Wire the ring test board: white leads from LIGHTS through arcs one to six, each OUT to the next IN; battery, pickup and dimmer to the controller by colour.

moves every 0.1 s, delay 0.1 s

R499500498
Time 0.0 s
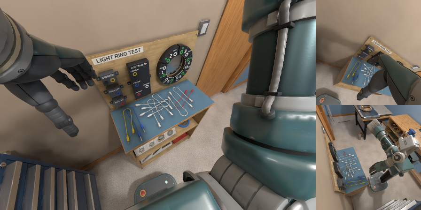C552 R458543282500600500463500593096t515488623i521606624m504606625r487607622l472604602e537492304

Rm500498500
Ri498500500m500481499r500489501l500498501
Ri496500500m500456485r500458494l502476507
Ri495500500m502445462r502437467l506446496
Rm502460457r503450448l507440468
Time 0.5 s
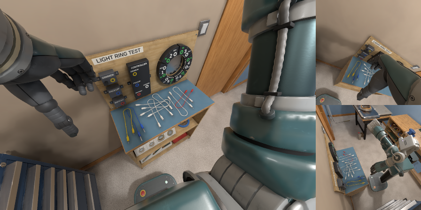C552 R458543282500600500463500593086t515488623i518605624m504571617r487576620l473588608e537492304

Ri498500500m502483470l505463455
Rr501497480l501490465
Rm500499494l500500486
Rm500500495r500501495l500501494
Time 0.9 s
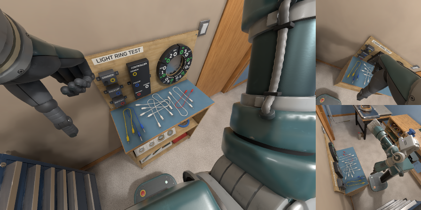C552 R458543282500600500463500593072t515488623i515605624m506543579r490539570l478538564e537492304

R500498499
R500493499r500500498e501494500
R499487498r500500499e500487500
R499482498e499482501
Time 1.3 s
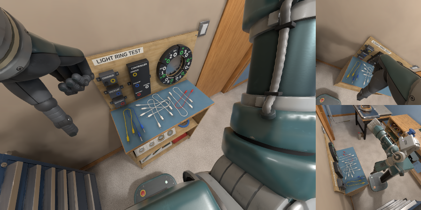C552 R458542282500600500463500593072t515488623i515606624m506543574r490540567l479539560e538492304

R499478498e500479500
R499473498e501478499
R499475498e501479500
R500479498e500480501
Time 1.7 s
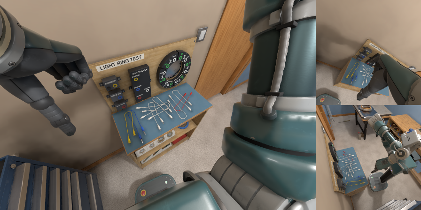C552 R458541282500600500463500593072t515488623i515606624m506543574r490540566l479539560e538492304

R500481499e500480501
R499480499e500479500
R499479498e500479500
R499479498e500479500
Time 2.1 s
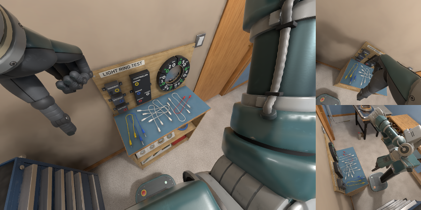C552 R458541282500600500463500593072t515488623i515606624m506543574r490540566l479539560e538491304

R499478498e500479500
R499479498e500480501
R499479498e500480501
R500480498e500480501
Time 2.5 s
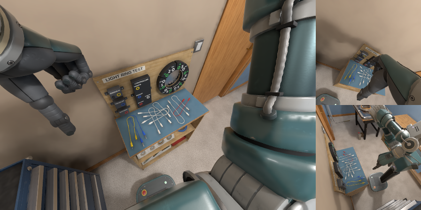C552 R458541282500600500463500593072t515488623i515606624m506543574r490540566l479539560e538492304

R500479498e501479500
R499480498e501479500
R499483498e500480501
R499488498e499484502
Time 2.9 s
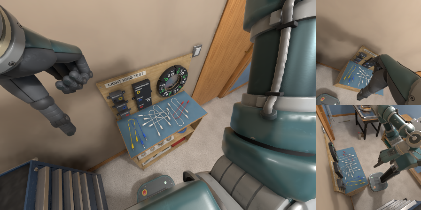C552 R458542282500600500463500593072t515488623i515606624m506543574r490540566l479539560e538491304

Re499492502
R499499499
hold
hold
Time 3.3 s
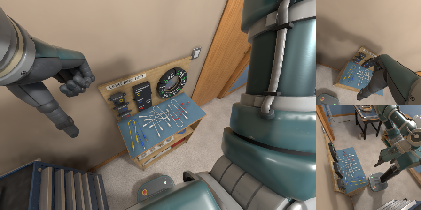C552 R458543282500600500463500593072t515488623i515606624m506543574r490540566l479539560e537492304

hold
B500499501
B501494506
B502486513
B503477521
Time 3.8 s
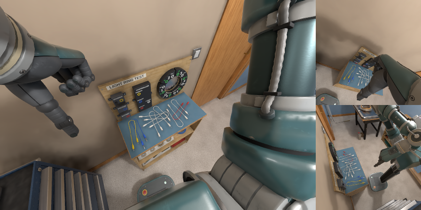C552 R458543282500600500463500593072t515488623i515606624m506543574r490540566l479539560e538492305

B503469527
B504463533
B505458538
B507454542
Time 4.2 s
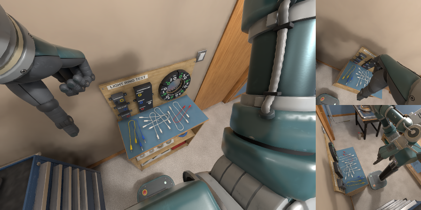C552 R458543282500600500463500593072t515488623i515606624m506543574r490540566l479539560e538492305

B507450545
B508449547
B508448548
B508449547
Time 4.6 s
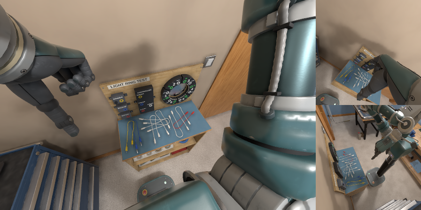C552 R458543282500600500463500593072t515488623i515606624m506543574r490540566l479539560e537492305

B507451545
B506456541
B505460537
B504466531
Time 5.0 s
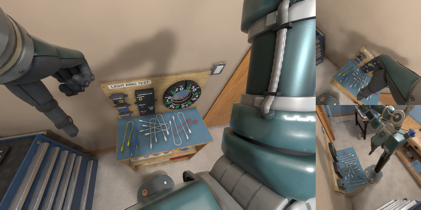C552 R458543282500600500463500593072t515488623i515606624m506543574r490540566l479539560e536492304

B503472525
B502480519
B501488512
hold
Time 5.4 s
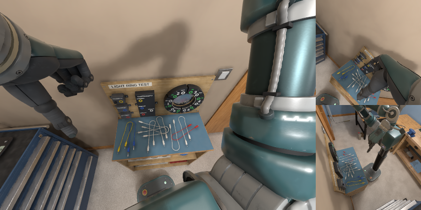C552 R458543282500600500463500593072t515488623i515606624m506543574r490540566l479539560e536491304

hold
hold
hold
hold
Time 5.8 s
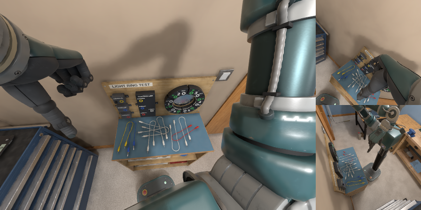C552 R458543282500600500463500593072t515488623i515606624m506543574r490540566l479539560e538492305

hold
hold
hold
hold
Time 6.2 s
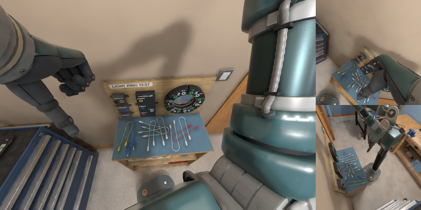C552 R458543282500600500463500593072t515488623i515606624m506543574r490540566l479539560e537492304

R499500499
R501501503499499500500
R502503509496497501500
R504506516494496502500
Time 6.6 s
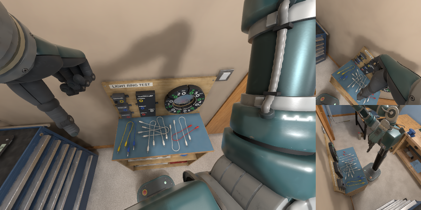C552 R459543283500600498462501592072t515488623i515606624m506543574r490540566l479539560e540494307

R507509523493495503500e522529525
R509514529492494503500e527538529
R512519534491494504500e532545527
R515524536491495504500e538550523
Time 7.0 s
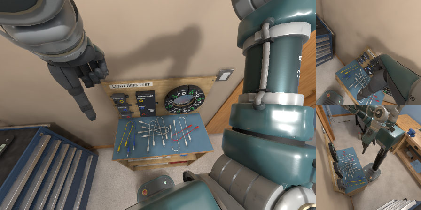C552 R462548294496599486454510588072t515488623i515606624m506543574r490540566l479539560e551510318

R519530536492495504500e541554518
R523535535494496504500e543555511
R526538533495497503500e544552503
R528540529496498502500e542548496
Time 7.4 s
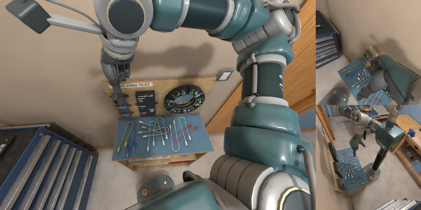C552 R469560308492597475448517584072t515488623i515606624m506543574r490540566l479539560e564527323

R528540524497498501500e539541490
R527536518498499500500e535535487
R524531513e528527486
R518524509499500499500e522519488
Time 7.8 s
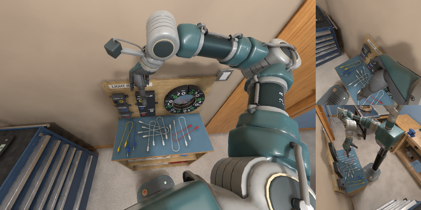C552 R483579321491595470445521581072t515488623i515606624m506543574r490540566l479539560e583548318

R512516505e515513491
R506507501
R501502499
hold
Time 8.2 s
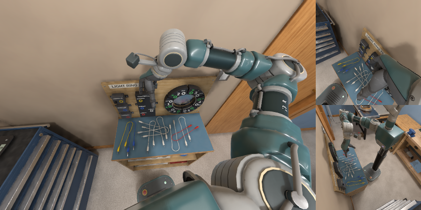C552 R487584323492595469445522581072t515488623i515606624m506543574r490540566l479539560e587551316

hold
hold
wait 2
R499499497
hold
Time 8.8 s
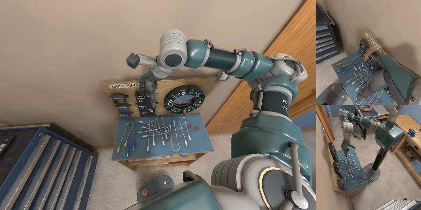C552 R488584323492595469445522581072t515488623i515606624m506543574r490540566l479539560e587551316

R498499497
hold
hold
R504509500501506501500t500502501i500498501
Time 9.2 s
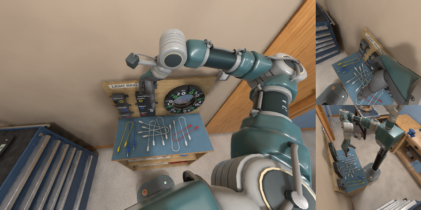C552 R487584323492595469445522581072t515488623i515606624m506543574r490540566l479539560e587551317

R508519503501513502500t500507502i500493502
R513530506501520502500t500512501i500488501
R517538509502526503500t500513500i500489500
R519545511503529504500t500509500i499492498
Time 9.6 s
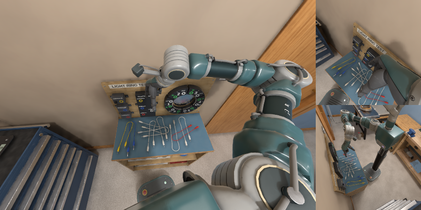C552 R491594326482595473465520592058t515496625i515594626m506543574r490540566l479539560e591554314

R520549511503530503500t500505500i499491490
R521550512503530503500i501488483
R521550513504530503500t500500497i501490485e505516492
R521550512504530502500t500505493i501491492
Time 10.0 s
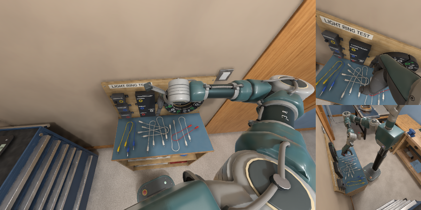C552 R500616332468594488507515599043t515504625i516579612m506543574r490540566l479539560e596562308

R521550512504529501500t501511485i501490498
R520551513505529501500t501511484i501494499
R520551513505529501500t501509489i501495500
R520551512505529500500t501509495i501496500
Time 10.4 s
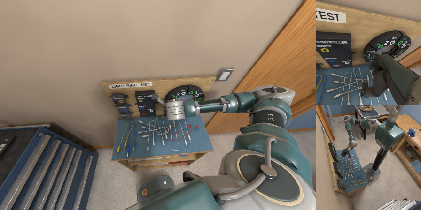C552 R509639339465593508548511587026t516516609i517570608m506543574r490540566l479539560e595572308

R521550512505529500500t501510498i500497500e484526504
R520550512505529500500t500503499i500497499e481526505
R519551512505529499500t500510496i502488494m500500498r500501498l500500498e479531502
R518551512504529498500t500501500i500499500m500501500r499500500l501500500e480541493
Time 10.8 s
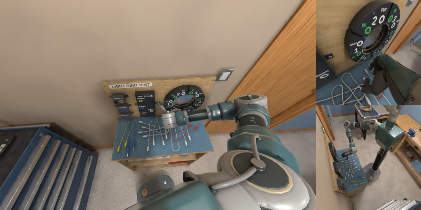C552 R518661346472592528580506559015t517525606i518565607m506543574r490540566l478539560e588584309

R518550511504528498500t500502501i499503502m500500501r500500501e480549483
R517548509504527498500i499506503r500500501l500500501e479550478
R515543508503524498500e477545478
R510535505502518498500e479534482
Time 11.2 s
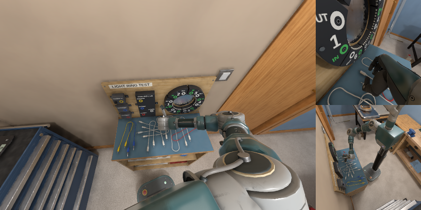C552 R527683351490590541598501522012t517528606i518565608m506543574r490540566l479539560e578604303

R506526503502511499500e483524486
R502514501501505500500
hold
R500499500
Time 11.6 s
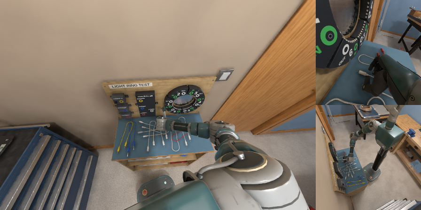C552 R530693353497590544600500507012t517528606i518566608m506543574r490540566l478539560e572615297

hold
hold
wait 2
R499499500
hold
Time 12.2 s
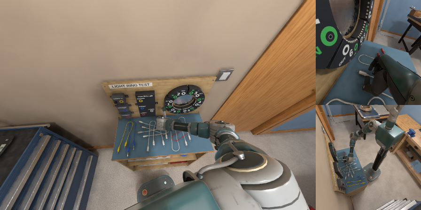C552 R530693353497590544600500508012t517528606i518566608m506543574r490540566l478539560e571615297

hold
hold
R502503503e499504496
R505507508e497508493
R505511508500499500500e496509491
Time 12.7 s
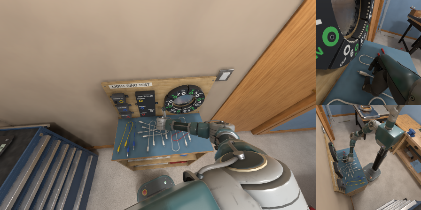C552 R530693354497590544600500507012t517528606i518566608m506543574r490540566l478539560e571615297

R504514506e494510491
R502514503501499500500e493509492
R501513501e493508493
R500510500e494507494
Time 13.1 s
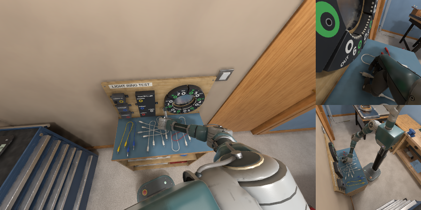C552 R532699358496590544600500509012t517528606i518566608m506543574r490540566l478539560e569620293

R500507499e496506495
Re497503497
R500501499
hold
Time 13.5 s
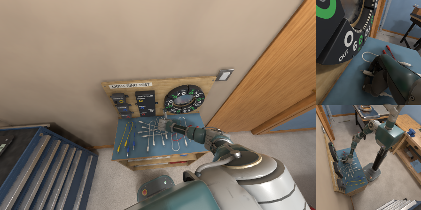C552 R532703358496590544600500509012t517528606i518566608m506543574r490540566l478539560e567622291

Rt501500501
Rt500502500i500497500
Rt500505500i500495500
R501500499e500503496
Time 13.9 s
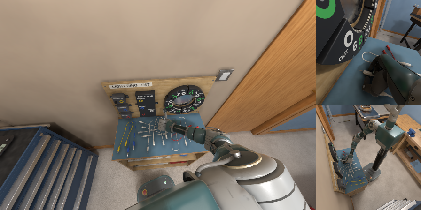C552 R532703358496590544600500509011t518528606i518565608m506543574r490540566l478539560e567622291

Ri501495500e499505494
R500501498i501495500
Rt500502500i501495500e498504495
Ri500495500
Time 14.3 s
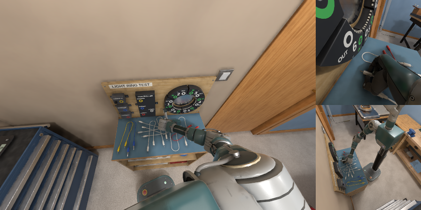C552 R532703358496590544600500509004t518533606i519559608m506543574r490540566l478539560e567623289

Rt500501499i500497498e497505494
Rt500509496i501492495m500500497r500500498l501500498
Rt501515492i503487491r500500497
Rt501517491i503485491m500500497r500500497l501500497
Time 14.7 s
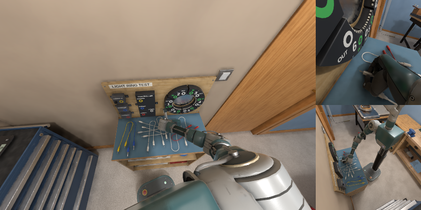C552 R532703358496590544600500509001t518534606i519556607m506543574r490540566l479539559e566625287

Rt502517491i504484490m500500497r500500497
Rm500500497r500500497l501500497
R499498498m500500497r500500497
R499487492m500500497r500500497l500500498
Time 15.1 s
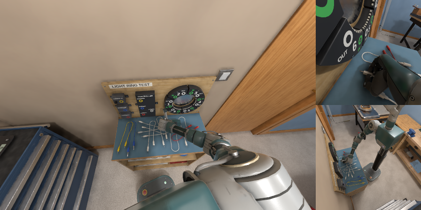C552 R532703358496590544600500509000t518535605i519556607m506543569r490540562l479539556e566625287

R498474486t502515492i503485491m500500497r500501497l500500498
R497461481503501500500t501511495i502489494m500500497l500500498e516502483
R496452479506502500500m500500497r500501498l500501498e512509471
R495446478510504500500t501513493i502487492m500501498r500501498e505513464
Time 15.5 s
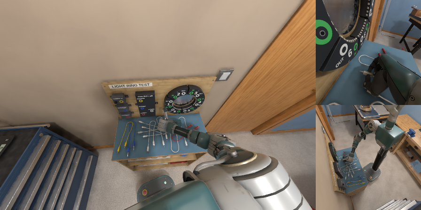C552 R532693353496589545600500508000t518535606i519556607m506543566r490541558l479539553e571625283

R495443479512505500500t502515492i502486491m500501498e497516461
R495443480513506500500t502516491i502484490m500501499r499501499l500501499e488518459
R495443480515506499500t503517490i503484489m500501499r499501499e481518459
R494444480517507499500i503484489l500501499e473517459
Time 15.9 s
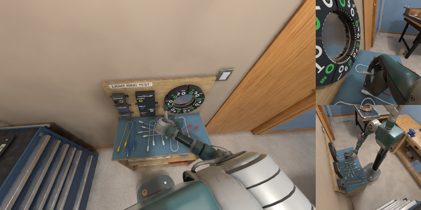C552 R530668345498581559600501502000t517535606i519556608m506544563r490542557l479541552e571631267

R494444480518508499500r500501499e466516459
R493445480520508498500e461513461
R493446480521509497500e469509473
R492446480522509496500e476505485
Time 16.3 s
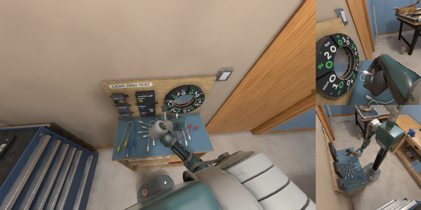C552 R528643338506563577600501491000t517535606i519556607m506545562r490543556l478542551e558638250

R491447479522509495500e475504487
R490448477521509495500e468503482
R489448476519508495500e469502487
R489444478512505497500
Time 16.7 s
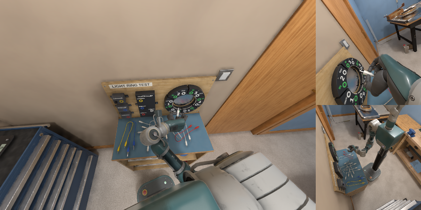C552 R526616328522533592597500477000t517535606i519556607m506545562r490543555l478542551e543640241

R490442482e471501515
R493444488e473500530
R496449493e478498545
R497458497e481496545
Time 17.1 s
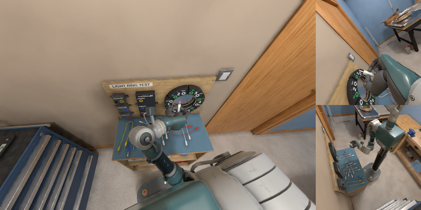C552 R523592321525527593597500474000t517535606i519556607m506545562r490543555l478542551e531640253

R498468499e484494536
R498482499e491496520
Re498499506
Rt503515491i503486491
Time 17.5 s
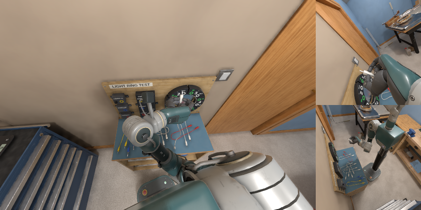C552 R523581321525526593596500474000t517535606i519556607m506545562r490543555l478542551e526638263

Rt502511494i502490494
Rt502507496i502493496l500501500
Ri501493496
R499499498
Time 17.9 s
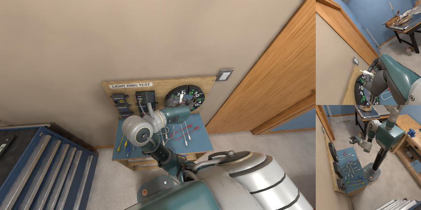C552 R523581321525526593596500474001t518535606i519556608m506545562r490543555l478542551e526638263

hold
hold
R499500498
hold
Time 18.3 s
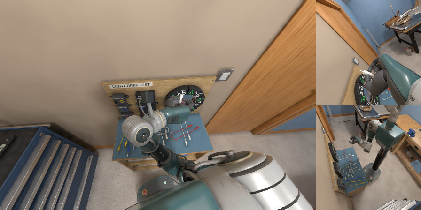C552 R523581321525526593596500474001t519535606i519556608m506545562r490543555l478542551e526638263

hold
hold
hold
hold
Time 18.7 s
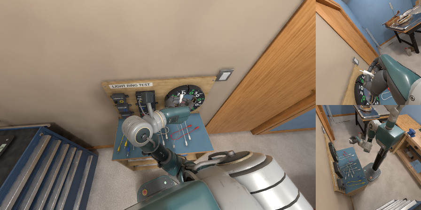C552 R523581321525526593596500474001t519535606i519556608m506545562r490543555l478542551e526638263

hold
hold
hold
hold
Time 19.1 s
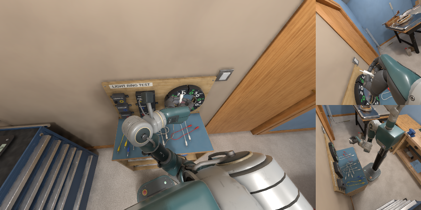C552 R523581321525526593596500474001t519535606i519556608m506545562r490543555l478542551e526638263

hold
hold
hold
hold
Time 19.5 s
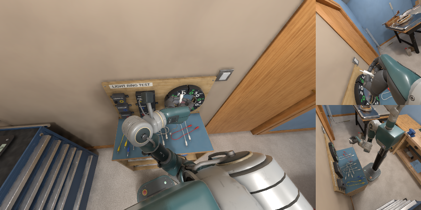C552 R523581321525526593596500474001t519535606i519556608m506545562r490543555l478542551e526638263

hold
hold
hold
hold
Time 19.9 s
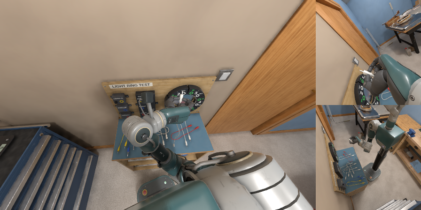C552 R523581321525526593596500474001t519535606i519556608m506545562r490543555l478542551e526638263

hold
Rt500507497l501499500
hold
hold
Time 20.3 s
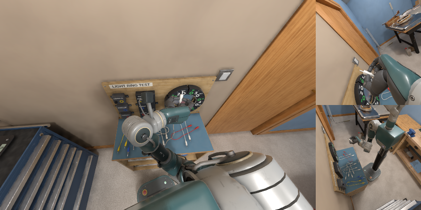C552 R523581321525526593596500474001t518535606i519556608m506545562r490543555l478542551e526638263

hold
hold
hold
hold
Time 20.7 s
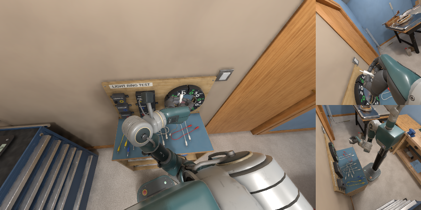C552 R523581321525526593596500474001t518535606i519556608m506545562r490543555l478542551e526638263

hold
hold
hold
hold
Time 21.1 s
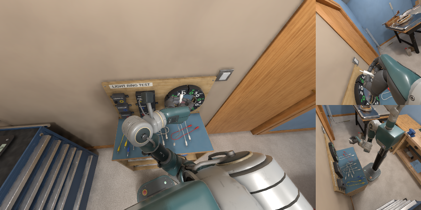C552 R523581321525526593596500474001t518535606i519556608m506545562r490543555l478542551e526638263

hold
hold
hold
hold
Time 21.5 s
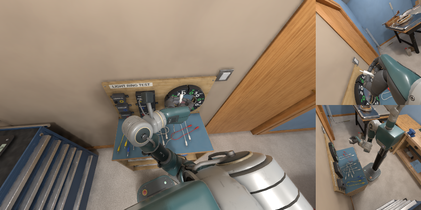C552 R523581321525526593596500474001t518535606i519556608m506545562r490543555l478542551e526638263

hold
hold
hold
hold
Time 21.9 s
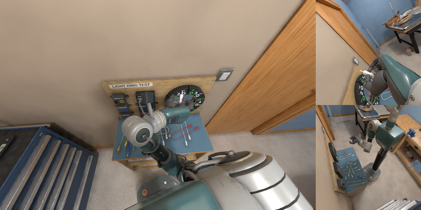C552 R523581321525526593596500474001t518535606i519556608m506545562r490543555l478542551e526638263

hold
hold
hold
hold
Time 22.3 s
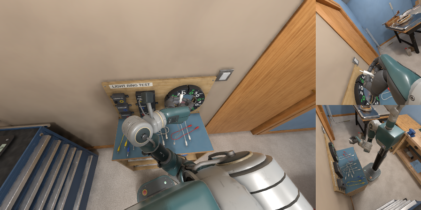C552 R523581321525526593596500474001t518535606i519556608m506545562r490543555l478542551e526638263

hold
hold
hold
hold
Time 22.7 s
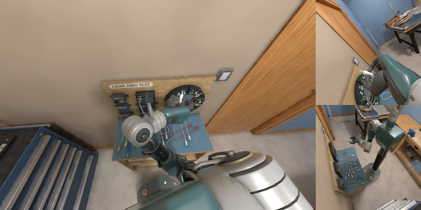C552 R523581321525526593596500474001t518535606i519556608m506545562r490543555l478542551e526638263

hold
hold
hold
hold
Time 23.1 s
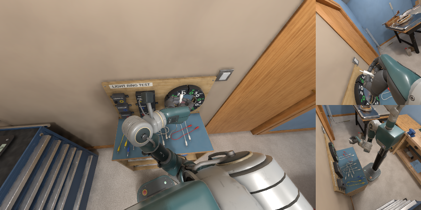C552 R523581321525526593596500474001t518535606i519556608m506545562r490543555l478542551e526638263

hold
hold
hold
hold
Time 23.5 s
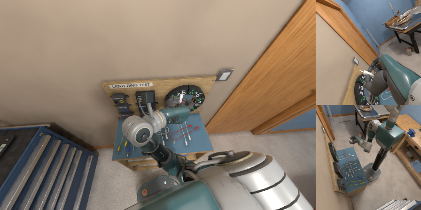C552 R523581321525526593596500474001t518535606i519556608m506545562r490543555l478542551e526638263

hold
hold
hold
hold
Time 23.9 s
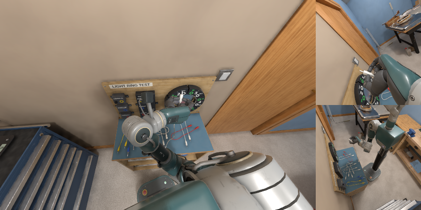C552 R523581321525526593596500474001t518535606i519556608m506545562r490543555l478542551e526638263

hold
hold
hold
hold
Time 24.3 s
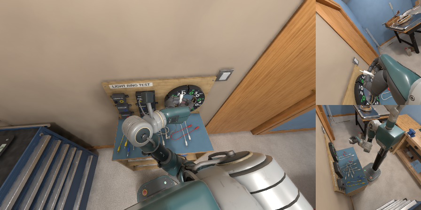C552 R523581321525526593596500474001t518535606i519556608m506545562r490543555l478542551e526638263

hold
hold
hold
hold
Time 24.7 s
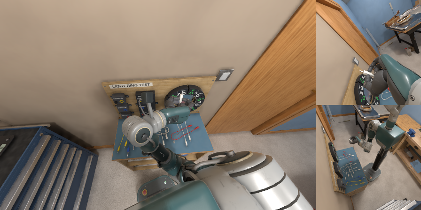C552 R523581321525526593596500474001t518535606i519556608m506545562r490543555l478542551e526638263

hold
hold
hold
hold
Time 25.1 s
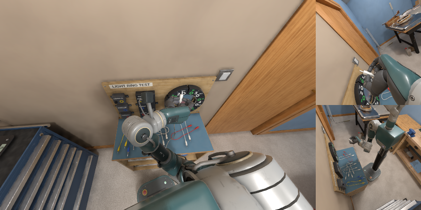C552 R523581321525526593596500474001t518535606i519556608m506545562r490543555l478542551e526638263

hold
hold
hold
hold
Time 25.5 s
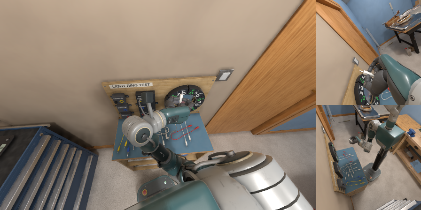C552 R523581321525526593596500474001t518535606i519556608m506545562r490543555l478542551e526638263

hold
hold
hold
hold
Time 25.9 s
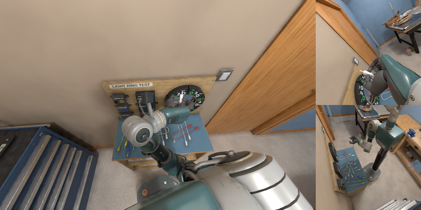C552 R523581321525526593596500474001t518535606i519556608m506545562r490543555l478542551e526638263

hold
hold
hold
hold
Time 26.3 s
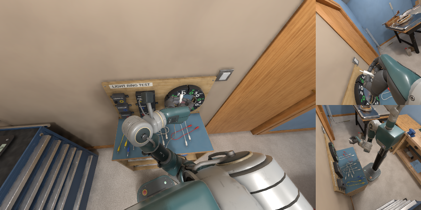C552 R523581321525526593596500474001t518535606i519556608m506545562r490543555l478542551e526638263

hold
hold
hold
hold
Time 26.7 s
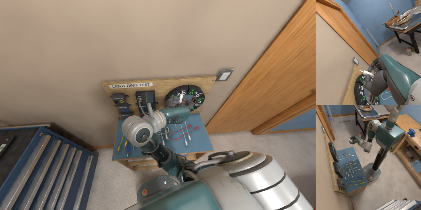C552 R523581321525526593596500474001t518535606i519556608m506545562r490543555l478542551e526638263

hold
hold
hold
hold
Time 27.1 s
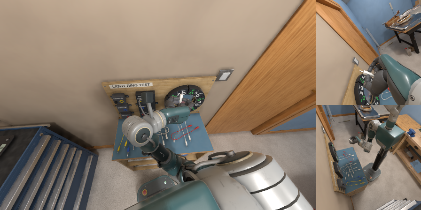C552 R523581321525526593596500474001t518535606i519556608m506545562r490543555l478542551e526638263

hold
hold
hold
hold
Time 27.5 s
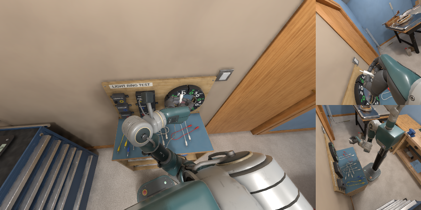C552 R523581321525526593596500474001t518535606i519556608m506545562r490543555l478542551e526638263

hold
hold
hold
hold
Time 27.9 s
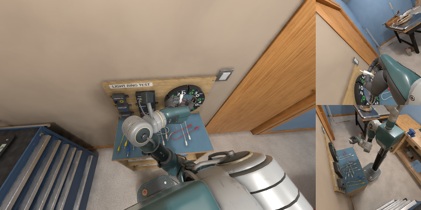C552 R523581321525526593596500474001t518535606i519556608m506545562r490543555l478542551e526638263

hold
hold
hold
hold
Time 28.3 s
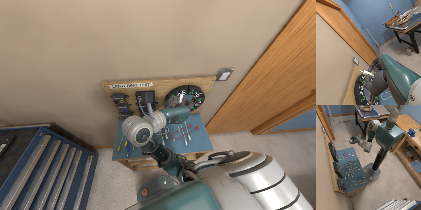C552 R523581321525526593596500474001t518535606i519556608m506545562r490543555l478542551e526638263

hold
hold
hold
hold
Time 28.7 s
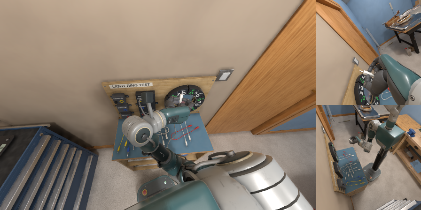C552 R523581321525526593596500474001t518535606i519556608m506545562r490543555l478542551e526638263

hold
hold
hold
hold
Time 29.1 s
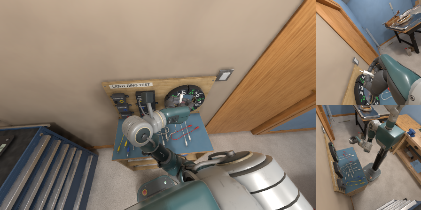C552 R523581321525526593596500474001t518535606i519556608m506545562r490543555l478542551e526638263

hold
hold
hold
hold
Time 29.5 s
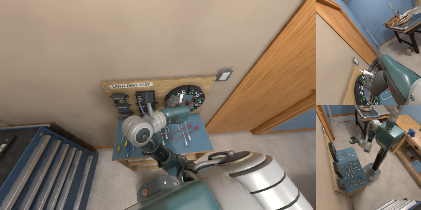C552 R523581321525526593596500474001t518535606i519556608m506545562r490543555l478542551e526638263

hold
hold
hold
hold
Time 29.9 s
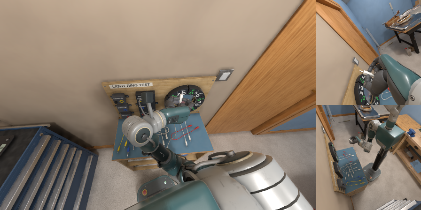C552 R523581321525526593596500474001t518535606i519556608m506545562r490543555l478542551e526638263

hold
hold
hold
hold
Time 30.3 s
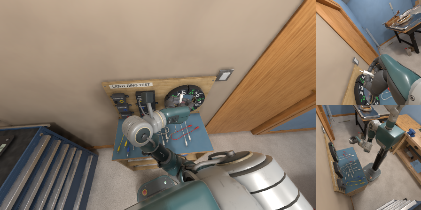C552 R523581321525526593596500474001t518535606i519556608m506545562r490543555l478542551e526638263

hold
hold
hold
hold
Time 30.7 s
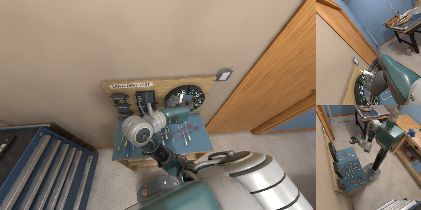C552 R523581321525526593596500474001t518535606i519556608m506545562r490543555l478542551e526638263

hold
hold
hold
hold
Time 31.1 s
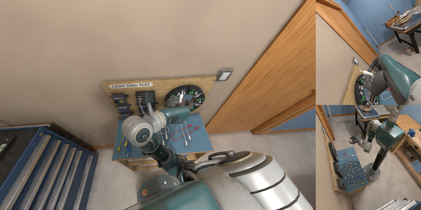C552 R523581321525526593596500474001t518535606i519556608m506545562r490543555l478542551e526638263

hold
hold
hold
hold
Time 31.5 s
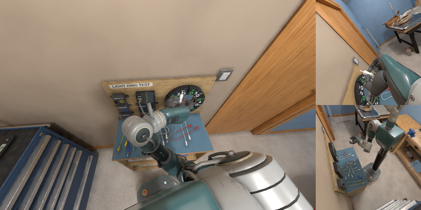C552 R523581321525526593596500474001t518535606i519556608m506545562r490543555l478542551e526638263

hold
hold
hold
hold
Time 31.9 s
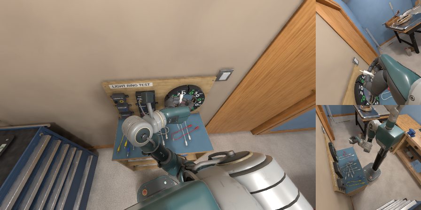C552 R523581321525526593596500474001t518535606i519556608m506545562r490543555l478542551e526638263

hold
hold
hold
hold
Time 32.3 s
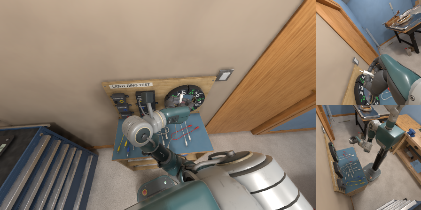C552 R523581321525526593596500474001t518535606i519556608m506545562r490543555l478542551e526638263

hold
hold
hold
hold
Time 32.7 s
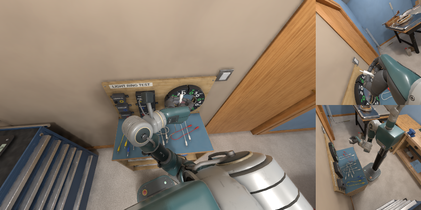C552 R523581321525526593596500474001t518535606i519556608m506545562r490543555l478542551e526638263

hold
hold
hold
hold
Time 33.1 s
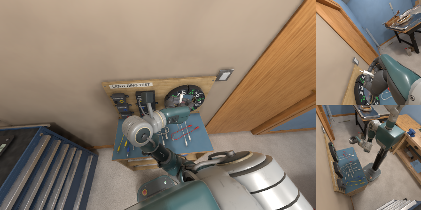C552 R523581321525526593596500474001t518535606i519556608m506545562r490543555l478542551e526638263

hold
hold
hold
hold
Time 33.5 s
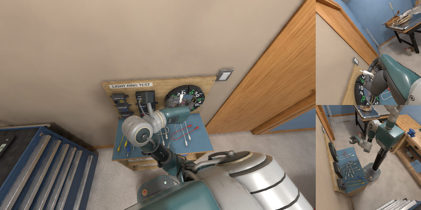C552 R523581321525526593596500474001t518535606i519556608m506545562r490543555l478542551e526638263

hold
hold
hold
hold
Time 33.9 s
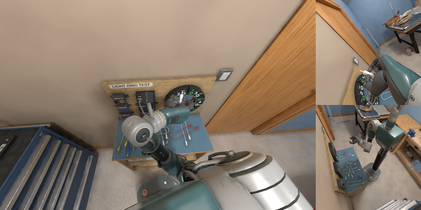C552 R523581321525526593596500474001t518535606i519556608m506545562r490543555l478542551e526638263

hold
hold
hold
hold
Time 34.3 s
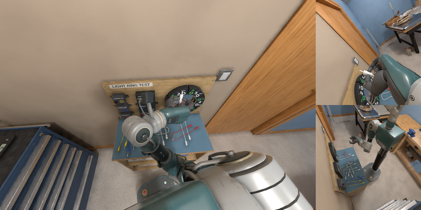C552 R523581321525526593596500474001t518535606i519556608m506545562r490543555l478542551e526638263

hold
hold
hold
hold
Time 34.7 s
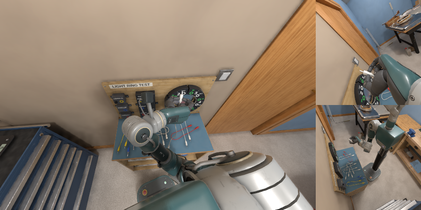C552 R523581321525526593596500474001t518535606i519556608m506545562r490543555l478542551e526638263

hold
hold
hold
hold
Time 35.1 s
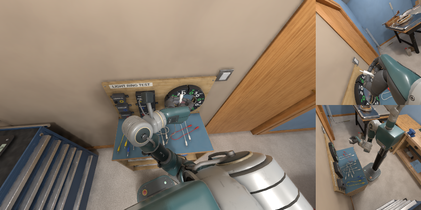C552 R523581321525526593596500474001t518535606i519556608m506545562r490543555l478542551e526638263

hold
hold
hold
hold
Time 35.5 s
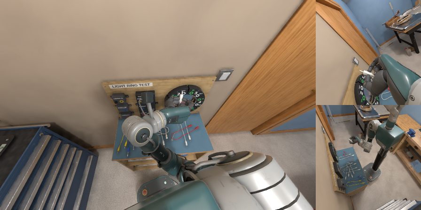C552 R523581321525526593596500474001t518535606i519556608m506545562r490543555l478542551e526638263

hold
hold
hold
hold
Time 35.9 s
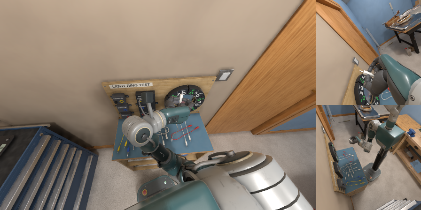C552 R523581321525526593596500474001t518535606i519556608m506545562r490543555l478542551e526638263

hold
Rt500507497i502492495
hold
hold
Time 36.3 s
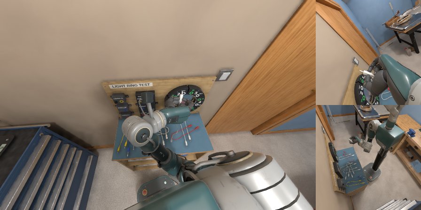C552 R523581321525526593596500474001t518535606i519556608m506545562r490543555l478542551e526638263

hold
hold
hold
hold
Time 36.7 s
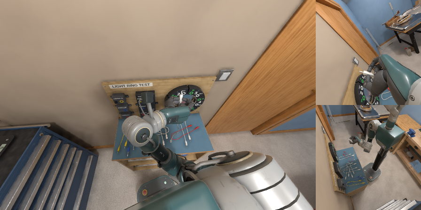C552 R523581321525526593596500474001t517535606i520556607m506545562r490543555l478542551e526638263

hold
hold
hold
hold
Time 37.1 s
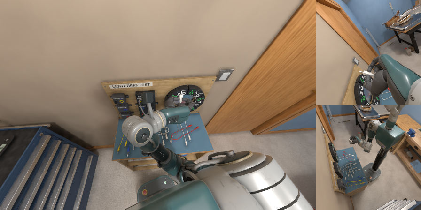C552 R523581321525526593596500474001t517535606i520556607m506545562r490543555l478542551e526638263

hold
hold
hold
hold
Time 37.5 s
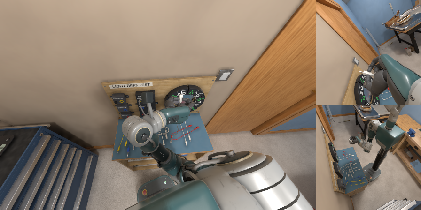C552 R523581321525526593596500474001t517535606i520556607m506545562r490543555l478542551e526638263

hold
hold
R511508499e509505481
R521519501e517507460
R523532507501500500500t502509496e528506456
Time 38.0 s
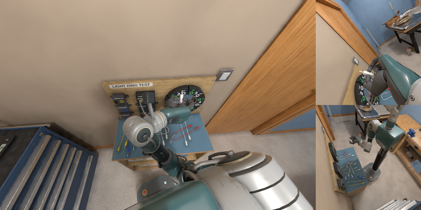C552 R525582321525526593596500474001t517535606i520556607m506545562r490543555l478542551e528639259

R517543514500499501500t502510495i501490495
R506550522497497504500t502512493i501488493
R497552527494494509500t502514492i502487492
R491552527490491513500t503516491i502485490
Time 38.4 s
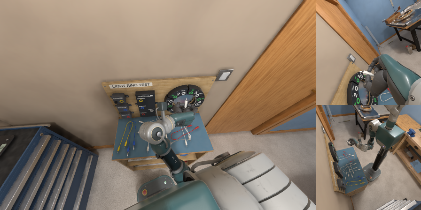C552 R531600328523528593597502476001t517535606i520556608m506545562r490543555l478542551e540640246

R489551525486488516500t503518490i501484489e510500500
R489550522484487517500t503517490e512500504
R491550520482486517500e508500502
R492551517480485518500e507500502
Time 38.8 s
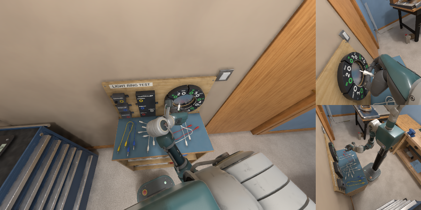C552 R526626340497550586597523491000t517535606i519556607m506545562r490543555l478542551e545640244

R492550516479484517500e521498513
R494547515478484516500e534495525
R497543514476484514500e527495527
R498536514477485512500e512496527
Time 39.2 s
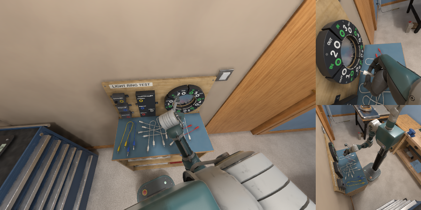C552 R523646346468567567591542500000t517535606i519556607m506545562r490543555l478542551e553639249

R497528515480487511500e509495531
R497517517485490508500e507494532
R499508518491494504500e502495528
R499503511496497501500
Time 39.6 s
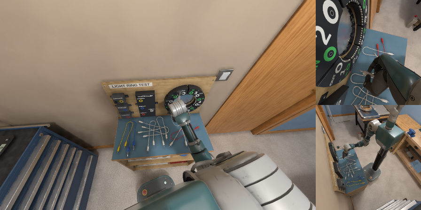C552 R521660353446577535582557502000t517535606i519556607m506545562r490543555l478542551e557636264

Rt503513493i503488493
R499499498500500500500t502509496i502492496m500500499r500501499l500501500
Rt502507496i502493496r500501500
R499499500
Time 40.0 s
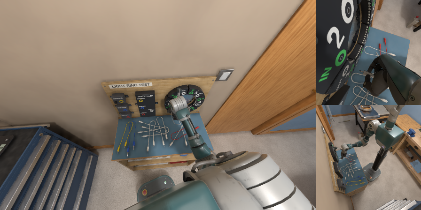C552 R521661355445577533582557502001t518535606i519556608m506545562r490543555l478542551e557636265

R499500505502499500500m500500501
R499502510503499500500
R500502511503499500500
R499500509
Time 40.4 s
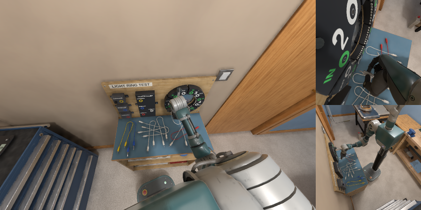C552 R520661358445576534582557504001t519535606i520556608m506545562r490544556l478543551e556636267

R499499507
R499499505
R499499503
R499499502
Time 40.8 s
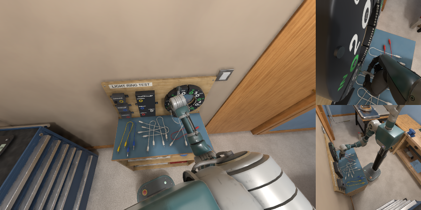C552 R520661361445576534582557505001t519535606i520556608m506545563r490544556l478543551e556635269

hold
hold
Rt501509496i500490494l500499500
Rt501511495i501489493r500499500
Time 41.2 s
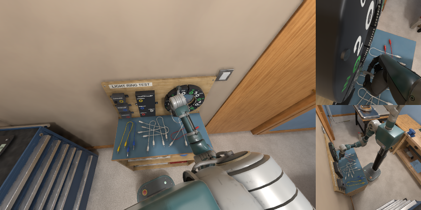C552 R520661362445576534582557505001t519535605i520556608m506545563r490544556l478543551e555635270

Rt502510496i502490495
Rt501507497i501493496
Rt501508496i501491495
Rt501507497i501492496
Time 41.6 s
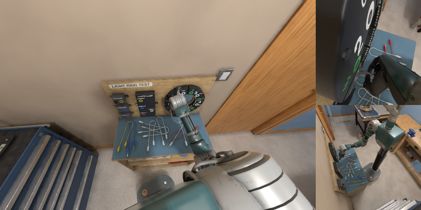C552 R520661362445576535582557505001t518535606i519556608m506545563r490543556l478542551e555635270

hold
hold
hold
hold
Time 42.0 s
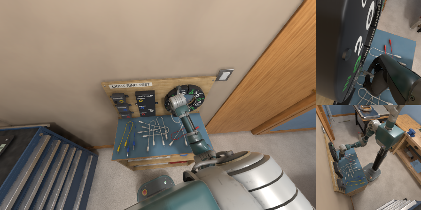C552 R520661362445576535582557505001t518535606i519556608m506545563r490543556l478542551e555635270

hold
hold
hold
R499498503t502509496i502491495
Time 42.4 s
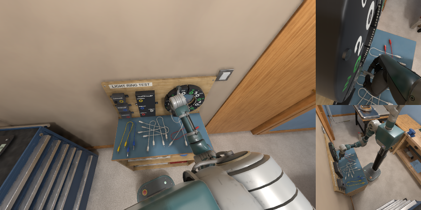C552 R520661362445576535582557505001t518535606i519556608m506545563r490543556l478542551e555635270

R499497507t502513493i503488492
R498497510t502515492i503486491
R497497511t503518490i504483489
R496496512t504520488i505480486
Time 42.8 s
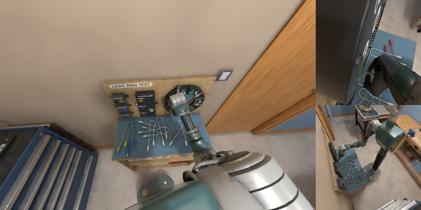C552 R520661364445576534582557505000t517535605i519556608m506545563r490543556l478542551e554635272

R496496513t505523485i506478483
R496496512t505525483i506476480
Rt506527480i507473477
Rt507526481i507473477
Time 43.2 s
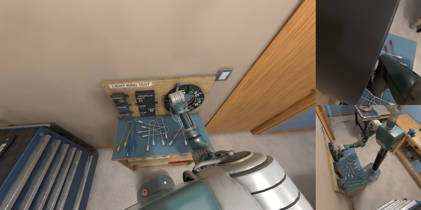C552 R519661367445576534582557504000t515537605i518557608m506545563r490543556l478542551e553634276

R497497510
hold
hold
R498497506t504514492i504484490
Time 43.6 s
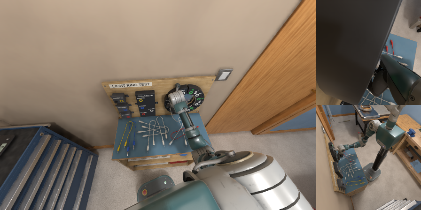C552 R519661368445576534582557504000t514538604i518558608m506545563r490543556l478542551e553634276

R498497502t500499500i500499500
R498497500i500501500
R497498499t500498500i500501500
R497499497t500498500i500501499
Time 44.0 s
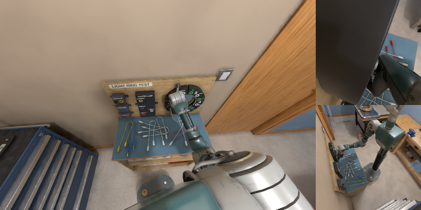C552 R519660366445576535582557505002t514536604i518560609m506545563r490543556l478542551e553634273

R499497494t500497500i500501499
R503493485500496499500t501493502i499506499m500499504r500499504l501499503e512499492
R507489476501492498500t502494502i499506499m500498507r500499503e520499486
R509492471502485496500t503495501m500498508r500498507l501498506e528498481
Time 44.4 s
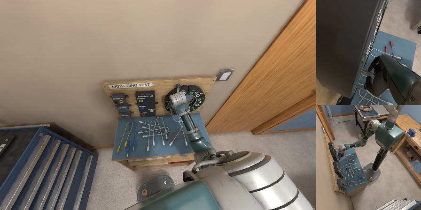C552 R521659362444576533582556508009t514531605i517565608m506544565r490542558l478541552e556635271

R508497470502477494500i500501500m500500506r500499504l500499503
R506503471503472493500i500499500m500501504
R504507473503470493500t501500501m500501503r500500502l500500502
R503510475504470494500i500499500m500500502
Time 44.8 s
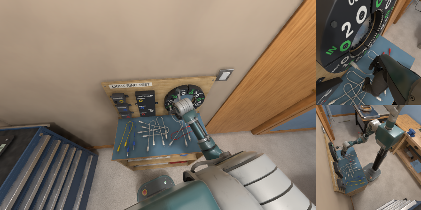C552 R524658349443581516579548539013t517528606i517567608m506544573r490541562l478540556e569633263

R502512477505470494500r500500502e537482481
R501513477506470495500r500500502l501500502
R501514478506470496500
R500515479507470497500
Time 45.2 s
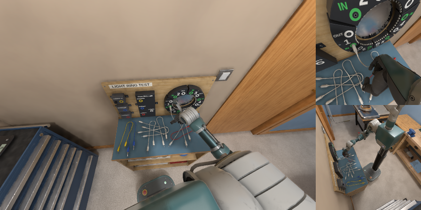C552 R525665337448585495552536577012t517528607i517566608m506543574r490541565l479539559e587624253

R500516480508470497500
R500517480508470498500
R499517480507470499500e529472501
R499517481507470500500e528470508
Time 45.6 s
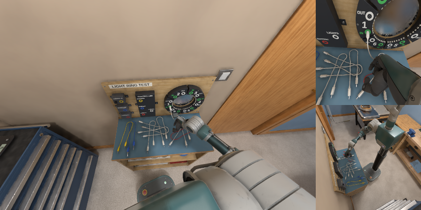C552 R526672330455588484518526595012t517528607i517566608m506543574r490541566l479539559e596616250

R499518482508470501500e525470513
R498518482508470502500
R498518482507470503500
R498518483506472504500
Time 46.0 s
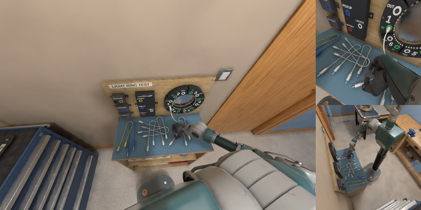C552 R526680321463590475473515595012t517528607i517566608m506543574r490541566l479539559e606604256

R498517485506474504500
R499515488505477503500
R501514491504481503500
R499513492503483503500e494509502
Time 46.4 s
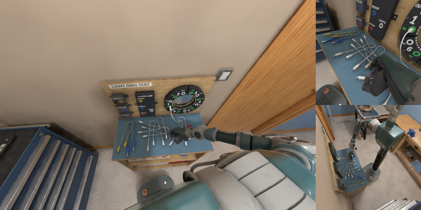C552 R527688315469590469437505578012t517528607i517566608m506543574r490541566l479539559e609593273

R497513492503485503500
R497514491502488503500
R498511495502492502500
hold
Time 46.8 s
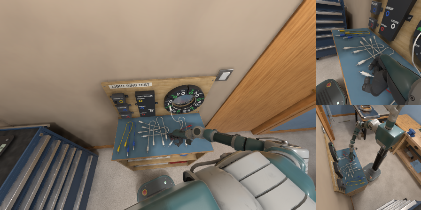C552 R526694312471590467425501566012t517528607i517566608m506543574r490541566l479539559e606599270

hold
hold
R494506501
R491512503
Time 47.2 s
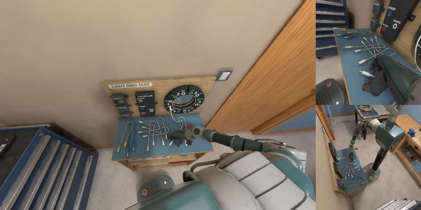C552 R526695312472590467424500565012t517528607i517566608m506543574r490541566l479539559e605601269

R492515503
R496515503
R498513501
R499510500500501500500
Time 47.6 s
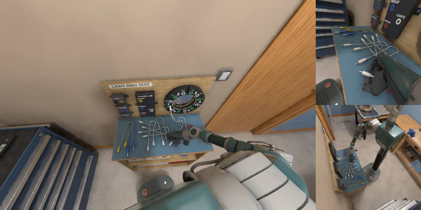C552 R524702314472590467424500565012t517528607i517566608m506543574r490541566l479539559e601607269

hold
hold
hold
Rt499502500i500498500
R500502499t500505500i501495500
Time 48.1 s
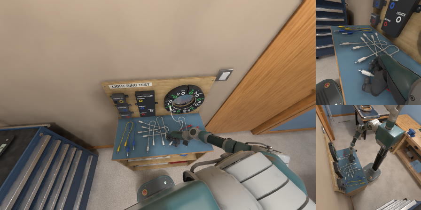C552 R523703314471590467425500566012t518528606i517566607m506543574r490541566l479539559e599609268

hold
Ri500496500
Ri500496500
R499502498i500496501
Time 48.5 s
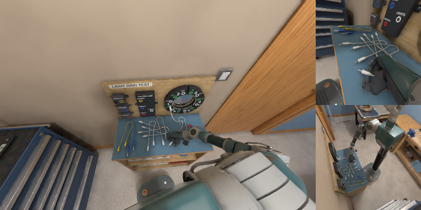C552 R524703314471590467425500566005t519532606i518561607m506543574r490541566l479539559e599609268

Rt499502501i500496501
R499502498t499503501i500496501
Rt499500500i500500501
Rt500506497i501495497m500500499r500500499l500500499
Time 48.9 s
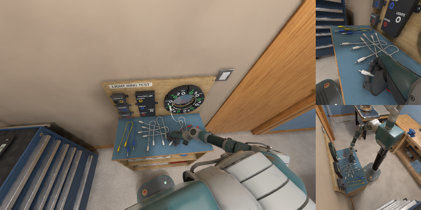C552 R524703315471590467425500566003t518533607i518558608m506543574r490541566l479539559e599609268

Rt501513493i503489493m500500497r500500497l500500497
Rt501517490i503484490
Rm500500497r500500497l501500497
Rt501517491i500484490m500500497r500500497l501501498
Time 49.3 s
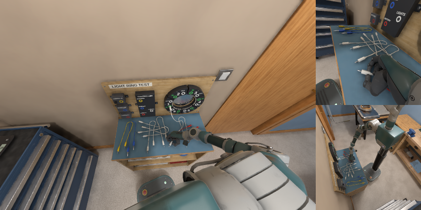C552 R524703314471590467425500566000t518535605i521557607m506544571r490541563l479539557e599610268

Rm500500497l501501498
Rm500500497r500500497l500500498
R500502499
Rm500500497r500501497l500500498
hold
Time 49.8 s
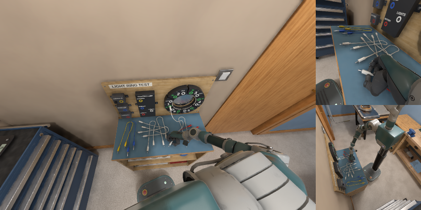C552 R524703314471590467425500566000t518536605i519557607m506544567r491540559l479540554e599610268

Rm500500497l500501498
Rm500501498r499501498
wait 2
R498487499
R496470500
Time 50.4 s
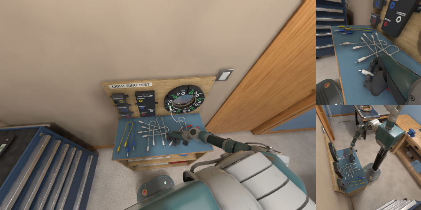C552 R524703314471590467425500566000t518536605i519557607m506545563r490542556l478541551e599610268

R488456504t502515492i503485491m500501499r500501500l500501499
R481452505499502499500t502511495i502489495r500502499
R481463505498509497500i502489494r500501499e508480513
R484478504496515496500t502513493i502487492e502498497
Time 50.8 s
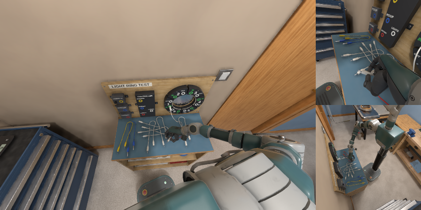C552 R518685316472590468426501568000t518536606i520557608m506545563r490543555l478542550e605599274

R485485503495519496500t501512494i501488493e497516481
R485487503494524495500e491528472
R485488505493528494500t501508496i501491496e483534469
R485490507492531494500t502510494i502490494e476537472
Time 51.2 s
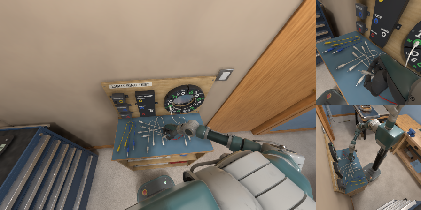C552 R511677319467589470456514589001t517536606i518557608m506546563r490543555l478542550e602608264

R486492507491532495500t502512494i503488493
R486493507491532496500t502514492i503486491
R486493506490531497500t502515491i503485490
R486494506490531499500t503517490i504483489
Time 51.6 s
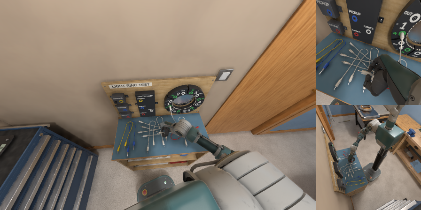C552 R505674322460588474497527596000t518536606i519557607m506546563r490543555l478542550e592620257

R486494507490531500500t502517490
R485495507490530502500
R485495507491530503500
R486496508491531503500t502514492i503486491
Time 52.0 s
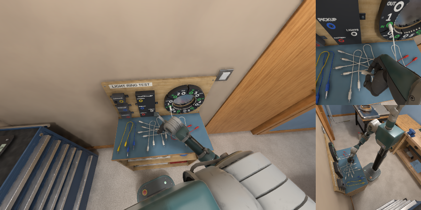C552 R499671325448584482539541582000t517536606i519556607m506546563r490543555l478542550e575631254

R487497509491531504500t501510495i502490494m500500499
R487498511492530506500t501507497i502492496e465510503
R487498512493530507500t501508496e474505509
R488498515493531508500t501508496m500500501e484502516
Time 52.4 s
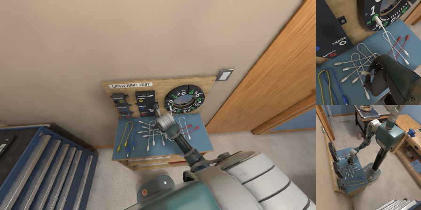C552 R493670332436577501568556546001t517535606i520557608m506546562r490543555l478542550e555638254

R488499518494531508500e490500521
R489501522496529508500e488500519
R490502525497526508500e487499519
R491503527498519507500e493497523
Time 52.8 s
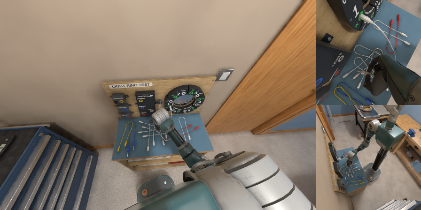C552 R488670341432570522573566514001t517535606i520557608m506546563r490543555l478542550e551638260

R494503527500512504500e498495525
R498502517500506502500e501495517
R499500505
hold
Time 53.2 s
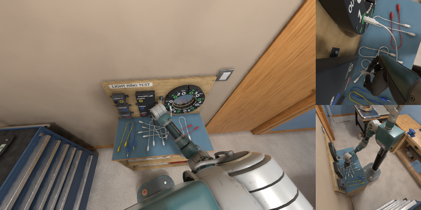C552 R486671350433567532571571501001t517535606i520557608m506546563r490543555l478542550e549637269

hold
hold
hold
R499500505499504500500
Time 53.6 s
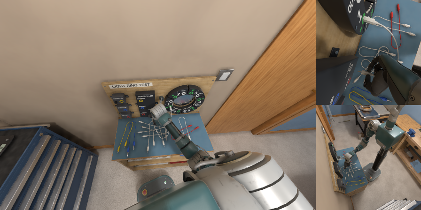C552 R486671350433567532571571501001t517535606i520557608m506546563r490543555l478542550e549637269

R498499509498508500500
R498499510498507499500
R498500509499504499500
R499499507
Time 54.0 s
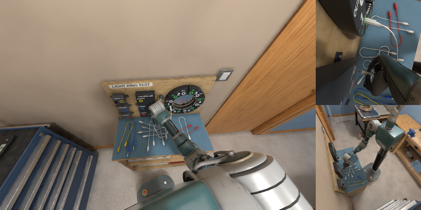C552 R486671355436568536571570493001t517535606i520557608m506546563r490543555l478542550e545636272

R500499504
R500499503
R499499502
hold
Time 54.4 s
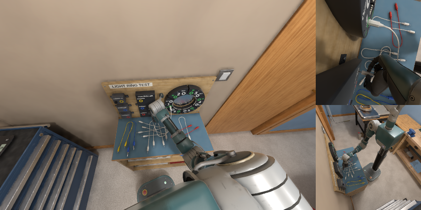C552 R486671357436568536571570493001t517535606i520557608m506546563r490543555l478542550e544636274

Rt503509496l500500501
R499500500t503511495i501490494r500500501
Rt503513493i501488492
Rt503514492i501486491
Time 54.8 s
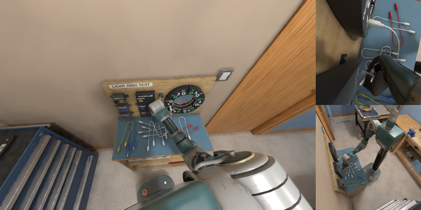C552 R485671357436568536571570493001t517535606i521557608m506546563r490543556l478542551e544636274

Rt503516491i501485490
Rt504518489i502483488
hold
Ri503484489
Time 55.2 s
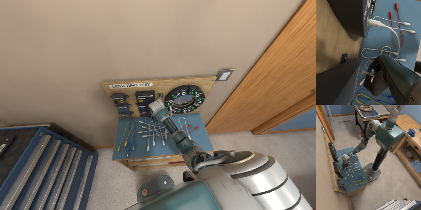C552 R485671357436568536571570493001t517535606i519556607m506546563r490543556l478542551e544636274

hold
hold
hold
hold
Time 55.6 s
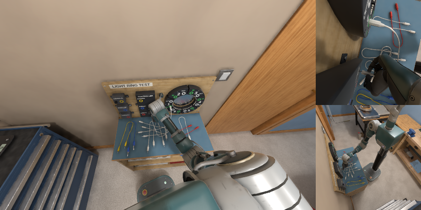C552 R485671357436568536571570493001t517535606i519556608m506546563r490543556l478542551e544636274

hold
R500499504
R499498508t505525483i505478483
R498498511t506528480i506475479
R497497511t506529478i506474478
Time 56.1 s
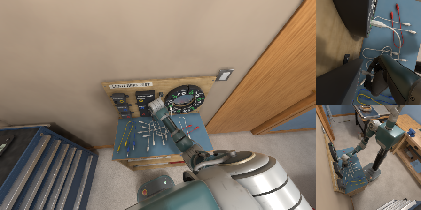C552 R485671360436568535571570493000t516536605i519557607m506546563r490543556l478542551e542635277

R498496514
R498497516t507528480i507473478
R498497515t507526480
hold
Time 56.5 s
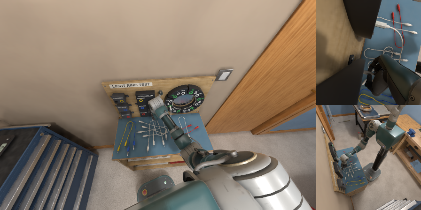C552 R484670362436569535571570492000t514539604i518559608m506546563r490543556l478542551e541634279

hold
hold
hold
hold
R498498506t508521486i506475483
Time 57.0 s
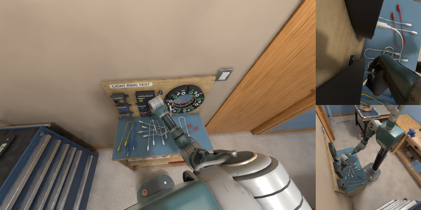C552 R484670363436568536571570492000t512539604i518559608m506546563r490543556l478542551e541634280

R498498503t503509496i502489495
R498498501t500499500i500499500
R498498499i500501500
Rt500498500i500502500
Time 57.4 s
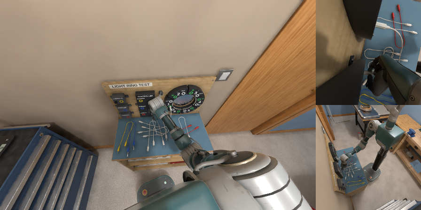C552 R485670361436568536571570492000t512538605i518560609m506546563r490543556l478542551e541635278

R498497496t500498499i500501499
R500488486500499500500t501494501i500504499m500500501r500500501l500500501e509501496
R503479475500497500500t502492503i499506499m500499505r500498503l501498503
R502473463501490498500t504493502m500498507r500499503l501497504
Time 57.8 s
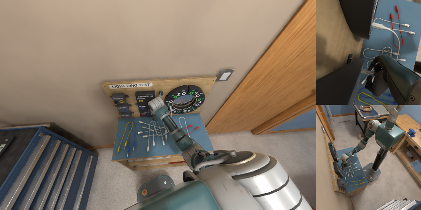C552 R485667357436568535571570493008t512534605i517566609m506545563r490543557l478542552e543635276

R500474453501482495500i500501499m500498508r500498506l500499504
R498479447502476494500t503498500i500499500m500500506l500500503
R496484445502473494500i500498500m500500504r500500504l500500503e528499487
R495489444503471494500r500500502e530496490
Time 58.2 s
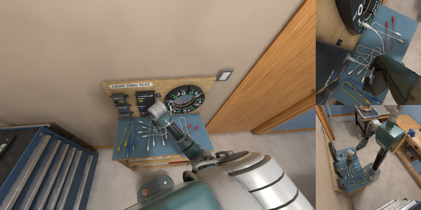C552 R485656334433572516574564520013t517528606i517567608m506544573r490541563l478540557e555636268

R494494445504469493500r500500502l501500502e530495491
R495500448504468494500e529493492
R495504452504468495500r500500501l501500501e528492494
R496507457505469495500e528490497
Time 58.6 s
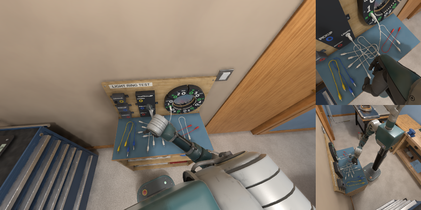C552 R484655313437578493564556552012t517528606i517566608m506543574r490541565l479540559e564634266

R497510462506469496500
R498512466507468497500
R498514470507468498500
R499516475507469499500
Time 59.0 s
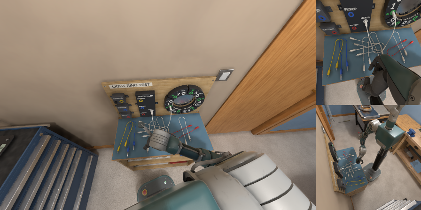C552 R483660296450583474534546582012t517528606i517566608m506543574r490541566l479539559e575629265

R500517479507469500500e525482509
R501518483507469501500e524481512
R502519487507469502500e521481513
R502519491507469503500e519481515
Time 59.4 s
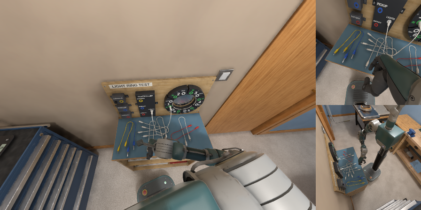C552 R484668288465586463492536593012t517528606i517566608m506543574r490541566l479539559e585623268

R502519494507469503500e515481518
R503519498506469504500e512480520
R503519502506469505500e509480523
R504519507505469506500
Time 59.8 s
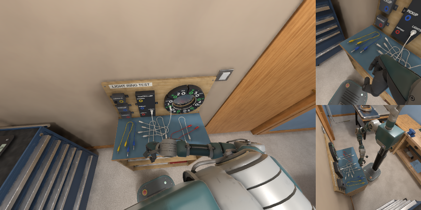C552 R487678286481589459443524579012t517528606i517566608m506543574r490541566l479539559e592613278

R504519510504469506500
R504517514503470507500
R504516518502471507500
R503513521502473507500
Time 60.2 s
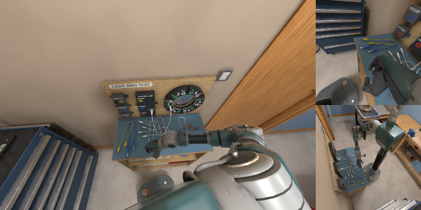C552 R489685290490590457415515550012t517528606i517566608m506543574r490541566l479539559e591607289

R503511522502476506500
R503510523501477506500
R502510527500476506500
R500509531499476507500
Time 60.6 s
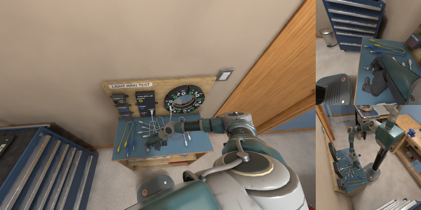C552 R491691301499590457402507517012t517528606i517566608m506543574r490541566l479539559e584602301

R498508530499482506500
R498507525500490503500
R499504514500496501500
hold
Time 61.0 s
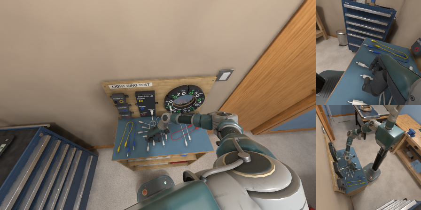C552 R491695313503590456400500495012t517528606i517566608m506543574r490541566l479539559e574607304

R500499499501500500500
hold
hold
R498507500500498500500
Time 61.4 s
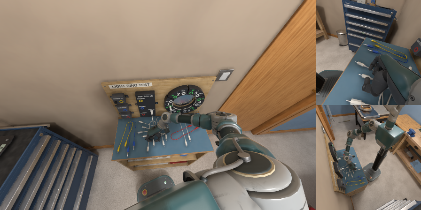C552 R491695314503590457400500494012t517528606i517566608m506543574r490541566l479539559e573607304

R498514501500497500500
R498516500
R499515499e490506500
R500512498
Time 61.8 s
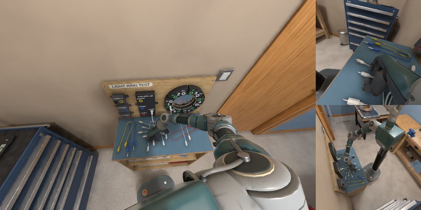C552 R491700314504590456400500491012t517528606i517566608m506543574r490541566l479539559e569610304

R500508499
R500504498
hold
hold
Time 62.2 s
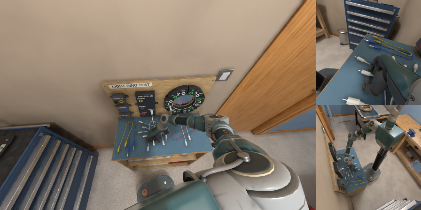C552 R491703315504590457400500491012t518528606i517566607m506543574r490541566l479539559e567611304

hold
R500502498t500505500i501495500
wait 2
R500502498i500495500
hold
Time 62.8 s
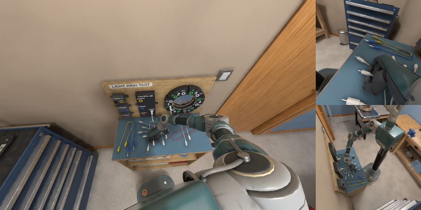C552 R491703315504590457400500491006t518532606i518562607m506543574r490541566l479539559e567611304

Rt499502501i500496501
Rt499503501i500495501
hold
Rt500502498i501497498
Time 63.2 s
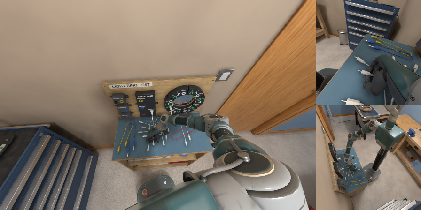C552 R490703315503590457400499491002t518534607i518558609m506543574r490541566l479539559e567611304

Rt501510495i502490494m500500498r500500498l500500499
R502503498t502516491i504484490m500500497r500500497l500500497
Rt502518490i504483489m500500497
Rm500500497r500500497l501500498
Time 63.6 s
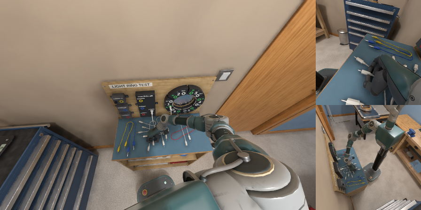C552 R490703315503590457400500491000t518535606i519557607m506543572r490541564l479539558e567612304

Rm500500497r500500497l501501498
Rm500500497l501501498
Rm500500497r500500497l500500498
R501503498m500500497l500500498
hold
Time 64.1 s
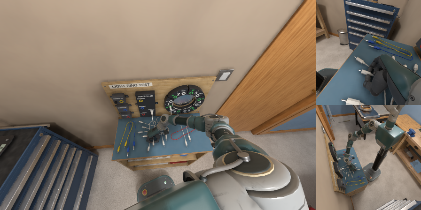C552 R490703315503590457400499491000t518535606i519557607m507544566r490540559l479540553e566612304

Rm500500497r500501498l500501498
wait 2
R500489498m500501499r499501499l500501499
R497474497500501499500
R494460499499508498500t501516491i503484491m500501499
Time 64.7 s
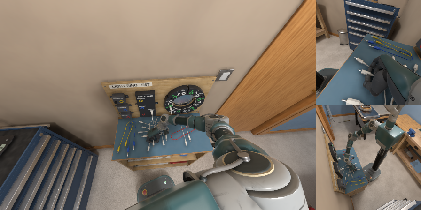C552 R491701314504590457400500491000t518535606i519557607m507544563r490541557l478541551e568611304

R492453502498516496500t501511494i502488494m500501499r500501499e525472509
R491449505496523495500t501508496i502492496l500500499
R490448506495527494500t501510495i500490494r500501499
R491450507494529494500t502512493i498489493
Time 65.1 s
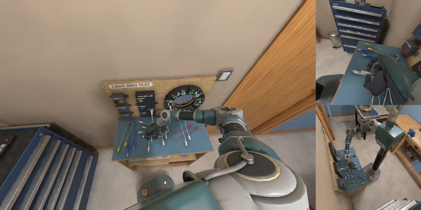C552 R487679316497588453402506518001t517535606i522556608m507545562r490543556l478542551e580596308

R491451508494530495500t503514492i500487492
R491452508493530496500t503515491i502486491m500500501l500500501
R491452508493530497500t503517489i503485490
R491452508493530497500t503518489i504484490
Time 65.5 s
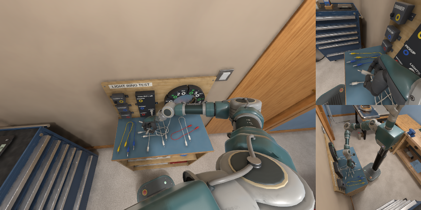C552 R482658320481585450419515557000t517535606i519556607m507545562r490543556l478542551e588585309

R491451508492530498500
R491450508492530499500l501500500
R492448508492530500500
R493447507493528501500e501486504
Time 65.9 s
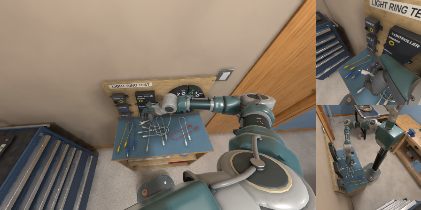C552 R479639323464580453447524582000t518536606i519556607m507545563r490543556l478542551e590581309

R493446506493526501500
R493444504494525502500
R493443503494523502500
R494443502495520502500
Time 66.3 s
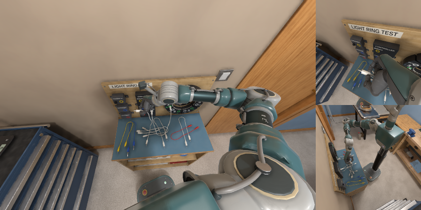C552 R475611327443575466486533594000t518536606i519556607m507545563r490543556l478542551e588575313

R495444501496517502500e489481514
R497449499497512502500e492479511
R498456498498507501500
R499466497
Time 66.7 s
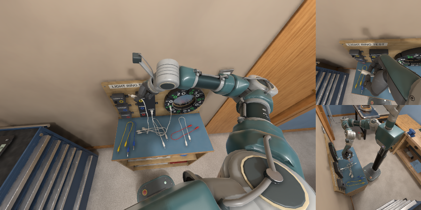C552 R473590329435571475505538593000t518536606i519556607m507545563r490543556l478542551e584568317

R498476498
R498487498
Rt502516491i503485492
Rt501511494i502489495m500500499
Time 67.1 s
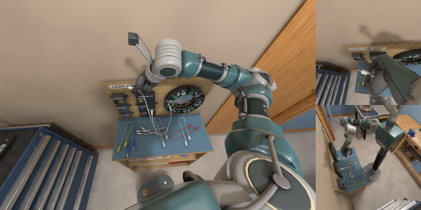C552 R473580328434571476508538592000t518536606i519556607m507545563r490543556l478542551e581564320

Rt501508496i501493497l500500499
hold
Ri502492496
Rl500500501
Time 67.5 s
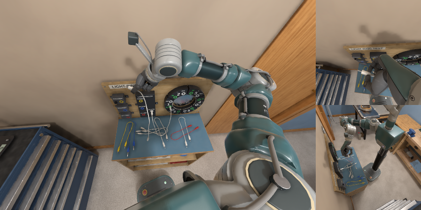C552 R473580328434571476508538592001t517535606i518556608m507545562r490543555l478542550e581564320

hold
hold
hold
hold
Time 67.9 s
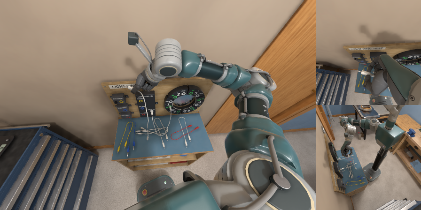C552 R473580328434571476508538592001t517535606i520556608m507545562r490543556l477542551e581564320

hold
hold
hold
hold
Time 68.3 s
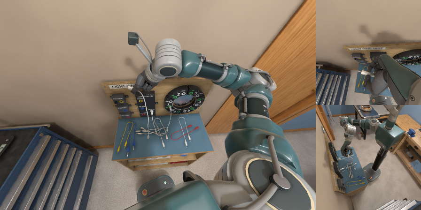C552 R473580328434571476508538592001t517535606i520556608m507545562r490543556l477542551e581564320

hold
hold
hold
hold
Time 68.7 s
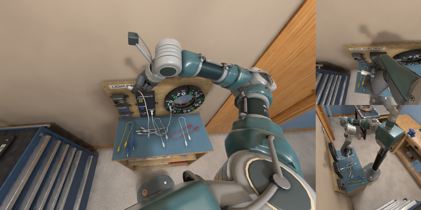C552 R473580328434571476508538592001t517535606i520556608m507545562r490543556l477542551e581564320

hold
hold
hold
hold
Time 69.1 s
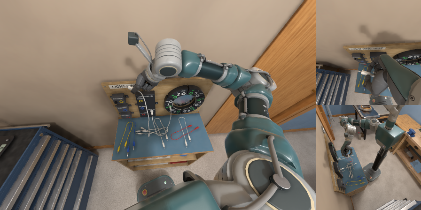C552 R473580328434571476508538592001t517535606i520556608m507545562r490543556l477542551e581564320

hold
hold
hold
hold
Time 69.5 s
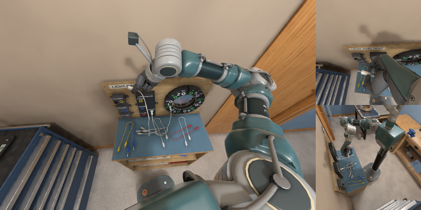C552 R473580328434571476508538592001t517535606i520556608m507545562r490543556l477542551e581564320

hold
hold
hold
hold
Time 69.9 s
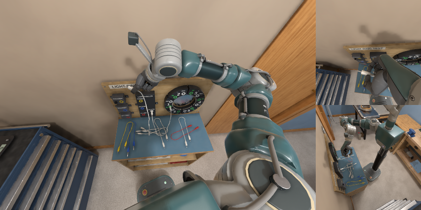C552 R473580328434571476508538592001t517535606i520556608m507545562r490543556l477542551e581564320

hold
Rt502508496i500492495m500500501l501500500
hold
hold
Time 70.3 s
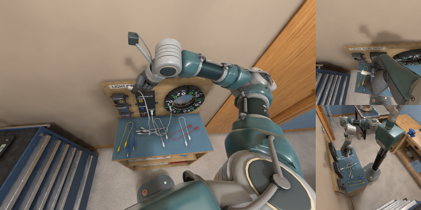C552 R473580328434571476508538592001t517535606i519556608m507545562r490543556l478542551e581564320

hold
hold
hold
hold
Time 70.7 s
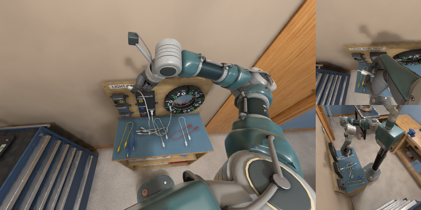C552 R473580328434571476508538592001t518535606i519556608m507545563r490543556l478542551e581564320

hold
hold
hold
R491501487
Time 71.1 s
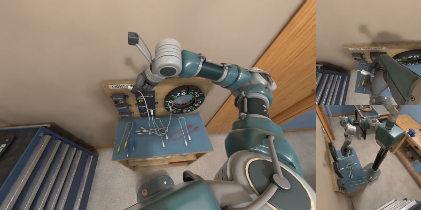C552 R473580328434571476508538592001t518535606i519556608m507545563r490543556l478542551e581564320

R484505474500502500500
R484513466496510500500
R492522466492518499500
R512530479489523499500
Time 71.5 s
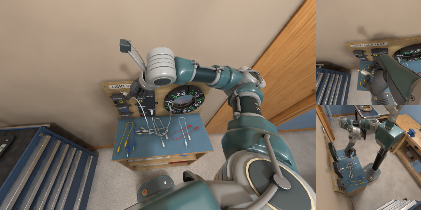C552 R468584318432570480517542589001t518535606i519556608m507545563r490543556l478542551e571567325

R532534494488525500500e524512485
R544534505488525501500e544509475
R546533512488523502500e550506467
R544533515489522502500e552503462
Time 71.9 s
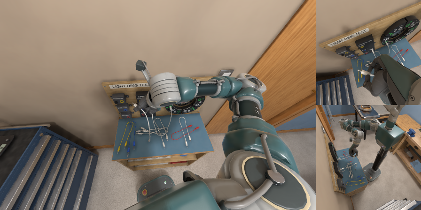C552 R480596317427568492543555572001t518535606i519556608m507545563r490543556l478542551e581570319

R543533516490521503500e548495458
R542533517491521504500
R541534520491521505500t502510495
R539536522491522506500
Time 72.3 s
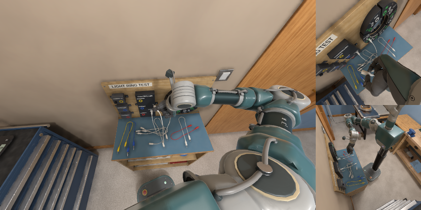C552 R498611325423563506559567545001t518535606i519556608m507545563r490543556l478542551e601569302

R535537521492521506500
R524529516495516504500t501511494i502490494
R514519511497510503500t502513493i503488493
R508515509498508503500t501512494i502489494
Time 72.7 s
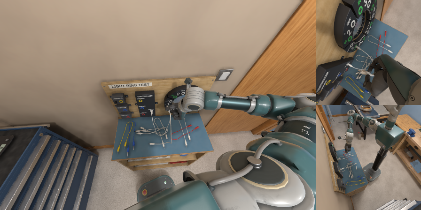C552 R513626335422558522562576518001t518535606i519556608m507545563r490543556l478542551e609565291

R507515508498507502500t501508496i501492496m500500499e503510493
R507515508498507502500e502516492
R509520511497508503500e501519491
R509528519498509503500e498520496
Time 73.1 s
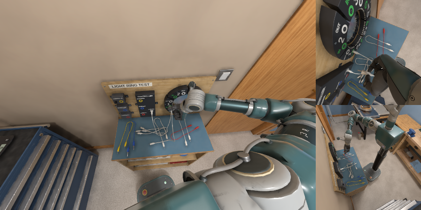C552 R517633340422556528560579508001t518535606i519556608m507545562r490543556l478542551e610569289

R507532524498507502500e494522501
R502524526499504501500t502509496m500500501
R499513520t501511494i502490494
R499505509
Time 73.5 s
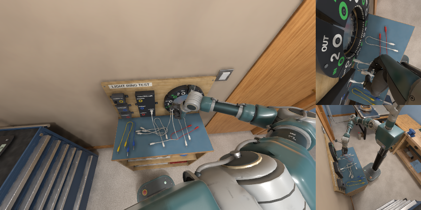C552 R520645350423554534558582500001t518535606i519556608m507545562r490543556l478542551e607579289

Rt501509495i502491495
Rt501508496i501492496
R499499498
hold
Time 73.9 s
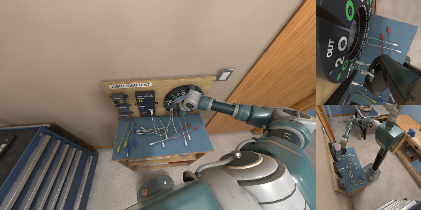C552 R520646353423554534558582500001t518535606i519556608m507545563r490543556l478542551e606581290

hold
hold
hold
hold
R500500505499498500500
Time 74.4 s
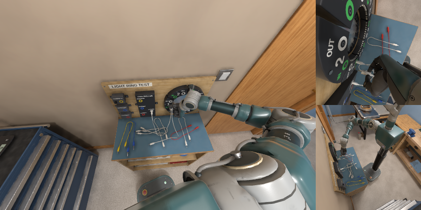C552 R520646353423554534558581500001t518535606i519556608m507545563r490543556l478542551e606581290

R500501510498497500500
R500500512
R499499510499499499500
R499499507
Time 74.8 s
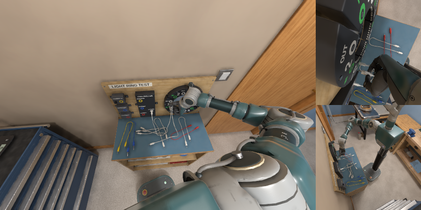C552 R520646357423555531558581500001t518535606i519556608m507545563r490543556l478542551e605582291

R499500504500500500500
R499499503
R499499502
hold
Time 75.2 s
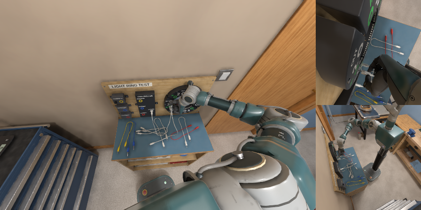C552 R520646360423556531558581500001t518535606i519556608m507545563r490543556l478542551e603584293

hold
hold
R498499504t502510495i502491495
R498499508t502515492i503486491r500500501
R498498510t503520488i504482487
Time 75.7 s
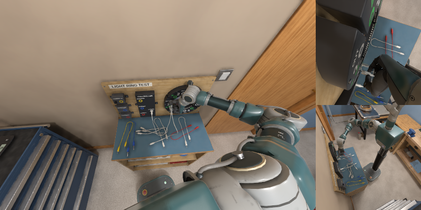C552 R519646361423556531558581500001t517535606i519556608m507545563r490543556l478542551e603584293

R497496511t504523486i505479485
R497495513t505525484i505477483
R497495515t506526481i506475480r500500499
R497496512t507527480i507474478
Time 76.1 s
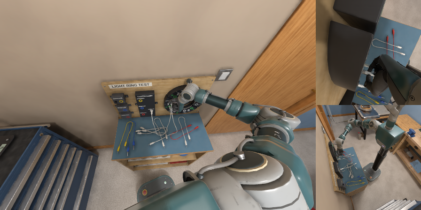C552 R519646365423556530559581499000t515537605i519557607m507545563r490543556l478542551e600586296

Rt508526481
R498496510
hold
hold
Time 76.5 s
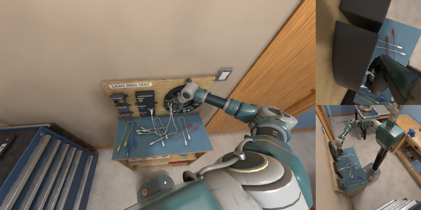C552 R519646366423556530558581499000t514538604i518558607m507545563r490543556l478542551e600587297

R498496506t504514492i503484491
R499496502t500499500i500499500
R499496500i500501500
R498497498t500498500
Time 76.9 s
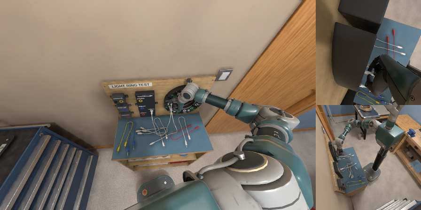C552 R519646364423556531558581499000t513537605i518559608m507545563r490543556l478542551e601586295

Rt500498500i500500499
R499497494t500497500i500500499
R503493484500498499500t501493501i499505499m500499504r500499504l500499503
R506490472501495497500t502493502i499505499m500498507
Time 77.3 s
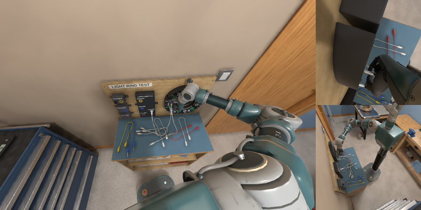C552 R519645362423556530558581500005t513534604i518562608m507545563r490543556l478542551e602585294

R505490460502488494500t503495501i499505499m500498508r500498507l501498506
R502495452502481491500t503498501i500501500m500500506l500499503
R496501449504476489500m500500504r500501503l500500503
R491506449506473488500r500500502l500500502
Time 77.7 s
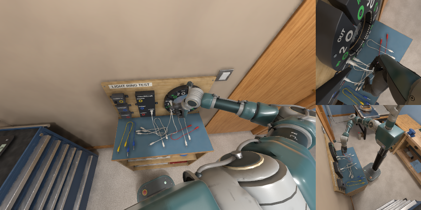C552 R521642345424563516565574516012t517528606i517567607m507543572r490541563l478540556e608577290

R487510453507472488500m500500502r500500502
R485514458508472488500r500499502
R483518462509473489500l501500501
R482520466510473491500e493517502
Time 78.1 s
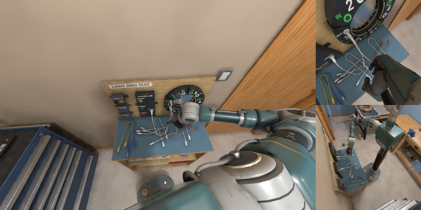C552 R516648324434575494563559551012t517528606i517566607m507543574r490541565l478540558e609578288

R481522471511472492500l500499501
R481525476512472493500l500499501
R480528479513473495500
R479530483513473496500
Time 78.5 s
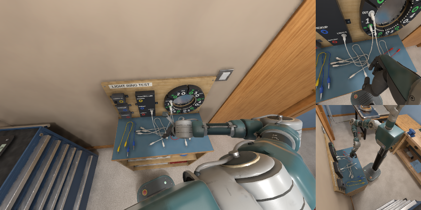C552 R509659312448584483540541582012t517528606i517566607m507543574r490541566l478539560e604588289

R479532488514473498500
R479534492514472499500
R479537496514472501500
R479538500514473502500e489515500
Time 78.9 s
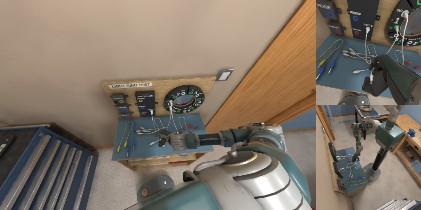C552 R499676307459589482496518598012t517528606i517566607m507543574r490541566l479539560e598600286

R482538504512476503500e488514502
R484536507511478504500e488514501
R489531506508484503500
R493524504504491502500
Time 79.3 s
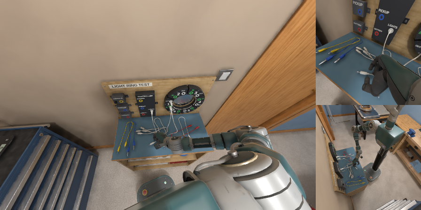C552 R492691309461590483464502593012t517528606i517566607m507543574r490541566l479539560e593607287

R497513502502496502500
R499504501501499501500
hold
hold
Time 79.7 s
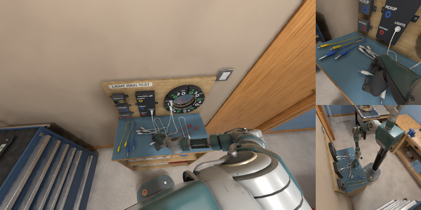C552 R492695310460590483460500592012t517528606i517566607m507543574r490541566l479539560e591609286

hold
R500499499
hold
R501499499
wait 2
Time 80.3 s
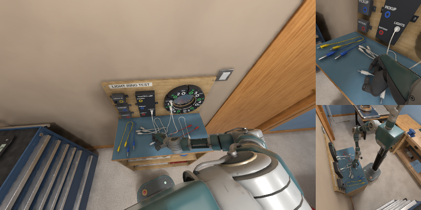C552 R492695310460590483460500592012t517528606i517566607m507543574r490541566l479539560e591608286

hold
R495505503500496500500
R491510506500492500500
R491514506500493500500
R495516503500496500500
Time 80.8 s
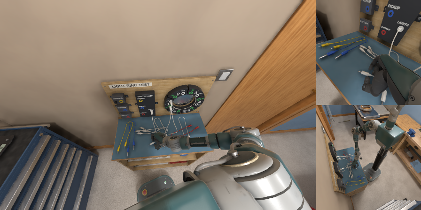C552 R490697312461590480455500589012t517528606i517566607m507543574r490541566l479539560e589609289

R498514500
R500510499
R500505499
R500503499
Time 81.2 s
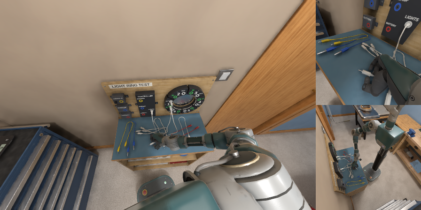C552 R489703312461590479452500588012t517528606i518566607m507543574r490541566l479539560e586612288

R500503499500500499500i500500501
hold
Rt499499501
Rt500502501i500498501
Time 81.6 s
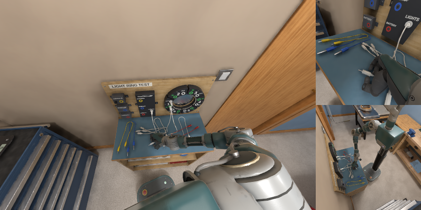C552 R489703313462590479451500587012t518528606i518566607m507543574r490541566l479539560e586612289

Rt499504501i500496501
hold
Rt499504500i500495500
Ri500495500
R500503499i500495500
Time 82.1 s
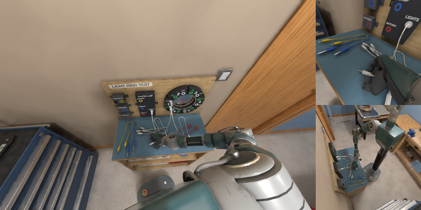C552 R489703313461590479452500587007t518531606i518562608m507543574r490541566l479539560e586612289

Rt499502500i500496500
Rt499503501i500496501
Rt500502499i501498499
Rt501509495i502491495m500500497r500500498l500501498
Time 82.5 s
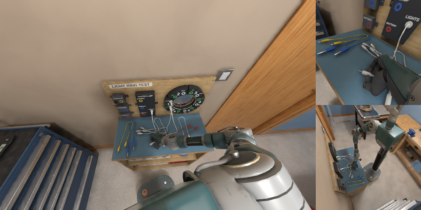C552 R489702313461590479452500587002t518533606i518557608m507543574r490541566l479539560e586612289

Rt501516491i503485490r500500497l501500497
Rt501518491i503484490m500500497l501501497
Rm500500497r500500497l501501497
Rm500500497r500500497
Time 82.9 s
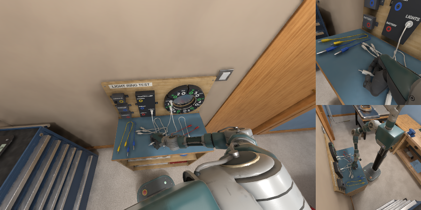C552 R489703313462590479452500587000t518535605i519556607m507543571r490540563l479540557e586612289

Rm500500497l500500498
Ri503484491m500500497r500500497l500500498
R501503499
Ri503483490m500500497r500501497l500501498
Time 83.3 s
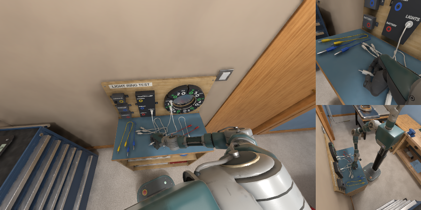C552 R489703313462590479452500587000t518535605i519556607m507544567r490540559l479540554e586612289

hold
hold
R501489494500501499500t502518490m500501498r499501499l500501498
R502474489499503499500e513485504
R505461486496510498500t502516491i503485490r500501499e517480504
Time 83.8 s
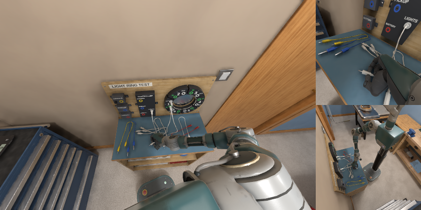C552 R489697310462590479453501588000t518535606i519556608m507544563r490542557l478542551e588609289

R510457484492518496500t501513493i502487492m500501499r500501499e519480500
R514462485489523495500t502515491i503485491e516485497
R517469489488526496500t502517490i503484490e513488496
R519475493487528497500i504483489
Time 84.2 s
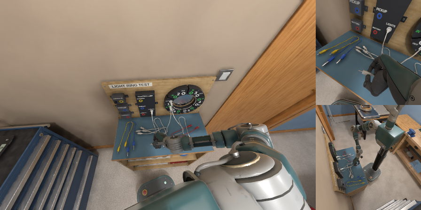C552 R494683306461590479480514597000t518535606i519556607m507545563r490543556l478542550e594603289

R520478497487528498500t502518490
R520478500486528500500
R520477503486528501500
R521476506487528502500
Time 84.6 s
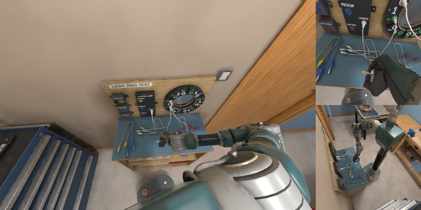C552 R503672306453586479521534592000t517535606i519556607m507545562r490543556l478542550e599599287

R521475508488527504500
R521473511488527506500t502516491i503485491e516468501
R521470514488527507500t502512494i503489494r500501499
R521468519489528507500t502509495i502491495
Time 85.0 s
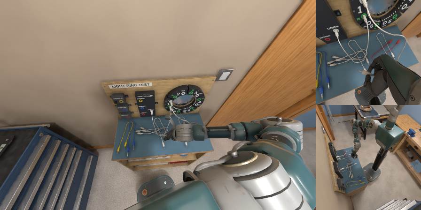C552 R512661311440578485552552567000t517535606i519556608m507545562r490543556l478542550e605589287

R520468522490528508500t501508496i501492496
R519467527491527510500i502492496
R519466532493527511500
R517469538494526511500
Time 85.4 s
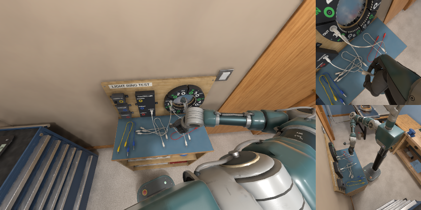C552 R522644325426567506565570528001t517535606i520556608m507545562r490543555l478542550e612568285

R514473543495524511500t501510495i501490494
R510479545497521510500t502512494i501488493
R506487544498517508500t502514493i502487492
R502495537499510505500t503516491i503485490
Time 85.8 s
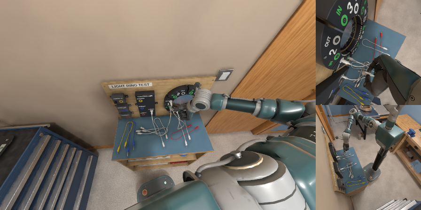C552 R526635343422558525560580505001t517535606i519556608m507545562r490543555l478542550e613564285

R499499528500505503500t503517490i504484490
R499501515500502501500t503518489i504483489
Rt502514492i503487492
Rt501510495i502491495m500500499
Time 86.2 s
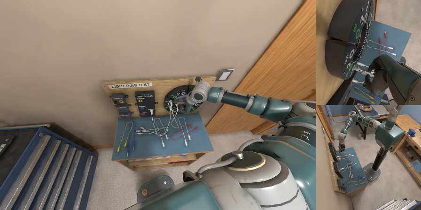C552 R526635354422555530557582500001t518535606i519556608m507545562r490543555l478542550e611570288

Rt501508496i502492496
hold
Rm500500501
hold
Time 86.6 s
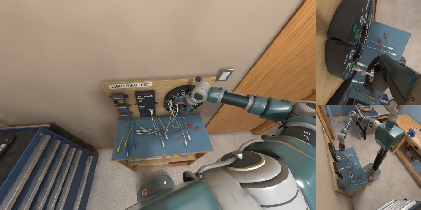C552 R526635354422555530558582500001t518535606i520556608m507545562r490543555l478542550e611570288

R498500499
hold
hold
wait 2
R500499504498502500500
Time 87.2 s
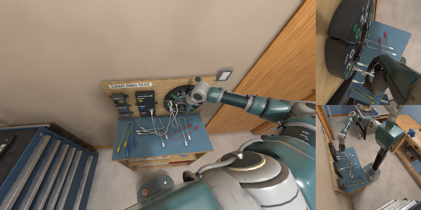C552 R526635354422555530558582500001t518535606i520556608m507545563r490543555l478542550e610570288

R501499510496505499500
R500499511496504499500
R499500510498502500500
R498500507
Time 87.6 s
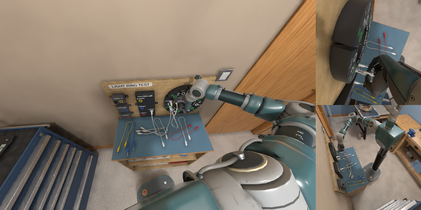C552 R527635358424557531558581494001t518535606i520556608m507545563r490543555l478542550e608573290

R499499504
R499499503
R499499502
hold
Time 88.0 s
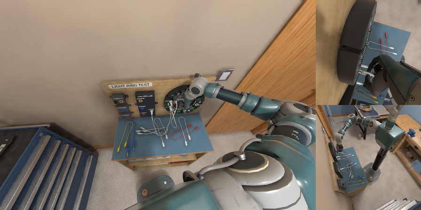C552 R526635361424557531558581493001t518535606i520556608m507545563r490543555l478542550e607575291

hold
R498499503t503510495i501490494r500500501l500500501
R498498508t503514492i501487491
R497497510t504518490i502483488
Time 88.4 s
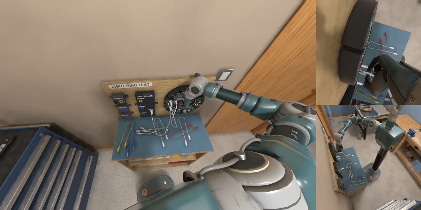C552 R526635362424557531558581493001t517535606i521556608m507545563r490543555l478542550e607576292

R497496511t504520488i502481486
R497496513t505523486i504479484
R497496515t506525483i506477482
R497496514t505527481i506474479
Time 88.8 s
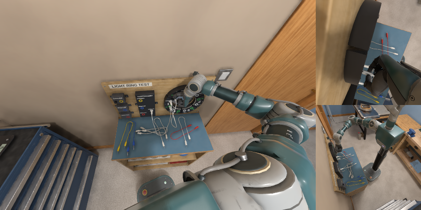C552 R525635365424557531558581493000t516536605i519556608m507545563r490543556l478542551e605578295

R497496512t506527479i507473477
hold
R498497509t508526480
hold
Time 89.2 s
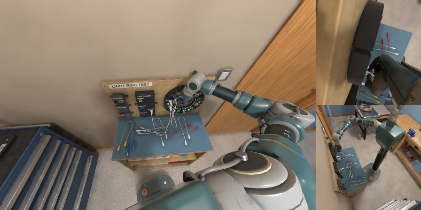C552 R525634367424557531558581493000t514538604i518558608m507545563r490543556l478542551e604579296

hold
R498497505t504514492i503483491
R498497502t500499500i500499500
R498497500i500501500
R498498498t500498500
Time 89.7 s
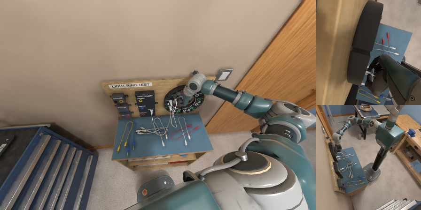C552 R525634366424557531558581493000t514538605i518560609m507545563r490543556l478542551e604578294

Rt500498500i500501499
R499496494t500497500
R501487486500498499500t501492502i499506499m500499504r500498503l501498502
R504478476500496499500t503492503i499505499m500498507r500499504l500499503
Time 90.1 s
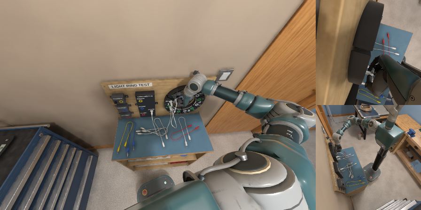C552 R525634365424557531558581493004t514536604i518563608m507545563r490543556l478542551e605577293

R505473464501489497500t503495501i499503498m500498507r500498506l501498505
R505475454502482494500t502498500i500499499m499500506r500500504l500499504
R504482449502475493500m499500505r500500503
R503490449503471492500i500498500m500500503r500500502l500500502
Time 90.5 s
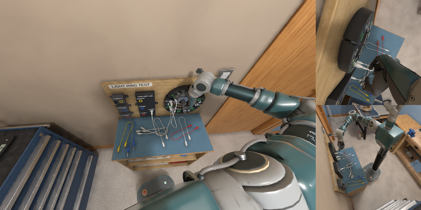C552 R528624350423560520562578504012t517529606i517568607m506543571r490541562l478540556e612565287

R504498454504469492500m500500502
R504503459505469493500r500500502l501500502
R505507465506469494500r500499501
R506509469506469494500r500499501e503480487
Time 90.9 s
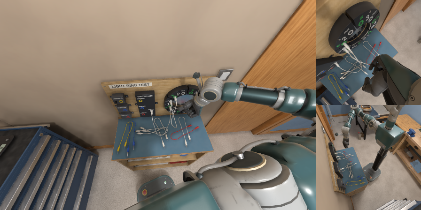C552 R530622330428568491561570537012t517528606i517567607m506543574r490541564l478540558e616550280

R507511473507469495500r500499501
R508512478508469496500
R510515482508469497500
R511516485509470498500
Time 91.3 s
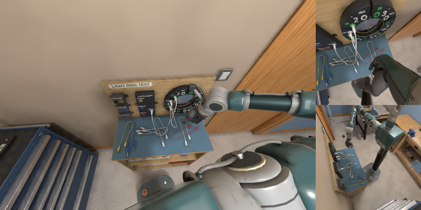C552 R535628316445577466537558572012t517528606i517567607m506543574r490540566l479540559e616540275

R512517488509470499500
R512518491509469500500
R513521495509469501500
R514522498509470502500
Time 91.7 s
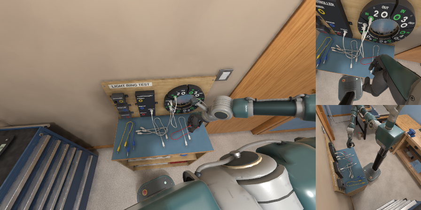C552 R542636312464582456499547588012t517528606i517567607m506543574r490540566l479540559e616537274

R513522500508471503500
R512522501508472504500
R511522503507474504500
R511523504506475504500
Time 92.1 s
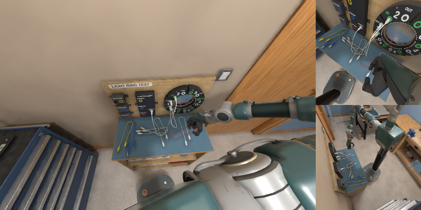C552 R548645312478586454464537586012t517528606i517567607m506543574r490540566l479540559e616538276

R511524505505475505500
R510526507505474506500
R510529509505472507500
R511534511505470508500
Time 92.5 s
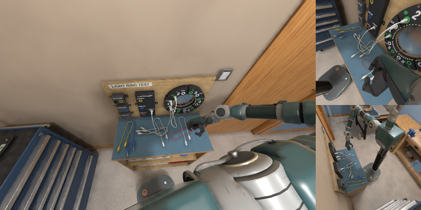C552 R554658315490589455429525565012t517528606i517567607m506543574r490540566l479540559e616554280

R511538513504469509500
R510541515503469509500
R509543516503469509500
R507544515502471509500
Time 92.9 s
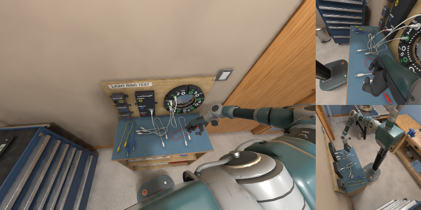C552 R559673321497590456406513533012t517528606i517567607m506543574r490540566l479540559e612571285

R505541513501474507500
R504534509500480505500
R502526505500486503500
R501515501500492501500
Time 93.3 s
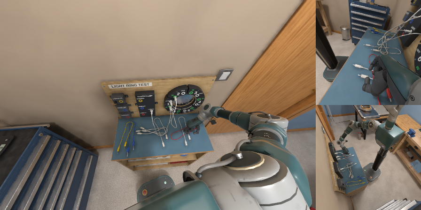C552 R561691327503590456400501495012t517528606i517567607m506543574r490540566l479540559e597594293

hold
hold
hold
hold
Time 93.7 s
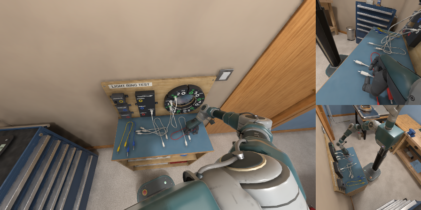C552 R562695327505590457401500488012t517528606i517567607m506543574r490540566l479540559e593598295

hold
R496505496
R492511494
R493515494e488510503
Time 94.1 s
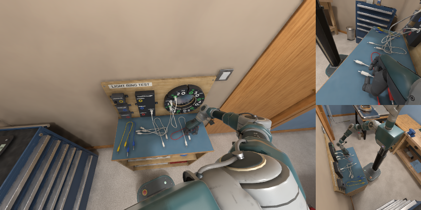C552 R561696326506590457401500488012t517528606i517567607m506543574r490540566l479540559e593598295

R497515496e487510505
R498513498
R499509499
R499504499
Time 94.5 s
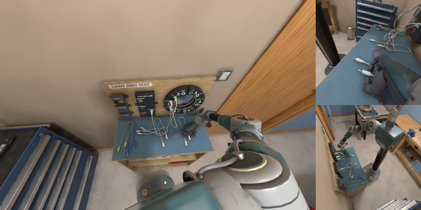C552 R559703325506590456401500488012t517528606i517566607m506543574r490540566l479540559e588602296

Rt500499501
Ri500499501
hold
Rt500502501i500498501
R499502498500500500500t499505500i500495500
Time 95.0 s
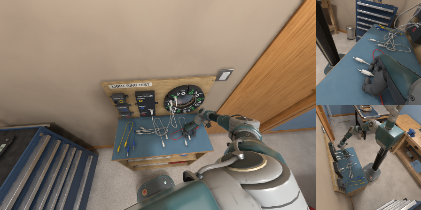C552 R559703326506590457401500488012t518528606i518566608m506543574r490540566l479540559e587603297

hold
R499502498t499504500i500495500
Ri501495500
hold
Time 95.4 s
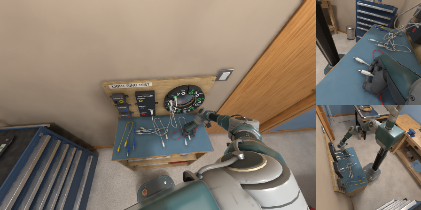C552 R559703326505590457401500488005t518532606i518562608m506543574r490540566l479540559e587603297

Rt500502500i501495500
Rt499502500i500495500
R500502497t499503500
Rt499502499i500496498
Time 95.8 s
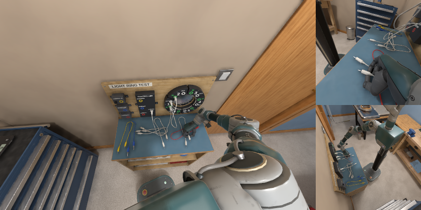C552 R559703326505590457401500488002t518534606i519558608m506543574r490540566l479540559e587603297

Rt501510495i502490494m500500497r500500498l500500498
Rt502516491i504484490r500500497
R500502498t502517491i504484490m500500497l501500497
Rm500500497r500500497
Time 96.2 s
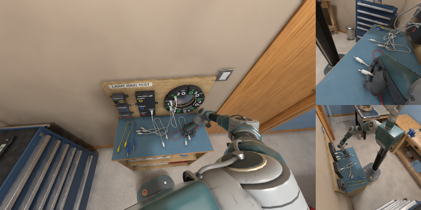C552 R559703326505590457401500488000t518535605i519557607m506544572r490540564l479540557e587604297

R502500496m500500497r500500497l501500498
R508494488m500500497r500500497l500500498
R517486479500503498500i504484490m500500497r500500497l500500498
R524477472499511494500
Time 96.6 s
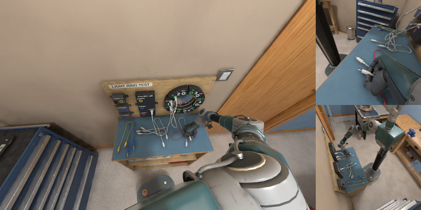C552 R561702322505590457401500488000t518536605i519557607m506544568r491540560l479540555e590602295

R526470469497519490500t501515492i503485492m500500497r500501497l500501498
R525466471495525488500t502513493i503487493m500500497l500501498
R522465475494528487500t502515491i503485491
R519464478492528487500t502517490i504484490m500501498r499501499l500501499
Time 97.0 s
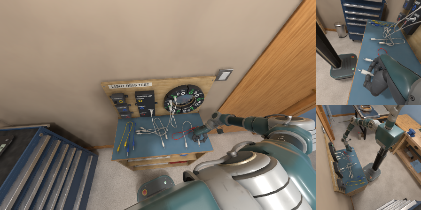C552 R572689311505587451403516518000t518536606i519557607m506544564r491541557l479541552e607584286

R517464480491528489500l500501499
R514462484490529490500r499501499
R511460487488529490500r500502499
R508457489487528492500
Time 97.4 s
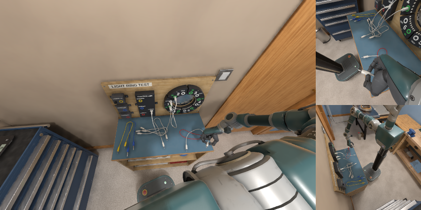C552 R580672303495579439424536553000t518536606i519557607m506545563r490542556l478542551e615559281

R505454492487528493500t502515491i503485491
R502450496486528495500t501511494i502489494m500501499r500501499e497455490
R498446499485527497500t501507496i502492496l500501499e496459486
R494443503486525498500t501508496e497464478
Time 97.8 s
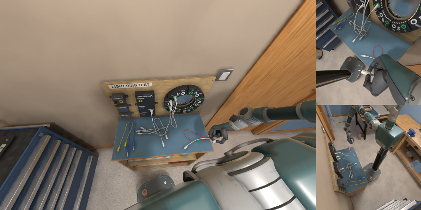C552 R581651300474567431455555570000t518536606i519557607m506545562r490543556l478542551e615538277

R490442506487523499500t501510495i502490494e499472471
R487442510489521500500t501513494i501488493m500500501l500499500e500479469
R484443513490519501500t502514492i502486492e500484472
R480443516491516501500t502516491i501485490r500500501e499487477
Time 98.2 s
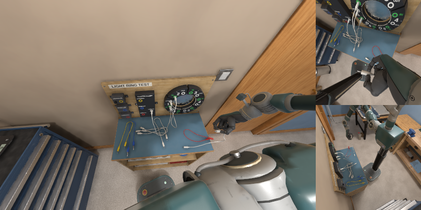C552 R576625304451556433480568571001t517535606i523556608m506546562r490544555l478542550e614523266

R478444518492513501500t504518489i498485490e499491482
R476445520493511502500e501498485
R475446521495510502500e501501491
R476452520497506501500e500500499
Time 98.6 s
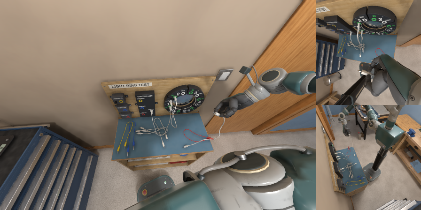C552 R564598314436547439493575565000t516536606i520556607m506546563r490544556l478542550e613518255

R478459518e502505504
R482469514499501501500e505512506
R487478510e504511507
R493488505e502506505
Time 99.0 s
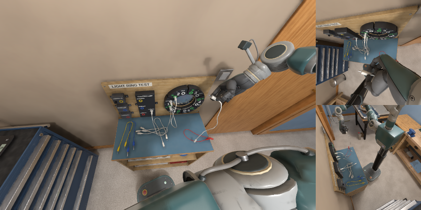C552 R557584320435546440494576564000t516536606i520556607m506546563r490544556l478542550e614519256

hold
R498499499
Rt504514493i501488493m500500499r499500499
Rt504509496i501492496l500501500
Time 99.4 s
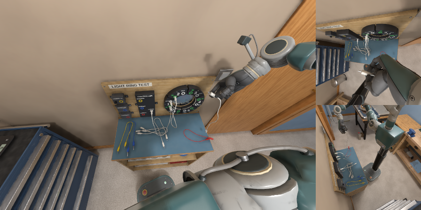C552 R556582321435546440494576564000t516536606i520556607m506546563r490544556l478542550e614521257

Rt504508496i500493496
Ri498493496
hold
hold
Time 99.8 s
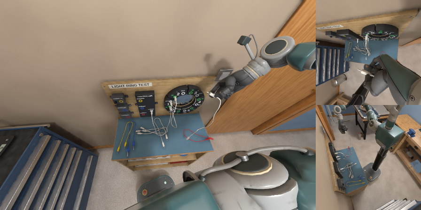C552 R556582321434545440494576564001t519535606i518557608m506546562r489544555l477542550e614521257

hold
hold
hold
hold
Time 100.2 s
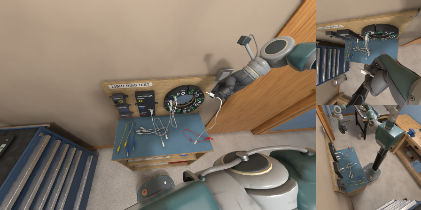C552 R556582321434545440494576564001t519535606i518557608m506546562r489544555l477542550e614521257

hold
hold
hold
hold
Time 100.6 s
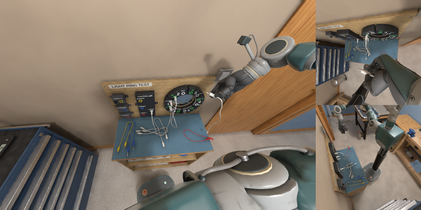C552 R556582321434545440494576564001t519535606i518557608m506546562r489544555l477542550e614521257

hold
hold
hold
hold
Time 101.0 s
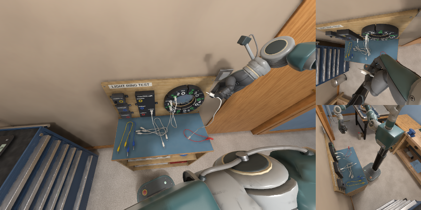C552 R556582321434545440494576564001t519535606i518557608m506546562r489544555l477542550e614521257

Rt500508497m500499501l501499501
hold
hold
hold
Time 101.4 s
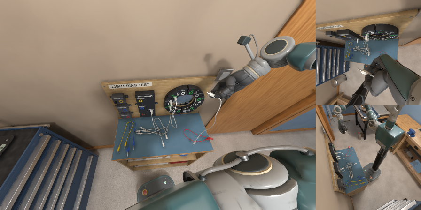C552 R556582321434545440494576564001t518535606i518557608m506545563r489544555l478542551e614521257

hold
hold
hold
hold
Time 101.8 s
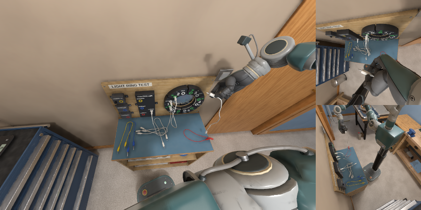C552 R556582321434545440494576564001t518535606i518557608m506545563r489544555l478541551e614521257

hold
hold
hold
hold
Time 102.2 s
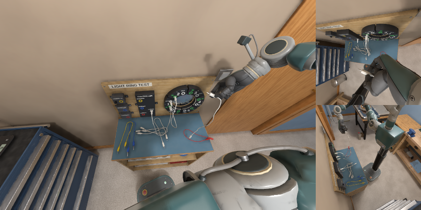C552 R556582321434545440494576564001t518535606i518557608m506545563r489544555l478541551e614521257

hold
hold
hold
hold
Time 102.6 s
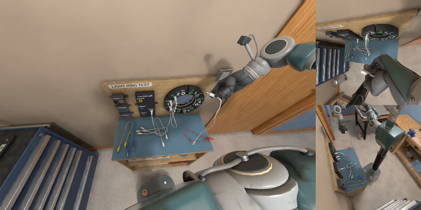C552 R556582321434545440494576564001t518535606i518557608m506545563r489544555l478541551e614521257

hold
hold
hold
hold
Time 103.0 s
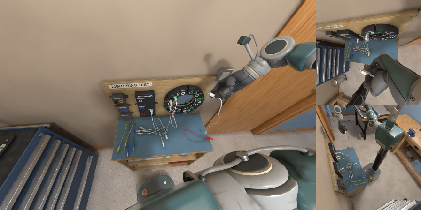C552 R556582321434545440494576564001t518535606i518557608m506545563r489544555l478541551e614521257

hold
hold
hold
hold
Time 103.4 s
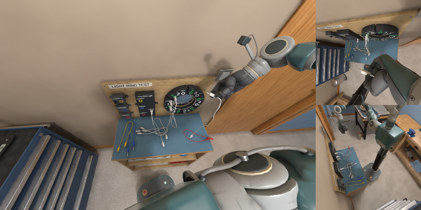C552 R556582321434545440494576564001t518535606i518557608m506545563r489544555l478541551e614521257

hold
hold
hold
hold
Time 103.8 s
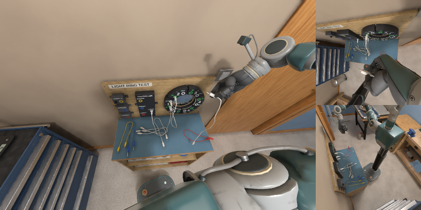C552 R556582321434545440494576564001t518535606i518557608m506545563r489544555l478541551e614521257

hold
hold
hold
hold
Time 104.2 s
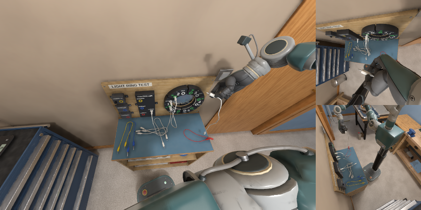C552 R556582321434545440494576564001t518535606i518557608m506545563r489544555l478541551e614521257

hold
hold
hold
hold
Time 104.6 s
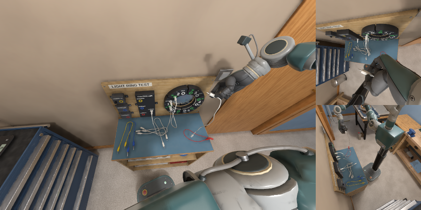C552 R556582321434545440494576564001t518535606i518557608m506545563r489544555l478541551e614521257

hold
hold
hold
hold
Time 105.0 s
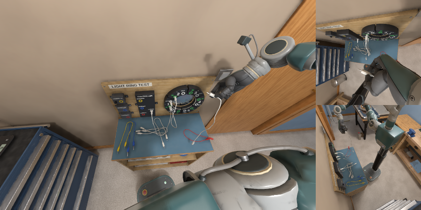C552 R556582321434545440494576564001t518535606i518557608m506545563r489544555l478541551e614521257

hold
hold
hold
hold
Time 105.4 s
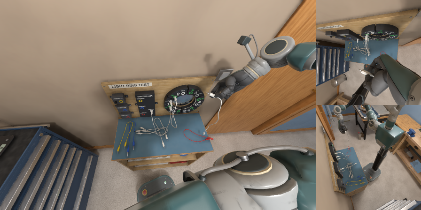C552 R556582321434545440494576564001t518535606i518557608m506545563r489544555l478541551e614521257

hold
hold
hold
hold
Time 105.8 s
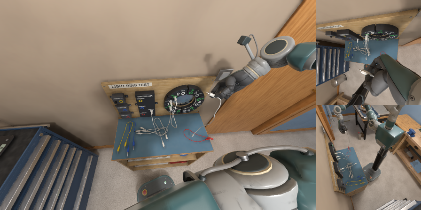C552 R556582321434545440494576564001t518535606i518557608m506545563r489544555l478541551e614521257

hold
hold
hold
hold
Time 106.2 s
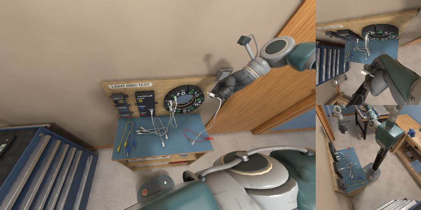C552 R556582321434545440494576564001t518535606i518557608m506545563r489544555l478541551e614521257

hold
hold
hold
hold
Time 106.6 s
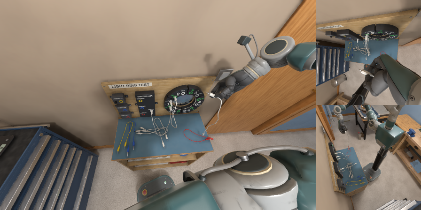C552 R556582321434545440494576564001t518535606i518557608m506545563r489544555l478541551e614521257

hold
hold
hold
hold
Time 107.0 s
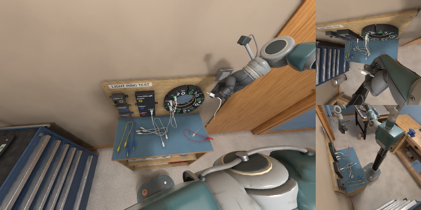C552 R556582321434545440494576564001t518535606i518557608m506545563r489544555l478541551e614521257

hold
hold
hold
hold
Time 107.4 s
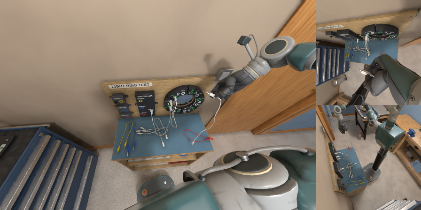C552 R556582321434545440494576564001t518535606i518557608m506545563r489544555l478541551e614521257

hold
hold
hold
hold
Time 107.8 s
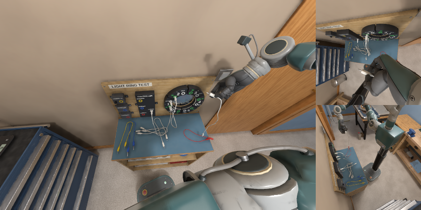C552 R556582321434545440494576564001t518535606i518557608m506545563r489543555l478541551e614521257

hold
hold
hold
hold
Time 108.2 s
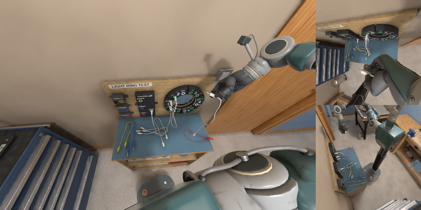C552 R556582321434545440494576564001t518535606i518557608m506545563r489544555l478541551e614521257

hold
hold
hold
hold
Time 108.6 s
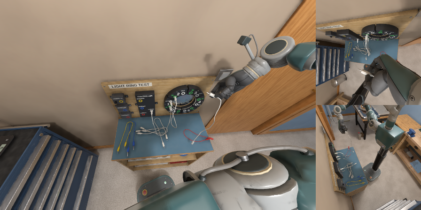C552 R556582321434545440494576564001t518535606i518557608m506545563r489544555l478541551e614521257

hold
hold
hold
hold
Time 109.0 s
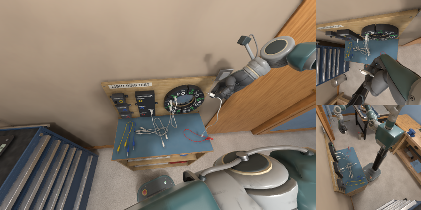C552 R556582321434545440494576564001t518535606i518557608m506545563r489544555l478541551e614521257

hold
hold
hold
hold
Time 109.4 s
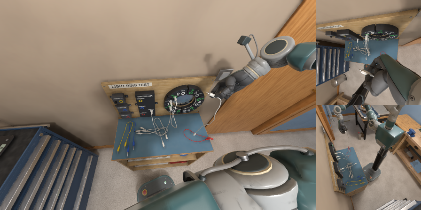C552 R556582321434545440494576564001t518535606i518557608m506545563r489544555l478541551e614521257

Rt500508497i502492495
hold
hold
hold
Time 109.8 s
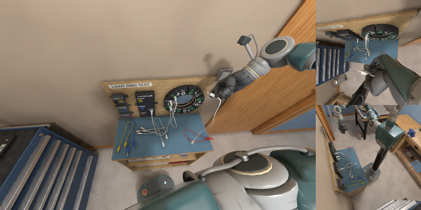C552 R556582321434545440494576564001t517535606i519556608m506545563r489544555l478541551e614521257

hold
hold
hold
hold
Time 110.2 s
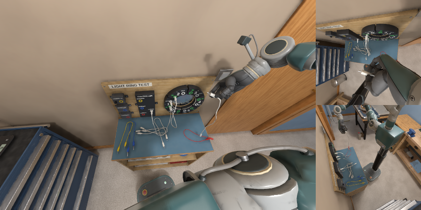C552 R556582321434545440494576564001t517535606i520556608m506545563r489544555l478541551e614521257

hold
hold
hold
hold
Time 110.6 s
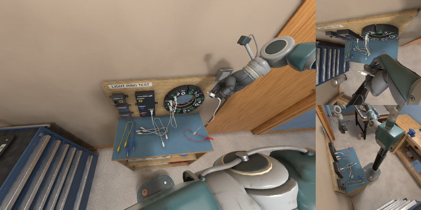C552 R556582321434545440494576564001t517535606i520556608m506545563r489544555l478541551e614521257

hold
hold
hold
Rt503508496
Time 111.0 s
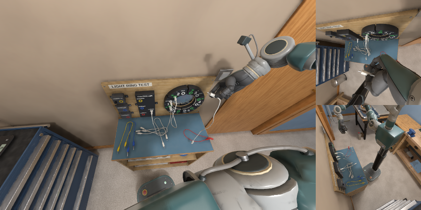C552 R556582321434545440494576564001t517535606i520556608m506545563r489544555l478541551e614521257

hold
hold
hold
hold
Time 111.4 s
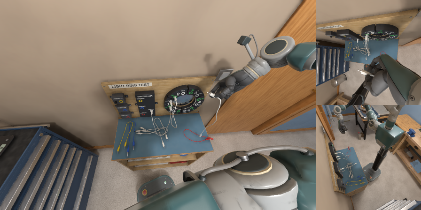C552 R556582321434545440494576564001t518535606i520556608m506545563r489544555l478541551e614521257

hold
hold
hold
hold
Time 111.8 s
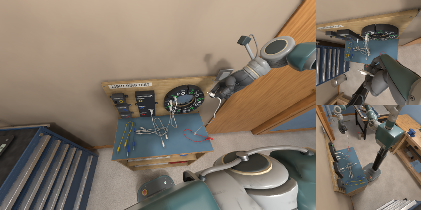C552 R556582321434545440494576564001t518535606i520556608m506545563r489544555l478541551e614521257

hold
hold
hold
hold
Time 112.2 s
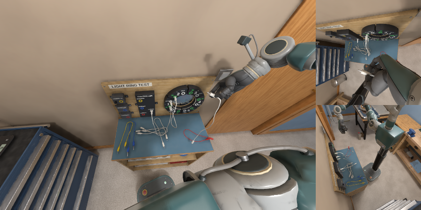C552 R556582321434545440494576564001t518535606i520556608m506545563r489544555l478541551e614521257

hold
hold
hold
hold
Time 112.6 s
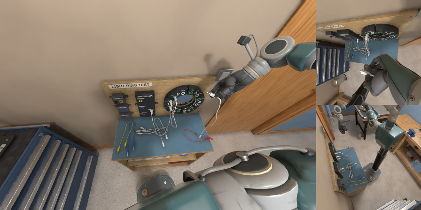C552 R556582321434545440494576564001t518535606i520556608m506545563r489544555l478541551e614521257

hold
hold
hold
hold
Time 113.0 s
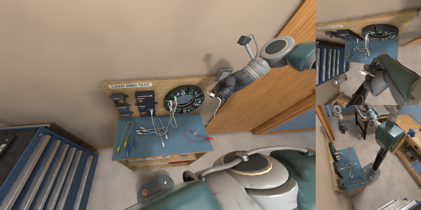C552 R556582321434545440494576564001t518535606i520556608m506545563r489544555l478541551e614521257

hold
hold
hold
hold
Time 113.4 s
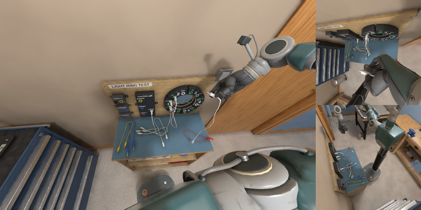C552 R556582321434545440494576564001t518535606i520556608m506545563r489543555l478541551e614521257

hold
hold
hold
hold
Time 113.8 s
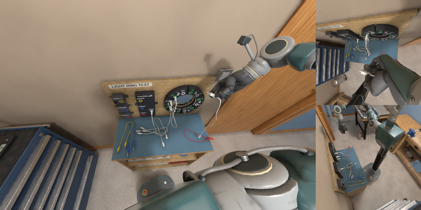C552 R556582321434545440494576564001t518535606i520556608m506545563r489544555l478541551e614521257

hold
hold
hold
hold
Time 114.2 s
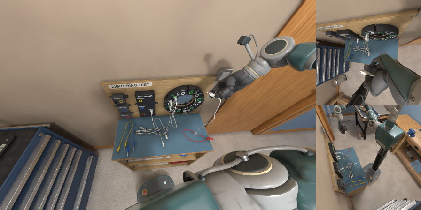C552 R556582321434545440494576564001t518535606i520556608m506545563r489544555l478541551e614521257

hold
hold
hold
hold
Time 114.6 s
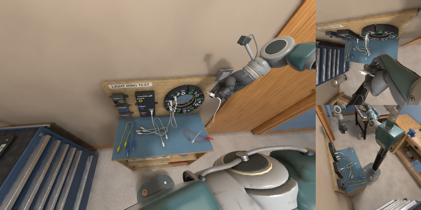C552 R556582321434545440494576564001t518535606i520556608m506545563r489544555l478541551e614521257

hold
hold
hold
hold
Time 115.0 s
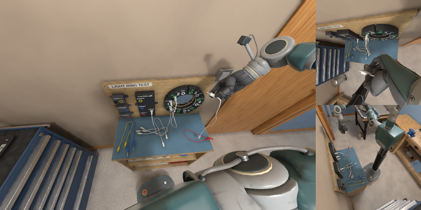C552 R556582321434545440494576564001t518535606i520556608m506545563r489544555l478541551e614521257

hold
hold
hold
hold
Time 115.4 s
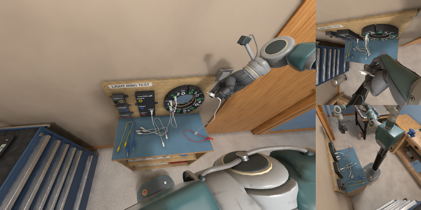C552 R556582321434545440494576564001t518535606i520556608m506545563r489544555l478541551e614521257

hold
hold
hold
hold
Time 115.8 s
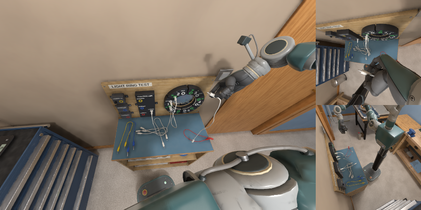C552 R556582321434545440494576564001t518535606i520556608m506545563r489543555l478541551e614521257

hold
hold
Rt502509496i500493497
hold
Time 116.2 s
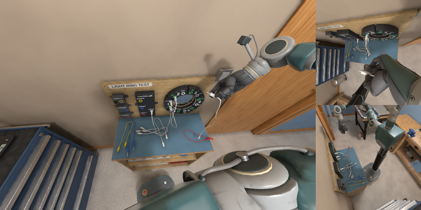C552 R556582321434545440494576564001t518535606i519557608m506545563r489544555l478541551e614521257

hold
hold
hold
hold
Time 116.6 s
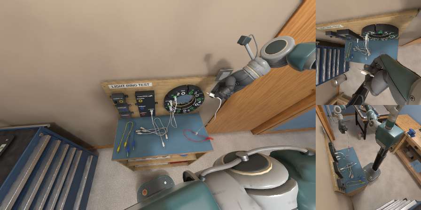C552 R556582321434545440494576564000t518535606i518557608m506545563r489544555l478541551e614521257

hold
hold
hold
hold
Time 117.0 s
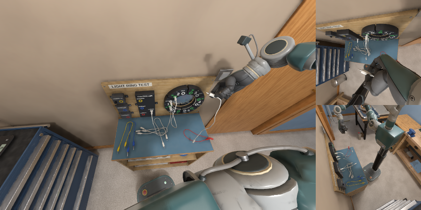C552 R556582321434545440494576564000t519535606i518557608m506545563r489544555l478541551e614521257

hold
Rt502508496i502492495
hold
hold
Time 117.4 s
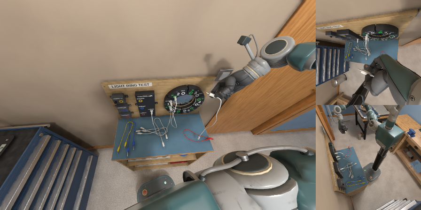C552 R556582321434545440494576564000t519535606i519557608m506545563r489544555l478541551e614521257

hold
hold
hold
hold
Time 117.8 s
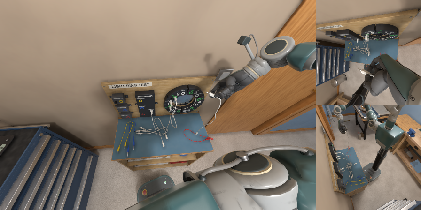C552 R556582321434545440494576564000t519535606i519557608m506545563r489543555l478541551e614521257

hold
hold
hold
hold
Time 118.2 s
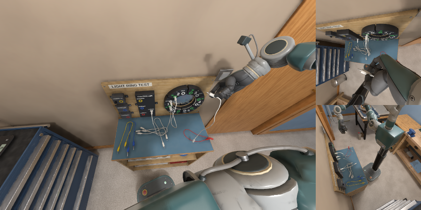C552 R556582321434545440494576564000t519535606i519557608m506545563r489544555l478541551e614521257

hold
hold
hold
hold
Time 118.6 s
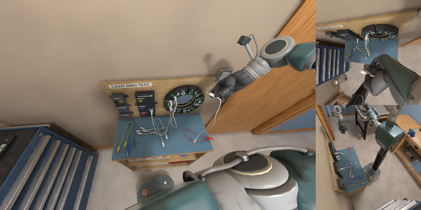C552 R556582321434545440494576564000t519535606i519557608m506545563r489544555l478541551e614521257

hold
hold
hold
hold
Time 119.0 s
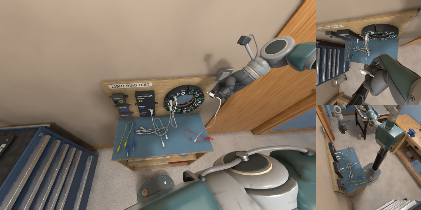C552 R556582321434545440494576564000t519535606i519557608m506545563r489544555l478541551e614521257

Rt500507497
hold
hold
hold
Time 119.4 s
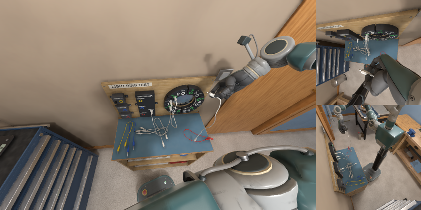C552 R556582321434545440494576564000t518535606i519557608m506545563r489544555l478541551e614521257

hold
hold
hold
hold
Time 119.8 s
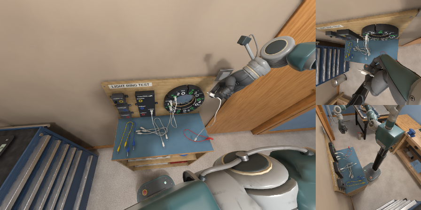C552 R556582321434545440494576564000t518535606i519557608m506545563r489544555l478541551e614521257

hold
hold
hold
hold
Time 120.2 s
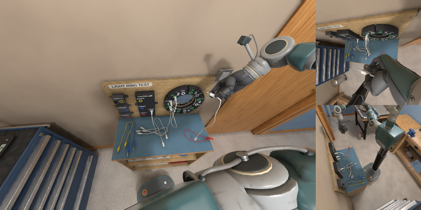C552 R556582321434545440494576564000t518535606i519557608m506545563r489544555l478541551e614521257

hold
hold
hold
hold
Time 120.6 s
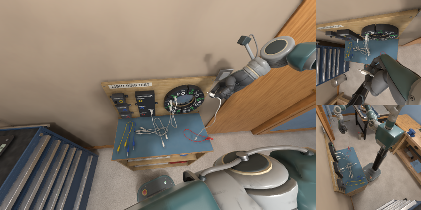C552 R556582321434545440494576564000t518535606i519557608m506545563r489544555l478541551e614521257

hold
hold
hold
hold
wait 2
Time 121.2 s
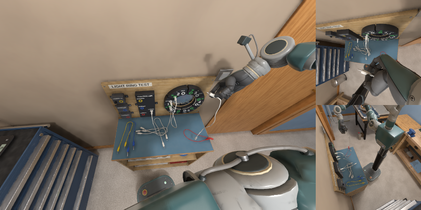C552 R556582321434545440494576564000t518535606i519557608m506545563r489544555l478541551e614521257

hold
Re503508500
Re507516499
R500500499e508520499
Re507519499
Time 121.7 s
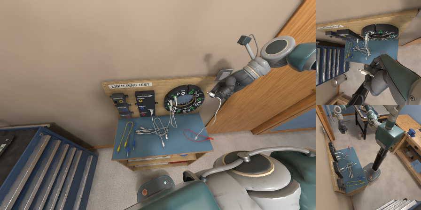C552 R556582321434545440494576564000t518535606i519557608m506545563r489544555l478541551e617526257

Re506519500
R494499497e506519499
R483498494500501499500e504513499
R470499490500503499500e501504500
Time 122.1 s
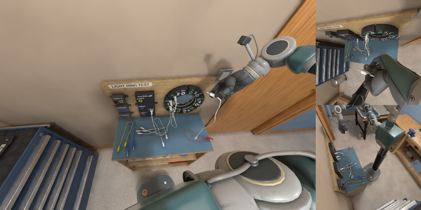C552 R555582321434545440494576564000t518535606i519557608m506545563r489544555l478541551e618532256

R457501486500506500500e500499499
R449505484500509500500
R446514485500513500500t501509496i501490493
R451525492500517499500t502511495i502488492
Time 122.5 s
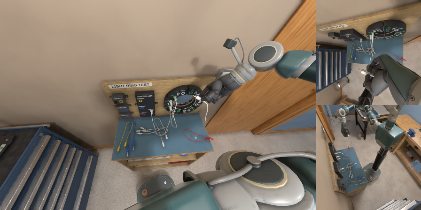C552 R539583316430546445500576564000t518535606i519557608m506545563r489544555l478541551e619532257

R468537505500522498500t502513493i503487491
R487542518500526497500t502515492i503486490
R502540524499529494500t502516491i503484489
R510536527498531492500t502517491i503484489e496501518
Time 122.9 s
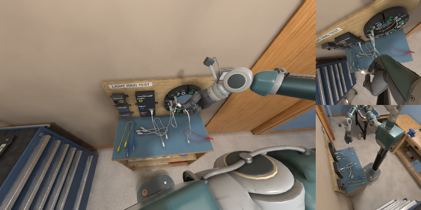C552 R524597319418547469521577561000t519536606i519556607m506545563r489543555l478541551e618531264

R514534529497532491500e499512520
R517533531496532491500e500524522
R519532534495532491500
R520530535494531492500
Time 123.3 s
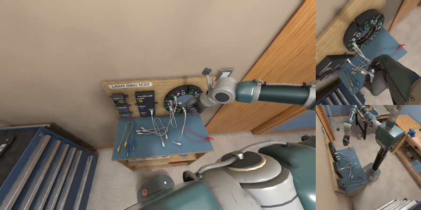C552 R529613332418556504553575540000t518536606i520556607m506545563r489543555l478541551e616537273

R518528535494529494500
R515523533495524495500
R510516529496515497500
R505510521498507498500
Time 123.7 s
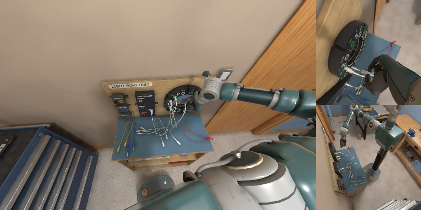C552 R537625349430565530570571507000t518536606i520556607m506545563r489543555l478541551e615556282

R502504509t502514493i502486491
Rt502509496i501490494m500501499l500501499
Rt502507497i501492496
R499499499t501507497
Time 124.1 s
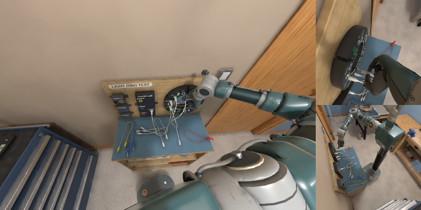C552 R539628355433567533571570502000t518536606i519556607m506545563r489543555l478542551e613562285

Rl501500501
R499500501500499500500
R500500503500496500500
R501499506500493500500
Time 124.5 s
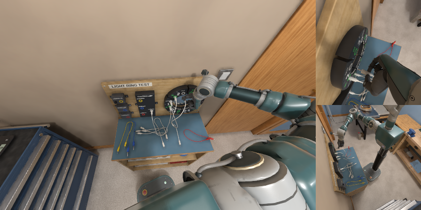C552 R539628355433567533571570502001t519535606i519556608m506546562r489544555l478542550e613563285

R500499508500492500500
R499500508500494500500
R499500507500497500500
R499499506
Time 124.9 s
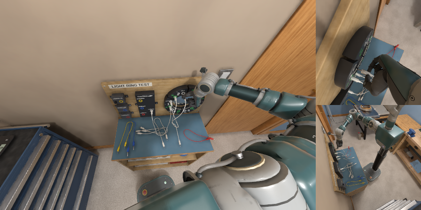C552 R539628359430567525570570509001t519535606i519556608m506546562r489544555l478542551e612565286

R498499505
R498499504
R499499502
R499499501
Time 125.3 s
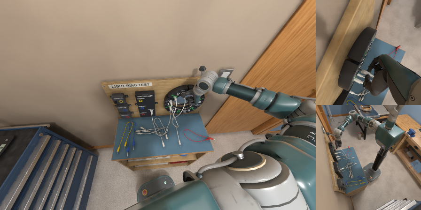C552 R539628361430567525570570509001t519535606i519557608m506546562r489544555l478542551e611567287

Rt501509495i501490494m500499501
Rt502512494i502489493
Rt502513493i503487492
Rt502515492i502486490
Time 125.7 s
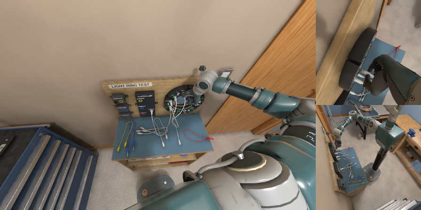C552 R539628362430567525570570509000t519535606i520557608m506545563r489544555l478542551e611568288

Rt502516491i501483488
Rt502516492i503485490
R499499501t503521487i505481486r500500501
R498499505t504527480i506475479
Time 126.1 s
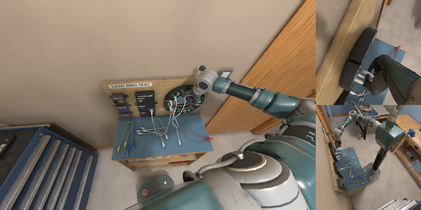C552 R539628362430567525570570509000t519536606i519556607m506545563r489544555l478542551e611568288

R497499508
R497498511t505527481i507474479
R497497512r500500499
R497495515
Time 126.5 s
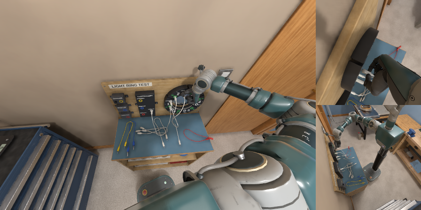C552 R538628364430567525570570509000t517537605i519557607m506545563r489544556l478542551e609570290

R497495516t505526480
R496497513
hold
hold
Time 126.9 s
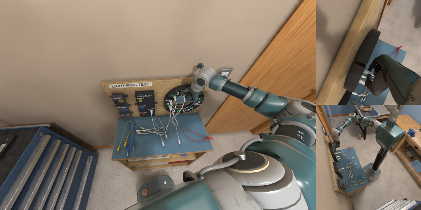C552 R537628368430567525571570509000t515539604i518558607m506545563r490544556l478542551e608573293

R498497506t506522485i506475482
R498497501t503510495i503488494
R498497499501499500500t500499500i500499500
R498497498i499500500
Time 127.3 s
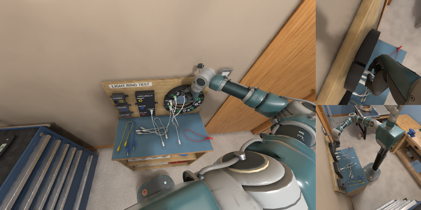C552 R538628367430567525571570509000t515538604i520559608m506545563r490544556l478542551e608572292

Rt499498500i496500499
R498497496t500498500i499500499
R502493484500497499500t500495501i499503499r500500501
R507488471501494498500t501493502i499505499m500499505r500500503l500500503
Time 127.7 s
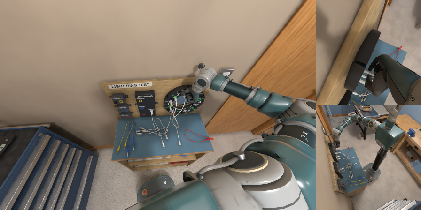C552 R538627365430567525571570509002t514536604i518562609m506545563r490544556l478542551e609570289

R509485460502486497500t502493502m500500506r500498506l501498505
R510487453502477495500i500502500m500500506r501496505l501497506
R508491451503472493500t502498500m500500506r500498505l500499503
R506495452504470493500m500499505r500498503l500500502
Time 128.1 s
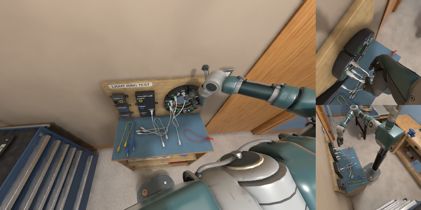C552 R543622347430571510570565530012t516528606i517567608m506544569r490540562l478540556e616544278

R504499455504469494500r500500502l500500502
R503503458505469495500m500500502r500500502l501499502
R502506462506469496500
R502509466506469496500
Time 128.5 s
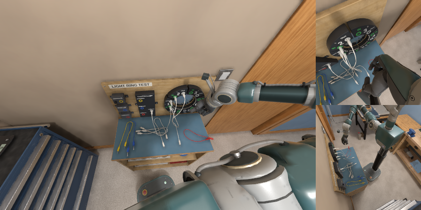C552 R545622329436576487556557560012t517528606i518567608m506543574r490540565l478539559e615530271

R501512469507469497500r500500501l500500501
R499515473507469498500
R498517476507469498500
R499520479508470499500
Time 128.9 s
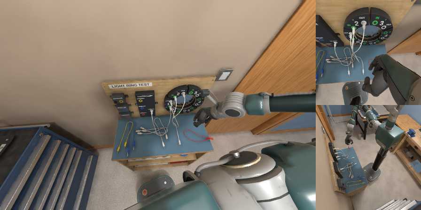C552 R546627315451581469524547585012t517528606i518567608m506544574r490540566l478539560e613523268

R498523483508470501500
R497524486507470501500
R496523490506474502500
R496521493505478502500
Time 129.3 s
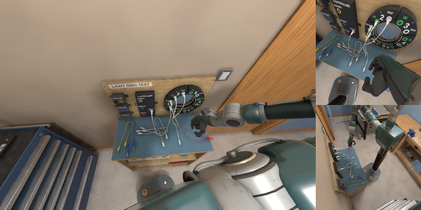C552 R547637307467585460482536591012t517528606i518567608m506544574r490540566l478539560e613525273

R497519494505479502500e493507524
R497517495504482502500e497511517
R497516497503485502500e505521504
R496516497503485503500e511530494
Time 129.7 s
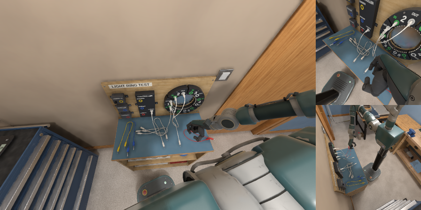C552 R547645305477587457454529584012t517528606i518567608m506544574r490540566l478539560e611530281

R496516497503485503500
R496521499504481503500
R494531502505474505500
R493538506505470507500
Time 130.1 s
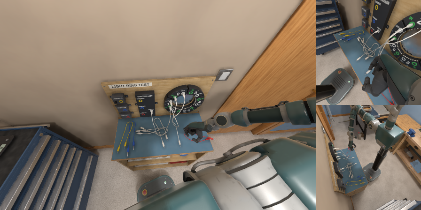C552 R546655305485589456430522568012t517528606i518567608m506544574r490540566l478539560e616549280

R493541509504469507500
R494543512503469507500
R495544515503469508500
R495544516502470508500
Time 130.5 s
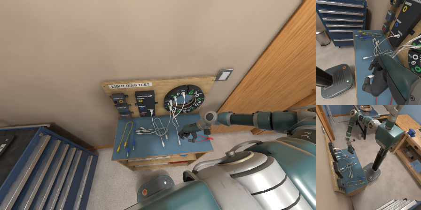C552 R544674310496590456405510530012t517528606i518567608m506544574r490540566l478539560e610577284

R496542516501473507500
R497537513501479505500
R498530509501486503500
R499519504500493501500
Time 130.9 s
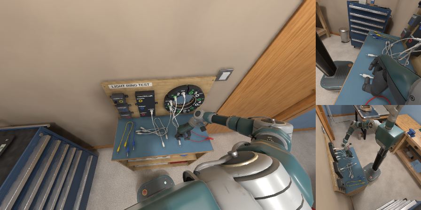C552 R542692316503590456400500494012t517528606i518567608m506544574r490540566l478539560e597598289

R500507501
hold
R500499499501500499500
hold
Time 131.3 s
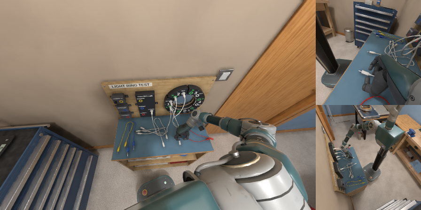C552 R543695317504590456400500491012t517528606i518567608m506544574r490540566l478539560e595600290

R499500499
R496503497
R492508494
R491513494500499500500
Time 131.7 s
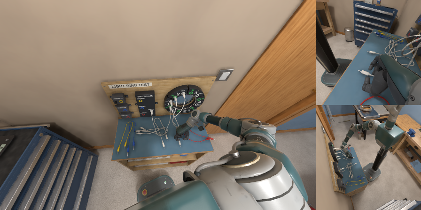C552 R542696317504590457400500490012t517528606i518567608m506544574r490540566l478539560e595600290

R494515496
R496514498
R499511499
R499507499
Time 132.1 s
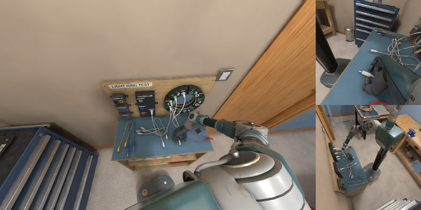C552 R539702316505590457401500490012t517528606i518567608m506544574r490540566l478539560e591605290

hold
Rt500500501
hold
hold
Rt499500501i499500501
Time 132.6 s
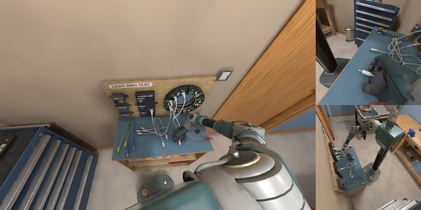C552 R539703316505590457401500489012t518528606i518566607m506544574r490540566l478539560e590606291

Rt499505501i500496501
hold
Ri500495500
Rt499502500i500495500
Ri500495500
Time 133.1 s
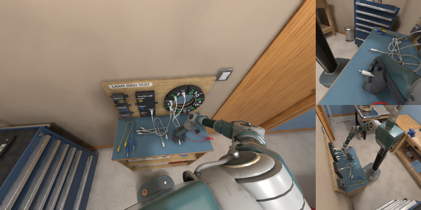C552 R539703316505590457401500490006t518532606i518562608m506544574r490540566l478539560e590606291

Rt499502500i501495500
R500502498t499503500i500495500
Rt499502500i500500501
Rt500506497i501494497m500500499r500500498l501500499
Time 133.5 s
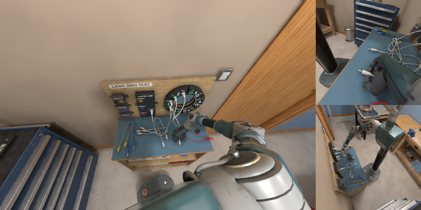C552 R539703316505590457401500490003t518533606i518558608m506544574r490540566l478539560e590606291

Rt501513493i503487493m500500497r500500497l501500497
Rt502518490i504483489r500500497
Rm500500497r500500497l501500497
Rm500500497r500500497
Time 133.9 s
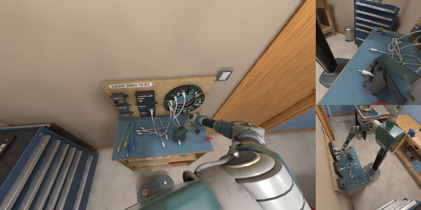C552 R539703316504590457401500490000t518535605i519557607m506544571r490540563l479539557e590606291

Rm500500497r500500497l500500498
Rm500500497r500500497l500500498
R501502498
Rm500500497r500501497l500501498
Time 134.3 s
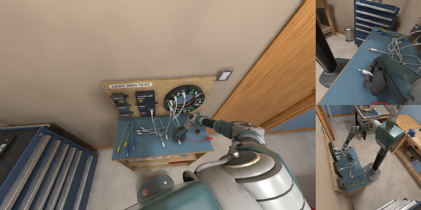C552 R539703316504590457401500490000t518536605i519557607m506544568r490540560l479539554e590606290

hold
Rm500500497l500501498
hold
Rm500501498r500501499l500501499
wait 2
Rr499501499l500501499
hold
Re498507494
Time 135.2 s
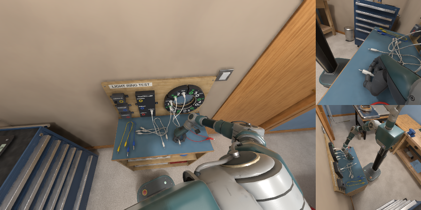C552 R539703316504590457401500490000t518536605i519557607m506545563r490542556l478542551e590606291

Re497513488
Re495515486
R501502499e494515486
Re493515486
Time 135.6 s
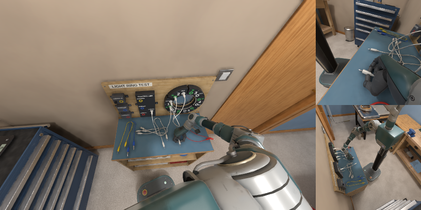C552 R539703316504590457401500490000t519536605i519557607m506545563r490542556l478542551e589612285

Re492516486
Re491516486
Re490516486
Re488515486
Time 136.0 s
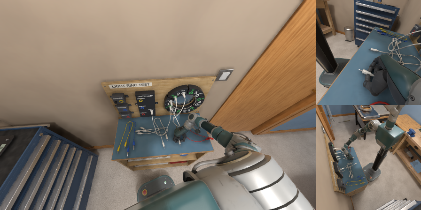C552 R539703316504590457401499490000t519536605i519557607m506545563r490542556l478542551e587616281

R502502499e486515487
R503493496500501499500e496508485
R504479492500502499500
R507464490501507498500t501515492i503485492r500501500
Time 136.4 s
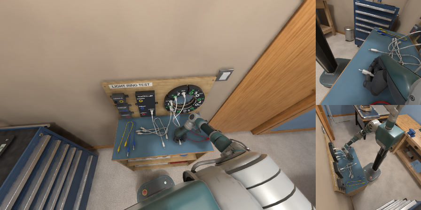C552 R540701315504590456400500491000t519536605i519557607m506545563r490542556l478542551e583622274

R510453489501515497500t500510495i502489495m500501499r500502499
R515449490500522496500
R519448493500526495500t501513493i503487492
R520451497499529494500t501515492i503485491
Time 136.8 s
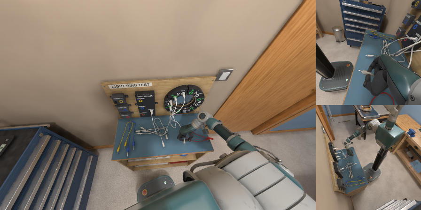C552 R545681312498590457401505516001t518536606i518557608m506546562r490544555l478542551e598613262

R520456499498531494500t502516490i504484489e524472465
R519461501498531495500t502517490i504483489
R518465502497531495500
R517469502496531495500
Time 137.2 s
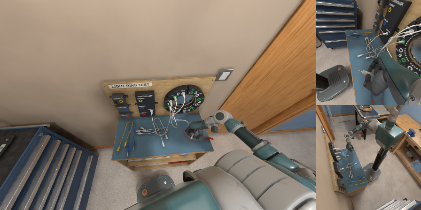C552 R555661312484590459423514562000t518536606i519557608m506546562r490544555l478542550e610598244

R515473503496531495500
R513475504496531495500
R511477505495531496500
R508479506494531497500
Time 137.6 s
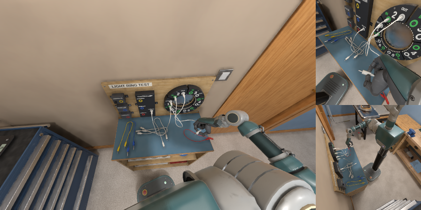C552 R561649314472589464461523589000t518536606i519557608m506546562r490544555l478542550e611595233

R507481506494531497500
R505482507494531498500
R503482508494531499500
R502483509494531499500
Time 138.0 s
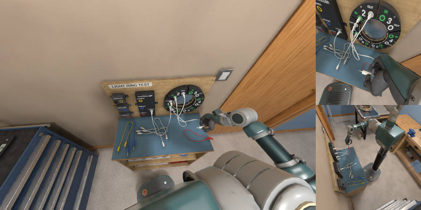C552 R563641318459587473505532595000t518536606i519557608m506546562r490544555l478542550e609596230

R500485509494531500500
R498486511494531501500
R497487512494531502500
R495488514495531502500
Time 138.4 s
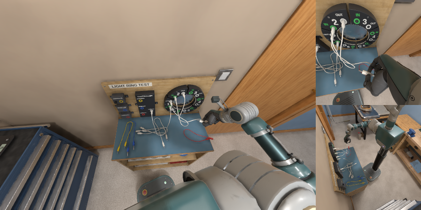C552 R563635322449585485542540582000t518536606i519557608m506546562r490544555l478542550e609598233

R493488516495531503500
R492489518495531504500
R491490520495531504500e502500535
R489492524496531504500e504494540
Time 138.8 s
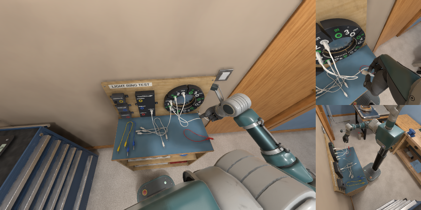C552 R560630330442582504571548552000t518536606i519557608m506546562r490544555l478542550e608602243

R488493529497531505500e500495544
R488495533498530505500
R488497537498527505500
R489499536499519504500
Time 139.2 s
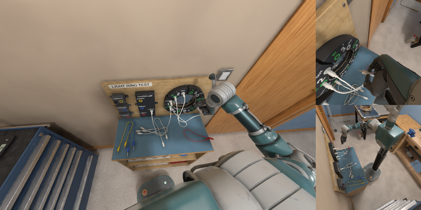C552 R555628345443578526582555514000t518536606i519557608m506546562r490544555l478542550e608600262

R492501531500509502500
R496502520
R499500507t502515492i503485491
Rt502513493i503487492
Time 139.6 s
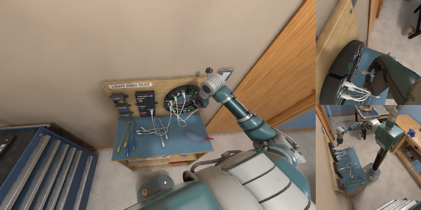C552 R552629356445577532582557503000t518536606i519557608m506546562r490544555l478542550e604600275

R499499498t502509496i502491495
Rt502507496i502492496
hold
Rt501508496
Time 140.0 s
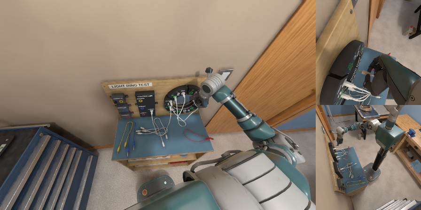C552 R552628357445577532582557503001t519535606i519557608m506546562r490544555l478542550e604600276

hold
R499499502501501500500
R500500508501502500500
R500500511501502500500
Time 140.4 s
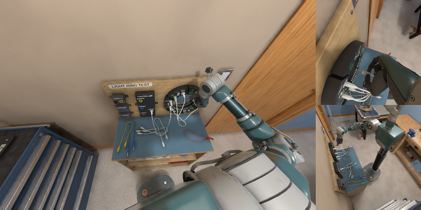C552 R552628358445577534582557503001t519535606i520557608m506546562r490544555l478542550e604600276

R499499511
R499499508500501500500
R499499505
R499499503
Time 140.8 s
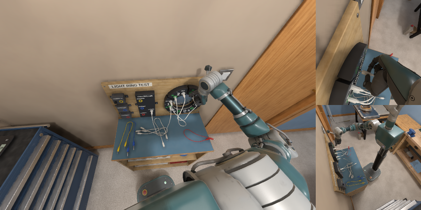C552 R552629362446577535582557501001t519535606i520557608m506546562r490544555l478542550e602600279

R499500502
R499499501
hold
hold
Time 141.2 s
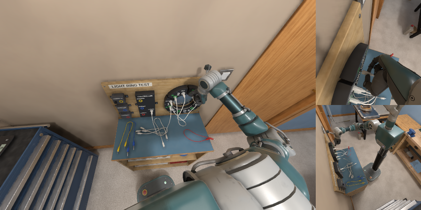C552 R552629364446577535582557501001t518535606i520557608m506546562r490544555l478542550e601600281

R499499500
R498499504t501512494i501488493m500499501r500499501
R498498507t502514493i502486492
R497497509t503517491i502483489
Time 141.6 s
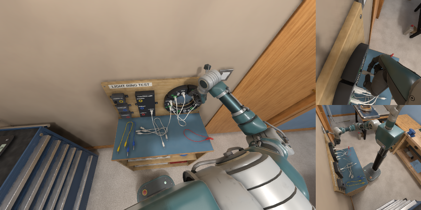C552 R552629366446577535582557501000t518536606i520557608m506545563r490543556l478542551e600601282

R496497510t503519488i502481486
R496498512t504522485i505479484
R496497514t505524483i506477481
R497497512t506526481i507474479
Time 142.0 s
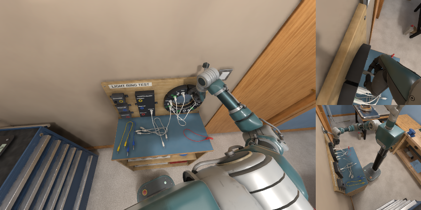C552 R551628369446577534582557501000t516537605i518557608m506545563r490543556l478542551e598601286

Rt506527480i507473477
R497497510
hold
hold
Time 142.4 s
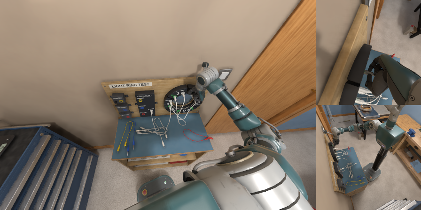C552 R551628370446577534582557501000t513539604i518559608m506545563r490543556l478542551e597601287

hold
R498498504t506519487i505477484
R498498501t503507496i502491496
R498497499t500499500i500500501
R498497498t500499500i500501500
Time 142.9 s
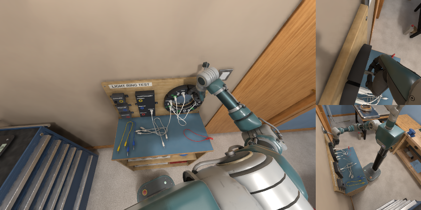C552 R551628369446577535582557501000t513538604i519559608m506545563r490543556l478542551e598601285

R497498498t500498500i500501499
R498498496t500498500i500501499
R503492486500499499500t500494500i499504499m500500502r500499501l500499501
R509486475500497498500t502492502i499505499m500499506r500497503l501497503e518488482
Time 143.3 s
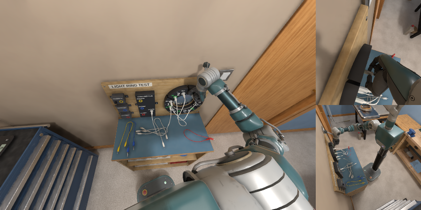C552 R551627367446577535582557501003t513536604i518563609m506545563r490543556l478542551e600600282

R515483463501493497500t503494502i499505499m500500506r500498506l501498505
R519485456501489495500i500501500m500500506r500500505l501499503
R522489451502486493500t502499500m500500505r500500503l500501504
R524495450503483492500m500499504r500500502l500500503
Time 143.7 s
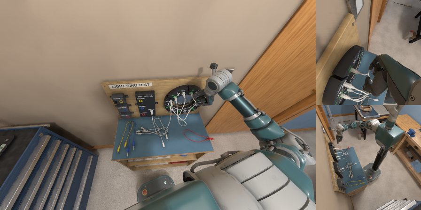C552 R559621351447579530584552512012t516529606i517567608m506544570r490541562l478540555e609596266

R527504450503481491500t501499500r500500502
R529512453504480491500r500500502l500500502
R530521457505479491500m500500501r500500502e488508421
R530529462506479491500r500500502l501500501e484500422
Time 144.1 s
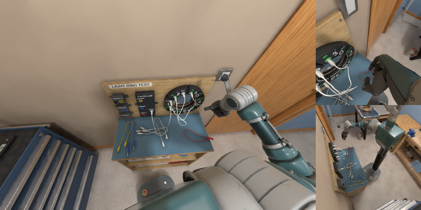C552 R570623332449584521584542536012t517528606i517566608m506543573r490540564l478540558e608602244

R530536469507479491500e471507430
R528542475507480492500e464512443
R525547482508481493500l500499500e463515458
R523551488508481494500e474509472
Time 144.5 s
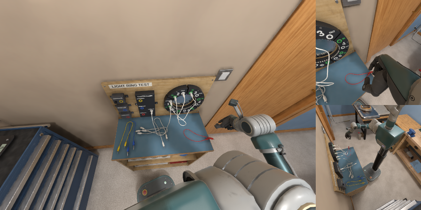C552 R585641318455588514570525567012t517528606i517566608m506543574r490540566l479540559e593606210

R521553494508481494500e489500485
R519555498508482495500
R517556502508484496500
R515555505507485497500
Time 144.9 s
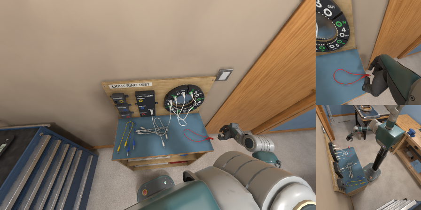C552 R594661315458590513553513584012t517528606i517566608m506543574r490540566l479539559e591606206

R512551508507486498500
R510546508506488498500
R506537507504492498500
R502527505503496498500
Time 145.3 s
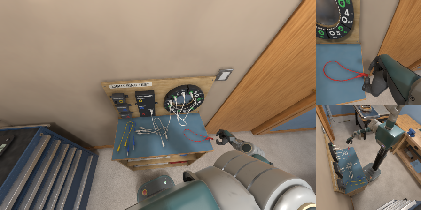C552 R600684317458590513535503594012t517528606i517566608m506543574r490540566l479539559e595607214

R500514503502498499500
hold
hold
hold
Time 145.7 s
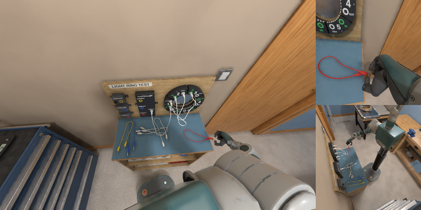C552 R601692318458590514531500595012t517528606i517566608m506543574r490540566l479539559e593612218

hold
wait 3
R497505506500500499500
R495510510499501498500
R495513509
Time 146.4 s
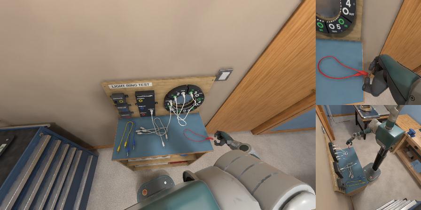C552 R601692319459590514531499595012t517528606i517566608m506543574r490540566l479539559e593613219

R497515505
R498513502
R499509501
R499505500
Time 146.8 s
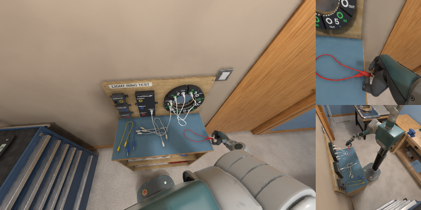C552 R600699321460591513532500595012t517528606i517566608m506543574r490540566l479539559e591616223

hold
hold
hold
R499501500t501505500i501495500
R499502501
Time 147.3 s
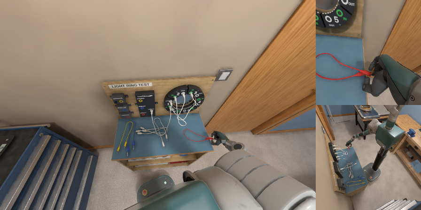C552 R600700321460591514532500595012t517528606i517566608m506543574r490540566l479539559e590617224

Ri500495500
Rt500502500i500495500
Ri501495500
Rt500502500i501495500
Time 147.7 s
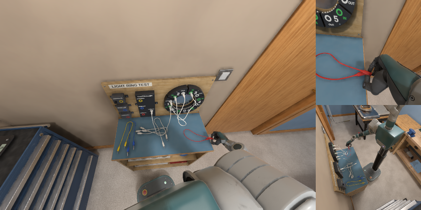C552 R600701322460591513532500595003t518533606i518559608m506543574r490540566l479539559e590617224

Rt500498499i500499499
Rt501506497i501494496m500500499r500500499l500500499
Rt501513493i502488492m500500497r500500497l501500497
Rt502517491i503485490
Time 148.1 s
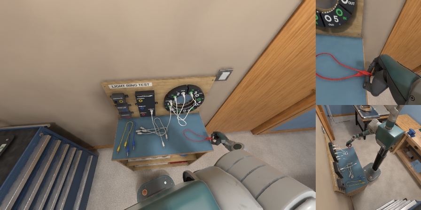C552 R600701322460591514532500595002t518533606i519557607m506543574r490540566l478539559e590617224

Rm500500497r500500497l501501497
Rt502517491i503484490m500500497r500500497
R499498500m500500497l500500498
R499492500m500500497r500500497l500500498
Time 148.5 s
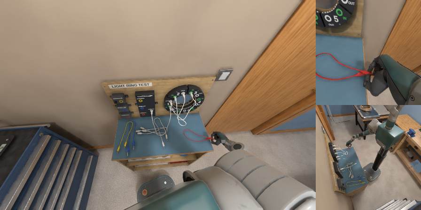C552 R600701322460591514532500595000t518536605i519556607m507543569r490540561l479540555e590617224

R499485500m500500497l500500498
R498480500m500500497r500501497l500501498
R498477500499501501500
R498475500494505502500m500501497l500501498
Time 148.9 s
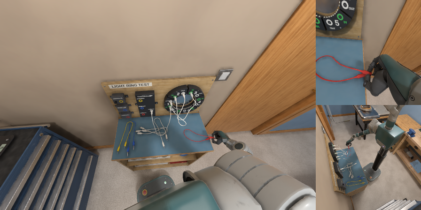C552 R600695322460591514532500595000t518536606i519556607m507543566r490540559l479540553e592614222

R498474500490509504500r499501499
R497472500487511506500
R497469499486513507500
R497464500485515508500m500501499r500501499l500501500
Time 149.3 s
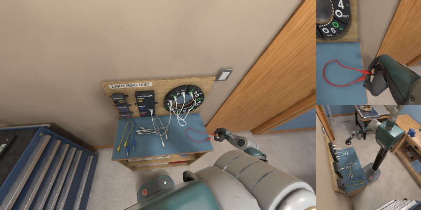C552 R599684321456589507542514590000t518536606i519556607m507544563r490542557l478541551e598607220

R496462499484516509500
R496458499484516511500
R496455498484516512500
R495452497484516514500e507496512
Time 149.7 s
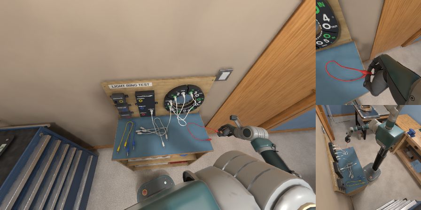C552 R598667321445583498558539572000t518536606i519556607m507545562r490542556l478542551e604601222

R495450496485517516500e504500512
R494449496486517517500
R494449495486516517500
R494448494487515518500
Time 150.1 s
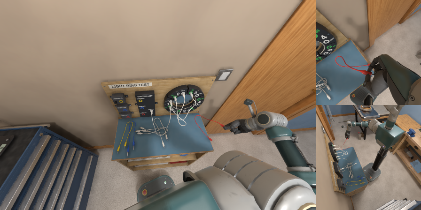C552 R596645319428569498561566544000t518536606i519556607m507545562r490542556l478542551e607599226

R493448494489514520500
R492448493491514520500
R491448492492513520500e506490502
R489448491493512521500e506489500
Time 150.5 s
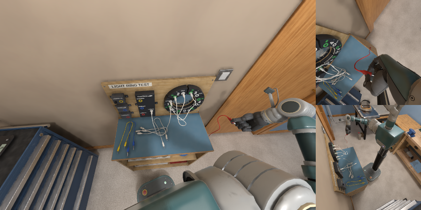C552 R593622316412547506548586518000t518536606i519556607m507545562r490542556l478542551e609596228

R487449490494511522500e503494500
R483450489495508522500
R478452488496505521500
R470458487498501519500
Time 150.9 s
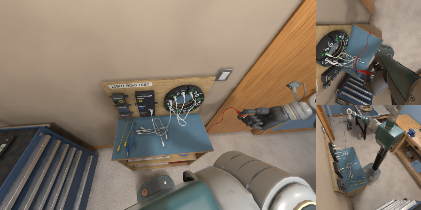C552 R588599313404520518521598503000t518536606i519556607m507545562r490542556l478542551e610593227

R462465487499496517500
R455476487499492515500
R449486489500489513500
R446494490501488512500
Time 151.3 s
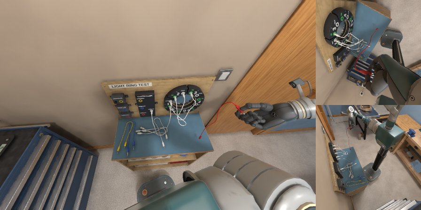C552 R570582306401494512494600499000t518536606i519556607m507545562r490542556l478542551e608597227

R445500492501487510500
R445504492502487508500
R446505493503488507500
R449505494503488506500
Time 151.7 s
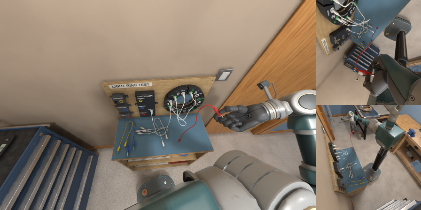C552 R547582301402481493481598499000t518536606i519556607m507545562r490542556l478542551e607601230

R451506495503488505500
R454506495503489504500e499509523
R457505495503490503500e497510526
R461504496503491502500e499505527
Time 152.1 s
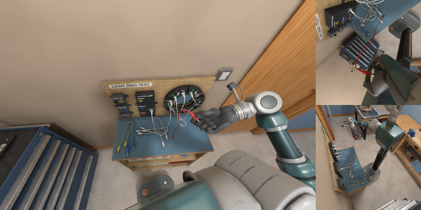C552 R529583298406475477475597499000t518536606i519556607m507545562r490542556l478542551e607603237

R464503497503491502500
R468503498503491501500
R471503498503492501500
R474503498503493501500
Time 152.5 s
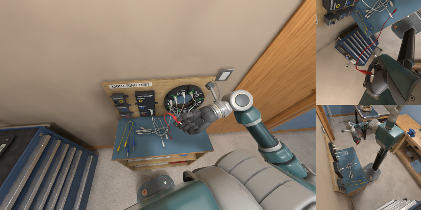C552 R512584295412474462472596498000t518536606i519556607m507545562r490542556l478542551e608602253

R477502497503494500500
R480501497502496500500
R483501498
R487500498
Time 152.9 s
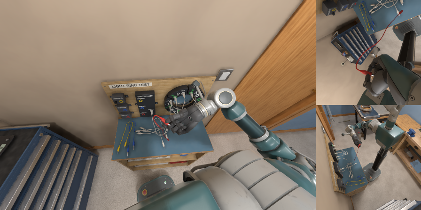C552 R504585294415474454471596499000t518536606i519556607m507545562r490542556l478542551e608600260

R490500498
hold
hold
hold
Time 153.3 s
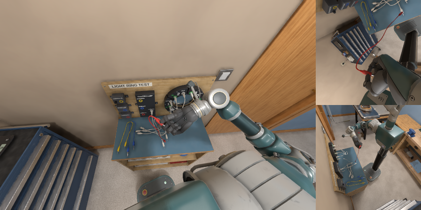C552 R500585293415474454471596499000t518536606i519556607m507545562r490542556l478542551e608599264

hold
hold
R498500498t503517490i503484490r500501499
hold
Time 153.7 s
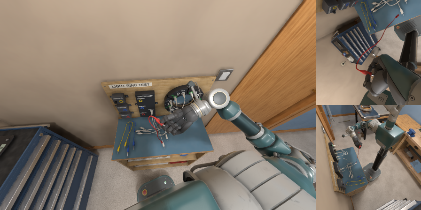C552 R500585293415474454471596499000t518536606i519556607m507545562r490542556l478542551e608599264

R498500498
hold
hold
hold
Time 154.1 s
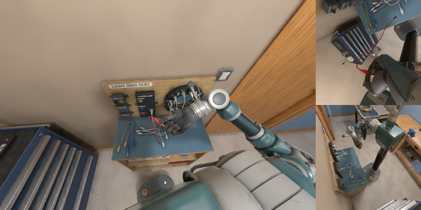C552 R500586293415474454471596499000t519536605i519556607m507545562r490543556l478542551e608599264

hold
hold
hold
hold
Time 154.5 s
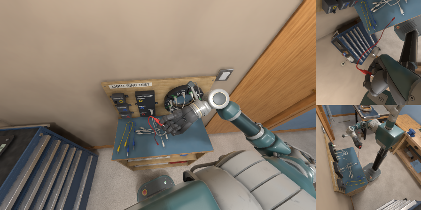C552 R500586293415474454471596499000t519536605i519556607m507545562r490543556l478542551e608599264

hold
hold
hold
hold
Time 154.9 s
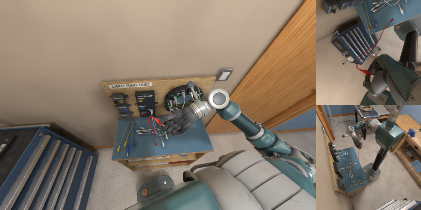C552 R500586293415474454471596499000t519536605i519556607m507545562r490543556l478542551e608599264

hold
hold
hold
hold
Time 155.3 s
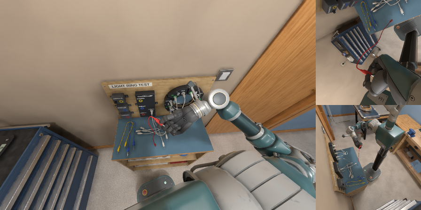C552 R500586293415474454471596499000t519536605i519556607m507545562r490543556l478542551e608599264

hold
hold
hold
hold
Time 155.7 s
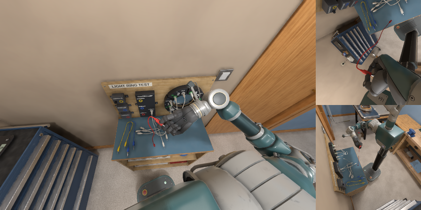C552 R500586293415474454471596499000t519536605i519556607m507545562r490543556l478542551e608599264

hold
hold
hold
hold
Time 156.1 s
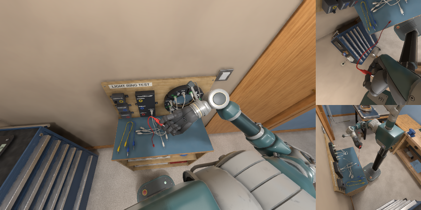C552 R500586293415474454471596499000t519536605i519556607m507545562r490543556l478542551e608599264

hold
hold
hold
hold
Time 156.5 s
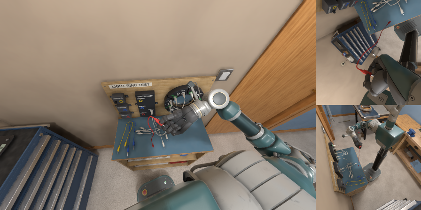C552 R500586293415474454471596499000t519536605i519556607m507545562r490543556l478542551e608599264

hold
hold
hold
hold
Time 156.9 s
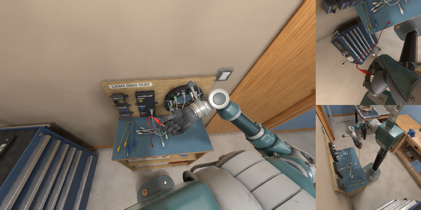C552 R500586293415474454471596499000t519536605i519556607m507545562r490543556l478542551e608599264

hold
hold
hold
hold
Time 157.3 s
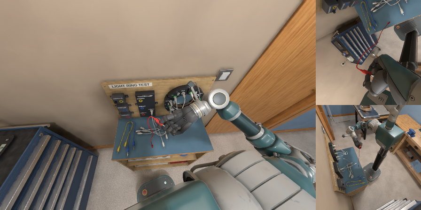C552 R500586293415474454471596499000t519536605i519556607m507545562r490543556l478542551e608599264

hold
hold
Rt501516490
hold
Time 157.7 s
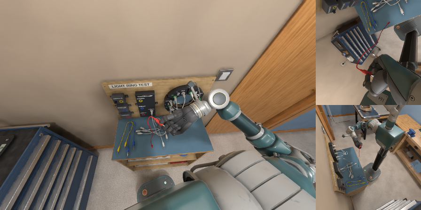C552 R500586293415474454471596499000t519536605i519556607m507545562r490543556l478542551e608599264

R497503499
R493509500
R488515501499500499500
R482520501498499499500e493507509
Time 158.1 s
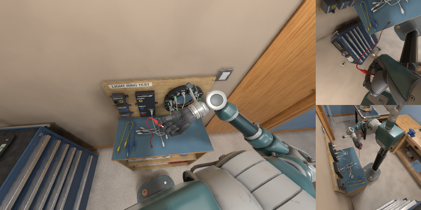C552 R498588293415474454471596499000t519536605i519556607m507545562r490543556l478542551e608600264

R477524502498499498500e489511513
R472528502498499497500e485514517
R468532502499499495500e480518519
R466534502499499494500e474522519
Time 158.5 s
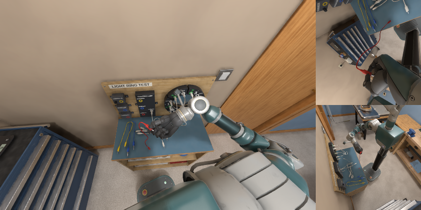C552 R488600294415475453475597495000t519536605i519556607m507545562r490543556l478542551e603605270

R466536503500498493500e471522518
R467537503500498492500
R468538504501497492500
R470540505502496492500
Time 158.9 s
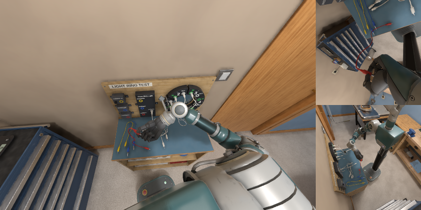C552 R473616295415484450485599494000t519536605i519556607m507545562r490543556l478542551e590615278

R473541506504496491500
R477543506505496490500
R481544507506495490500
R486545509507494490500
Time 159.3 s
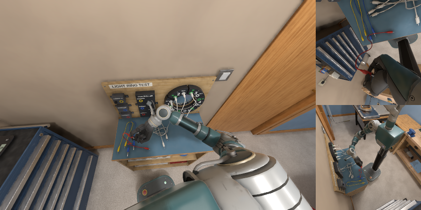C552 R462636298418498443498600499000t519536605i519556607m507545562r490543556l478542551e577621284

R492546510510494489500
R498546510513493487500
R504544510517492487500
R510542511520491487500
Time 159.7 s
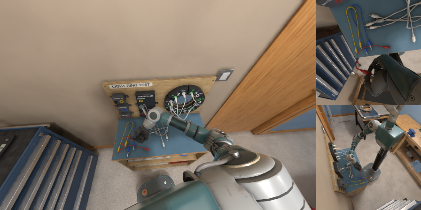C552 R460657302426521436514598516000t519536605i519556607m507545562r490543556l478542551e568623289

R516539510523491487500
R520537510526490488500
R523534509528489490500
R524531508529489492500
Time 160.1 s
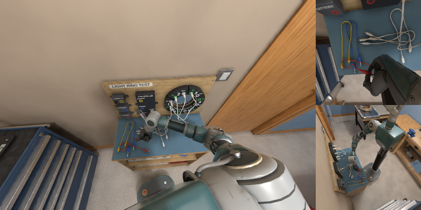C552 R470677308444559442524578557000t519536605i519556607m507545562r490543556l478542551e569621291

R525528507529489494500
R525525506530489495500
R524522505530489497500
R522520504530488500500
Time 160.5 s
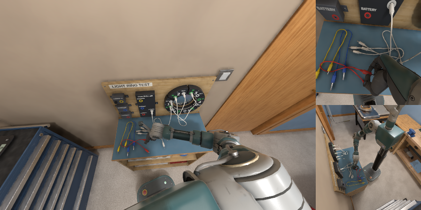C552 R481690312457583466515544588000t519536605i519556607m507545562r490543556l478542551e577620286

R520518504529488501500
R517515503526489502500
R514513502521490503500e514499481
R513514501516493503500e510499485
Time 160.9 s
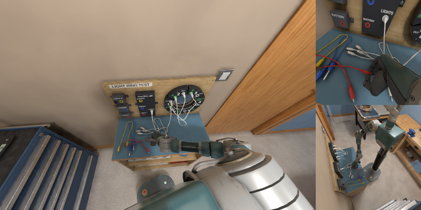C552 R488697315458590491498508600000t519536605i519556607m507545562r490543556l478542551e585620277

R510515501510496502500e505501488
R507514500e501503491
R503510500t501517490i504482489
R501505499
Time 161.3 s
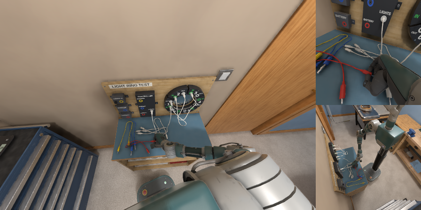C552 R492703316456590497494500600000t519536605i519556607m507545562r490543556l478542551e585621273

hold
hold
Rt501516491i503484490m500500501r500500501
Rt500508496i502493496m500499505r500498503l501498502
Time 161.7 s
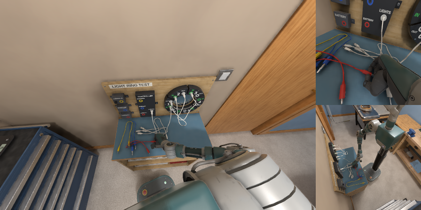C552 R492703316456590498494500600000t519536605i519556607m507545562r490543556l478542551e585621273

R500500500t499497500i499505500m500498510r500497507l501498506
Rt499492502i498510500m500500508r500498509
Rt499491502i497510500m500500506l500499503
Rt499492502i498508500m500500503l500500502
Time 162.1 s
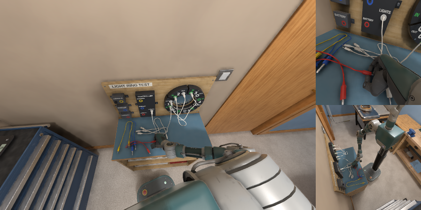C552 R492703316456590498494500600007t518532606i518563607m507544572r490540564l479540557e585621273

Rt499494501i499503501l500500502
R500501498i500499501
Ri500498500
Rt500503499i501496498
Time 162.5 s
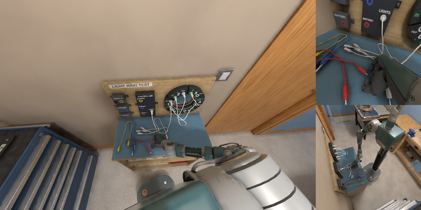C552 R492703316456590498494500600015t518526606i517567608m507544574r490541566l478540558e586621273

Rt501511496i502490495m500500497r500500497l501500498
R499500498t501517494i503486493
R500494497500498500500t499498501i499503502m500500501r500500501l500500501
R501483492500494500500r500500502
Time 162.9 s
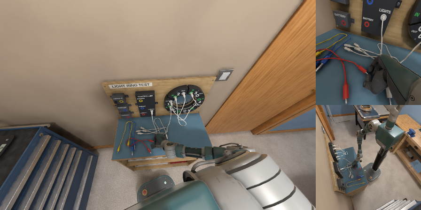C552 R492703316456590497494500600000t518538602i520555602m507544571r490540564l479540557e586621273

R504477485500487500500t499490504r500500502
R507478476500479500500
R510483472500473500500l501499501
R511487473500469500500
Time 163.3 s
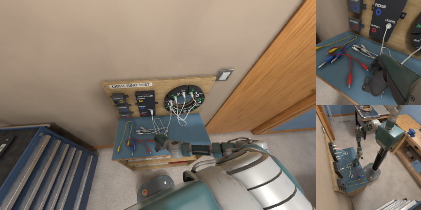C552 R495694308458590487470500595012t517528606i517565607m507544574r490540566l478540559e593613277

R511491476500468500500
R510493480499468500500
R510495486499469500500
R509497493500472500500
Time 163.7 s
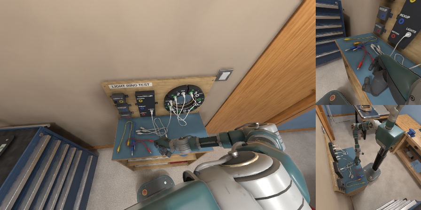C552 R500690297469590470430500571012t517528606i517565607m507544574r490540566l479539560e598599287

R507498496500475500500
R507499499500475500500
R507500503500474500500
R507501508500472499500e462475542
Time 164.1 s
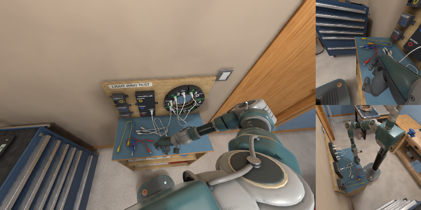C552 R505689296482590460408499539012t517528606i517565607m507544574r490540566l479539560e591587305

R507502513500470499500
R507504517500469499500e461487528
R505506519500471499500e467498518
R504508518500476499500e474508510
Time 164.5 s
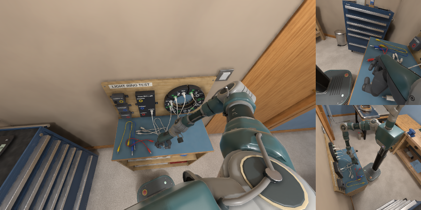C552 R509691302501590457400500496012t517528606i517565607m507544574r490540566l479539560e575578320

R503512514500483500500e481514504
R501511508500489500500e488514500
R500506503
hold
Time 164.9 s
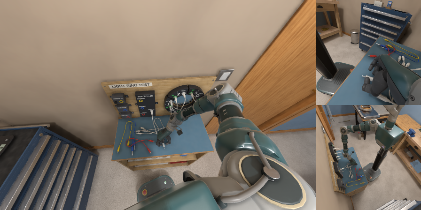C552 R511695308512590458404500473012t517528606i517565607m507544574r490540566l479539560e567583322

hold
hold
hold
R497504504500499500500
R496510509500497500500e493515497
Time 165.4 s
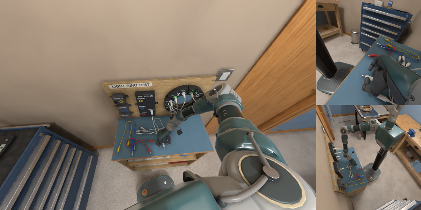C552 R511695308512590458404500473012t517528606i517565607m507544574r490540566l479539560e567583322

R497514507e493518495
R499515503e493516495
R499512501
R500510499
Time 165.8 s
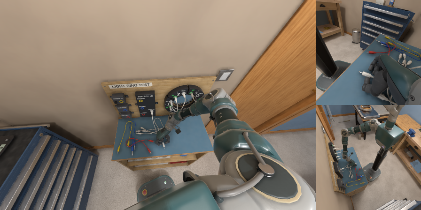C552 R510701311513590458404500471012t517528606i517565607m507544574r490540566l479539560e563590320

R500505499
hold
Ri500501501
hold
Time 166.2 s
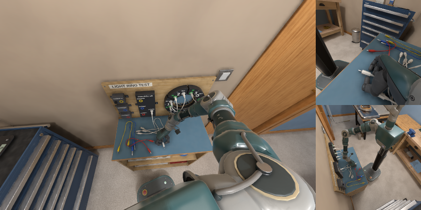C552 R510703312513590458404500471012t518528606i518565607m507544574r490540566l479539560e562591320

hold
Rt498500501
R500503498t499502501i500498501
Rt499504501i500496501
Rt499505501
Ri500495500
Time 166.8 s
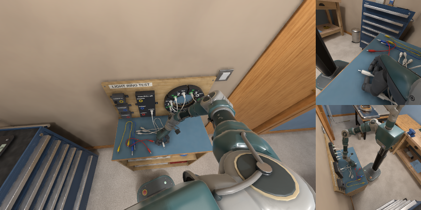C552 R510703312513590458404500471009t519529606i518563607m507544574r490540566l479539560e562591320

Ri500495500
hold
Rt498502500i500496501
Rt498503500i500496501
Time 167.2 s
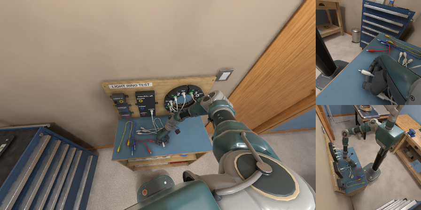C552 R510703312513590458404500471004t519532606i518559607m507544574r490540566l479539560e562591320

Rt498502501i500496501
Rt500505498i501496498m500500499r500500499l500501499
Rt500512493i502490493m500500497r500500497l500500497
Rt501517490i503485490
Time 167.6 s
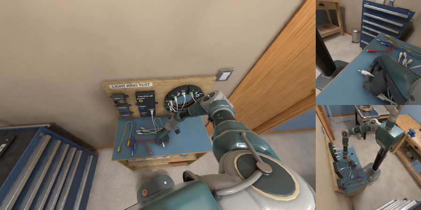C552 R510703312512590458404500471002t519534606i519556607m507544573r490540566l479539559e562591320

Ri503486491m500500497r500500497l501500497
Rt501517491i503484491m500500497r500500497
Rt501516492m500500497r500500497l501501498
Rm500500497r500500497l500500498
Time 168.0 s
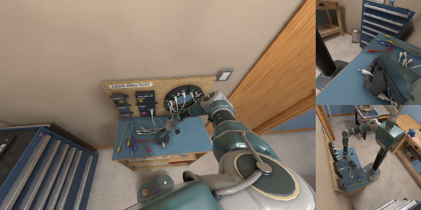C552 R510703312512590458404500471000t519535605i519556606m507544569r490540561l479539555e562592320

R501503498500499499500
Rm500500497r500501497l500500498
hold
Rm500500497l500501498
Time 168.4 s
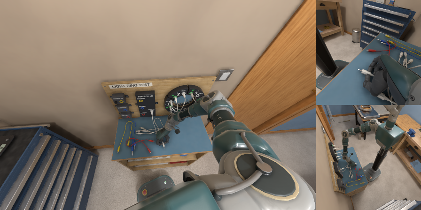C552 R510703312513590458405500470000t519535605i519556606m507544566r490541558l479539553e562592320

Rm500501498r499501498
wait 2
R501494498500501500500m500500499r500502499l500501499
R501486499500503500500
R500484500499509501500t501515492i502486491l500501499
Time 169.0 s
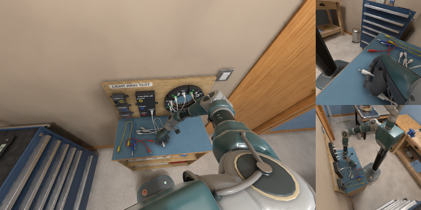C552 R510701311512590458404500471000t519535606i519556607m507545563r490543556l478541551e564589320

R500488500499516502500t501511495i502490494m500501499
R501489499499521503500t500508496i501492496
R501488500499524503500
R501486501499527504500
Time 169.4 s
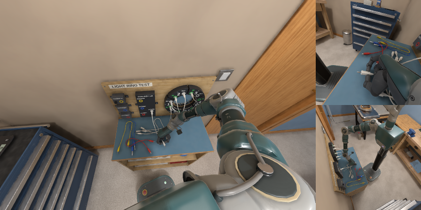C552 R510696312501589455400497492001t517535606i523555607m507545562r490543556l478542550e573587318

R501485500499529504500m500500501
R502484500499530503500t502510495i501491495
R501484500500530503500t502509496i501492496
R501485501501526502500i501491495
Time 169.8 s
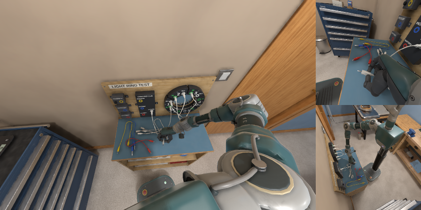C552 R509690312478588458406492534001t517535606i520556607m507546563r490543556l478542550e588585308

R502486500501522502500t502511494i501489494
R500487500500520502500t501511495i501490495
R500488500500519501500t501512494i501489494
R500488501501517501500t501509496i500492496
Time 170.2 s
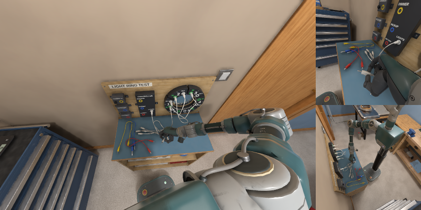C552 R508684313462587470425490565001t517535606i520556608m507546563r490543556l478542550e601588294

R500488500501516501500t502510495i500491495
R500487500501517501500
R500483501501519501500t502512494i502489493
R501480502501521500500t502514493i503487492
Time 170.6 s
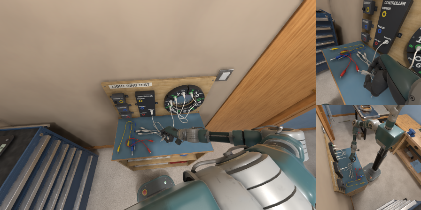C552 R508679314454587481444488582001t517535606i519556608m507546563r490543556l478542550e607594277

R501473504500522499500t502516491i502485490e505510464
R502461506498523498500t503518490i500484490e505501477
R501452509493523496500t503519489i503483489e505492499
R501450509486520493500
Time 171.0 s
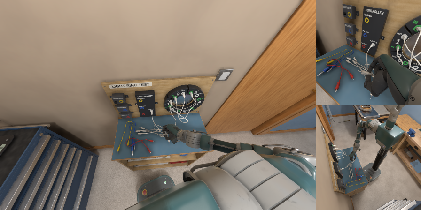C552 R509664318452588496478492597000t516535606i519556607m507546563r490543556l478542550e610597264

R501451510479515491500
R502452509474511490500
R502452508474508491500
R502449508476505493500
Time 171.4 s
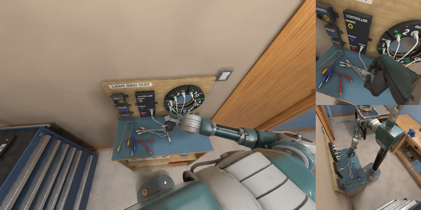C552 R511645321460590481499520598000t516535606i519556608m507546563r490543556l478542550e609592276

R503446508481503496500
R503444508488502499500
R504443509495502502500
R504443509499504505500
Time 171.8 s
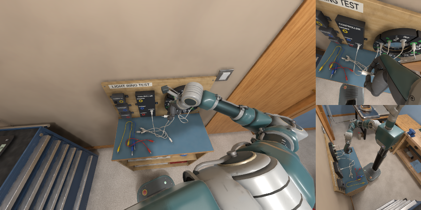C552 R513622324464584460507545589000t516535606i519556608m507546563r490543556l478542550e604588289

R504445508501505508500
R504446508501506512500
R505447507502508515500
R504450506502508516500e514482485
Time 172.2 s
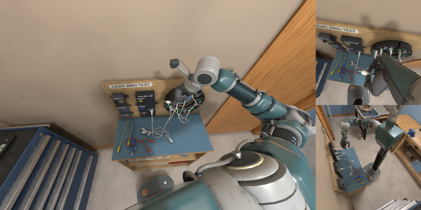C552 R515598329451579463508546588000t516535606i519556608m507546563r490543556l478542550e606579291

R503454505502508516500e507498488
R503459505502508515500
R503465503502507513500
R502470502502506511500
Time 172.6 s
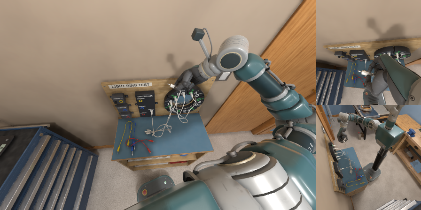C552 R516577332430566473509545589000t516535606i519556608m507546563r490543556l478542550e610575286

R501475502502504508500
R501480501
R500486500
R499493499
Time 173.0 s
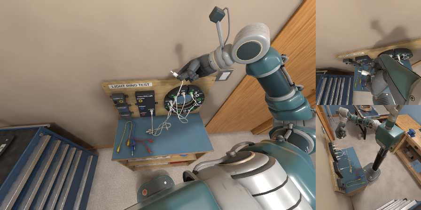C552 R517566334421558479509545589000t516535606i519556608m507546563r490543556l478542550e610577286

hold
hold
hold
hold
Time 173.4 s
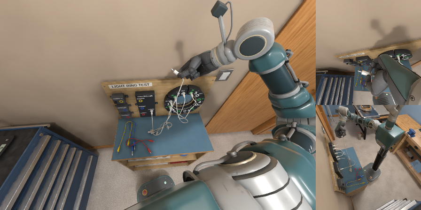C552 R517565334421558479509545589000t516535606i519556608m507546563r490543556l478542550e610575287

hold
hold
hold
hold
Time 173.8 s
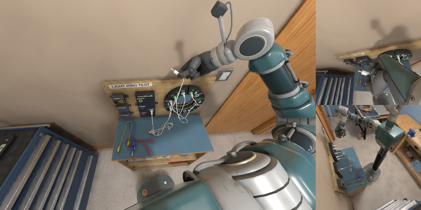C552 R517565334421558479509545589000t516535606i519556608m507546563r490543556l478542550e610575287

hold
hold
hold
hold
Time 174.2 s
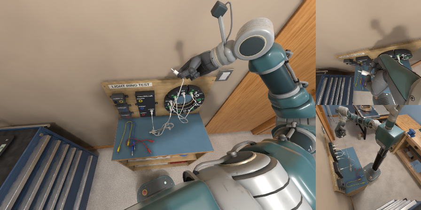C552 R517565334421558479509545589000t516535606i519556608m507546563r490543556l478542550e610575287

hold
hold
hold
hold
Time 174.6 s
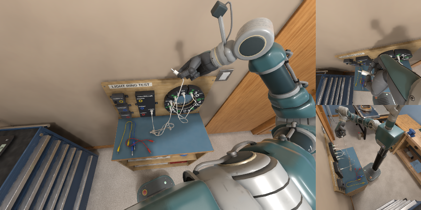C552 R517565334421558479509545589000t516535606i519556608m507546563r490543556l478542550e610575287

R503494498
R508489498
R512485498
R515482497
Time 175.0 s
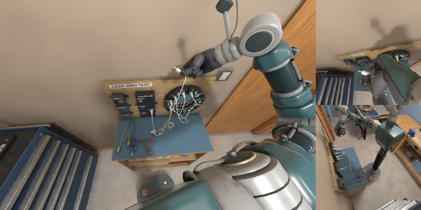C552 R520562334421558479509545589000t516535606i519556608m507546563r490543556l478542550e610575286

R518479498
R521476498
R521475497
R520476497
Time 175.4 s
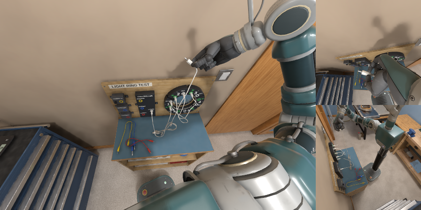C552 R529552334421558479509545589000t516535606i519556608m507546563r490543556l478542550e610574286

R518479497
R515481498
R511485498
R508489498
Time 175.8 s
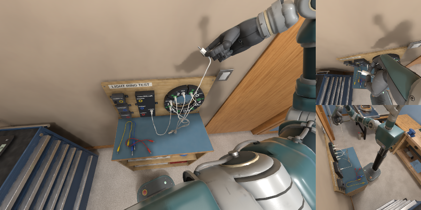C552 R536544333421558479509545589000t516535606i519556608m507546563r490543556l478542550e611570286

R504494498
hold
R499499498
hold
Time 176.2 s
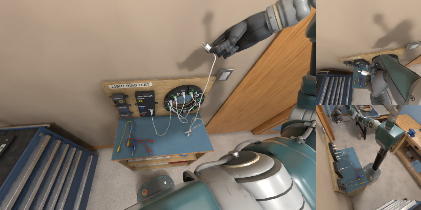C552 R538542333421558479509545589000t516535606i519556608m507546563r490543556l478542550e612568286

hold
hold
hold
hold
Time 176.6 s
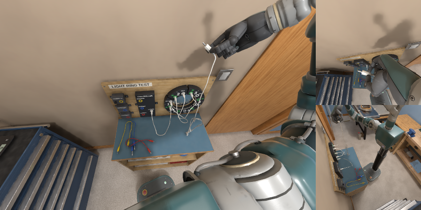C552 R538542333421558479509545589000t516535606i519556608m507546563r490543556l478542550e612568286

hold
hold
hold
hold
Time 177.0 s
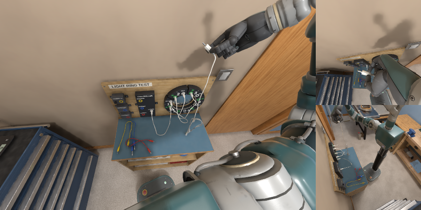C552 R538542333421558479509545589000t516535606i519556608m507546563r490543556l478542550e612568286

hold
hold
hold
hold
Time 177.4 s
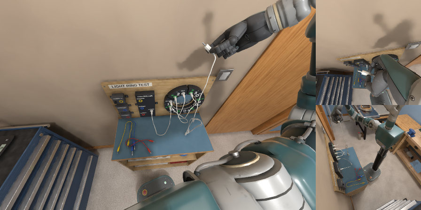C552 R538542333421558479509545589000t516535606i519556608m507546563r490543556l478542550e612568286

hold
hold
hold
hold
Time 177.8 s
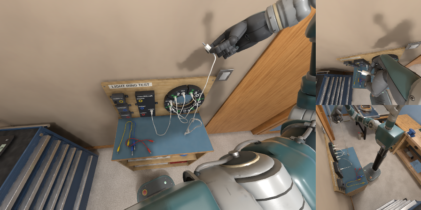C552 R538542333421558479509545589000t516535606i519556608m507546563r490543556l478542550e612568286

hold
hold
hold
hold
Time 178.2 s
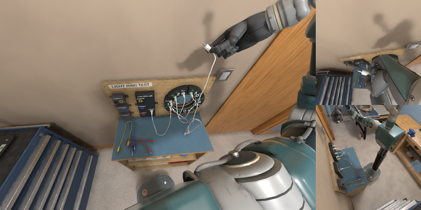C552 R538542333421558479509545589000t516535606i519556608m507546563r490543556l478542550e612568286

hold
hold
hold
hold
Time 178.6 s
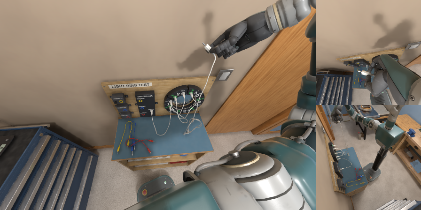C552 R538542333421558479509545589000t516535606i519556608m507546563r490543556l478542550e612568286

R496497496500499501500
R492494493500499503500
R489492491501498504500
R487491489501497505500
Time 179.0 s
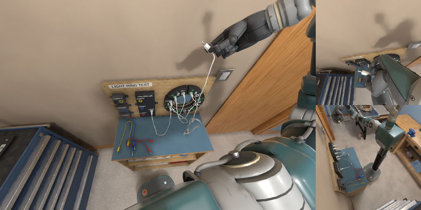C552 R536540332420555478506545589000t516535606i519556608m507546563r490543556l478542550e612568286

R485491488500496507500
R482491487500496508500
R479491486500496509500
R476492485500495509500
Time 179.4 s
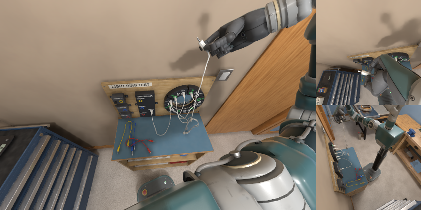C552 R528536326415545473495545589000t516535606i519556608m507546563r490543556l478542550e611569287

R473493484500494510500
R471493484499494511500
R470494485498494511500
R471495486498495510500
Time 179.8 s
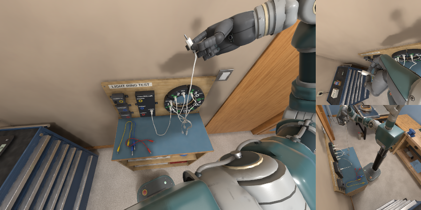C552 R518533320412533465482544588000t516535606i519556608m507546563r490543556l478542550e610570288

R473496488498495510500
R475497490498495509500
R477499491498495508500
R480499493497496508500
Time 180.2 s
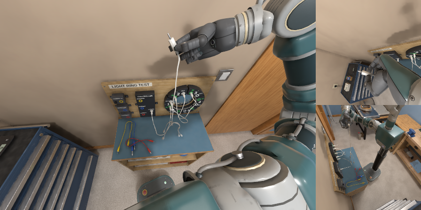C552 R507531315411519458469544585000t516535606i519556608m507546563r490543556l478542550e610570289

R482499494497496508500
R485499495498497506500
R488500496499498503500
R490500497
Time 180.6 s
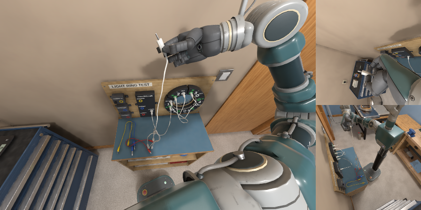C552 R500531313413509452460543581000t516535606i519556608m507546563r490543556l478542550e608572291

R493500498
hold
Rt504514492i503486492
R499499499t504510495i502490495m500500499r500500499
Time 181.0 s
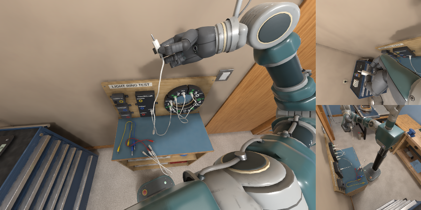C552 R498531313413508452460543581000t516535606i519556608m507546563r490543556l478542550e609570291

Rt503509496i502492496
hold
R498498498t501509496i500491495
hold
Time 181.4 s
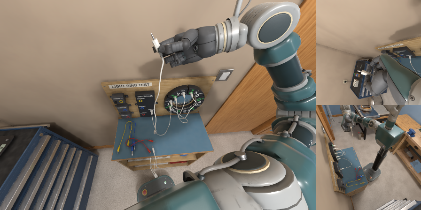C552 R498531313413508452460543581001t518535606i520556608m507546562r490543555l478542550e609570291

hold
R498499498
hold
hold
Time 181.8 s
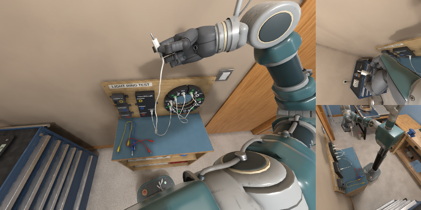C552 R498531313413508452460543581001t517535606i520556608m507546562r490543555l478542550e609570291

hold
hold
hold
hold
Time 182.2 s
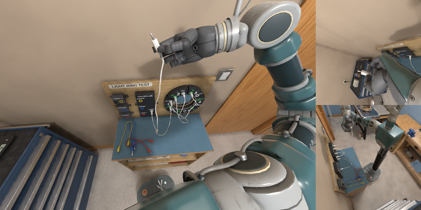C552 R498531313413509452460543581001t517535606i520556608m507546562r490543555l478542550e609570291

hold
hold
hold
hold
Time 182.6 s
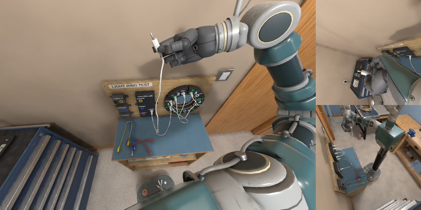C552 R498531313413509452460543581001t517535606i520556608m507546562r490543555l478542550e609570291

hold
hold
hold
hold
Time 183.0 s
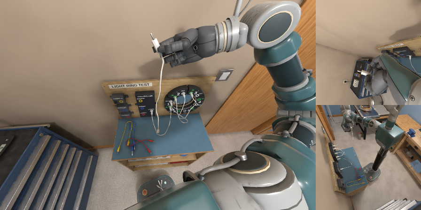C552 R498531313413509452460543581001t517535606i520556608m507546562r490543555l478542550e609570291

hold
hold
hold
hold
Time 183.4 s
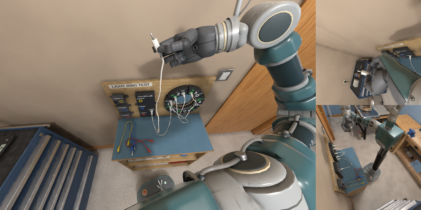C552 R498531313413509452460543581001t517535606i520556608m507546562r490543555l478542550e609570291

hold
hold
hold
hold
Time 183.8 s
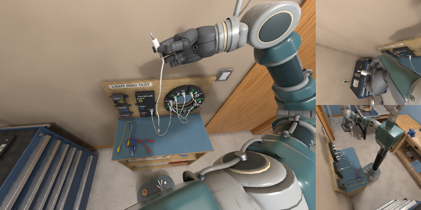C552 R498531313413509452460543581001t517535606i520556608m507546562r490543555l478542550e609570291

hold
hold
R500505500
R502512501499500499500
R504517502497501497500
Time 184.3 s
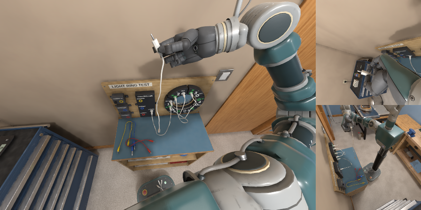C552 R498532313413509452460543581001t517535606i520556608m507546562r490543555l478542550e609571291

R505520502494501495500
R506524502493502493500
R508527503493503492500
R509531503492504491500t502510495i501490494m500499501r500500501
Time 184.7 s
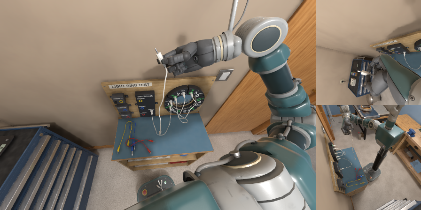C552 R501541315412511453465552578001t517535606i520556608m507546562r490543555l478542550e608577289

R511535503491505490500
R514539503491505490500t502512494i500488493
R516542503492506490500t502514493i499487492
R519544504493507490500t503516491i500486490
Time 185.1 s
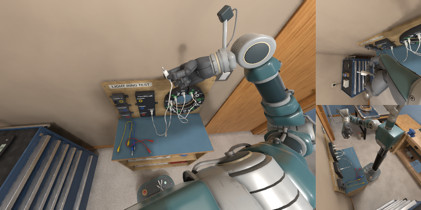C552 R507557317411517457478566572000t517535606i522555608m507545563r490543556l478542550e608585284

R522544504494508490500t503517490i500484489
R524543504496508490500t504519489i503483488
R526542504498508490500i504483489
R528541505499509489500
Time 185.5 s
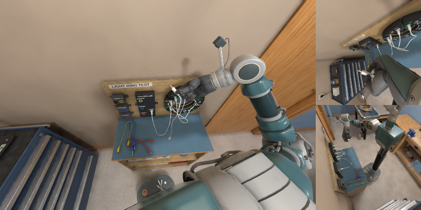C552 R516577320410526466496574567000t517535606i519555608m507545563r490543556l478542550e607597273

R529539505499510488500
R530537506499512487500
R530536507498513485500
R530535508497515485500
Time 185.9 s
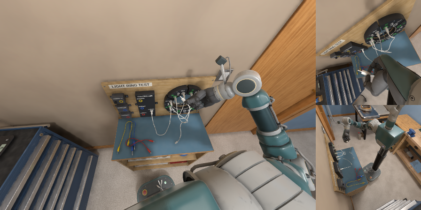C552 R530595324411541479519574564000t517535606i519555608m507545563r490543556l478542550e606604260

R531534509496516485500
R532534510494517486500
R532533511494517487500
R531533513495518490500e504495491
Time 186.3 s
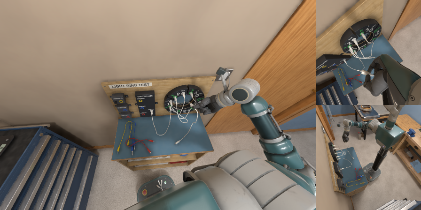C552 R544611329419558495548571551000t517535606i519555608m507545563r490543556l478542550e607603253

R531533515496518492500e502498492
R530533517497518493500
R528532518498518494500
R524530520499517495500
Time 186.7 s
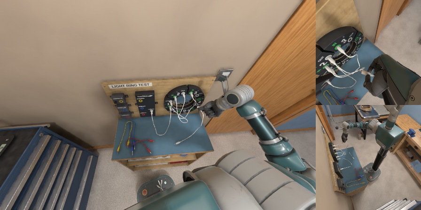C552 R559627336428568511568567531000t517535606i519555608m507545563r490543556l478542550e608602250

R521527521499516494500
R516523522499514494500
R511520522500513495500
R507517521500510496500
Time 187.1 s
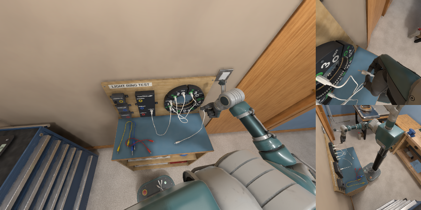C552 R569639346438574526578561512000t517535606i519555608m507545563r490543556l478542550e607603254

R504513520500507496500
R501508518
R499505515t502517491i503484490
R499503508t501512494i502488493m500501499r500500499
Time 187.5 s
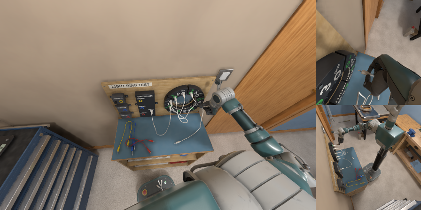C552 R571646356445577532582557503000t517535606i519555608m507545563r490543556l478542550e605604262

Rt501509496i502492496
hold
Ri499491495
hold
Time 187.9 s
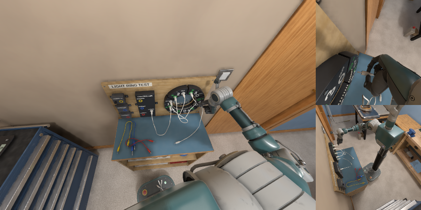C552 R571647358445577532582557503001t516535607i521556608m507546562r490543555l478542550e604604264

hold
R500499499
hold
hold
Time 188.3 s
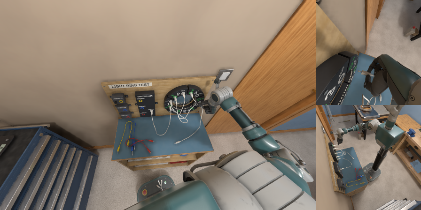C552 R571647358445577532582557503001t517535607i519556608m507546562r490543555l478542550e604604264

hold
hold
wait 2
R500501505498502500500
R502501511495504499500
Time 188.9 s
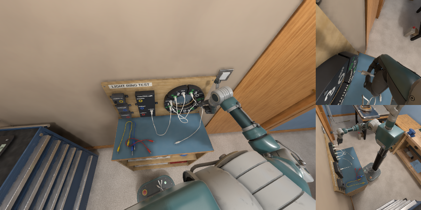C552 R571647358445577532582557503001t517535607i519556608m507546562r490543555l478542550e604604264

R501500513496503499500
R499499510498502500500
R499499507
R499499504
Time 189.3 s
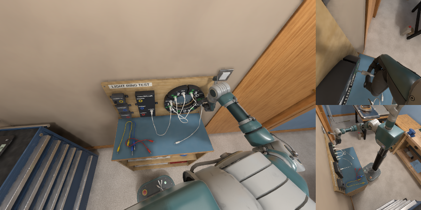C552 R572647363447579530582557497001t517535607i519556608m507546562r490543555l478542550e603604270

R499499503e501496505
R499499502e501496504
hold
hold
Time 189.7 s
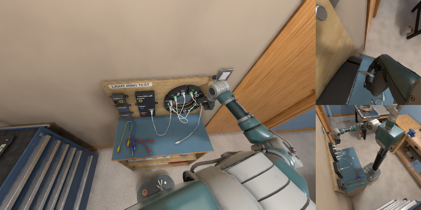C552 R572647365447579530582557496001t516535607i519556608m507546562r490543555l478542550e603603273

Rt502511494i502490493m500499501r499500500
Rt502510495i502490494
Rt502512494i502489493
R499499500t503516491i503485491r500500501l500500501
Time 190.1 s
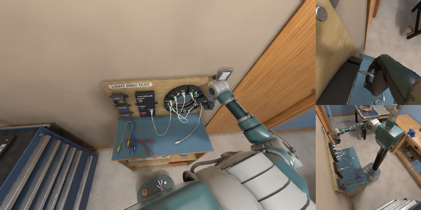C552 R572647365447579530582557496001t516535606i519556608m507545563r489543555l478542550e603603273

R498499503t504523485i503479484
R497497507t505528480i502475478
R497497510t507529478i505474476
R496496512t508528479i506474477
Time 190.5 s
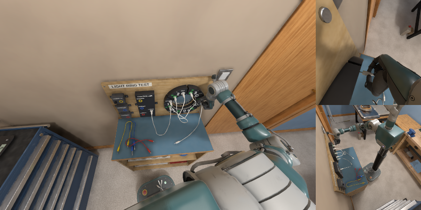C552 R571647367447579530582557496000t514537606i519556607m507545563r490543556l478542551e602603275

R496496512
R496495513t509526480r500500499
R496496513
R497497512
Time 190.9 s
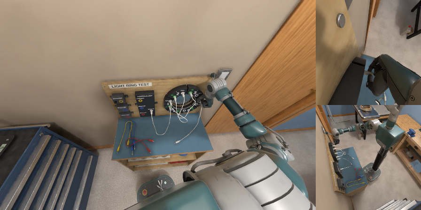C552 R570647371447579530582557495000t511539604i519557607m507545563r490543556l478542551e600603279

hold
hold
hold
R496497510
R494497510
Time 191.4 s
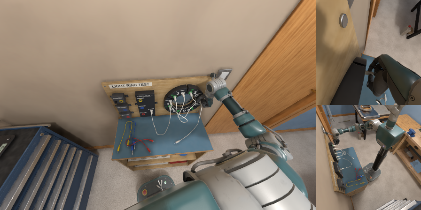C552 R570647371447579530582557495000t510539603i519558607m507545563r490543556l478542551e600604280

R494497512
R495497512
R496497509
R496496509
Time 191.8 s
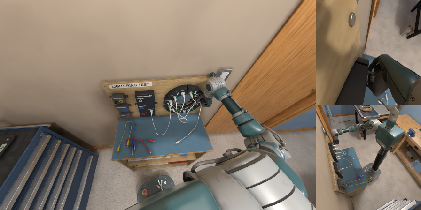C552 R569647372447579530582557495000t511540603i518558607m507545563r490543556l478542551e599604280

hold
hold
hold
R497497505t505513493i503483492
R497497502t500499500i500499500
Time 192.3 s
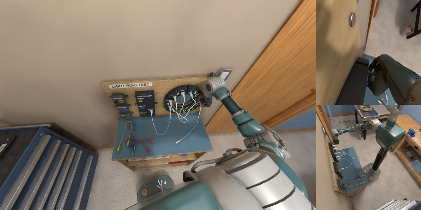C552 R569647372447579530582557495000t511539603i519558607m507545563r490543556l478542551e599604280

R497497500i500501500
R497497498t500499500
R497498497t500498500i500500499
R498497494t500497500i500500499
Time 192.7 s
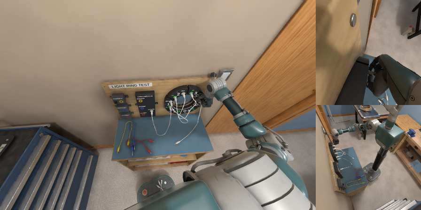C552 R570647370447579531582557496000t511538603i518562608m507545563r490543556l478542551e600603277

R501491483500499499500t502491503i499504499m500499504r500499504l501498502
R503485470500497499500t504492504i499504499m500498507l501499503
R505481457500494498500t505494502i500503499m500499508r500498507l501498506
R507481448501490497500i500501500m499500506
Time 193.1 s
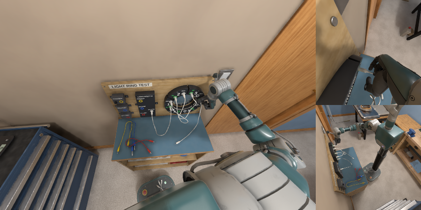C552 R571642361447579529583556499010t514530606i517567607m507543568r490542559l478540554e604602272

R507484443501486496500t502499500i500499500m499501504r500501503l500500503
R506489440502483495500t501499500r500500502l500500502
R504495440503478494500t501499500m500500502r500500502e501499435
R501501442504474493500e497495432
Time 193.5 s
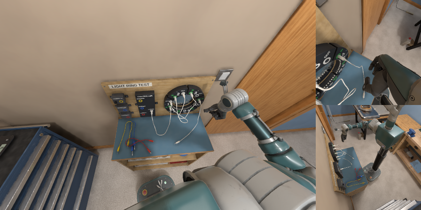C552 R575636337447582520584550519012t516528606i517567607m506544573r490541564l478539558e609601250

R498509449505472493500r500499501l501500501e491494435
R495516457506471493500r500499501e479505440
R491521468507470494500e467517449
R487525476507470495500e464520459
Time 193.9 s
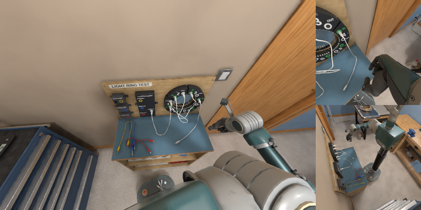C552 R574641316450587505573538557012t517528606i517566607m506543574r490540566l479539559e605600222

R483529484508469496500e473511470
R482532490509469496500e479508479
R480535496510470497500e489504490
R476537501510470499500e502499501
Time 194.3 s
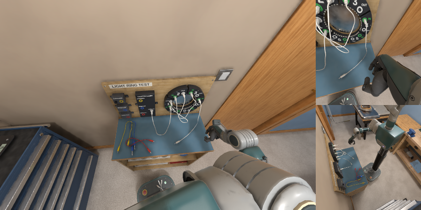C552 R568654309456590495541525588012t517528606i517566607m506543574r490540566l479539559e592606208

R473539504509469500500
R470541506509469501500
R467543509509470502500
R466544509509472503500
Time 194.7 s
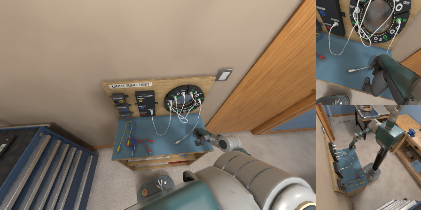C552 R556672310459591488497511599012t517528606i517566607m506543574r490540566l479539559e596606213

R468542508508475504500e509510541
R471539506506479504500e500515536
R478533504503487502500
R485526502
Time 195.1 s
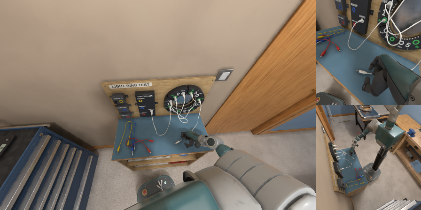C552 R543690312459590483463500593012t517528606i517566607m506543574r490540566l479539559e599610228

R491514500501499500500
hold
R500500500
hold
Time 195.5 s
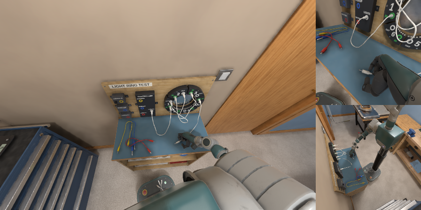C552 R540695313460590483461499592012t517528606i517566607m506543574r490540566l479539559e596615232

hold
hold
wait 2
R495504504500497500500
R491509509500494500500
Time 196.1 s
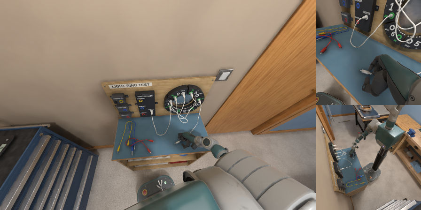C552 R539696314460590483459499591012t517528606i517566607m506543574r490540566l479539559e595615233

R492513509500495500500
R495515505500497500500
R497514501
R498510500
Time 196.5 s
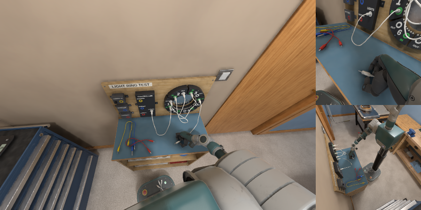C552 R537702316461590480454499589012t517528606i517566607m506543574r490540566l479539559e592619238

R499506499
Rt500500501
hold
hold
R499502500t500504501i501496501
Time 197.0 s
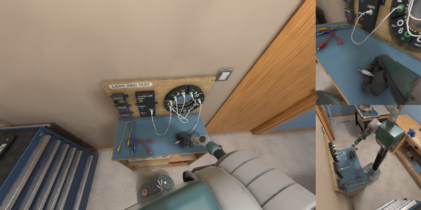C552 R537703316461590481454499589012t518528606i517566607m506543574r490540566l479539559e592620238

hold
R498502500i500495500
Rt499503500i500495500
R499503499i500495500
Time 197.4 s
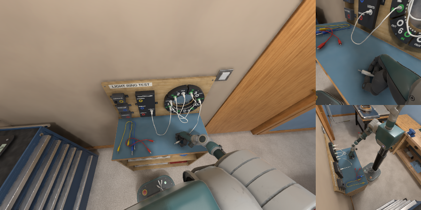C552 R537703317461590481454499589007t518531606i518562608m506543574r490540566l479539559e592620239

Rt499502500i500495500
Rt499503500i500495500
hold
Rt499502499i500497499
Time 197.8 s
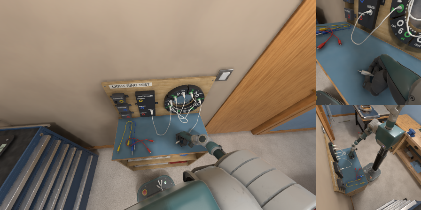C552 R537703317461590481454499589002t518533606i518557608m506543574r490540566l479539559e592620239

Rt500509495i502492495m500500497r500500498l500500498
Rt501515491i503486490r500500497
Rt501517491i503484490m500500497r500500497l501500497
Rm500500497r500500497
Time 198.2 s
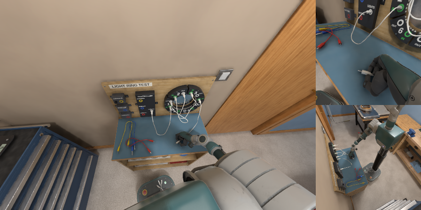C552 R537703317461590481454499589000t519535605i519557606m506543572r490540564l479539558e591620238

Rm500500497r500500497l501501498
R499491499499500499500m500500497r500500497l501500498
R500475499499502499500m500500497r500500497l500500498
R504459500498506499500t502514492i502486492m500500497l500500498
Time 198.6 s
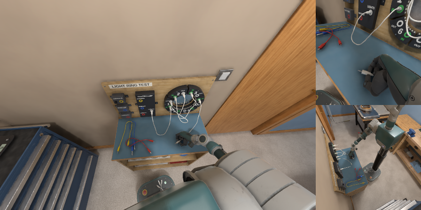C552 R537701316461590480455500589000t518535605i519556607m506543568r490540560l479539555e592619238

R509448499496512498500t501510495i501490495m500500497r500501497l500500498e519478484
R515444497493518497500t501508496i501492496m500500497l500501498e512481475
R521445495491523496500t501510495i502490495m500501498e504485470
R526450492489527497500t502512493i503488493r500501499l500501499e498489468
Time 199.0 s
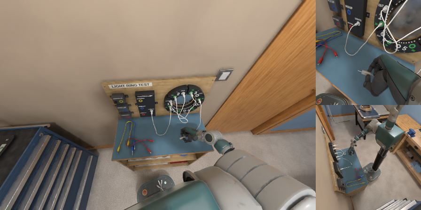C552 R544675316460590482479510597000t518535606i519556607m506544564r490541557l479540552e599609227

R529455490488529498500t502514492i503487492m500501499l500501499
R529462488488530499500t502516491i503485491m500501499r499501499
R527467488488531500500t502517490i504484490r499501499l500501499
R524471489487531502500r500502499
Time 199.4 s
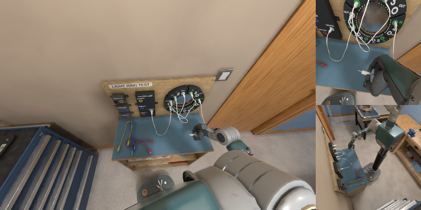C552 R557658312454588486524527593000t518535606i519556607m506545563r490542556l478541551e596607216

R522473491487530503500
R519476495488530504500r500501500
R516477499489530506500
R513479506489530508500
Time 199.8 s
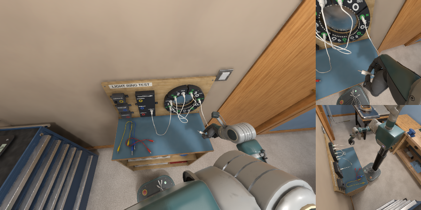C552 R565648310446584493555542572000t518535606i519556607m506545562r490543556l478542551e595608214

R510480514490530508500
R505481527491530509500
R501483538493530510500t502514492i503487492
R498487549494527510500t502513493i503488493e506511559
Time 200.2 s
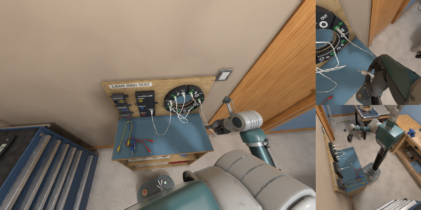C552 R568639319435575510573559535001t518535606i519556607m506545562r490543556l478542551e594614225

R495490557495523509500t502515491i503486491e515497562
R493494559497519507500t502517490i504485490e513492559
R493498556499515505500
R494500547500510503500
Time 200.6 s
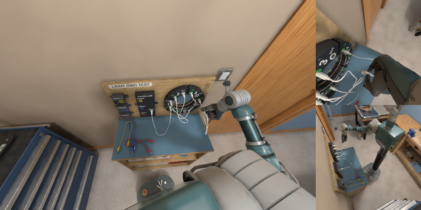C552 R566635343432568527572569507000t518535606i519556607m506545562r490543556l478542551e598614250

R495501537
R497501521
R499500507500501500500
Rt501514492i503487492
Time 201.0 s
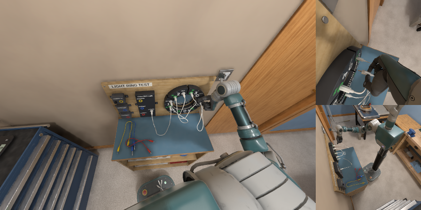C552 R565636357433567531571570501000t518535606i519556607m506545562r490543556l478542551e597613265

R499499497501500500500t501510495i502491495m500500499r500500499
Rt500507496i501493496
R499500499
Rm500500501
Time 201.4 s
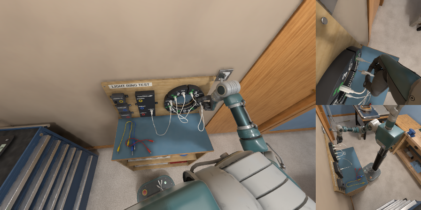C552 R565635357433567531571570502001t518535606i519556607m506545562r490543555l478542550e597613265

hold
hold
R499499504500503500500
R500499510499505500500
R500499512
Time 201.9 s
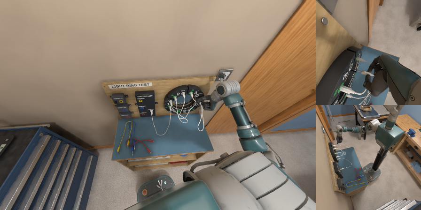C552 R565636359433567532571570501001t518535606i519556607m506545563r490543555l478542550e596613266

R499499511500502499500
R499499507
R499499504
R499499503
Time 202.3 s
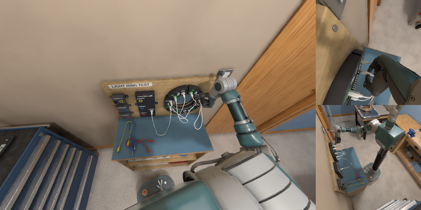C552 R565636363435568534571570497001t518535606i519556607m506545563r490543555l478542550e595613271

R499499502
hold
hold
hold
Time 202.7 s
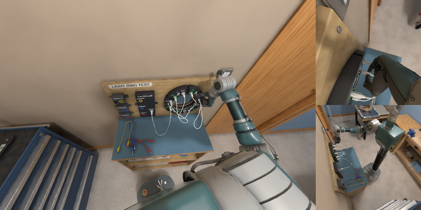C552 R565636365435568534572570497001t517535606i519556607m506545563r490543555l478542550e595612272

hold
R498499503t501509496i502491495r500500501
R498498507t502512493i503488492
R497497510t502514492i503486491
R497497510t503517490i504483489
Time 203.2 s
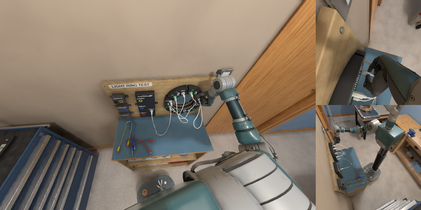C552 R564635367435568534572570497001t517535605i519556607m506545563r490543556l478542550e595612274

R496497512t503520488i504481486
R496496513t505522486i505478484
R497496511t506524484i506476481
R497496510t507526481i506474478
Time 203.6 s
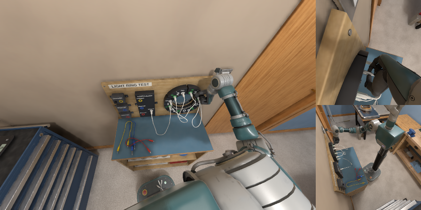C552 R563635370435568533571570497000t514537604i518557608m506545563r490543556l478542550e593612279

hold
Ri507473478
Rt508524482
hold
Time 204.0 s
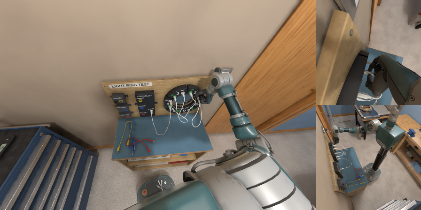C552 R563635371435568534571570497000t513539604i518559608m506545563r490543556l478542550e593611279

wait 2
R497497505t507520487i505476484
R498497501t503508496i502489495
R498497499t500499500i500499500
R497497498i500501500
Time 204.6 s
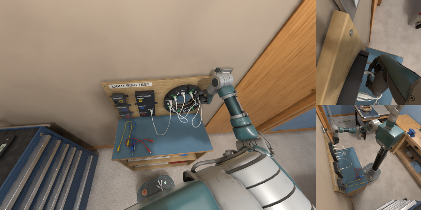C552 R563635370435568534571570497000t513538604i518559608m506545563r490543556l478542550e593612277

R497498498t500498500i500501500
R498497496t500497500i500501499
R503492487t500494501i500503499m500500501r500500501l500500501
R510486476t502492501i499505498m500499505r500498503l500498503e512496482
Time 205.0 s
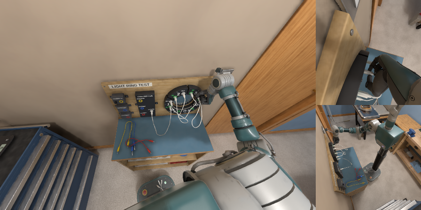C552 R563634368435568534571570497003t513536604i518562609m506545563r490543556l478542550e594612275

R517481464t503494502m500500506r500497504l501497504e516494471
R522480456t504496502i500502500m500500506r500498506l500499504e521489462
R523485449m500500506r500500504l501500503e524485452
R520493445500499500500i500499500m500499505r500500502e514492445
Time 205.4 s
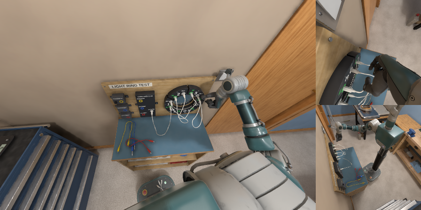C552 R571628355435568535571570497013t516529606i517567607m506545569r490540561l478539555e601609264

R513507443i500499500r500500502l500500502e498506441
R505520444r500500502l500500502e485513439
R495532449m500500501r500500502
R487540455r500500502l500500502
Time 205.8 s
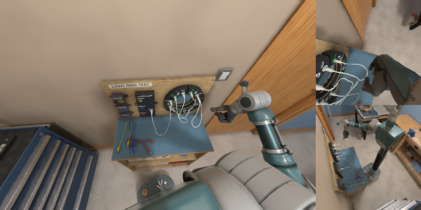C552 R577630331435567535571570498013t517528607i517566608m506544573r490540564l478540557e601610238

R481544460499498497500
R476544464499496494500e472507458
R473543467499495492500l501499501e472505464
R470543469499494491500e475500468
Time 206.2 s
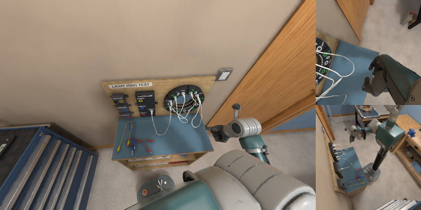C552 R570648313437570532574567500013t517528607i517566608m506544574r490540566l478540559e589614216

R468543470499493490500e478498472
R467542471499493489500e480497476
R467541472500493488500e484496481
R466541472500493488500e494494488
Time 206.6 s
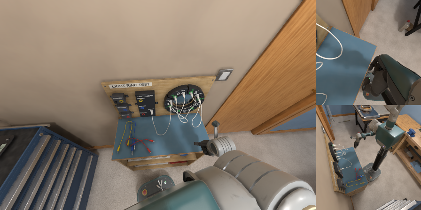C552 R557667299445579526583555507013t517528607i517566608m506544574r490540566l479539560e579614203

R465541472500493488500e496497494
R464540473501492488500e496502499
R463539473502492487500e496507504
R462538473502492487500e493511508
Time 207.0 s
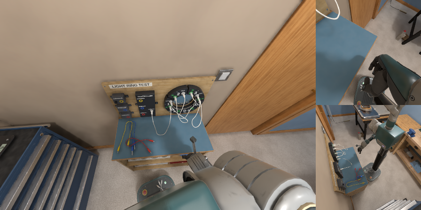C552 R543685287457588521590540518013t517528607i517566608m506544574r490540566l479539560e576613200

R461538473502492488500e490515512
R461537474502492488500e488519517
R461537474503492488500e484521520
R461536474503492488500e473521514
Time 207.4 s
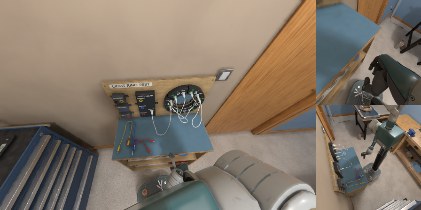C552 R525704273474594520593519532013t517528607i517566608m506544574r490540566l479539560e570622207

R462535474503492488500e463519507
R462534474503493489500e463518511
R468529479502495493500e473517520
R478524486501497496500e483514522
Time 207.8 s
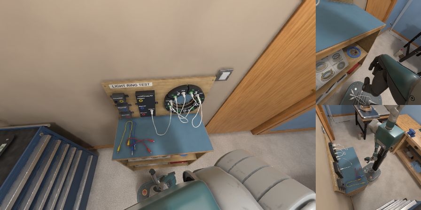C552 R511717263486596523591503542013t517528607i517566608m506544574r490540566l479539560e558628210

R489514493e492508514
hold
hold
hold
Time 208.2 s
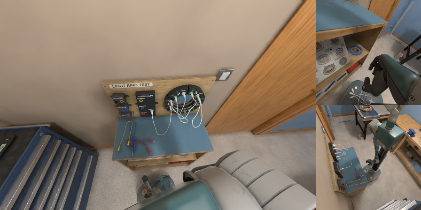C552 R505724259489596524590499544013t517528607i517566608m506544574r490540566l479539560e553632216

hold
R499501500
R500502501
hold
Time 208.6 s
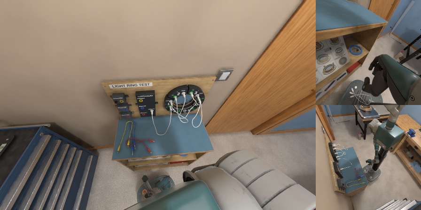C552 R505724259489597524590500544013t517528607i517566608m506544574r490540566l479539560e553632216

hold
hold
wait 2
R512502505500499500500
R526505510500495500500
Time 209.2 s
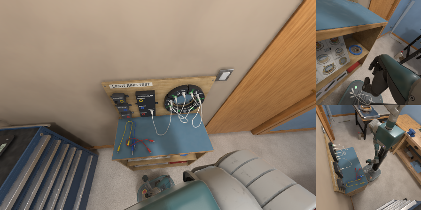C552 R507724260489597523589500545013t517528607i517566608m506544574r490540566l479539560e555632216

R532507509500484500500
R530507505500474500500
R525507501500469500500e547488520
R520506497500468500500e543487522
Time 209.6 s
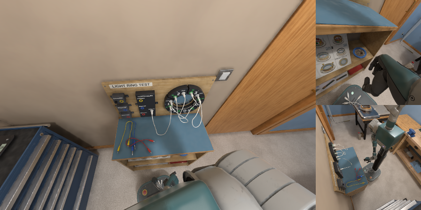C552 R519727262483597519574500568013t517528607i517566608m506544574r490540566l479539560e567630220

R516505494500468500500e537487521
R513505490500468500500e533487521
R512505487500468500500
R511506484499468500500
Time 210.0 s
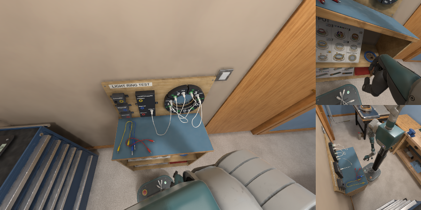C552 R526730257475597508528499596013t517528607i517566608m506544574r490540566l479539560e586623231

R510507477499468500500
R509507471500471500500
R506506467500481500500
R503505469500491500500
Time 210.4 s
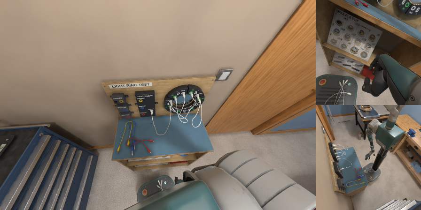C552 R530733245475597497487500599013t517528607i517566608m506544574r490540566l479539560e591620235

R500503480
hold
hold
R499500501
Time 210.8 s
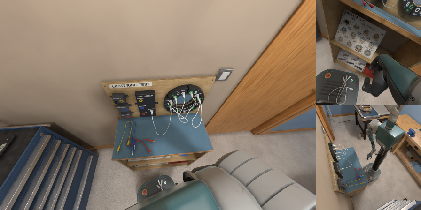C552 R531734240474597497485499599013t517528607i517566608m506544574r490540566l479539560e591620234

hold
hold
R499501500
R499503500
R499506501e501506503
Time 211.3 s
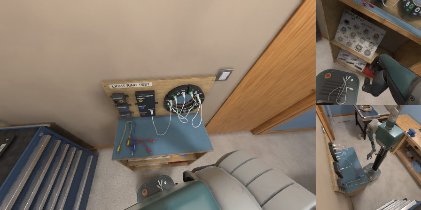C552 R531734240474597497485500599013t517528607i517566608m506544574r490540566l479539560e590620234

R499509501e502511503
R499512501e502513502
R500516500e501515501
R499519500e500519501
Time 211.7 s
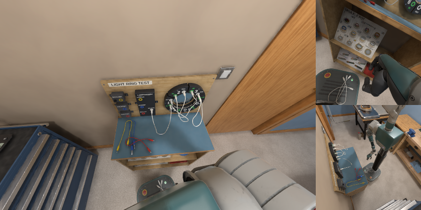C552 R531734240474597497485500599013t517528607i517566608m506544574r490540566l479539560e590620234

R499521500e500521500
R499524501e499522500
R499527500e496524500
R499523500e498522501
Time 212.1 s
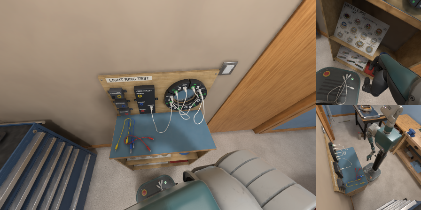C552 R531735240474597497485500599013t517528607i517566608m506544574r490540566l479539560e590621234

R499519500e501519501
R500520501e501520500
R500521500e500521500
R499521500e500520500
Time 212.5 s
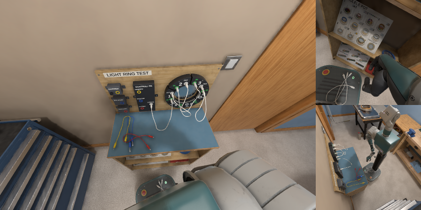C552 R531736240474597497485499599013t517528607i517566608m506544574r490540566l479539560e589621234

R499519500e501519500
R499520500e501520501
R500520500e501520501
R500521501e500520500
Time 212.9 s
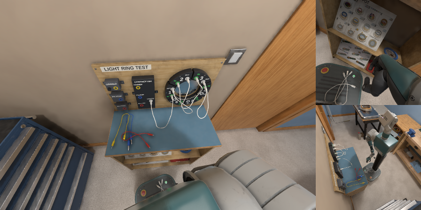C552 R531736240474597496485500599013t517528607i517566608m506544574r490540566l479539560e589621234

R499520500e500520500
R499519500e501520501
R499519501e502519501
R500521501e500521500
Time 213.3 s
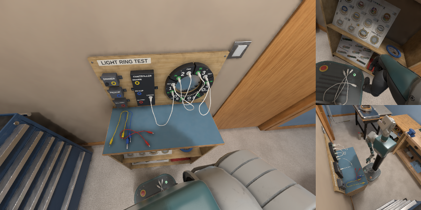C552 R531735240474597497485500599013t517528607i517566608m506544574r490540566l479539560e589622235

R499521500e500521500
R499520500e501520500
R499521500e500521500
R500521500e500521501
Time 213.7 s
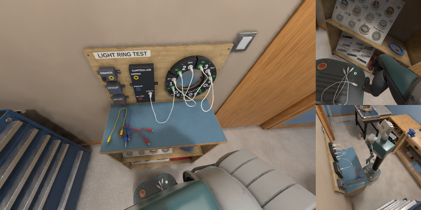C552 R531735240474597497485500599013t517528607i517566608m506544574r490540566l479539560e589621234

R499520500e501520501
R500521500e500521500
R500521500e500520500
R499519500e501520501
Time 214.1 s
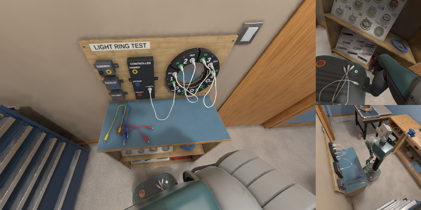C552 R531736240474597497485500599013t517528607i517566608m506544574r490540566l479539560e589621234

R499520501e501520501
R500520501e501520500
R499520500e500520500
R499521499e500520500
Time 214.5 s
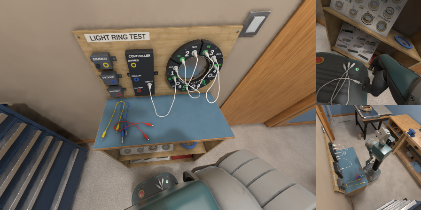C552 R531735240474597497485500599013t517528607i517566608m506544574r490540566l479539560e589622234

R499521500e500521500
R500520501e501520501
R500521500e500520501
R500520500e500520500
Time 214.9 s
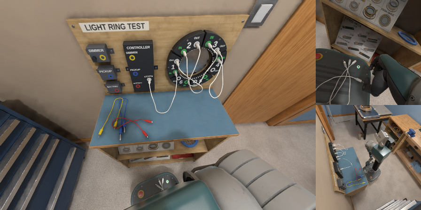C552 R531735240474597497485500599013t517528607i517566608m506544574r490540566l479539560e589622235

R499519500e501520500
R500520500e501520500
R500521500e500521500
R499521500e500521501
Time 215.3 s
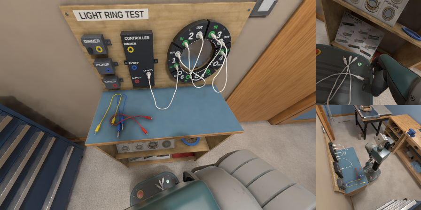C552 R531735240474597497485500599013t517528607i517566608m506544574r490540566l479539560e590621234

R499520500e501521501
R500519501e502520500
R500516500e504518500
R499512500e503514501
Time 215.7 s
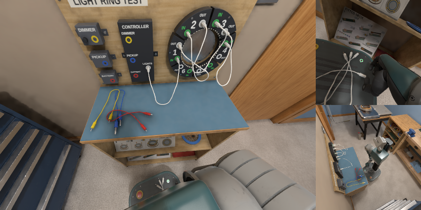C552 R531735240474597497485500599013t517528607i517566608m506544574r490540566l479539560e590621234

R499509500e501510501
R500507500e500506500
hold
hold
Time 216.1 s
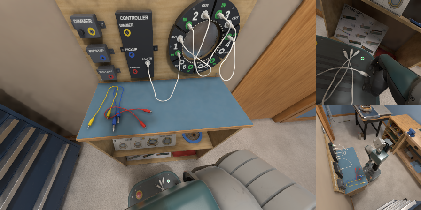C552 R531734240474597497485500599013t517528607i517566608m506544574r490540566l479539560e591620234

hold
hold
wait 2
R496506504500499500500
R492511507500498500500
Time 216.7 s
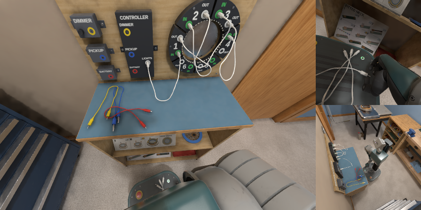C552 R531734240474597496485500599013t517528607i517566608m506544574r490540566l479539560e591620235

R492513506499498500500
R496514503499498500500
R498513502
R499510500
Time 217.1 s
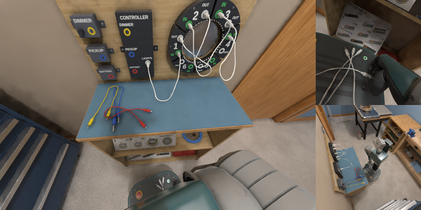C552 R528740242474596495482500598013t517528607i517566608m506544574r490540566l479539560e585624236

hold
hold
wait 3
R500501500
R500502500
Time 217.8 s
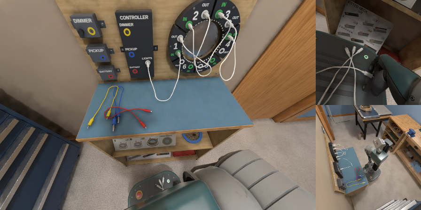C552 R528742242474596495482500598013t517528607i517566608m506544574r490540566l479539560e585625236

R499502500
hold
R499501500e502502500
Re502502500
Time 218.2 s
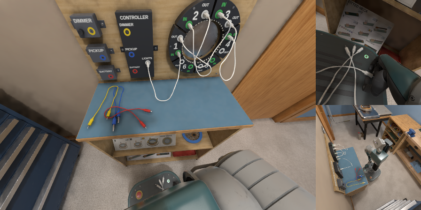C552 R528742242474596495482500598013t517528607i517566608m506544574r490540566l479539560e584625236

hold
hold
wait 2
Rt500505500i500496500
Ri500495500
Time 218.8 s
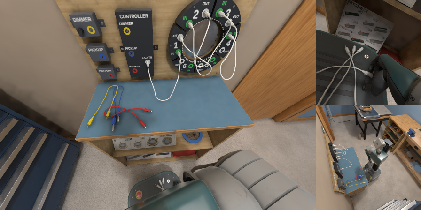C552 R528742242474596495482500598012t517528607i517566608m506544574r490540566l479539560e584625236

hold
Ri501495500
Rt500501500i500495500
Rt500502500i500495500
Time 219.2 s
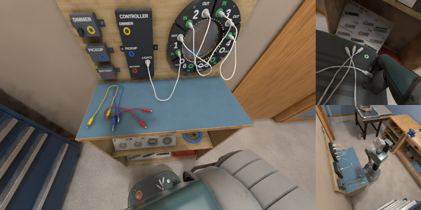C552 R528742242474596495482500598005t517532607i518561608m506544574r490540566l479539560e584625236

Rt500503500i500495500
Rt500503500i500499500
Rt501501498i501497498l500500499
Rt501505496i501494496m500500497r500500497l500500498
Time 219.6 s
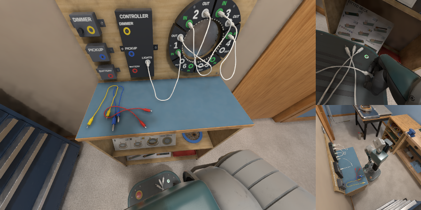C552 R528742242474596495482500598001t517534607i518558609m506544574r490540566l479539560e584625236

Rt501508495i502491495l501500497
Rm500500497r500500497
Rt501509496i502490495m500500497r500500497l501501497
Rm500500497r500500497
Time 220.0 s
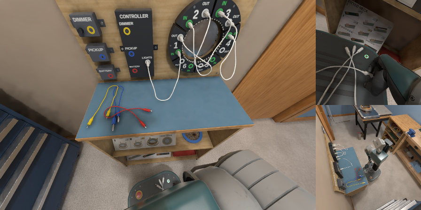C552 R528742242474596495482500598001t518534606i519557608m506544571r490540563l479539557e584625236

Rm500500497r500500497l500500498
Rt501510495m500500497r500500497l500500498
hold
Rm500500497r500501497l500501498
hold
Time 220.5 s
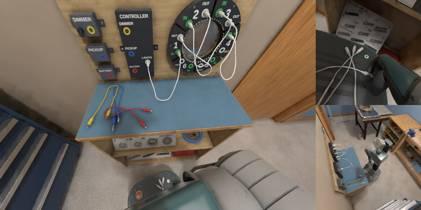C552 R528742242474596495482500598001t518534606i519556608m506544566r491540559l479540553e584625236

hold
Rm500501498r499501499l500501499
hold
hold
Rr500502499l500501499
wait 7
R500498500
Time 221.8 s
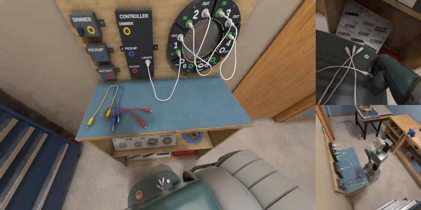C552 R528742242474596495482500598002t518534606i519556608m506545563r490543556l478542551e584625236

R500495500e500495501
R500492500e499491501
R499489501e498488500
R499485500e499485500
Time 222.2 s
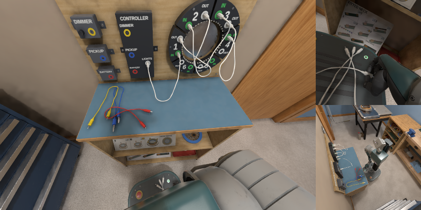C552 R528742242474596495482500598002t518534606i519556608m506545563r490543556l478542551e585625236

R500482500e500482500
R500480500e501480500
R500477500e502478500
R500474500e504476501
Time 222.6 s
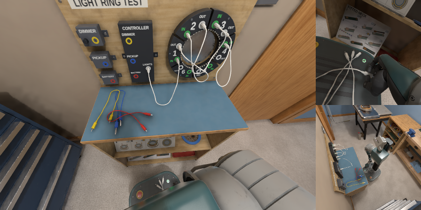C552 R528741242474596495482500598002t518534606i519556608m506545563r490543556l478542551e585623236

R500474501e503477501
R500477500e501478500
R499479500e499479500
R499479500e500479500
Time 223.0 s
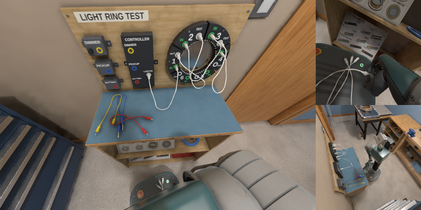C552 R528740242474597495482500598002t518534606i519556608m506545563r490543556l478542551e586624236

R500480501e499480500
R500479500e500479500
R499479500e500479501
R500479500e500479501
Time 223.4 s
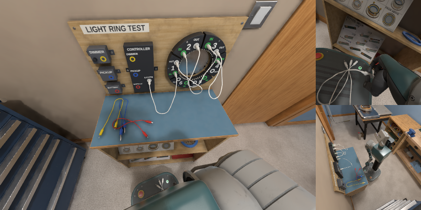C552 R528740242474596495482500598002t518534606i519556608m506545563r490543556l478542551e586623236

R500478501e500479500
R499479500e500479500
R499481500t502509496i501490494e499480500
R499479500e500480500
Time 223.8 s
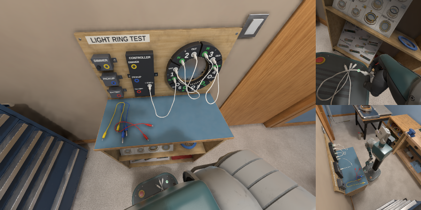C552 R528740242474597495482500598002t518534606i519556608m506545563r490543556l478542551e586624236

R500479501e501479501
R500480500e500480501
R499480500e499480500
R499479500e500479500
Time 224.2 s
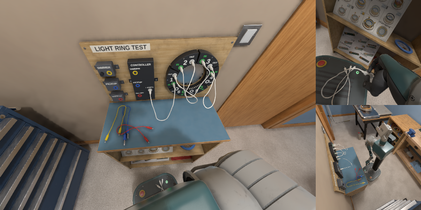C552 R528740242474597495482500598002t519534607i519556608m506545563r490543556l478542551e586624236

R500479500e500479500
R500478500e501478500
R499479500e500479500
R499479501e501479501
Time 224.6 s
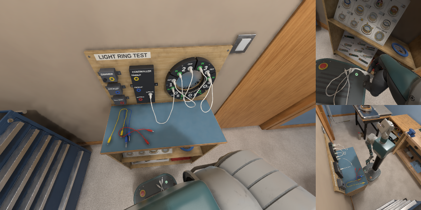C552 R528740242474596495482500598002t519534607i519556608m506545563r490543556l478542551e586624236

R499479501e500480501
R500479500e500479501
R499480500e499480500
R499480500e500480500
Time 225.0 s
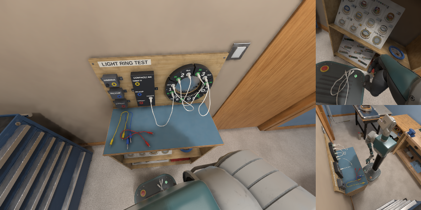C552 R528740242474597495482500598002t519534607i519556608m506545563r490543556l478542551e586624236

R499479500e501480500
R500480500e500480500
R500480501e500480501
R499480501e500480501
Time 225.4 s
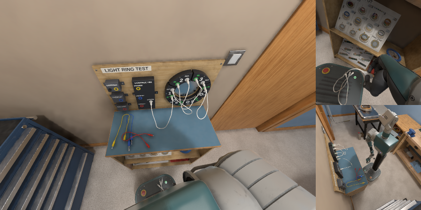C552 R528740242474597495482500598002t519534607i519556608m506545563r490543556l478542551e586624236

R499479500e500480500
R499479500t500510495e500479500
R499479500e500479500
R499480500e500480501
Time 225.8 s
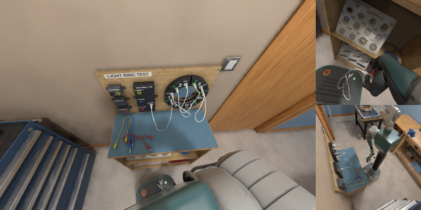C552 R528740242474597495482500598002t519534607i519556608m506545563r490543556l478542551e586624236

R500480500e500480501
R500480501e500480500
R499481500e499481500
R499484500e496483500
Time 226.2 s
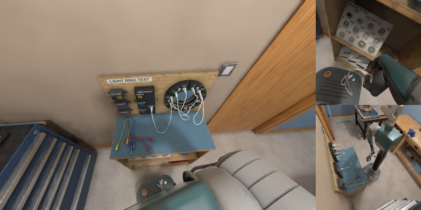C552 R528740242474597495482500598002t519534607i519556608m506545563r490543556l478542551e585623236

R499488500e495485501
R499491500e497490501
R499494500e500494500
hold
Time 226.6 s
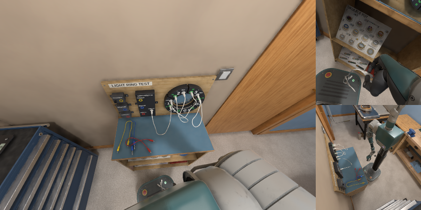C552 R528742242474596495482500598002t519534607i519556608m506545563r490543556l478542551e584625236

R499498500
hold
hold
hold
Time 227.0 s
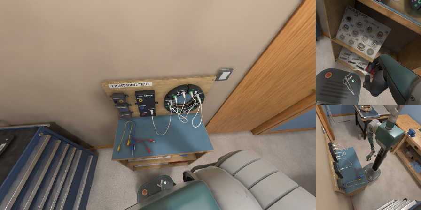C552 R528742242474596495482500598002t519534607i519556608m506545563r490543556l478542551e584625236

Rt499509495
hold
hold
hold
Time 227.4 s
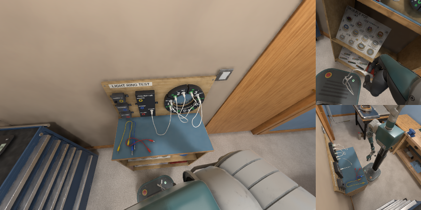C552 R528742242474596495482500598002t518534607i519556608m506545563r490543556l478542551e584625236

hold
R499492500
R499483500
R500477501
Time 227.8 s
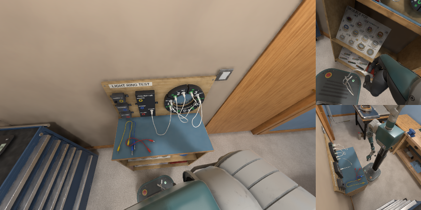C552 R528740242474597495482500598002t518534607i519556608m506545563r490543556l478542551e585624236

R500473501
R499469500
R498467500
R498466502
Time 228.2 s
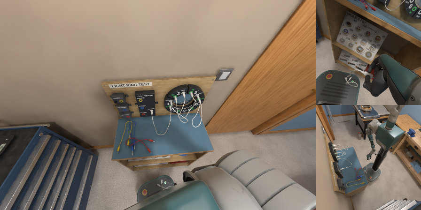C552 R528729242474597495482500598002t518534607i519556608m506545563r490543556l478542551e593618236

R498465503
R498465504e518482509
R498466506
R497467509
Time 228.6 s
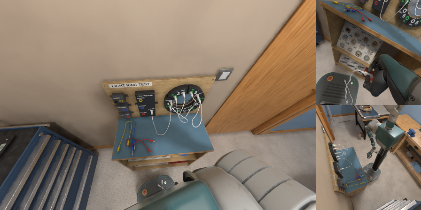C552 R528714243474597495482500598002t518534607i519556608m506545563r490543556l478542551e602610238

R497468511
R497472514
R496477515
R496483515
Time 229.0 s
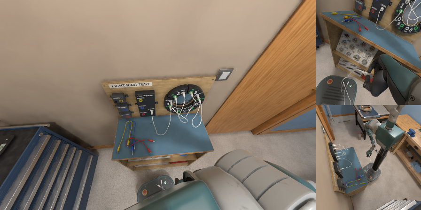C552 R527700248474597495482500598002t518534607i519556608m506545563r490543556l478542551e607603242

R496488514
R497493509
hold
hold
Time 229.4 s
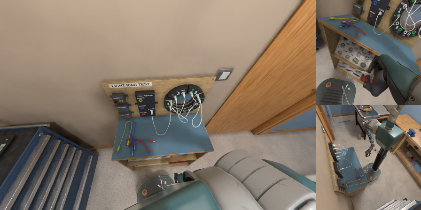C552 R526694253474596495482500598002t518534607i519556608m506545563r490543556l478542551e609600245

hold
R499500500
hold
hold
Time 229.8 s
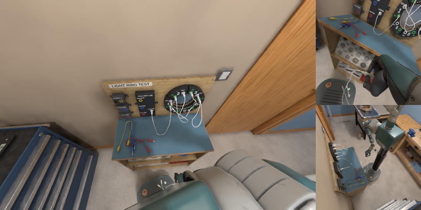C552 R526694253474596495482500598002t518534607i519556608m506545563r490543556l478542551e609600245

hold
hold
hold
hold
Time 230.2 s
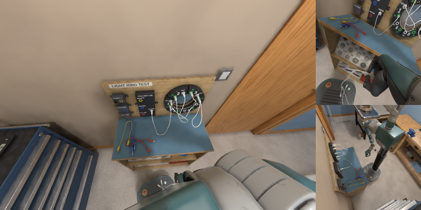C552 R526694253474596495482500598002t518534607i519556608m506545563r490543556l478542551e609600245

hold
hold
hold
hold
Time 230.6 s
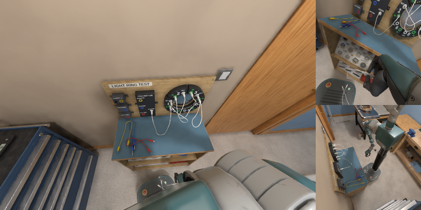C552 R526694253474596495482500598002t518534607i519556608m506545563r490543556l478542551e609600245

hold
hold
hold
hold
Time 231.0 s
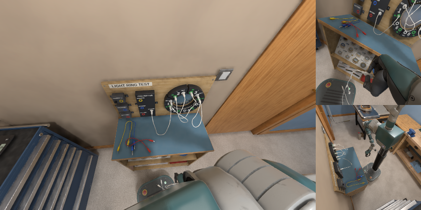C552 R526694253474596495482500598002t518534607i519556608m506545563r490543556l478542551e609600245

hold
hold
hold
hold
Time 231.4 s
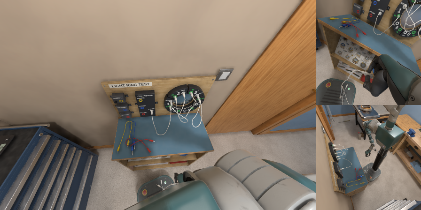C552 R526694253474596495482500598002t518534607i519556608m506545563r490543556l478542551e609600245

hold
hold
hold
hold
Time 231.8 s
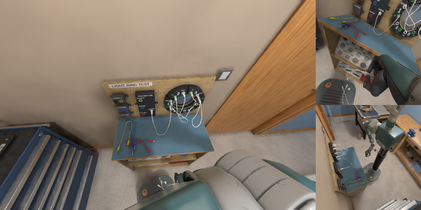C552 R526694253474596495482500598002t518534607i519556608m506545563r490543556l478542551e609600245

hold
hold
hold
hold
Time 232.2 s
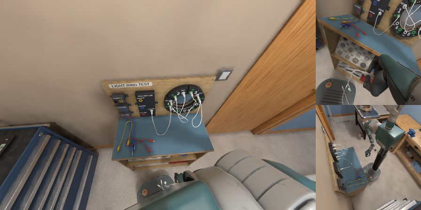C552 R526694253474596495482500598002t518534607i519556608m506545563r490543556l478542551e609600245

hold
hold
hold
hold
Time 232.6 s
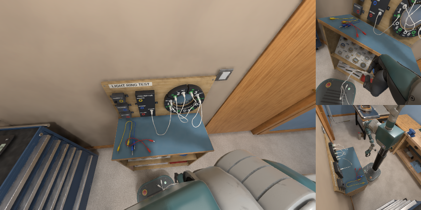C552 R526694253474596495482500598002t518534607i519556608m506545563r490543556l478542551e609600245

hold
hold
hold
hold
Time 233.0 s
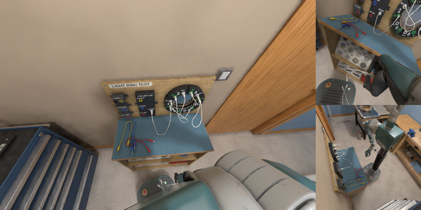C552 R526694253474596495482500598002t518534607i519556608m506545563r490543556l478542551e609600245

hold
hold
hold
hold
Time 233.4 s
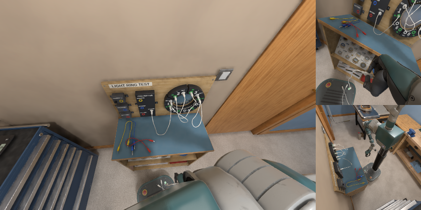C552 R526694253474596495482500598002t518534607i519556608m506545563r490543556l478542551e609600245

hold
hold
hold
hold
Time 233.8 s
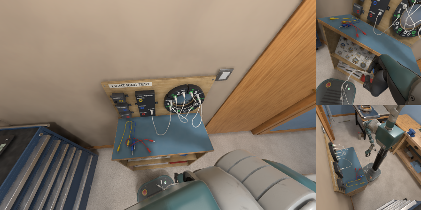C552 R526694253474596495482500598002t518534607i519556608m506545563r490543556l478542551e609600245

hold
hold
hold
hold
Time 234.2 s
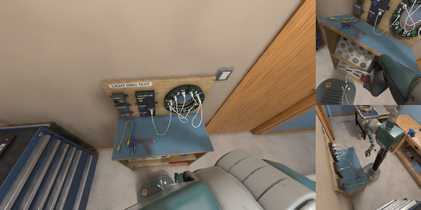C552 R526694253474596495482500598002t518534607i519556608m506545563r490543556l478542551e609600245

hold
hold
hold
hold
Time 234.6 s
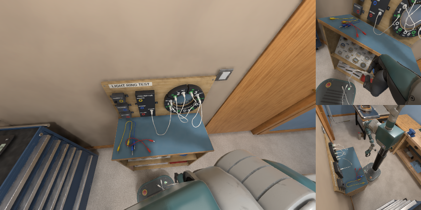C552 R526694253474596495482500598002t518534607i519556608m506545563r490543556l478542551e609600245

hold
hold
hold
hold
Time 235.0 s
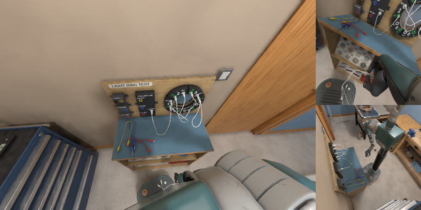C552 R526694253474596495482500598002t518534607i519556608m506545563r490543556l478542551e609600245

hold
hold
hold
hold
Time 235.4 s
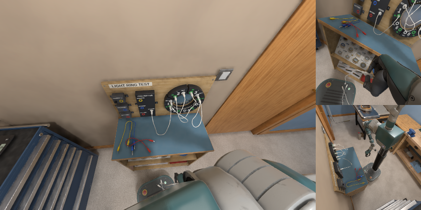C552 R526694253474596495482500598002t518534607i519556608m506545563r490543556l478542551e609600245

hold
hold
hold
hold
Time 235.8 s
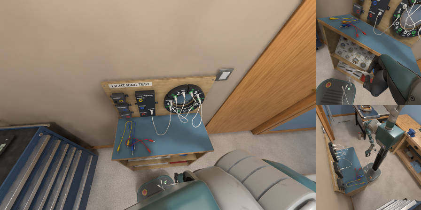C552 R526694253474596495482500598002t518534607i519556608m506545563r490543556l478542551e609600245

hold
hold
hold
hold
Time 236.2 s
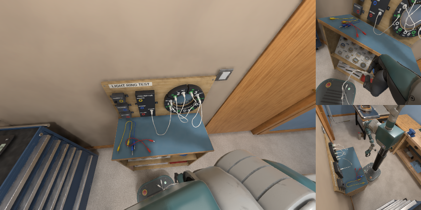C552 R526694253474596495482500598002t518534607i519556608m506545563r490543556l478542551e609600245

hold
hold
hold
hold
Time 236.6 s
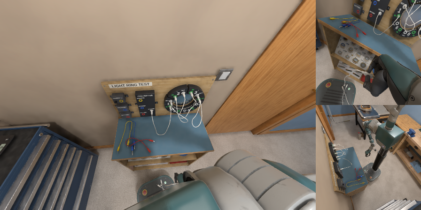C552 R526694253474596495482500598002t518534607i519556608m506545563r490543556l478542551e609600245

hold
hold
hold
hold
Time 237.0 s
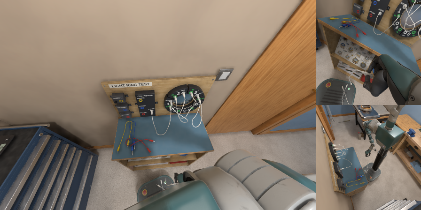C552 R526694253474596495482500598002t518534607i519556608m506545563r490543556l478542551e609600245

hold
hold
hold
hold
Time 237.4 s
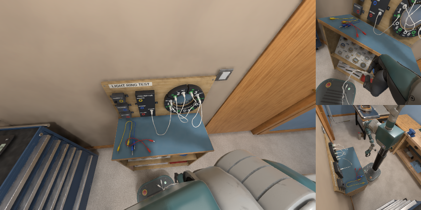C552 R526694253474596495482500598002t518534607i519556608m506545563r490543556l478542551e609600245

hold
hold
hold
hold
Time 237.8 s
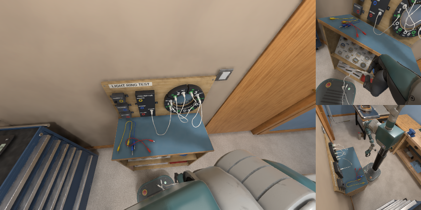C552 R526694253474596495482500598002t518534607i519556608m506545563r490543556l478542551e609600245

hold
hold
hold
hold
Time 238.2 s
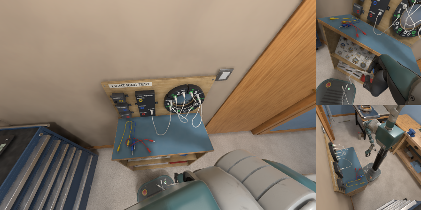C552 R526694253474596495482500598002t518534607i519556608m506545563r490543556l478542551e609600245

hold
hold
hold
hold
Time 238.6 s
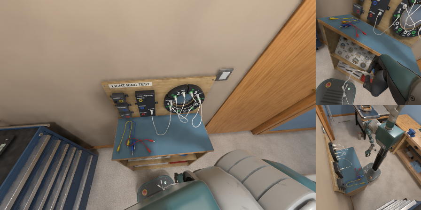C552 R526694253474596495482500598002t518534607i519556608m506545563r490543556l478542551e609600245

hold
hold
hold
hold
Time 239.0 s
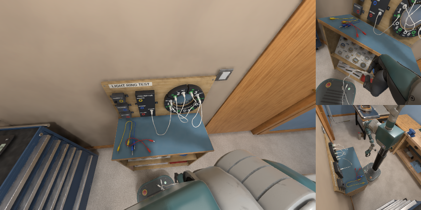C552 R526694253474596495482500598002t518534607i519556608m506545563r490543556l478542551e609600245

hold
hold
hold
hold
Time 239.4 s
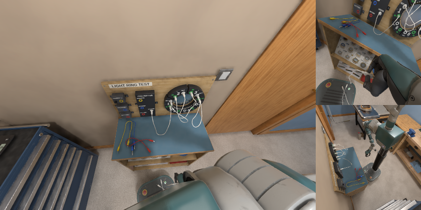C552 R526694253474596495482500598002t518534607i519556608m506545563r490543556l478542551e609600245

hold
hold
hold
hold
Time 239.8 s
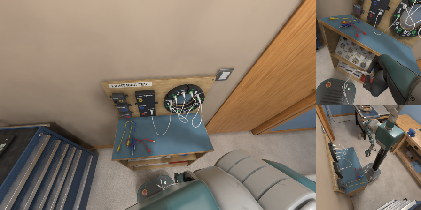C552 R526694253474596495482500598002t518534607i519556608m506545563r490543556l478542551e609600245

hold
hold
hold
hold
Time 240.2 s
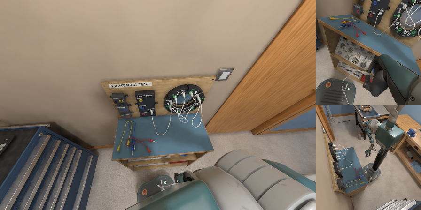C552 R526694253474596495482500598002t518534607i519556608m506545563r490543556l478542551e609600245

hold
hold
hold
hold
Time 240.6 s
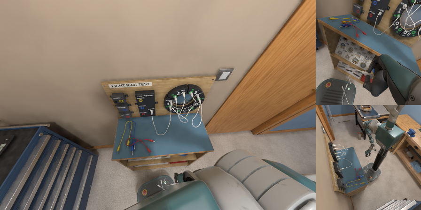C552 R526694253474596495482500598002t518534607i519556608m506545563r490543556l478542551e609600245

hold
hold
hold
hold
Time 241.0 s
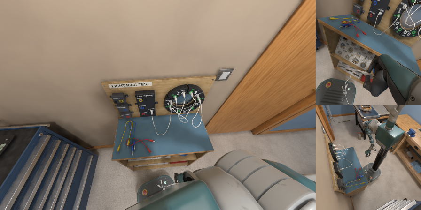C552 R526694253474596495482500598002t518534607i519556608m506545563r490543556l478542551e609600245

hold
hold
hold
hold
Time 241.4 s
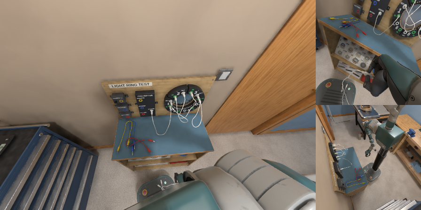C552 R526694253474596495482500598002t518534607i519556608m506545563r490543556l478542551e609600245

hold
hold
hold
hold
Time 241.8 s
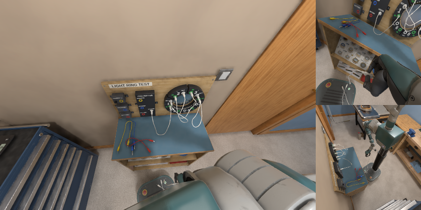C552 R526694253474596495482500598002t518534607i519556608m506545563r490543556l478542551e609600245

hold
hold
hold
hold
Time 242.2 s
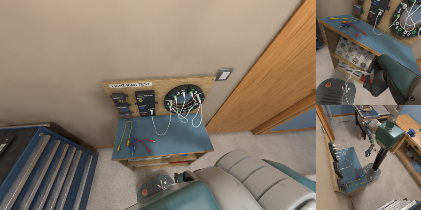C552 R526694253474596495482500598002t518534607i519556608m506545563r490543556l478542551e609600245

hold
hold
hold
hold
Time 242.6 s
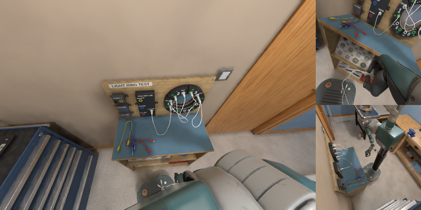C552 R526694253474596495482500598002t518534607i519556608m506545563r490543556l478542551e609600245

hold
hold
hold
hold
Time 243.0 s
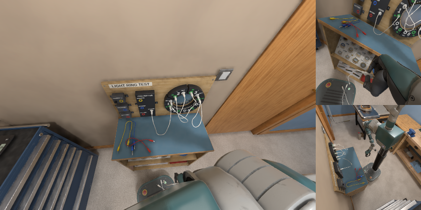C552 R526694253474596495482500598002t518534607i519556608m506545563r490543556l478542551e609600245

hold
hold
hold
hold
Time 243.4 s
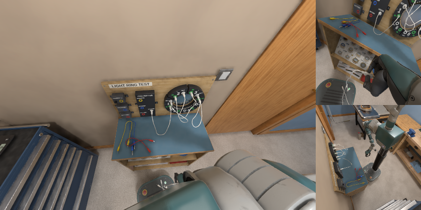C552 R526694253474596495482500598002t518534607i519556608m506545563r490543556l478542551e609600245

hold
hold
hold
hold
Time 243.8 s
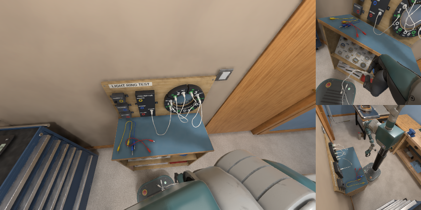C552 R526694253474596495482500598002t518534607i519556608m506545563r490543556l478542551e609600245

hold
hold
hold
hold
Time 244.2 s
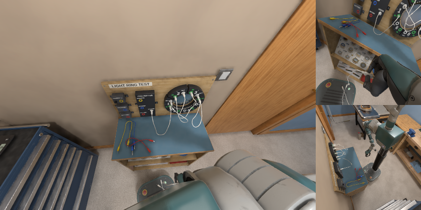C552 R526694253474596495482500598002t518534607i519556608m506545563r490543556l478542551e609600245

hold
hold
hold
hold
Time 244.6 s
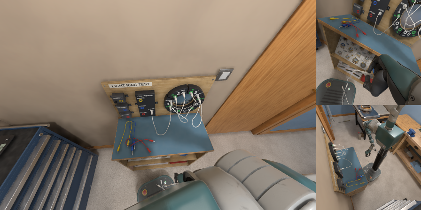C552 R526694253474596495482500598002t518534607i519556608m506545563r490543556l478542551e609600245

hold
hold
hold
hold
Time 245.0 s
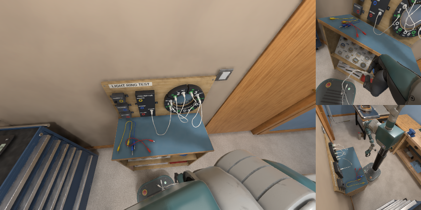C552 R526694253474596495482500598002t518534607i519556608m506545563r490543556l478542551e609600245

hold
hold
hold
hold
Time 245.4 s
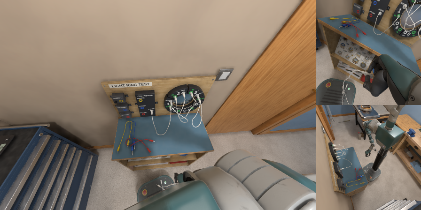C552 R526694253474596495482500598002t518534607i519556608m506545563r490543556l478542551e609600245

hold
hold
hold
hold
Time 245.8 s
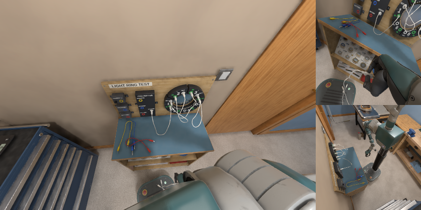C552 R526694253474596495482500598002t518534607i519556608m506545563r490543556l478542551e609600245

hold
hold
hold
hold
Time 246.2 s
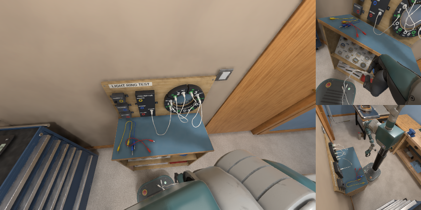C552 R526694253474596495482500598002t518534607i519556608m506545563r490543556l478542551e609600245

hold
hold
hold
hold
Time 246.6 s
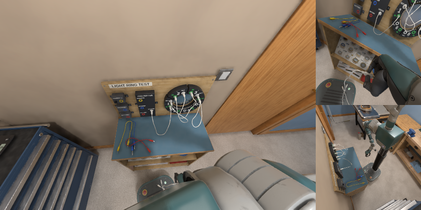C552 R526694253474596495482500598002t518534607i519556608m506545563r490543556l478542551e609600245

hold
hold
hold
hold
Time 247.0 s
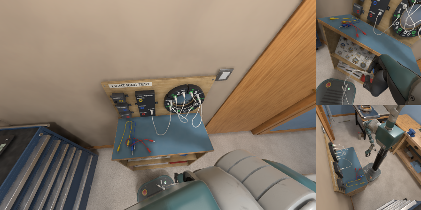C552 R526694253474596495482500598002t518534607i519556608m506545563r490543556l478542551e609600245

hold
hold
hold
hold
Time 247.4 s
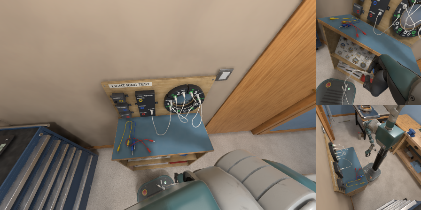C552 R526694253474596495482500598002t518534607i519556608m506545563r490543556l478542551e609600245

hold
hold
hold
hold
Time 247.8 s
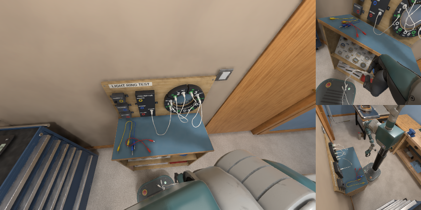C552 R526694253474596495482500598002t518534607i519556608m506545563r490543556l478542551e609600245

hold
hold
hold
R499498504
R499495509499499500500
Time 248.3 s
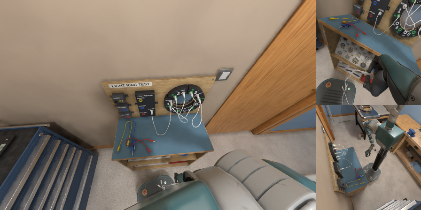C552 R526694253474596495482500598002t518534607i519556608m506545563r490543556l478542551e609600246

R498495510496498500500
R498496509494496500500
R499495509492495500500
R499494509491494500500
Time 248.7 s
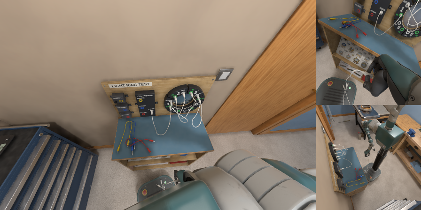C552 R526692256474596490479505598002t518534607i519556608m506545563r490543556l478542551e611598250

R499493510490493500500
R499493510489493500500
R500491511488492499500
R500489512487491499500
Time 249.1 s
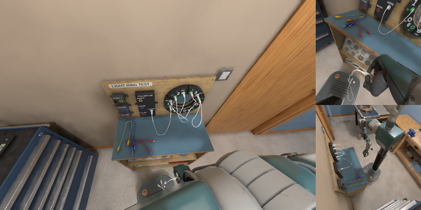C552 R526689260476593473470519593002t518534607i519556608m506545563r490543556l478542551e613593260

R501488513485491498500
R502486513484491497500
R502484513484490496500
R502482513484490496500e496480530
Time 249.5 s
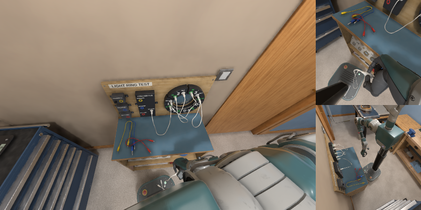C552 R527684265484586452459539582002t518534607i519556608m506545563r490543556l478542551e613585273

R504479513484489495500
R505476514483489494500
R505471513482488493500
R507464514482486491500
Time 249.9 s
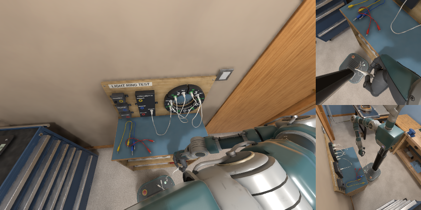C552 R530675271500573432451559564002t518534607i519556608m506545563r490543556l478542551e611578284

R508457513483484490500
R508453513485485490500
R508451512488486490500
R508449510491486491500
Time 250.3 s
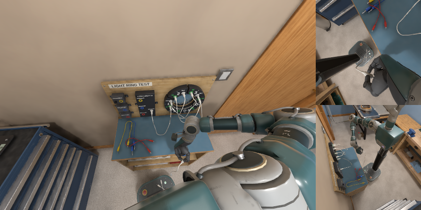C552 R534656277525554420450578537002t518534607i519556608m506545563r490543556l478542551e608576290

R508448508494487493500
R507448507496488495500e498487509
R506448507498489497500e500484507
R504447508499490500500
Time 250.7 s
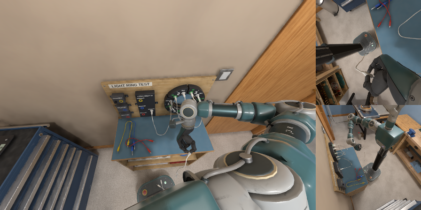C552 R539634282545543422453586520002t518534607i519556608m506545563r490543556l478542551e606573294

R503447509500490503500
R502447510501490506500
R501449512502490509500
R499451514503490512500
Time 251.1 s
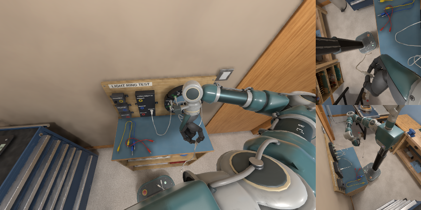C552 R541608288555548432444582512002t518534607i519556608m506545563r490543556l478542551e607565295

R497455518503491515500
R496460522503492517500
R496467524503493519500
R496474526503494520500
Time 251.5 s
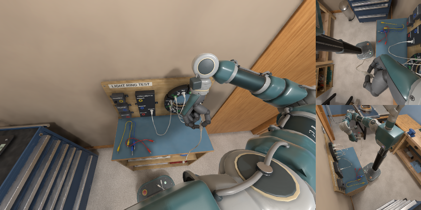C552 R540591296552562441427568508002t518534607i519556608m506545563r490543556l478542551e608561295

R496480527504495519500
R495485526504496518500
R496490525503497517500
R496493525503498517500
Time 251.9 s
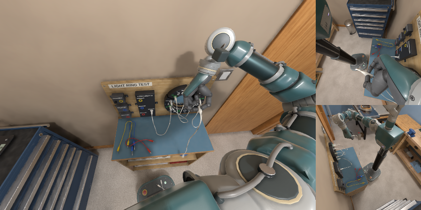C552 R538582310533579449409541504002t518534607i519556608m506545563r490543556l478542551e609559293

R497495524503498516500
R497497522503499514500
R497499520502499512500
R497500519502499510500
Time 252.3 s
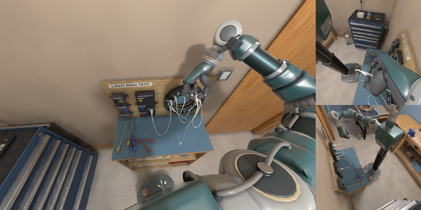C552 R536581319517586452402521503002t518534607i519556608m506545563r490543556l478542551e609560293

R497501518502500507500
R498501516
R499501513500500501500
R498501511
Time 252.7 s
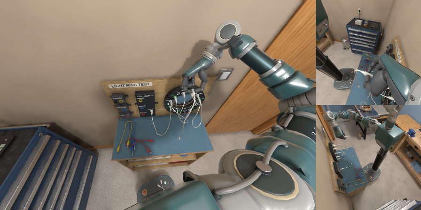C552 R535581328508588454401511503002t518534607i519556608m506545563r490543556l478542551e607562295

R498501508
hold
hold
hold
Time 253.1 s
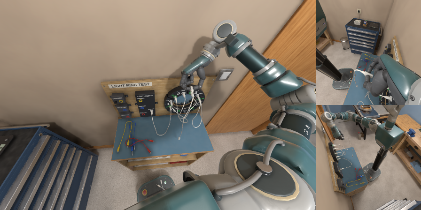C552 R534582332508588454401510502002t518534607i519556608m506545563r490543556l478542551e605563298

hold
hold
R499499497
hold
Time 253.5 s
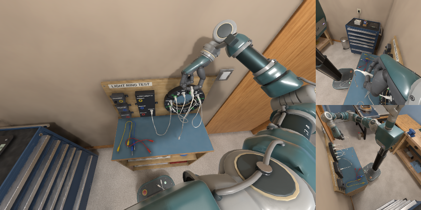C552 R535582332508588454401510502002t518534607i519556608m506545563r490543556l478542551e605563298

hold
hold
R501503499502497499500
R503507500503493498500e499497502
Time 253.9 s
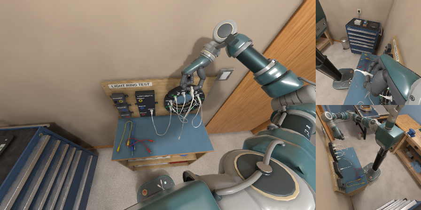C552 R535582332508588454401510502002t518534607i519556608m506545563r490543556l478542551e605563298

R505510501504490498500e498498503
R507512502506488499500e498503502
R510517501507485499500e499506500
R513520501507483499500e500504499
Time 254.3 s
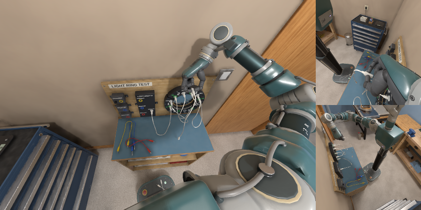C552 R537586333516591461401513489002t518534607i519556608m506545563r490543556l478542551e605563299

R516523502508480499500e502503497
R518526502509478499500e504500495
R520530501509477500500e506500492
R521532500509476501500
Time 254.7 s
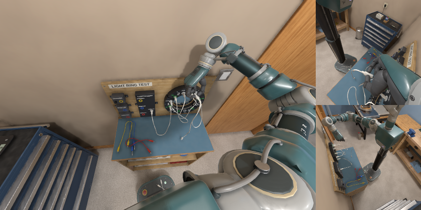C552 R545597335526594479409517463002t518534607i519556608m506545563r490543556l478542551e605565297

R520534499508476502500
R517535497507477503500
R514536495506478503500
R512538494505478503500
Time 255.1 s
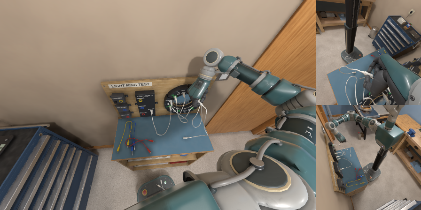C552 R554612336527596500426520436002t518534607i519556608m506545563r490543556l478542551e608564293

R508540492504479503500
R503540490503480502500
R498540488501482501500
R494540487500483501500
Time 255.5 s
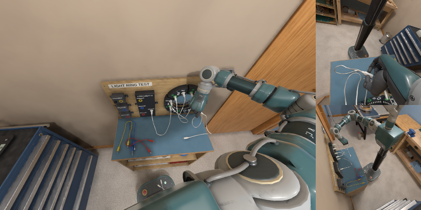C552 R558630334521597513449522417002t518534607i519556608m506545563r490543556l478542551e609565291

R491540486500484501500
R488539485500486500500
R484538484499487499500
R481537483498487499500
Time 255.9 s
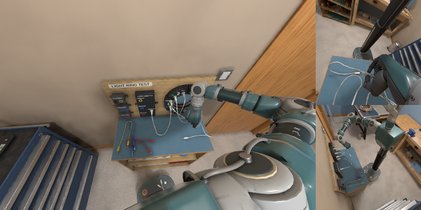C552 R553650328516597517473521406002t518534607i519556608m506545563r490543556l478542551e605575294

R479535484497487499500
R477534484497488499500
R475534483497488498500e478526512
R473532484497489497500
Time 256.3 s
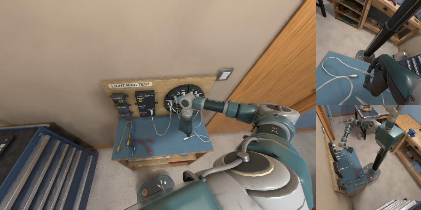C552 R545664322514598516490518402002t518534607i519556608m506545563r490543556l478542551e600585297

R471531485497489496500
R471531484496489496500
R471530484496490495500
R470529485496490493500
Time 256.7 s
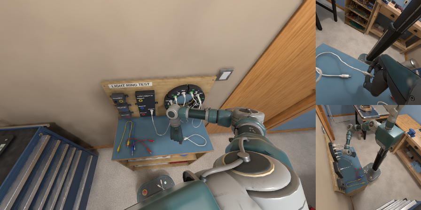C552 R533678315517598514508512401002t518534607i519556608m506545563r490543556l478542551e587598302

R471527487495491492500
R472524489495492491500
R476522490496493492500
R479520492498494493500
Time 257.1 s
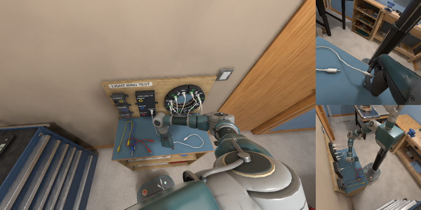C552 R522690309527596510522503403002t518534607i519556608m506545563r490543556l478542551e568610305

R484518493499497496500
R487516495
R492514496
R496511498
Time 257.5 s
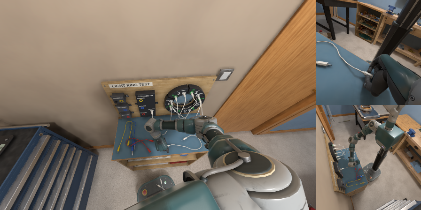C552 R514699306533594509527499404002t518534607i519556608m506545563r490543556l478542551e554616304

R498506499
hold
hold
hold
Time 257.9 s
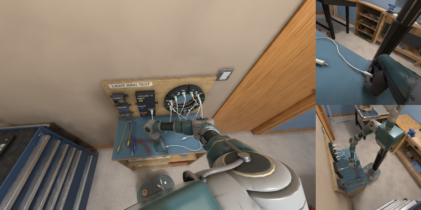C552 R514701306533594509527500404002t518534606i519556608m506545563r490543556l478542551e553617304

hold
hold
hold
hold
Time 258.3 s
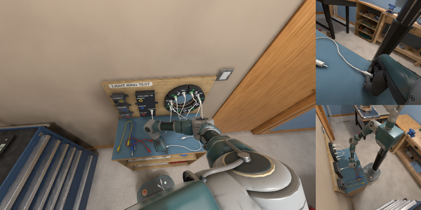C552 R514701306533594509527500404002t518534606i519556608m506545563r490543556l478542551e553617304

hold
hold
R499500499
hold
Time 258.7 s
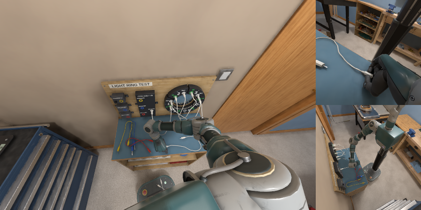C552 R514701306533594509527500404002t518534606i519556608m506545563r490543556l478542551e553617304

hold
hold
Rt499509495
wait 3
Rt499507497i501493496
Rt500502499i501498499
Rt500499500i500501500
Rt500498500
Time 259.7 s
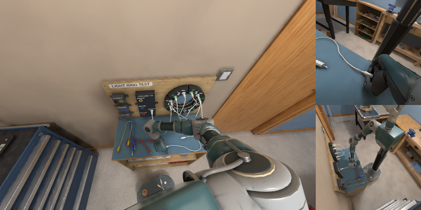C552 R514701306533594509527500404002t518534606i519556608m506545563r490543556l478542551e553617304

Rt500497500i500502500
Rt500497500i500503500
Rt500494501i499508500m500499502r500499502l500499501
R500500499t499496500m500499506r500498504l500498504
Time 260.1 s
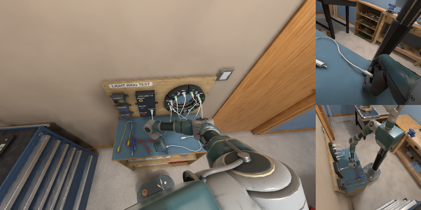C552 R514702306533594509527500404009t518529607i519561608m506544563r490543556l478542551e553617304

Rt500499500i499505500m500498507r500497505l501497504
Rm500499507r500499506l501499505
Rt500501500m500500505
Rm500501504r500501503l500500503
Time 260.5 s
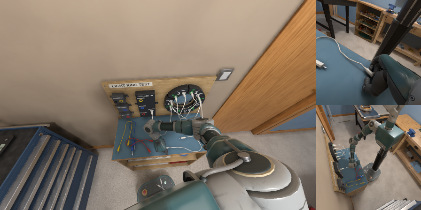C552 R514702306533594509527500404012t518528607i518566608m506543571r490541562l479539556e553617304

Rr500500502
Rl500500502
R499497498500501500500r500499501
R499490498499504503500r500499501l501500501
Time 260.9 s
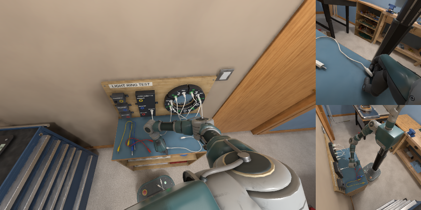C552 R514702306533594509527500404012t517528607i518566608m506543574r490541565l478539559e553617304

R500484497498509506500
R501484495496516510500r500500501
R500486494496522512500
R500487494498527511500
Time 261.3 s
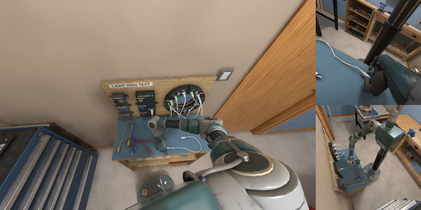C552 R513696304523597500510497401012t517528607i518566608m506543574r490540566l479539559e561615303

R499488492499529510500
R499489492500530508500
R499490493501530507500
R500492493501531505500
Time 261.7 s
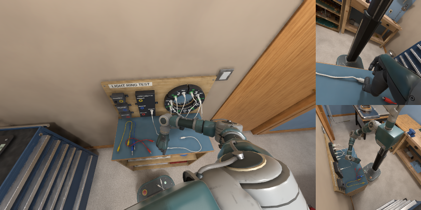C552 R512691302507599492467495406012t517528607i518566608m506543574r490540566l479539559e577612297

R501493493501531504500
R501494493502531503500
R501495494502531502500
R501495495502531502500
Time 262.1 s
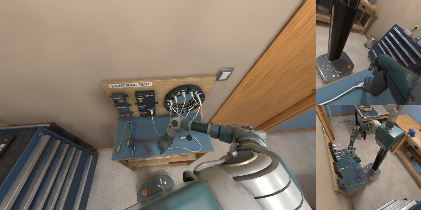C552 R512688299498600493428494431012t517528607i518566608m506543574r490540566l479539559e591607288

R501496496502531501500e525481484
R502497496501531500500
R503497497501531500500
R503498498501531500500
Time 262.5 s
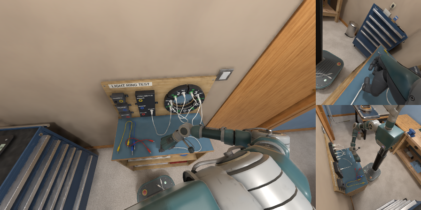C552 R514686298494600497403494478012t517528607i518566608m506543574r490540566l479539559e603599279

R503498498501531500500
R503498498501531500500e512499470
R503498498501532500500
R505499499499532500500
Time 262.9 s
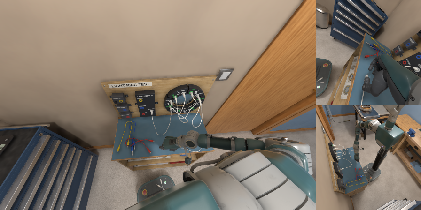C552 R515685298493600500402493518012t517528607i518566608m506543574r490540566l479539559e607597271

R507500501496531501500e495520442
R507501502492530503500
R507502502490530504500
R506502503489529507500
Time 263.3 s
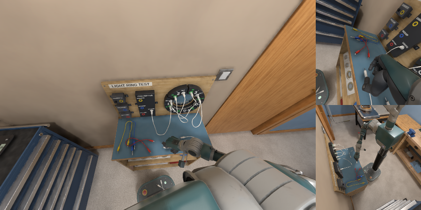C552 R518685299489599495421494561012t517528607i518566608m506543574r490540566l479539559e606605249

R506502503488527509500
R506502503489527510500
R508502504491526511500
R514503507493523511500
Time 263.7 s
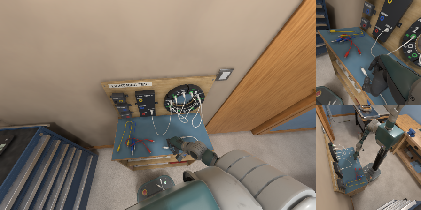C552 R521686300468594486457498590012t517528607i518566608m506543574r490540566l479539559e599610229

R523506514495518509500
R535511524497510505500
R544513532
R542513533
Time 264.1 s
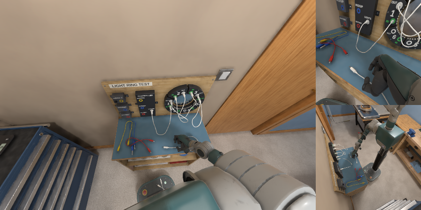C552 R532689308457590488473500596012t517528607i518566608m506543574r490540566l479539559e603608232

R535512529
R527510522
R523508518e508466565
R516505511e502477544
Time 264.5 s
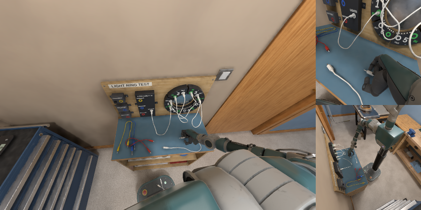C552 R547694320458590488473500596012t517528607i518566608m506543574r490540566l479539559e612593258

R506501503e500489519
Re500497505
R498499497
hold
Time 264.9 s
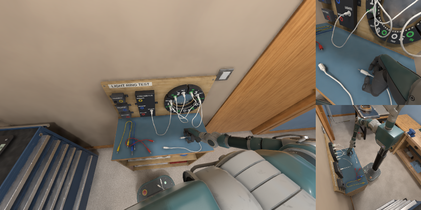C552 R550695322458590488473500596012t517528607i518566608m506543574r490540566l479539559e613587269

hold
R494502501500503500500
R489505504500506500500
R491509502500507499500
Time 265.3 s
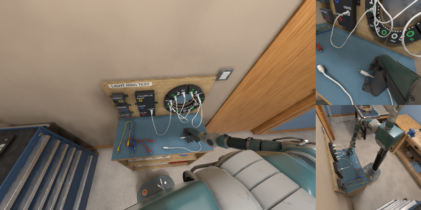C552 R549696323457590489476501597012t517528607i518566608m506543574r490540566l479539559e612589267

R496512501501505499500
R498513500501503500500
R499511502
R499507501
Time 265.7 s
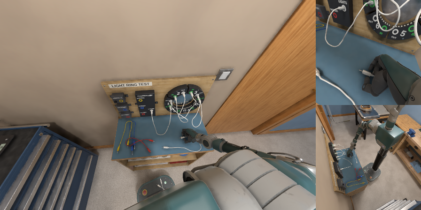C552 R547701324457590492482500598012t517528607i518566608m506543574r490540566l479539559e608601257

hold
hold
Rt499503500i500497500
Rt499505500i500496500
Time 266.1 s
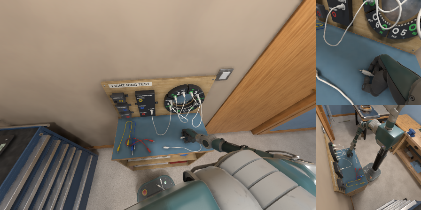C552 R548702325457590492482500598012t518528606i518565607m506543574r490540566l479539559e608601259

hold
Ri500496501
Ri500496501
Rt499502501i500496501
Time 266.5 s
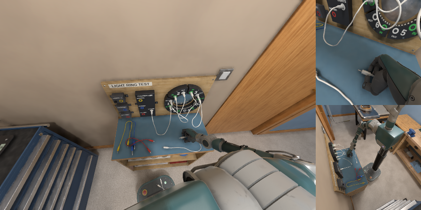C552 R548702325457590493482500598005t518532606i518561607m506543574r490540566l479539559e608601259

Rt499503500i500495500
Rt499503500
Rt500503498i501497498
Rt501510495i502490495m500500497r500500497l500500498
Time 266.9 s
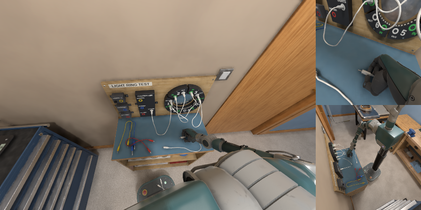C552 R548702325457590493482500598002t518534606i518558608m506543574r490540566l479539559e608601259

Rt501516491i503484491
Rt501517490i503484490m500500497r500500497l500500497
Ri503484490m500500497r500500497
Rt502517490m500500497r500500497l501501498
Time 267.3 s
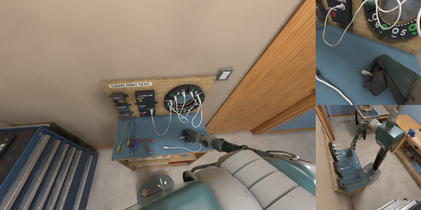C552 R548702325457590493482500598000t518535605i519557607m506544570r490540562l479539556e608601259

Rm500500497r500500497l501501498
Rm500500497r500500497l500501498
R498502497
Rm500500497r500501497l500500498
hold
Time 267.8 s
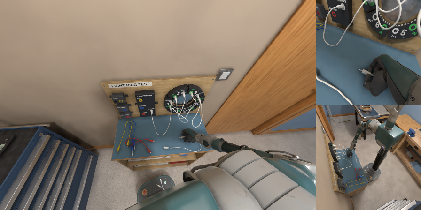C552 R547702325457590493482499598000t518536605i519557607m506544566r491540559l479541554e608601259

Rm500501498l500501498
hold
Rm500501498r499501499l500501499
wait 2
R509495498498501500500r500502499
R520488500496503501500
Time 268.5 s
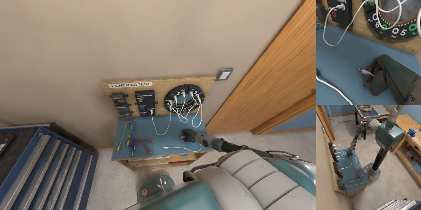C552 R549702324457590492483501598000t518536605i519557607m506545562r490542556l478542551e609599260

R525485504491509501500t501515492i503485492
R526487505485515500500t501510495i502489495l500500499
R523488504481519501500t500507497i501492497
R522488507480521502500i501492496
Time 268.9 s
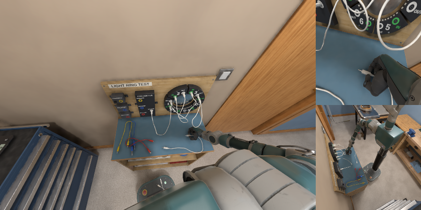C552 R560697326454587485499517599000t518535606i519557608m507545562r490543555l478542551e612593260

R519489510478522503500e501494507
R516490512478522504500
R512490512478522505500
R510489512479522507500
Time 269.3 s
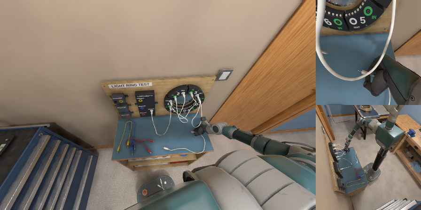C552 R567693331442578475528548583001t517535606i518557608m507545562r490543555l478542550e613591262

R507488512480522509500
R504487513480521510500
R502487515481521511500
R500487515483522512500
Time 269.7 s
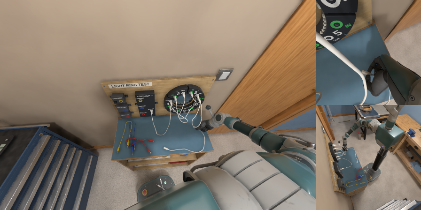C552 R570687337424560475542574552001t517535606i518557608m507545562r490543555l478542550e611592267

R498486516484523514500
R496485517485523515500
R494484517487523516500
R493483518490523517500
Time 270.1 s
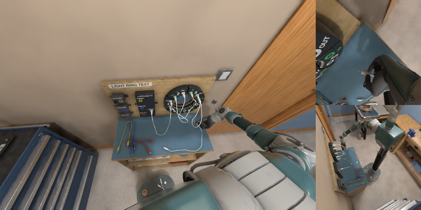C552 R568680345408538493536592517001t517535606i518557608m507545562r490543555l478542550e608596271

R492484517492522517500
R492485517494520516500
R492487516496515512500
R493489515498510508500
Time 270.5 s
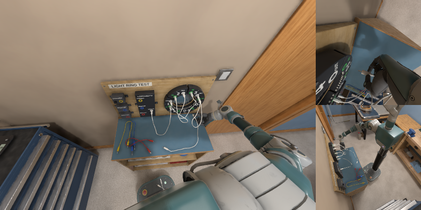C552 R565673354403515520515599497001t517535606i518557608m507545562r490543555l478542550e605601270

R496493509500506504500
hold
hold
R499500499500500500500
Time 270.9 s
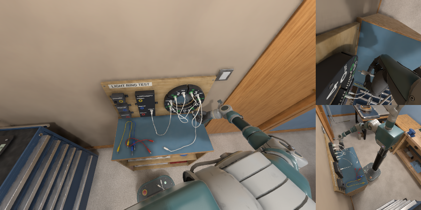C552 R563671358404510527509599496001t517535606i518557608m507545562r490543555l478542550e604602270

hold
hold
R501499502500502499500
R502499507499504499500
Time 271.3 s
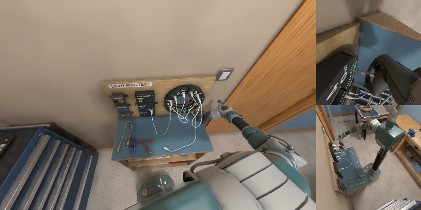C552 R563671358404510527509599495001t517535606i518557608m507545562r490543555l478542550e604603271

R501499508
R499499508500502500500
R499499506
R499499504
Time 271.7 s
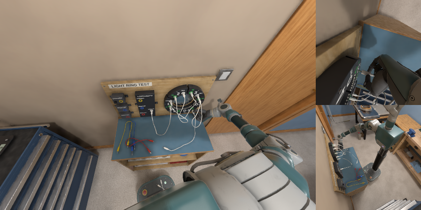C552 R564671363406511531510599494001t517535606i518557608m507545562r490543555l478542550e602603273

R499499503
R499499502
hold
hold
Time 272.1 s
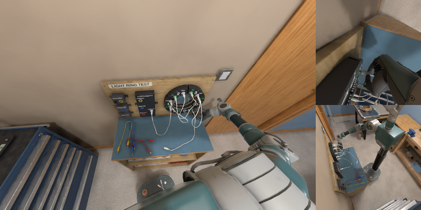C552 R564671364406511531510599494001t517535606i518557608m507545562r490543555l478542550e601604274

R499498503t502510495i502490494l500500501
R498497507t502513493i503487492
R497496510t503516490i504484489
R497494512t504519488i504482487l501500500
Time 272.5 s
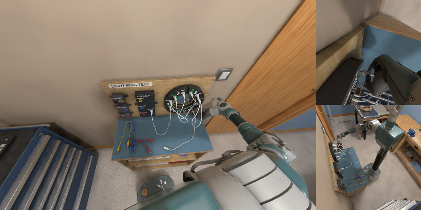C552 R564671366406511531510599494000t517535606i519557608m507545562r490544555l478542551e600604276

R497494513t504522486i505479485
R497493515t505524484i506476482
R498493514t506526482i506474480
R498494513t508527481i507473478
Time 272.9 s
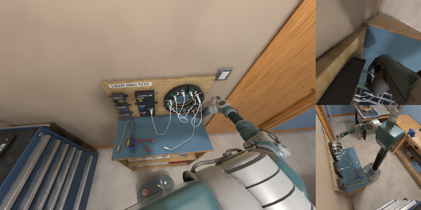C552 R563670369405511531510599493000t514537604i518557608m507545562r490544555l478542551e599605280

Ri507472477
hold
hold
R498494505t506520486i505477484
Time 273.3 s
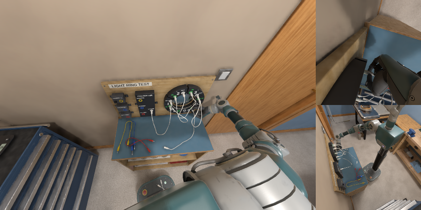C552 R563670370406511531510599493000t514539604i518558608m507545562r490544555l478542551e598605280

R498494502t502507496i502491496
R499494500t500499500i500499500
R499494499t500499500i500501500
R498495499t500498500i500500499
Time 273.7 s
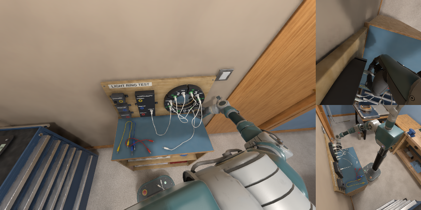C552 R563670368406511531510599493000t514538605i518561609m507545562r490544555l478542551e599604277

R500496497t500497500i500500499
R507494486t500493502i499503499m500499502r500499501l500499501
R516492473t502492502i499504499m500499506r500499502
R525492459t503494501i500502498m500499508r500498506l501498505e523481471
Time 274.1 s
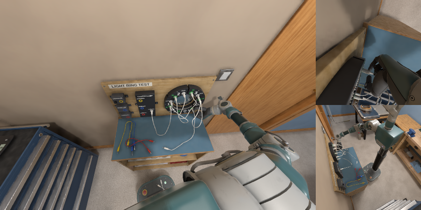C552 R566668364406511531509599494007t514533606i517565609m507544564r490543556l478541551e602603274

R527493450501499500500m500499507r500499504l501499503e523480464
R519495444m500500505r500498506l501498504e516489453
R508496439501499500500t501499500i500499500m500500504r500499505l500499504e512492448
R494498439502494494500
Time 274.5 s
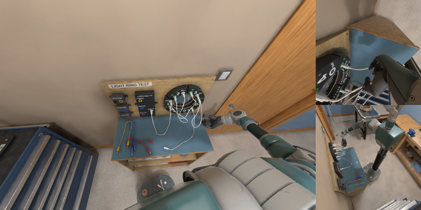C552 R575666343406511531510599495012t517529606i517567607m507543572r490541563l479539556e611595258

R482500444503489487500
R473503453505484481500r500500501l501500501e509476476
R470505461506481478500e504486481
R468505468508480477500e498500482
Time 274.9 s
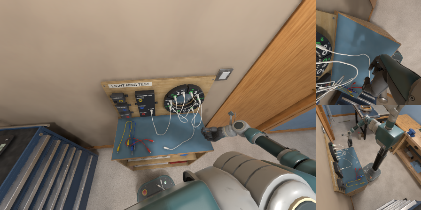C552 R568666320406530515531595505012t517528606i517566607m507543574r490540566l479539559e616585242

R467506473511480477500e492513480
R466508477513479477500e489519483
R466510480514480478500e490518490
R465512483516480479500e489519493
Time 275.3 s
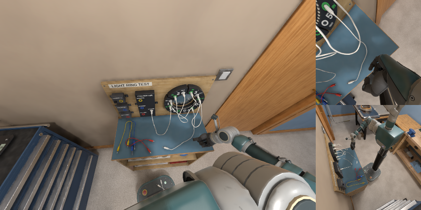C552 R554670308420559496555577534012t517528606i517566607m507543574r490540566l479539559e614588234

R464513485517479481500
R463515487519480482500
R462517489520480484500
R461519492521480486500
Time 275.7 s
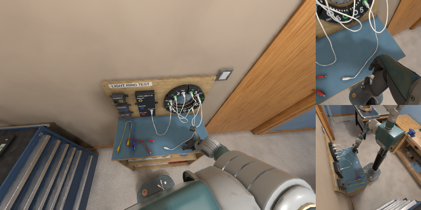C552 R539677301441580493556547568012t517528606i517566607m507543574r490540566l479539559e607599228

R462522494522480487500
R464524496522481489500
R467525498520482492500
R474525499515487495500e475516489
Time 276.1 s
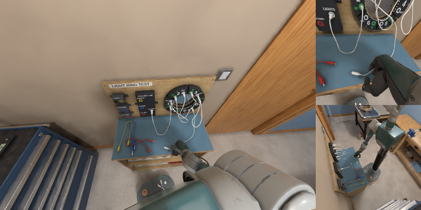C552 R523687299456589506537512592012t517528606i517566607m507543574r490540566l479539559e593613219

R482523500509492497500
R491514501
R497505501
R500501500501500500500
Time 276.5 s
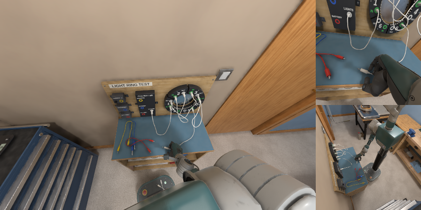C552 R516694299458590512527500596012t517528606i517566607m507543574r490540566l479539559e584619216

R500500500
hold
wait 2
R500500501
R500501502
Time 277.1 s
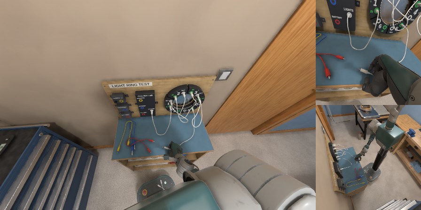C552 R517694300458590512527500596012t517528606i517566607m507543574r490540566l479539559e584619215

hold
R499500500
hold
hold
R497504506
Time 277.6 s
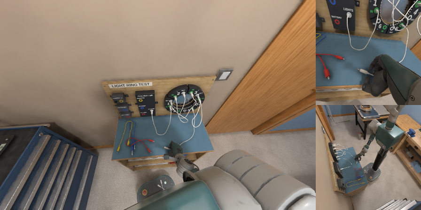C552 R517695300458590512527500596012t517528606i517566607m507543574r490540566l479539559e584619216

R495508512
R495513511
R497515506
R498513502
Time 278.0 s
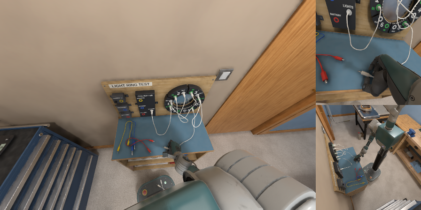C552 R515699304458590512527500596012t517528606i517566607m507543574r490540566l479539559e582622218

R499510500
hold
Rt500500501
R499502500i500500501
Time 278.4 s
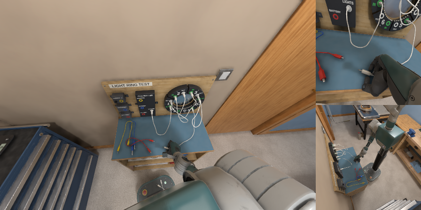C552 R515702304458590512527500596012t518528606i518566608m507543574r490540566l479539559e579623219

hold
Rt500502501i500498501
R499502501t500505500i501495500
R500503502
Ri500495500
Ri500496501
Ri500496501
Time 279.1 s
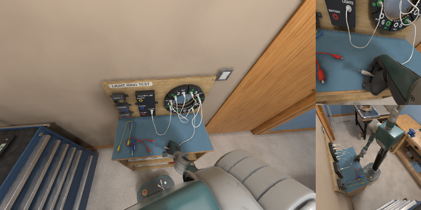C552 R515702305458590512527499596005t518532606i518561607m507543574r490540566l479539559e579623220

Rt499502501i500495501
Rt499500500i500495500
Rt500503499i501497498
Rt501510495i502491494m500500497r500500498l500501498
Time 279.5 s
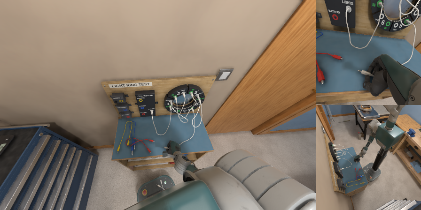C552 R515702305458590513527499596002t518533606i518557608m507543574r490540566l479539559e579623219

Rt501518491i503485490r500500497l500500497
Rt501518490i503484490m500500497l501500497
Rm500500497r500500497l501500497
Rt502517491m500500497r500500497
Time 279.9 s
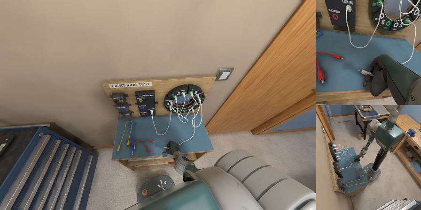C552 R515702305458590512527499596000t518535605i519556607m507543571r490540563l479539556e579623220

R501501500499500500500m500500497l500500498
R508492499498502501500m500500497r500500497l500500498
R518481499496505502500
R529473501492510505500t501513493i502487492m500500497r500501497l500501498e534478507
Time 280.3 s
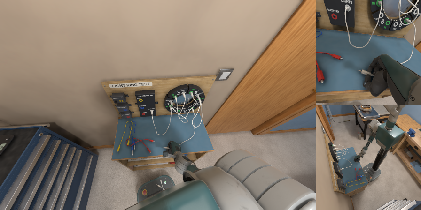C552 R517701304458590512529501596000t518535606i519556607m507543567r490540560l479539554e581622219

R538471503487515508500t500508496i501491495m500500497e542472515
R543472505483518511500r499501498e544467520
R544475507481519513500t501510495i501490495m500501498r499501499l500501499e543463523
R543478511481520514500t502512493i503488493e541459528
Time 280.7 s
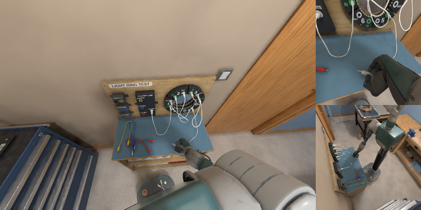C552 R535687306447585504549526583000t517535606i519556607m507543564r490541557l479540552e602607227

R541481513481520515500t502514492i503487492m500501499r500501499l500501499
R540485516481519517500t502513493i503488493r500501499
R538488518482518518500t501509496i502492496m500501499r500501499l500501499
R533490520484517518500t501508496m500501500r500501499l500501500e519462535
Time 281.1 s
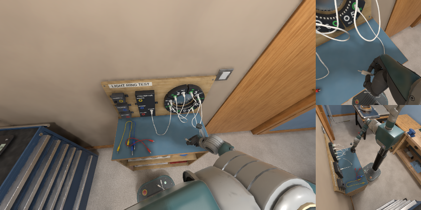C552 R551680311432573500559556558000t518535606i519556607m507545562r490542556l478541551e613592237

R529492521486516517500e508483519
R529493524486516518500i501492496e497508504
R528493527486516522500t501509496i500491495e492521503
R525493531487515525500
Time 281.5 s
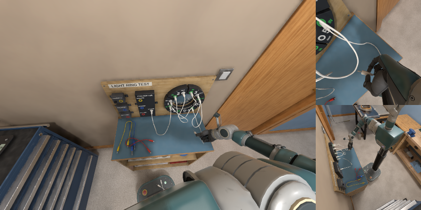C552 R567676323414550506550583524001t518535606i519556608m507546562r490543555l478542550e616587246

R523493536488515525500t501511495i502490494
R516490540489514526500t501509496i502492495
R508486543491512528500t501511494i502490494
R499481542493509526500t502512493i503488493
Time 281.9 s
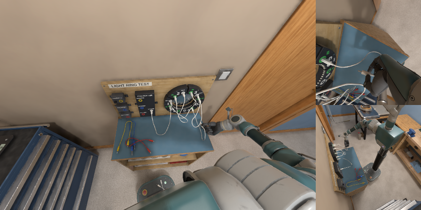C552 R575672337404521518521598502001t517535606i519556608m507546562r490543555l478542550e611597254

R491476538495507523500t502514492i503487492
R488476531497505517500t502516491i503485490
R488481523499502509500t503517490i504484489
R492487514500500503500t502515492i503486491
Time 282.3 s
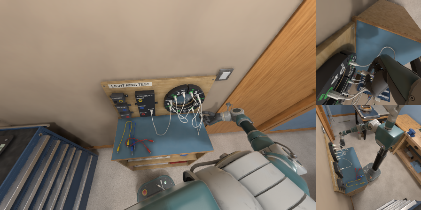C552 R572662354405489528487599493001t518535606i519556607m507546562r490543555l478542550e602605268

R497494505t502511495i502490494
R499498500500500500500t501507497i501493496m500500499
hold
hold
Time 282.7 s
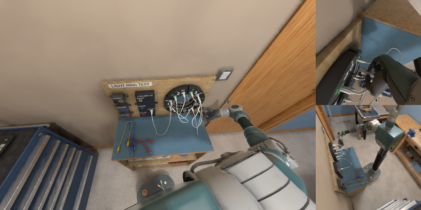C552 R570658359405486528484598493001t518535606i519556608m507546562r490543555l478542550e601606272

Rt501508496m500500501
R499499498
R499499497
R499499497
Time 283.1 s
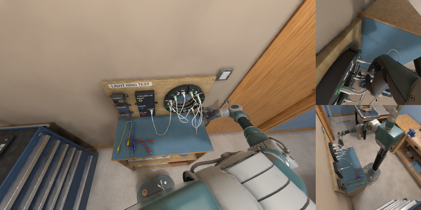C552 R570659358405486528484598493001t518535606i519556608m507546562r490543555l478542550e601606271

hold
hold
R499499498
hold
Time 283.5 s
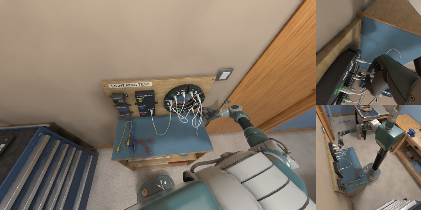C552 R570659358405486528484598493001t518535606i519556608m507546563r490543555l478542550e601606271

hold
hold
hold
hold
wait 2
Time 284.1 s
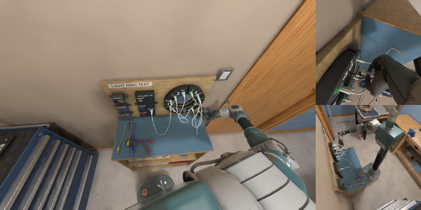C552 R570659358405486528484598493001t518535606i519556608m507546563r490543555l478542550e601606271

R499499504499503500500
R499500509498505500500
R498500510498504499500
R498499509
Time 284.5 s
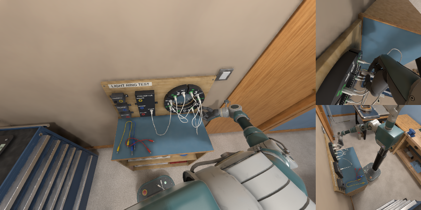C552 R570659360406487531483598492001t518535606i519556608m507546563r490543555l478542550e600606272

R499499507
R499499505500501500500
R498499503
R499499501
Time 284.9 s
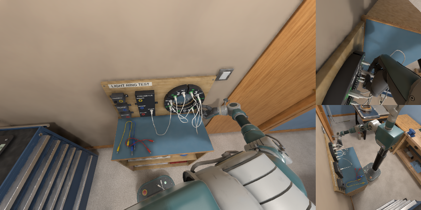C552 R570659365407488534484598491001t518535606i519556608m507546563r490543555l478542550e599606275

hold
hold
hold
hold
R498498503t501512494i502489493r500500501
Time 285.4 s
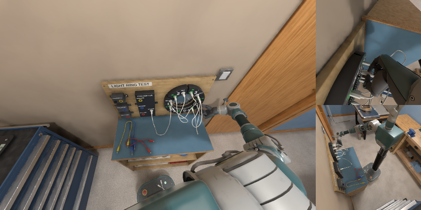C552 R570659365407488534484598491001t518535606i519556608m507546563r490543555l478542550e599607275

R498497507t502513493i503487492
R497496510t502515492i503485491
R497495510t503518490i504483489
R498493512t504520488i505480486
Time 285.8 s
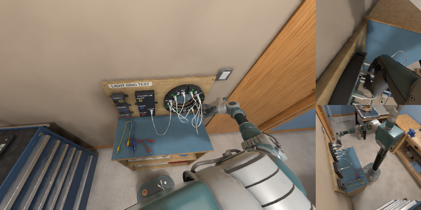C552 R569659367407488534484598491001t517536605i519557607m507546563r490543556l478542551e597607278

R498493513t504522485i505478483r500500499
R497493512t505524483i506476481
Rt507526481i507473478
R498494510
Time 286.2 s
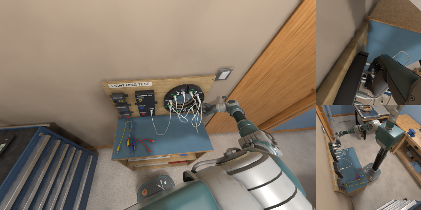C552 R569658370407488534484598490000t515537604i518558608m507546563r490543556l478542551e596607282

Rt507525482
hold
hold
hold
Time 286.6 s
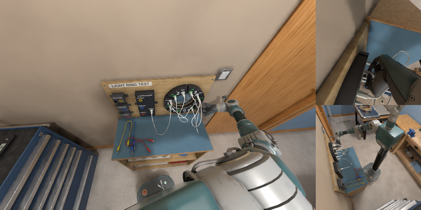C552 R569658371407488534484598490000t513539604i518559608m507546563r490543556l478542551e596606283

hold
hold
hold
R497494505t505514491i504482489
R497494502t500501499i500497499
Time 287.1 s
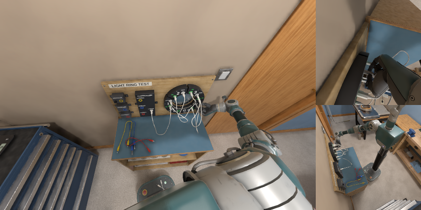C552 R569658371407488534484598490000t513539604i518559608m507546563r490543556l478542551e596606283

R498494500t500499500i500501500
R498494499t500498500i500501500
R497495498t500498500i500500499
R499496495t500497500i500500499
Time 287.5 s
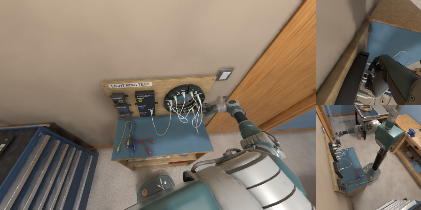C552 R569657369407488534484598491002t513537604i518562608m507546563r490543556l478542551e597606278

R507496485t501492502i499504499m500499504r500499502l500499501
R515495471t503492503i500504500m500499506r500498506l501497503
R521495457i500503499m500500506r500499505l501498506
R523497447500499500500t503498501i500501500m500500506r500499503l501499504e522486460
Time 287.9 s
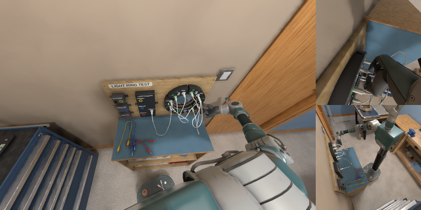C552 R573656363407488534484598491010t514530605i517566608m507545566r490541558l478541552e601605272

R519498441499498499500i500499500m500499505r500500502
R512499438499495496500m500499504r500500502l500500502
R502502438497489490500r500500502
R494505441495483484500r500500502
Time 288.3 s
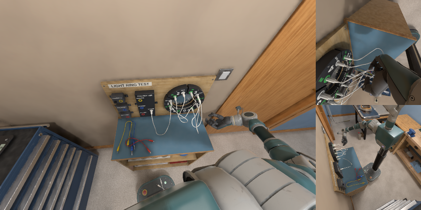C552 R582656336405493529489599489012t517528606i517566608m507544573r490541563l478540557e612594249

R485509447495479479500r500500502l500500502
R478513451496478477500r500500502e508479485
R474516456498478477500e500496483
R471518460500478477500r500499501l501499501e495508484
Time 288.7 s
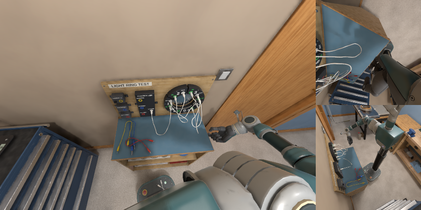C552 R576660314402520503520597485012t517528606i517566608m507544574r490541565l478540559e616585243

R467521463502477477500e493513487
R465523465504477477500e496508497
R463526467506478477500e500503507
R462528468508479478500e498507513
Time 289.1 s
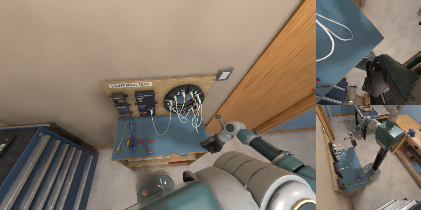C552 R564670297419552474554584500012t517528606i517566608m507544574r490540566l479539560e614589237

R461529470509480480500e492520511
R461530470510480482500e483533505
R461532470511481483500
R460533470512482484500
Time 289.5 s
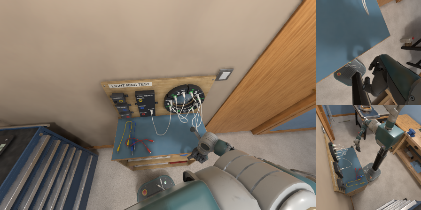C552 R548684282449577461571563530012t517528606i517566608m507544574r490540566l479539560e611597241

R459534470513482486500
R460535470513483487500
R461536471513483488500
R461537471514484489500
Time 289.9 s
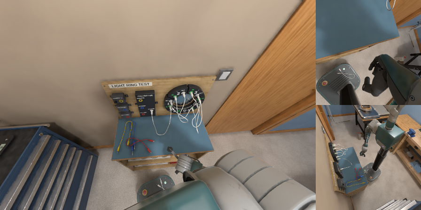C552 R532699270476591467570539559012t517528606i517566608m507544574r490540566l479539560e595616234

R461539471514484490500e458525486
R462539471514485492500e458522489
R466537474514486493500e459518490
R470535476512487494500e461515492
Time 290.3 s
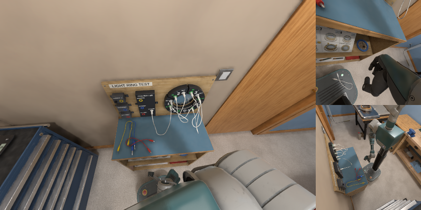C552 R514718256498599487555512582012t517528606i517566608m507544574r490540566l479539560e571630226

R478530482509490496500e468511496
R485524487505495498500e477509503
R493513494502498500500e488505505
R498504499e497501503
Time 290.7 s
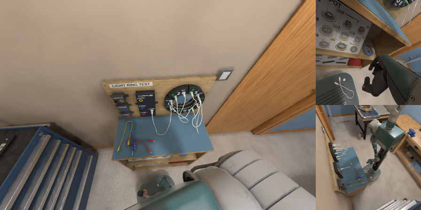C552 R505730249504600499545500589012t517528606i517566608m507544574r490540566l479539560e561634227

hold
hold
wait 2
R500501501
hold
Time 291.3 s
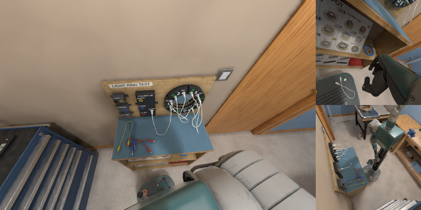C552 R505730249503600499545500590012t517528606i517566608m507544574r490540566l479539560e560634227

R500501501
hold
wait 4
R499503500e501504500
R499507500e501508500
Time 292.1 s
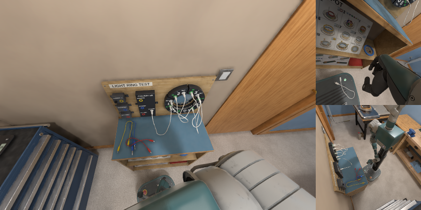C552 R505731250503600499545500590012t517528606i517566608m507544574r490540566l479539560e561635227

R500510500e500511500
R500513500e500513500
R499516500e500516500
R499519500e500519500
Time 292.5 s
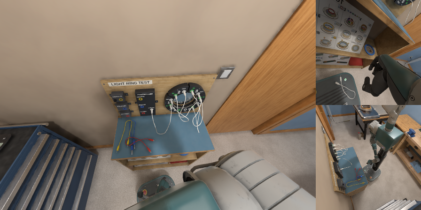C552 R506731250503600499545500590012t517528606i517566608m507544574r490540566l479539560e561634227

R499521500e499521500
R499524500e498522500
R499526500e497522501
R499523500e499521500
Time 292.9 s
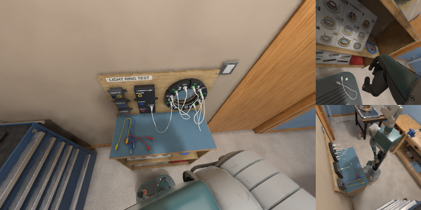C552 R506731249503600499545500590012t517528606i517566608m507544574r490540566l479539560e560634227

R499520500e500521500
R500520500e501521500
R500520500e501521500
R499520500e500521500
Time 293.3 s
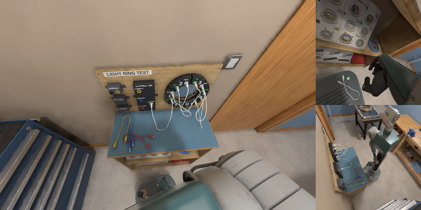C552 R506732250503600499545500590012t517528606i517566608m507544574r490540566l479539560e560635227

R499521500e499521500
R499522500e499521500
R500520501e500521500
R500519501e501520500
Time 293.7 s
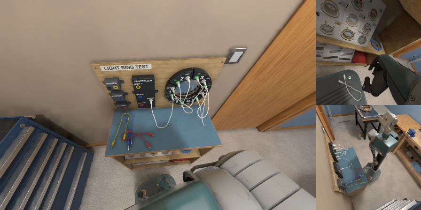C552 R505732249503600499545500590012t517528606i517566608m507544574r490540566l479539560e560635227

R500521500e500520500
R499521499e499520500
R499519500e500520500
R499519500e500520500
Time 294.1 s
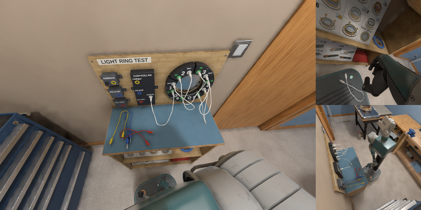C552 R506732250503600499545500590012t517528606i517566608m507544574r490540566l479539560e559635227

R500520500e500520500
R500520500e500520500
R499519500e500520500
R499519500e500520500
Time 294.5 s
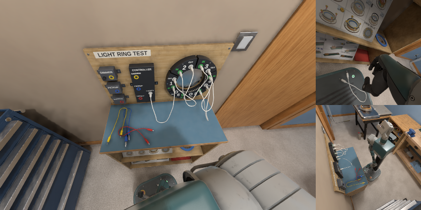C552 R506732250503600499545500590012t517528606i517566608m507544574r490540566l479539560e560635227

R500520500e500520500
R500520500e500520500
R500519500e501520500
R499520500e500521500
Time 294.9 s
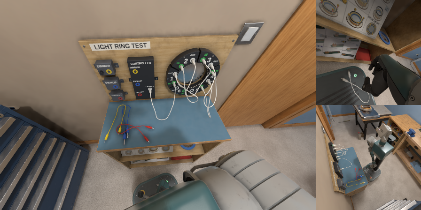C552 R506732250503600499545500589012t517528606i517566608m507544574r490540566l479539560e560636227

R499520500e500521500
R499521500e500521500
R500522500e500521500
R500522500e500521500
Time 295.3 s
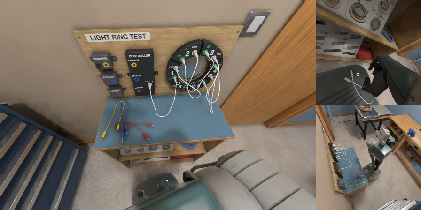C552 R505732250503600499545500590012t517528606i517566608m507544574r490540566l479539560e560635227

R500521500e500521500
R499520500e500521500
R499521500e500521500
R500520500e501521500
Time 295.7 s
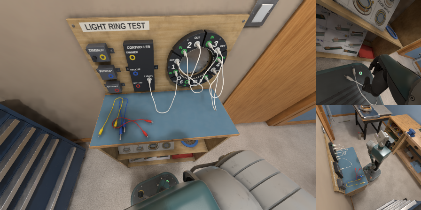C552 R506732250503600499545500590012t517528606i517566608m507544574r490540566l479539560e560635227

R500521500e500521500
R500521500e500521500
R499520500e500521500
R500520500e500521500
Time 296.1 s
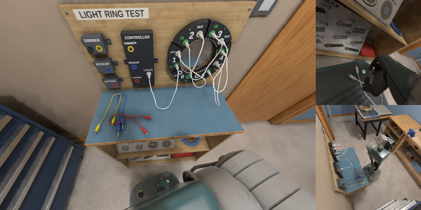C552 R506732250503600499545500590012t517528606i517566608m507544574r490540566l479539560e560635227

R500520500e500520500
R500519500e500520500
R499517500e502519500
R500513500e503518499
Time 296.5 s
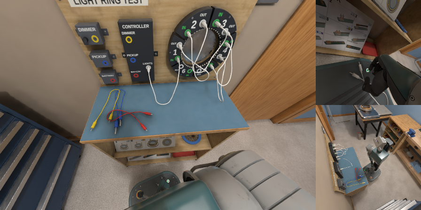C552 R506732250503600499545500590012t517528606i517566608m507544574r490540566l479539560e560634227

R500510500e502513500
R500507500e500508500
hold
hold
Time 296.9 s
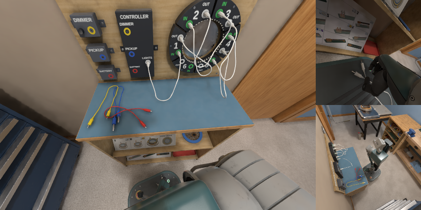C552 R506730250503600499545500590012t517528606i517566608m507544574r490540566l479539560e561634227

R498506500
R496512501500499500500
R496515501500498500500
R496516501
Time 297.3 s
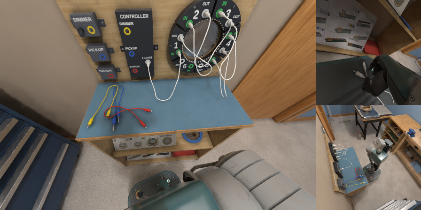C552 R505733250503600499544500590012t517528606i517566608m507544574r490540566l479539560e559635227

R497515501499499500500
R499513501
R499510500
R499508500
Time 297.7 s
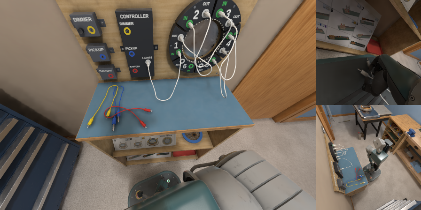C552 R504739250503600498542501591012t517528606i517566608m507544574r490540566l479539560e554636229

hold
hold
hold
R500500499
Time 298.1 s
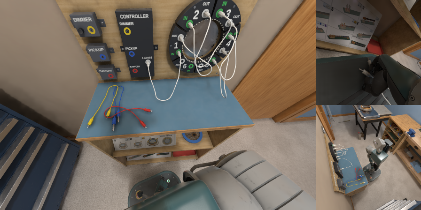C552 R504740250503600499543500591012t517528606i517566607m507544574r490540566l479539560e553637229

R499498499i500500501
R497499500
R495500500
R496502500
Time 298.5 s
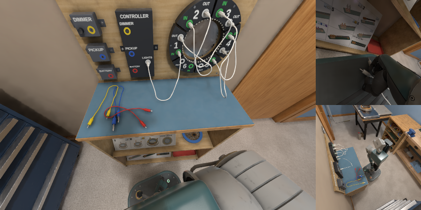C552 R503740250503600498543501591012t517528606i517566608m507544574r490540566l479539560e553637229

R498504500
hold
hold
hold
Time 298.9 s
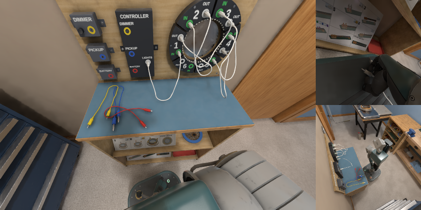C552 R502741250503600498542501591012t517528606i518566608m507544574r490540566l479539560e552637229

Rt500505500i500495500
hold
R500501500i501495500
Ri501495500
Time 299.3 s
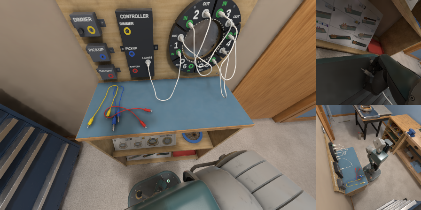C552 R502741250503600498542501591006t517532606i518562608m507544574r490540566l479539560e552637229

Rt500501500i500495500
Rt500502500i500495500
Rt500503500
Rt501500499i501498498
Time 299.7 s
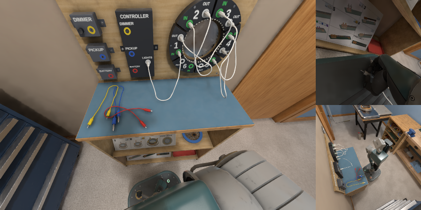C552 R502741250503600498542501591002t517534607i518557609m507544574r490540566l479539560e552637229

Rt501504497i501494496m500500498r500501498l500501498
Rt501507495i502491494m500500497r500500497l500500497
Rt501509495m500500497l501500497
R500500501t501509495i502490495m500500497r500500497l501500497
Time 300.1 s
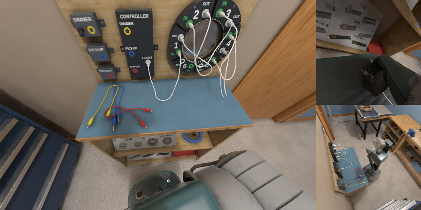C552 R502741250503600498542501591002t518534606i519557608m507544571r490540564l479539557e552637229

Rm500500497r500500497
R501500502m500500497r500500497l500500498
Rm500500497r500500497l500500498
hold
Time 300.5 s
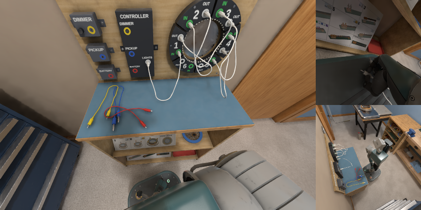C552 R503741251503600498542501591001t518534606i519557608m507544568r491540560l479539555e552637229

Rm500500497r500501497l500501498
hold
hold
Rm500501498r499501499l500501499
R500498500
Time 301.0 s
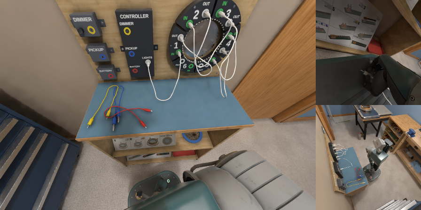C552 R503741251503600498542501591001t518534606i519557608m507544564r491541557l479540552e552637229

R500494500e500494502
R500490500r500502499l500501499e499489503
R500488500e498486502
R499485500e499485500
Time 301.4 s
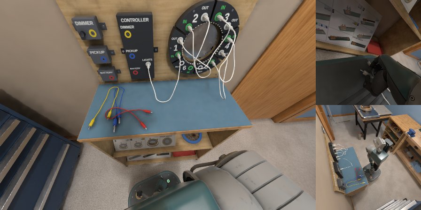C552 R503741251503600498542501591002t518534606i519557608m507545563r490543556l478542551e552638230

R499481500e500482500
R500478500e501480499
R500476500e502479499
R500475500e503479499
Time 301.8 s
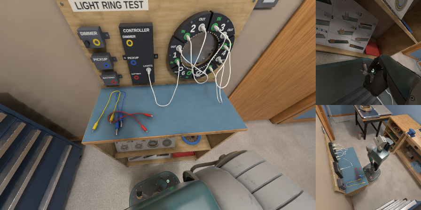C552 R503740250503600498543501591002t518534606i519557608m507545563r490543556l478542551e552638229

R500477500e502479499
R500480500e500480500
R500481500e499480500
R500480500e499480500
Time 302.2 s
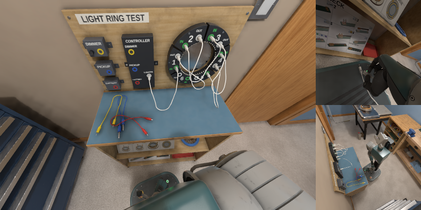C552 R502739251503600498542501591002t518534606i519557608m507545563r490543556l478542551e553637229

R500480500e500479500
R500479500e500479500
R500479500e500479500
R500480500e499479500
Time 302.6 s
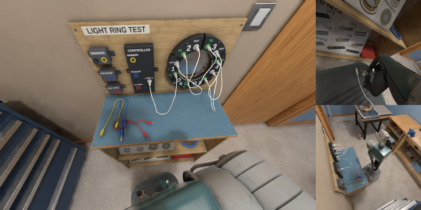C552 R503739251503600498542501591002t518534606i519557608m507545563r490543556l478542551e553638229

R500480500e499479500
R499478500e500479500
R499479500e500479500
R500480500e499480501
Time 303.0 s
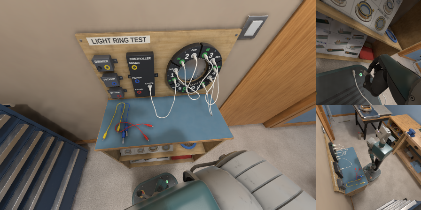C552 R502739251503600498542501591002t518534606i519557608m507545563r490543556l478542551e553638229

R500479500e500479500
R499479500e500479500
R499480500e499480500
R499479500e500480500
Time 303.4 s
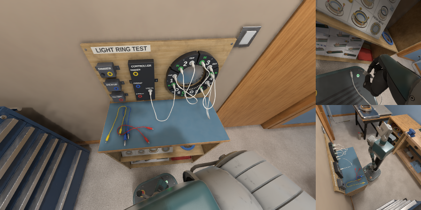C552 R502739251503600498542501591002t518534606i519557608m507545563r490543556l478542551e553638229

R500479500e501480500
R500480500e500480500
R500481500e499480500
R499479500e500479500
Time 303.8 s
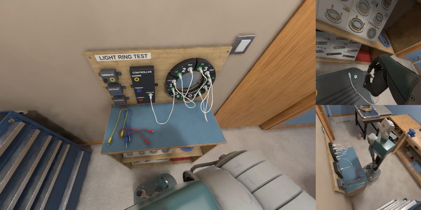C552 R503739251503600498542501591002t518534606i519557608m507545563r490543556l478542551e553637229

R499479500e500479500
R500479500e500479500
R500479500e500479500
R500479500e500479500
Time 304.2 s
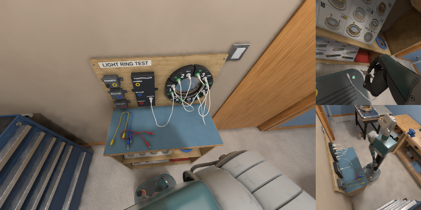C552 R503739251503600498542501591002t518534606i519557608m507545563r490543556l478542551e553637229

R500479500e500479500
R499480500e499479500
R499480500e499480500
R499479500e500480500
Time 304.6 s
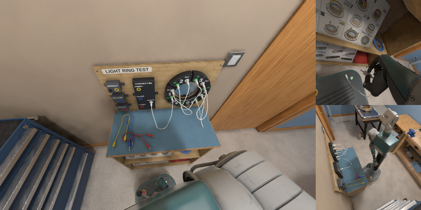C552 R503739251503600498542501591002t518534606i519557608m507545563r490543556l478542551e553638229

R499480500e500480500
R500481500e499480500
R500480500e499480501
R499479500e500479500
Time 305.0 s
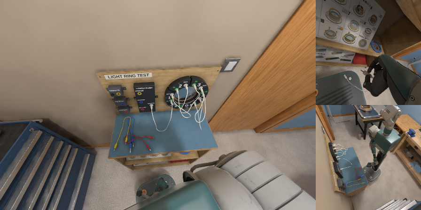C552 R503739251503600498542501591002t518534606i519557608m507545563r490543556l478542551e553637229

R499479500e500479500
R499480500t500509496i502490493e499479500
R499482500e497480501
R499485500e496481502
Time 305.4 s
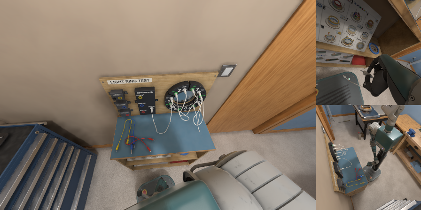C552 R503740251503600498542501591002t518534606i520556608m507545563r490543556l478542551e553637229

R499488500e497485501
R499492500e499491500
R499495500e500495500
R499497500t501510494i500492496
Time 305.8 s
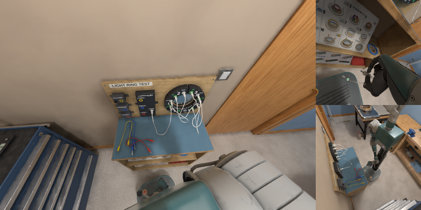C552 R503741251503600498542501591002t517533607i520555607m507545563r490543556l478542551e552637230

hold
hold
hold
hold
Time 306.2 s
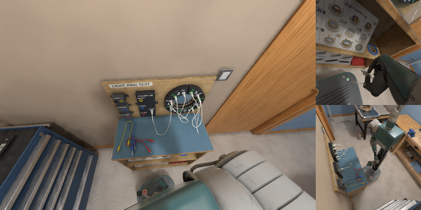C552 R502741251503600498542501591002t517533608i519555607m507545563r490543556l478542551e552637230

hold
hold
hold
hold
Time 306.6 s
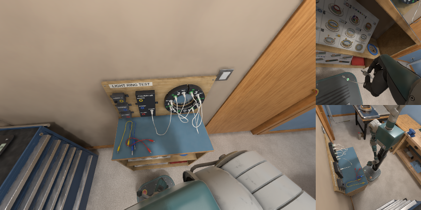C552 R502741251503600498542501591002t517533608i519555607m507545563r490543556l478542551e552637230

R500499501
R501495503
R501491505
R502489507500499501500
R503487508499498502500
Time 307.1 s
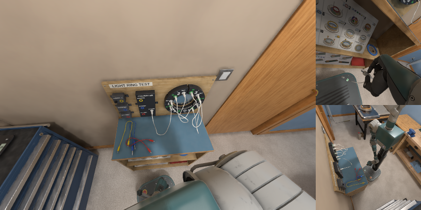C552 R503739252503600498542501591002t517533608i519555607m507545563r490543556l478542551e554637230

R503485508497496504500t502511493i502492497
R502483509495494506500
R502481511494493508500
R501478512493493508500
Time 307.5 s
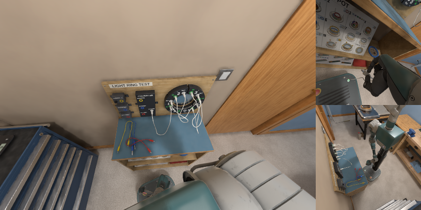C552 R504733255497600493537507593002t517534607i520556609m507545563r490543556l478542551e564634232

R501476512492493508500e533489517
R500473512492493509500t501509495i500491494e533487521
R500470513491492509500e533485523
R499468513490492509500e531484525
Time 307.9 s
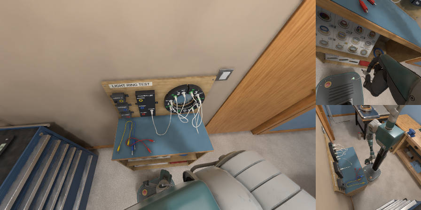C552 R504722260486597481525522594001t518535606i520556609m507545563r490543556l478542551e578629239

R498465514489492509500e529483529
R497462514488492509500e527481532
R496459514488492509500e524479534
R495456514487493508500e521478536
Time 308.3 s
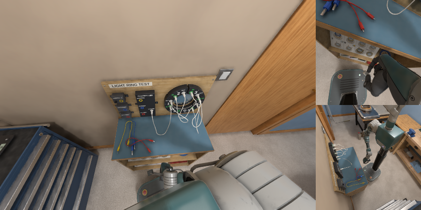C552 R504706265477590464510539591001t517535606i520557609m507545563r490543556l478542551e590622251

R494453513486493508500
R494451513485493507500
R493450512485493506500
R492449511486493505500
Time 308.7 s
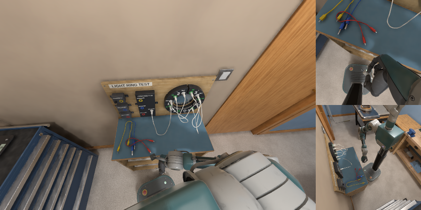C552 R501683271472576442493559580001t517535606i520557609m507545563r490543556l478542551e598611269

R491448510486494504500t503508496i501490493
R491448509486495503500
R490448508486495502500
R490448507487496502500
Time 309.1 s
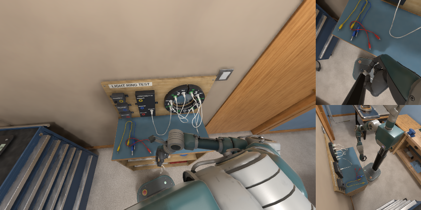C552 R498663275474563427484572568002t518534606i520556609m507545563r490543556l478542551e597607278

R489447507488496501500
R489447506489496501500
R489447505490497501500
R489446504491498500500
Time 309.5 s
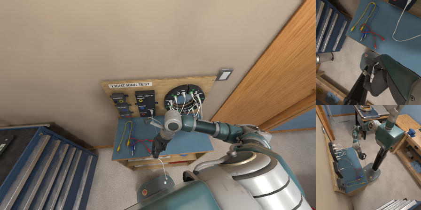C552 R494636278478548415479583552002t518534607i520556608m507545563r490543556l478542551e590605291

R489446503493499500500
R489446503494499500500
R489446502495500500500
R490446502497500501500e480484529
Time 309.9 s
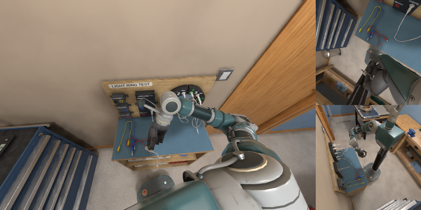C552 R490612280479539410478588543002t518534607i520556608m507545563r490543556l478542551e580603304

R491445501499501502500e487471531
R493446502499502502500e489469528
R497448503499502502500
R502452506499502503500
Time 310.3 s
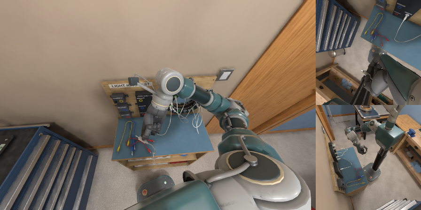C552 R487591281477537410478588542002t518534607i520556608m507545563r490543556l478542551e575593313

R512462512501501503500e515471505
R521473519502501503500e532472494
R526485524503501504500
R526495525503501503500
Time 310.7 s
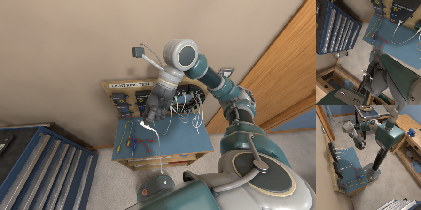C552 R492574287473538411475586544002t518534607i520556608m507545563r490543556l478542551e580581316

R523500525503500502500
R520502524503500502500
R518502522503500502500e522491484
R517502520503500501500e522487485
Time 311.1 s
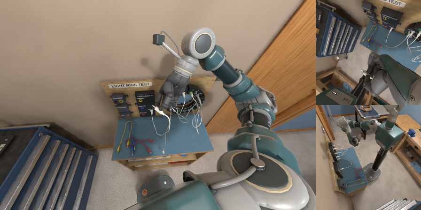C552 R502573299470540413471583548002t518534607i520556608m507545563r490543556l478542551e590579310

R515502518503500501500e515489489
R513502516t501510494i500491495e511494491
R511501514
R509501513
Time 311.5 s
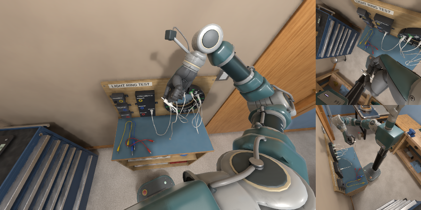C552 R510574309469543415470581551000t519535606i519555608m507545563r490543556l478542551e597574305

R507501511t500506498i501494498
R506500508i501495498
R503500503t499501502i500501502m499499512r500497510l501497509
Rt499503502
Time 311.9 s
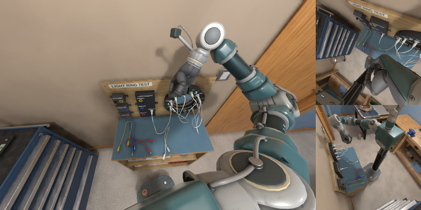C552 R513575314469543415470581551000t519539605i520550606m507545563r490543556l478542551e598574304

hold
Rt499500500m500500502
Rt500502498i500496498m500500498r500500499l500501499
Rm500500497r500500497l500500498
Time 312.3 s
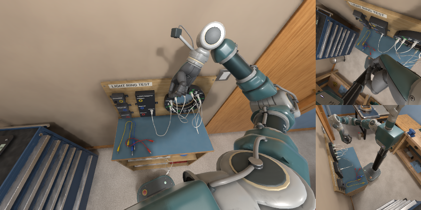C552 R513575314470543415470581551000t518540607i519553608m506544574r490540566l479539560e598574304

Rm500500497l500500497
Rm500500497r500500497l500500497
Rm500500497r500501498
Rl500501499
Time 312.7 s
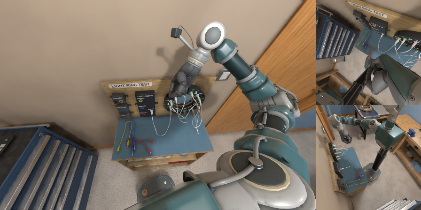C552 R513575314470543415470581551000t517540606i519551607m506544571r490540562l479539556e598574304

Rr500501499
Rt500501499i500498499
hold
hold
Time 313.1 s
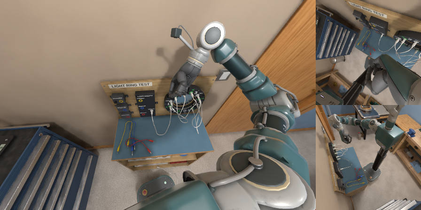C552 R513575314470543415470581551000t517540606i519551607m506544569r490541561l478540555e598574304

hold
hold
hold
Ri500499499
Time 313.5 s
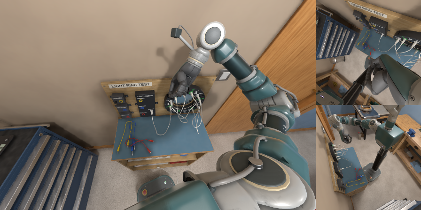C552 R513575314470543415470581551000t517539606i519551607m506544569r490541561l478540555e598574304

Rl501500499
hold
hold
hold
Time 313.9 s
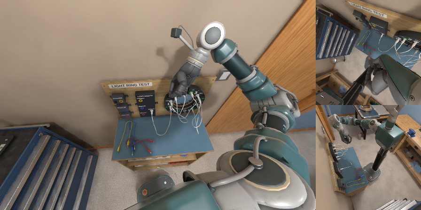C552 R513575314470543415470581551000t517539606i519551607m506544569r490541561l479540555e598574304

hold
hold
hold
hold
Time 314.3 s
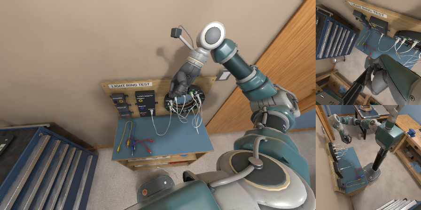C552 R513575314470543415470581551000t517539606i519551607m506544569r490541561l479540555e598574304

hold
hold
hold
hold
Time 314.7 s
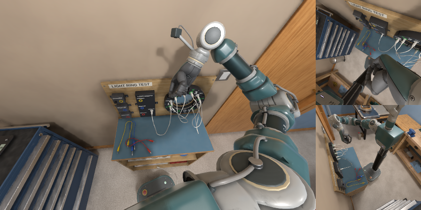C552 R513575314470543415470581551000t517539606i519551607m506544569r490541561l479540555e598574304

hold
hold
hold
hold
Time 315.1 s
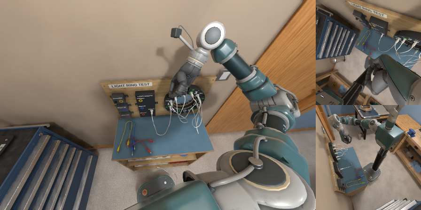C552 R513575314470543415470581551000t517539606i519551607m506544569r490541561l479540555e598574304

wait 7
Rt500502499i500498499
Ri500498500
Rt501498504i499504507m500499504r500499501
Rt499484515i496523517m499502523r500496516l502497507
Rt499464518i498540517m498528549r498510545l502497528
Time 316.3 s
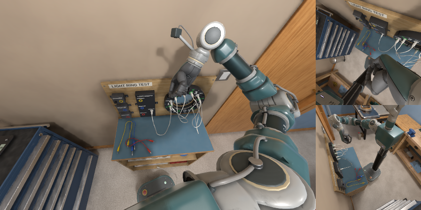C552 R513575314470543415470581551000t517539607i519552610m506543569r490541561l479540555e598574304

Rt496456512i500543508m498554550r494545558l498520549
Rt499469503i503527500m499557529r496567541l491557542
Rt500484498i502514497m500536507r499554514l491565517
Rt500493498i504506498m500516499l496539499
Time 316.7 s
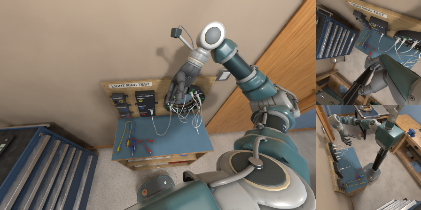C552 R513575314470543415470581551091t515493624i518601625m504597626r486591624l474575610e598574304

Ri503504499r501509498l499517494
Rm500503500l500506497
R501503497t500508501i500491501m500495500r500496500l500499500
R506515492499499500500t500514501i500485501m500489500r500489500l501493504
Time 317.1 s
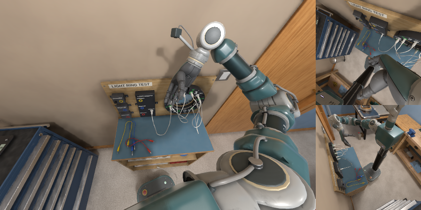C552 R513575314470543415470581551096t515488623i521606624m504606625r487607621l472603603e598574304

R511528487498498501500t500515501i500486501m500488500r500488500
R515539481497496502500t500512500i500488500m500487500r500488500l500496502
R518546478496494503500t500513500i500488500m500488500r500488500l500493503
R518551477497492506500t500514500i500489500m500488500r500488500l500493503
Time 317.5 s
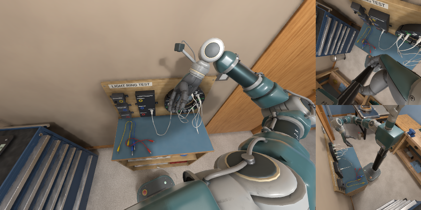C552 R519589308473539412466582546067t515506624i521586625m504590625r487591622l472596607e608570291

R518554477500490508500t500513500i500488500m500488500r500488500l500489502
R519555477501489510500i500495500m500488500r500488500l500487501
R519554477502489511500t500502500i500495500m500495500r500495500l500489500
R519554477503490512500t500502500m500496500r500495500l500492499
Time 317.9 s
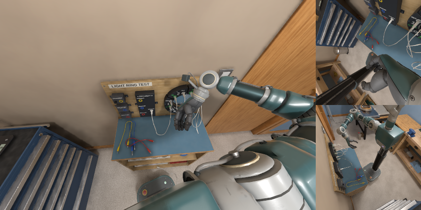C552 R527610300480534408452578540041t515520624i521575625m504576625r487577622l472582610e614562284

R519554477503491513500i500497500m500499500
R520554477504492514500t500499500i500499500r500499500l500500499
R520554477506493515500t500502500i500498500r500499500l500500501
R519554477508494516500t500501500i500500499m500499500
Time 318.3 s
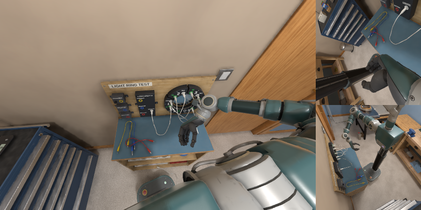C552 R536634290486535407432565534037t515521624i521572625m504573625r487573622l472575609e615560282

R519553477509496517500i500501500l500499500
R519552477511499516500i500501500
R519552478514502516500
R519552478518504516500
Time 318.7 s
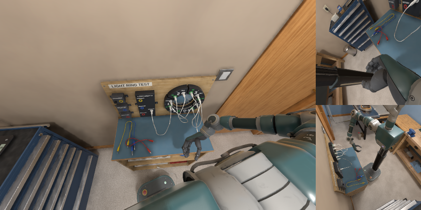C552 R545658281482542411417542537036t515522624i521572625m504572625r487572622l472575609e615567280

R518551479521506515500
R517549480524509514500
R516547482527510512500e501534457
R514543484529511509500e499537440
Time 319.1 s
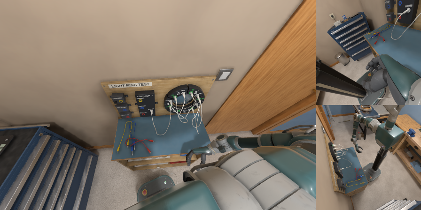C552 R552681272462559429416510553036t515522624i521572625m504572625r487572622l472575609e615578271

R513540486529512506500e492540429
R511539489526513501500e483540430
R508538491520512498500e475538441
R504534495512508497500e473535461
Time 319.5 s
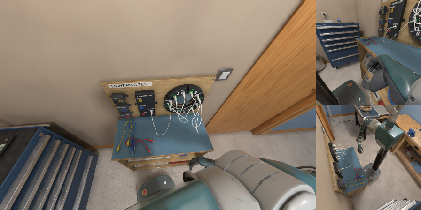C552 R558702268446578469428477566036t515522624i521572625m504572625r487572622l472575609e609599238

R501526498505504498500e476528479
R499514501502501499500e487516492
Re496505499
hold
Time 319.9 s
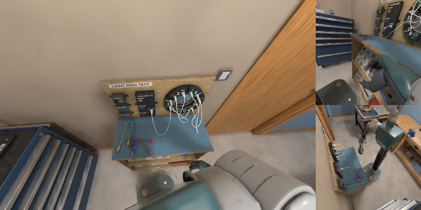C552 R559711267446582479432472567036t515522624i521572625m504572625r487572622l472575609e603606232

hold
hold
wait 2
R499499501
hold
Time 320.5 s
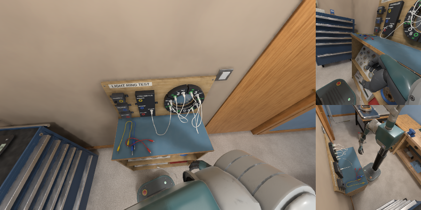C552 R559711267446582479431473567036t515522624i521572625m504572625r487572622l472575609e603606232

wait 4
R499501500
R499503500e500504500
R498506500e500507500
R498510500e500511501
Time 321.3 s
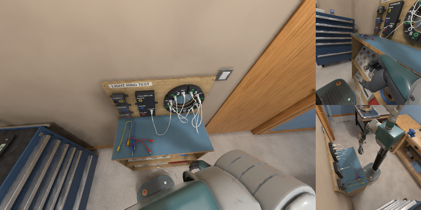C552 R559711267446582479431473567036t515522624i521572625m504572625r487572622l472575609e603606232

R499513500e500514501
R499516500e500517501
R499519500e500520501
R499522501e499523501
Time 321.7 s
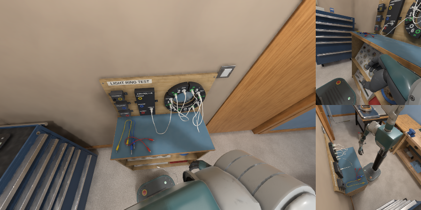C552 R559711267446582479431473567036t515522624i521572625m504572625r487572622l472575609e603606232

R499524500e498525501
R499525500e497526502
R499524500e498524501
R499522500e499523501
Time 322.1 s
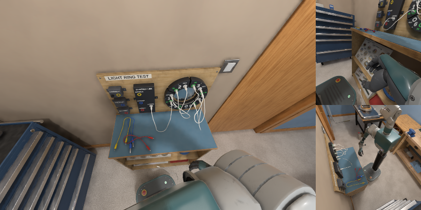C552 R559712267446582479431472567036t515522624i521572625m504572625r487572622l472575609e602607232

R500520500e500521501
R500520500e500521501
R499521500e500521501
R499521501e500522501
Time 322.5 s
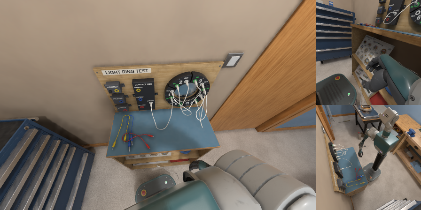C552 R559713267446582478431473567036t515522624i521572625m504572625r487572622l472575609e602607232

R499521501e500522501
R499521500e499522501
R499520500e499521501
R499519500e499520500
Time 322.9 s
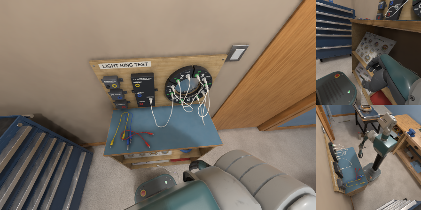C552 R559713267446582478431473567036t515522624i521572625m504572625r487572622l472575609e602608232

R499519500e500520500
R499519500e501520501
R499521500e500522501
R500521500e500522501
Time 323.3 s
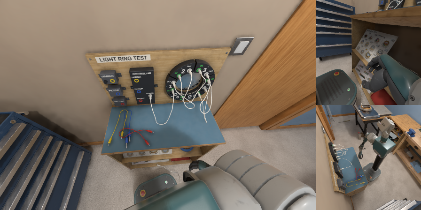C552 R559713267446582479431473567036t515522624i521572625m504572625r487572622l472575609e602607232

R499522500e499523501
R499521501e500522501
R499521500e499522500
R500520500e500521501
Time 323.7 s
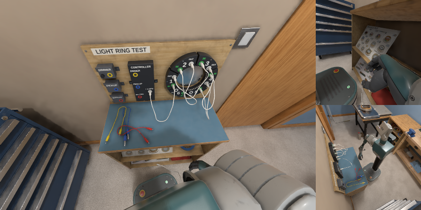C552 R559713267446582479431473567036t515522624i521572625m504572625r487572622l472575609e602609232

R499520500e500520501
R499521501e499522501
R499520500e500521500
R500520500e500521500
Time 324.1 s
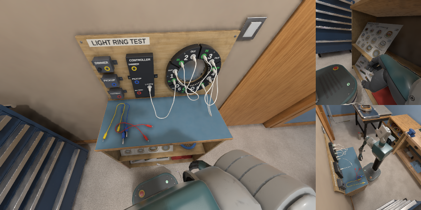C552 R559713267446582478431473567036t515522624i521572625m504572625r487572622l472575609e602608232

R500521500e500522501
R499521500e500522501
R499521500e500521500
R500521500e499522500
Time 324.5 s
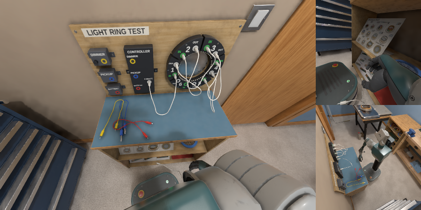C552 R559713267446582479431473567036t515522624i521572625m504572625r487572622l472575609e603607232

R500521500e499521501
R499521500e499521501
R499520500e500521501
R499520500e500521500
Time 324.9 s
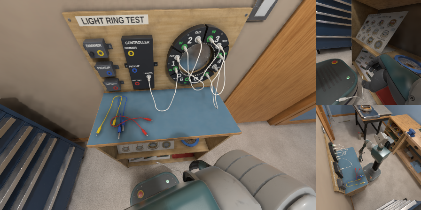C552 R559713267446582478431473567036t515522624i521572625m504572625r487572622l472575609e602608232

R500520500e500521500
R499521500e500521500
R499520500e500521501
R500518500e501519500
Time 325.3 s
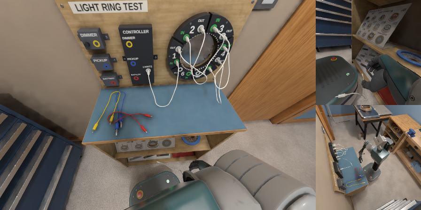C552 R559713267446582479431473567036t515522624i521572625m504572625r487572622l472575609e603608232

R500516500e503517499
R499513500e503514500
R499509500e501510500
R500506500e499507501
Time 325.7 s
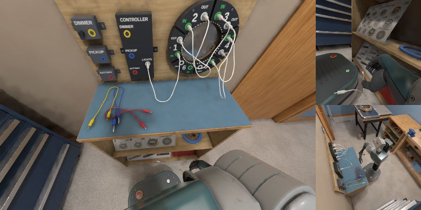C552 R559711267446582479431473567036t515522624i521572625m504572625r487572622l472575609e604606232

hold
hold
hold
R499501500
R499504500e499504500
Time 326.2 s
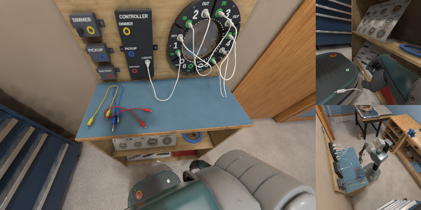C552 R560711267446582479431473567036t515522624i521572625m504572625r487572622l472575609e604606232

R499509500e499510500
R500516501e500517501
R500522501e499523501
R499527500e497527501
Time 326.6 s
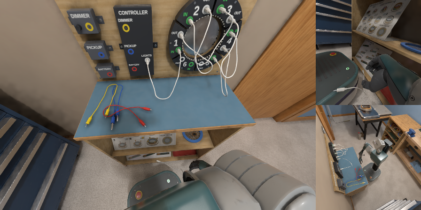C552 R560711267446582479431473567036t515522624i521572625m504572625r487572622l472575609e604606232

R499527499e496527501
R500523499e498524501
R500520500e500521501
R499520501e500521501
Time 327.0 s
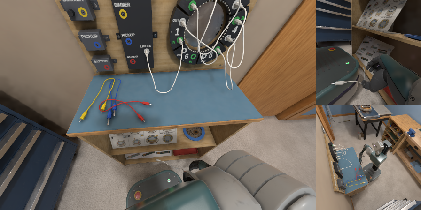C552 R559713267446582478431473567036t515522624i521572625m504572625r487572622l472575609e603608232

R499521500e500521500
R500522500e499523500
R500522500e499522500
R500518501e501519500
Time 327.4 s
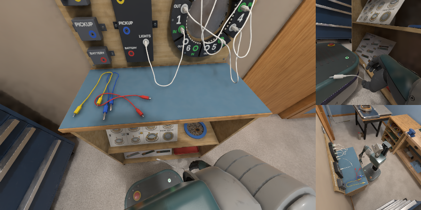C552 R559713267446582478431473567036t515522624i521572625m504572625r487572622l472575609e603607232

R499511500e504513499
R500504500
hold
hold
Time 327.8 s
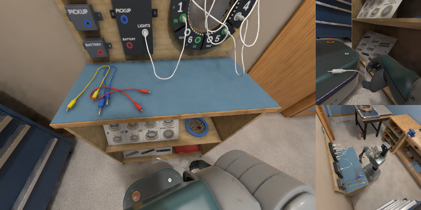C552 R559711267446582478431473567036t515522624i521572625m504572625r487572622l472575609e604606232

R499501500
hold
R499501501499500500500
R499504505497498502500
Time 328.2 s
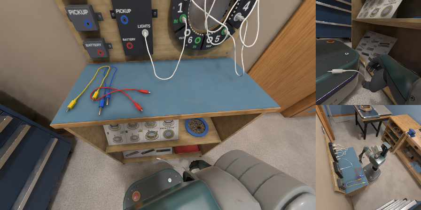C552 R559711268446581478431473567036t515522624i521572625m504572625r487572622l472575609e604606232

R498508509495496505500e489519517
R495512510490494509500e478530524
R491515505487493510500e470536529
R489515501490495507500
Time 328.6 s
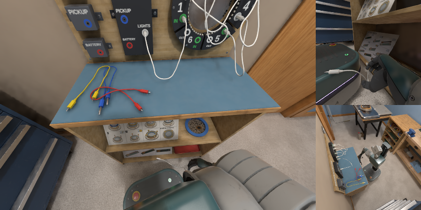C552 R558715270441573466429473566036t515522624i521572625m504572625r487572622l472575609e599613238

R489512497495497504500
R491509495
R494507496
R497504497
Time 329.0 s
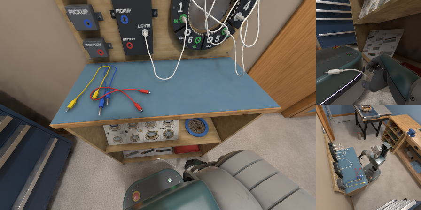C552 R553720269438567459428474565036t515522624i521572625m504572625r487572622l472575609e589623245

hold
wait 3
R500500500
R501500500
hold
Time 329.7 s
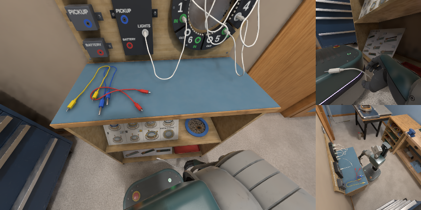C552 R553720268438567459428474565036t515522624i521572625m504572625r487572622l472575609e589623245

hold
Rt500501500r500499500l500499500
Rt500505500i500495500m500495500r500495500l500494500
hold
Rt500505500i500495500m500495500r500495500l500495500
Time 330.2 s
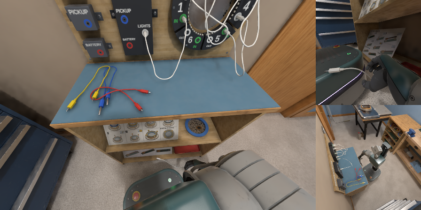C552 R553720268438567459428474564028t515525624i521568625m504569625r487568622l472570609e589623245

Rt500505500i500495500m500495500r500495500l500495500
Rt500504500i500495500m500495500r500495500l500495500
Rt500504500i500495500m500495500r500495500l500495500
Rt500504500i500495500m500495500r500495500l500495500
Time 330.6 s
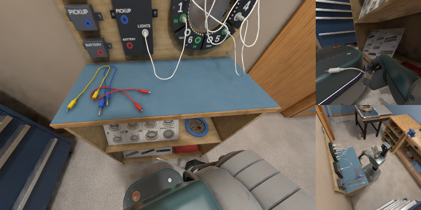C552 R553720268438567459428474564019t515530625i521563625m504563625r487563622l472565609e589623245

Rt500505500i500495500m500495500r500495500l500495500
Rt500505500i500495500m500495500r500495500l501495500
Rt500505500i500495500m500495500r500494500l501495500
Rt500505500i500495500m500495500r500494500l500495500
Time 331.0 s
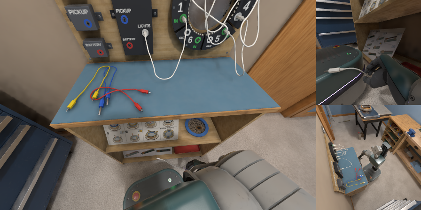C552 R553720268438567459428474564007t515536625i521557626m504557625r487557622l472558609e589623245

Rt500505500i500494500m500495500r500494500l500495500
Rt500505500i500494500m500495500r500494500l500495500
Rt500506500i500493499m500495500r500495500l500495500
Rt500507499m500495500l500496500
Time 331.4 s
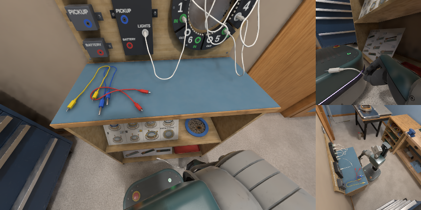C552 R553720268438567459428474565000t516540626i521552626m504550626r487548622l472551609e589623245

Rt499508499
Rt500514494i499490496m500497498
Rt502524489i498484493m500495496
Rt503533485i497480491m501491495
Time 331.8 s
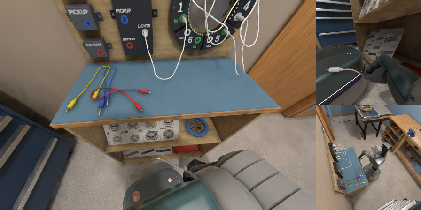C552 R553720268438567459428474565000t515543625i522551626m504548625r487547622l472549609e589623245

hold
Rm501493497
hold
hold
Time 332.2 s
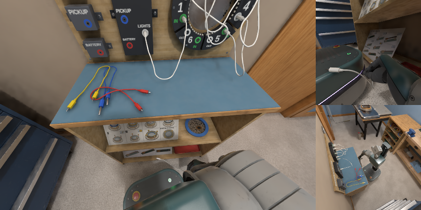C552 R553720268438567459428474564000t515550623i523551626m505546625r487547622l472549609e589623245

hold
hold
hold
hold
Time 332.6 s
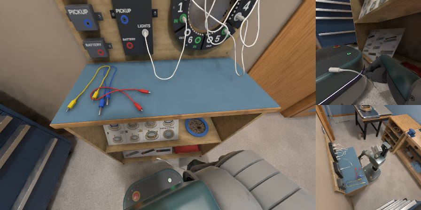C552 R553720268438567459428474564000t515550623i523551626m505546625r487547622l472549609e589623245

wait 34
Rt503524488
Rt502514493i497489495m500499498r500505500l499505501
Rt501493500i498504499m499511500r499516501l499512501
Rt500478501i499513499m499516501r499518500l500516500
Rt500476501i499514499m500520502r501511500l501516500
Rt500480502i499511500m500514502r501508499l501510499
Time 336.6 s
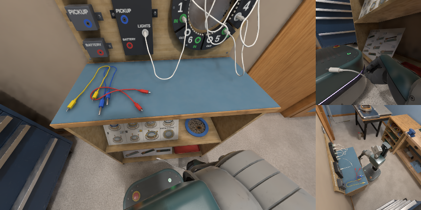C552 R553720268438567459428474564005t515539624i522559625m504558625r486563622l472563610e589623245

Rm500506500
Rm500502500
Rl500501500
hold
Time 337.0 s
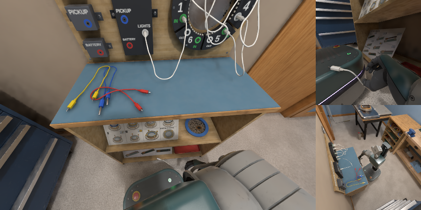C552 R553720268438567459428474564026t515526624i521568625m504567625r487568621l472570609e589623245

hold
hold
hold
hold
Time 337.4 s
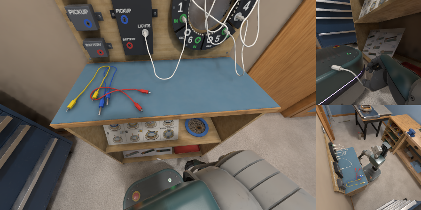C552 R553720268438567459428474564027t515526624i521568625m504568625r487568621l472570609e589623245

hold
hold
hold
R500498502
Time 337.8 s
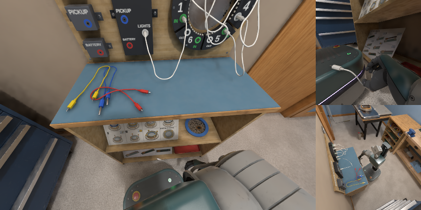C552 R553720268438567459428474564027t515526624i521568625m504568625r487568621l472570609e589623245

R501496503
R503494504
R505494503
R506495502
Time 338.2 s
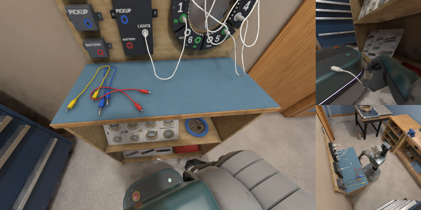C552 R554719269438567459428474565027t515526624i521568625m504568625r487568621l472570609e590622245

R505496501
hold
hold
hold
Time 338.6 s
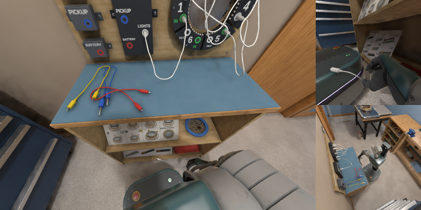C552 R556717270438567459428474565027t515526624i521568625m504568625r487568621l472570609e591621245

R502504498498501499500
R504508496497502499500
R501511494496504498500
R497512493495504498500
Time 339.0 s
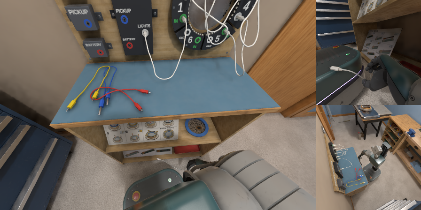C552 R557719269438566458429476566027t515526624i521568625m504568625r487568621l472570609e590622246

R496509494
R495506496
R497503497
hold
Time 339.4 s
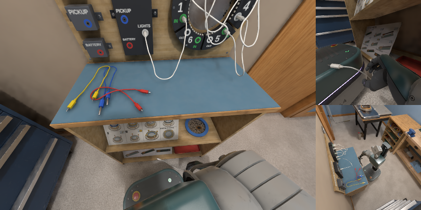C552 R556723267438566457431480570027t515526624i521568625m504568625r487568621l472570609e586625247

hold
hold
Rt500505500i500495500m500495500r500495500l500495500
hold
Rt500505500i500494500m500495500r500495500l500495500
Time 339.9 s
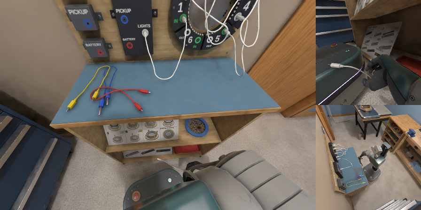C552 R555724266438566457431480570022t515528624i521565626m504565626r487566621l472568609e586625247

Rt500504500i500494500m500495500r500495500l500495500
Rt500504500i500494500m500495500r500495500l500495500
Rt500504500i500494500m500494500r500495500l501495500
Rt500505500i500494500m500494500r500495500l501495500
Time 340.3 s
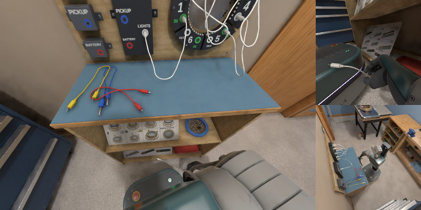C552 R555724266438566457431480570009t515534625i521557626m504558626r487559622l472561609e586625247

Rt500505500i500494500m500494500r500495500l500495500
Rt500505500i500493499m500494500r500495500l500495500
Rt500505500i500493499m500494500r500495500l500495500
Rt500506499m500493499r500495500l500495500
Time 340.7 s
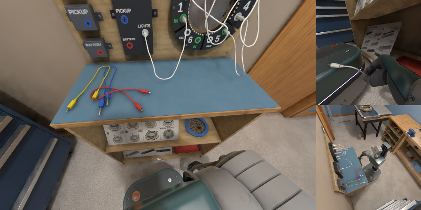C552 R555724266438566457431480570000t515537625i521552626m504553626r487553622l472555609e586625247

Rt500507499i500497499m500496499r500494500l500495500
Rt500509497i499495498m500497498
Rt500514495i499493497m500496497
Rt501517494i499491497m500495497
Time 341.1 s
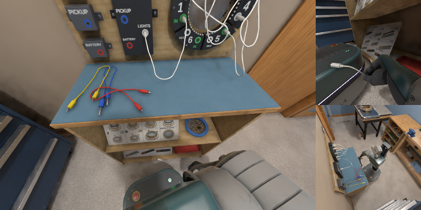C552 R555724266438566457431480570000t516537626i521550625m504550626r487547622l472550609e586625247

hold
hold
Rm501496498
hold
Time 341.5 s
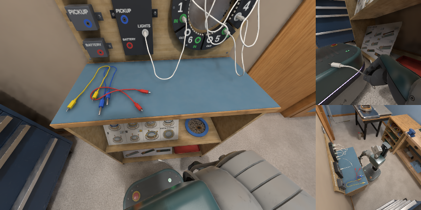C552 R555724266438566457431480570000t516538625i522550626m503549626r487547622l472549609e586625247

hold
hold
hold
hold
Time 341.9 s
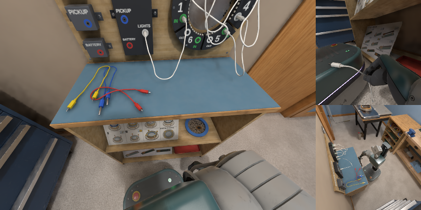C552 R555724266438566457431480570000t516538625i522550626m504549625r487547622l472549609e586625247

hold
hold
hold
hold
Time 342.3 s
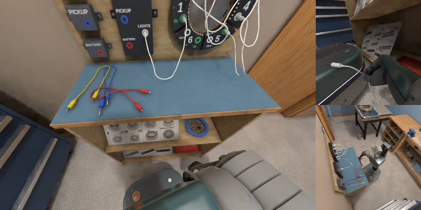C552 R555724266438566457431480570000t516538625i522550626m504549625r487547622l472549609e586625247

hold
hold
hold
hold
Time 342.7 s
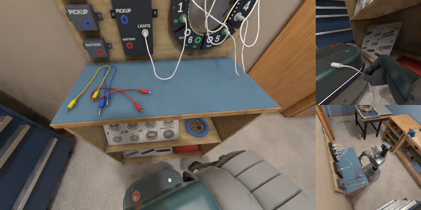C552 R555724266438566457431480570000t516538625i522550626m504549625r487547622l472549609e586625247

hold
hold
Rt501521492i498489495m501495497
Rt501524491i498487495m501494497
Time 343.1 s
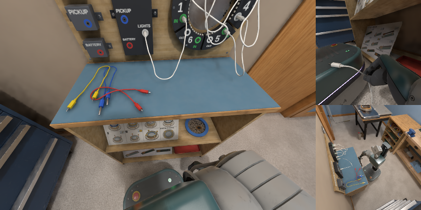C552 R555724266438566457431480570000t516539625i522550626m504549625r487547622l472549609e586625247

hold
hold
Rt501524490
hold
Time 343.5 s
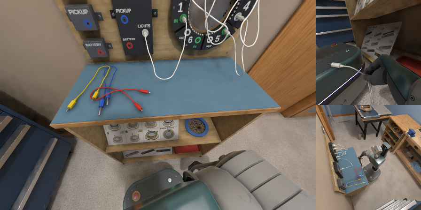C552 R555724266438566457431480570000t517539625i523550626m505548625r487547622l472549609e586625247

hold
R500498500
R500494500e500494501
R500486500e499487502
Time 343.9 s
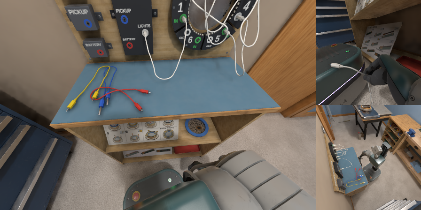C552 R555723267438566457431480570000t517539625i523550626m505548625r487547622l472549609e586625246

R500479499e501480500
R499474499e505475496
R499475500e504476497
R500478501e500479500
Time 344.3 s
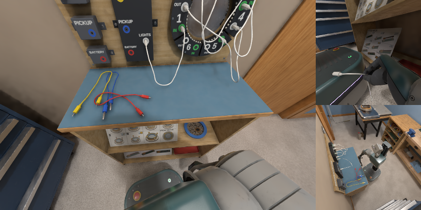C552 R555722266438566457431480570000t517539625i523550626m505548625r487546622l472549609e588625245

R500479500e500480500
R499481499e498482501
R499480499e499481501
R499479500e499480501
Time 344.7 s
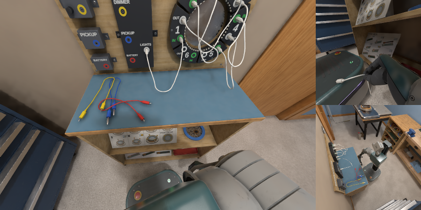C552 R555722266438566457431480570000t517540625i523550626m505548625r487546622l472549609e588624245

R500480500e498481502
R500481500e498482502
R500482500e497483503
R500486500e491487508
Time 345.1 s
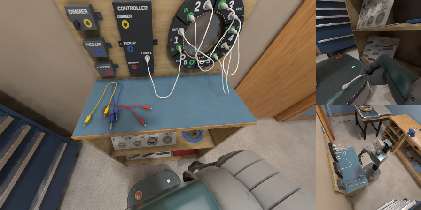C552 R555722266438566457431480570000t517541625i523550626m505548625r487546622l472549609e588624245

Re491494508
hold
hold
hold
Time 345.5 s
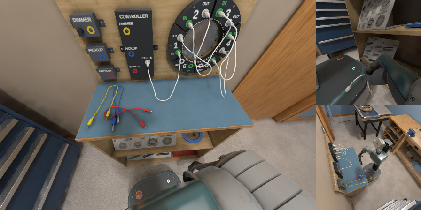C552 R555724266438566457431480570000t517541625i523550626m505548625r487546622l472549609e586625247

hold
hold
hold
hold
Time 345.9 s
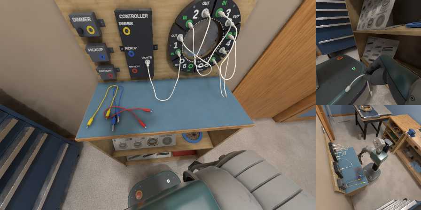C552 R555724266438566457431480570000t517541625i523550626m505548625r487546622l472549609e586625247

hold
hold
hold
hold
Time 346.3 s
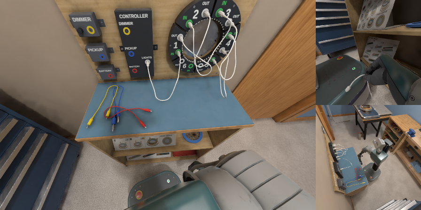C552 R555724266438566457431480570000t517541625i523550626m505548625r487546622l472549609e586625247

hold
hold
hold
hold
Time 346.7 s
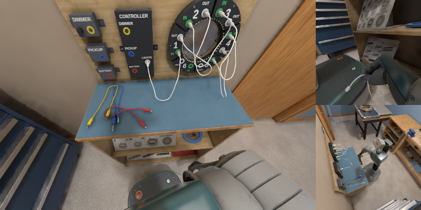C552 R555724266438566457431480570000t517541625i523550626m505548625r487546622l472549609e586625247

hold
hold
hold
hold
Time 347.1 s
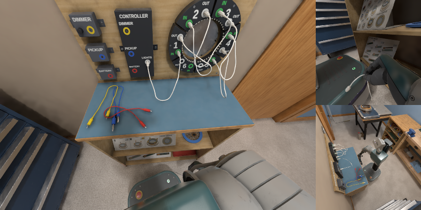C552 R555723266438566457431480570000t517541625i523550626m505548625r487546622l472549609e586625247

hold
hold
R499499500
R499497500e499498501
R500494500e499495501
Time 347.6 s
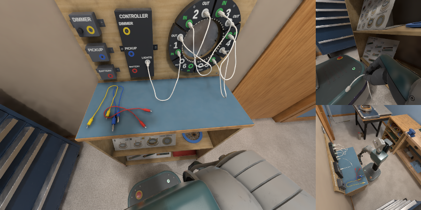C552 R555723266438566457431480570000t517541625i523550626m505548625r487546622l472549609e586625247

R500491500e499492501
R499488499e499489501
R499485499e499486502
R500482500e498483502
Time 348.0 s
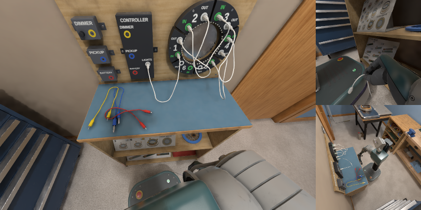C552 R555723266438566457431480570000t517541625i523550626m505548625r487546622l472549609e586625246

R500479500e500480500
R499476500e503477497
R500475500e505476496
R500477500e503478498
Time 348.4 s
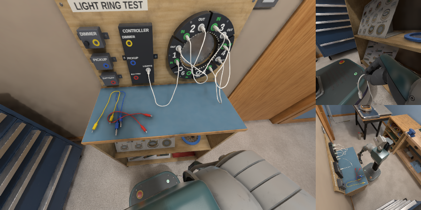C552 R555723266438566457431480570000t517541625i523550626m505548625r487546622l472549609e587624246

R499479500e500480500
R499480499e498481502
R499479499e499480501
R499480500e498481502
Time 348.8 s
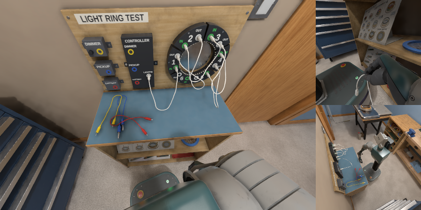C552 R555722266438566457431480570000t517541625i523550626m505548625r487546622l472549609e588623245

R499480500e498481502
R499479500e499480501
R499479500e499481501
R500479500e500480501
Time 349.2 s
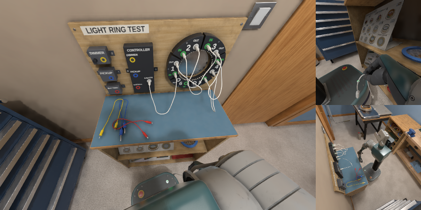C552 R555722266438566457431480570000t517541625i523550626m505548625r487546622l472549609e588623245

R499480500e499481501
R500480500e499481501
R499480500e499481501
R499480499e499481501
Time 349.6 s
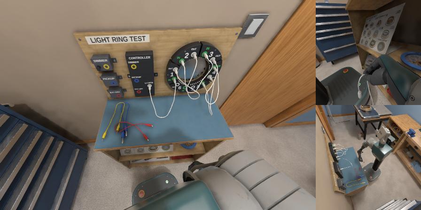C552 R555722267438566457431480570000t517541625i523550626m505548625r487546622l472549609e588623245

R499480500e499481502
R499480500e499481502
R500480500e499481501
R500482500e497483502
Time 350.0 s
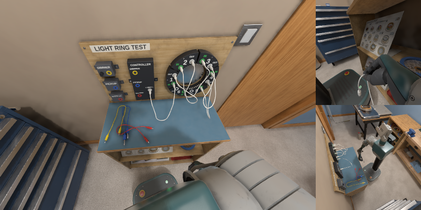C552 R555722266438566457431480570000t517541625i523550626m505548625r487546622l472549609e589622245

R499481500e498483502
R499480500e499481502
R500480499e499481502
R499481500e498481502
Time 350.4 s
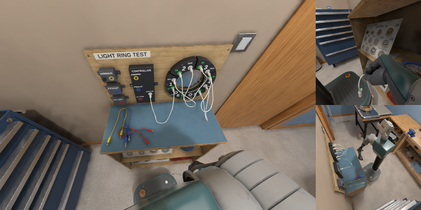C552 R555722266438566457431480570000t517541625i523550626m505548625r487546622l472549609e588623245

R499481500e498482502
R499480500e498482502
R499479500e499480501
R499478500e501479500
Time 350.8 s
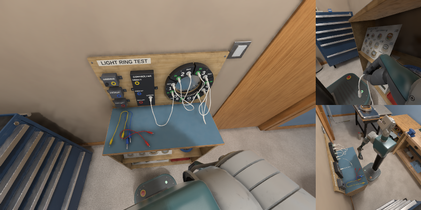C552 R555722266438566457431480570000t517541625i523550626m505548625r487546622l472549609e588623245

R499479500e500480501
R499480500e499481501
R499481500e498482502
R499481499e499482502
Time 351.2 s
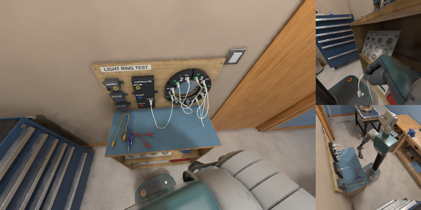C552 R555722267438566457431480570000t517541625i523550626m505548625r487546622l472549609e588623245

R499480500e499481502
R500479500e499480501
R500479500e499480501
R499480499e499481501
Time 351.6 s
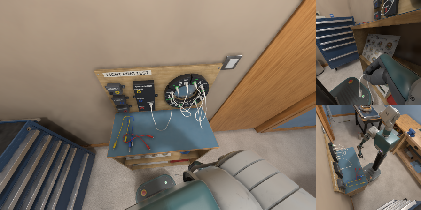C552 R555722266438566457431480570000t517541625i523550626m505548625r487546622l472549609e588623245

R499481500e498482502
R499481500e498482503
R499480500e499481502
R499480500e498481502
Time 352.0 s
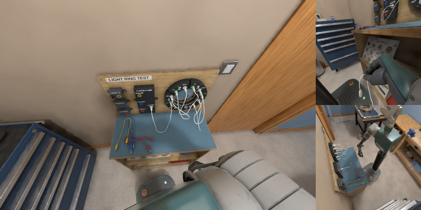C552 R555722266438566457431480570000t517541625i523550626m505548625r487546622l472549609e588623245

R499483500e495484505
R499486500e491487508
R499489500e494490506
R499492500e498493503
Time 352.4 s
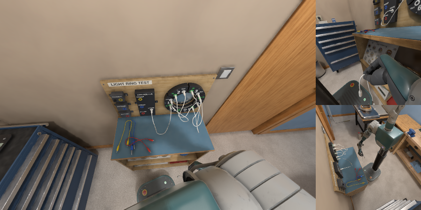C552 R555723266438566457431480570000t517541625i523550626m505548625r487546622l472549609e586625246

Re500497501
hold
hold
hold
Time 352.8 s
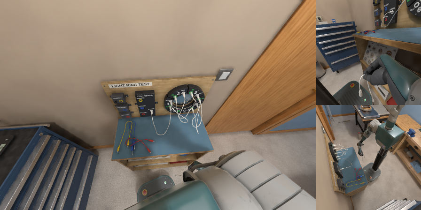C552 R555724266438566457431480570000t517541625i523550626m505548625r487546622l472549609e586625247

hold
hold
hold
hold
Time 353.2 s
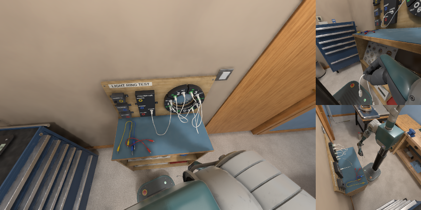C552 R555724266438566457431480570000t517541625i523550626m505548625r487546622l472549609e586625246

hold
hold
hold
hold
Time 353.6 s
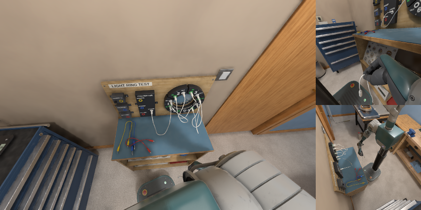C552 R555724266438566457431480570000t517541625i523550626m505548625r487546622l472549609e586625246

hold
hold
hold
hold
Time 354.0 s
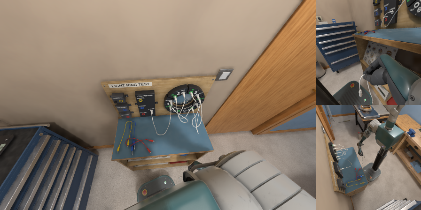C552 R555723266438566457431480570000t517541625i523550626m505548625r487546622l472549609e586625246

R499499500
hold
hold
hold
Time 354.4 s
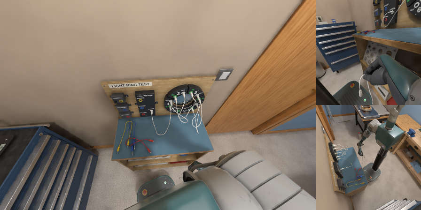C552 R555723266438566457431480570000t517541625i523550626m505548625r487546622l472549609e586625246

hold
hold
hold
hold
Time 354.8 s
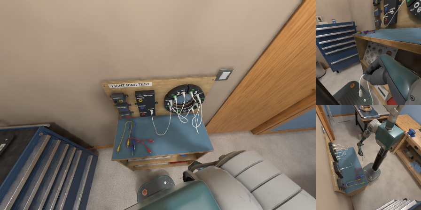C552 R555723266438566457431480570000t517541625i523550626m505548625r487546622l472549609e586625246

hold
hold
hold
hold
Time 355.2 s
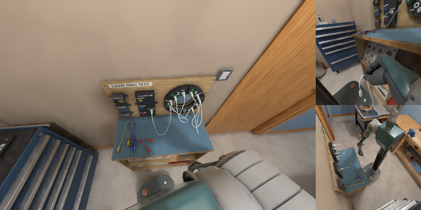C552 R555723266438566457431480570000t517541625i523550626m505548625r487546622l472549609e586625246

hold
hold
hold
hold
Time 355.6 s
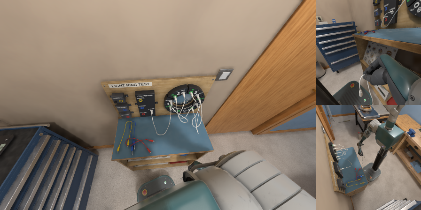C552 R555723266438566457431480570000t517541625i523550626m505548625r487546622l472549609e586625246

hold
hold
hold
hold
R499494500t500521491
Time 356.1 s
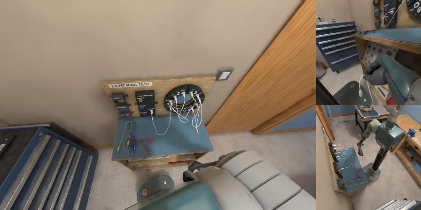C552 R555723266438566457431480570000t517541625i523550626m505548625r487546622l472549609e586625246

R500489500t500520492i497488495
R501485499t500519493m500496498
R499482499499500500500i498489495
R499479500t500518493
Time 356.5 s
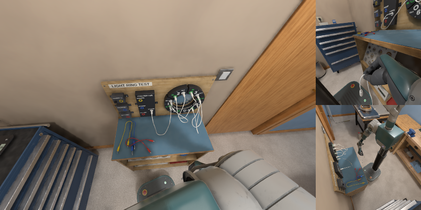C552 R555720266438566457431480570000t516541625i522550626m505548625r487546622l472549609e590621243

R499477500499500499500t500517493e515483485
R500475500498500499500i497489496e516481485
R500472500498500499500t499516494
R500469501
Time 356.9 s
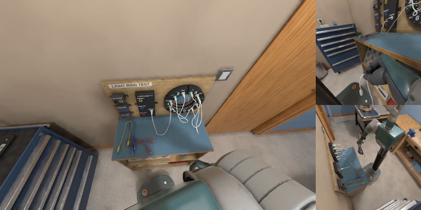C552 R556709266439566456431483570000t517542625i522551626m505548625r487546622l472549609e601610235

R499467500498500499500
R498464501
R498461501498500500500
R498459501498500500500e515469490
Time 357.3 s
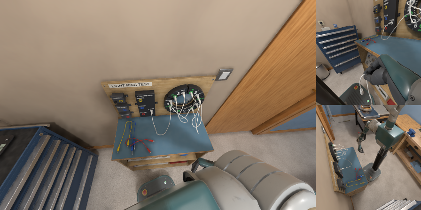C552 R556696267440566455430485570000t516542625i522551626m504547625r487546622l472549609e607600232

R498456501e509473481
R498453501499500499500e504476474
R497451502498500499500t500516494e499479470
R497448503e488492462
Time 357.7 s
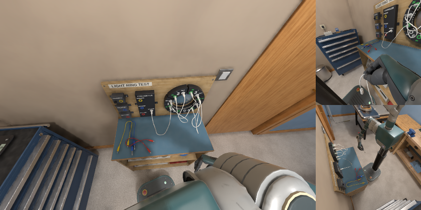C552 R556676267441566454430487571000t516542625i521551626m504547625r487546622l472549609e612587224

R497446504499500500500e477504454
R497446503498500499500e473511459
R497446504e477510471
R495445507e484507482
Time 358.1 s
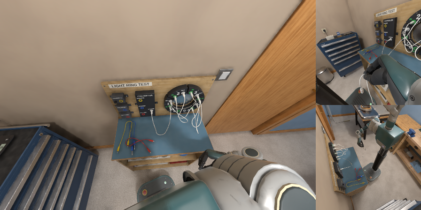C552 R555650269441566453431490571000t516541625i521551626m504547625r487546622l472549609e602587204

R494445509499500500500e486511489
R492446510e485520496
R491447511e487526504
R489448514e491532515
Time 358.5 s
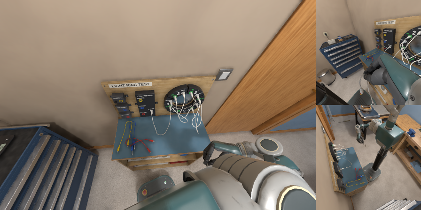C552 R553629273442566452431491572000t516542625i521551626m504547625r487546622l472549609e597590200

R487450518e496533526
R483455522501501502500e506522532
R480461526502501502500e515510534
R477471529504501503500e516506535
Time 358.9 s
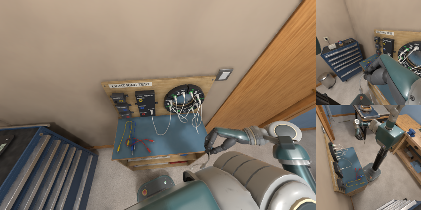C552 R548607280441566453432489572000t516542625i522551626m504547625r487546622l472549609e596602209

R474481531506502504500e512506534
R472490530506503504500
R473496528506503504500
R474500526506503503500
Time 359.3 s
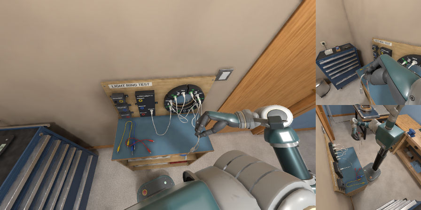C552 R536598294436566461434480573000t516542625i521551626m504547625r487546622l472549609e602605226

R475501524506503503500
R477502522506503503500
R479502520505502503500
R481502517505502502500
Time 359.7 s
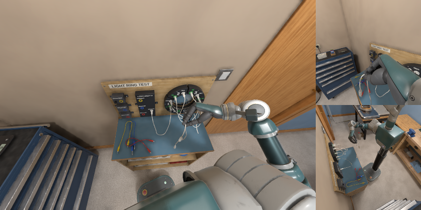C552 R526598304432566468438471573000t517542625i521551626m504547625r487546622l472549609e603608236

R482501515504502502500
R484500513
R486500511502501501500
R488500509
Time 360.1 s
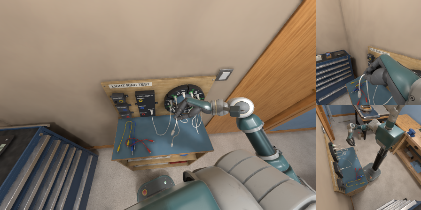C552 R520599310430566472440467572000t517542625i521551626m504547625r487546622l472549609e603609241

R490500507
R494500504
hold
hold
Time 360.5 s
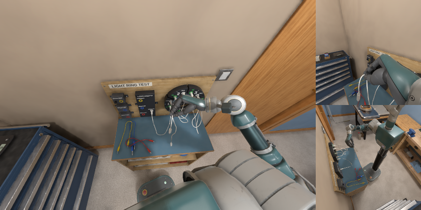C552 R516599314430566473440466572000t517542625i521551626m504547625r487546622l472549609e603609246

R499499498
hold
hold
R498500499
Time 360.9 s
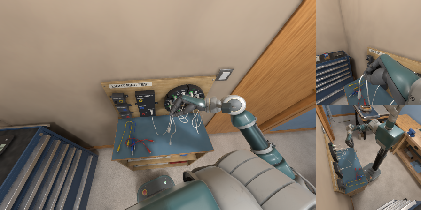C552 R516599314430566473440466572000t517542625i521551626m504547625r487546622l472549609e603609246

hold
R498499499
hold
hold
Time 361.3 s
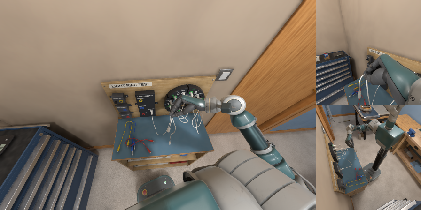C552 R516598313430566473440466572000t517542625i521551626m504547625r487546622l472549609e603609246

hold
hold
hold
hold
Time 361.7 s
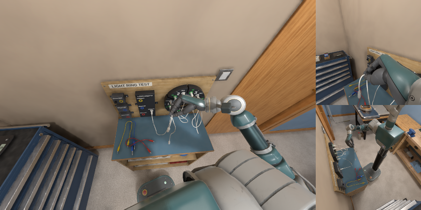C552 R516598313430566473440466572000t517542625i521551626m505547625r487546622l472549609e603609246

hold
hold
hold
hold
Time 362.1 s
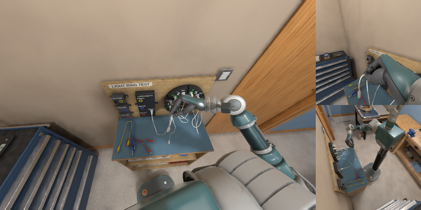C552 R516598314430566473440466572000t517542625i521551626m505547625r487546622l472549609e603609246

hold
hold
hold
hold
hold
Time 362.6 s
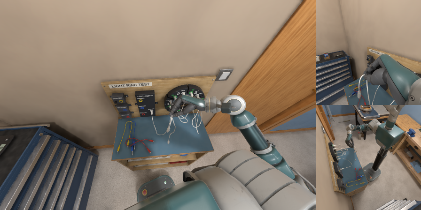C552 R516598314430566473440466572000t517542625i521551626m505547625r487546622l472549609e603609246

hold
hold
hold
hold
hold
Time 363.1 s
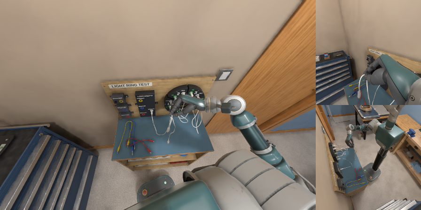C552 R516598313430566473440466572000t517542625i521551626m505547625r487546622l472549609e603609246

hold
R499500499
hold
hold
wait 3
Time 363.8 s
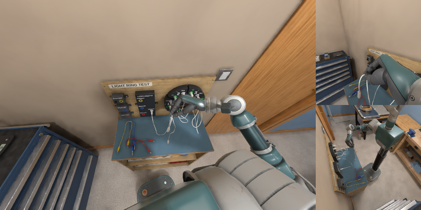C552 R516599313430566473440466572000t517542625i521551626m505547625r487546622l472549609e603609246

hold
hold
hold
hold
hold
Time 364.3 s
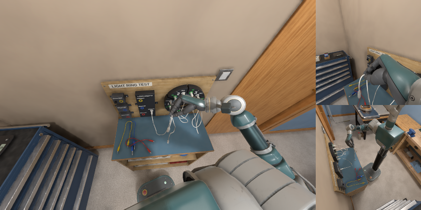C552 R516599313430566473440466572000t517542625i521551626m505547625r487546622l472549609e603609246

hold
hold
hold
hold
hold
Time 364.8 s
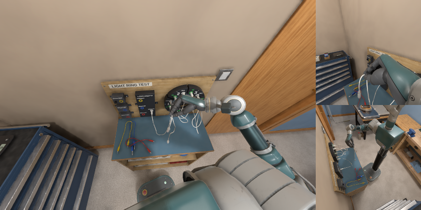C552 R516599313430566473440466572000t517542625i521551626m505547625r487546622l472549609e603609246

hold
hold
hold
hold
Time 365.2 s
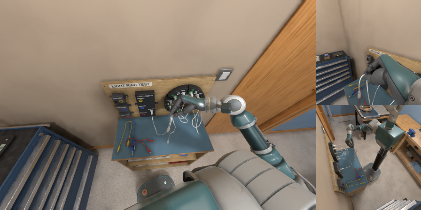C552 R516599313430566473440466572000t516542625i521551626m505547625r487546622l472549609e603609246

hold
hold
hold
hold
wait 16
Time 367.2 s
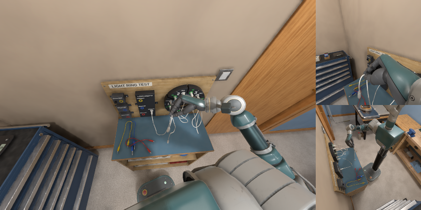C552 R516599313430566473440466572000t517542625i521551626m505547625r487546622l472549609e603609246

hold
hold
hold
hold
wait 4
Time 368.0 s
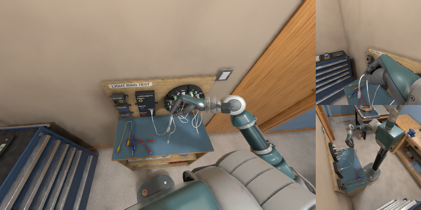C552 R516599313430566473440466572000t517542625i521551626m505547625r487546622l472549609e603609246

hold
hold
hold
hold
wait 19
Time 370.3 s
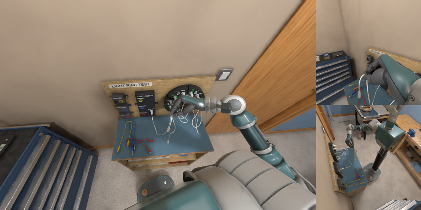C552 R516599313430566473440466572000t516542625i521551626m505547625r487546622l472549609e603609246

hold
R499505500500501498500
R498511501500502497500
R499516502500503497500
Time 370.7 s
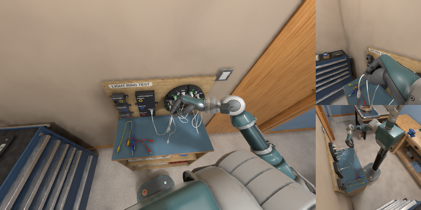C552 R516600314431567474440467573000t516542625i521551626m505547625r487546622l472549609e603609246

R501519503500504496500
R503523503500504494500e502497491
R505526503500505494500e502497489
R509530503500506493500
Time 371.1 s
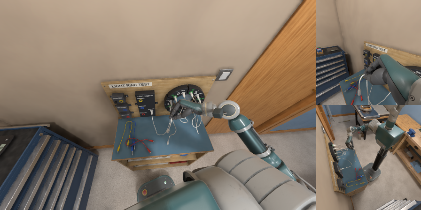C552 R517610315434572478442471576000t516542625i521551626m505547625r487546622l472549609e603609243

R512533502500507492500
R515535500500507492500
R517537499500507492500
R518537498500507491500
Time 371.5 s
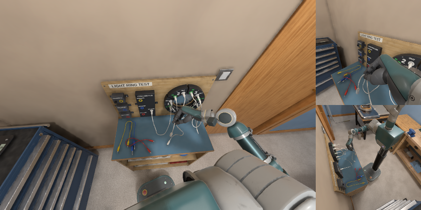C552 R523624317440579484448477582000t516542625i522551626m505547625r487546622l472549609e602608235

R519536497500507491500
R520536497500507492500
R519537495499507492500
R519537494499507492500
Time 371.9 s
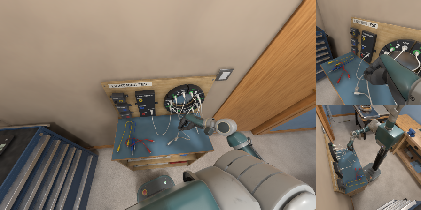C552 R533641316449585489454483587000t516542625i522551626m505547625r487546622l472549609e600608226

R518537493500507492500
R518537493500507491500
R517537493499507491500
R517537493499508492500
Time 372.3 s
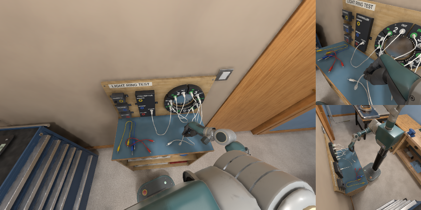C552 R541658313459591493462490592000t516542625i522551626m505547625r487546622l472549609e596608218

R517537493499508492500
R517537493499508491500
R516536494499509491500
R515534495499509492500
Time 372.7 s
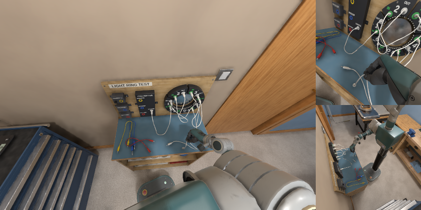C552 R550674310470595496472495596000t516542625i522551626m505547625r487546622l472549609e591611212

R514531496499508492500e478513493
R513528497498508492500
R511524499498507493500
R510520500499504496500
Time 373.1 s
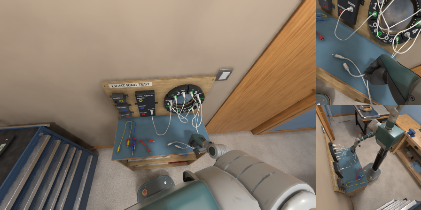C552 R556688308480598497484500599000t516542625i522551626m505547625r487546622l472549609e581616209

R509517501500502498500
R508514501
R504510501
R501505501
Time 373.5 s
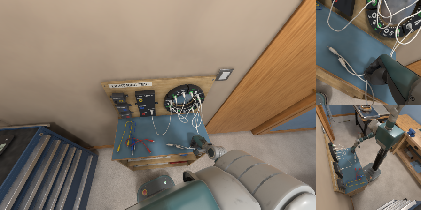C552 R560695309483598497487501599000t516542625i522551626m505547625r487546622l472549609e579618210

hold
hold
hold
hold
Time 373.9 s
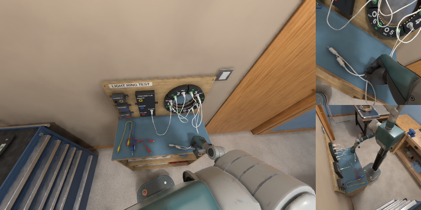C552 R561696309483599497487501599000t516542625i522551626m505547625r487546622l472549609e580619210

hold
hold
R499500501
hold
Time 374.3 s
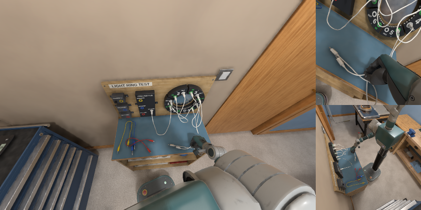C552 R561696309483599497487501599000t516542625i522551626m505547625r487546622l472549609e580619210

hold
hold
hold
hold
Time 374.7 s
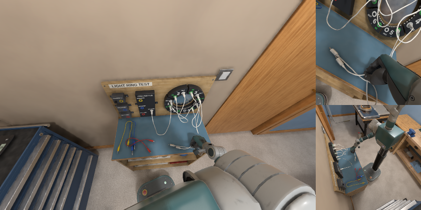C552 R561696309483599497487501599000t516542625i522551626m505547625r487546622l472549609e580619211

hold
hold
hold
hold
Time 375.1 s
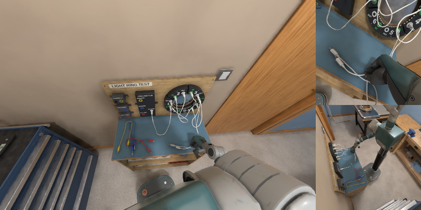C552 R561696309483599497487501599000t516542625i522551626m505547625r487546622l472549609e580619211

hold
hold
hold
hold
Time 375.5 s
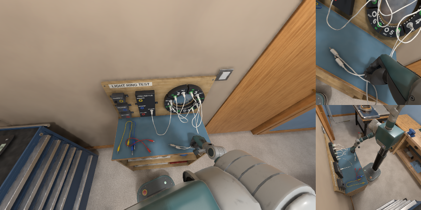C552 R561696309483599497487501599000t516542625i522551626m505547625r487546622l472549609e580619211

hold
hold
hold
hold
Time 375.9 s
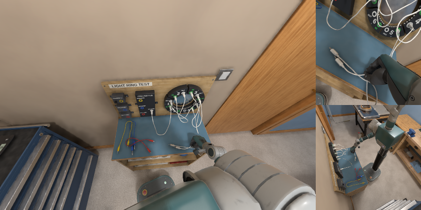C552 R561696309483599497487501599000t516542625i522551626m505547625r487546622l472549609e580619211

R504499500
R509499499
R512499499
R513498500
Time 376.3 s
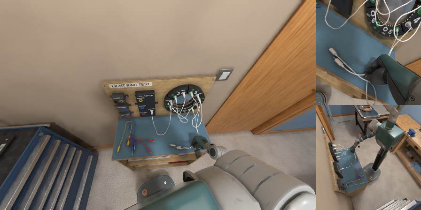C552 R563696309483599497487500599000t516542625i522551626m505547625r487546622l472549609e582618211

R511498500
R509499499
hold
hold
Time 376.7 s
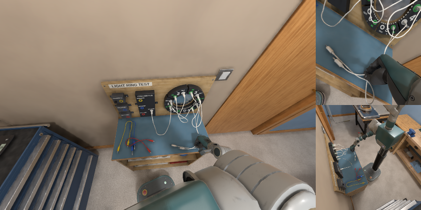C552 R568695309483599497487501599000t516542625i522551626m505547625r487546622l472549609e585615211

hold
hold
hold
Rm500498499r500501500
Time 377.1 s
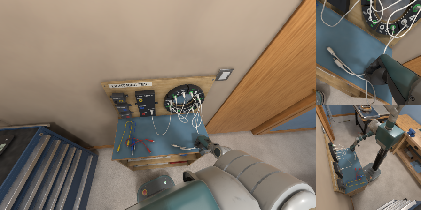C552 R568695309483599497487501599000t516542625i522551626m505547625r487546622l472549609e586615211

Rt499506497i499498499m499505500r500508501l498506501
Rt499488500i501513501m499519501r499518501l498516502
Rt499477500i500522501m500525501r499523500l500523500
Rt499475500i500524499m500519500r500522499l502522499
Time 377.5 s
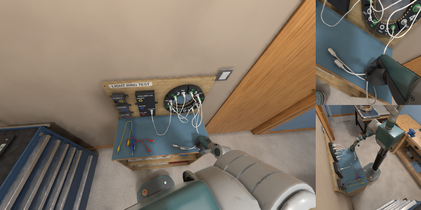C552 R568695309483599497487501599005t516537624i522556627m504558625r487559623l470560611e586615211

Rt500484500m500513500r501514499
Rt500494500i499506499m500507500l501507499
hold
hold
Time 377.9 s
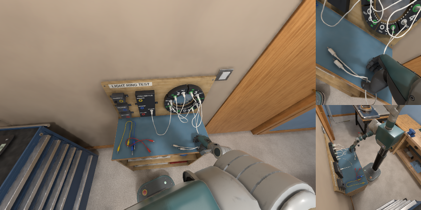C552 R568695309483599497487501599044t515517625i521576626m504576625r487577621l472579609e586615211

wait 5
R499499501
R499495500
R499491500500501498500
R497487500501502497500
R495484499501502496500
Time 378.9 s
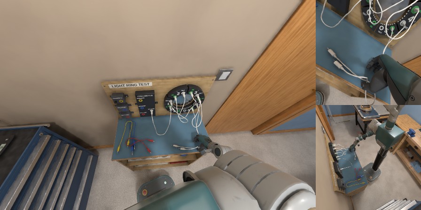C552 R568693309485599498488501599044t515517625i521576626m504576625r487577621l472579609e584615209

R491482498500502496500
R487480498500503495500
R481481499500504494500
R477483498500504494500e482506493
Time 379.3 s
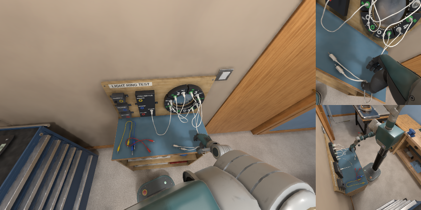C552 R565685308490600499491500600044t515517625i521576626m504576625r487577621l472579609e579616206

R475488498500503495500e491502496
R477492498500502496500e494502498
R480495499500502497500e496503500
R483497499500501497500e500502501
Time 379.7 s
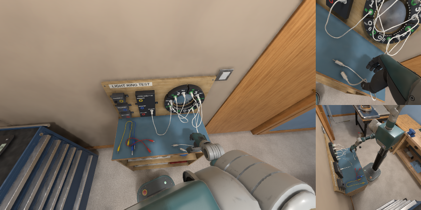C552 R556680308498600500496500600044t515517625i521576626m504576625r487577621l472579609e572619203

R489499500e501501502
R496499500500500500500e502500501
R499500500e502499500
hold
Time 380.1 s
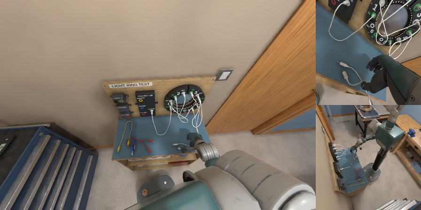C552 R552679307500600500497500600044t515517625i521576626m504576625r487577621l472579609e572619203

hold
hold
R500507502500498500500e512497506
R502515504500496500500e518497510
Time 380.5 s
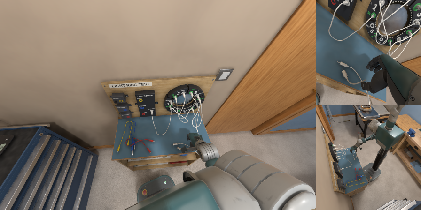C552 R552679307500600500497500600044t515517625i521576626m504576625r487577621l472579609e572619204

R505520507500494500500e520498514
R507521509500492500500
R508520511500491500500
R508517512500490500500
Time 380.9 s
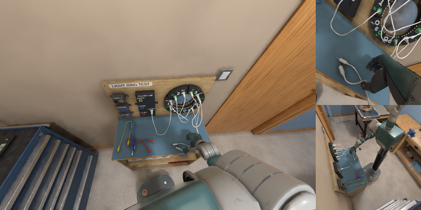C552 R555689311500600500485500599044t515517625i521576626m504576625r487577621l472579609e583617212

R506511512500490500500
R504506511500492500500
R501503506500495500500
hold
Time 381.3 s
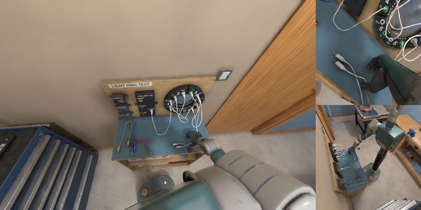C552 R557692315500600500474500596044t515517625i521576626m504576625r487577621l472579609e590615219

hold
hold
hold
Rt500497501i500504501m500495498r500499500
Rt499488501i498514501m501480487r500487496l501494500
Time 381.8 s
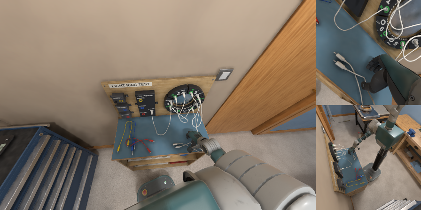C552 R557692315500600500473500596044t515517625i521576626m504576625r487577621l472579609e591615220

Rt500478500i496523500m501473471r502467476l504475491
Rt500476498i495523497m502475459r503466456l507461470
Rt501482497i497515496m501488465r503481454l505470457
Ri498506498r501496471l503488463
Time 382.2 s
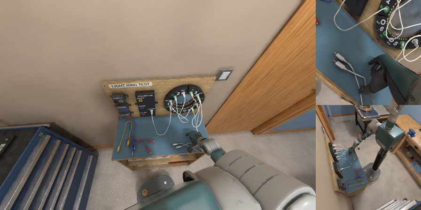C552 R557692315500600499473500596065t515493624i516601625m505545588r490541586l478543589e591615220

Rt500497499m500499492l500499481
hold
Rm500500499r500500498l500501497
Rt500508501i500497501
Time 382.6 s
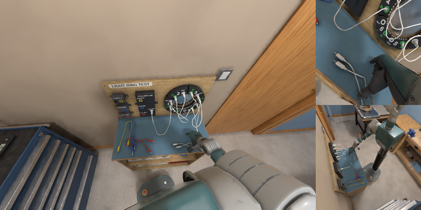C552 R557692315500600499473500596072t515488623i515606624m506543574r490540567l478539561e591615220

R495499497t500513502i500492502
R492498494500501501500t500514500i500489501
R490498492499501503500t500512494i500488499
R490499492498501505500t500511488i500489494
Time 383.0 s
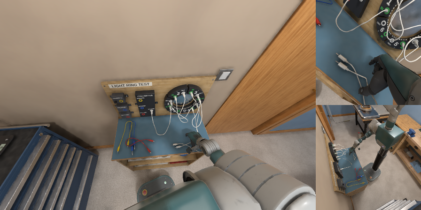C552 R555692313499600499474500597052t515502624i515595626m506544574r490540566l478539559e590615219

R490500493498501507500t501511484i500488486
R490500494498502509500t501510488i501488484
R490500494498502510500t501512493i501490489
R491501493498502510500t500510498i501490496
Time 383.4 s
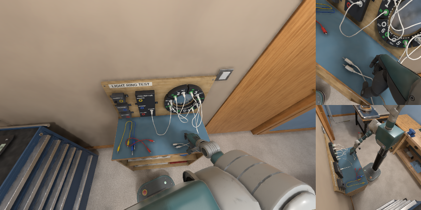C552 R550692310487599496476500597029t517517608i516578610m506544574r490540566l478539559e591613218

R491501493498502509500t500505499
R491501494498502509500t500501500i501495500
R492501495498502510500i500495500
R493502495498502510500i500496500
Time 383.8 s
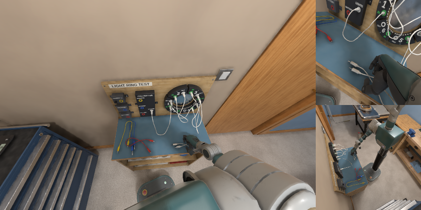C552 R546692308473596494479500598018t517524607i517569608m506544574r490540566l478539559e595611219

R493503495498502509500t500503500
R493503496498502509500t500504500
R493503497499501507500t501505498i501495498m500500499r500500499
R495503497499501504500t500501500i500500499m501500500r500500501
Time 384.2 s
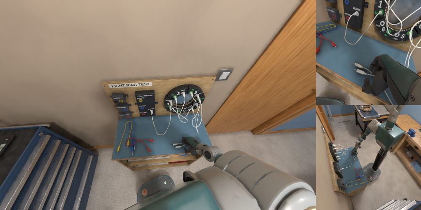C552 R544693305460591492482500598014t517526607i517566608m506544574r490540566l478539559e600607223

R497502498t500502499i500497499m501500500r499500500
R498501499500500501500t500500501i499502501m500500501r500500501
Ri500501501
hold
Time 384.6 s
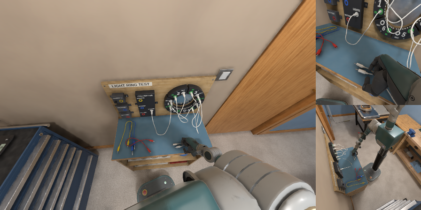C552 R543694305457590492482500598011t517528606i518565608m507544574r490540566l478539559e601606225

Ri500501500
R499499500
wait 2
R492504503
R486509505
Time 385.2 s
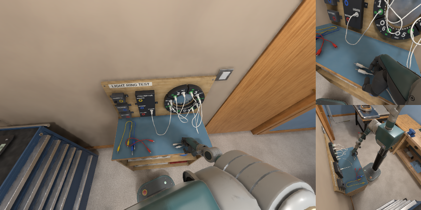C552 R542694305457590492482500598012t517528607i518566608m506544575r490540566l478539559e602606225

R488514505
R492516503
R496514501
R498511500
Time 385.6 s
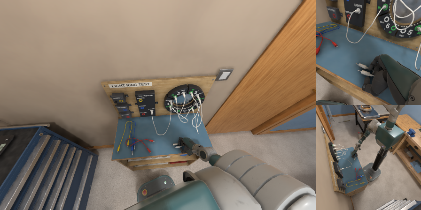C552 R538701306457590492482500598012t517528607i518566608m506544575r490540566l478539559e597612227

hold
R500503499
hold
hold
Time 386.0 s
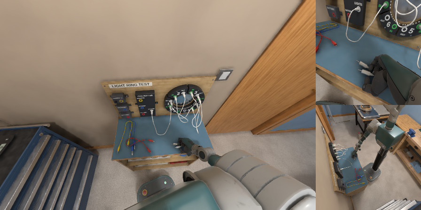C552 R538702307457590492482500598012t517528607i518565607m506544575r490540566l478539559e597612229

R499502500t500503500i499499502
Rt500505499i500497501
R499503500i500496501
Rt500503500i500496501
Rt500502500i500496501
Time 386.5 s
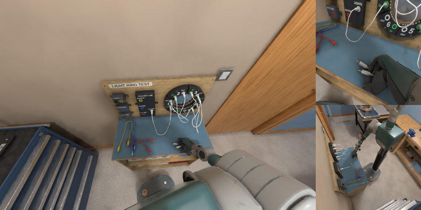C552 R538702308457590493482500598006t517532606i518562607m506544575r490540566l478539559e597613229

Ri500496501
Rt500502500i501495500
Rt500503500i501495500
Rt500502499i500497499m500500499r500500499
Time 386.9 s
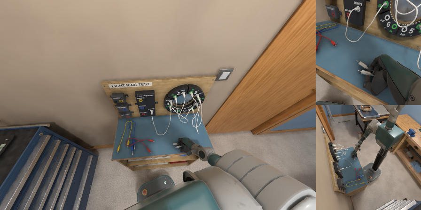C552 R538702308457590492482500598003t518534606i518559608m506544575r490540566l478539559e597613229

Rt501510495i502490495m500500497r500500497l501500498
Rt502517490i503484490
Rt502518489i503483489m500500497r500500497l501500497
Rt502518490m500500497r500500497
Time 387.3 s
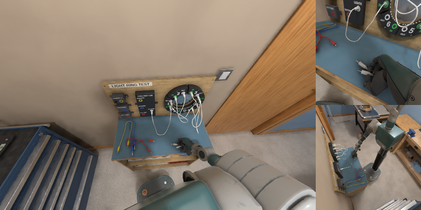C552 R538702308457590492482500598000t518535606i520557607m506544572r490540564l479539558e597613229

Rm500500497r500500497l500500498
R499502499m500500497r500500497l500500498e507495509
Rm500500497r500500497l500500498e513491516
Re514490519
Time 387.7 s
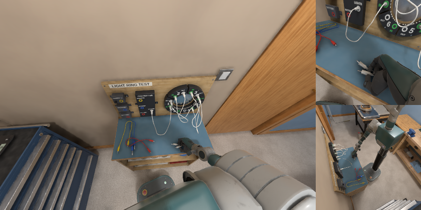C552 R538702308457590492482500598000t518536606i519557607m506544568r490540560l479540555e599611232

Rm500500497r500501497l500501498e512490517
Re510492516
Re508493514
R500502499500501499500m500501498r499501499l500501499e507494513
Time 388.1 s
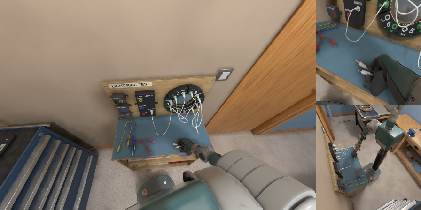C552 R538702308457590492482500598000t518536606i519557607m506544565r490541557l479540553e603608236

Re506495512
hold
Rr500502499l500501499e504496510
R500499500498501499500
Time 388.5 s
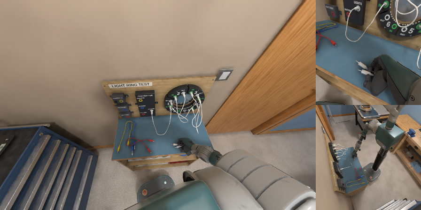C552 R538702307457590493482500598000t518536606i519557607m506545563r490541557l478541552e605606240

R501490502495503496500
R502483504494508493500t502517490i503484490
R504483506497517489500t501513493i502487493e490509474
R507488506501523486500t501510495i502490495m500501499r500500499
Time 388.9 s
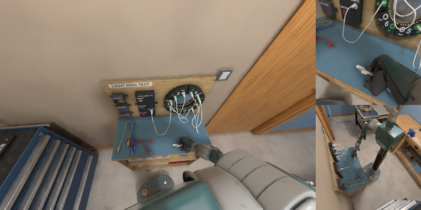C552 R539699308462592490488506599000t518536606i519557607m506545563r490543556l478542551e607604241

R510490507506526483500
R512491509509526482500t502512493i501488493
R512491511512525481500t502514492i501487492
R512492513515523480500t502515491i502485491e436529473
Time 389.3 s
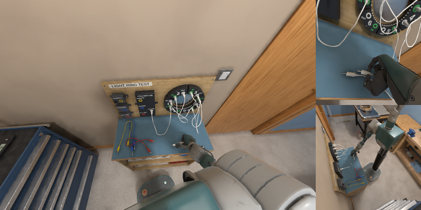C552 R545693314486599509529495595001t518536606i519557608m506546562r490543555l478542551e581621217

R511492516517522481500t502517490i503484490e453522493
R510492518519521482500t502518489i504483489e471518510
R509491521521520483500e483518524
R507490524522520484500e488518536
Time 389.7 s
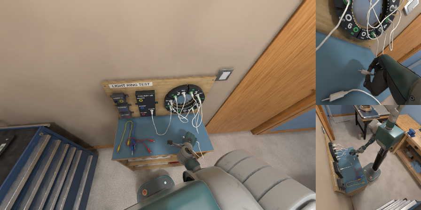C552 R551690321519592534552461576000t518536606i519557607m506546562r490543555l478542551e567629219

R506489527522520485500e485519543
R506489530522521487500e478519549
R505490534521523489500t502517490i503484490e474517558
R503489539520523490500e466513564
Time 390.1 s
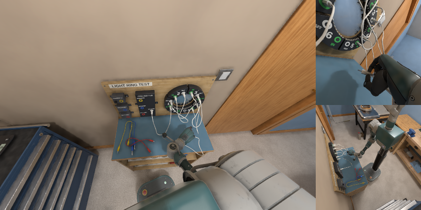C552 R555685333546574549559433545000t517536606i519556607m506546562r490543555l478542551e561635233

R502490543517522491500t502518489i503483489e458508566
R500492541512519494500i503483489
R498494534507513497500
R498496524503506499500
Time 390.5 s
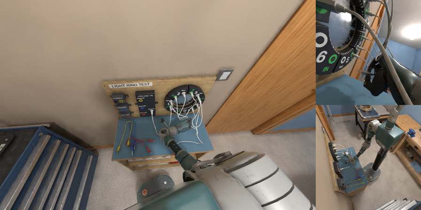C552 R557680350570554547558419507000t517536606i519557608m506546562r490543555l478542551e545639260

R500498510501502500500i503484490
R500499501t502513493i503488493
Rt501508496i501492496
hold
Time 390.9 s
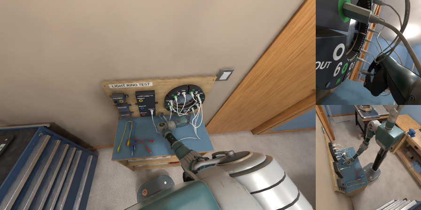C552 R557679357573552545557418501000t517536606i519556607m506546562r490543555l478542551e540637269

hold
hold
R500500498
hold
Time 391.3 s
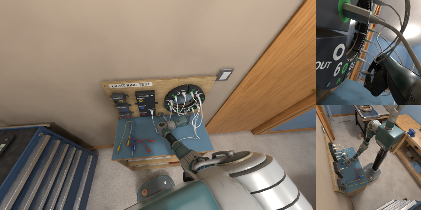C552 R557679357573552545557418501001t517535606i519556608m506546562r490543555l478542551e540637269

hold
hold
R498497504503500500500
R496495510505500500500
R496496512
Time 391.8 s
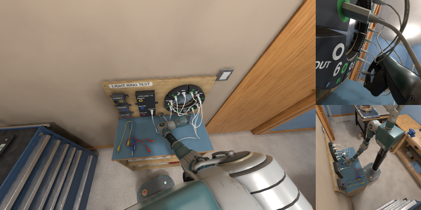C552 R556679358573551546558418500001t517535606i519556608m506546562r490543555l478542551e540637270

R497498510502500500500
R498499508
R499499505
R499499503
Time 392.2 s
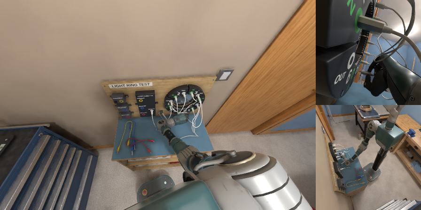C552 R555678363573549548558418497001t517535606i519556608m506546562r490543555l478542551e537636275

R500500502
hold
Rt502510495i502491495m500499501
R499499500t502512494i502489494r500500501
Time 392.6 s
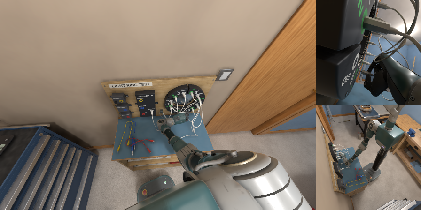C552 R555678364573549548558418497001t517535606i519557608m506546562r490543555l478542551e536635276

Rt502514493i502487493
Rt503518490i504484490
R499499504t504526482i505477482l501499501
R498499508t505529478i505473477
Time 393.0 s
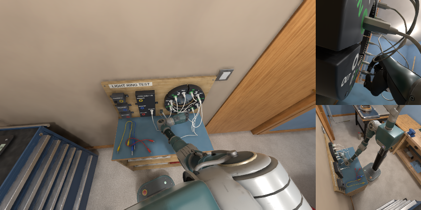C552 R555678365573549548558418497000t516536606i519557608m506545563r490543556l478542551e536635277

R498499511
R498499511
R497498513500500501500l500500499
R497499515
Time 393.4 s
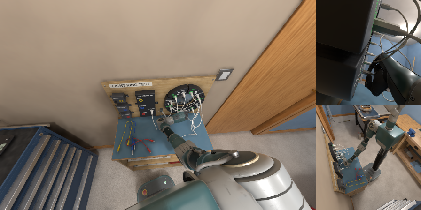C552 R555678368573549547558418497000t514538605i518558608m506545563r490543556l478541551e534634281

R497499514
R497499510
hold
hold
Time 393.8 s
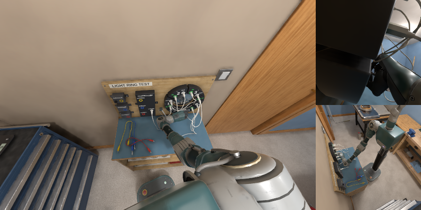C552 R555679370573550547558419496000t512539604i518558607m506545563r490543556l478541551e533632284

R498498506t510525481i507472479
R498498503t508518489i505479486m500500502r500499502l500499501
R498498502t506504499i501494496m500499507r500497504l501499503
R497499501t505491503i499507500m500499507r500498508l501498507
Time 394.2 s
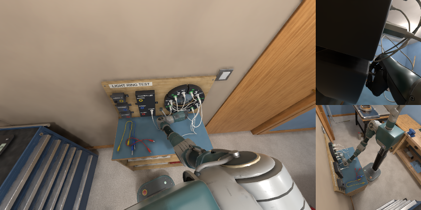C552 R555678369573550547558419496000t513538604i518558607m506545564r490542557l478541551e533633283

R497499501t505488503i499508500r500499507l500499505
R497498497t503488503i499508501m500500502
R495494483500499499500t500495500i499504501m500500502r500500502l500500502
R492490470500497500500t500500499i500501500m500500504
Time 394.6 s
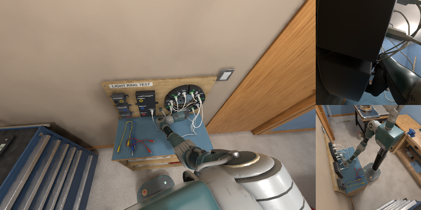C552 R554678367572550547558419497014t518526608i517567608m506544571r490540565l478539557e534633280

R490492458500490502500i500499500r500500501
R490497451499482503500l501500501
R491502448497475503500i500499500
R492504450496470504500l500500501
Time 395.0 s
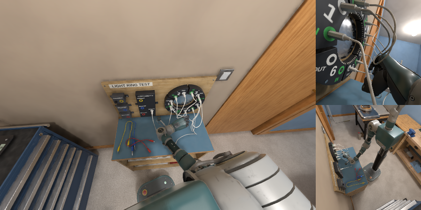C552 R549676350560553560560421510013t518527607i517566608m506543574r490540566l479539559e546639258

R491504455494469505500
R490503460491469504500t499500500
R490501465489470504500
R490500469488471504500e560463486
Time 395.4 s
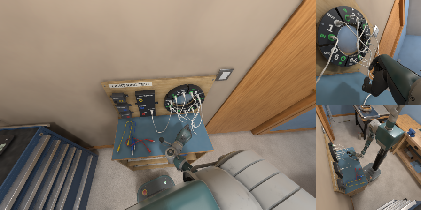C552 R544678331525564572553428546013t518528607i517566608m506544574r490540566l478539559e571632235

R489498473486471504500
R488498477485472504500
R488498480484472504500
R488497483483473504500
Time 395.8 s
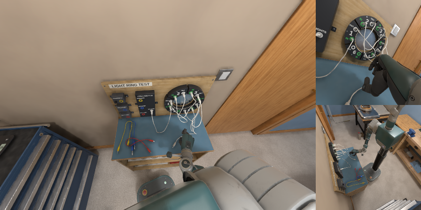C552 R539678319491580560530445578013t517528607i517566608m506544574r490540566l478539559e595616232

R489498487482473504500
R489500490482473503500e534455545
R490502493483473503500e525458550
R492505497483473503500
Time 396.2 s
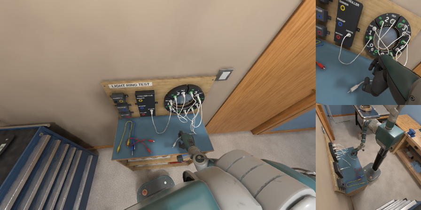C552 R534678312468591528496469595013t517528607i517566608m506544574r490540566l478539559e611597246

R494510501483472503500
R496515504484472502500
R499520507486474501500
R501524511489476500500
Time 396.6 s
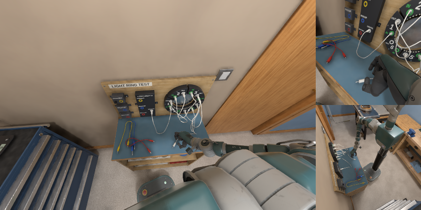C552 R532685310462591486453493588013t517528607i517566608m506544574r490540566l478539559e614586268

R502525510492481500500
R501523507495488500500
R500515502498494500500
hold
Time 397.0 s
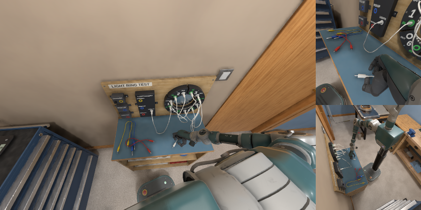C552 R533694312466590471437500577013t517528607i517566608m506544574r490540566l478539559e610590275

hold
hold
R496502498500495499500
R493504497500489499500e495508504
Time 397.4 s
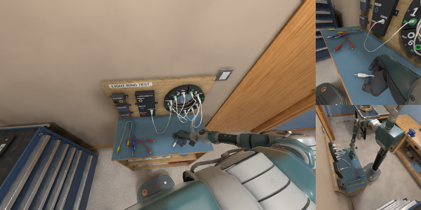C552 R532695312467590470434500575013t517528607i517566608m506544574r490540566l478539559e608592276

R493506497500485500500e493512503
R494508496500484500500
R495510498500488500500
R496513498500492500500
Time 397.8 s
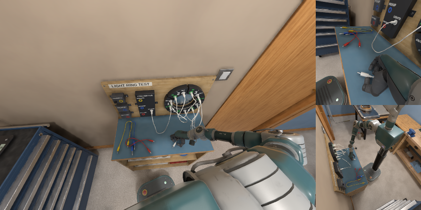C552 R531698311474590465420500560013t517528607i517566608m506544574r490540566l478539559e606595278

R498512499500496500500
R499510499
R499505499
hold
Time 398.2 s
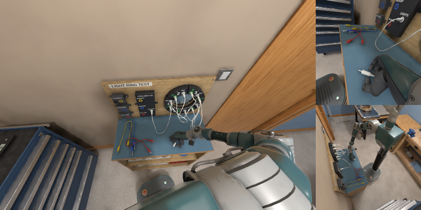C552 R530702311475590463417500556012t518528606i518566607m506544574r490540566l478539559e603600278

R499503498
hold
Rt500503500i500498500
Rt500505500i501496500
hold
R500503498i500496501
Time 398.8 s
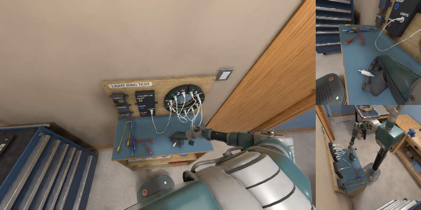C552 R530702311475590463417500556010t518529606i518565607m506544574r490540566l478539559e603600278

Ri500496501
Rt499502501i500496501
Rt499502501i500496501
Rt499503501i500496501
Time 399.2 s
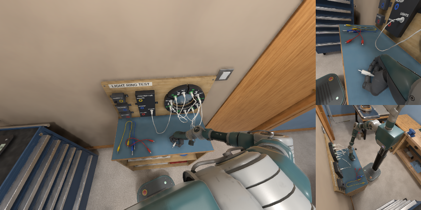C552 R530702311475590463417500556005t518532606i518560607m506544574r490540566l478539559e603600278

Rt499503500i500495500
Rt499502499i500497499
Rt501509495i502491495m500500497r500500497l501500498
Rt501515491i503486491
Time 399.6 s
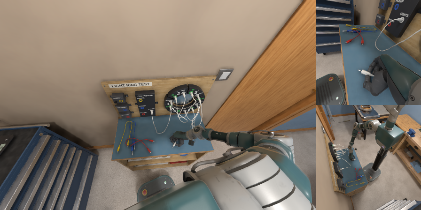C552 R530702311475590463417500556002t518534606i518557607m506544574r490540566l478539559e603600278

Rt501518490i503484490m500500497r500500497l501500497
Rm500500497r500500497
Rm500500497r500500497l500500498
Rm500500497r500500497l500500498
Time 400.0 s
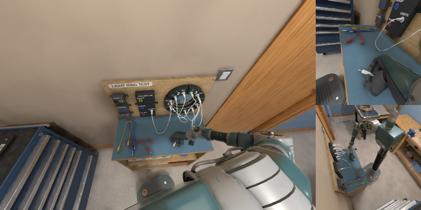C552 R530702311475590463417500556000t518536605i519557607m506544570r490540562l479539556e603600278

Rm500500497r500500497l500501498
R500503498
Rm500500497r500501497l500501498
hold
hold
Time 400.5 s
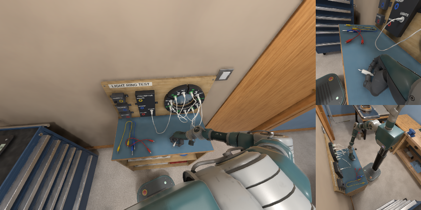C552 R530702311475590463417500556000t518536605i519557607m507544565r490541557l479541552e603600278

Rm500501498r499501499l500501498
R500498497501502500500
R501489497501507501500
R502482497502514502500t502515492i503485491r500501499
R504484496503522503500t501511494i501489494m500501499l500501499
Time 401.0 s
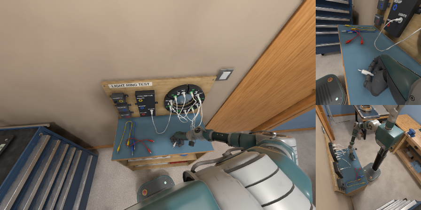C552 R530701311473590465420499560000t518536605i519557607m507545563r490542557l478541551e604598277

R504489495504527503500t501510495r500501499
R504492496504530503500t502512493i503488493
R503494498505532502500t502514492i503486492l500500501
R504494499506532501500t502516491i503485491
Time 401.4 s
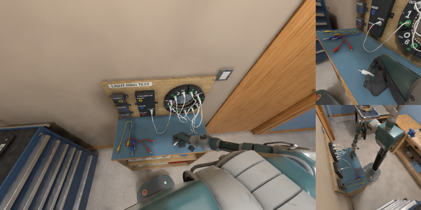C552 R531695311459589483448493585001t518536605i519557607m506546562r490543555l478542550e610597262

R504493501507532500500t502517490i504484490
R503493503507532499500e475525440
R501492506507532498500e467526447
R501490510508532498500e459529451
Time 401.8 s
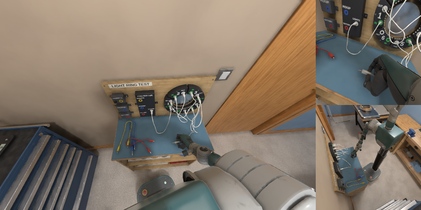C552 R533692313457590512494484599000t518536605i519557607m506546562r490543556l478542551e604606236

R501490511508532497500
R500489514508531496500
R499487518508531495500e440533480
R500488522507531494500e444532498
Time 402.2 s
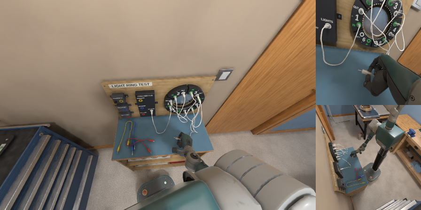C552 R536687320477588541543471585000t518536605i519557607m506546562r490543556l478542551e578622216

R501489526507531493500e455530519
R501489530507531493500e466528539
R503490535507532493500e470526553
R504492539505532492500e469523565
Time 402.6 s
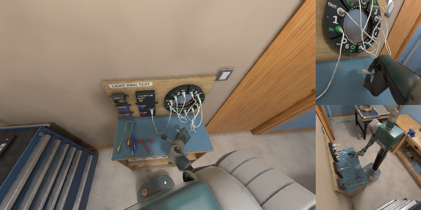C552 R538683330504584553570460559000t518536605i519557607m506546562r490543556l478542551e565632223

R504494541504530492500e469517571
R505496541503528493500e467509571
R506498537502524494500e465502561
R503499529501518495500e468498547
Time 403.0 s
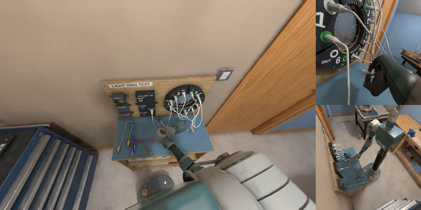C552 R542680349540578548584447516000t518536605i519557607m506546562r490543556l478542551e547639257

R501500518500512497500t502516491i503484491
R501499507t501512494i502488494r500501500l501500499
R500499501500501500500t501508496i502492496
Ri500491495
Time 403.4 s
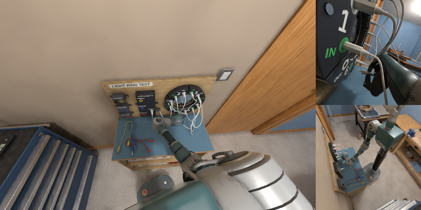C552 R543680356549576542583444503001t517535606i523556608m506546562r490543556l478542551e541638265

hold
hold
hold
hold
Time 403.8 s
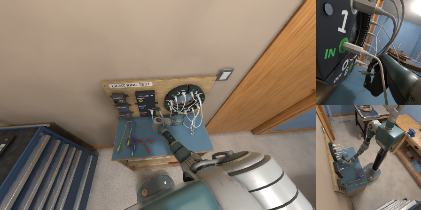C552 R543680356549576542583444503001t517535606i520556608m506546562r490543556l478542550e541638265

R498497503501505500500
R497496508502509500500
R496496512502508500500
R497498510501505500500
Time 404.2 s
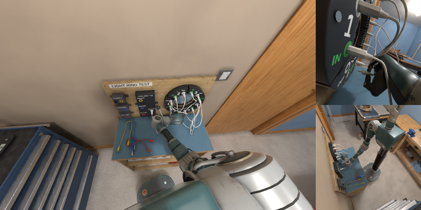C552 R543679359553575539583444496001t517535606i520556608m506546562r490543556l478542550e535637271

R499499507
R500499505
R500499504t501510495i500490495l500500501
R499499503t502512494i501489494m500499501
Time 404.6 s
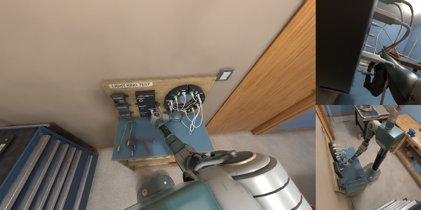C552 R542679362554575539583444493001t517535606i520556608m506546562r490543556l478542550e534636274

Rt502513493i501487493
Rt502515492i500485491
Rt502517491i497484489
Rt503518489i500482487
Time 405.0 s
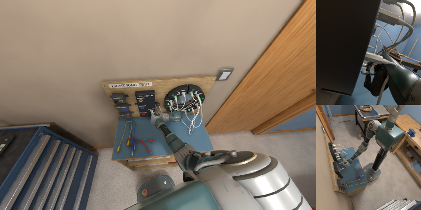C552 R542679363554575539583444493000t516536606i522556609m507545563r490544556l478542551e533635275

hold
hold
hold
R500499499
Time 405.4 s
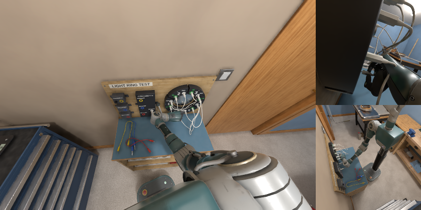C552 R542679363554575539583444493000t516536606i519556608m507545563r490544556l478542551e533635275

R500499500500500500500t505521486i504480485
R499499503504497501500t506528479i505474478
R499499507508495501500i506474477
R498499509506496501500t507529478i507473477
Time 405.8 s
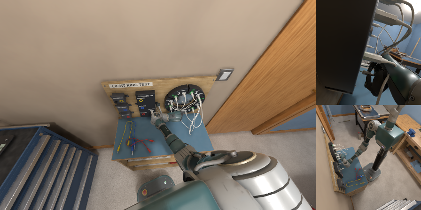C552 R542679364552573543583445493000t515536605i519556608m507545563r490544556l478542551e534636274

R497499511
R497499512
R496498514
R497498513
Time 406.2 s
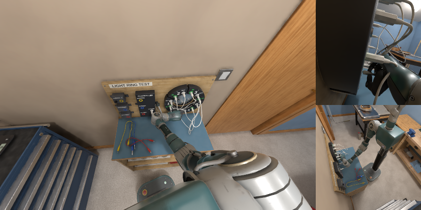C552 R541679368551572547583445493000t513538605i518557608m507545563r490544556l478542551e534635277

R498499510
R498499510
hold
hold
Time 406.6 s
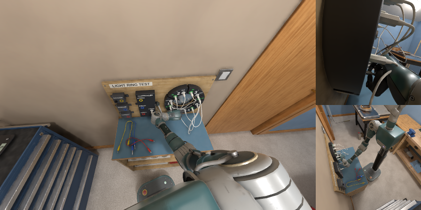C552 R541679369551572548583445493000t512539604i518558608m507545563r490544556l478542551e533635279

hold
hold
R498499509t510525482i507472478
R498499506t505513493i503484492
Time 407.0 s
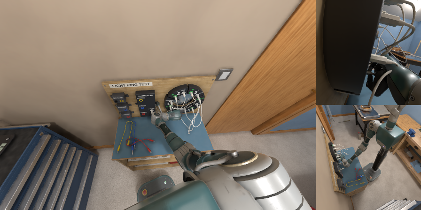C552 R541679369551572548583445493000t512539604i518558608m507545563r490544556l478542551e533635279

R498499504t500499500i500499500
R498499502500500500500i500501500
R498500500t500499500i499501500
Rt501498500i500501500
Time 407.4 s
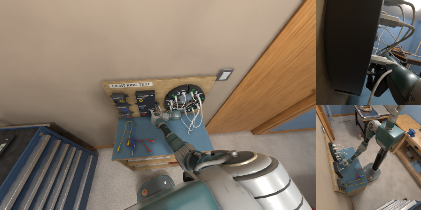C552 R541679368551571549583445493000t511537604i518560609m507545563r490544556l478542551e534635276

R498499496499499501500t501497500i500502499
R498496489500495500500t502491502i499507499m500499505r500500503l500500502
R499492482501489499500t503492502m500500506r500498506l501498505
R499490474502481497500t504495501m500500506r500496505l501497506e541508460
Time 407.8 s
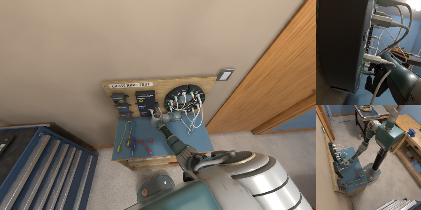C552 R541678365548571552584445497009t513531606i517565608m507544566r490543558l478542552e536636272

R499490467503475495500i500500499m500500506r500498505l500499503e556502458
R496492463503472493500t502500500i500499500m500499505r500500503l500500502e561495459
R494493463502470491500r500501503l500500502
R491495464500470489500t501500500r500500502
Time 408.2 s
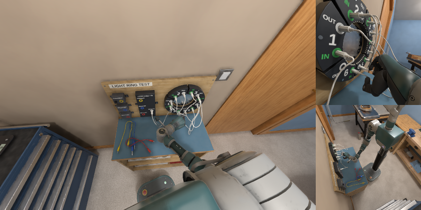C552 R539674352531566569574438526012t516528606i517567608m507543573r490541564l478540557e558637256

R489496465498471488500
R487497467496472487500m500500501r500499501l501500501
R486497470493473486500
R485498473491474486500l501499501
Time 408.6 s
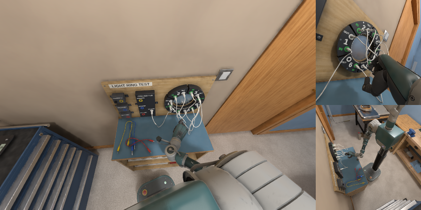C552 R533672335509566574539429559012t517528606i517567608m507543574r490540566l479540559e584626245

R484500475489474486500e537472508
R483501478488474486500
R483501480486475487500
R483501482485476487500
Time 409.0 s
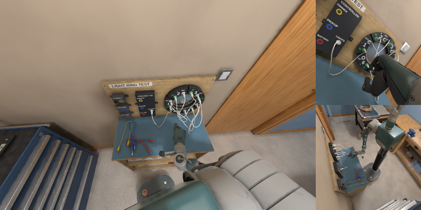C552 R526673326498576565503435576012t517528606i517567608m507543574r490540566l479539560e595617248

R482502484484476487500
R482503486483476488500
R482503488483476489500e514475535
R482504489483475490500e510476539
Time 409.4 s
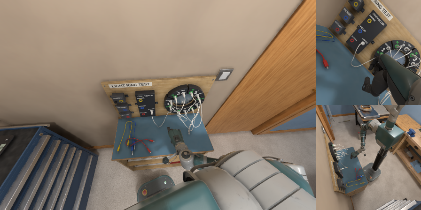C552 R519674318494590543463458583012t517528606i517567608m507543574r490540566l479539560e604607257

R482504491482475490500
R483505492482475490500
R483505493483475491500
R483505495483475492500
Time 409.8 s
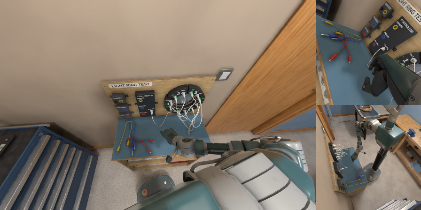C552 R512677313498599517429486569012t517528606i517567608m507543574r490540566l479539560e606599273

R483505496483474492500
R484505497484474493500
R484506497484473494500
R484506498485472494500
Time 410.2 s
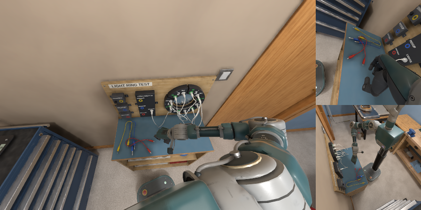C552 R506679310507600494408509537012t517528606i517567608m507543574r490540566l479539560e600594290

R484506500486472495500
R484506500486471496500
R485506500487471497500
R485506500488470498500
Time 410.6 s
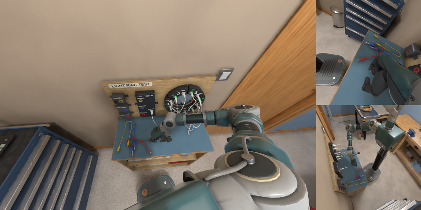C552 R500682310522595480403520487012t517528606i517567608m507543574r490540566l479539560e583595307

R486506501489470499500
R487506502490470500500
R488506502491470500500e455510514
R489507503492469501500e453509512
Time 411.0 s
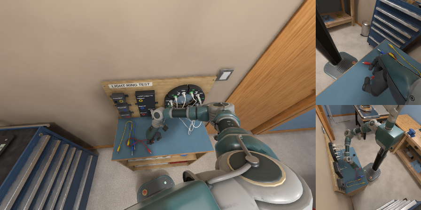C552 R495685311532592478416517448012t517528606i517567608m507543574r490540566l479539560e569600312

R490508505493469502500e453509509
R491509505493469503500e454508506
R492509506494470503500
R493509506496472504500
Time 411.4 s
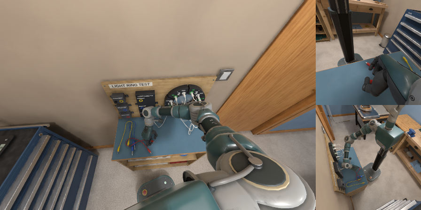C552 R492689313539591484449507414012t517528606i517567608m507543574r490540566l479539560e549603316

R494509506497475504500
R496511505498481504500
R498512504498487503500
R500509502499493502500
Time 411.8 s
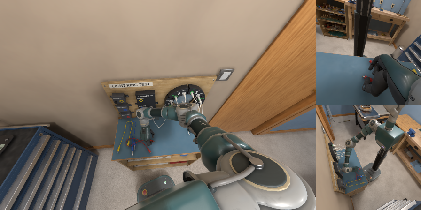C552 R490693317537592492480500402012t517528606i517567608m507543574r490540566l479539560e535605315

hold
hold
hold
R493504499
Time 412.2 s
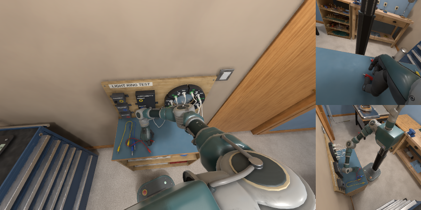C552 R490695317537593493484499401012t517528606i517567608m507543574r490540566l479539560e532606314

R488509500
R489512499500501499500
R494514499
R498513499
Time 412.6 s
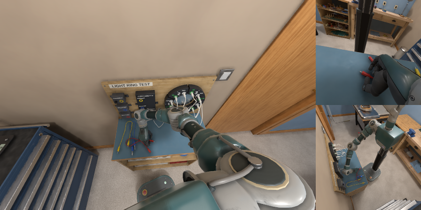C552 R486700318537592493483499402012t517528606i517567608m507543574r490540566l479539560e523609311

R500509499
R500504499
hold
hold
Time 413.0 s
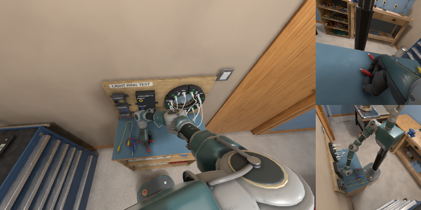C552 R486702318537593493483499402012t518528605i517566608m507543574r490540566l479539560e521610310

R500503498500500497500t500504501i501495500
R500503498499500493500
hold
Ri500496501
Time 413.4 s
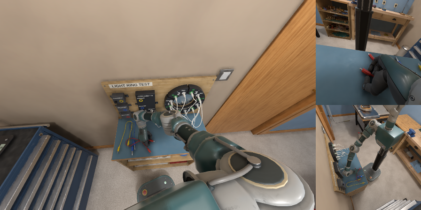C552 R485702318542590492483500402007t519531606i518562607m507543574r490540566l479539560e516610308

R502503497t498502501i500496501
Rt498502501i500496501
R502504498500500499500t498503500i500495500
Rt499504500i500495500
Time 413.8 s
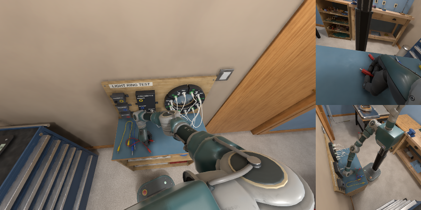C552 R486702318543590492483500402003t519533606i518558608m507543574r490540566l479539560e515610308

Rt499500500i500499500
Rt499507498i501494497m500500498r500500499l500500499
Rt501514494i503488493m500500497r500500497l500500497
R501503498t501518491i503484490m500500497
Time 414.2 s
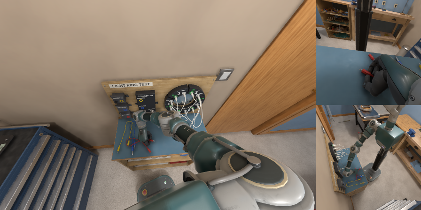C552 R486702318543590492483500402000t519535605i519556607m507543573r490540565l479539558e514610308

Rm500500497r500500497l501500497
Rm500500497r500500497l501501497
R500495496i503484491m500500497r500500497
R499485494500501500500m500500497r500500497l500500498
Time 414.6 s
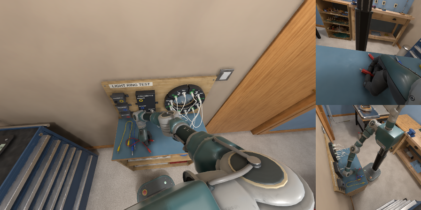C552 R486702318543590492483500402000t519536605i520556607m507543569r490540561l479540555e514610307

R497476490500505500500t501514493i502486492m500500497r500501497l500500498e529490516
R494473484500510500500t501510496i502490495m500500497l500500498
R491478478500517499500t501509496m500500497r500501498l500501498
R489486477500523499500t501511494i502488493
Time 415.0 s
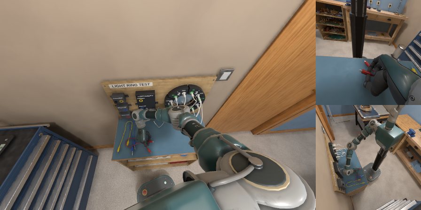C552 R484693312542590488472500404000t518535606i519556608m507543565r490541558l479540552e526607313

R488491476500527500500t501513493i502486492m500501498r499501499l500501499
R487493474500528500500t502515492i503485490l500501499
R484492471500528500500t502517491i503483489m500501499r499501499e532503496
R480491468500529500500t503517490i503483488r500501499e530502495
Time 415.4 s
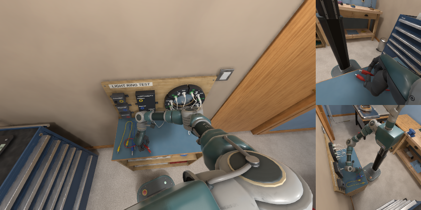C552 R478689301534590472437500423000t517536605i520556608m507544563r490541557l478541551e541609313

R477488466500529500500r500502499
R474485465500529499500
R473482466500529499500
R473479468500528500500
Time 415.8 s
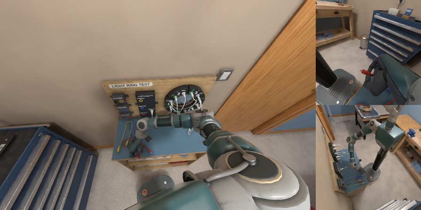C552 R467683286520590460410501456000t518536605i519556608m507545563r490543556l478541551e552610311

R476477473500528500500
R479476478500529500500t502514492i503486491
R484477486500527500500t501510495i502489494m500501499l500501500
R489479493500524500500t502512494i503488493
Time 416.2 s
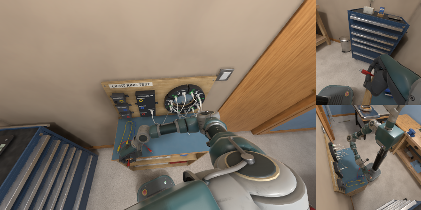C552 R456671275499590456400500501000t518535605i519556608m507545563r490543556l478542551e560611307

R494482500500520499500t502514493i503486491
R497486502500517499500t501511495i502489493
R498492502500511500500t501508497i502492496
hold
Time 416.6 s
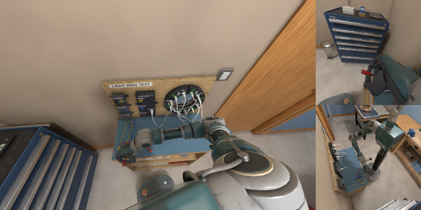C552 R454665276489590457403500525000t517535606i522556608m507546562r490543556l478542551e564614303

Ri498492495
Rt502508496
hold
hold
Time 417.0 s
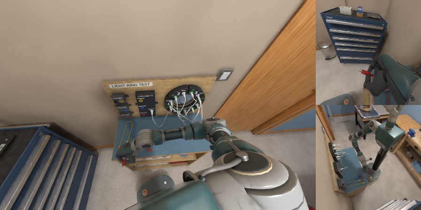C552 R454665276488589457403500526001t517535606i518556608m507546562r490543556l478542551e565614302

hold
R500500498
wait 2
R502491505501506500500
R505481511501512500500
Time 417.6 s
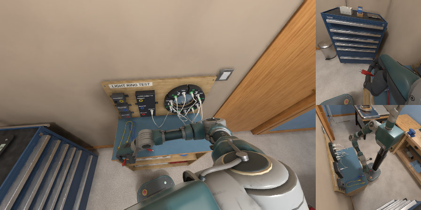C552 R454665276488590457404500527001t517535606i518556608m507546562r490543556l478542551e565614302

R507475516500517500500
R509473521500520499500
R510474528500524499500
R512477535501527499500t502510495i502490494m500500501
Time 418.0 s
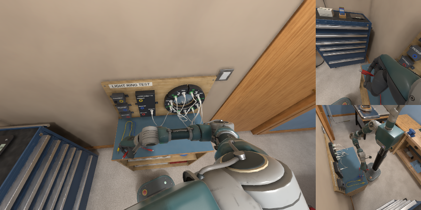C552 R457654285477590462415500552001t517535606i518556608m507546562r490543556l478542551e571614299

R514485541501528499500t502512494i503488493
R515493546500528498500t502514493i503486491
R515502547500528497500t502515492i503485490
R514510545500529497500t503517491i504484489
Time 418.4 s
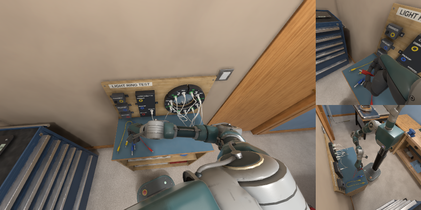C552 R463649308465590476448502585000t517535606i519556608m507546563r490543556l478542551e577615293

R512516539500529497500t503518490i504483488e494511490
R511520532500529497500e488514489
R508523524499530497500e483519486
R506524518498530497500
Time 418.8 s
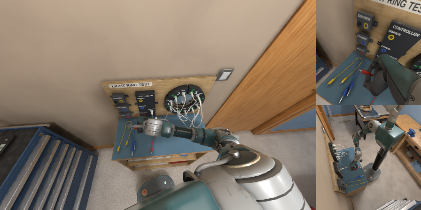C552 R468656322461592489484505599000t518536606i519556608m507546563r490543556l478542551e574619290

R504522513498529497500
R503519509498529497500
R502513507498529497500
R501507506498529497500e467513491
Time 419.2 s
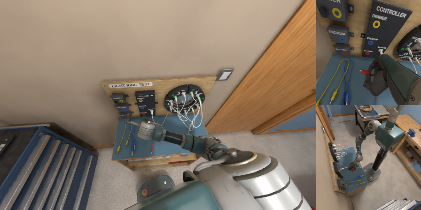C552 R470664329463593503528508596000t518536606i519556608m507546563r490543556l478542551e563628283

R501503505497529498500e466510494
R501501506497529499500t502516491i503485490e464509494
R500500506497529499500i503484489e463507495
R500500506497529499500t503517490i504483488e463505497
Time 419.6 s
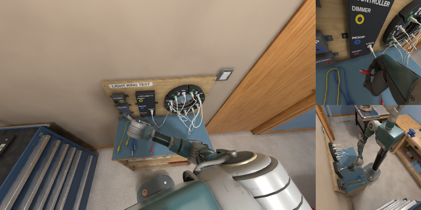C552 R472666333468594514567512574000t517536605i519556608m507546563r490543556l478542551e549633279

R500500506498529499500e464502498
R500500507498528500500t502513493i502486491m500500499e464500500
R499499511498527500500t502511494i503488493e466497503
R499499514499525500500t501507497i501492496
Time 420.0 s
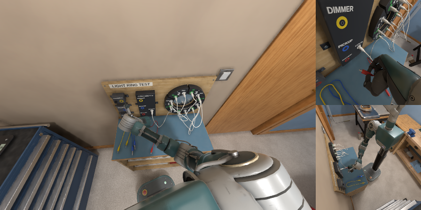C552 R472666337476595522591514538000t517536605i519556608m507546562r490543556l478542551e534634278

R498499518500522500500
R497500520500518500500i502492495
R497500520500512500500t501508496
R497499517500508500500e488489516
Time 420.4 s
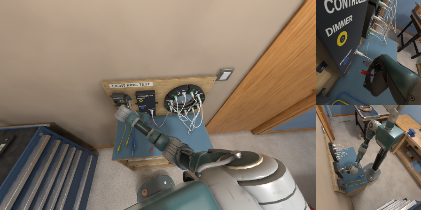C552 R472666347485595528599514507001t517535606i519556608m507546562r490543556l478542551e519630282

R498499509e495492513
hold
R500500499500500500500
hold
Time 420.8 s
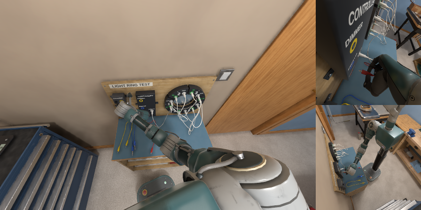C552 R471666349486595528599514503001t517535606i519556608m507546562r490543556l478542551e518629285

R499499499
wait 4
R500499499
hold
hold
hold
R499507498e501499503
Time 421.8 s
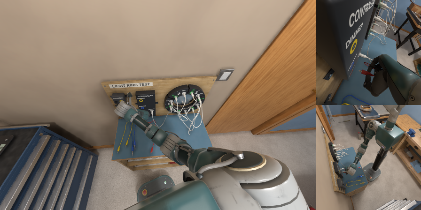C552 R471666349485595528599514503001t517535606i519556608m507546562r490543556l478542551e518628285

R499515498500501499500e501499503
R499521499499501498500e499498504
R499523499498501498500e497497504
R499521499499501498500e497496506
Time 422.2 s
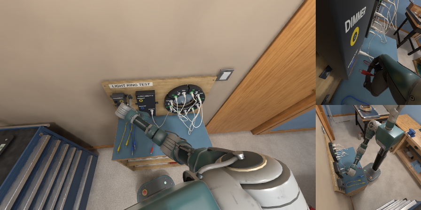C552 R471671349487595527599513502001t517535606i519556608m507546562r490543556l478542551e518628286

R498519499499501498500t502508497m500500501e497494509
R499515501498502498500e495493510
R499511503e494493509
R499506501499501499500
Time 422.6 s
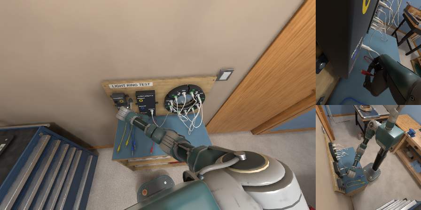C552 R471680350491596525600509500001t518535606i519556608m507546563r490543556l478542551e517626289

hold
hold
hold
R500499503501499500500
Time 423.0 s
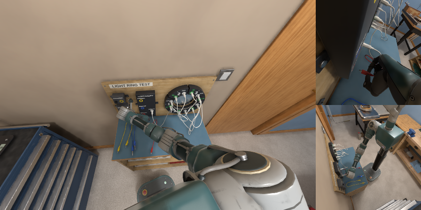C552 R471682350492597525600509499001t518535606i519556608m507546563r490543556l478542551e516625290

R500499508502498500500
R500500509
R500500507
R499499505
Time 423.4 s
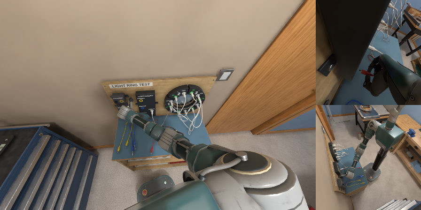C552 R471682354492596526600509501001t518535606i519556608m507546563r490543556l478542551e515624292

R498499504e499495508
R499499503
R500499502
Rt502511495i501490494
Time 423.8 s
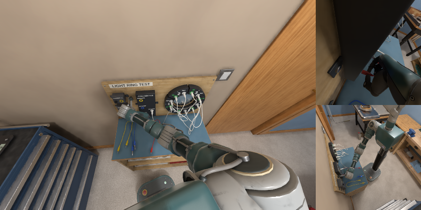C552 R471682356491596526600509501001t517535606i519556608m507546563r490543556l478542551e515622294

R500499501t503512494i502488493
Rt503514493i503487492
Rt503516492i503485491
R500499502501500500500t504520488i505481487l501499500
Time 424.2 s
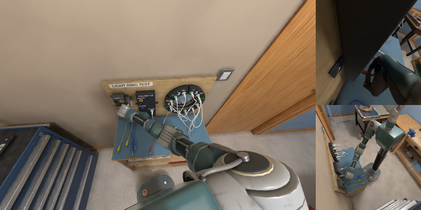C552 R471682356491596526600509501001t517535605i519556608m507546563r490543556l478542551e515622294

R500498506506500500500t505528481i506475479m500499500
R499498510511501501500t506528480i507474478
R498498514509501501500t506528479
R497497516i507473477
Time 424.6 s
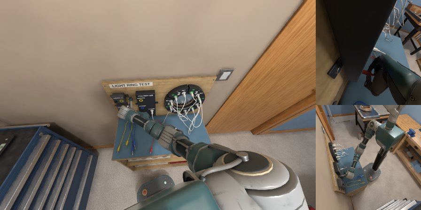C552 R470682358491593534600509501000t515537605i519556608m507545563r490543556l478542551e515623294

R497496515
hold
R499497510
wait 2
R499497507t508523484i506474480m500500501r500499501l500500501
R499497504t506511495i503486490m500499505r500498503l501498502
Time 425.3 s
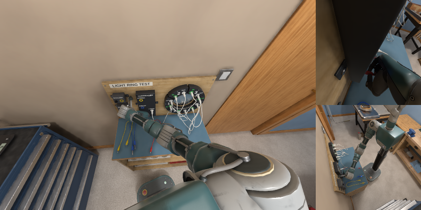C552 R470682361491593536600509500000t513539604i518558608m507545563r490543556l478542551e514622296

R500497502t505496501i500502498m500501507r500499505l501498505
R500497501t504490503i499508500m499499509r500499505l501498507
Rt504489503i498509500m499499507
R500497496t502491502m500499504r500500502
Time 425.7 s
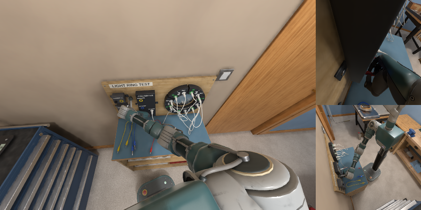C552 R470681360491593537600510501004t516534606i518561607m506544570r490542561l479539556e514622294

R502491483500500499500t501497500i500502500r500500502l500500502
R505486472500500498500t500500499r500500502
R507488468499500497500i500499500r500500502
R507491468498500495500
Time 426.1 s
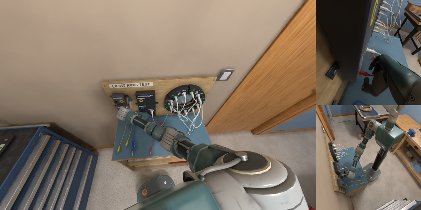C552 R472677352492593536600508501013t518527607i518567608m506543574r490541564l479539559e520627289

R506492468497499495500r500499501e497514470
R509494462496498493500t499501500r500499501e484522440
R515497449495495490500e480522421
R518499446493488488500e497517431
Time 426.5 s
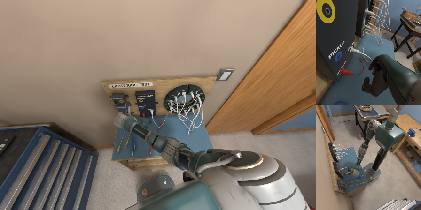C552 R475674339498595532600501503013t518527606i517566608m506543574r490541565l479539560e518632275

R517502455492479490500e523513458
R514505466492472493500e542510482
R512507473491470496500e548507491
R510507477490469499500
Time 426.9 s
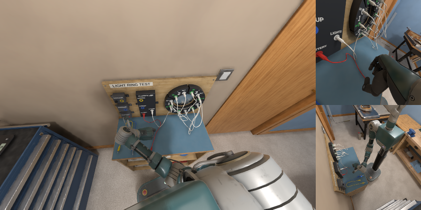C552 R483675321504597522594489532012t517528606i517566608m506543574r490540566l479539560e526639256

R508507480490469501500
R507507483491470502500
R506507487492470504500e546495501
R506507490492469505500e547492506
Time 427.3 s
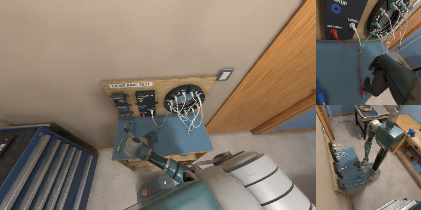C552 R486678311497600508570496572012t517528606i517566608m506543574r490540566l479539560e545640253

R505507491492469506500e547489508
R504506492493470507500e545486510
R503506493494470508500e545483513
R503506495494470509500e543480517
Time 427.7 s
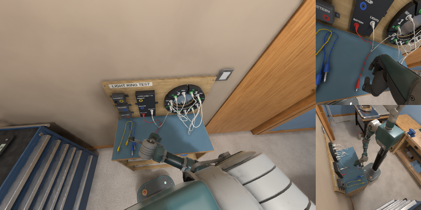C552 R488682306487599491524512596012t517528606i517566608m506543574r490540566l479539560e570633258

R503506496495470509500e541477520
R502506498496470510500e537474523
R501506498496470510500e532472526
R501506498497470510500e526472529
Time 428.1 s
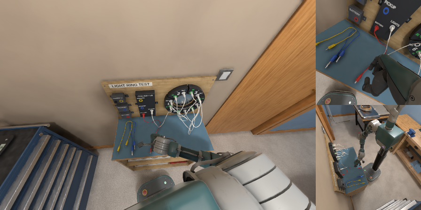C552 R489685304482595476477519595012t517528606i517566608m506543574r490540566l479539560e585623268

R501505499497470510500
R500505500498470510500
R500505500499470510500
R500505500499471510500
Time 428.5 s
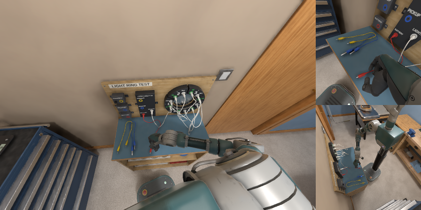C552 R490687303482592465434516574012t517528606i517566608m506543574r490540566l479539560e591612282

R500505500500473509500
R500506500501474508500
R499507500501474507500
R498508500501475506500
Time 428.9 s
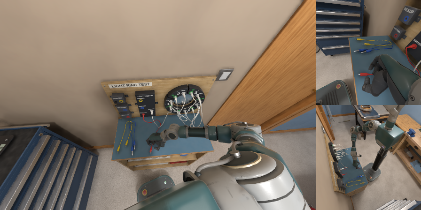C552 R490689302486590459411507545012t517528606i517566608m506543574r490540566l479539560e589605293

R498510498500480505500
R498511497500486503500
R499506498500493501500
hold
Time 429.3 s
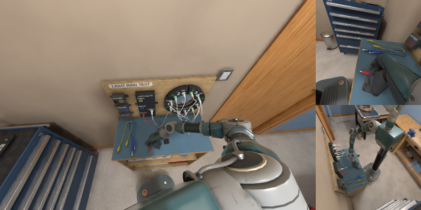C552 R491694302493590456402500517012t517528606i517566608m506543574r490540566l479539560e583608296

hold
R498501499
R493505498
R489510498
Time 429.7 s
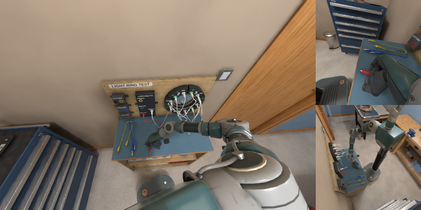C552 R490694302493590456401500516012t517528606i517566608m506543574r490540566l479539560e582608296

R490514498
R494515498
R498513498
R499510499
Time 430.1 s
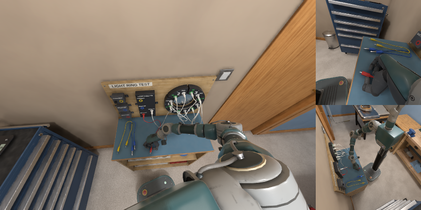C552 R487701302493590456401501516012t517528606i517566608m506543574r490540566l479539560e577613295

R499505499
hold
hold
Rt500505501i500496501
hold
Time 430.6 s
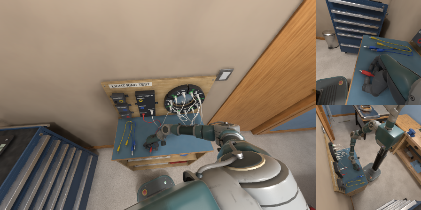C552 R486702302493590456401500516012t517528606i518566607m506543574r490540566l479539560e576614295

Rt500504500i501496500
Ri501495500
Rt499502500i500495500
Rt499502500
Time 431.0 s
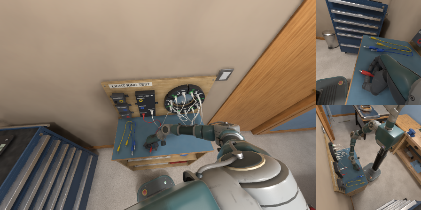C552 R486702302493590456401500516005t518532606i519560607m506543574r490540566l479539560e576614295

Rt499503500i500496500
Rt499504500i500496500
Rt500502499i501498499
Rt501509495i502492495m500500497r500500498l500501498
Rt501515491i503486491r500500497l501500497
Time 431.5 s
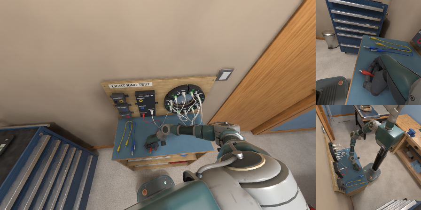C552 R486702302493590456401500516002t518534606i519557608m507543574r490540566l479539560e576614295

Rt501517490i503484490m500500497r500500497l501500497
Ri503484491m500500497r500500497l501500497
R501502499t502516491m500500497r500500497
Rm500500497r500500497l500500498
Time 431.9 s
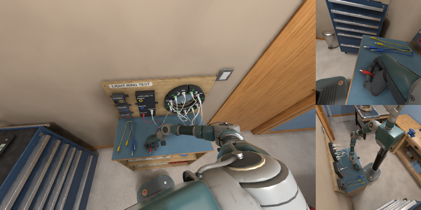C552 R486702302493590456401500516000t518535605i519556606m507543570r490540562l479539556e576614295

R501502499m500500497r500500497l500500498
hold
Rm500500497r500501498l500501498
hold
hold
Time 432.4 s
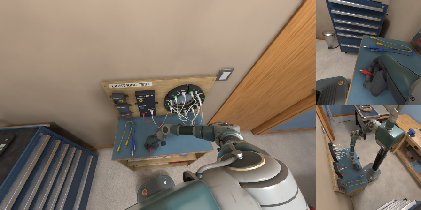C552 R486702302493590456401500516000t518536605i519557606m507544565r490541558l479540552e576614295

R500493499500501500500m500501498r499501499l500501499
R499482499500502500500
R494471500500505500500t501515492i503486492r500501499l500501499e512483509
R490467501500509499500t501510495i502490495m500501499r500501499l500501499e512481511
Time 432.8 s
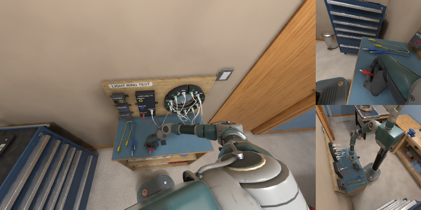C552 R486697302492590456402500518000t518536605i519556607m507544563r490542557l478541552e578612295

R486468502500515497500t500506497i501493497r500501499e511486506
R482470501500521497500r500501499e510498494
R477472503500525497500t501509496i502491495e505512482
R474475506499528496500t501511494i502489493e497522476
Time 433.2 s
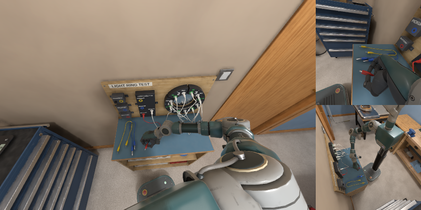C552 R479683303484590459409503542001t517535606i519557608m507545562r490543556l478542551e583607297

R473480509498529496500t502513493i503488492
R474484511498529496500t502514492i503486491
R476489511497530495500t502516491i503485490
R477492511496530494500t502517491
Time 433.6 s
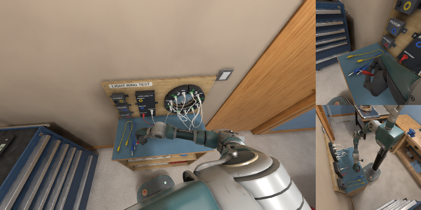C552 R467675308473590465435509575001t518535605i519556607m507545562r490543556l478542551e578618287

R478495510496529495500i503484490
R479497509495528495500
R480499509494528496500
R481501510493528497500
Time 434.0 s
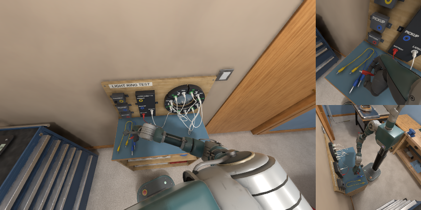C552 R458673313465589472474520594000t517535606i519556607m507545562r490543556l478542551e564630279

R482503510493528497500
R483504511492528498500e460509492
R484506510492527499500e465504500
R486508510492527500500t502513493i502487492e470500506
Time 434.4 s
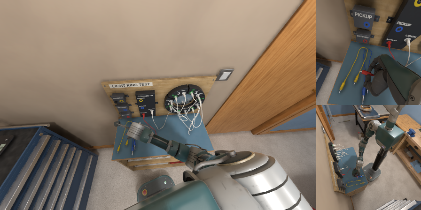C552 R449674319456587478520533592000t517535606i519556607m507545562r490543556l478542551e543636274

R488509510491527501500t502511494i502489493e471500501
R490509509490527502500t502507497i501493496e472501496
R491509508490526504500e476500498
R492509508490526505500e482498503
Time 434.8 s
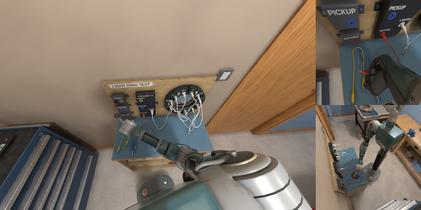C552 R445678323447583484549545575001t518535606i519557607m507545562r490543556l478542551e534636274

R494510509490526506500t501507496e486497505
R494511509491526508500e487498500
R494510510493527509500e491497502
R494510510494527509500t501508496i501492495e491498501
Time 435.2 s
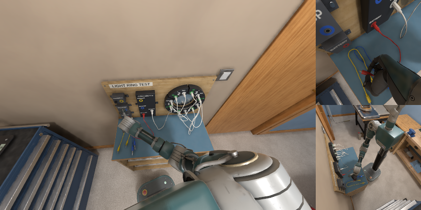C552 R441683329433574498568562539001t518535606i519556607m507545562r490543556l478542551e527635274

R495510513495525508500i501493496e487499498
R495511514496523506500i501492496e488498500
R495508516499521504500e490495509
R496505520500518501500e491492516
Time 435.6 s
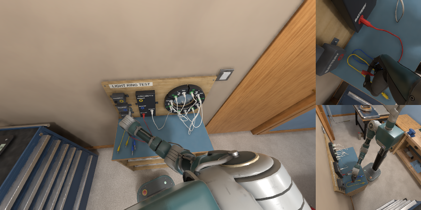C552 R439687336429568519570570510001t518535606i519556607m507545562r490543556l478542551e522634276

R497502520500513500500e492490520
R498500518500508500500e495490520
R499499511500504500500e498493513
hold
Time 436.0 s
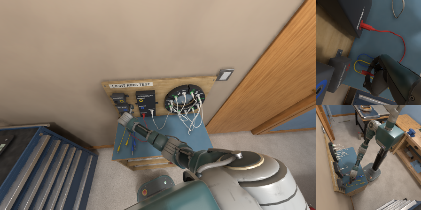C552 R438688344432568528571571500001t518535606i519556607m507545562r490543556l478542551e520630282

hold
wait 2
R500500499
hold
R501500499
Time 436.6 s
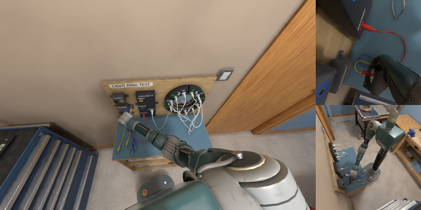C552 R438688344432568528571571500001t518535606i519556607m507545562r490543556l478542551e519630283

hold
R500500499
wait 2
R498498503502502500500
R497496508503503500500
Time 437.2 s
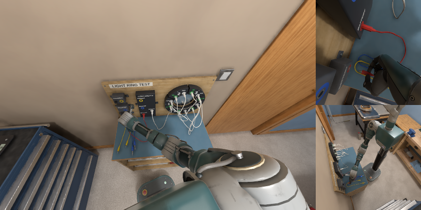C552 R438688344432568528571571500001t518535606i519556607m507545562r490543556l478542551e520630283

R497497511502503500500e495495509
R497498511502503500500e496493511
R498499510
R499499508
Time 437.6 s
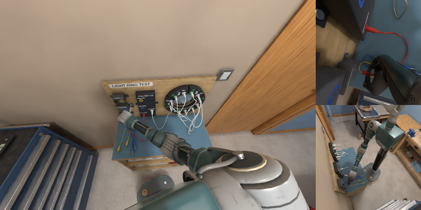C552 R437687349434567534571571499001t518535606i519556607m507545562r490543556l478542551e518628286

R499499506
R499499504e500495509
R499499503
R500499503
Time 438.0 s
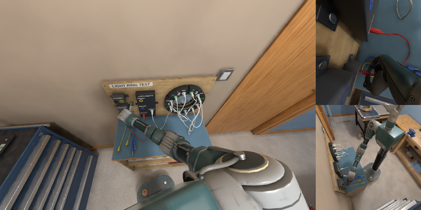C552 R437687352434567534571571499001t518535606i519556607m507545562r490543556l478542551e517626288

Rt501510496i501490495
Rt502512494i502488493
Rt502514493i502487493
Rt502516492i503485492
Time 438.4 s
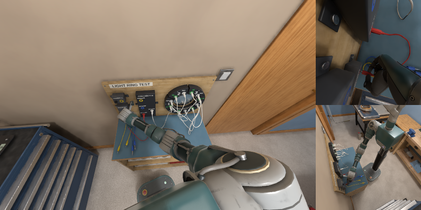C552 R437687353434567534571571499001t517535606i519556607m507545562r490543556l478542551e517626290

R499499502t503520488i504481488m500500501
R498498506t505528480i505474479r500500501
R498497510t506528479i506474478
R497496514t506528479
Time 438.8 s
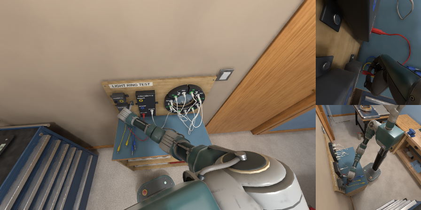C552 R437687354434567534571571499000t516536606i519556608m507545563r490543556l478542551e516625290

R497496516t506528479i507473478r499500499e495490513
R497497514e497491512
R498497512e497494507
hold
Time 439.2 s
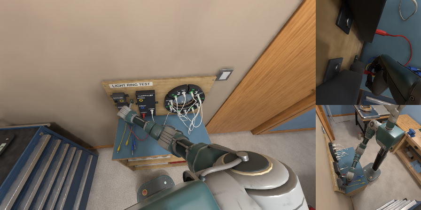C552 R436686358434567534571570498000t513539604i518558607m507545563r490543556l478542551e514623294

hold
R498497506t509522484i506474481r500500501l500500501
R498497504t507511495i503486491m500499504r500499504l501498504
R498497503t505496502i500502499m500500507r501498508l501498506
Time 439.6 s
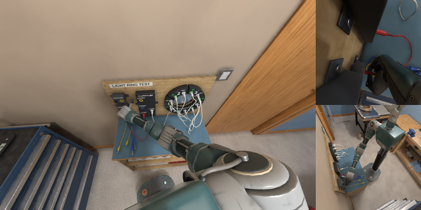C552 R436686357434567534571570498000t513539604i518558607m507545563r489542556l478542551e515623294

R498497502t504489503i499508501m500498508r500499505l501498506
R499497501t504488503i499508501m500499507r500500502
R501497496i499507500r500500502l501499503
R506493484t500498500i499502500l500500502
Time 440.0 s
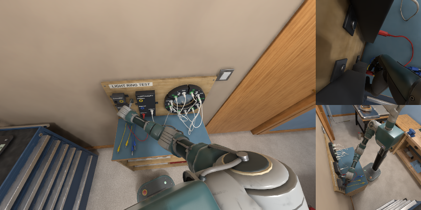C552 R436685357434567534571571499012t518528607i518566608m507543573r490541562l479539558e515623292

R510488472500499500500i500499500r500500502
R512489459500495499500r500500502e526515484
R511493450500489497500e528514484
R509500449500480494500r500499501e526510488
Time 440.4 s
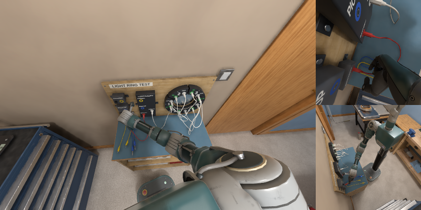C552 R441681343433568531572570502013t517527607i517566608m507543574r490541565l478539559e524629287

R506506453500472493500e523506494
R503508459501469493500e520502499
R503509465502469494500e518500503
R503508471503469495500e517497506
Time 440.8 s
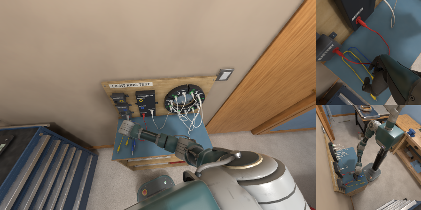C552 R443684323433574504571562533012t517528607i517566608m507543574r490540566l478539559e534632284

R504507475504468495500e517496508
R504506478505468496500e516495509
R504505481505469497500e516494510
R505504484506469499500e516492511
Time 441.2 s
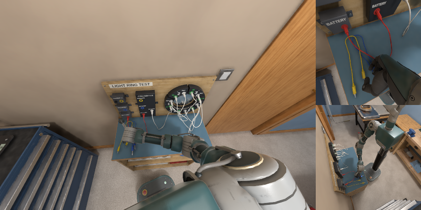C552 R446688311444580477547553570012t517528607i517566608m507543574r490540566l478539559e543630288

R505504487507469500500e517491513
R505503490507469500500e516490514
R505502492507469501500e516489514
R505501494507470502500e516487514
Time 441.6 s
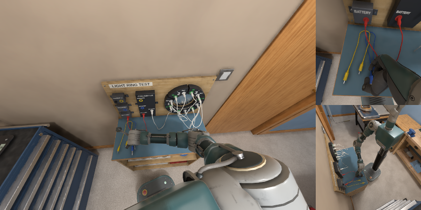C552 R449689307457582464514546588012t517528607i517566608m507543574r490540566l478539559e548626292

R506501496507470503500e515486515
R505500498507469504500e514484516
R505500500507469505500e512483518
R505500502507470506500e510481519
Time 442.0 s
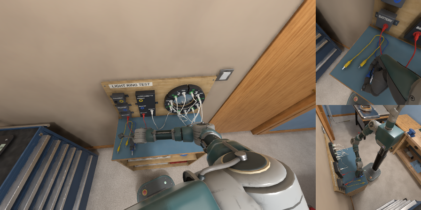C552 R452690305471585456470535588012t517528607i517566608m507543574r490540566l478539559e554621299

R505500503507470506500
R504499504506469506500
R504499505505469507500
R503499507504472507500
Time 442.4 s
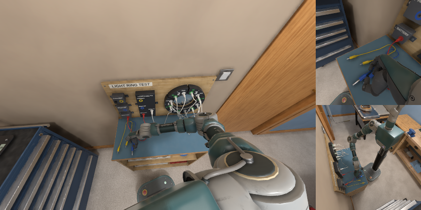C552 R455690307486588454426521564012t517528607i517566608m507543574r490540566l478539559e556609310

R503500507503476506500e488473525
R502500507503478506500
R502500508503479505500
R501500507502480505500
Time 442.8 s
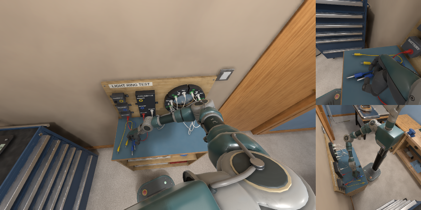C552 R457690312494589455407512536012t517528607i517566608m507543574r490540566l478539559e552600318

R501501506501480505500e497519487
R501503508501477506500
R501505509501476507500
R499507508501481506500
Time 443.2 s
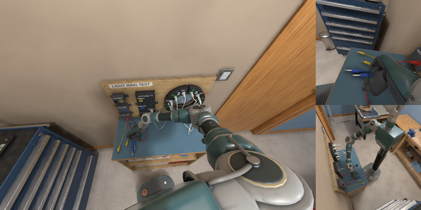C552 R457692315500589455400505509012t517528607i517566608m507543574r490540566l478539559e549606314

R499509506500487504500
R500506502500493502500
hold
hold
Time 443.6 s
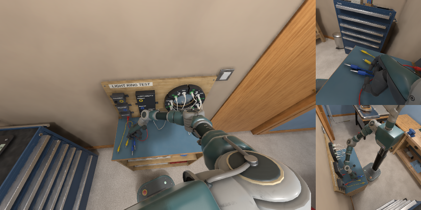C552 R458695318503589455400500492012t517528607i517566608m507543574r490540566l478539559e543610311

hold
R498502496
R497504493
R497506490
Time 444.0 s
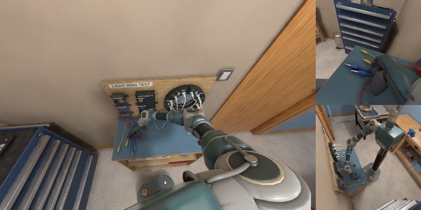C552 R457695317503590456400500492012t517528607i517566608m507543574r490540566l478539559e542611311

R497508490500501500500
R498509492
R499508495
R500506498
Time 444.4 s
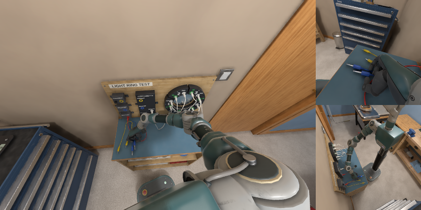C552 R457699314503590455400500493012t517528607i517566608m507543574r490540566l478539559e542613310

R501505499
R503503499
R505502500
R506501500
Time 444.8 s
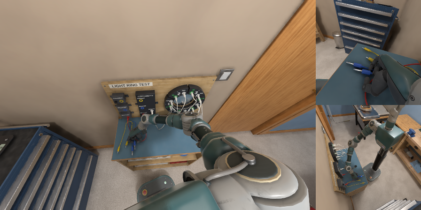C552 R458701314503590456400500493012t517528607i517566608m507543574r490540566l478539559e541614308

R505502500
R502502500l501500500
R500503499
R499503498
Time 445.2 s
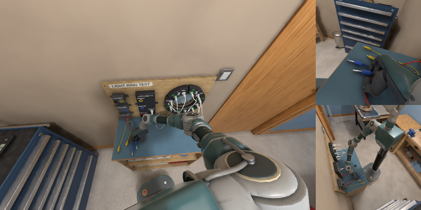C552 R459702314503590456400500493012t517528607i517566608m507543574r490540566l479539559e542614308

R499503498
R499504498
hold
Rt499501500
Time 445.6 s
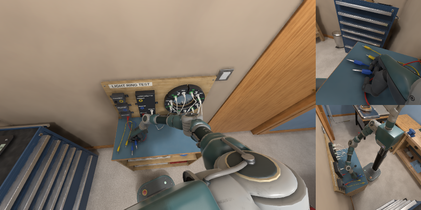C552 R459702315503590456400500493013t518527606i518566608m507543574r490540566l479539559e541615308

Rr500501501
hold
R500503498500499500500t499503500i500497500
R499502498500492500500t499505500i500495500
R498501497500486500500
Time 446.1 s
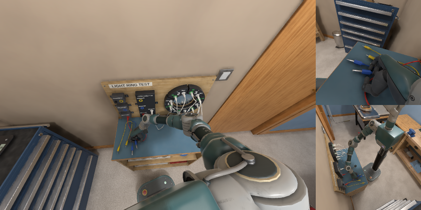C552 R459702315503590456400500493012t518528606i518566608m507543574r490540566l479539559e541615308

R497502497500485500500i501495500
R498502497500487500500t499503500i501495500
R499502497500492500500t498500500i500499500
R500503498t499506497i501494497m500500499r500500498l500500499
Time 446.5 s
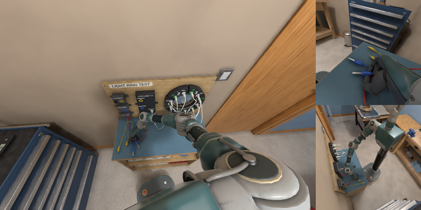C552 R458702315511590457403500474006t519531607i518560608m507543574r490541566l479539559e532614308

Rt500514493i503487493m500500497r500500497l500500497
R500503498t500519490i503483490
Rm500500497r500500497l501500497
Rt500518491i498486492m500500497r500500497
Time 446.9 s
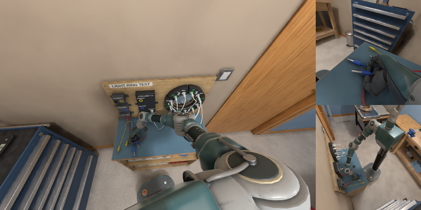C552 R458702315512590458404499471002t519533606i522556606m507544571r490541564l479539557e531614308

R500503498t501518491i501485492m500500497l501501498
R500503498m500500497r500500497l500500498
Rt501518490i502484490m500500497l500500498
hold
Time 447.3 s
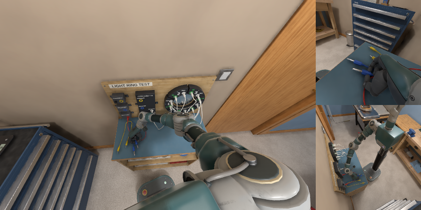C552 R458702315512590458404499471001t519534606i519556607m507544567r490541560l479540554e531614308

Rm500500497r500501497l500501498
hold
Re498498501
R502495497500501499500m500501499r499501498l500501499
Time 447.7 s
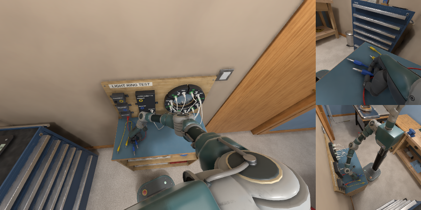C552 R458702315512590458404499471001t519534606i519556607m507544564r490541558l479540552e531614308

R505486495500502499500
R511481491500508500500i503484491m500501499l500501499
R517481486500515500500t501513494i502488494m500501499r500501499
R524487480500521499500t500512494
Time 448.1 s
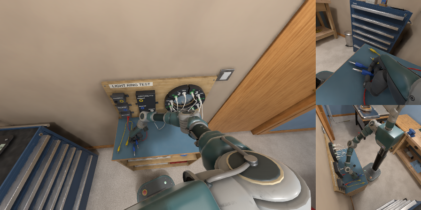C552 R461697313510590457403500477002t519534606i519557607m507545563r490542556l478542551e541611310

R529493476500525499500t500509496i502491496e560489493
R534496473500526500500e559485490
R538496470500526500500t500510495i502490495
R538496471500522499500t501512494i502488493
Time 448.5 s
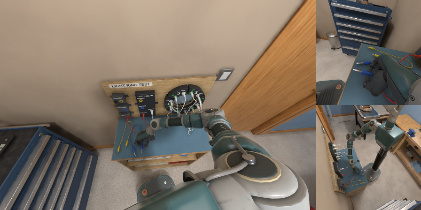C552 R473694304495590456401501512003t518534607i519557608m507545562r490543556l478542551e566606309

R534494473500518499500t501514493i502487492e542487482
R532492475499516498500t501516491i502485490e545499464
R536491474499516497500t501514492i501486492e549502450
R541489474500517496500t501510495i501490495e547494448
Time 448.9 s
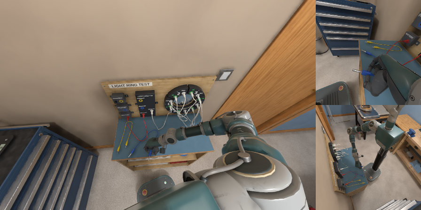C552 R490690291483590459410502543002t517534606i520557608m507545562r490543556l478542551e592602293

R544486476499519496500t502511494i500489494e544483452
R543483480498522495500t502513494i500488493e539475457
R536481487498523495500t502515492i502486491e531475463
R527480494498522496500t502517491i503485490
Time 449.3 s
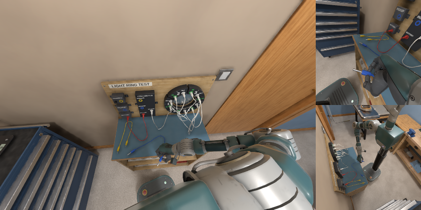C552 R507685283478590463424508564003t518534606i518557608m507545562r490543556l478542551e605596279

R517483501498519497500t502518489i503483489
R509487505498515497500t502519489i502482489
R503492505499509498500
Rt502515492i502486492
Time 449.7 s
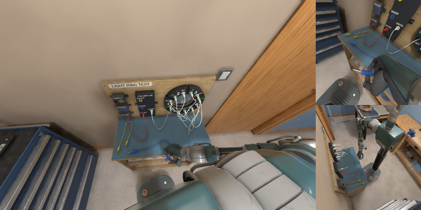C552 R515677284472590467446514583002t518534606i519557608m507545562r490543556l478542551e613588269

Rt501511494i501490494m500500499r500501499
Rt501509496i501491496
hold
Ri502491495m500500501
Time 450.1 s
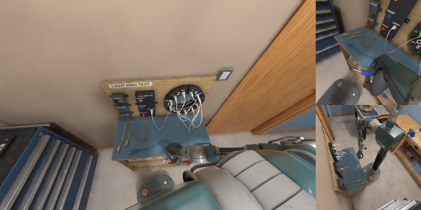C552 R516676284472590468448514584003t518534606i518557609m507545562r490544555l478542550e613588269

hold
R498501498
hold
R499500499
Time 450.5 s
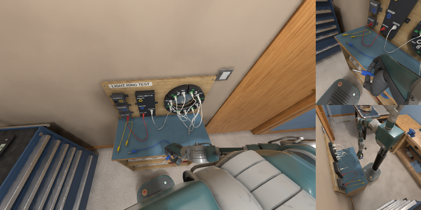C552 R515676284472590468448514584003t518534607i519557609m507545562r490544555l478542550e613588269

hold
hold
R497499509500506500500
R495499519500512500500
R493498526500517500500
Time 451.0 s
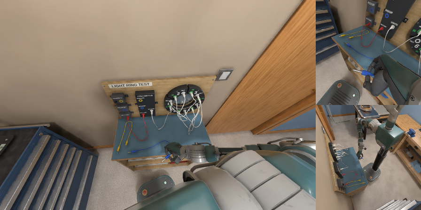C552 R514676288469590470456514588003t518534607i519557609m507545563r490544555l478542550e612590267

R492496531500520500500
R490492536499523499500
R488487539497525498500
R485483540493525496500t501510495i501490494r500500501
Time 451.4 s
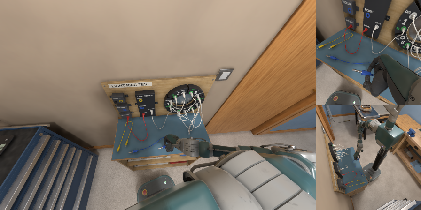C552 R510674302462590478483516597003t518534607i519557609m507545563r490544555l478542550e609597265

R483480538489525495500i501491495
R480480534486524495500i502490494
R478482528485523496500t501509496i502491495e459531526
R475485523486524498500t501511495i502489494e456528524
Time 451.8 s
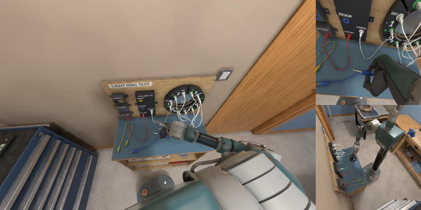C552 R503666318460589477520533592003t518534606i518557608m507545563r490544556l478542551e596612271

R474487518487525500500t502513493i503487492
R474491512489525501500t501511495i502489494
R475494508490526502500t502513493i503488492
R477497506491526503500t502515492i503486491
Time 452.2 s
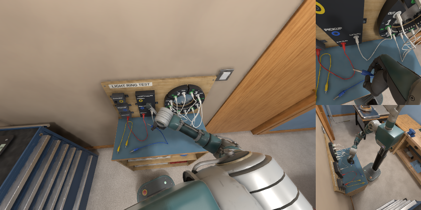C552 R491661325450584477551550570003t518534606i518557608m507545563r490544556l478542551e577624278

R478498506492526504500t501513494i502488493
R479499505493526505500t501512494i502489494r500500499
R479500504493527505500t501509496i499491495
R479500505494527506500t502510495i497490494e469510494
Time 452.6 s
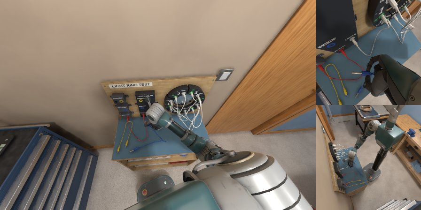C552 R480660329437577491571562534003t517534606i519557608m507545563r490543555l478542551e556633277

R479500506496526506500e471508494
R480501508498525505500t501509495i502491495e472506494
R482502511498523504500e477502501
R486502517499520503500t501509496e485498511
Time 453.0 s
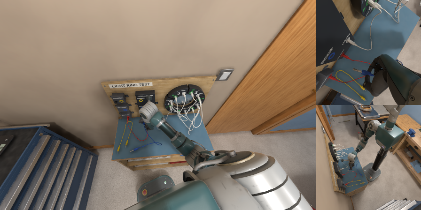C552 R472660333431572510573569506003t518534606i518557608m507545563r490543555l478542550e547635275

R492501522500516501500e487496514
R497501522501511500500e489496512
R500500518501506500500
R501500509500503500500
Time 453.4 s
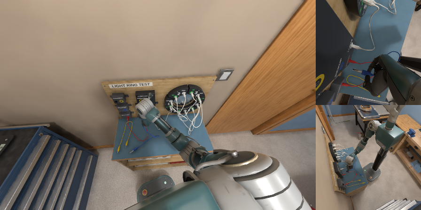C552 R469661343434571524571570490003t518534606i519557608m507545563r490543555l478542550e541634279

R500499502
hold
hold
hold
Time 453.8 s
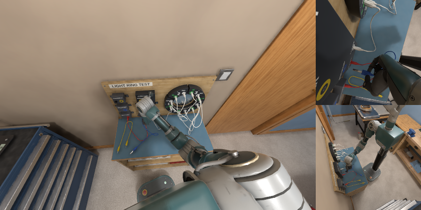C552 R470660345434571525571570489003t518534606i519557608m507545563r490543555l478542550e540633281

hold
hold
hold
hold
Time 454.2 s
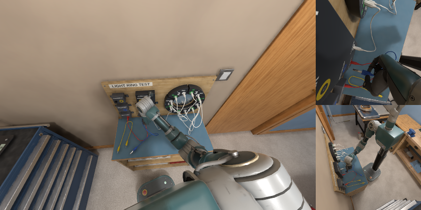C552 R470661344434571525571570489003t518534606i519557608m507545563r490543555l478542550e540633281

R499499504501499500500
R499498509502498500500
R499498511502498500500
R498498509
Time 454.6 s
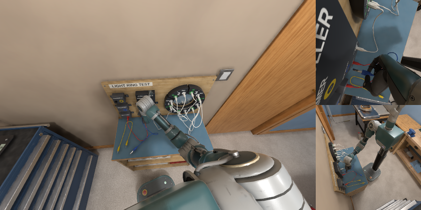C552 R469660347434571525571570492003t518534606i519557608m507545563r490543555l478542550e540633282

R498498507
R499499504
R499499503
R499500502
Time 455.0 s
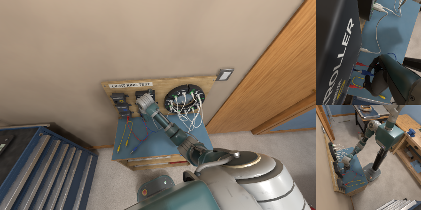C552 R469660350434570525571570492003t518534606i519557608m507545563r490543555l478542550e539632284

hold
hold
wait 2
R500499499
hold
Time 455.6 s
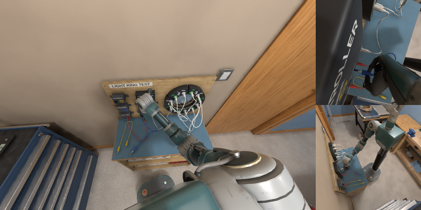C552 R469660351434570525571570492003t518534606i519557608m507545563r490543555l478542550e538632284

hold
hold
R499499503t501513493i502487492r500500501
R499499508t501515492i502486491
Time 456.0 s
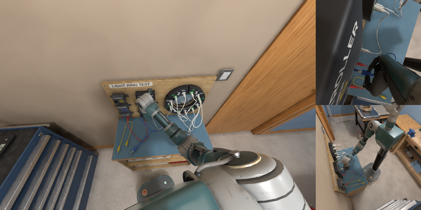C552 R469660351434570525571570492003t518534606i519557608m507545563r490543555l478542550e538631285

R499499511t501516492i502485491
R498499512t502517491i501484490
R497497513t503520489i502481488
R497496514t504522486i504479485
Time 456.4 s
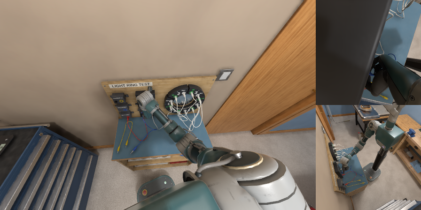C552 R468660356434571525571570492002t516535606i519557608m507545563r490543556l478542551e537630288

R497497515t506524484i505477482
R497496514t507526482i506474480
R497496511t508528480i507473477r499500499
Rt508527480
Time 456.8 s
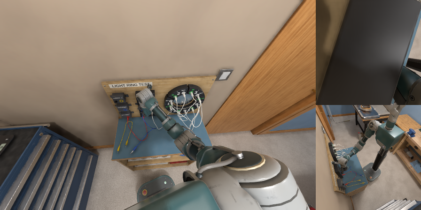C552 R468660360434571524571569492000t514537605i518558608m507545563r490543556l478542551e534628292

R498496510
Ri507471478
hold
hold
R499497506t505514492i504483491
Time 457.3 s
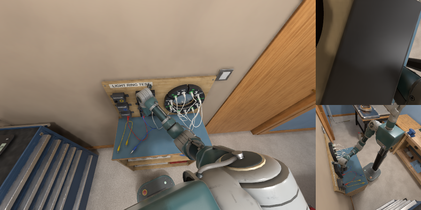C552 R467659361434571525571570492000t513538604i518559607m507545563r489543556l478542551e534628292

R500497503t501500500i500499500
R499497502t500499500i500501500e504498502
R499497501t500499499
R500498498t500498500i500500499
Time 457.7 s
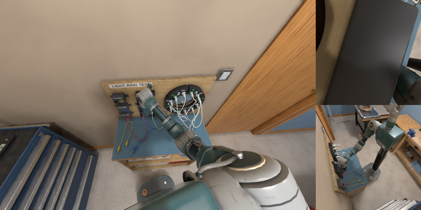C552 R468659360434570525571570492002t513537605i518562609m507545563r489543556l478542551e535628290

R501497494t500497500i500501499
R504492484501498500500t502492503i500505499m500499504r500498504l500499503
R509487473501495500500t503493502m500498507r500499503
R511486460501489499500t504495501i500504499m500498507r500498507l501498506
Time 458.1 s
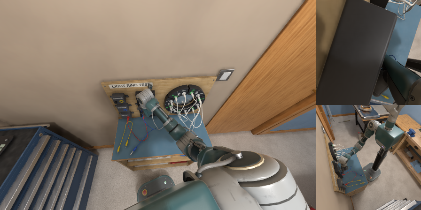C552 R469657355433570524571570494010t514531606i518566608m507545565r490542558l478541552e537629289

R512487452501483499500i499500500m500500506r500500504l501499503e529507484
R510491446502477500500i500499500m500500505r500500504e534505482
R508495444504474500500r500500502l500500502e537503479
R506499446506471501500r500500502e539500479
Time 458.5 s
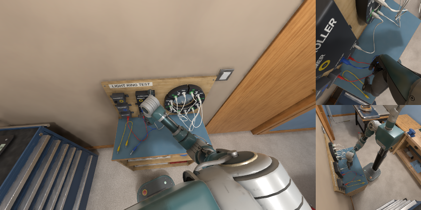C552 R475652331429570505569569520013t517528606i518567607m507543573r490541563l478540556e553633279

R504502452508470502500r500500502e540497481
R502505459510470503500l501500502e539493484
R500508466512471503500r500499501e538490487
R499510472514472502500e535488491
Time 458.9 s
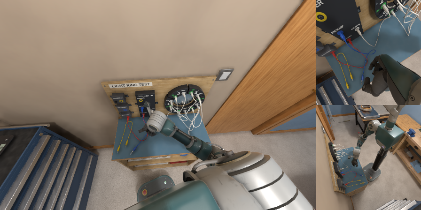C552 R476653314429568485552566554013t517528606i518566607m507543574r490541565l478539559e566631273

R498511477515473502500r500499501
R497512482516473502500
R496514486516473501500
R494516490517474501500
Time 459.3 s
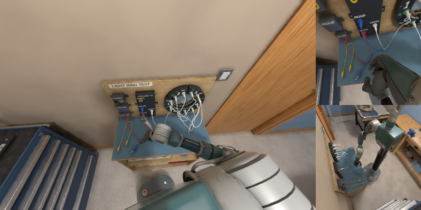C552 R476659305436571473521551583013t517528606i518566607m507543574r490540566l479540559e579626270

R492517492517474501500
R491519494516474500500e509490512
R490520497516473499500
R489522499515473499500
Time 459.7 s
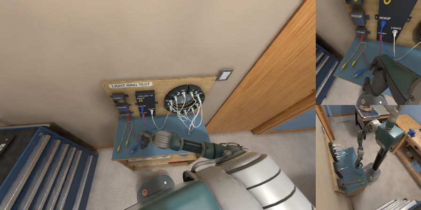C552 R473667302447579468485528595013t517528606i518566607m507543574r490540566l479540559e584622273

R487524500514473499500
R485527500513472500500
R483529501512471500500
R483531501510473500500e481492534
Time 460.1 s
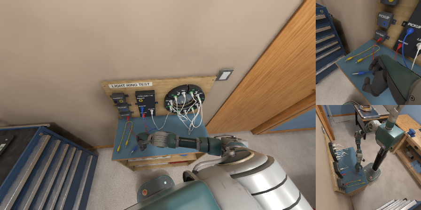C552 R468679301462586466446509584013t517528606i518566607m507543574r490540566l479540559e581620282

R484531501508476500500
R489528501505482500500
R493523499503489501500
R497514499501495501500
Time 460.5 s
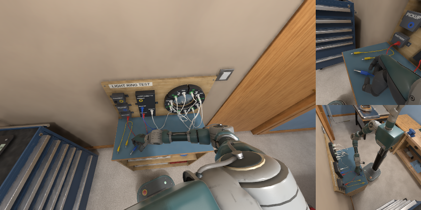C552 R463692302473590465422501563013t517528606i518566607m507543574r490540566l479540559e572617294

R498504498500498500500
hold
hold
R493504501500497500500
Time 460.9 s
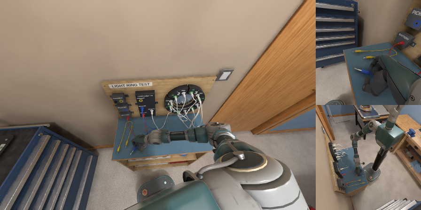C552 R462694302474590465420500560013t517528606i518566607m507543574r490540566l479540559e570617297

R487509502500495500500
R488513503500495500500
R493515501500497500500
R498513500
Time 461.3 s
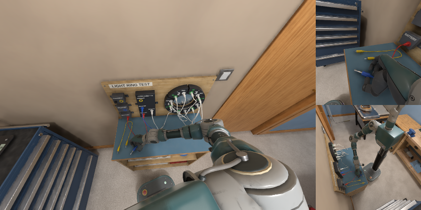C552 R458699303476590463416500555013t517528606i518566607m507543574r490540566l479540559e562616301

R500510498500499500500
R500506498
hold
hold
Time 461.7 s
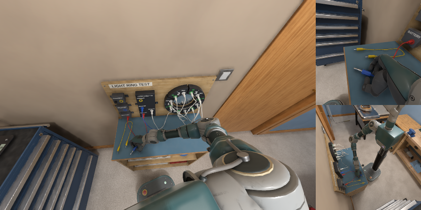C552 R458702303476589462416500554012t517528606i518566607m507543574r490540566l479540559e560616303

Rt500505501i500496501
hold
Ri500496500
Ri500495500
hold
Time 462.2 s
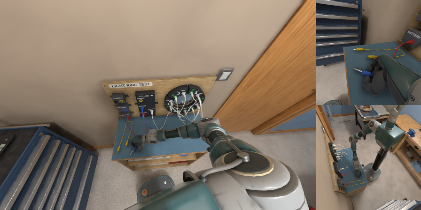C552 R458702303476590463416500554006t518532606i518562607m507543574r490540566l479540559e560616303

Rt499502500i500496501
Ri500501500
Rt500505497i501494497m500500499r500500499l500500499
Rt501513493i503487493m500500497r500500497l500500497
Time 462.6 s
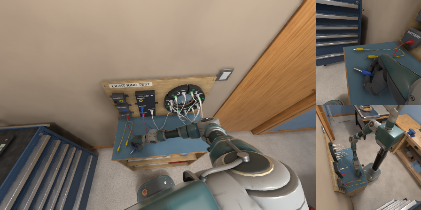C552 R458702304476590463416500554004t518533607i518559608m507543574r490540566l479540559e560616303

R500502498t502517490i504483490
Ri502484490m500500497r500500497
Ri500484490m500500497r500500497l501501498
Rt501517491i503484491m500500497l501501498
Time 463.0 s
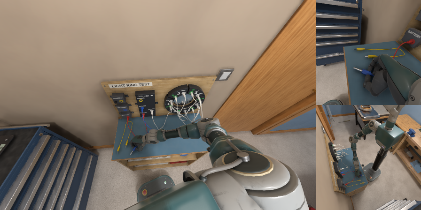C552 R458702303476590462416500554001t518535605i519558606m507543571r490540563l478540557e560616302

R500502499m500500497r500500497l501501498
hold
Rt502517491i503483491m500500497r500501497l500500498
hold
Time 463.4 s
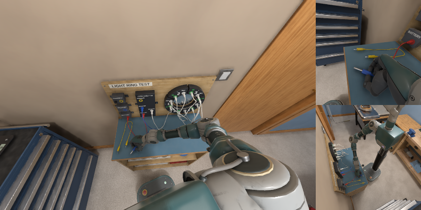C552 R457702303476590463416500554001t518535605i519557607m507543567r490540560l479541554e560616303

Rm500500497r500501498l500500498
hold
Rt502518490i503483490m500501498r500501498l500501498
hold
R500497498500501499500
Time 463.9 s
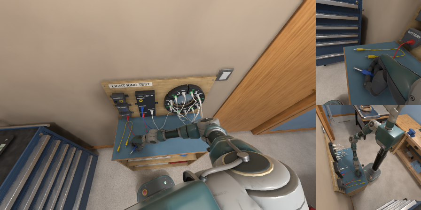C552 R457702304476590463416500554001t518534606i519557607m507544563r490542557l478541551e560616303

R500488498500502499500m500501500r500502499
R498478497500505500500t502516491i503484490
R497471495500510499500t501512494i502488494m500501499
R497471494499515497500t500508496i501491496
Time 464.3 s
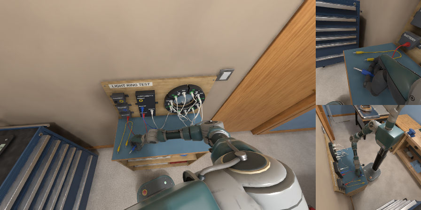C552 R457694302474590464421501561002t518534606i519557608m507545562r490543555l478542551e566619296

R496475494497520495500t501509496i501490495
R494479495496524493500t501512494i501488493
R494481496495527493500t502514493i503487492m500500501
R494482496494528493500t502515492i503485491e485517477
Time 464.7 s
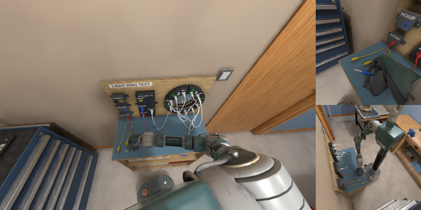C552 R455685301471590468442510581003t518534606i520557608m507546562r490543555l478542551e566625287

R494482496493528494500t502517490i502484489
R492482498493527495500t502519489i504482488
R491482500493527496500
R490482503493528497500
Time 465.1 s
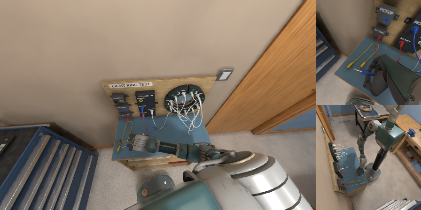C552 R453677301465589472481523596002t517534606i519557608m507546563r490543555l478542551e559632277

R490483505493528498500e468509488
R490484508494528499500e467507491
R490486510494528499500t502517491i503484490e466506491
R491487512493528500500t502518490i503483489
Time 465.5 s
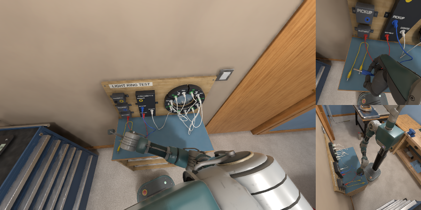C552 R448668305455587481528534590002t517534606i519557608m507546563r490543555l478542551e542637270

R491488514493528501500t502517491i503484490
R491490516493527502500t502515492i502485491
R491491518493527503500t502511495i501490494m500500499e470497499
R493493519492527505500t502509496i501491496e478495509
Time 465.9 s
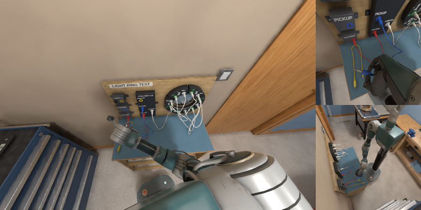C552 R445664312448585490556543570002t517534606i519557608m507546563r490543555l478542551e531638267

R494495519491526507500e486494515
R494496519492526509500i502491495e493493519
R495497519492526510500m500500501e496494517
R496499520493524511500e498495514
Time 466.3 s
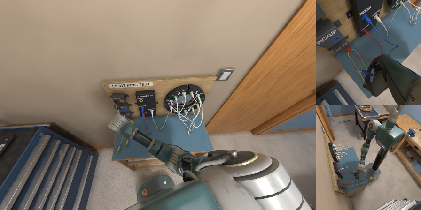C552 R441662321437577503572558537003t517534606i519557608m507546562r490543555l478542551e524635272

R496499521495522510500e497496510
R496500523497520508500e497494514
R495501526499518505500e493493515
R496502526500514502500e492492516
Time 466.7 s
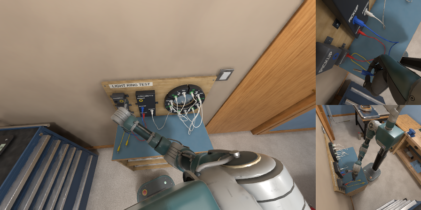C552 R439662332430569519571570508003t517534606i519557608m507546563r490543555l478542551e522633278

R497501522500509500500e493492515
R499500514500504500500e496494511
R499500505
R500500500
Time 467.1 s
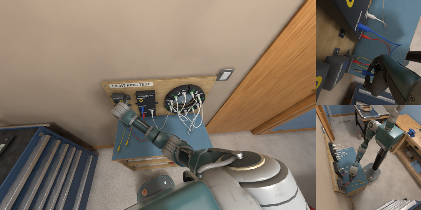C552 R438662341432568527571571500003t517534606i519557608m507546563r490543555l478542551e520630283

hold
hold
R499498504501503500500
R499496509501505500500
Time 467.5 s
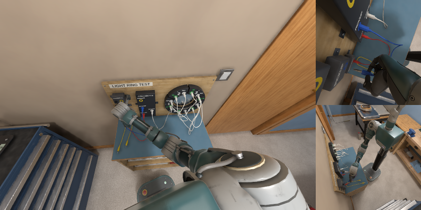C552 R438662342432568527571571500003t517534606i519557608m507546563r490543555l478542551e519630284

R499496510501504500500e496494508
R499497509e499494511
R499499507e500495509
R499499506
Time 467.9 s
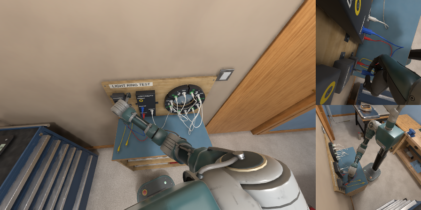C552 R438661346433568531571571497003t517534606i519557608m507546563r490543555l478542551e518628286

R499499504
R499500501
hold
hold
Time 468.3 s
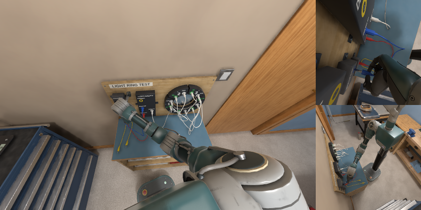C552 R438661348433568531571571497003t517534606i519557608m507546563r490543555l478542551e518627288

R499500504t501511495i502489494m500499500
R499500509t501515492i502486491
R499500512
R498498513t503517491i501484490
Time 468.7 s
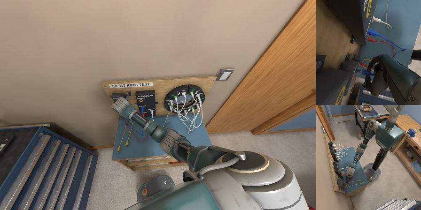C552 R438662351433568531571571497002t516535606i521557608m507545563r490543555l478542551e517626289

R497497514t504519489i502481488
R497496514t505522486i503479485
R497496517t506524484i505477483e497491513
R497496519t507526482i506475480e498489515
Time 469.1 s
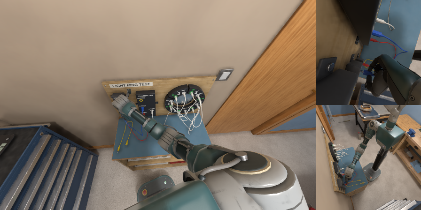C552 R437661355434568530571570497000t513536605i519558608m507545563r490543555l478542551e515624293

R497496518t509527481i507472478e498491512
R498496513
hold
hold
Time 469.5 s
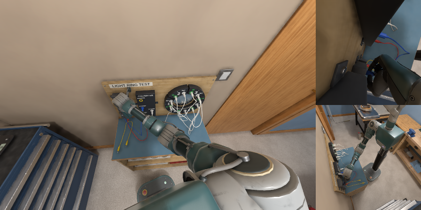C552 R436661358434568531571570496000t512537604i518558608m507545563r490543555l478542551e515622295

hold
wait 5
R499496505t505516491i504482489
R499496503t500502499i500497499
R499496502t500499500i500501500
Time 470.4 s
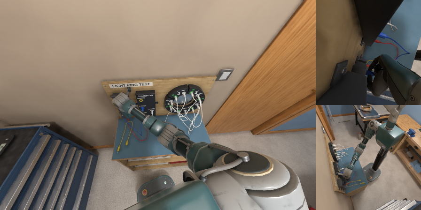C552 R436661358434568531571570496000t512537604i518558608m507545563r490543555l478542551e515622295

R499496501t501498500
R499497499t501498500i500500499
R501496495t500497500i500500499
R505492484t502494501i500505499m500499504r500499502l500499501
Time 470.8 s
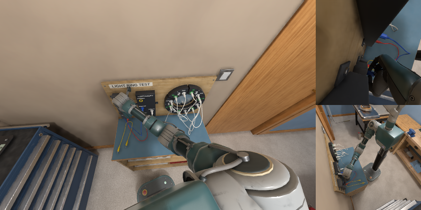C552 R436661357433568531571571497003t512535605i518562609m507545563r490543555l478542551e515622294

R509488472t503494501m500499506r500498506l501498505
R509488457500499500500t504496501i500504498m500500506r500498504l500499504e516515482
R508492446t503498501i500501500m499500506r500497504l500500504e517517477
R504497439500498500500i500499500m499500505r500498504l500499504e514518471
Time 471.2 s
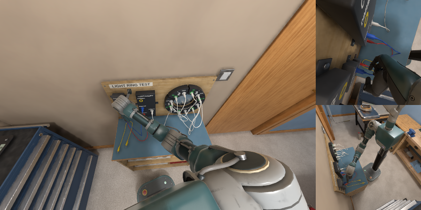C552 R440656346433567531570571498012t515529606i518567607m507544568r490541560l478540554e521627289

R499502437501495500500m500500504l501499504e511517469
R495507439501488499500e511512476
R493510446501481497500r500500502e512507486
R493510457502475495500l500500501e511502497
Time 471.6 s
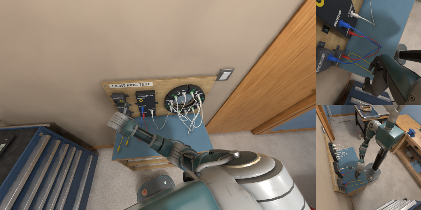C552 R440657317430568523571570508012t517528606i518566608m506544574r490539564l479539559e528635276

R493510466503471494500r500501501e509499506
R494510473504469494500r500501501e508497511
R494509479505469494500e507495514
R494509482505469494500e505493516
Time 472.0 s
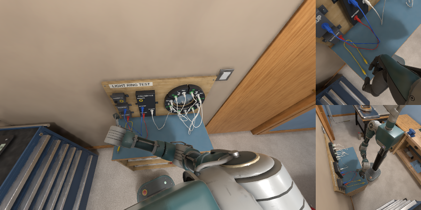C552 R438661304431573500567564537012t517528606i518566608m507544574r490540566l479539560e531634278

R494510485506469494500e505493517
R494509488507470496500e505492517
R495509491507470497500e505491518
R495510493508470497500e505491518
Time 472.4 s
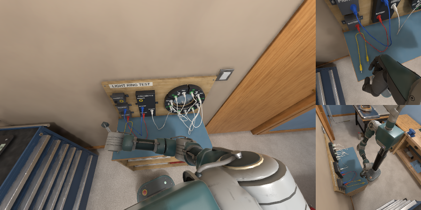C552 R436666296445580476543552574012t517528606i518566608m507544574r490540566l479539560e534630287

R495510496508470497500e504490518
R495510497508470498500e505489518
R495510499509470500500
R496511501509469501500
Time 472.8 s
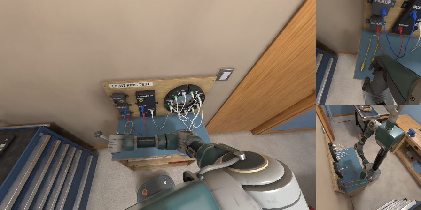C552 R435671294460585465511542590012t517528606i518566608m507544574r490540566l479539560e535627293

R496511502508469501500
R496512504508470502500e506487518
R496512505508470504500e506486519
R497513507507470504500e506485518
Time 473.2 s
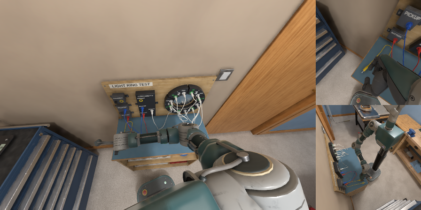C552 R434677295477589462462528588012t517528606i518566608m507544574r490540566l479539560e538620302

R497513508506470505500e503484517
R497514509506469506500e500482518
R497515510505469506500e496480519
R498515510504471506500e491479519
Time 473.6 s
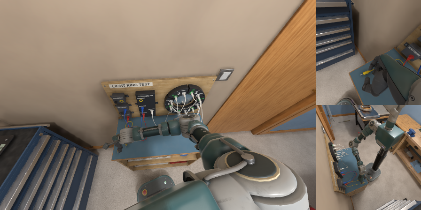C552 R433682299487592462429518568012t517528606i518566608m507544574r490540566l479539560e538615308

R498515510503473507500e485476520
R498513509502476507500e482477517
R498510508501480506500
R499509507501483505500
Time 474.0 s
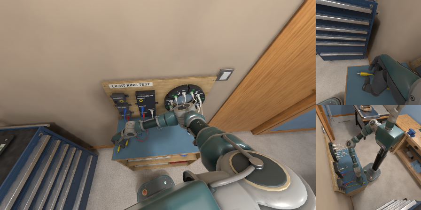C552 R433690304494593463405506531012t517528606i518566608m507544574r490540566l479539560e531604316

R499509505501484504500
R500509503500486504500
R499506500500491503500
hold
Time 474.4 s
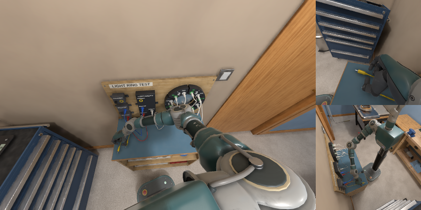C552 R433693307497593462401501512012t517528606i518566608m507544574r490540566l479539560e529608313

R500500498500499500500
hold
hold
R494504494
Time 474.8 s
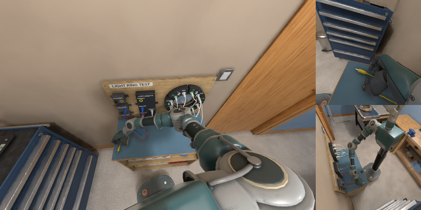C552 R433694307497592462400500508012t517528606i518566608m507544574r490540566l479539560e528609312

R490509489
R490513489
R495516493
R498514496
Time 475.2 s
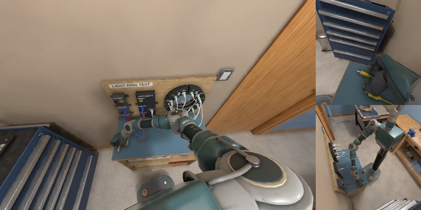C552 R430698304497592462400500508012t517528606i518566608m507544574r490540566l479539560e525612309

R499510498e493504494
R499505498
R500502499
Rt500500501
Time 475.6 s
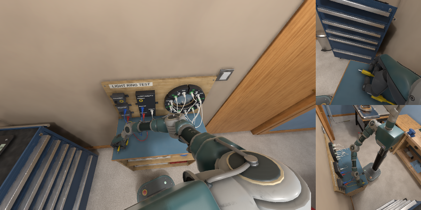C552 R429702304497592462400500508012t517528606i518566607m507544574r490540566l479539560e522614307

hold
Rt500502501i500498501
Rt500505500i500496500
Ri500495500
Ri500495500
Ri500496500
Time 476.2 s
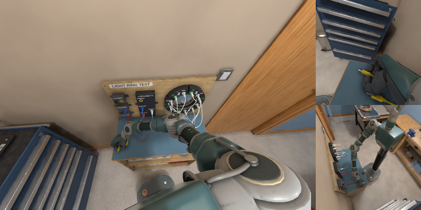C552 R429702304497593462400500508007t518532606i518563607m507544574r490540566l479539560e522614307

Ri500496501
Rt499502501i500496501
Rt499503501i500496501
Rt500502499i501498499
R501503499t501509495i502492495m500500498r500500498l500500498
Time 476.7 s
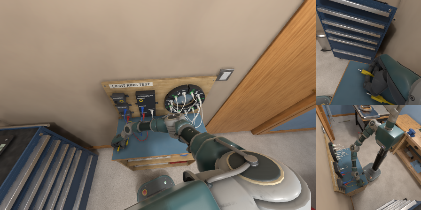C552 R429702304497593462400500508002t518534607i518558608m507544574r490540566l479539560e522614307

Rt502515491i503486490m500500497r500500497l501500497
Rt502516491i503485490m500500497
Rt502516492i503484491m500500497r500500497l501501497
Rm500500497r500500497
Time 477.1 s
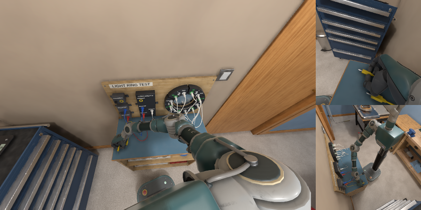C552 R429702304497593462400500508000t518536605i519557606m507544571r491540563l479539557e522614306

Rm500500497l500500498
Rt501516491m500500497r499500497l500500498
hold
Rm500500497r500501497l500501498
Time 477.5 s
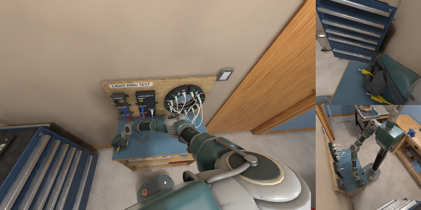C552 R429702304497593462400500508000t518536605i519556607m507544567r490540560l479540554e522614306

hold
Rt502516491m500500497r500501498l500501498
hold
hold
R502493498500501500500m500501499r500501499l500501499
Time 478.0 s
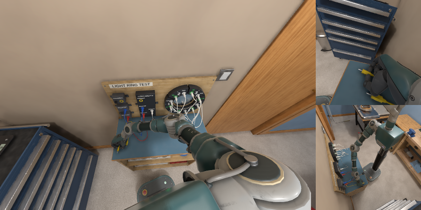C552 R429702304497593462400500508000t518536605i519556607m507544563r490541557l478541551e522614306

R504483497500502499500
R510476495501505499500t502515492i503486492r499502499
R518478491501509499500t501510495i502490495
R522486489500512499500t501507496i502492496
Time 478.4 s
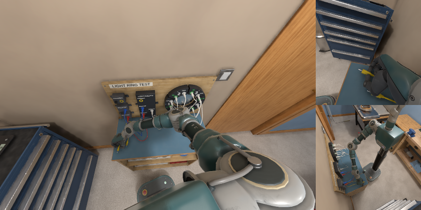C552 R432695302495593463401501514000t518536606i519556607m507545562r490543556l478542551e527609312

R521494487499513498500t501509495i502491495e526495506
R520497485499513498500t501512494i502489493e535515489
R523498484499516498500e545531472
R529499482499521497500t501507497i500493496e551538458
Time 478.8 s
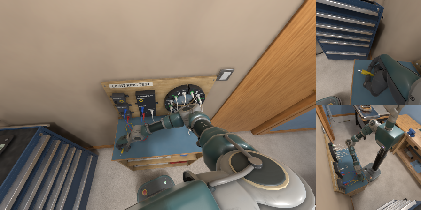C552 R442692297490593464405503532001t518535606i520557607m507545562r490543556l478542551e540607314

R532500479499525495500t501509496i500491495
R530495475499527494500t502511494i501489494
R525490472497527493500t502513493i502488493
R520486473495527493500t503515491i503486491
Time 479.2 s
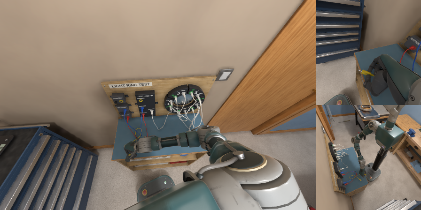C552 R454690288483592466424510565001t518535606i519556607m507545562r490543556l478542551e560622295

R516483476494527493500t503517490i502485489
R516480482493527493500i500484489
R518479488492526493500i502485490e507506479
R522479496492526495500e510502486
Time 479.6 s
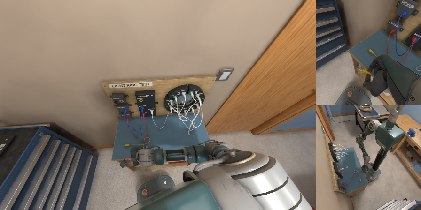C552 R464681279477590464463526589000t518535605i519556607m507545562r490543556l478542551e568629278

R525479504492525496500
R525481510493522497500
R523484513494519498500
R519487514495516498500
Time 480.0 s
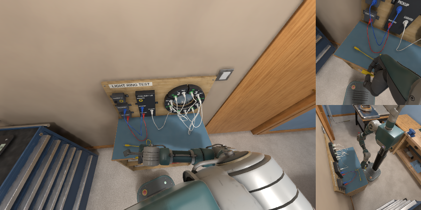C552 R473673283469588464493535593000t518535605i519556607m507545562r490543556l478542551e573628274

R514490511496512499500t502514492i502487492
R506495506498506500500t501510495i501491495
R501499501t501507497i500494497
hold
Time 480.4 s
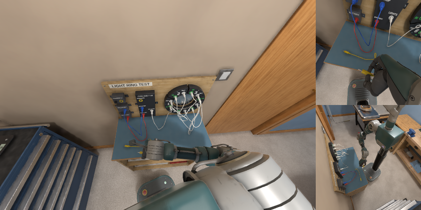C552 R478670287464587465507540591001t518535605i519557607m507545562r490543556l478542551e576626273

hold
R507498506500506499500
R515495515500512499500
R519492521500517500500e512493499
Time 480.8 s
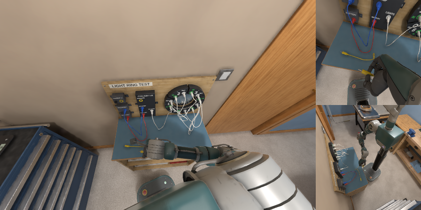C552 R481669291462587468515540590001t518535606i518557607m507545562r490543556l478542551e578625273

R519490524500521500500e510494499
R515487527498524501500e503498500
R510484528494525503500
R504483527490524506500
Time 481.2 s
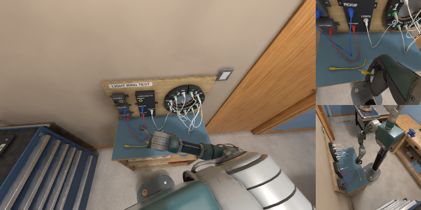C552 R487664302453585478540543581001t518535606i518557607m507545562r490543556l478542551e580624273

R499483525486522509500
R495483523485521512500i502492496
R493482523485521514500t502510495i502490494
R489480524487521515500t502512494i502489493
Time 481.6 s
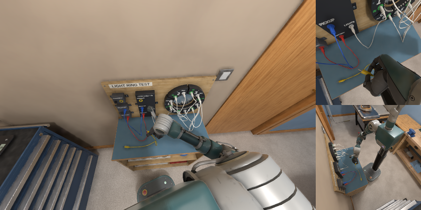C552 R486656313434572480555565552001t518535606i519557607m507545562r490543556l478542551e576626273

R484477527490522515500t502513493i502487492e481508503
R480475529492523515500t502515492i503486491e476509505
R477475529494524514500t502516491i503484490
R477477529496524513500
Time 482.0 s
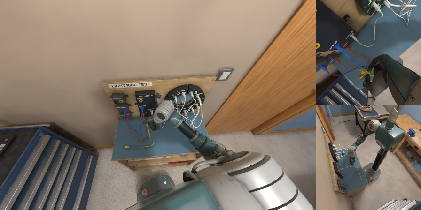C552 R478645326415552496551583522000t519536605i520557607m507545562r490543556l478542551e567630274

R478480530497522511500
R483487531499517507500t502515492i503486491
R488494530500512503500t502513493i502488492
R494499526500508501500t501508496i502492495
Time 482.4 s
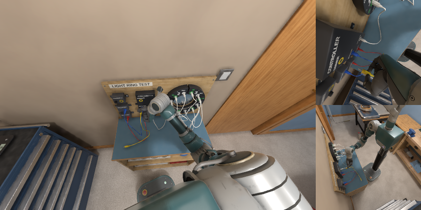C552 R469638341411541520543590505000t519536605i519556607m507545562r490543556l478542551e554633277

R498501520t501506498i501493497
R500501510501502500500
Rt501507497i501493496
hold
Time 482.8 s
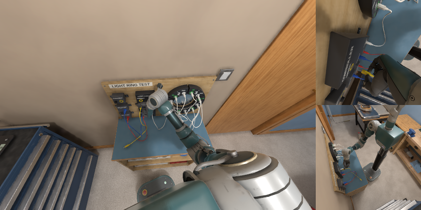C552 R468638349412540525542591502001t519535606i518557608m507545562r490543556l478542551e549632280

R499500498
hold
hold
hold
R499498504501499500500
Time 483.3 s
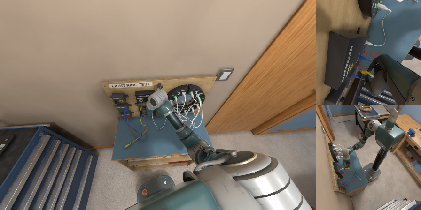C552 R468638349412540525542591502001t519535606i519557607m507545562r490543556l478542551e549633280

R499498509502498500500e503496508
R499498510502499500500e503495509
R499499508
R499499506
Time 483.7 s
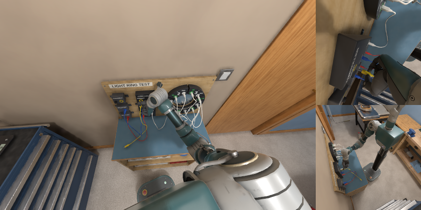C552 R468638352412540525542591505001t519535606i519557607m507545562r490543556l478542551e550631283

R499500505
R499500503
R499499502
hold
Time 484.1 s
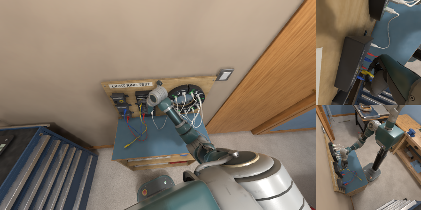C552 R468638355412540525542591505001t519535606i519557607m507545562r490543556l478542551e549631285

hold
Rt501509496i502491495
Rt501511495i502490494
R500500500t502515492i503486491m500500501
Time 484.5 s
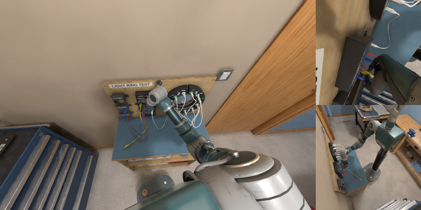C552 R468638355412540525542591505001t519535606i519557607m507545562r490543556l478542551e549631285

R499499504t503523486i504479484r500500501l500499501
R498498508t504527480i506475479
R498497510
R498497511t505527480i507474479r500500499l501500500
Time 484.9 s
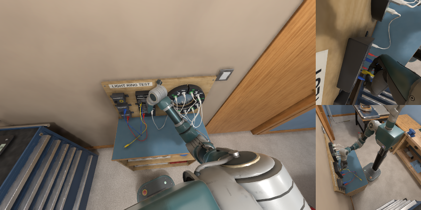C552 R467638357412540525542591505000t518537605i519557607m507545563r490543556l478541551e548630287

R499496513
R498496513t505526481m500500499
R498496513
hold
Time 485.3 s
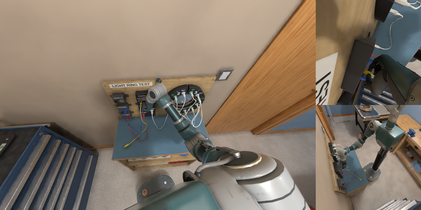C552 R467637360412540524542590504000t516538604i518558607m507545563r490543556l478541551e546629290

hold
hold
R499497507t504514492i503484491
R499497504t501500500i500499500
R499497502t500499500i500501500
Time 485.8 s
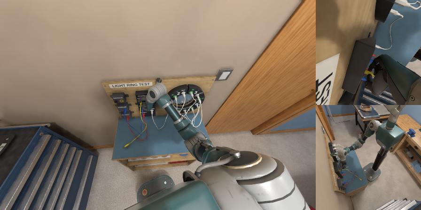C552 R467637360412540525542591504000t514538604i518559608m507545562r490543556l478541551e547629289

R499497501501499500500t501498500
R499498498t500498500i500500499
R500497493t500497500i500501499
R506494482t501493501i500505499m500499504r500499504l500499502
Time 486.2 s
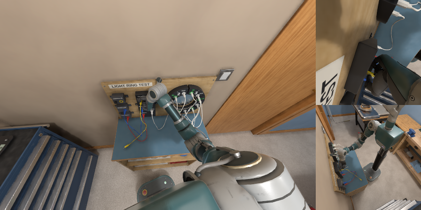C552 R467637359412540525542591505003t514536604i518562608m507545562r490543556l478541551e547629288

R511491470t502493502i500505499m500498507l501498505
R513491456501500500500i499504499m500499509r500497504l500499504
R511495445502501500500t502498501i500501500r500499505e522510467
R504501438503501500500m500500504r500499505l500500502
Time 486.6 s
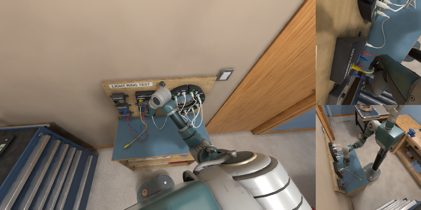C552 R472633345412539526542591506012t516529606i517567607m507543571r490540561l478540555e552632281

R498506435503501500500t501499500m499500503r500500504
R492511435503499499500l501500502
R489515439504495496500r500500501e502507449
R489518450505486491500i500499500r500500501l500500502e501503471
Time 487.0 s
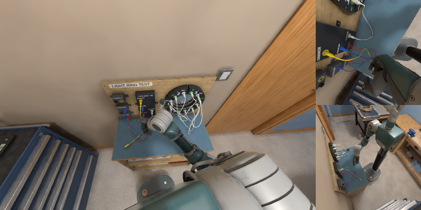C552 R471638315412540527544589512012t517528606i518567607m506543574r490540565l478540558e558637256

R489519462505478485500e505499501
R489519474506474483500e505496521
R489519482506473483500l501499501e502496526
R489520486507473484500e500496528
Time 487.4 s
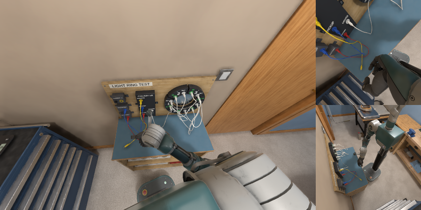C552 R467645302417556504553577535012t517528606i518566607m506543574r490540566l478540559e560637258

R489520489509473485500
R489520493510473487500
R489521496510472488500
R488523498511472489500
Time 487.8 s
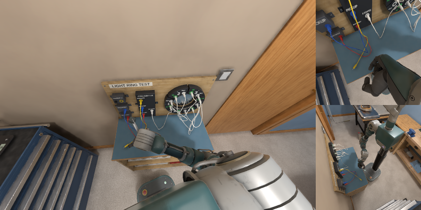C552 R464655297434573482547559566012t517528606i518566607m506543574r490540566l479539560e559635269

R487524500512472491500e499492524
R486525502513472493500e500491523
R486527505513472494500e500491520
R485528506513472496500e500492518
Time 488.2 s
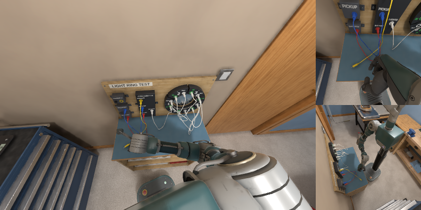C552 R459667297455585474520539590012t517528606i518566607m506543574r490540566l479539560e558631279

R484529508514471499500e501492517
R483531509514471501500e501492515
R483532510513472503500e499492514
R484530510512474504500e499493513
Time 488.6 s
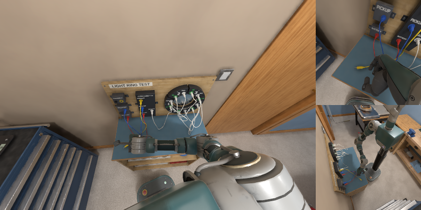C552 R452681301468591475479519596012t517528606i518566607m506543574r490540566l479539560e558628287

R485528510511476505500e497494512
R488523507509481505500e497496509
R492516504506487504500
R496508501503494503500
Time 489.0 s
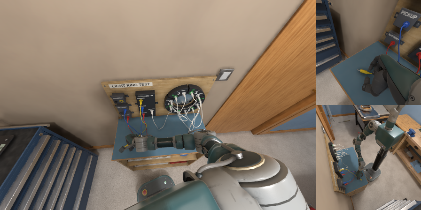C552 R447692305470593479448503585012t517528606i518566607m506543574r490540566l479539560e556625292

hold
hold
hold
R494504502500499499500
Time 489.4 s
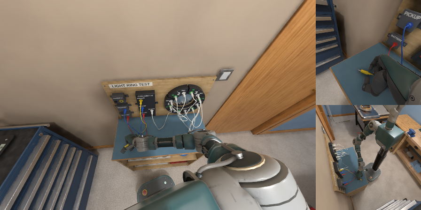C552 R447693306469593479445500584012t517528606i518566607m506543574r490540566l479539560e556625292

R489508505501499498500
R490511504
R495514502501499499500
R499513500
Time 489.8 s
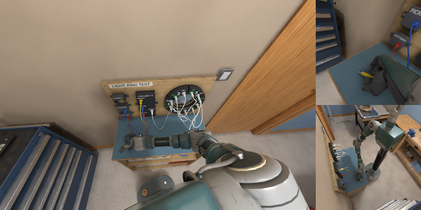C552 R444697308471593480444501583012t517528606i518566607m506543574r490540566l479539560e552626292

R500509499
R500505499
hold
hold
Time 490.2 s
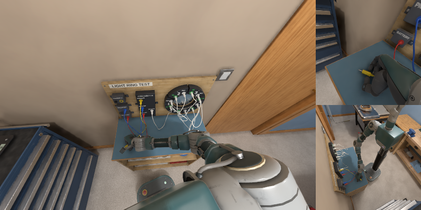C552 R443701308471594480444500583012t517528606i518566607m506543574r490540566l479539560e550627291

hold
R499500499t500505500i500496500
R499501499
R499502499i500495500
Ri500495500
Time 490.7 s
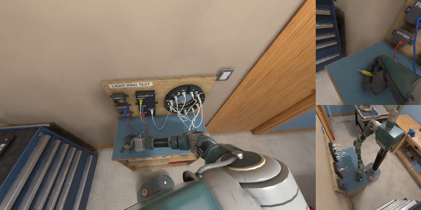C552 R443701308471594480444500583006t517532606i518563608m506543574r490540566l479539560e550627291

Rt500501500i500495500
R500501498t500502500i501495500
Rt500503500i501495500
Rt500501499i500497499
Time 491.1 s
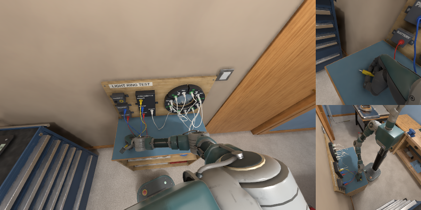C552 R443702308471594480444500583002t517534606i519558608m506543574r490540566l479539560e549627291

R500501499t501509495i501491495m500500498r500501498l500501498
Rt502516491i503485490m501500497r500500497l501500497
Rt502518490i503483489m501500497r500500497l501500497
Rt502513494i503487493m500500497r500500497l501500497
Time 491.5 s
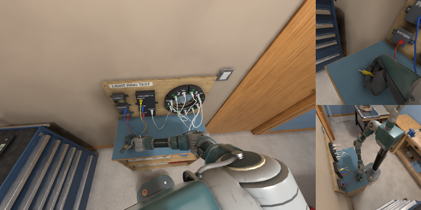C552 R443702308471594480444500583000t517535605i519556607m507543571r490540563l479539557e549627291

R500499498t501509496i501491496m500500497r500500497
R500490498500501500500t501507497i501493497m500500497r500500497l500500498
R501480496500503500500t501508496i502492496m500500497r500500497l500500498
R503474489498506498500m500500497l500500498e508497502
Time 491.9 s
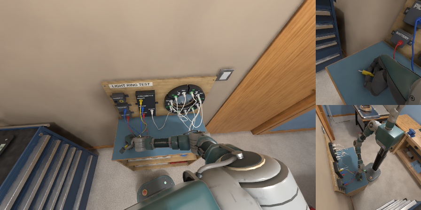C552 R444699308471594480445500583000t517535606i519556608m507543568r490540560l479539555e550627291

R506473482494509496500m500500497r500501497l500501498
R508475477489513494500t501509496i501490495m500500497l500501498
R509478475485516492500t502511495i501489494m500501498
R508478475482519492500t502513493i502487492r500501499l500501499
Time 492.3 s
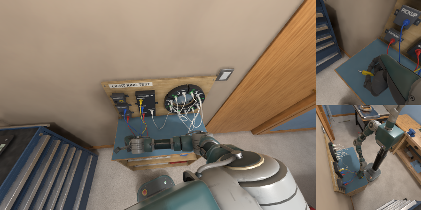C552 R447687298474592472463518591000t517535606i520556608m507544564r490541557l478540552e553627290

R507475478481521493500t502515492i502486491m500501499
R506470484483524495500t502517491i503485490m500501499r499501499l500501499e494505493
R504466491486526497500t503518490i504483489r499501499e492504494
R501464499489527499500r500502499
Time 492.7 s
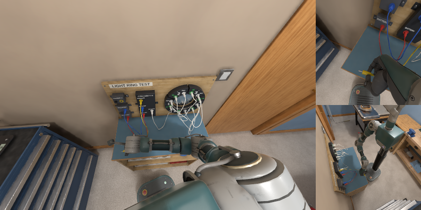C552 R450676292469586460493540591000t517536606i519556608m507545563r490542556l478542551e551629287

R498464506490528500500
R496464513491529501500r500501500
R494466517491528502500
R493467522491528504500e479501501
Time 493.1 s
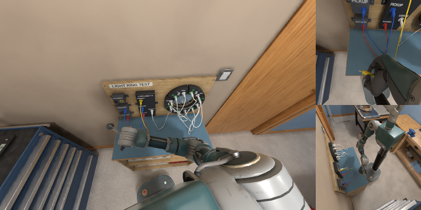C552 R449660296452580464529554579000t517536606i519556608m507545563r490543556l478542551e545632283

R493468525491528505500t502516491i503485490e484494515
R492471528490526507500t502512494i503489493m500500499r500500499e490489523
R491475530489525509500t502509496i502491495e495488522
R492480530489524512500t502508496e500492513
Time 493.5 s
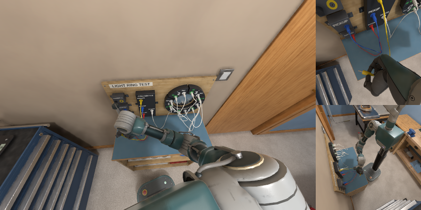C552 R445646308433570476551568553000t517535606i518556608m507545562r490543556l478542551e539630288

R493483528489523515500t501509496e500499501
R493487528490523517500m500500501e499505492
R492489529491522517500t501511494i501489493
R492492530493521516500t502513493i501487492
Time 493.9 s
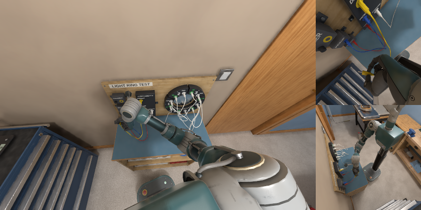C552 R441638322413549493547586522000t516535606i520556608m507545562r490543555l478542550e538629289

R493494532496521514500t503515492i502486491
R494497532498518509500t503517491i502484490
R495499531500515505500t504518490i503483489
R496500526501511502500t503517491i503484490
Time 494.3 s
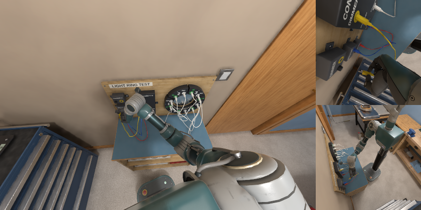C552 R438636338407534516535594504000t516536606i519556608m507545563r490543555l478542550e535631285

R498501520501507500500t504517490
R499501510500504500500t503516491
Rt503512494i502488493m500500499
Rt502508496i501492496
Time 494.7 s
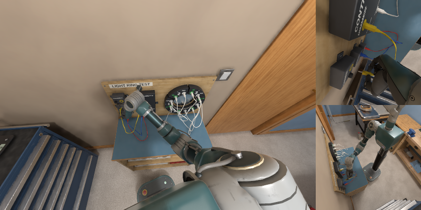C552 R437636345409533525534594501000t516536606i519556608m507545563r490543555l478542550e531630286

hold
hold
Rm500500501
hold
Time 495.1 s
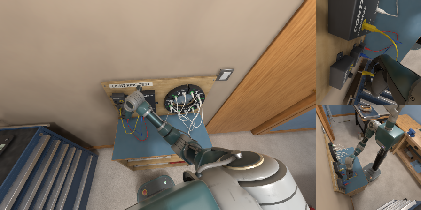C552 R437636345409532525534594501001t517535606i520556608m507545562r490543555l478542550e531630286

hold
hold
hold
hold
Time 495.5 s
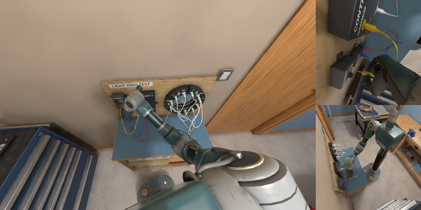C552 R437636345409533525534594501001t517535606i520556608m507545563r490543555l478542550e531630286

hold
hold
hold
hold
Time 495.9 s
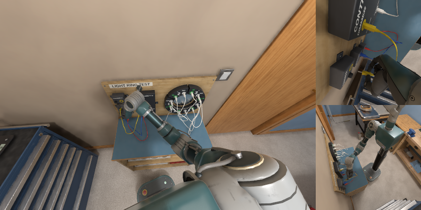C552 R437636345409533525534594501001t517535606i520556608m507545563r490543555l478542550e531630286

hold
hold
R498499502497503499500e497496506
R498498505494505499500
R497498506493506499500
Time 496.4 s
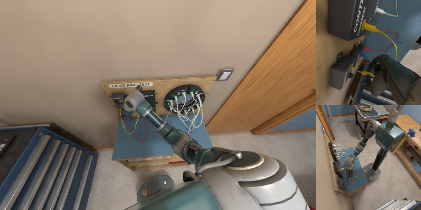C552 R437636346410534526534594497001t517535606i520556608m507545563r490543555l478542550e530629288

R498499507493506500500
R498499507496504500500
R499499506498502500500
R500499506
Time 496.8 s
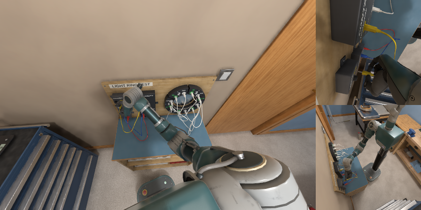C552 R436636349412536529534593488001t517535606i520556608m507545563r490543555l478542550e527628289

R499499505
R499500503
R499500501
hold
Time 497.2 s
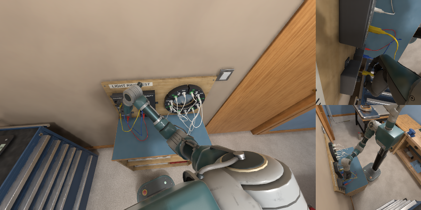C552 R436636352412537530534593487001t517535606i520556608m507545563r490543555l478542550e526627291

hold
R499499504t503510496i501490494r500500501
R498498508t504515492i502485490
R498497511t504519489i502482487
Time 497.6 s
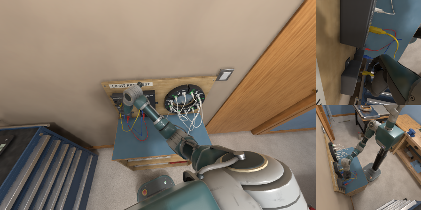C552 R436636353412537530534593487000t516535606i520556608m507545563r490543555l478542550e525627291

R498497512t504522487i503480485
R499497513t506524485i505478483
R498497515t507525483i506475480
R498497514t508527481i507473478
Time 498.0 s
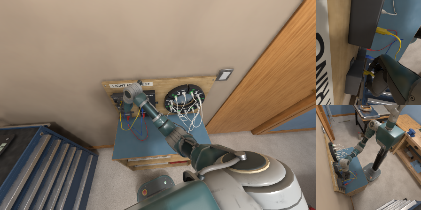C552 R436636357412537529534593486000t514537604i519556607m507545563r490543556l478542551e524625295

R498497511
hold
Rt509525482
hold
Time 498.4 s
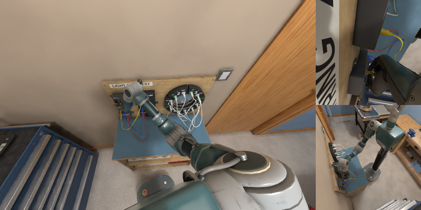C552 R435635358412537529534593486000t512539604i518558608m507545563r490543556l478542551e523625296

hold
hold
hold
Ri507471477
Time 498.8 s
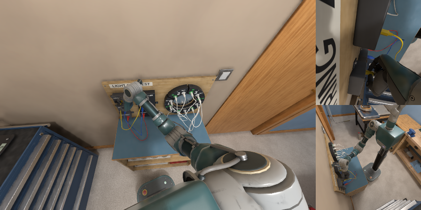C552 R435635358412537529534593486000t512540603i518558608m507545563r490543556l478542551e523625296

R499498506t509520488i506475483m500500501l500500501
R499498504t505503504i501493500m500499505r500499502l501499503
R499498503t502480513i498517509m500500506r500499505l501498507
R498498502t502473512i497527509m500498508r500498508l500498505
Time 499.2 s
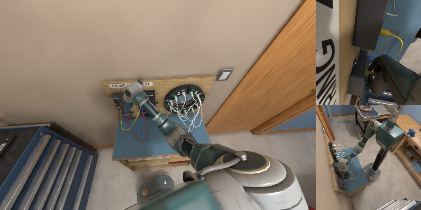C552 R436635358412537530534593486000t512539604i518558609m507545564r490543557l478541552e524625295

R497499499t500471508i497530506m500499507
R500498495t501478503i499514502r500499504l500500502
R504495489t503484501i500503500
R508493483t502490500i500498500m500501502r500500501l501500502
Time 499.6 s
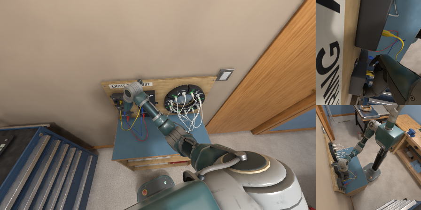C552 R436635357412537530534593487041t511510617i515588618m507543573r490541565l478539557e524625293

R512492474500499499500t501500500i500498500m500500501e513508491
R513491467500497500500t501505500e516509490
R513492459500491500500t501506500l500500501
R511493454500485500500
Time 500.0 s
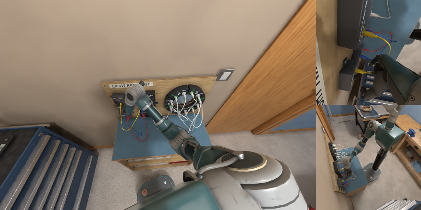C552 R441631347411537528534593487045t514504617i515586618m507543575r490541566l479539559e529628289

R509495451500480500500e521505492
R507498450500478500500e525502496
R506501449500478500500e522502495
R505502449500479500500e520501496
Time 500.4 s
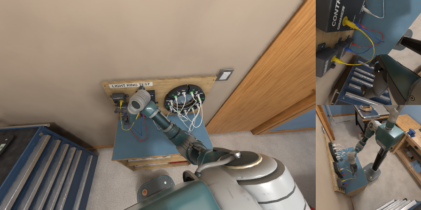C552 R445629326407537504536593497042t515508617i515585618m507543575r490541566l479539560e539631286

R503503452500482500500e517501496
R502505458500486500500e512502494
R501505464499489500500
R500504471499493500500
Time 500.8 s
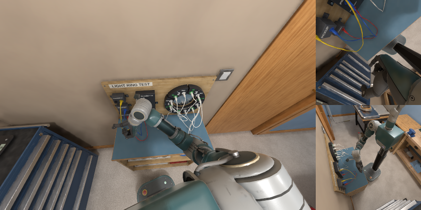C552 R448631305409537480536593507042t515508617i515585618m507543575r490541566l479539560e546632283

R500502483500496500500
hold
hold
hold
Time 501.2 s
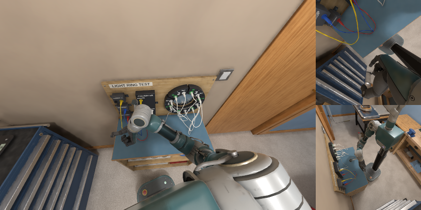C552 R448632297411536474535593509042t515508617i515585618m507543575r490541566l479539560e547633281

R499500499
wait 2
R499501499
hold
R499500498
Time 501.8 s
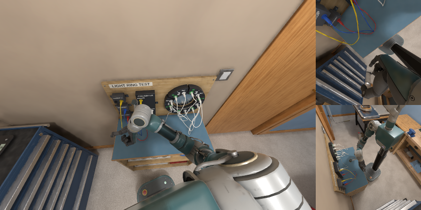C552 R448632298411536473535593509042t515508617i515585618m507543575r490541566l479539560e547633280

hold
hold
hold
hold
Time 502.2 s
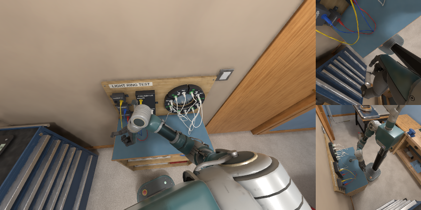C552 R448632297411536474535593509042t515508617i515585618m507543575r490541566l479539560e547633280

hold
hold
hold
hold
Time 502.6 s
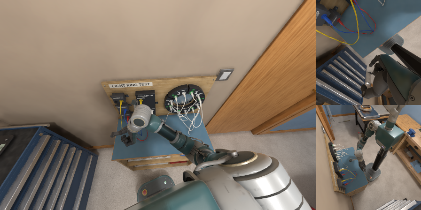C552 R448632297411536473535593509042t515508617i515585618m507543575r490541566l479539560e547633280

done
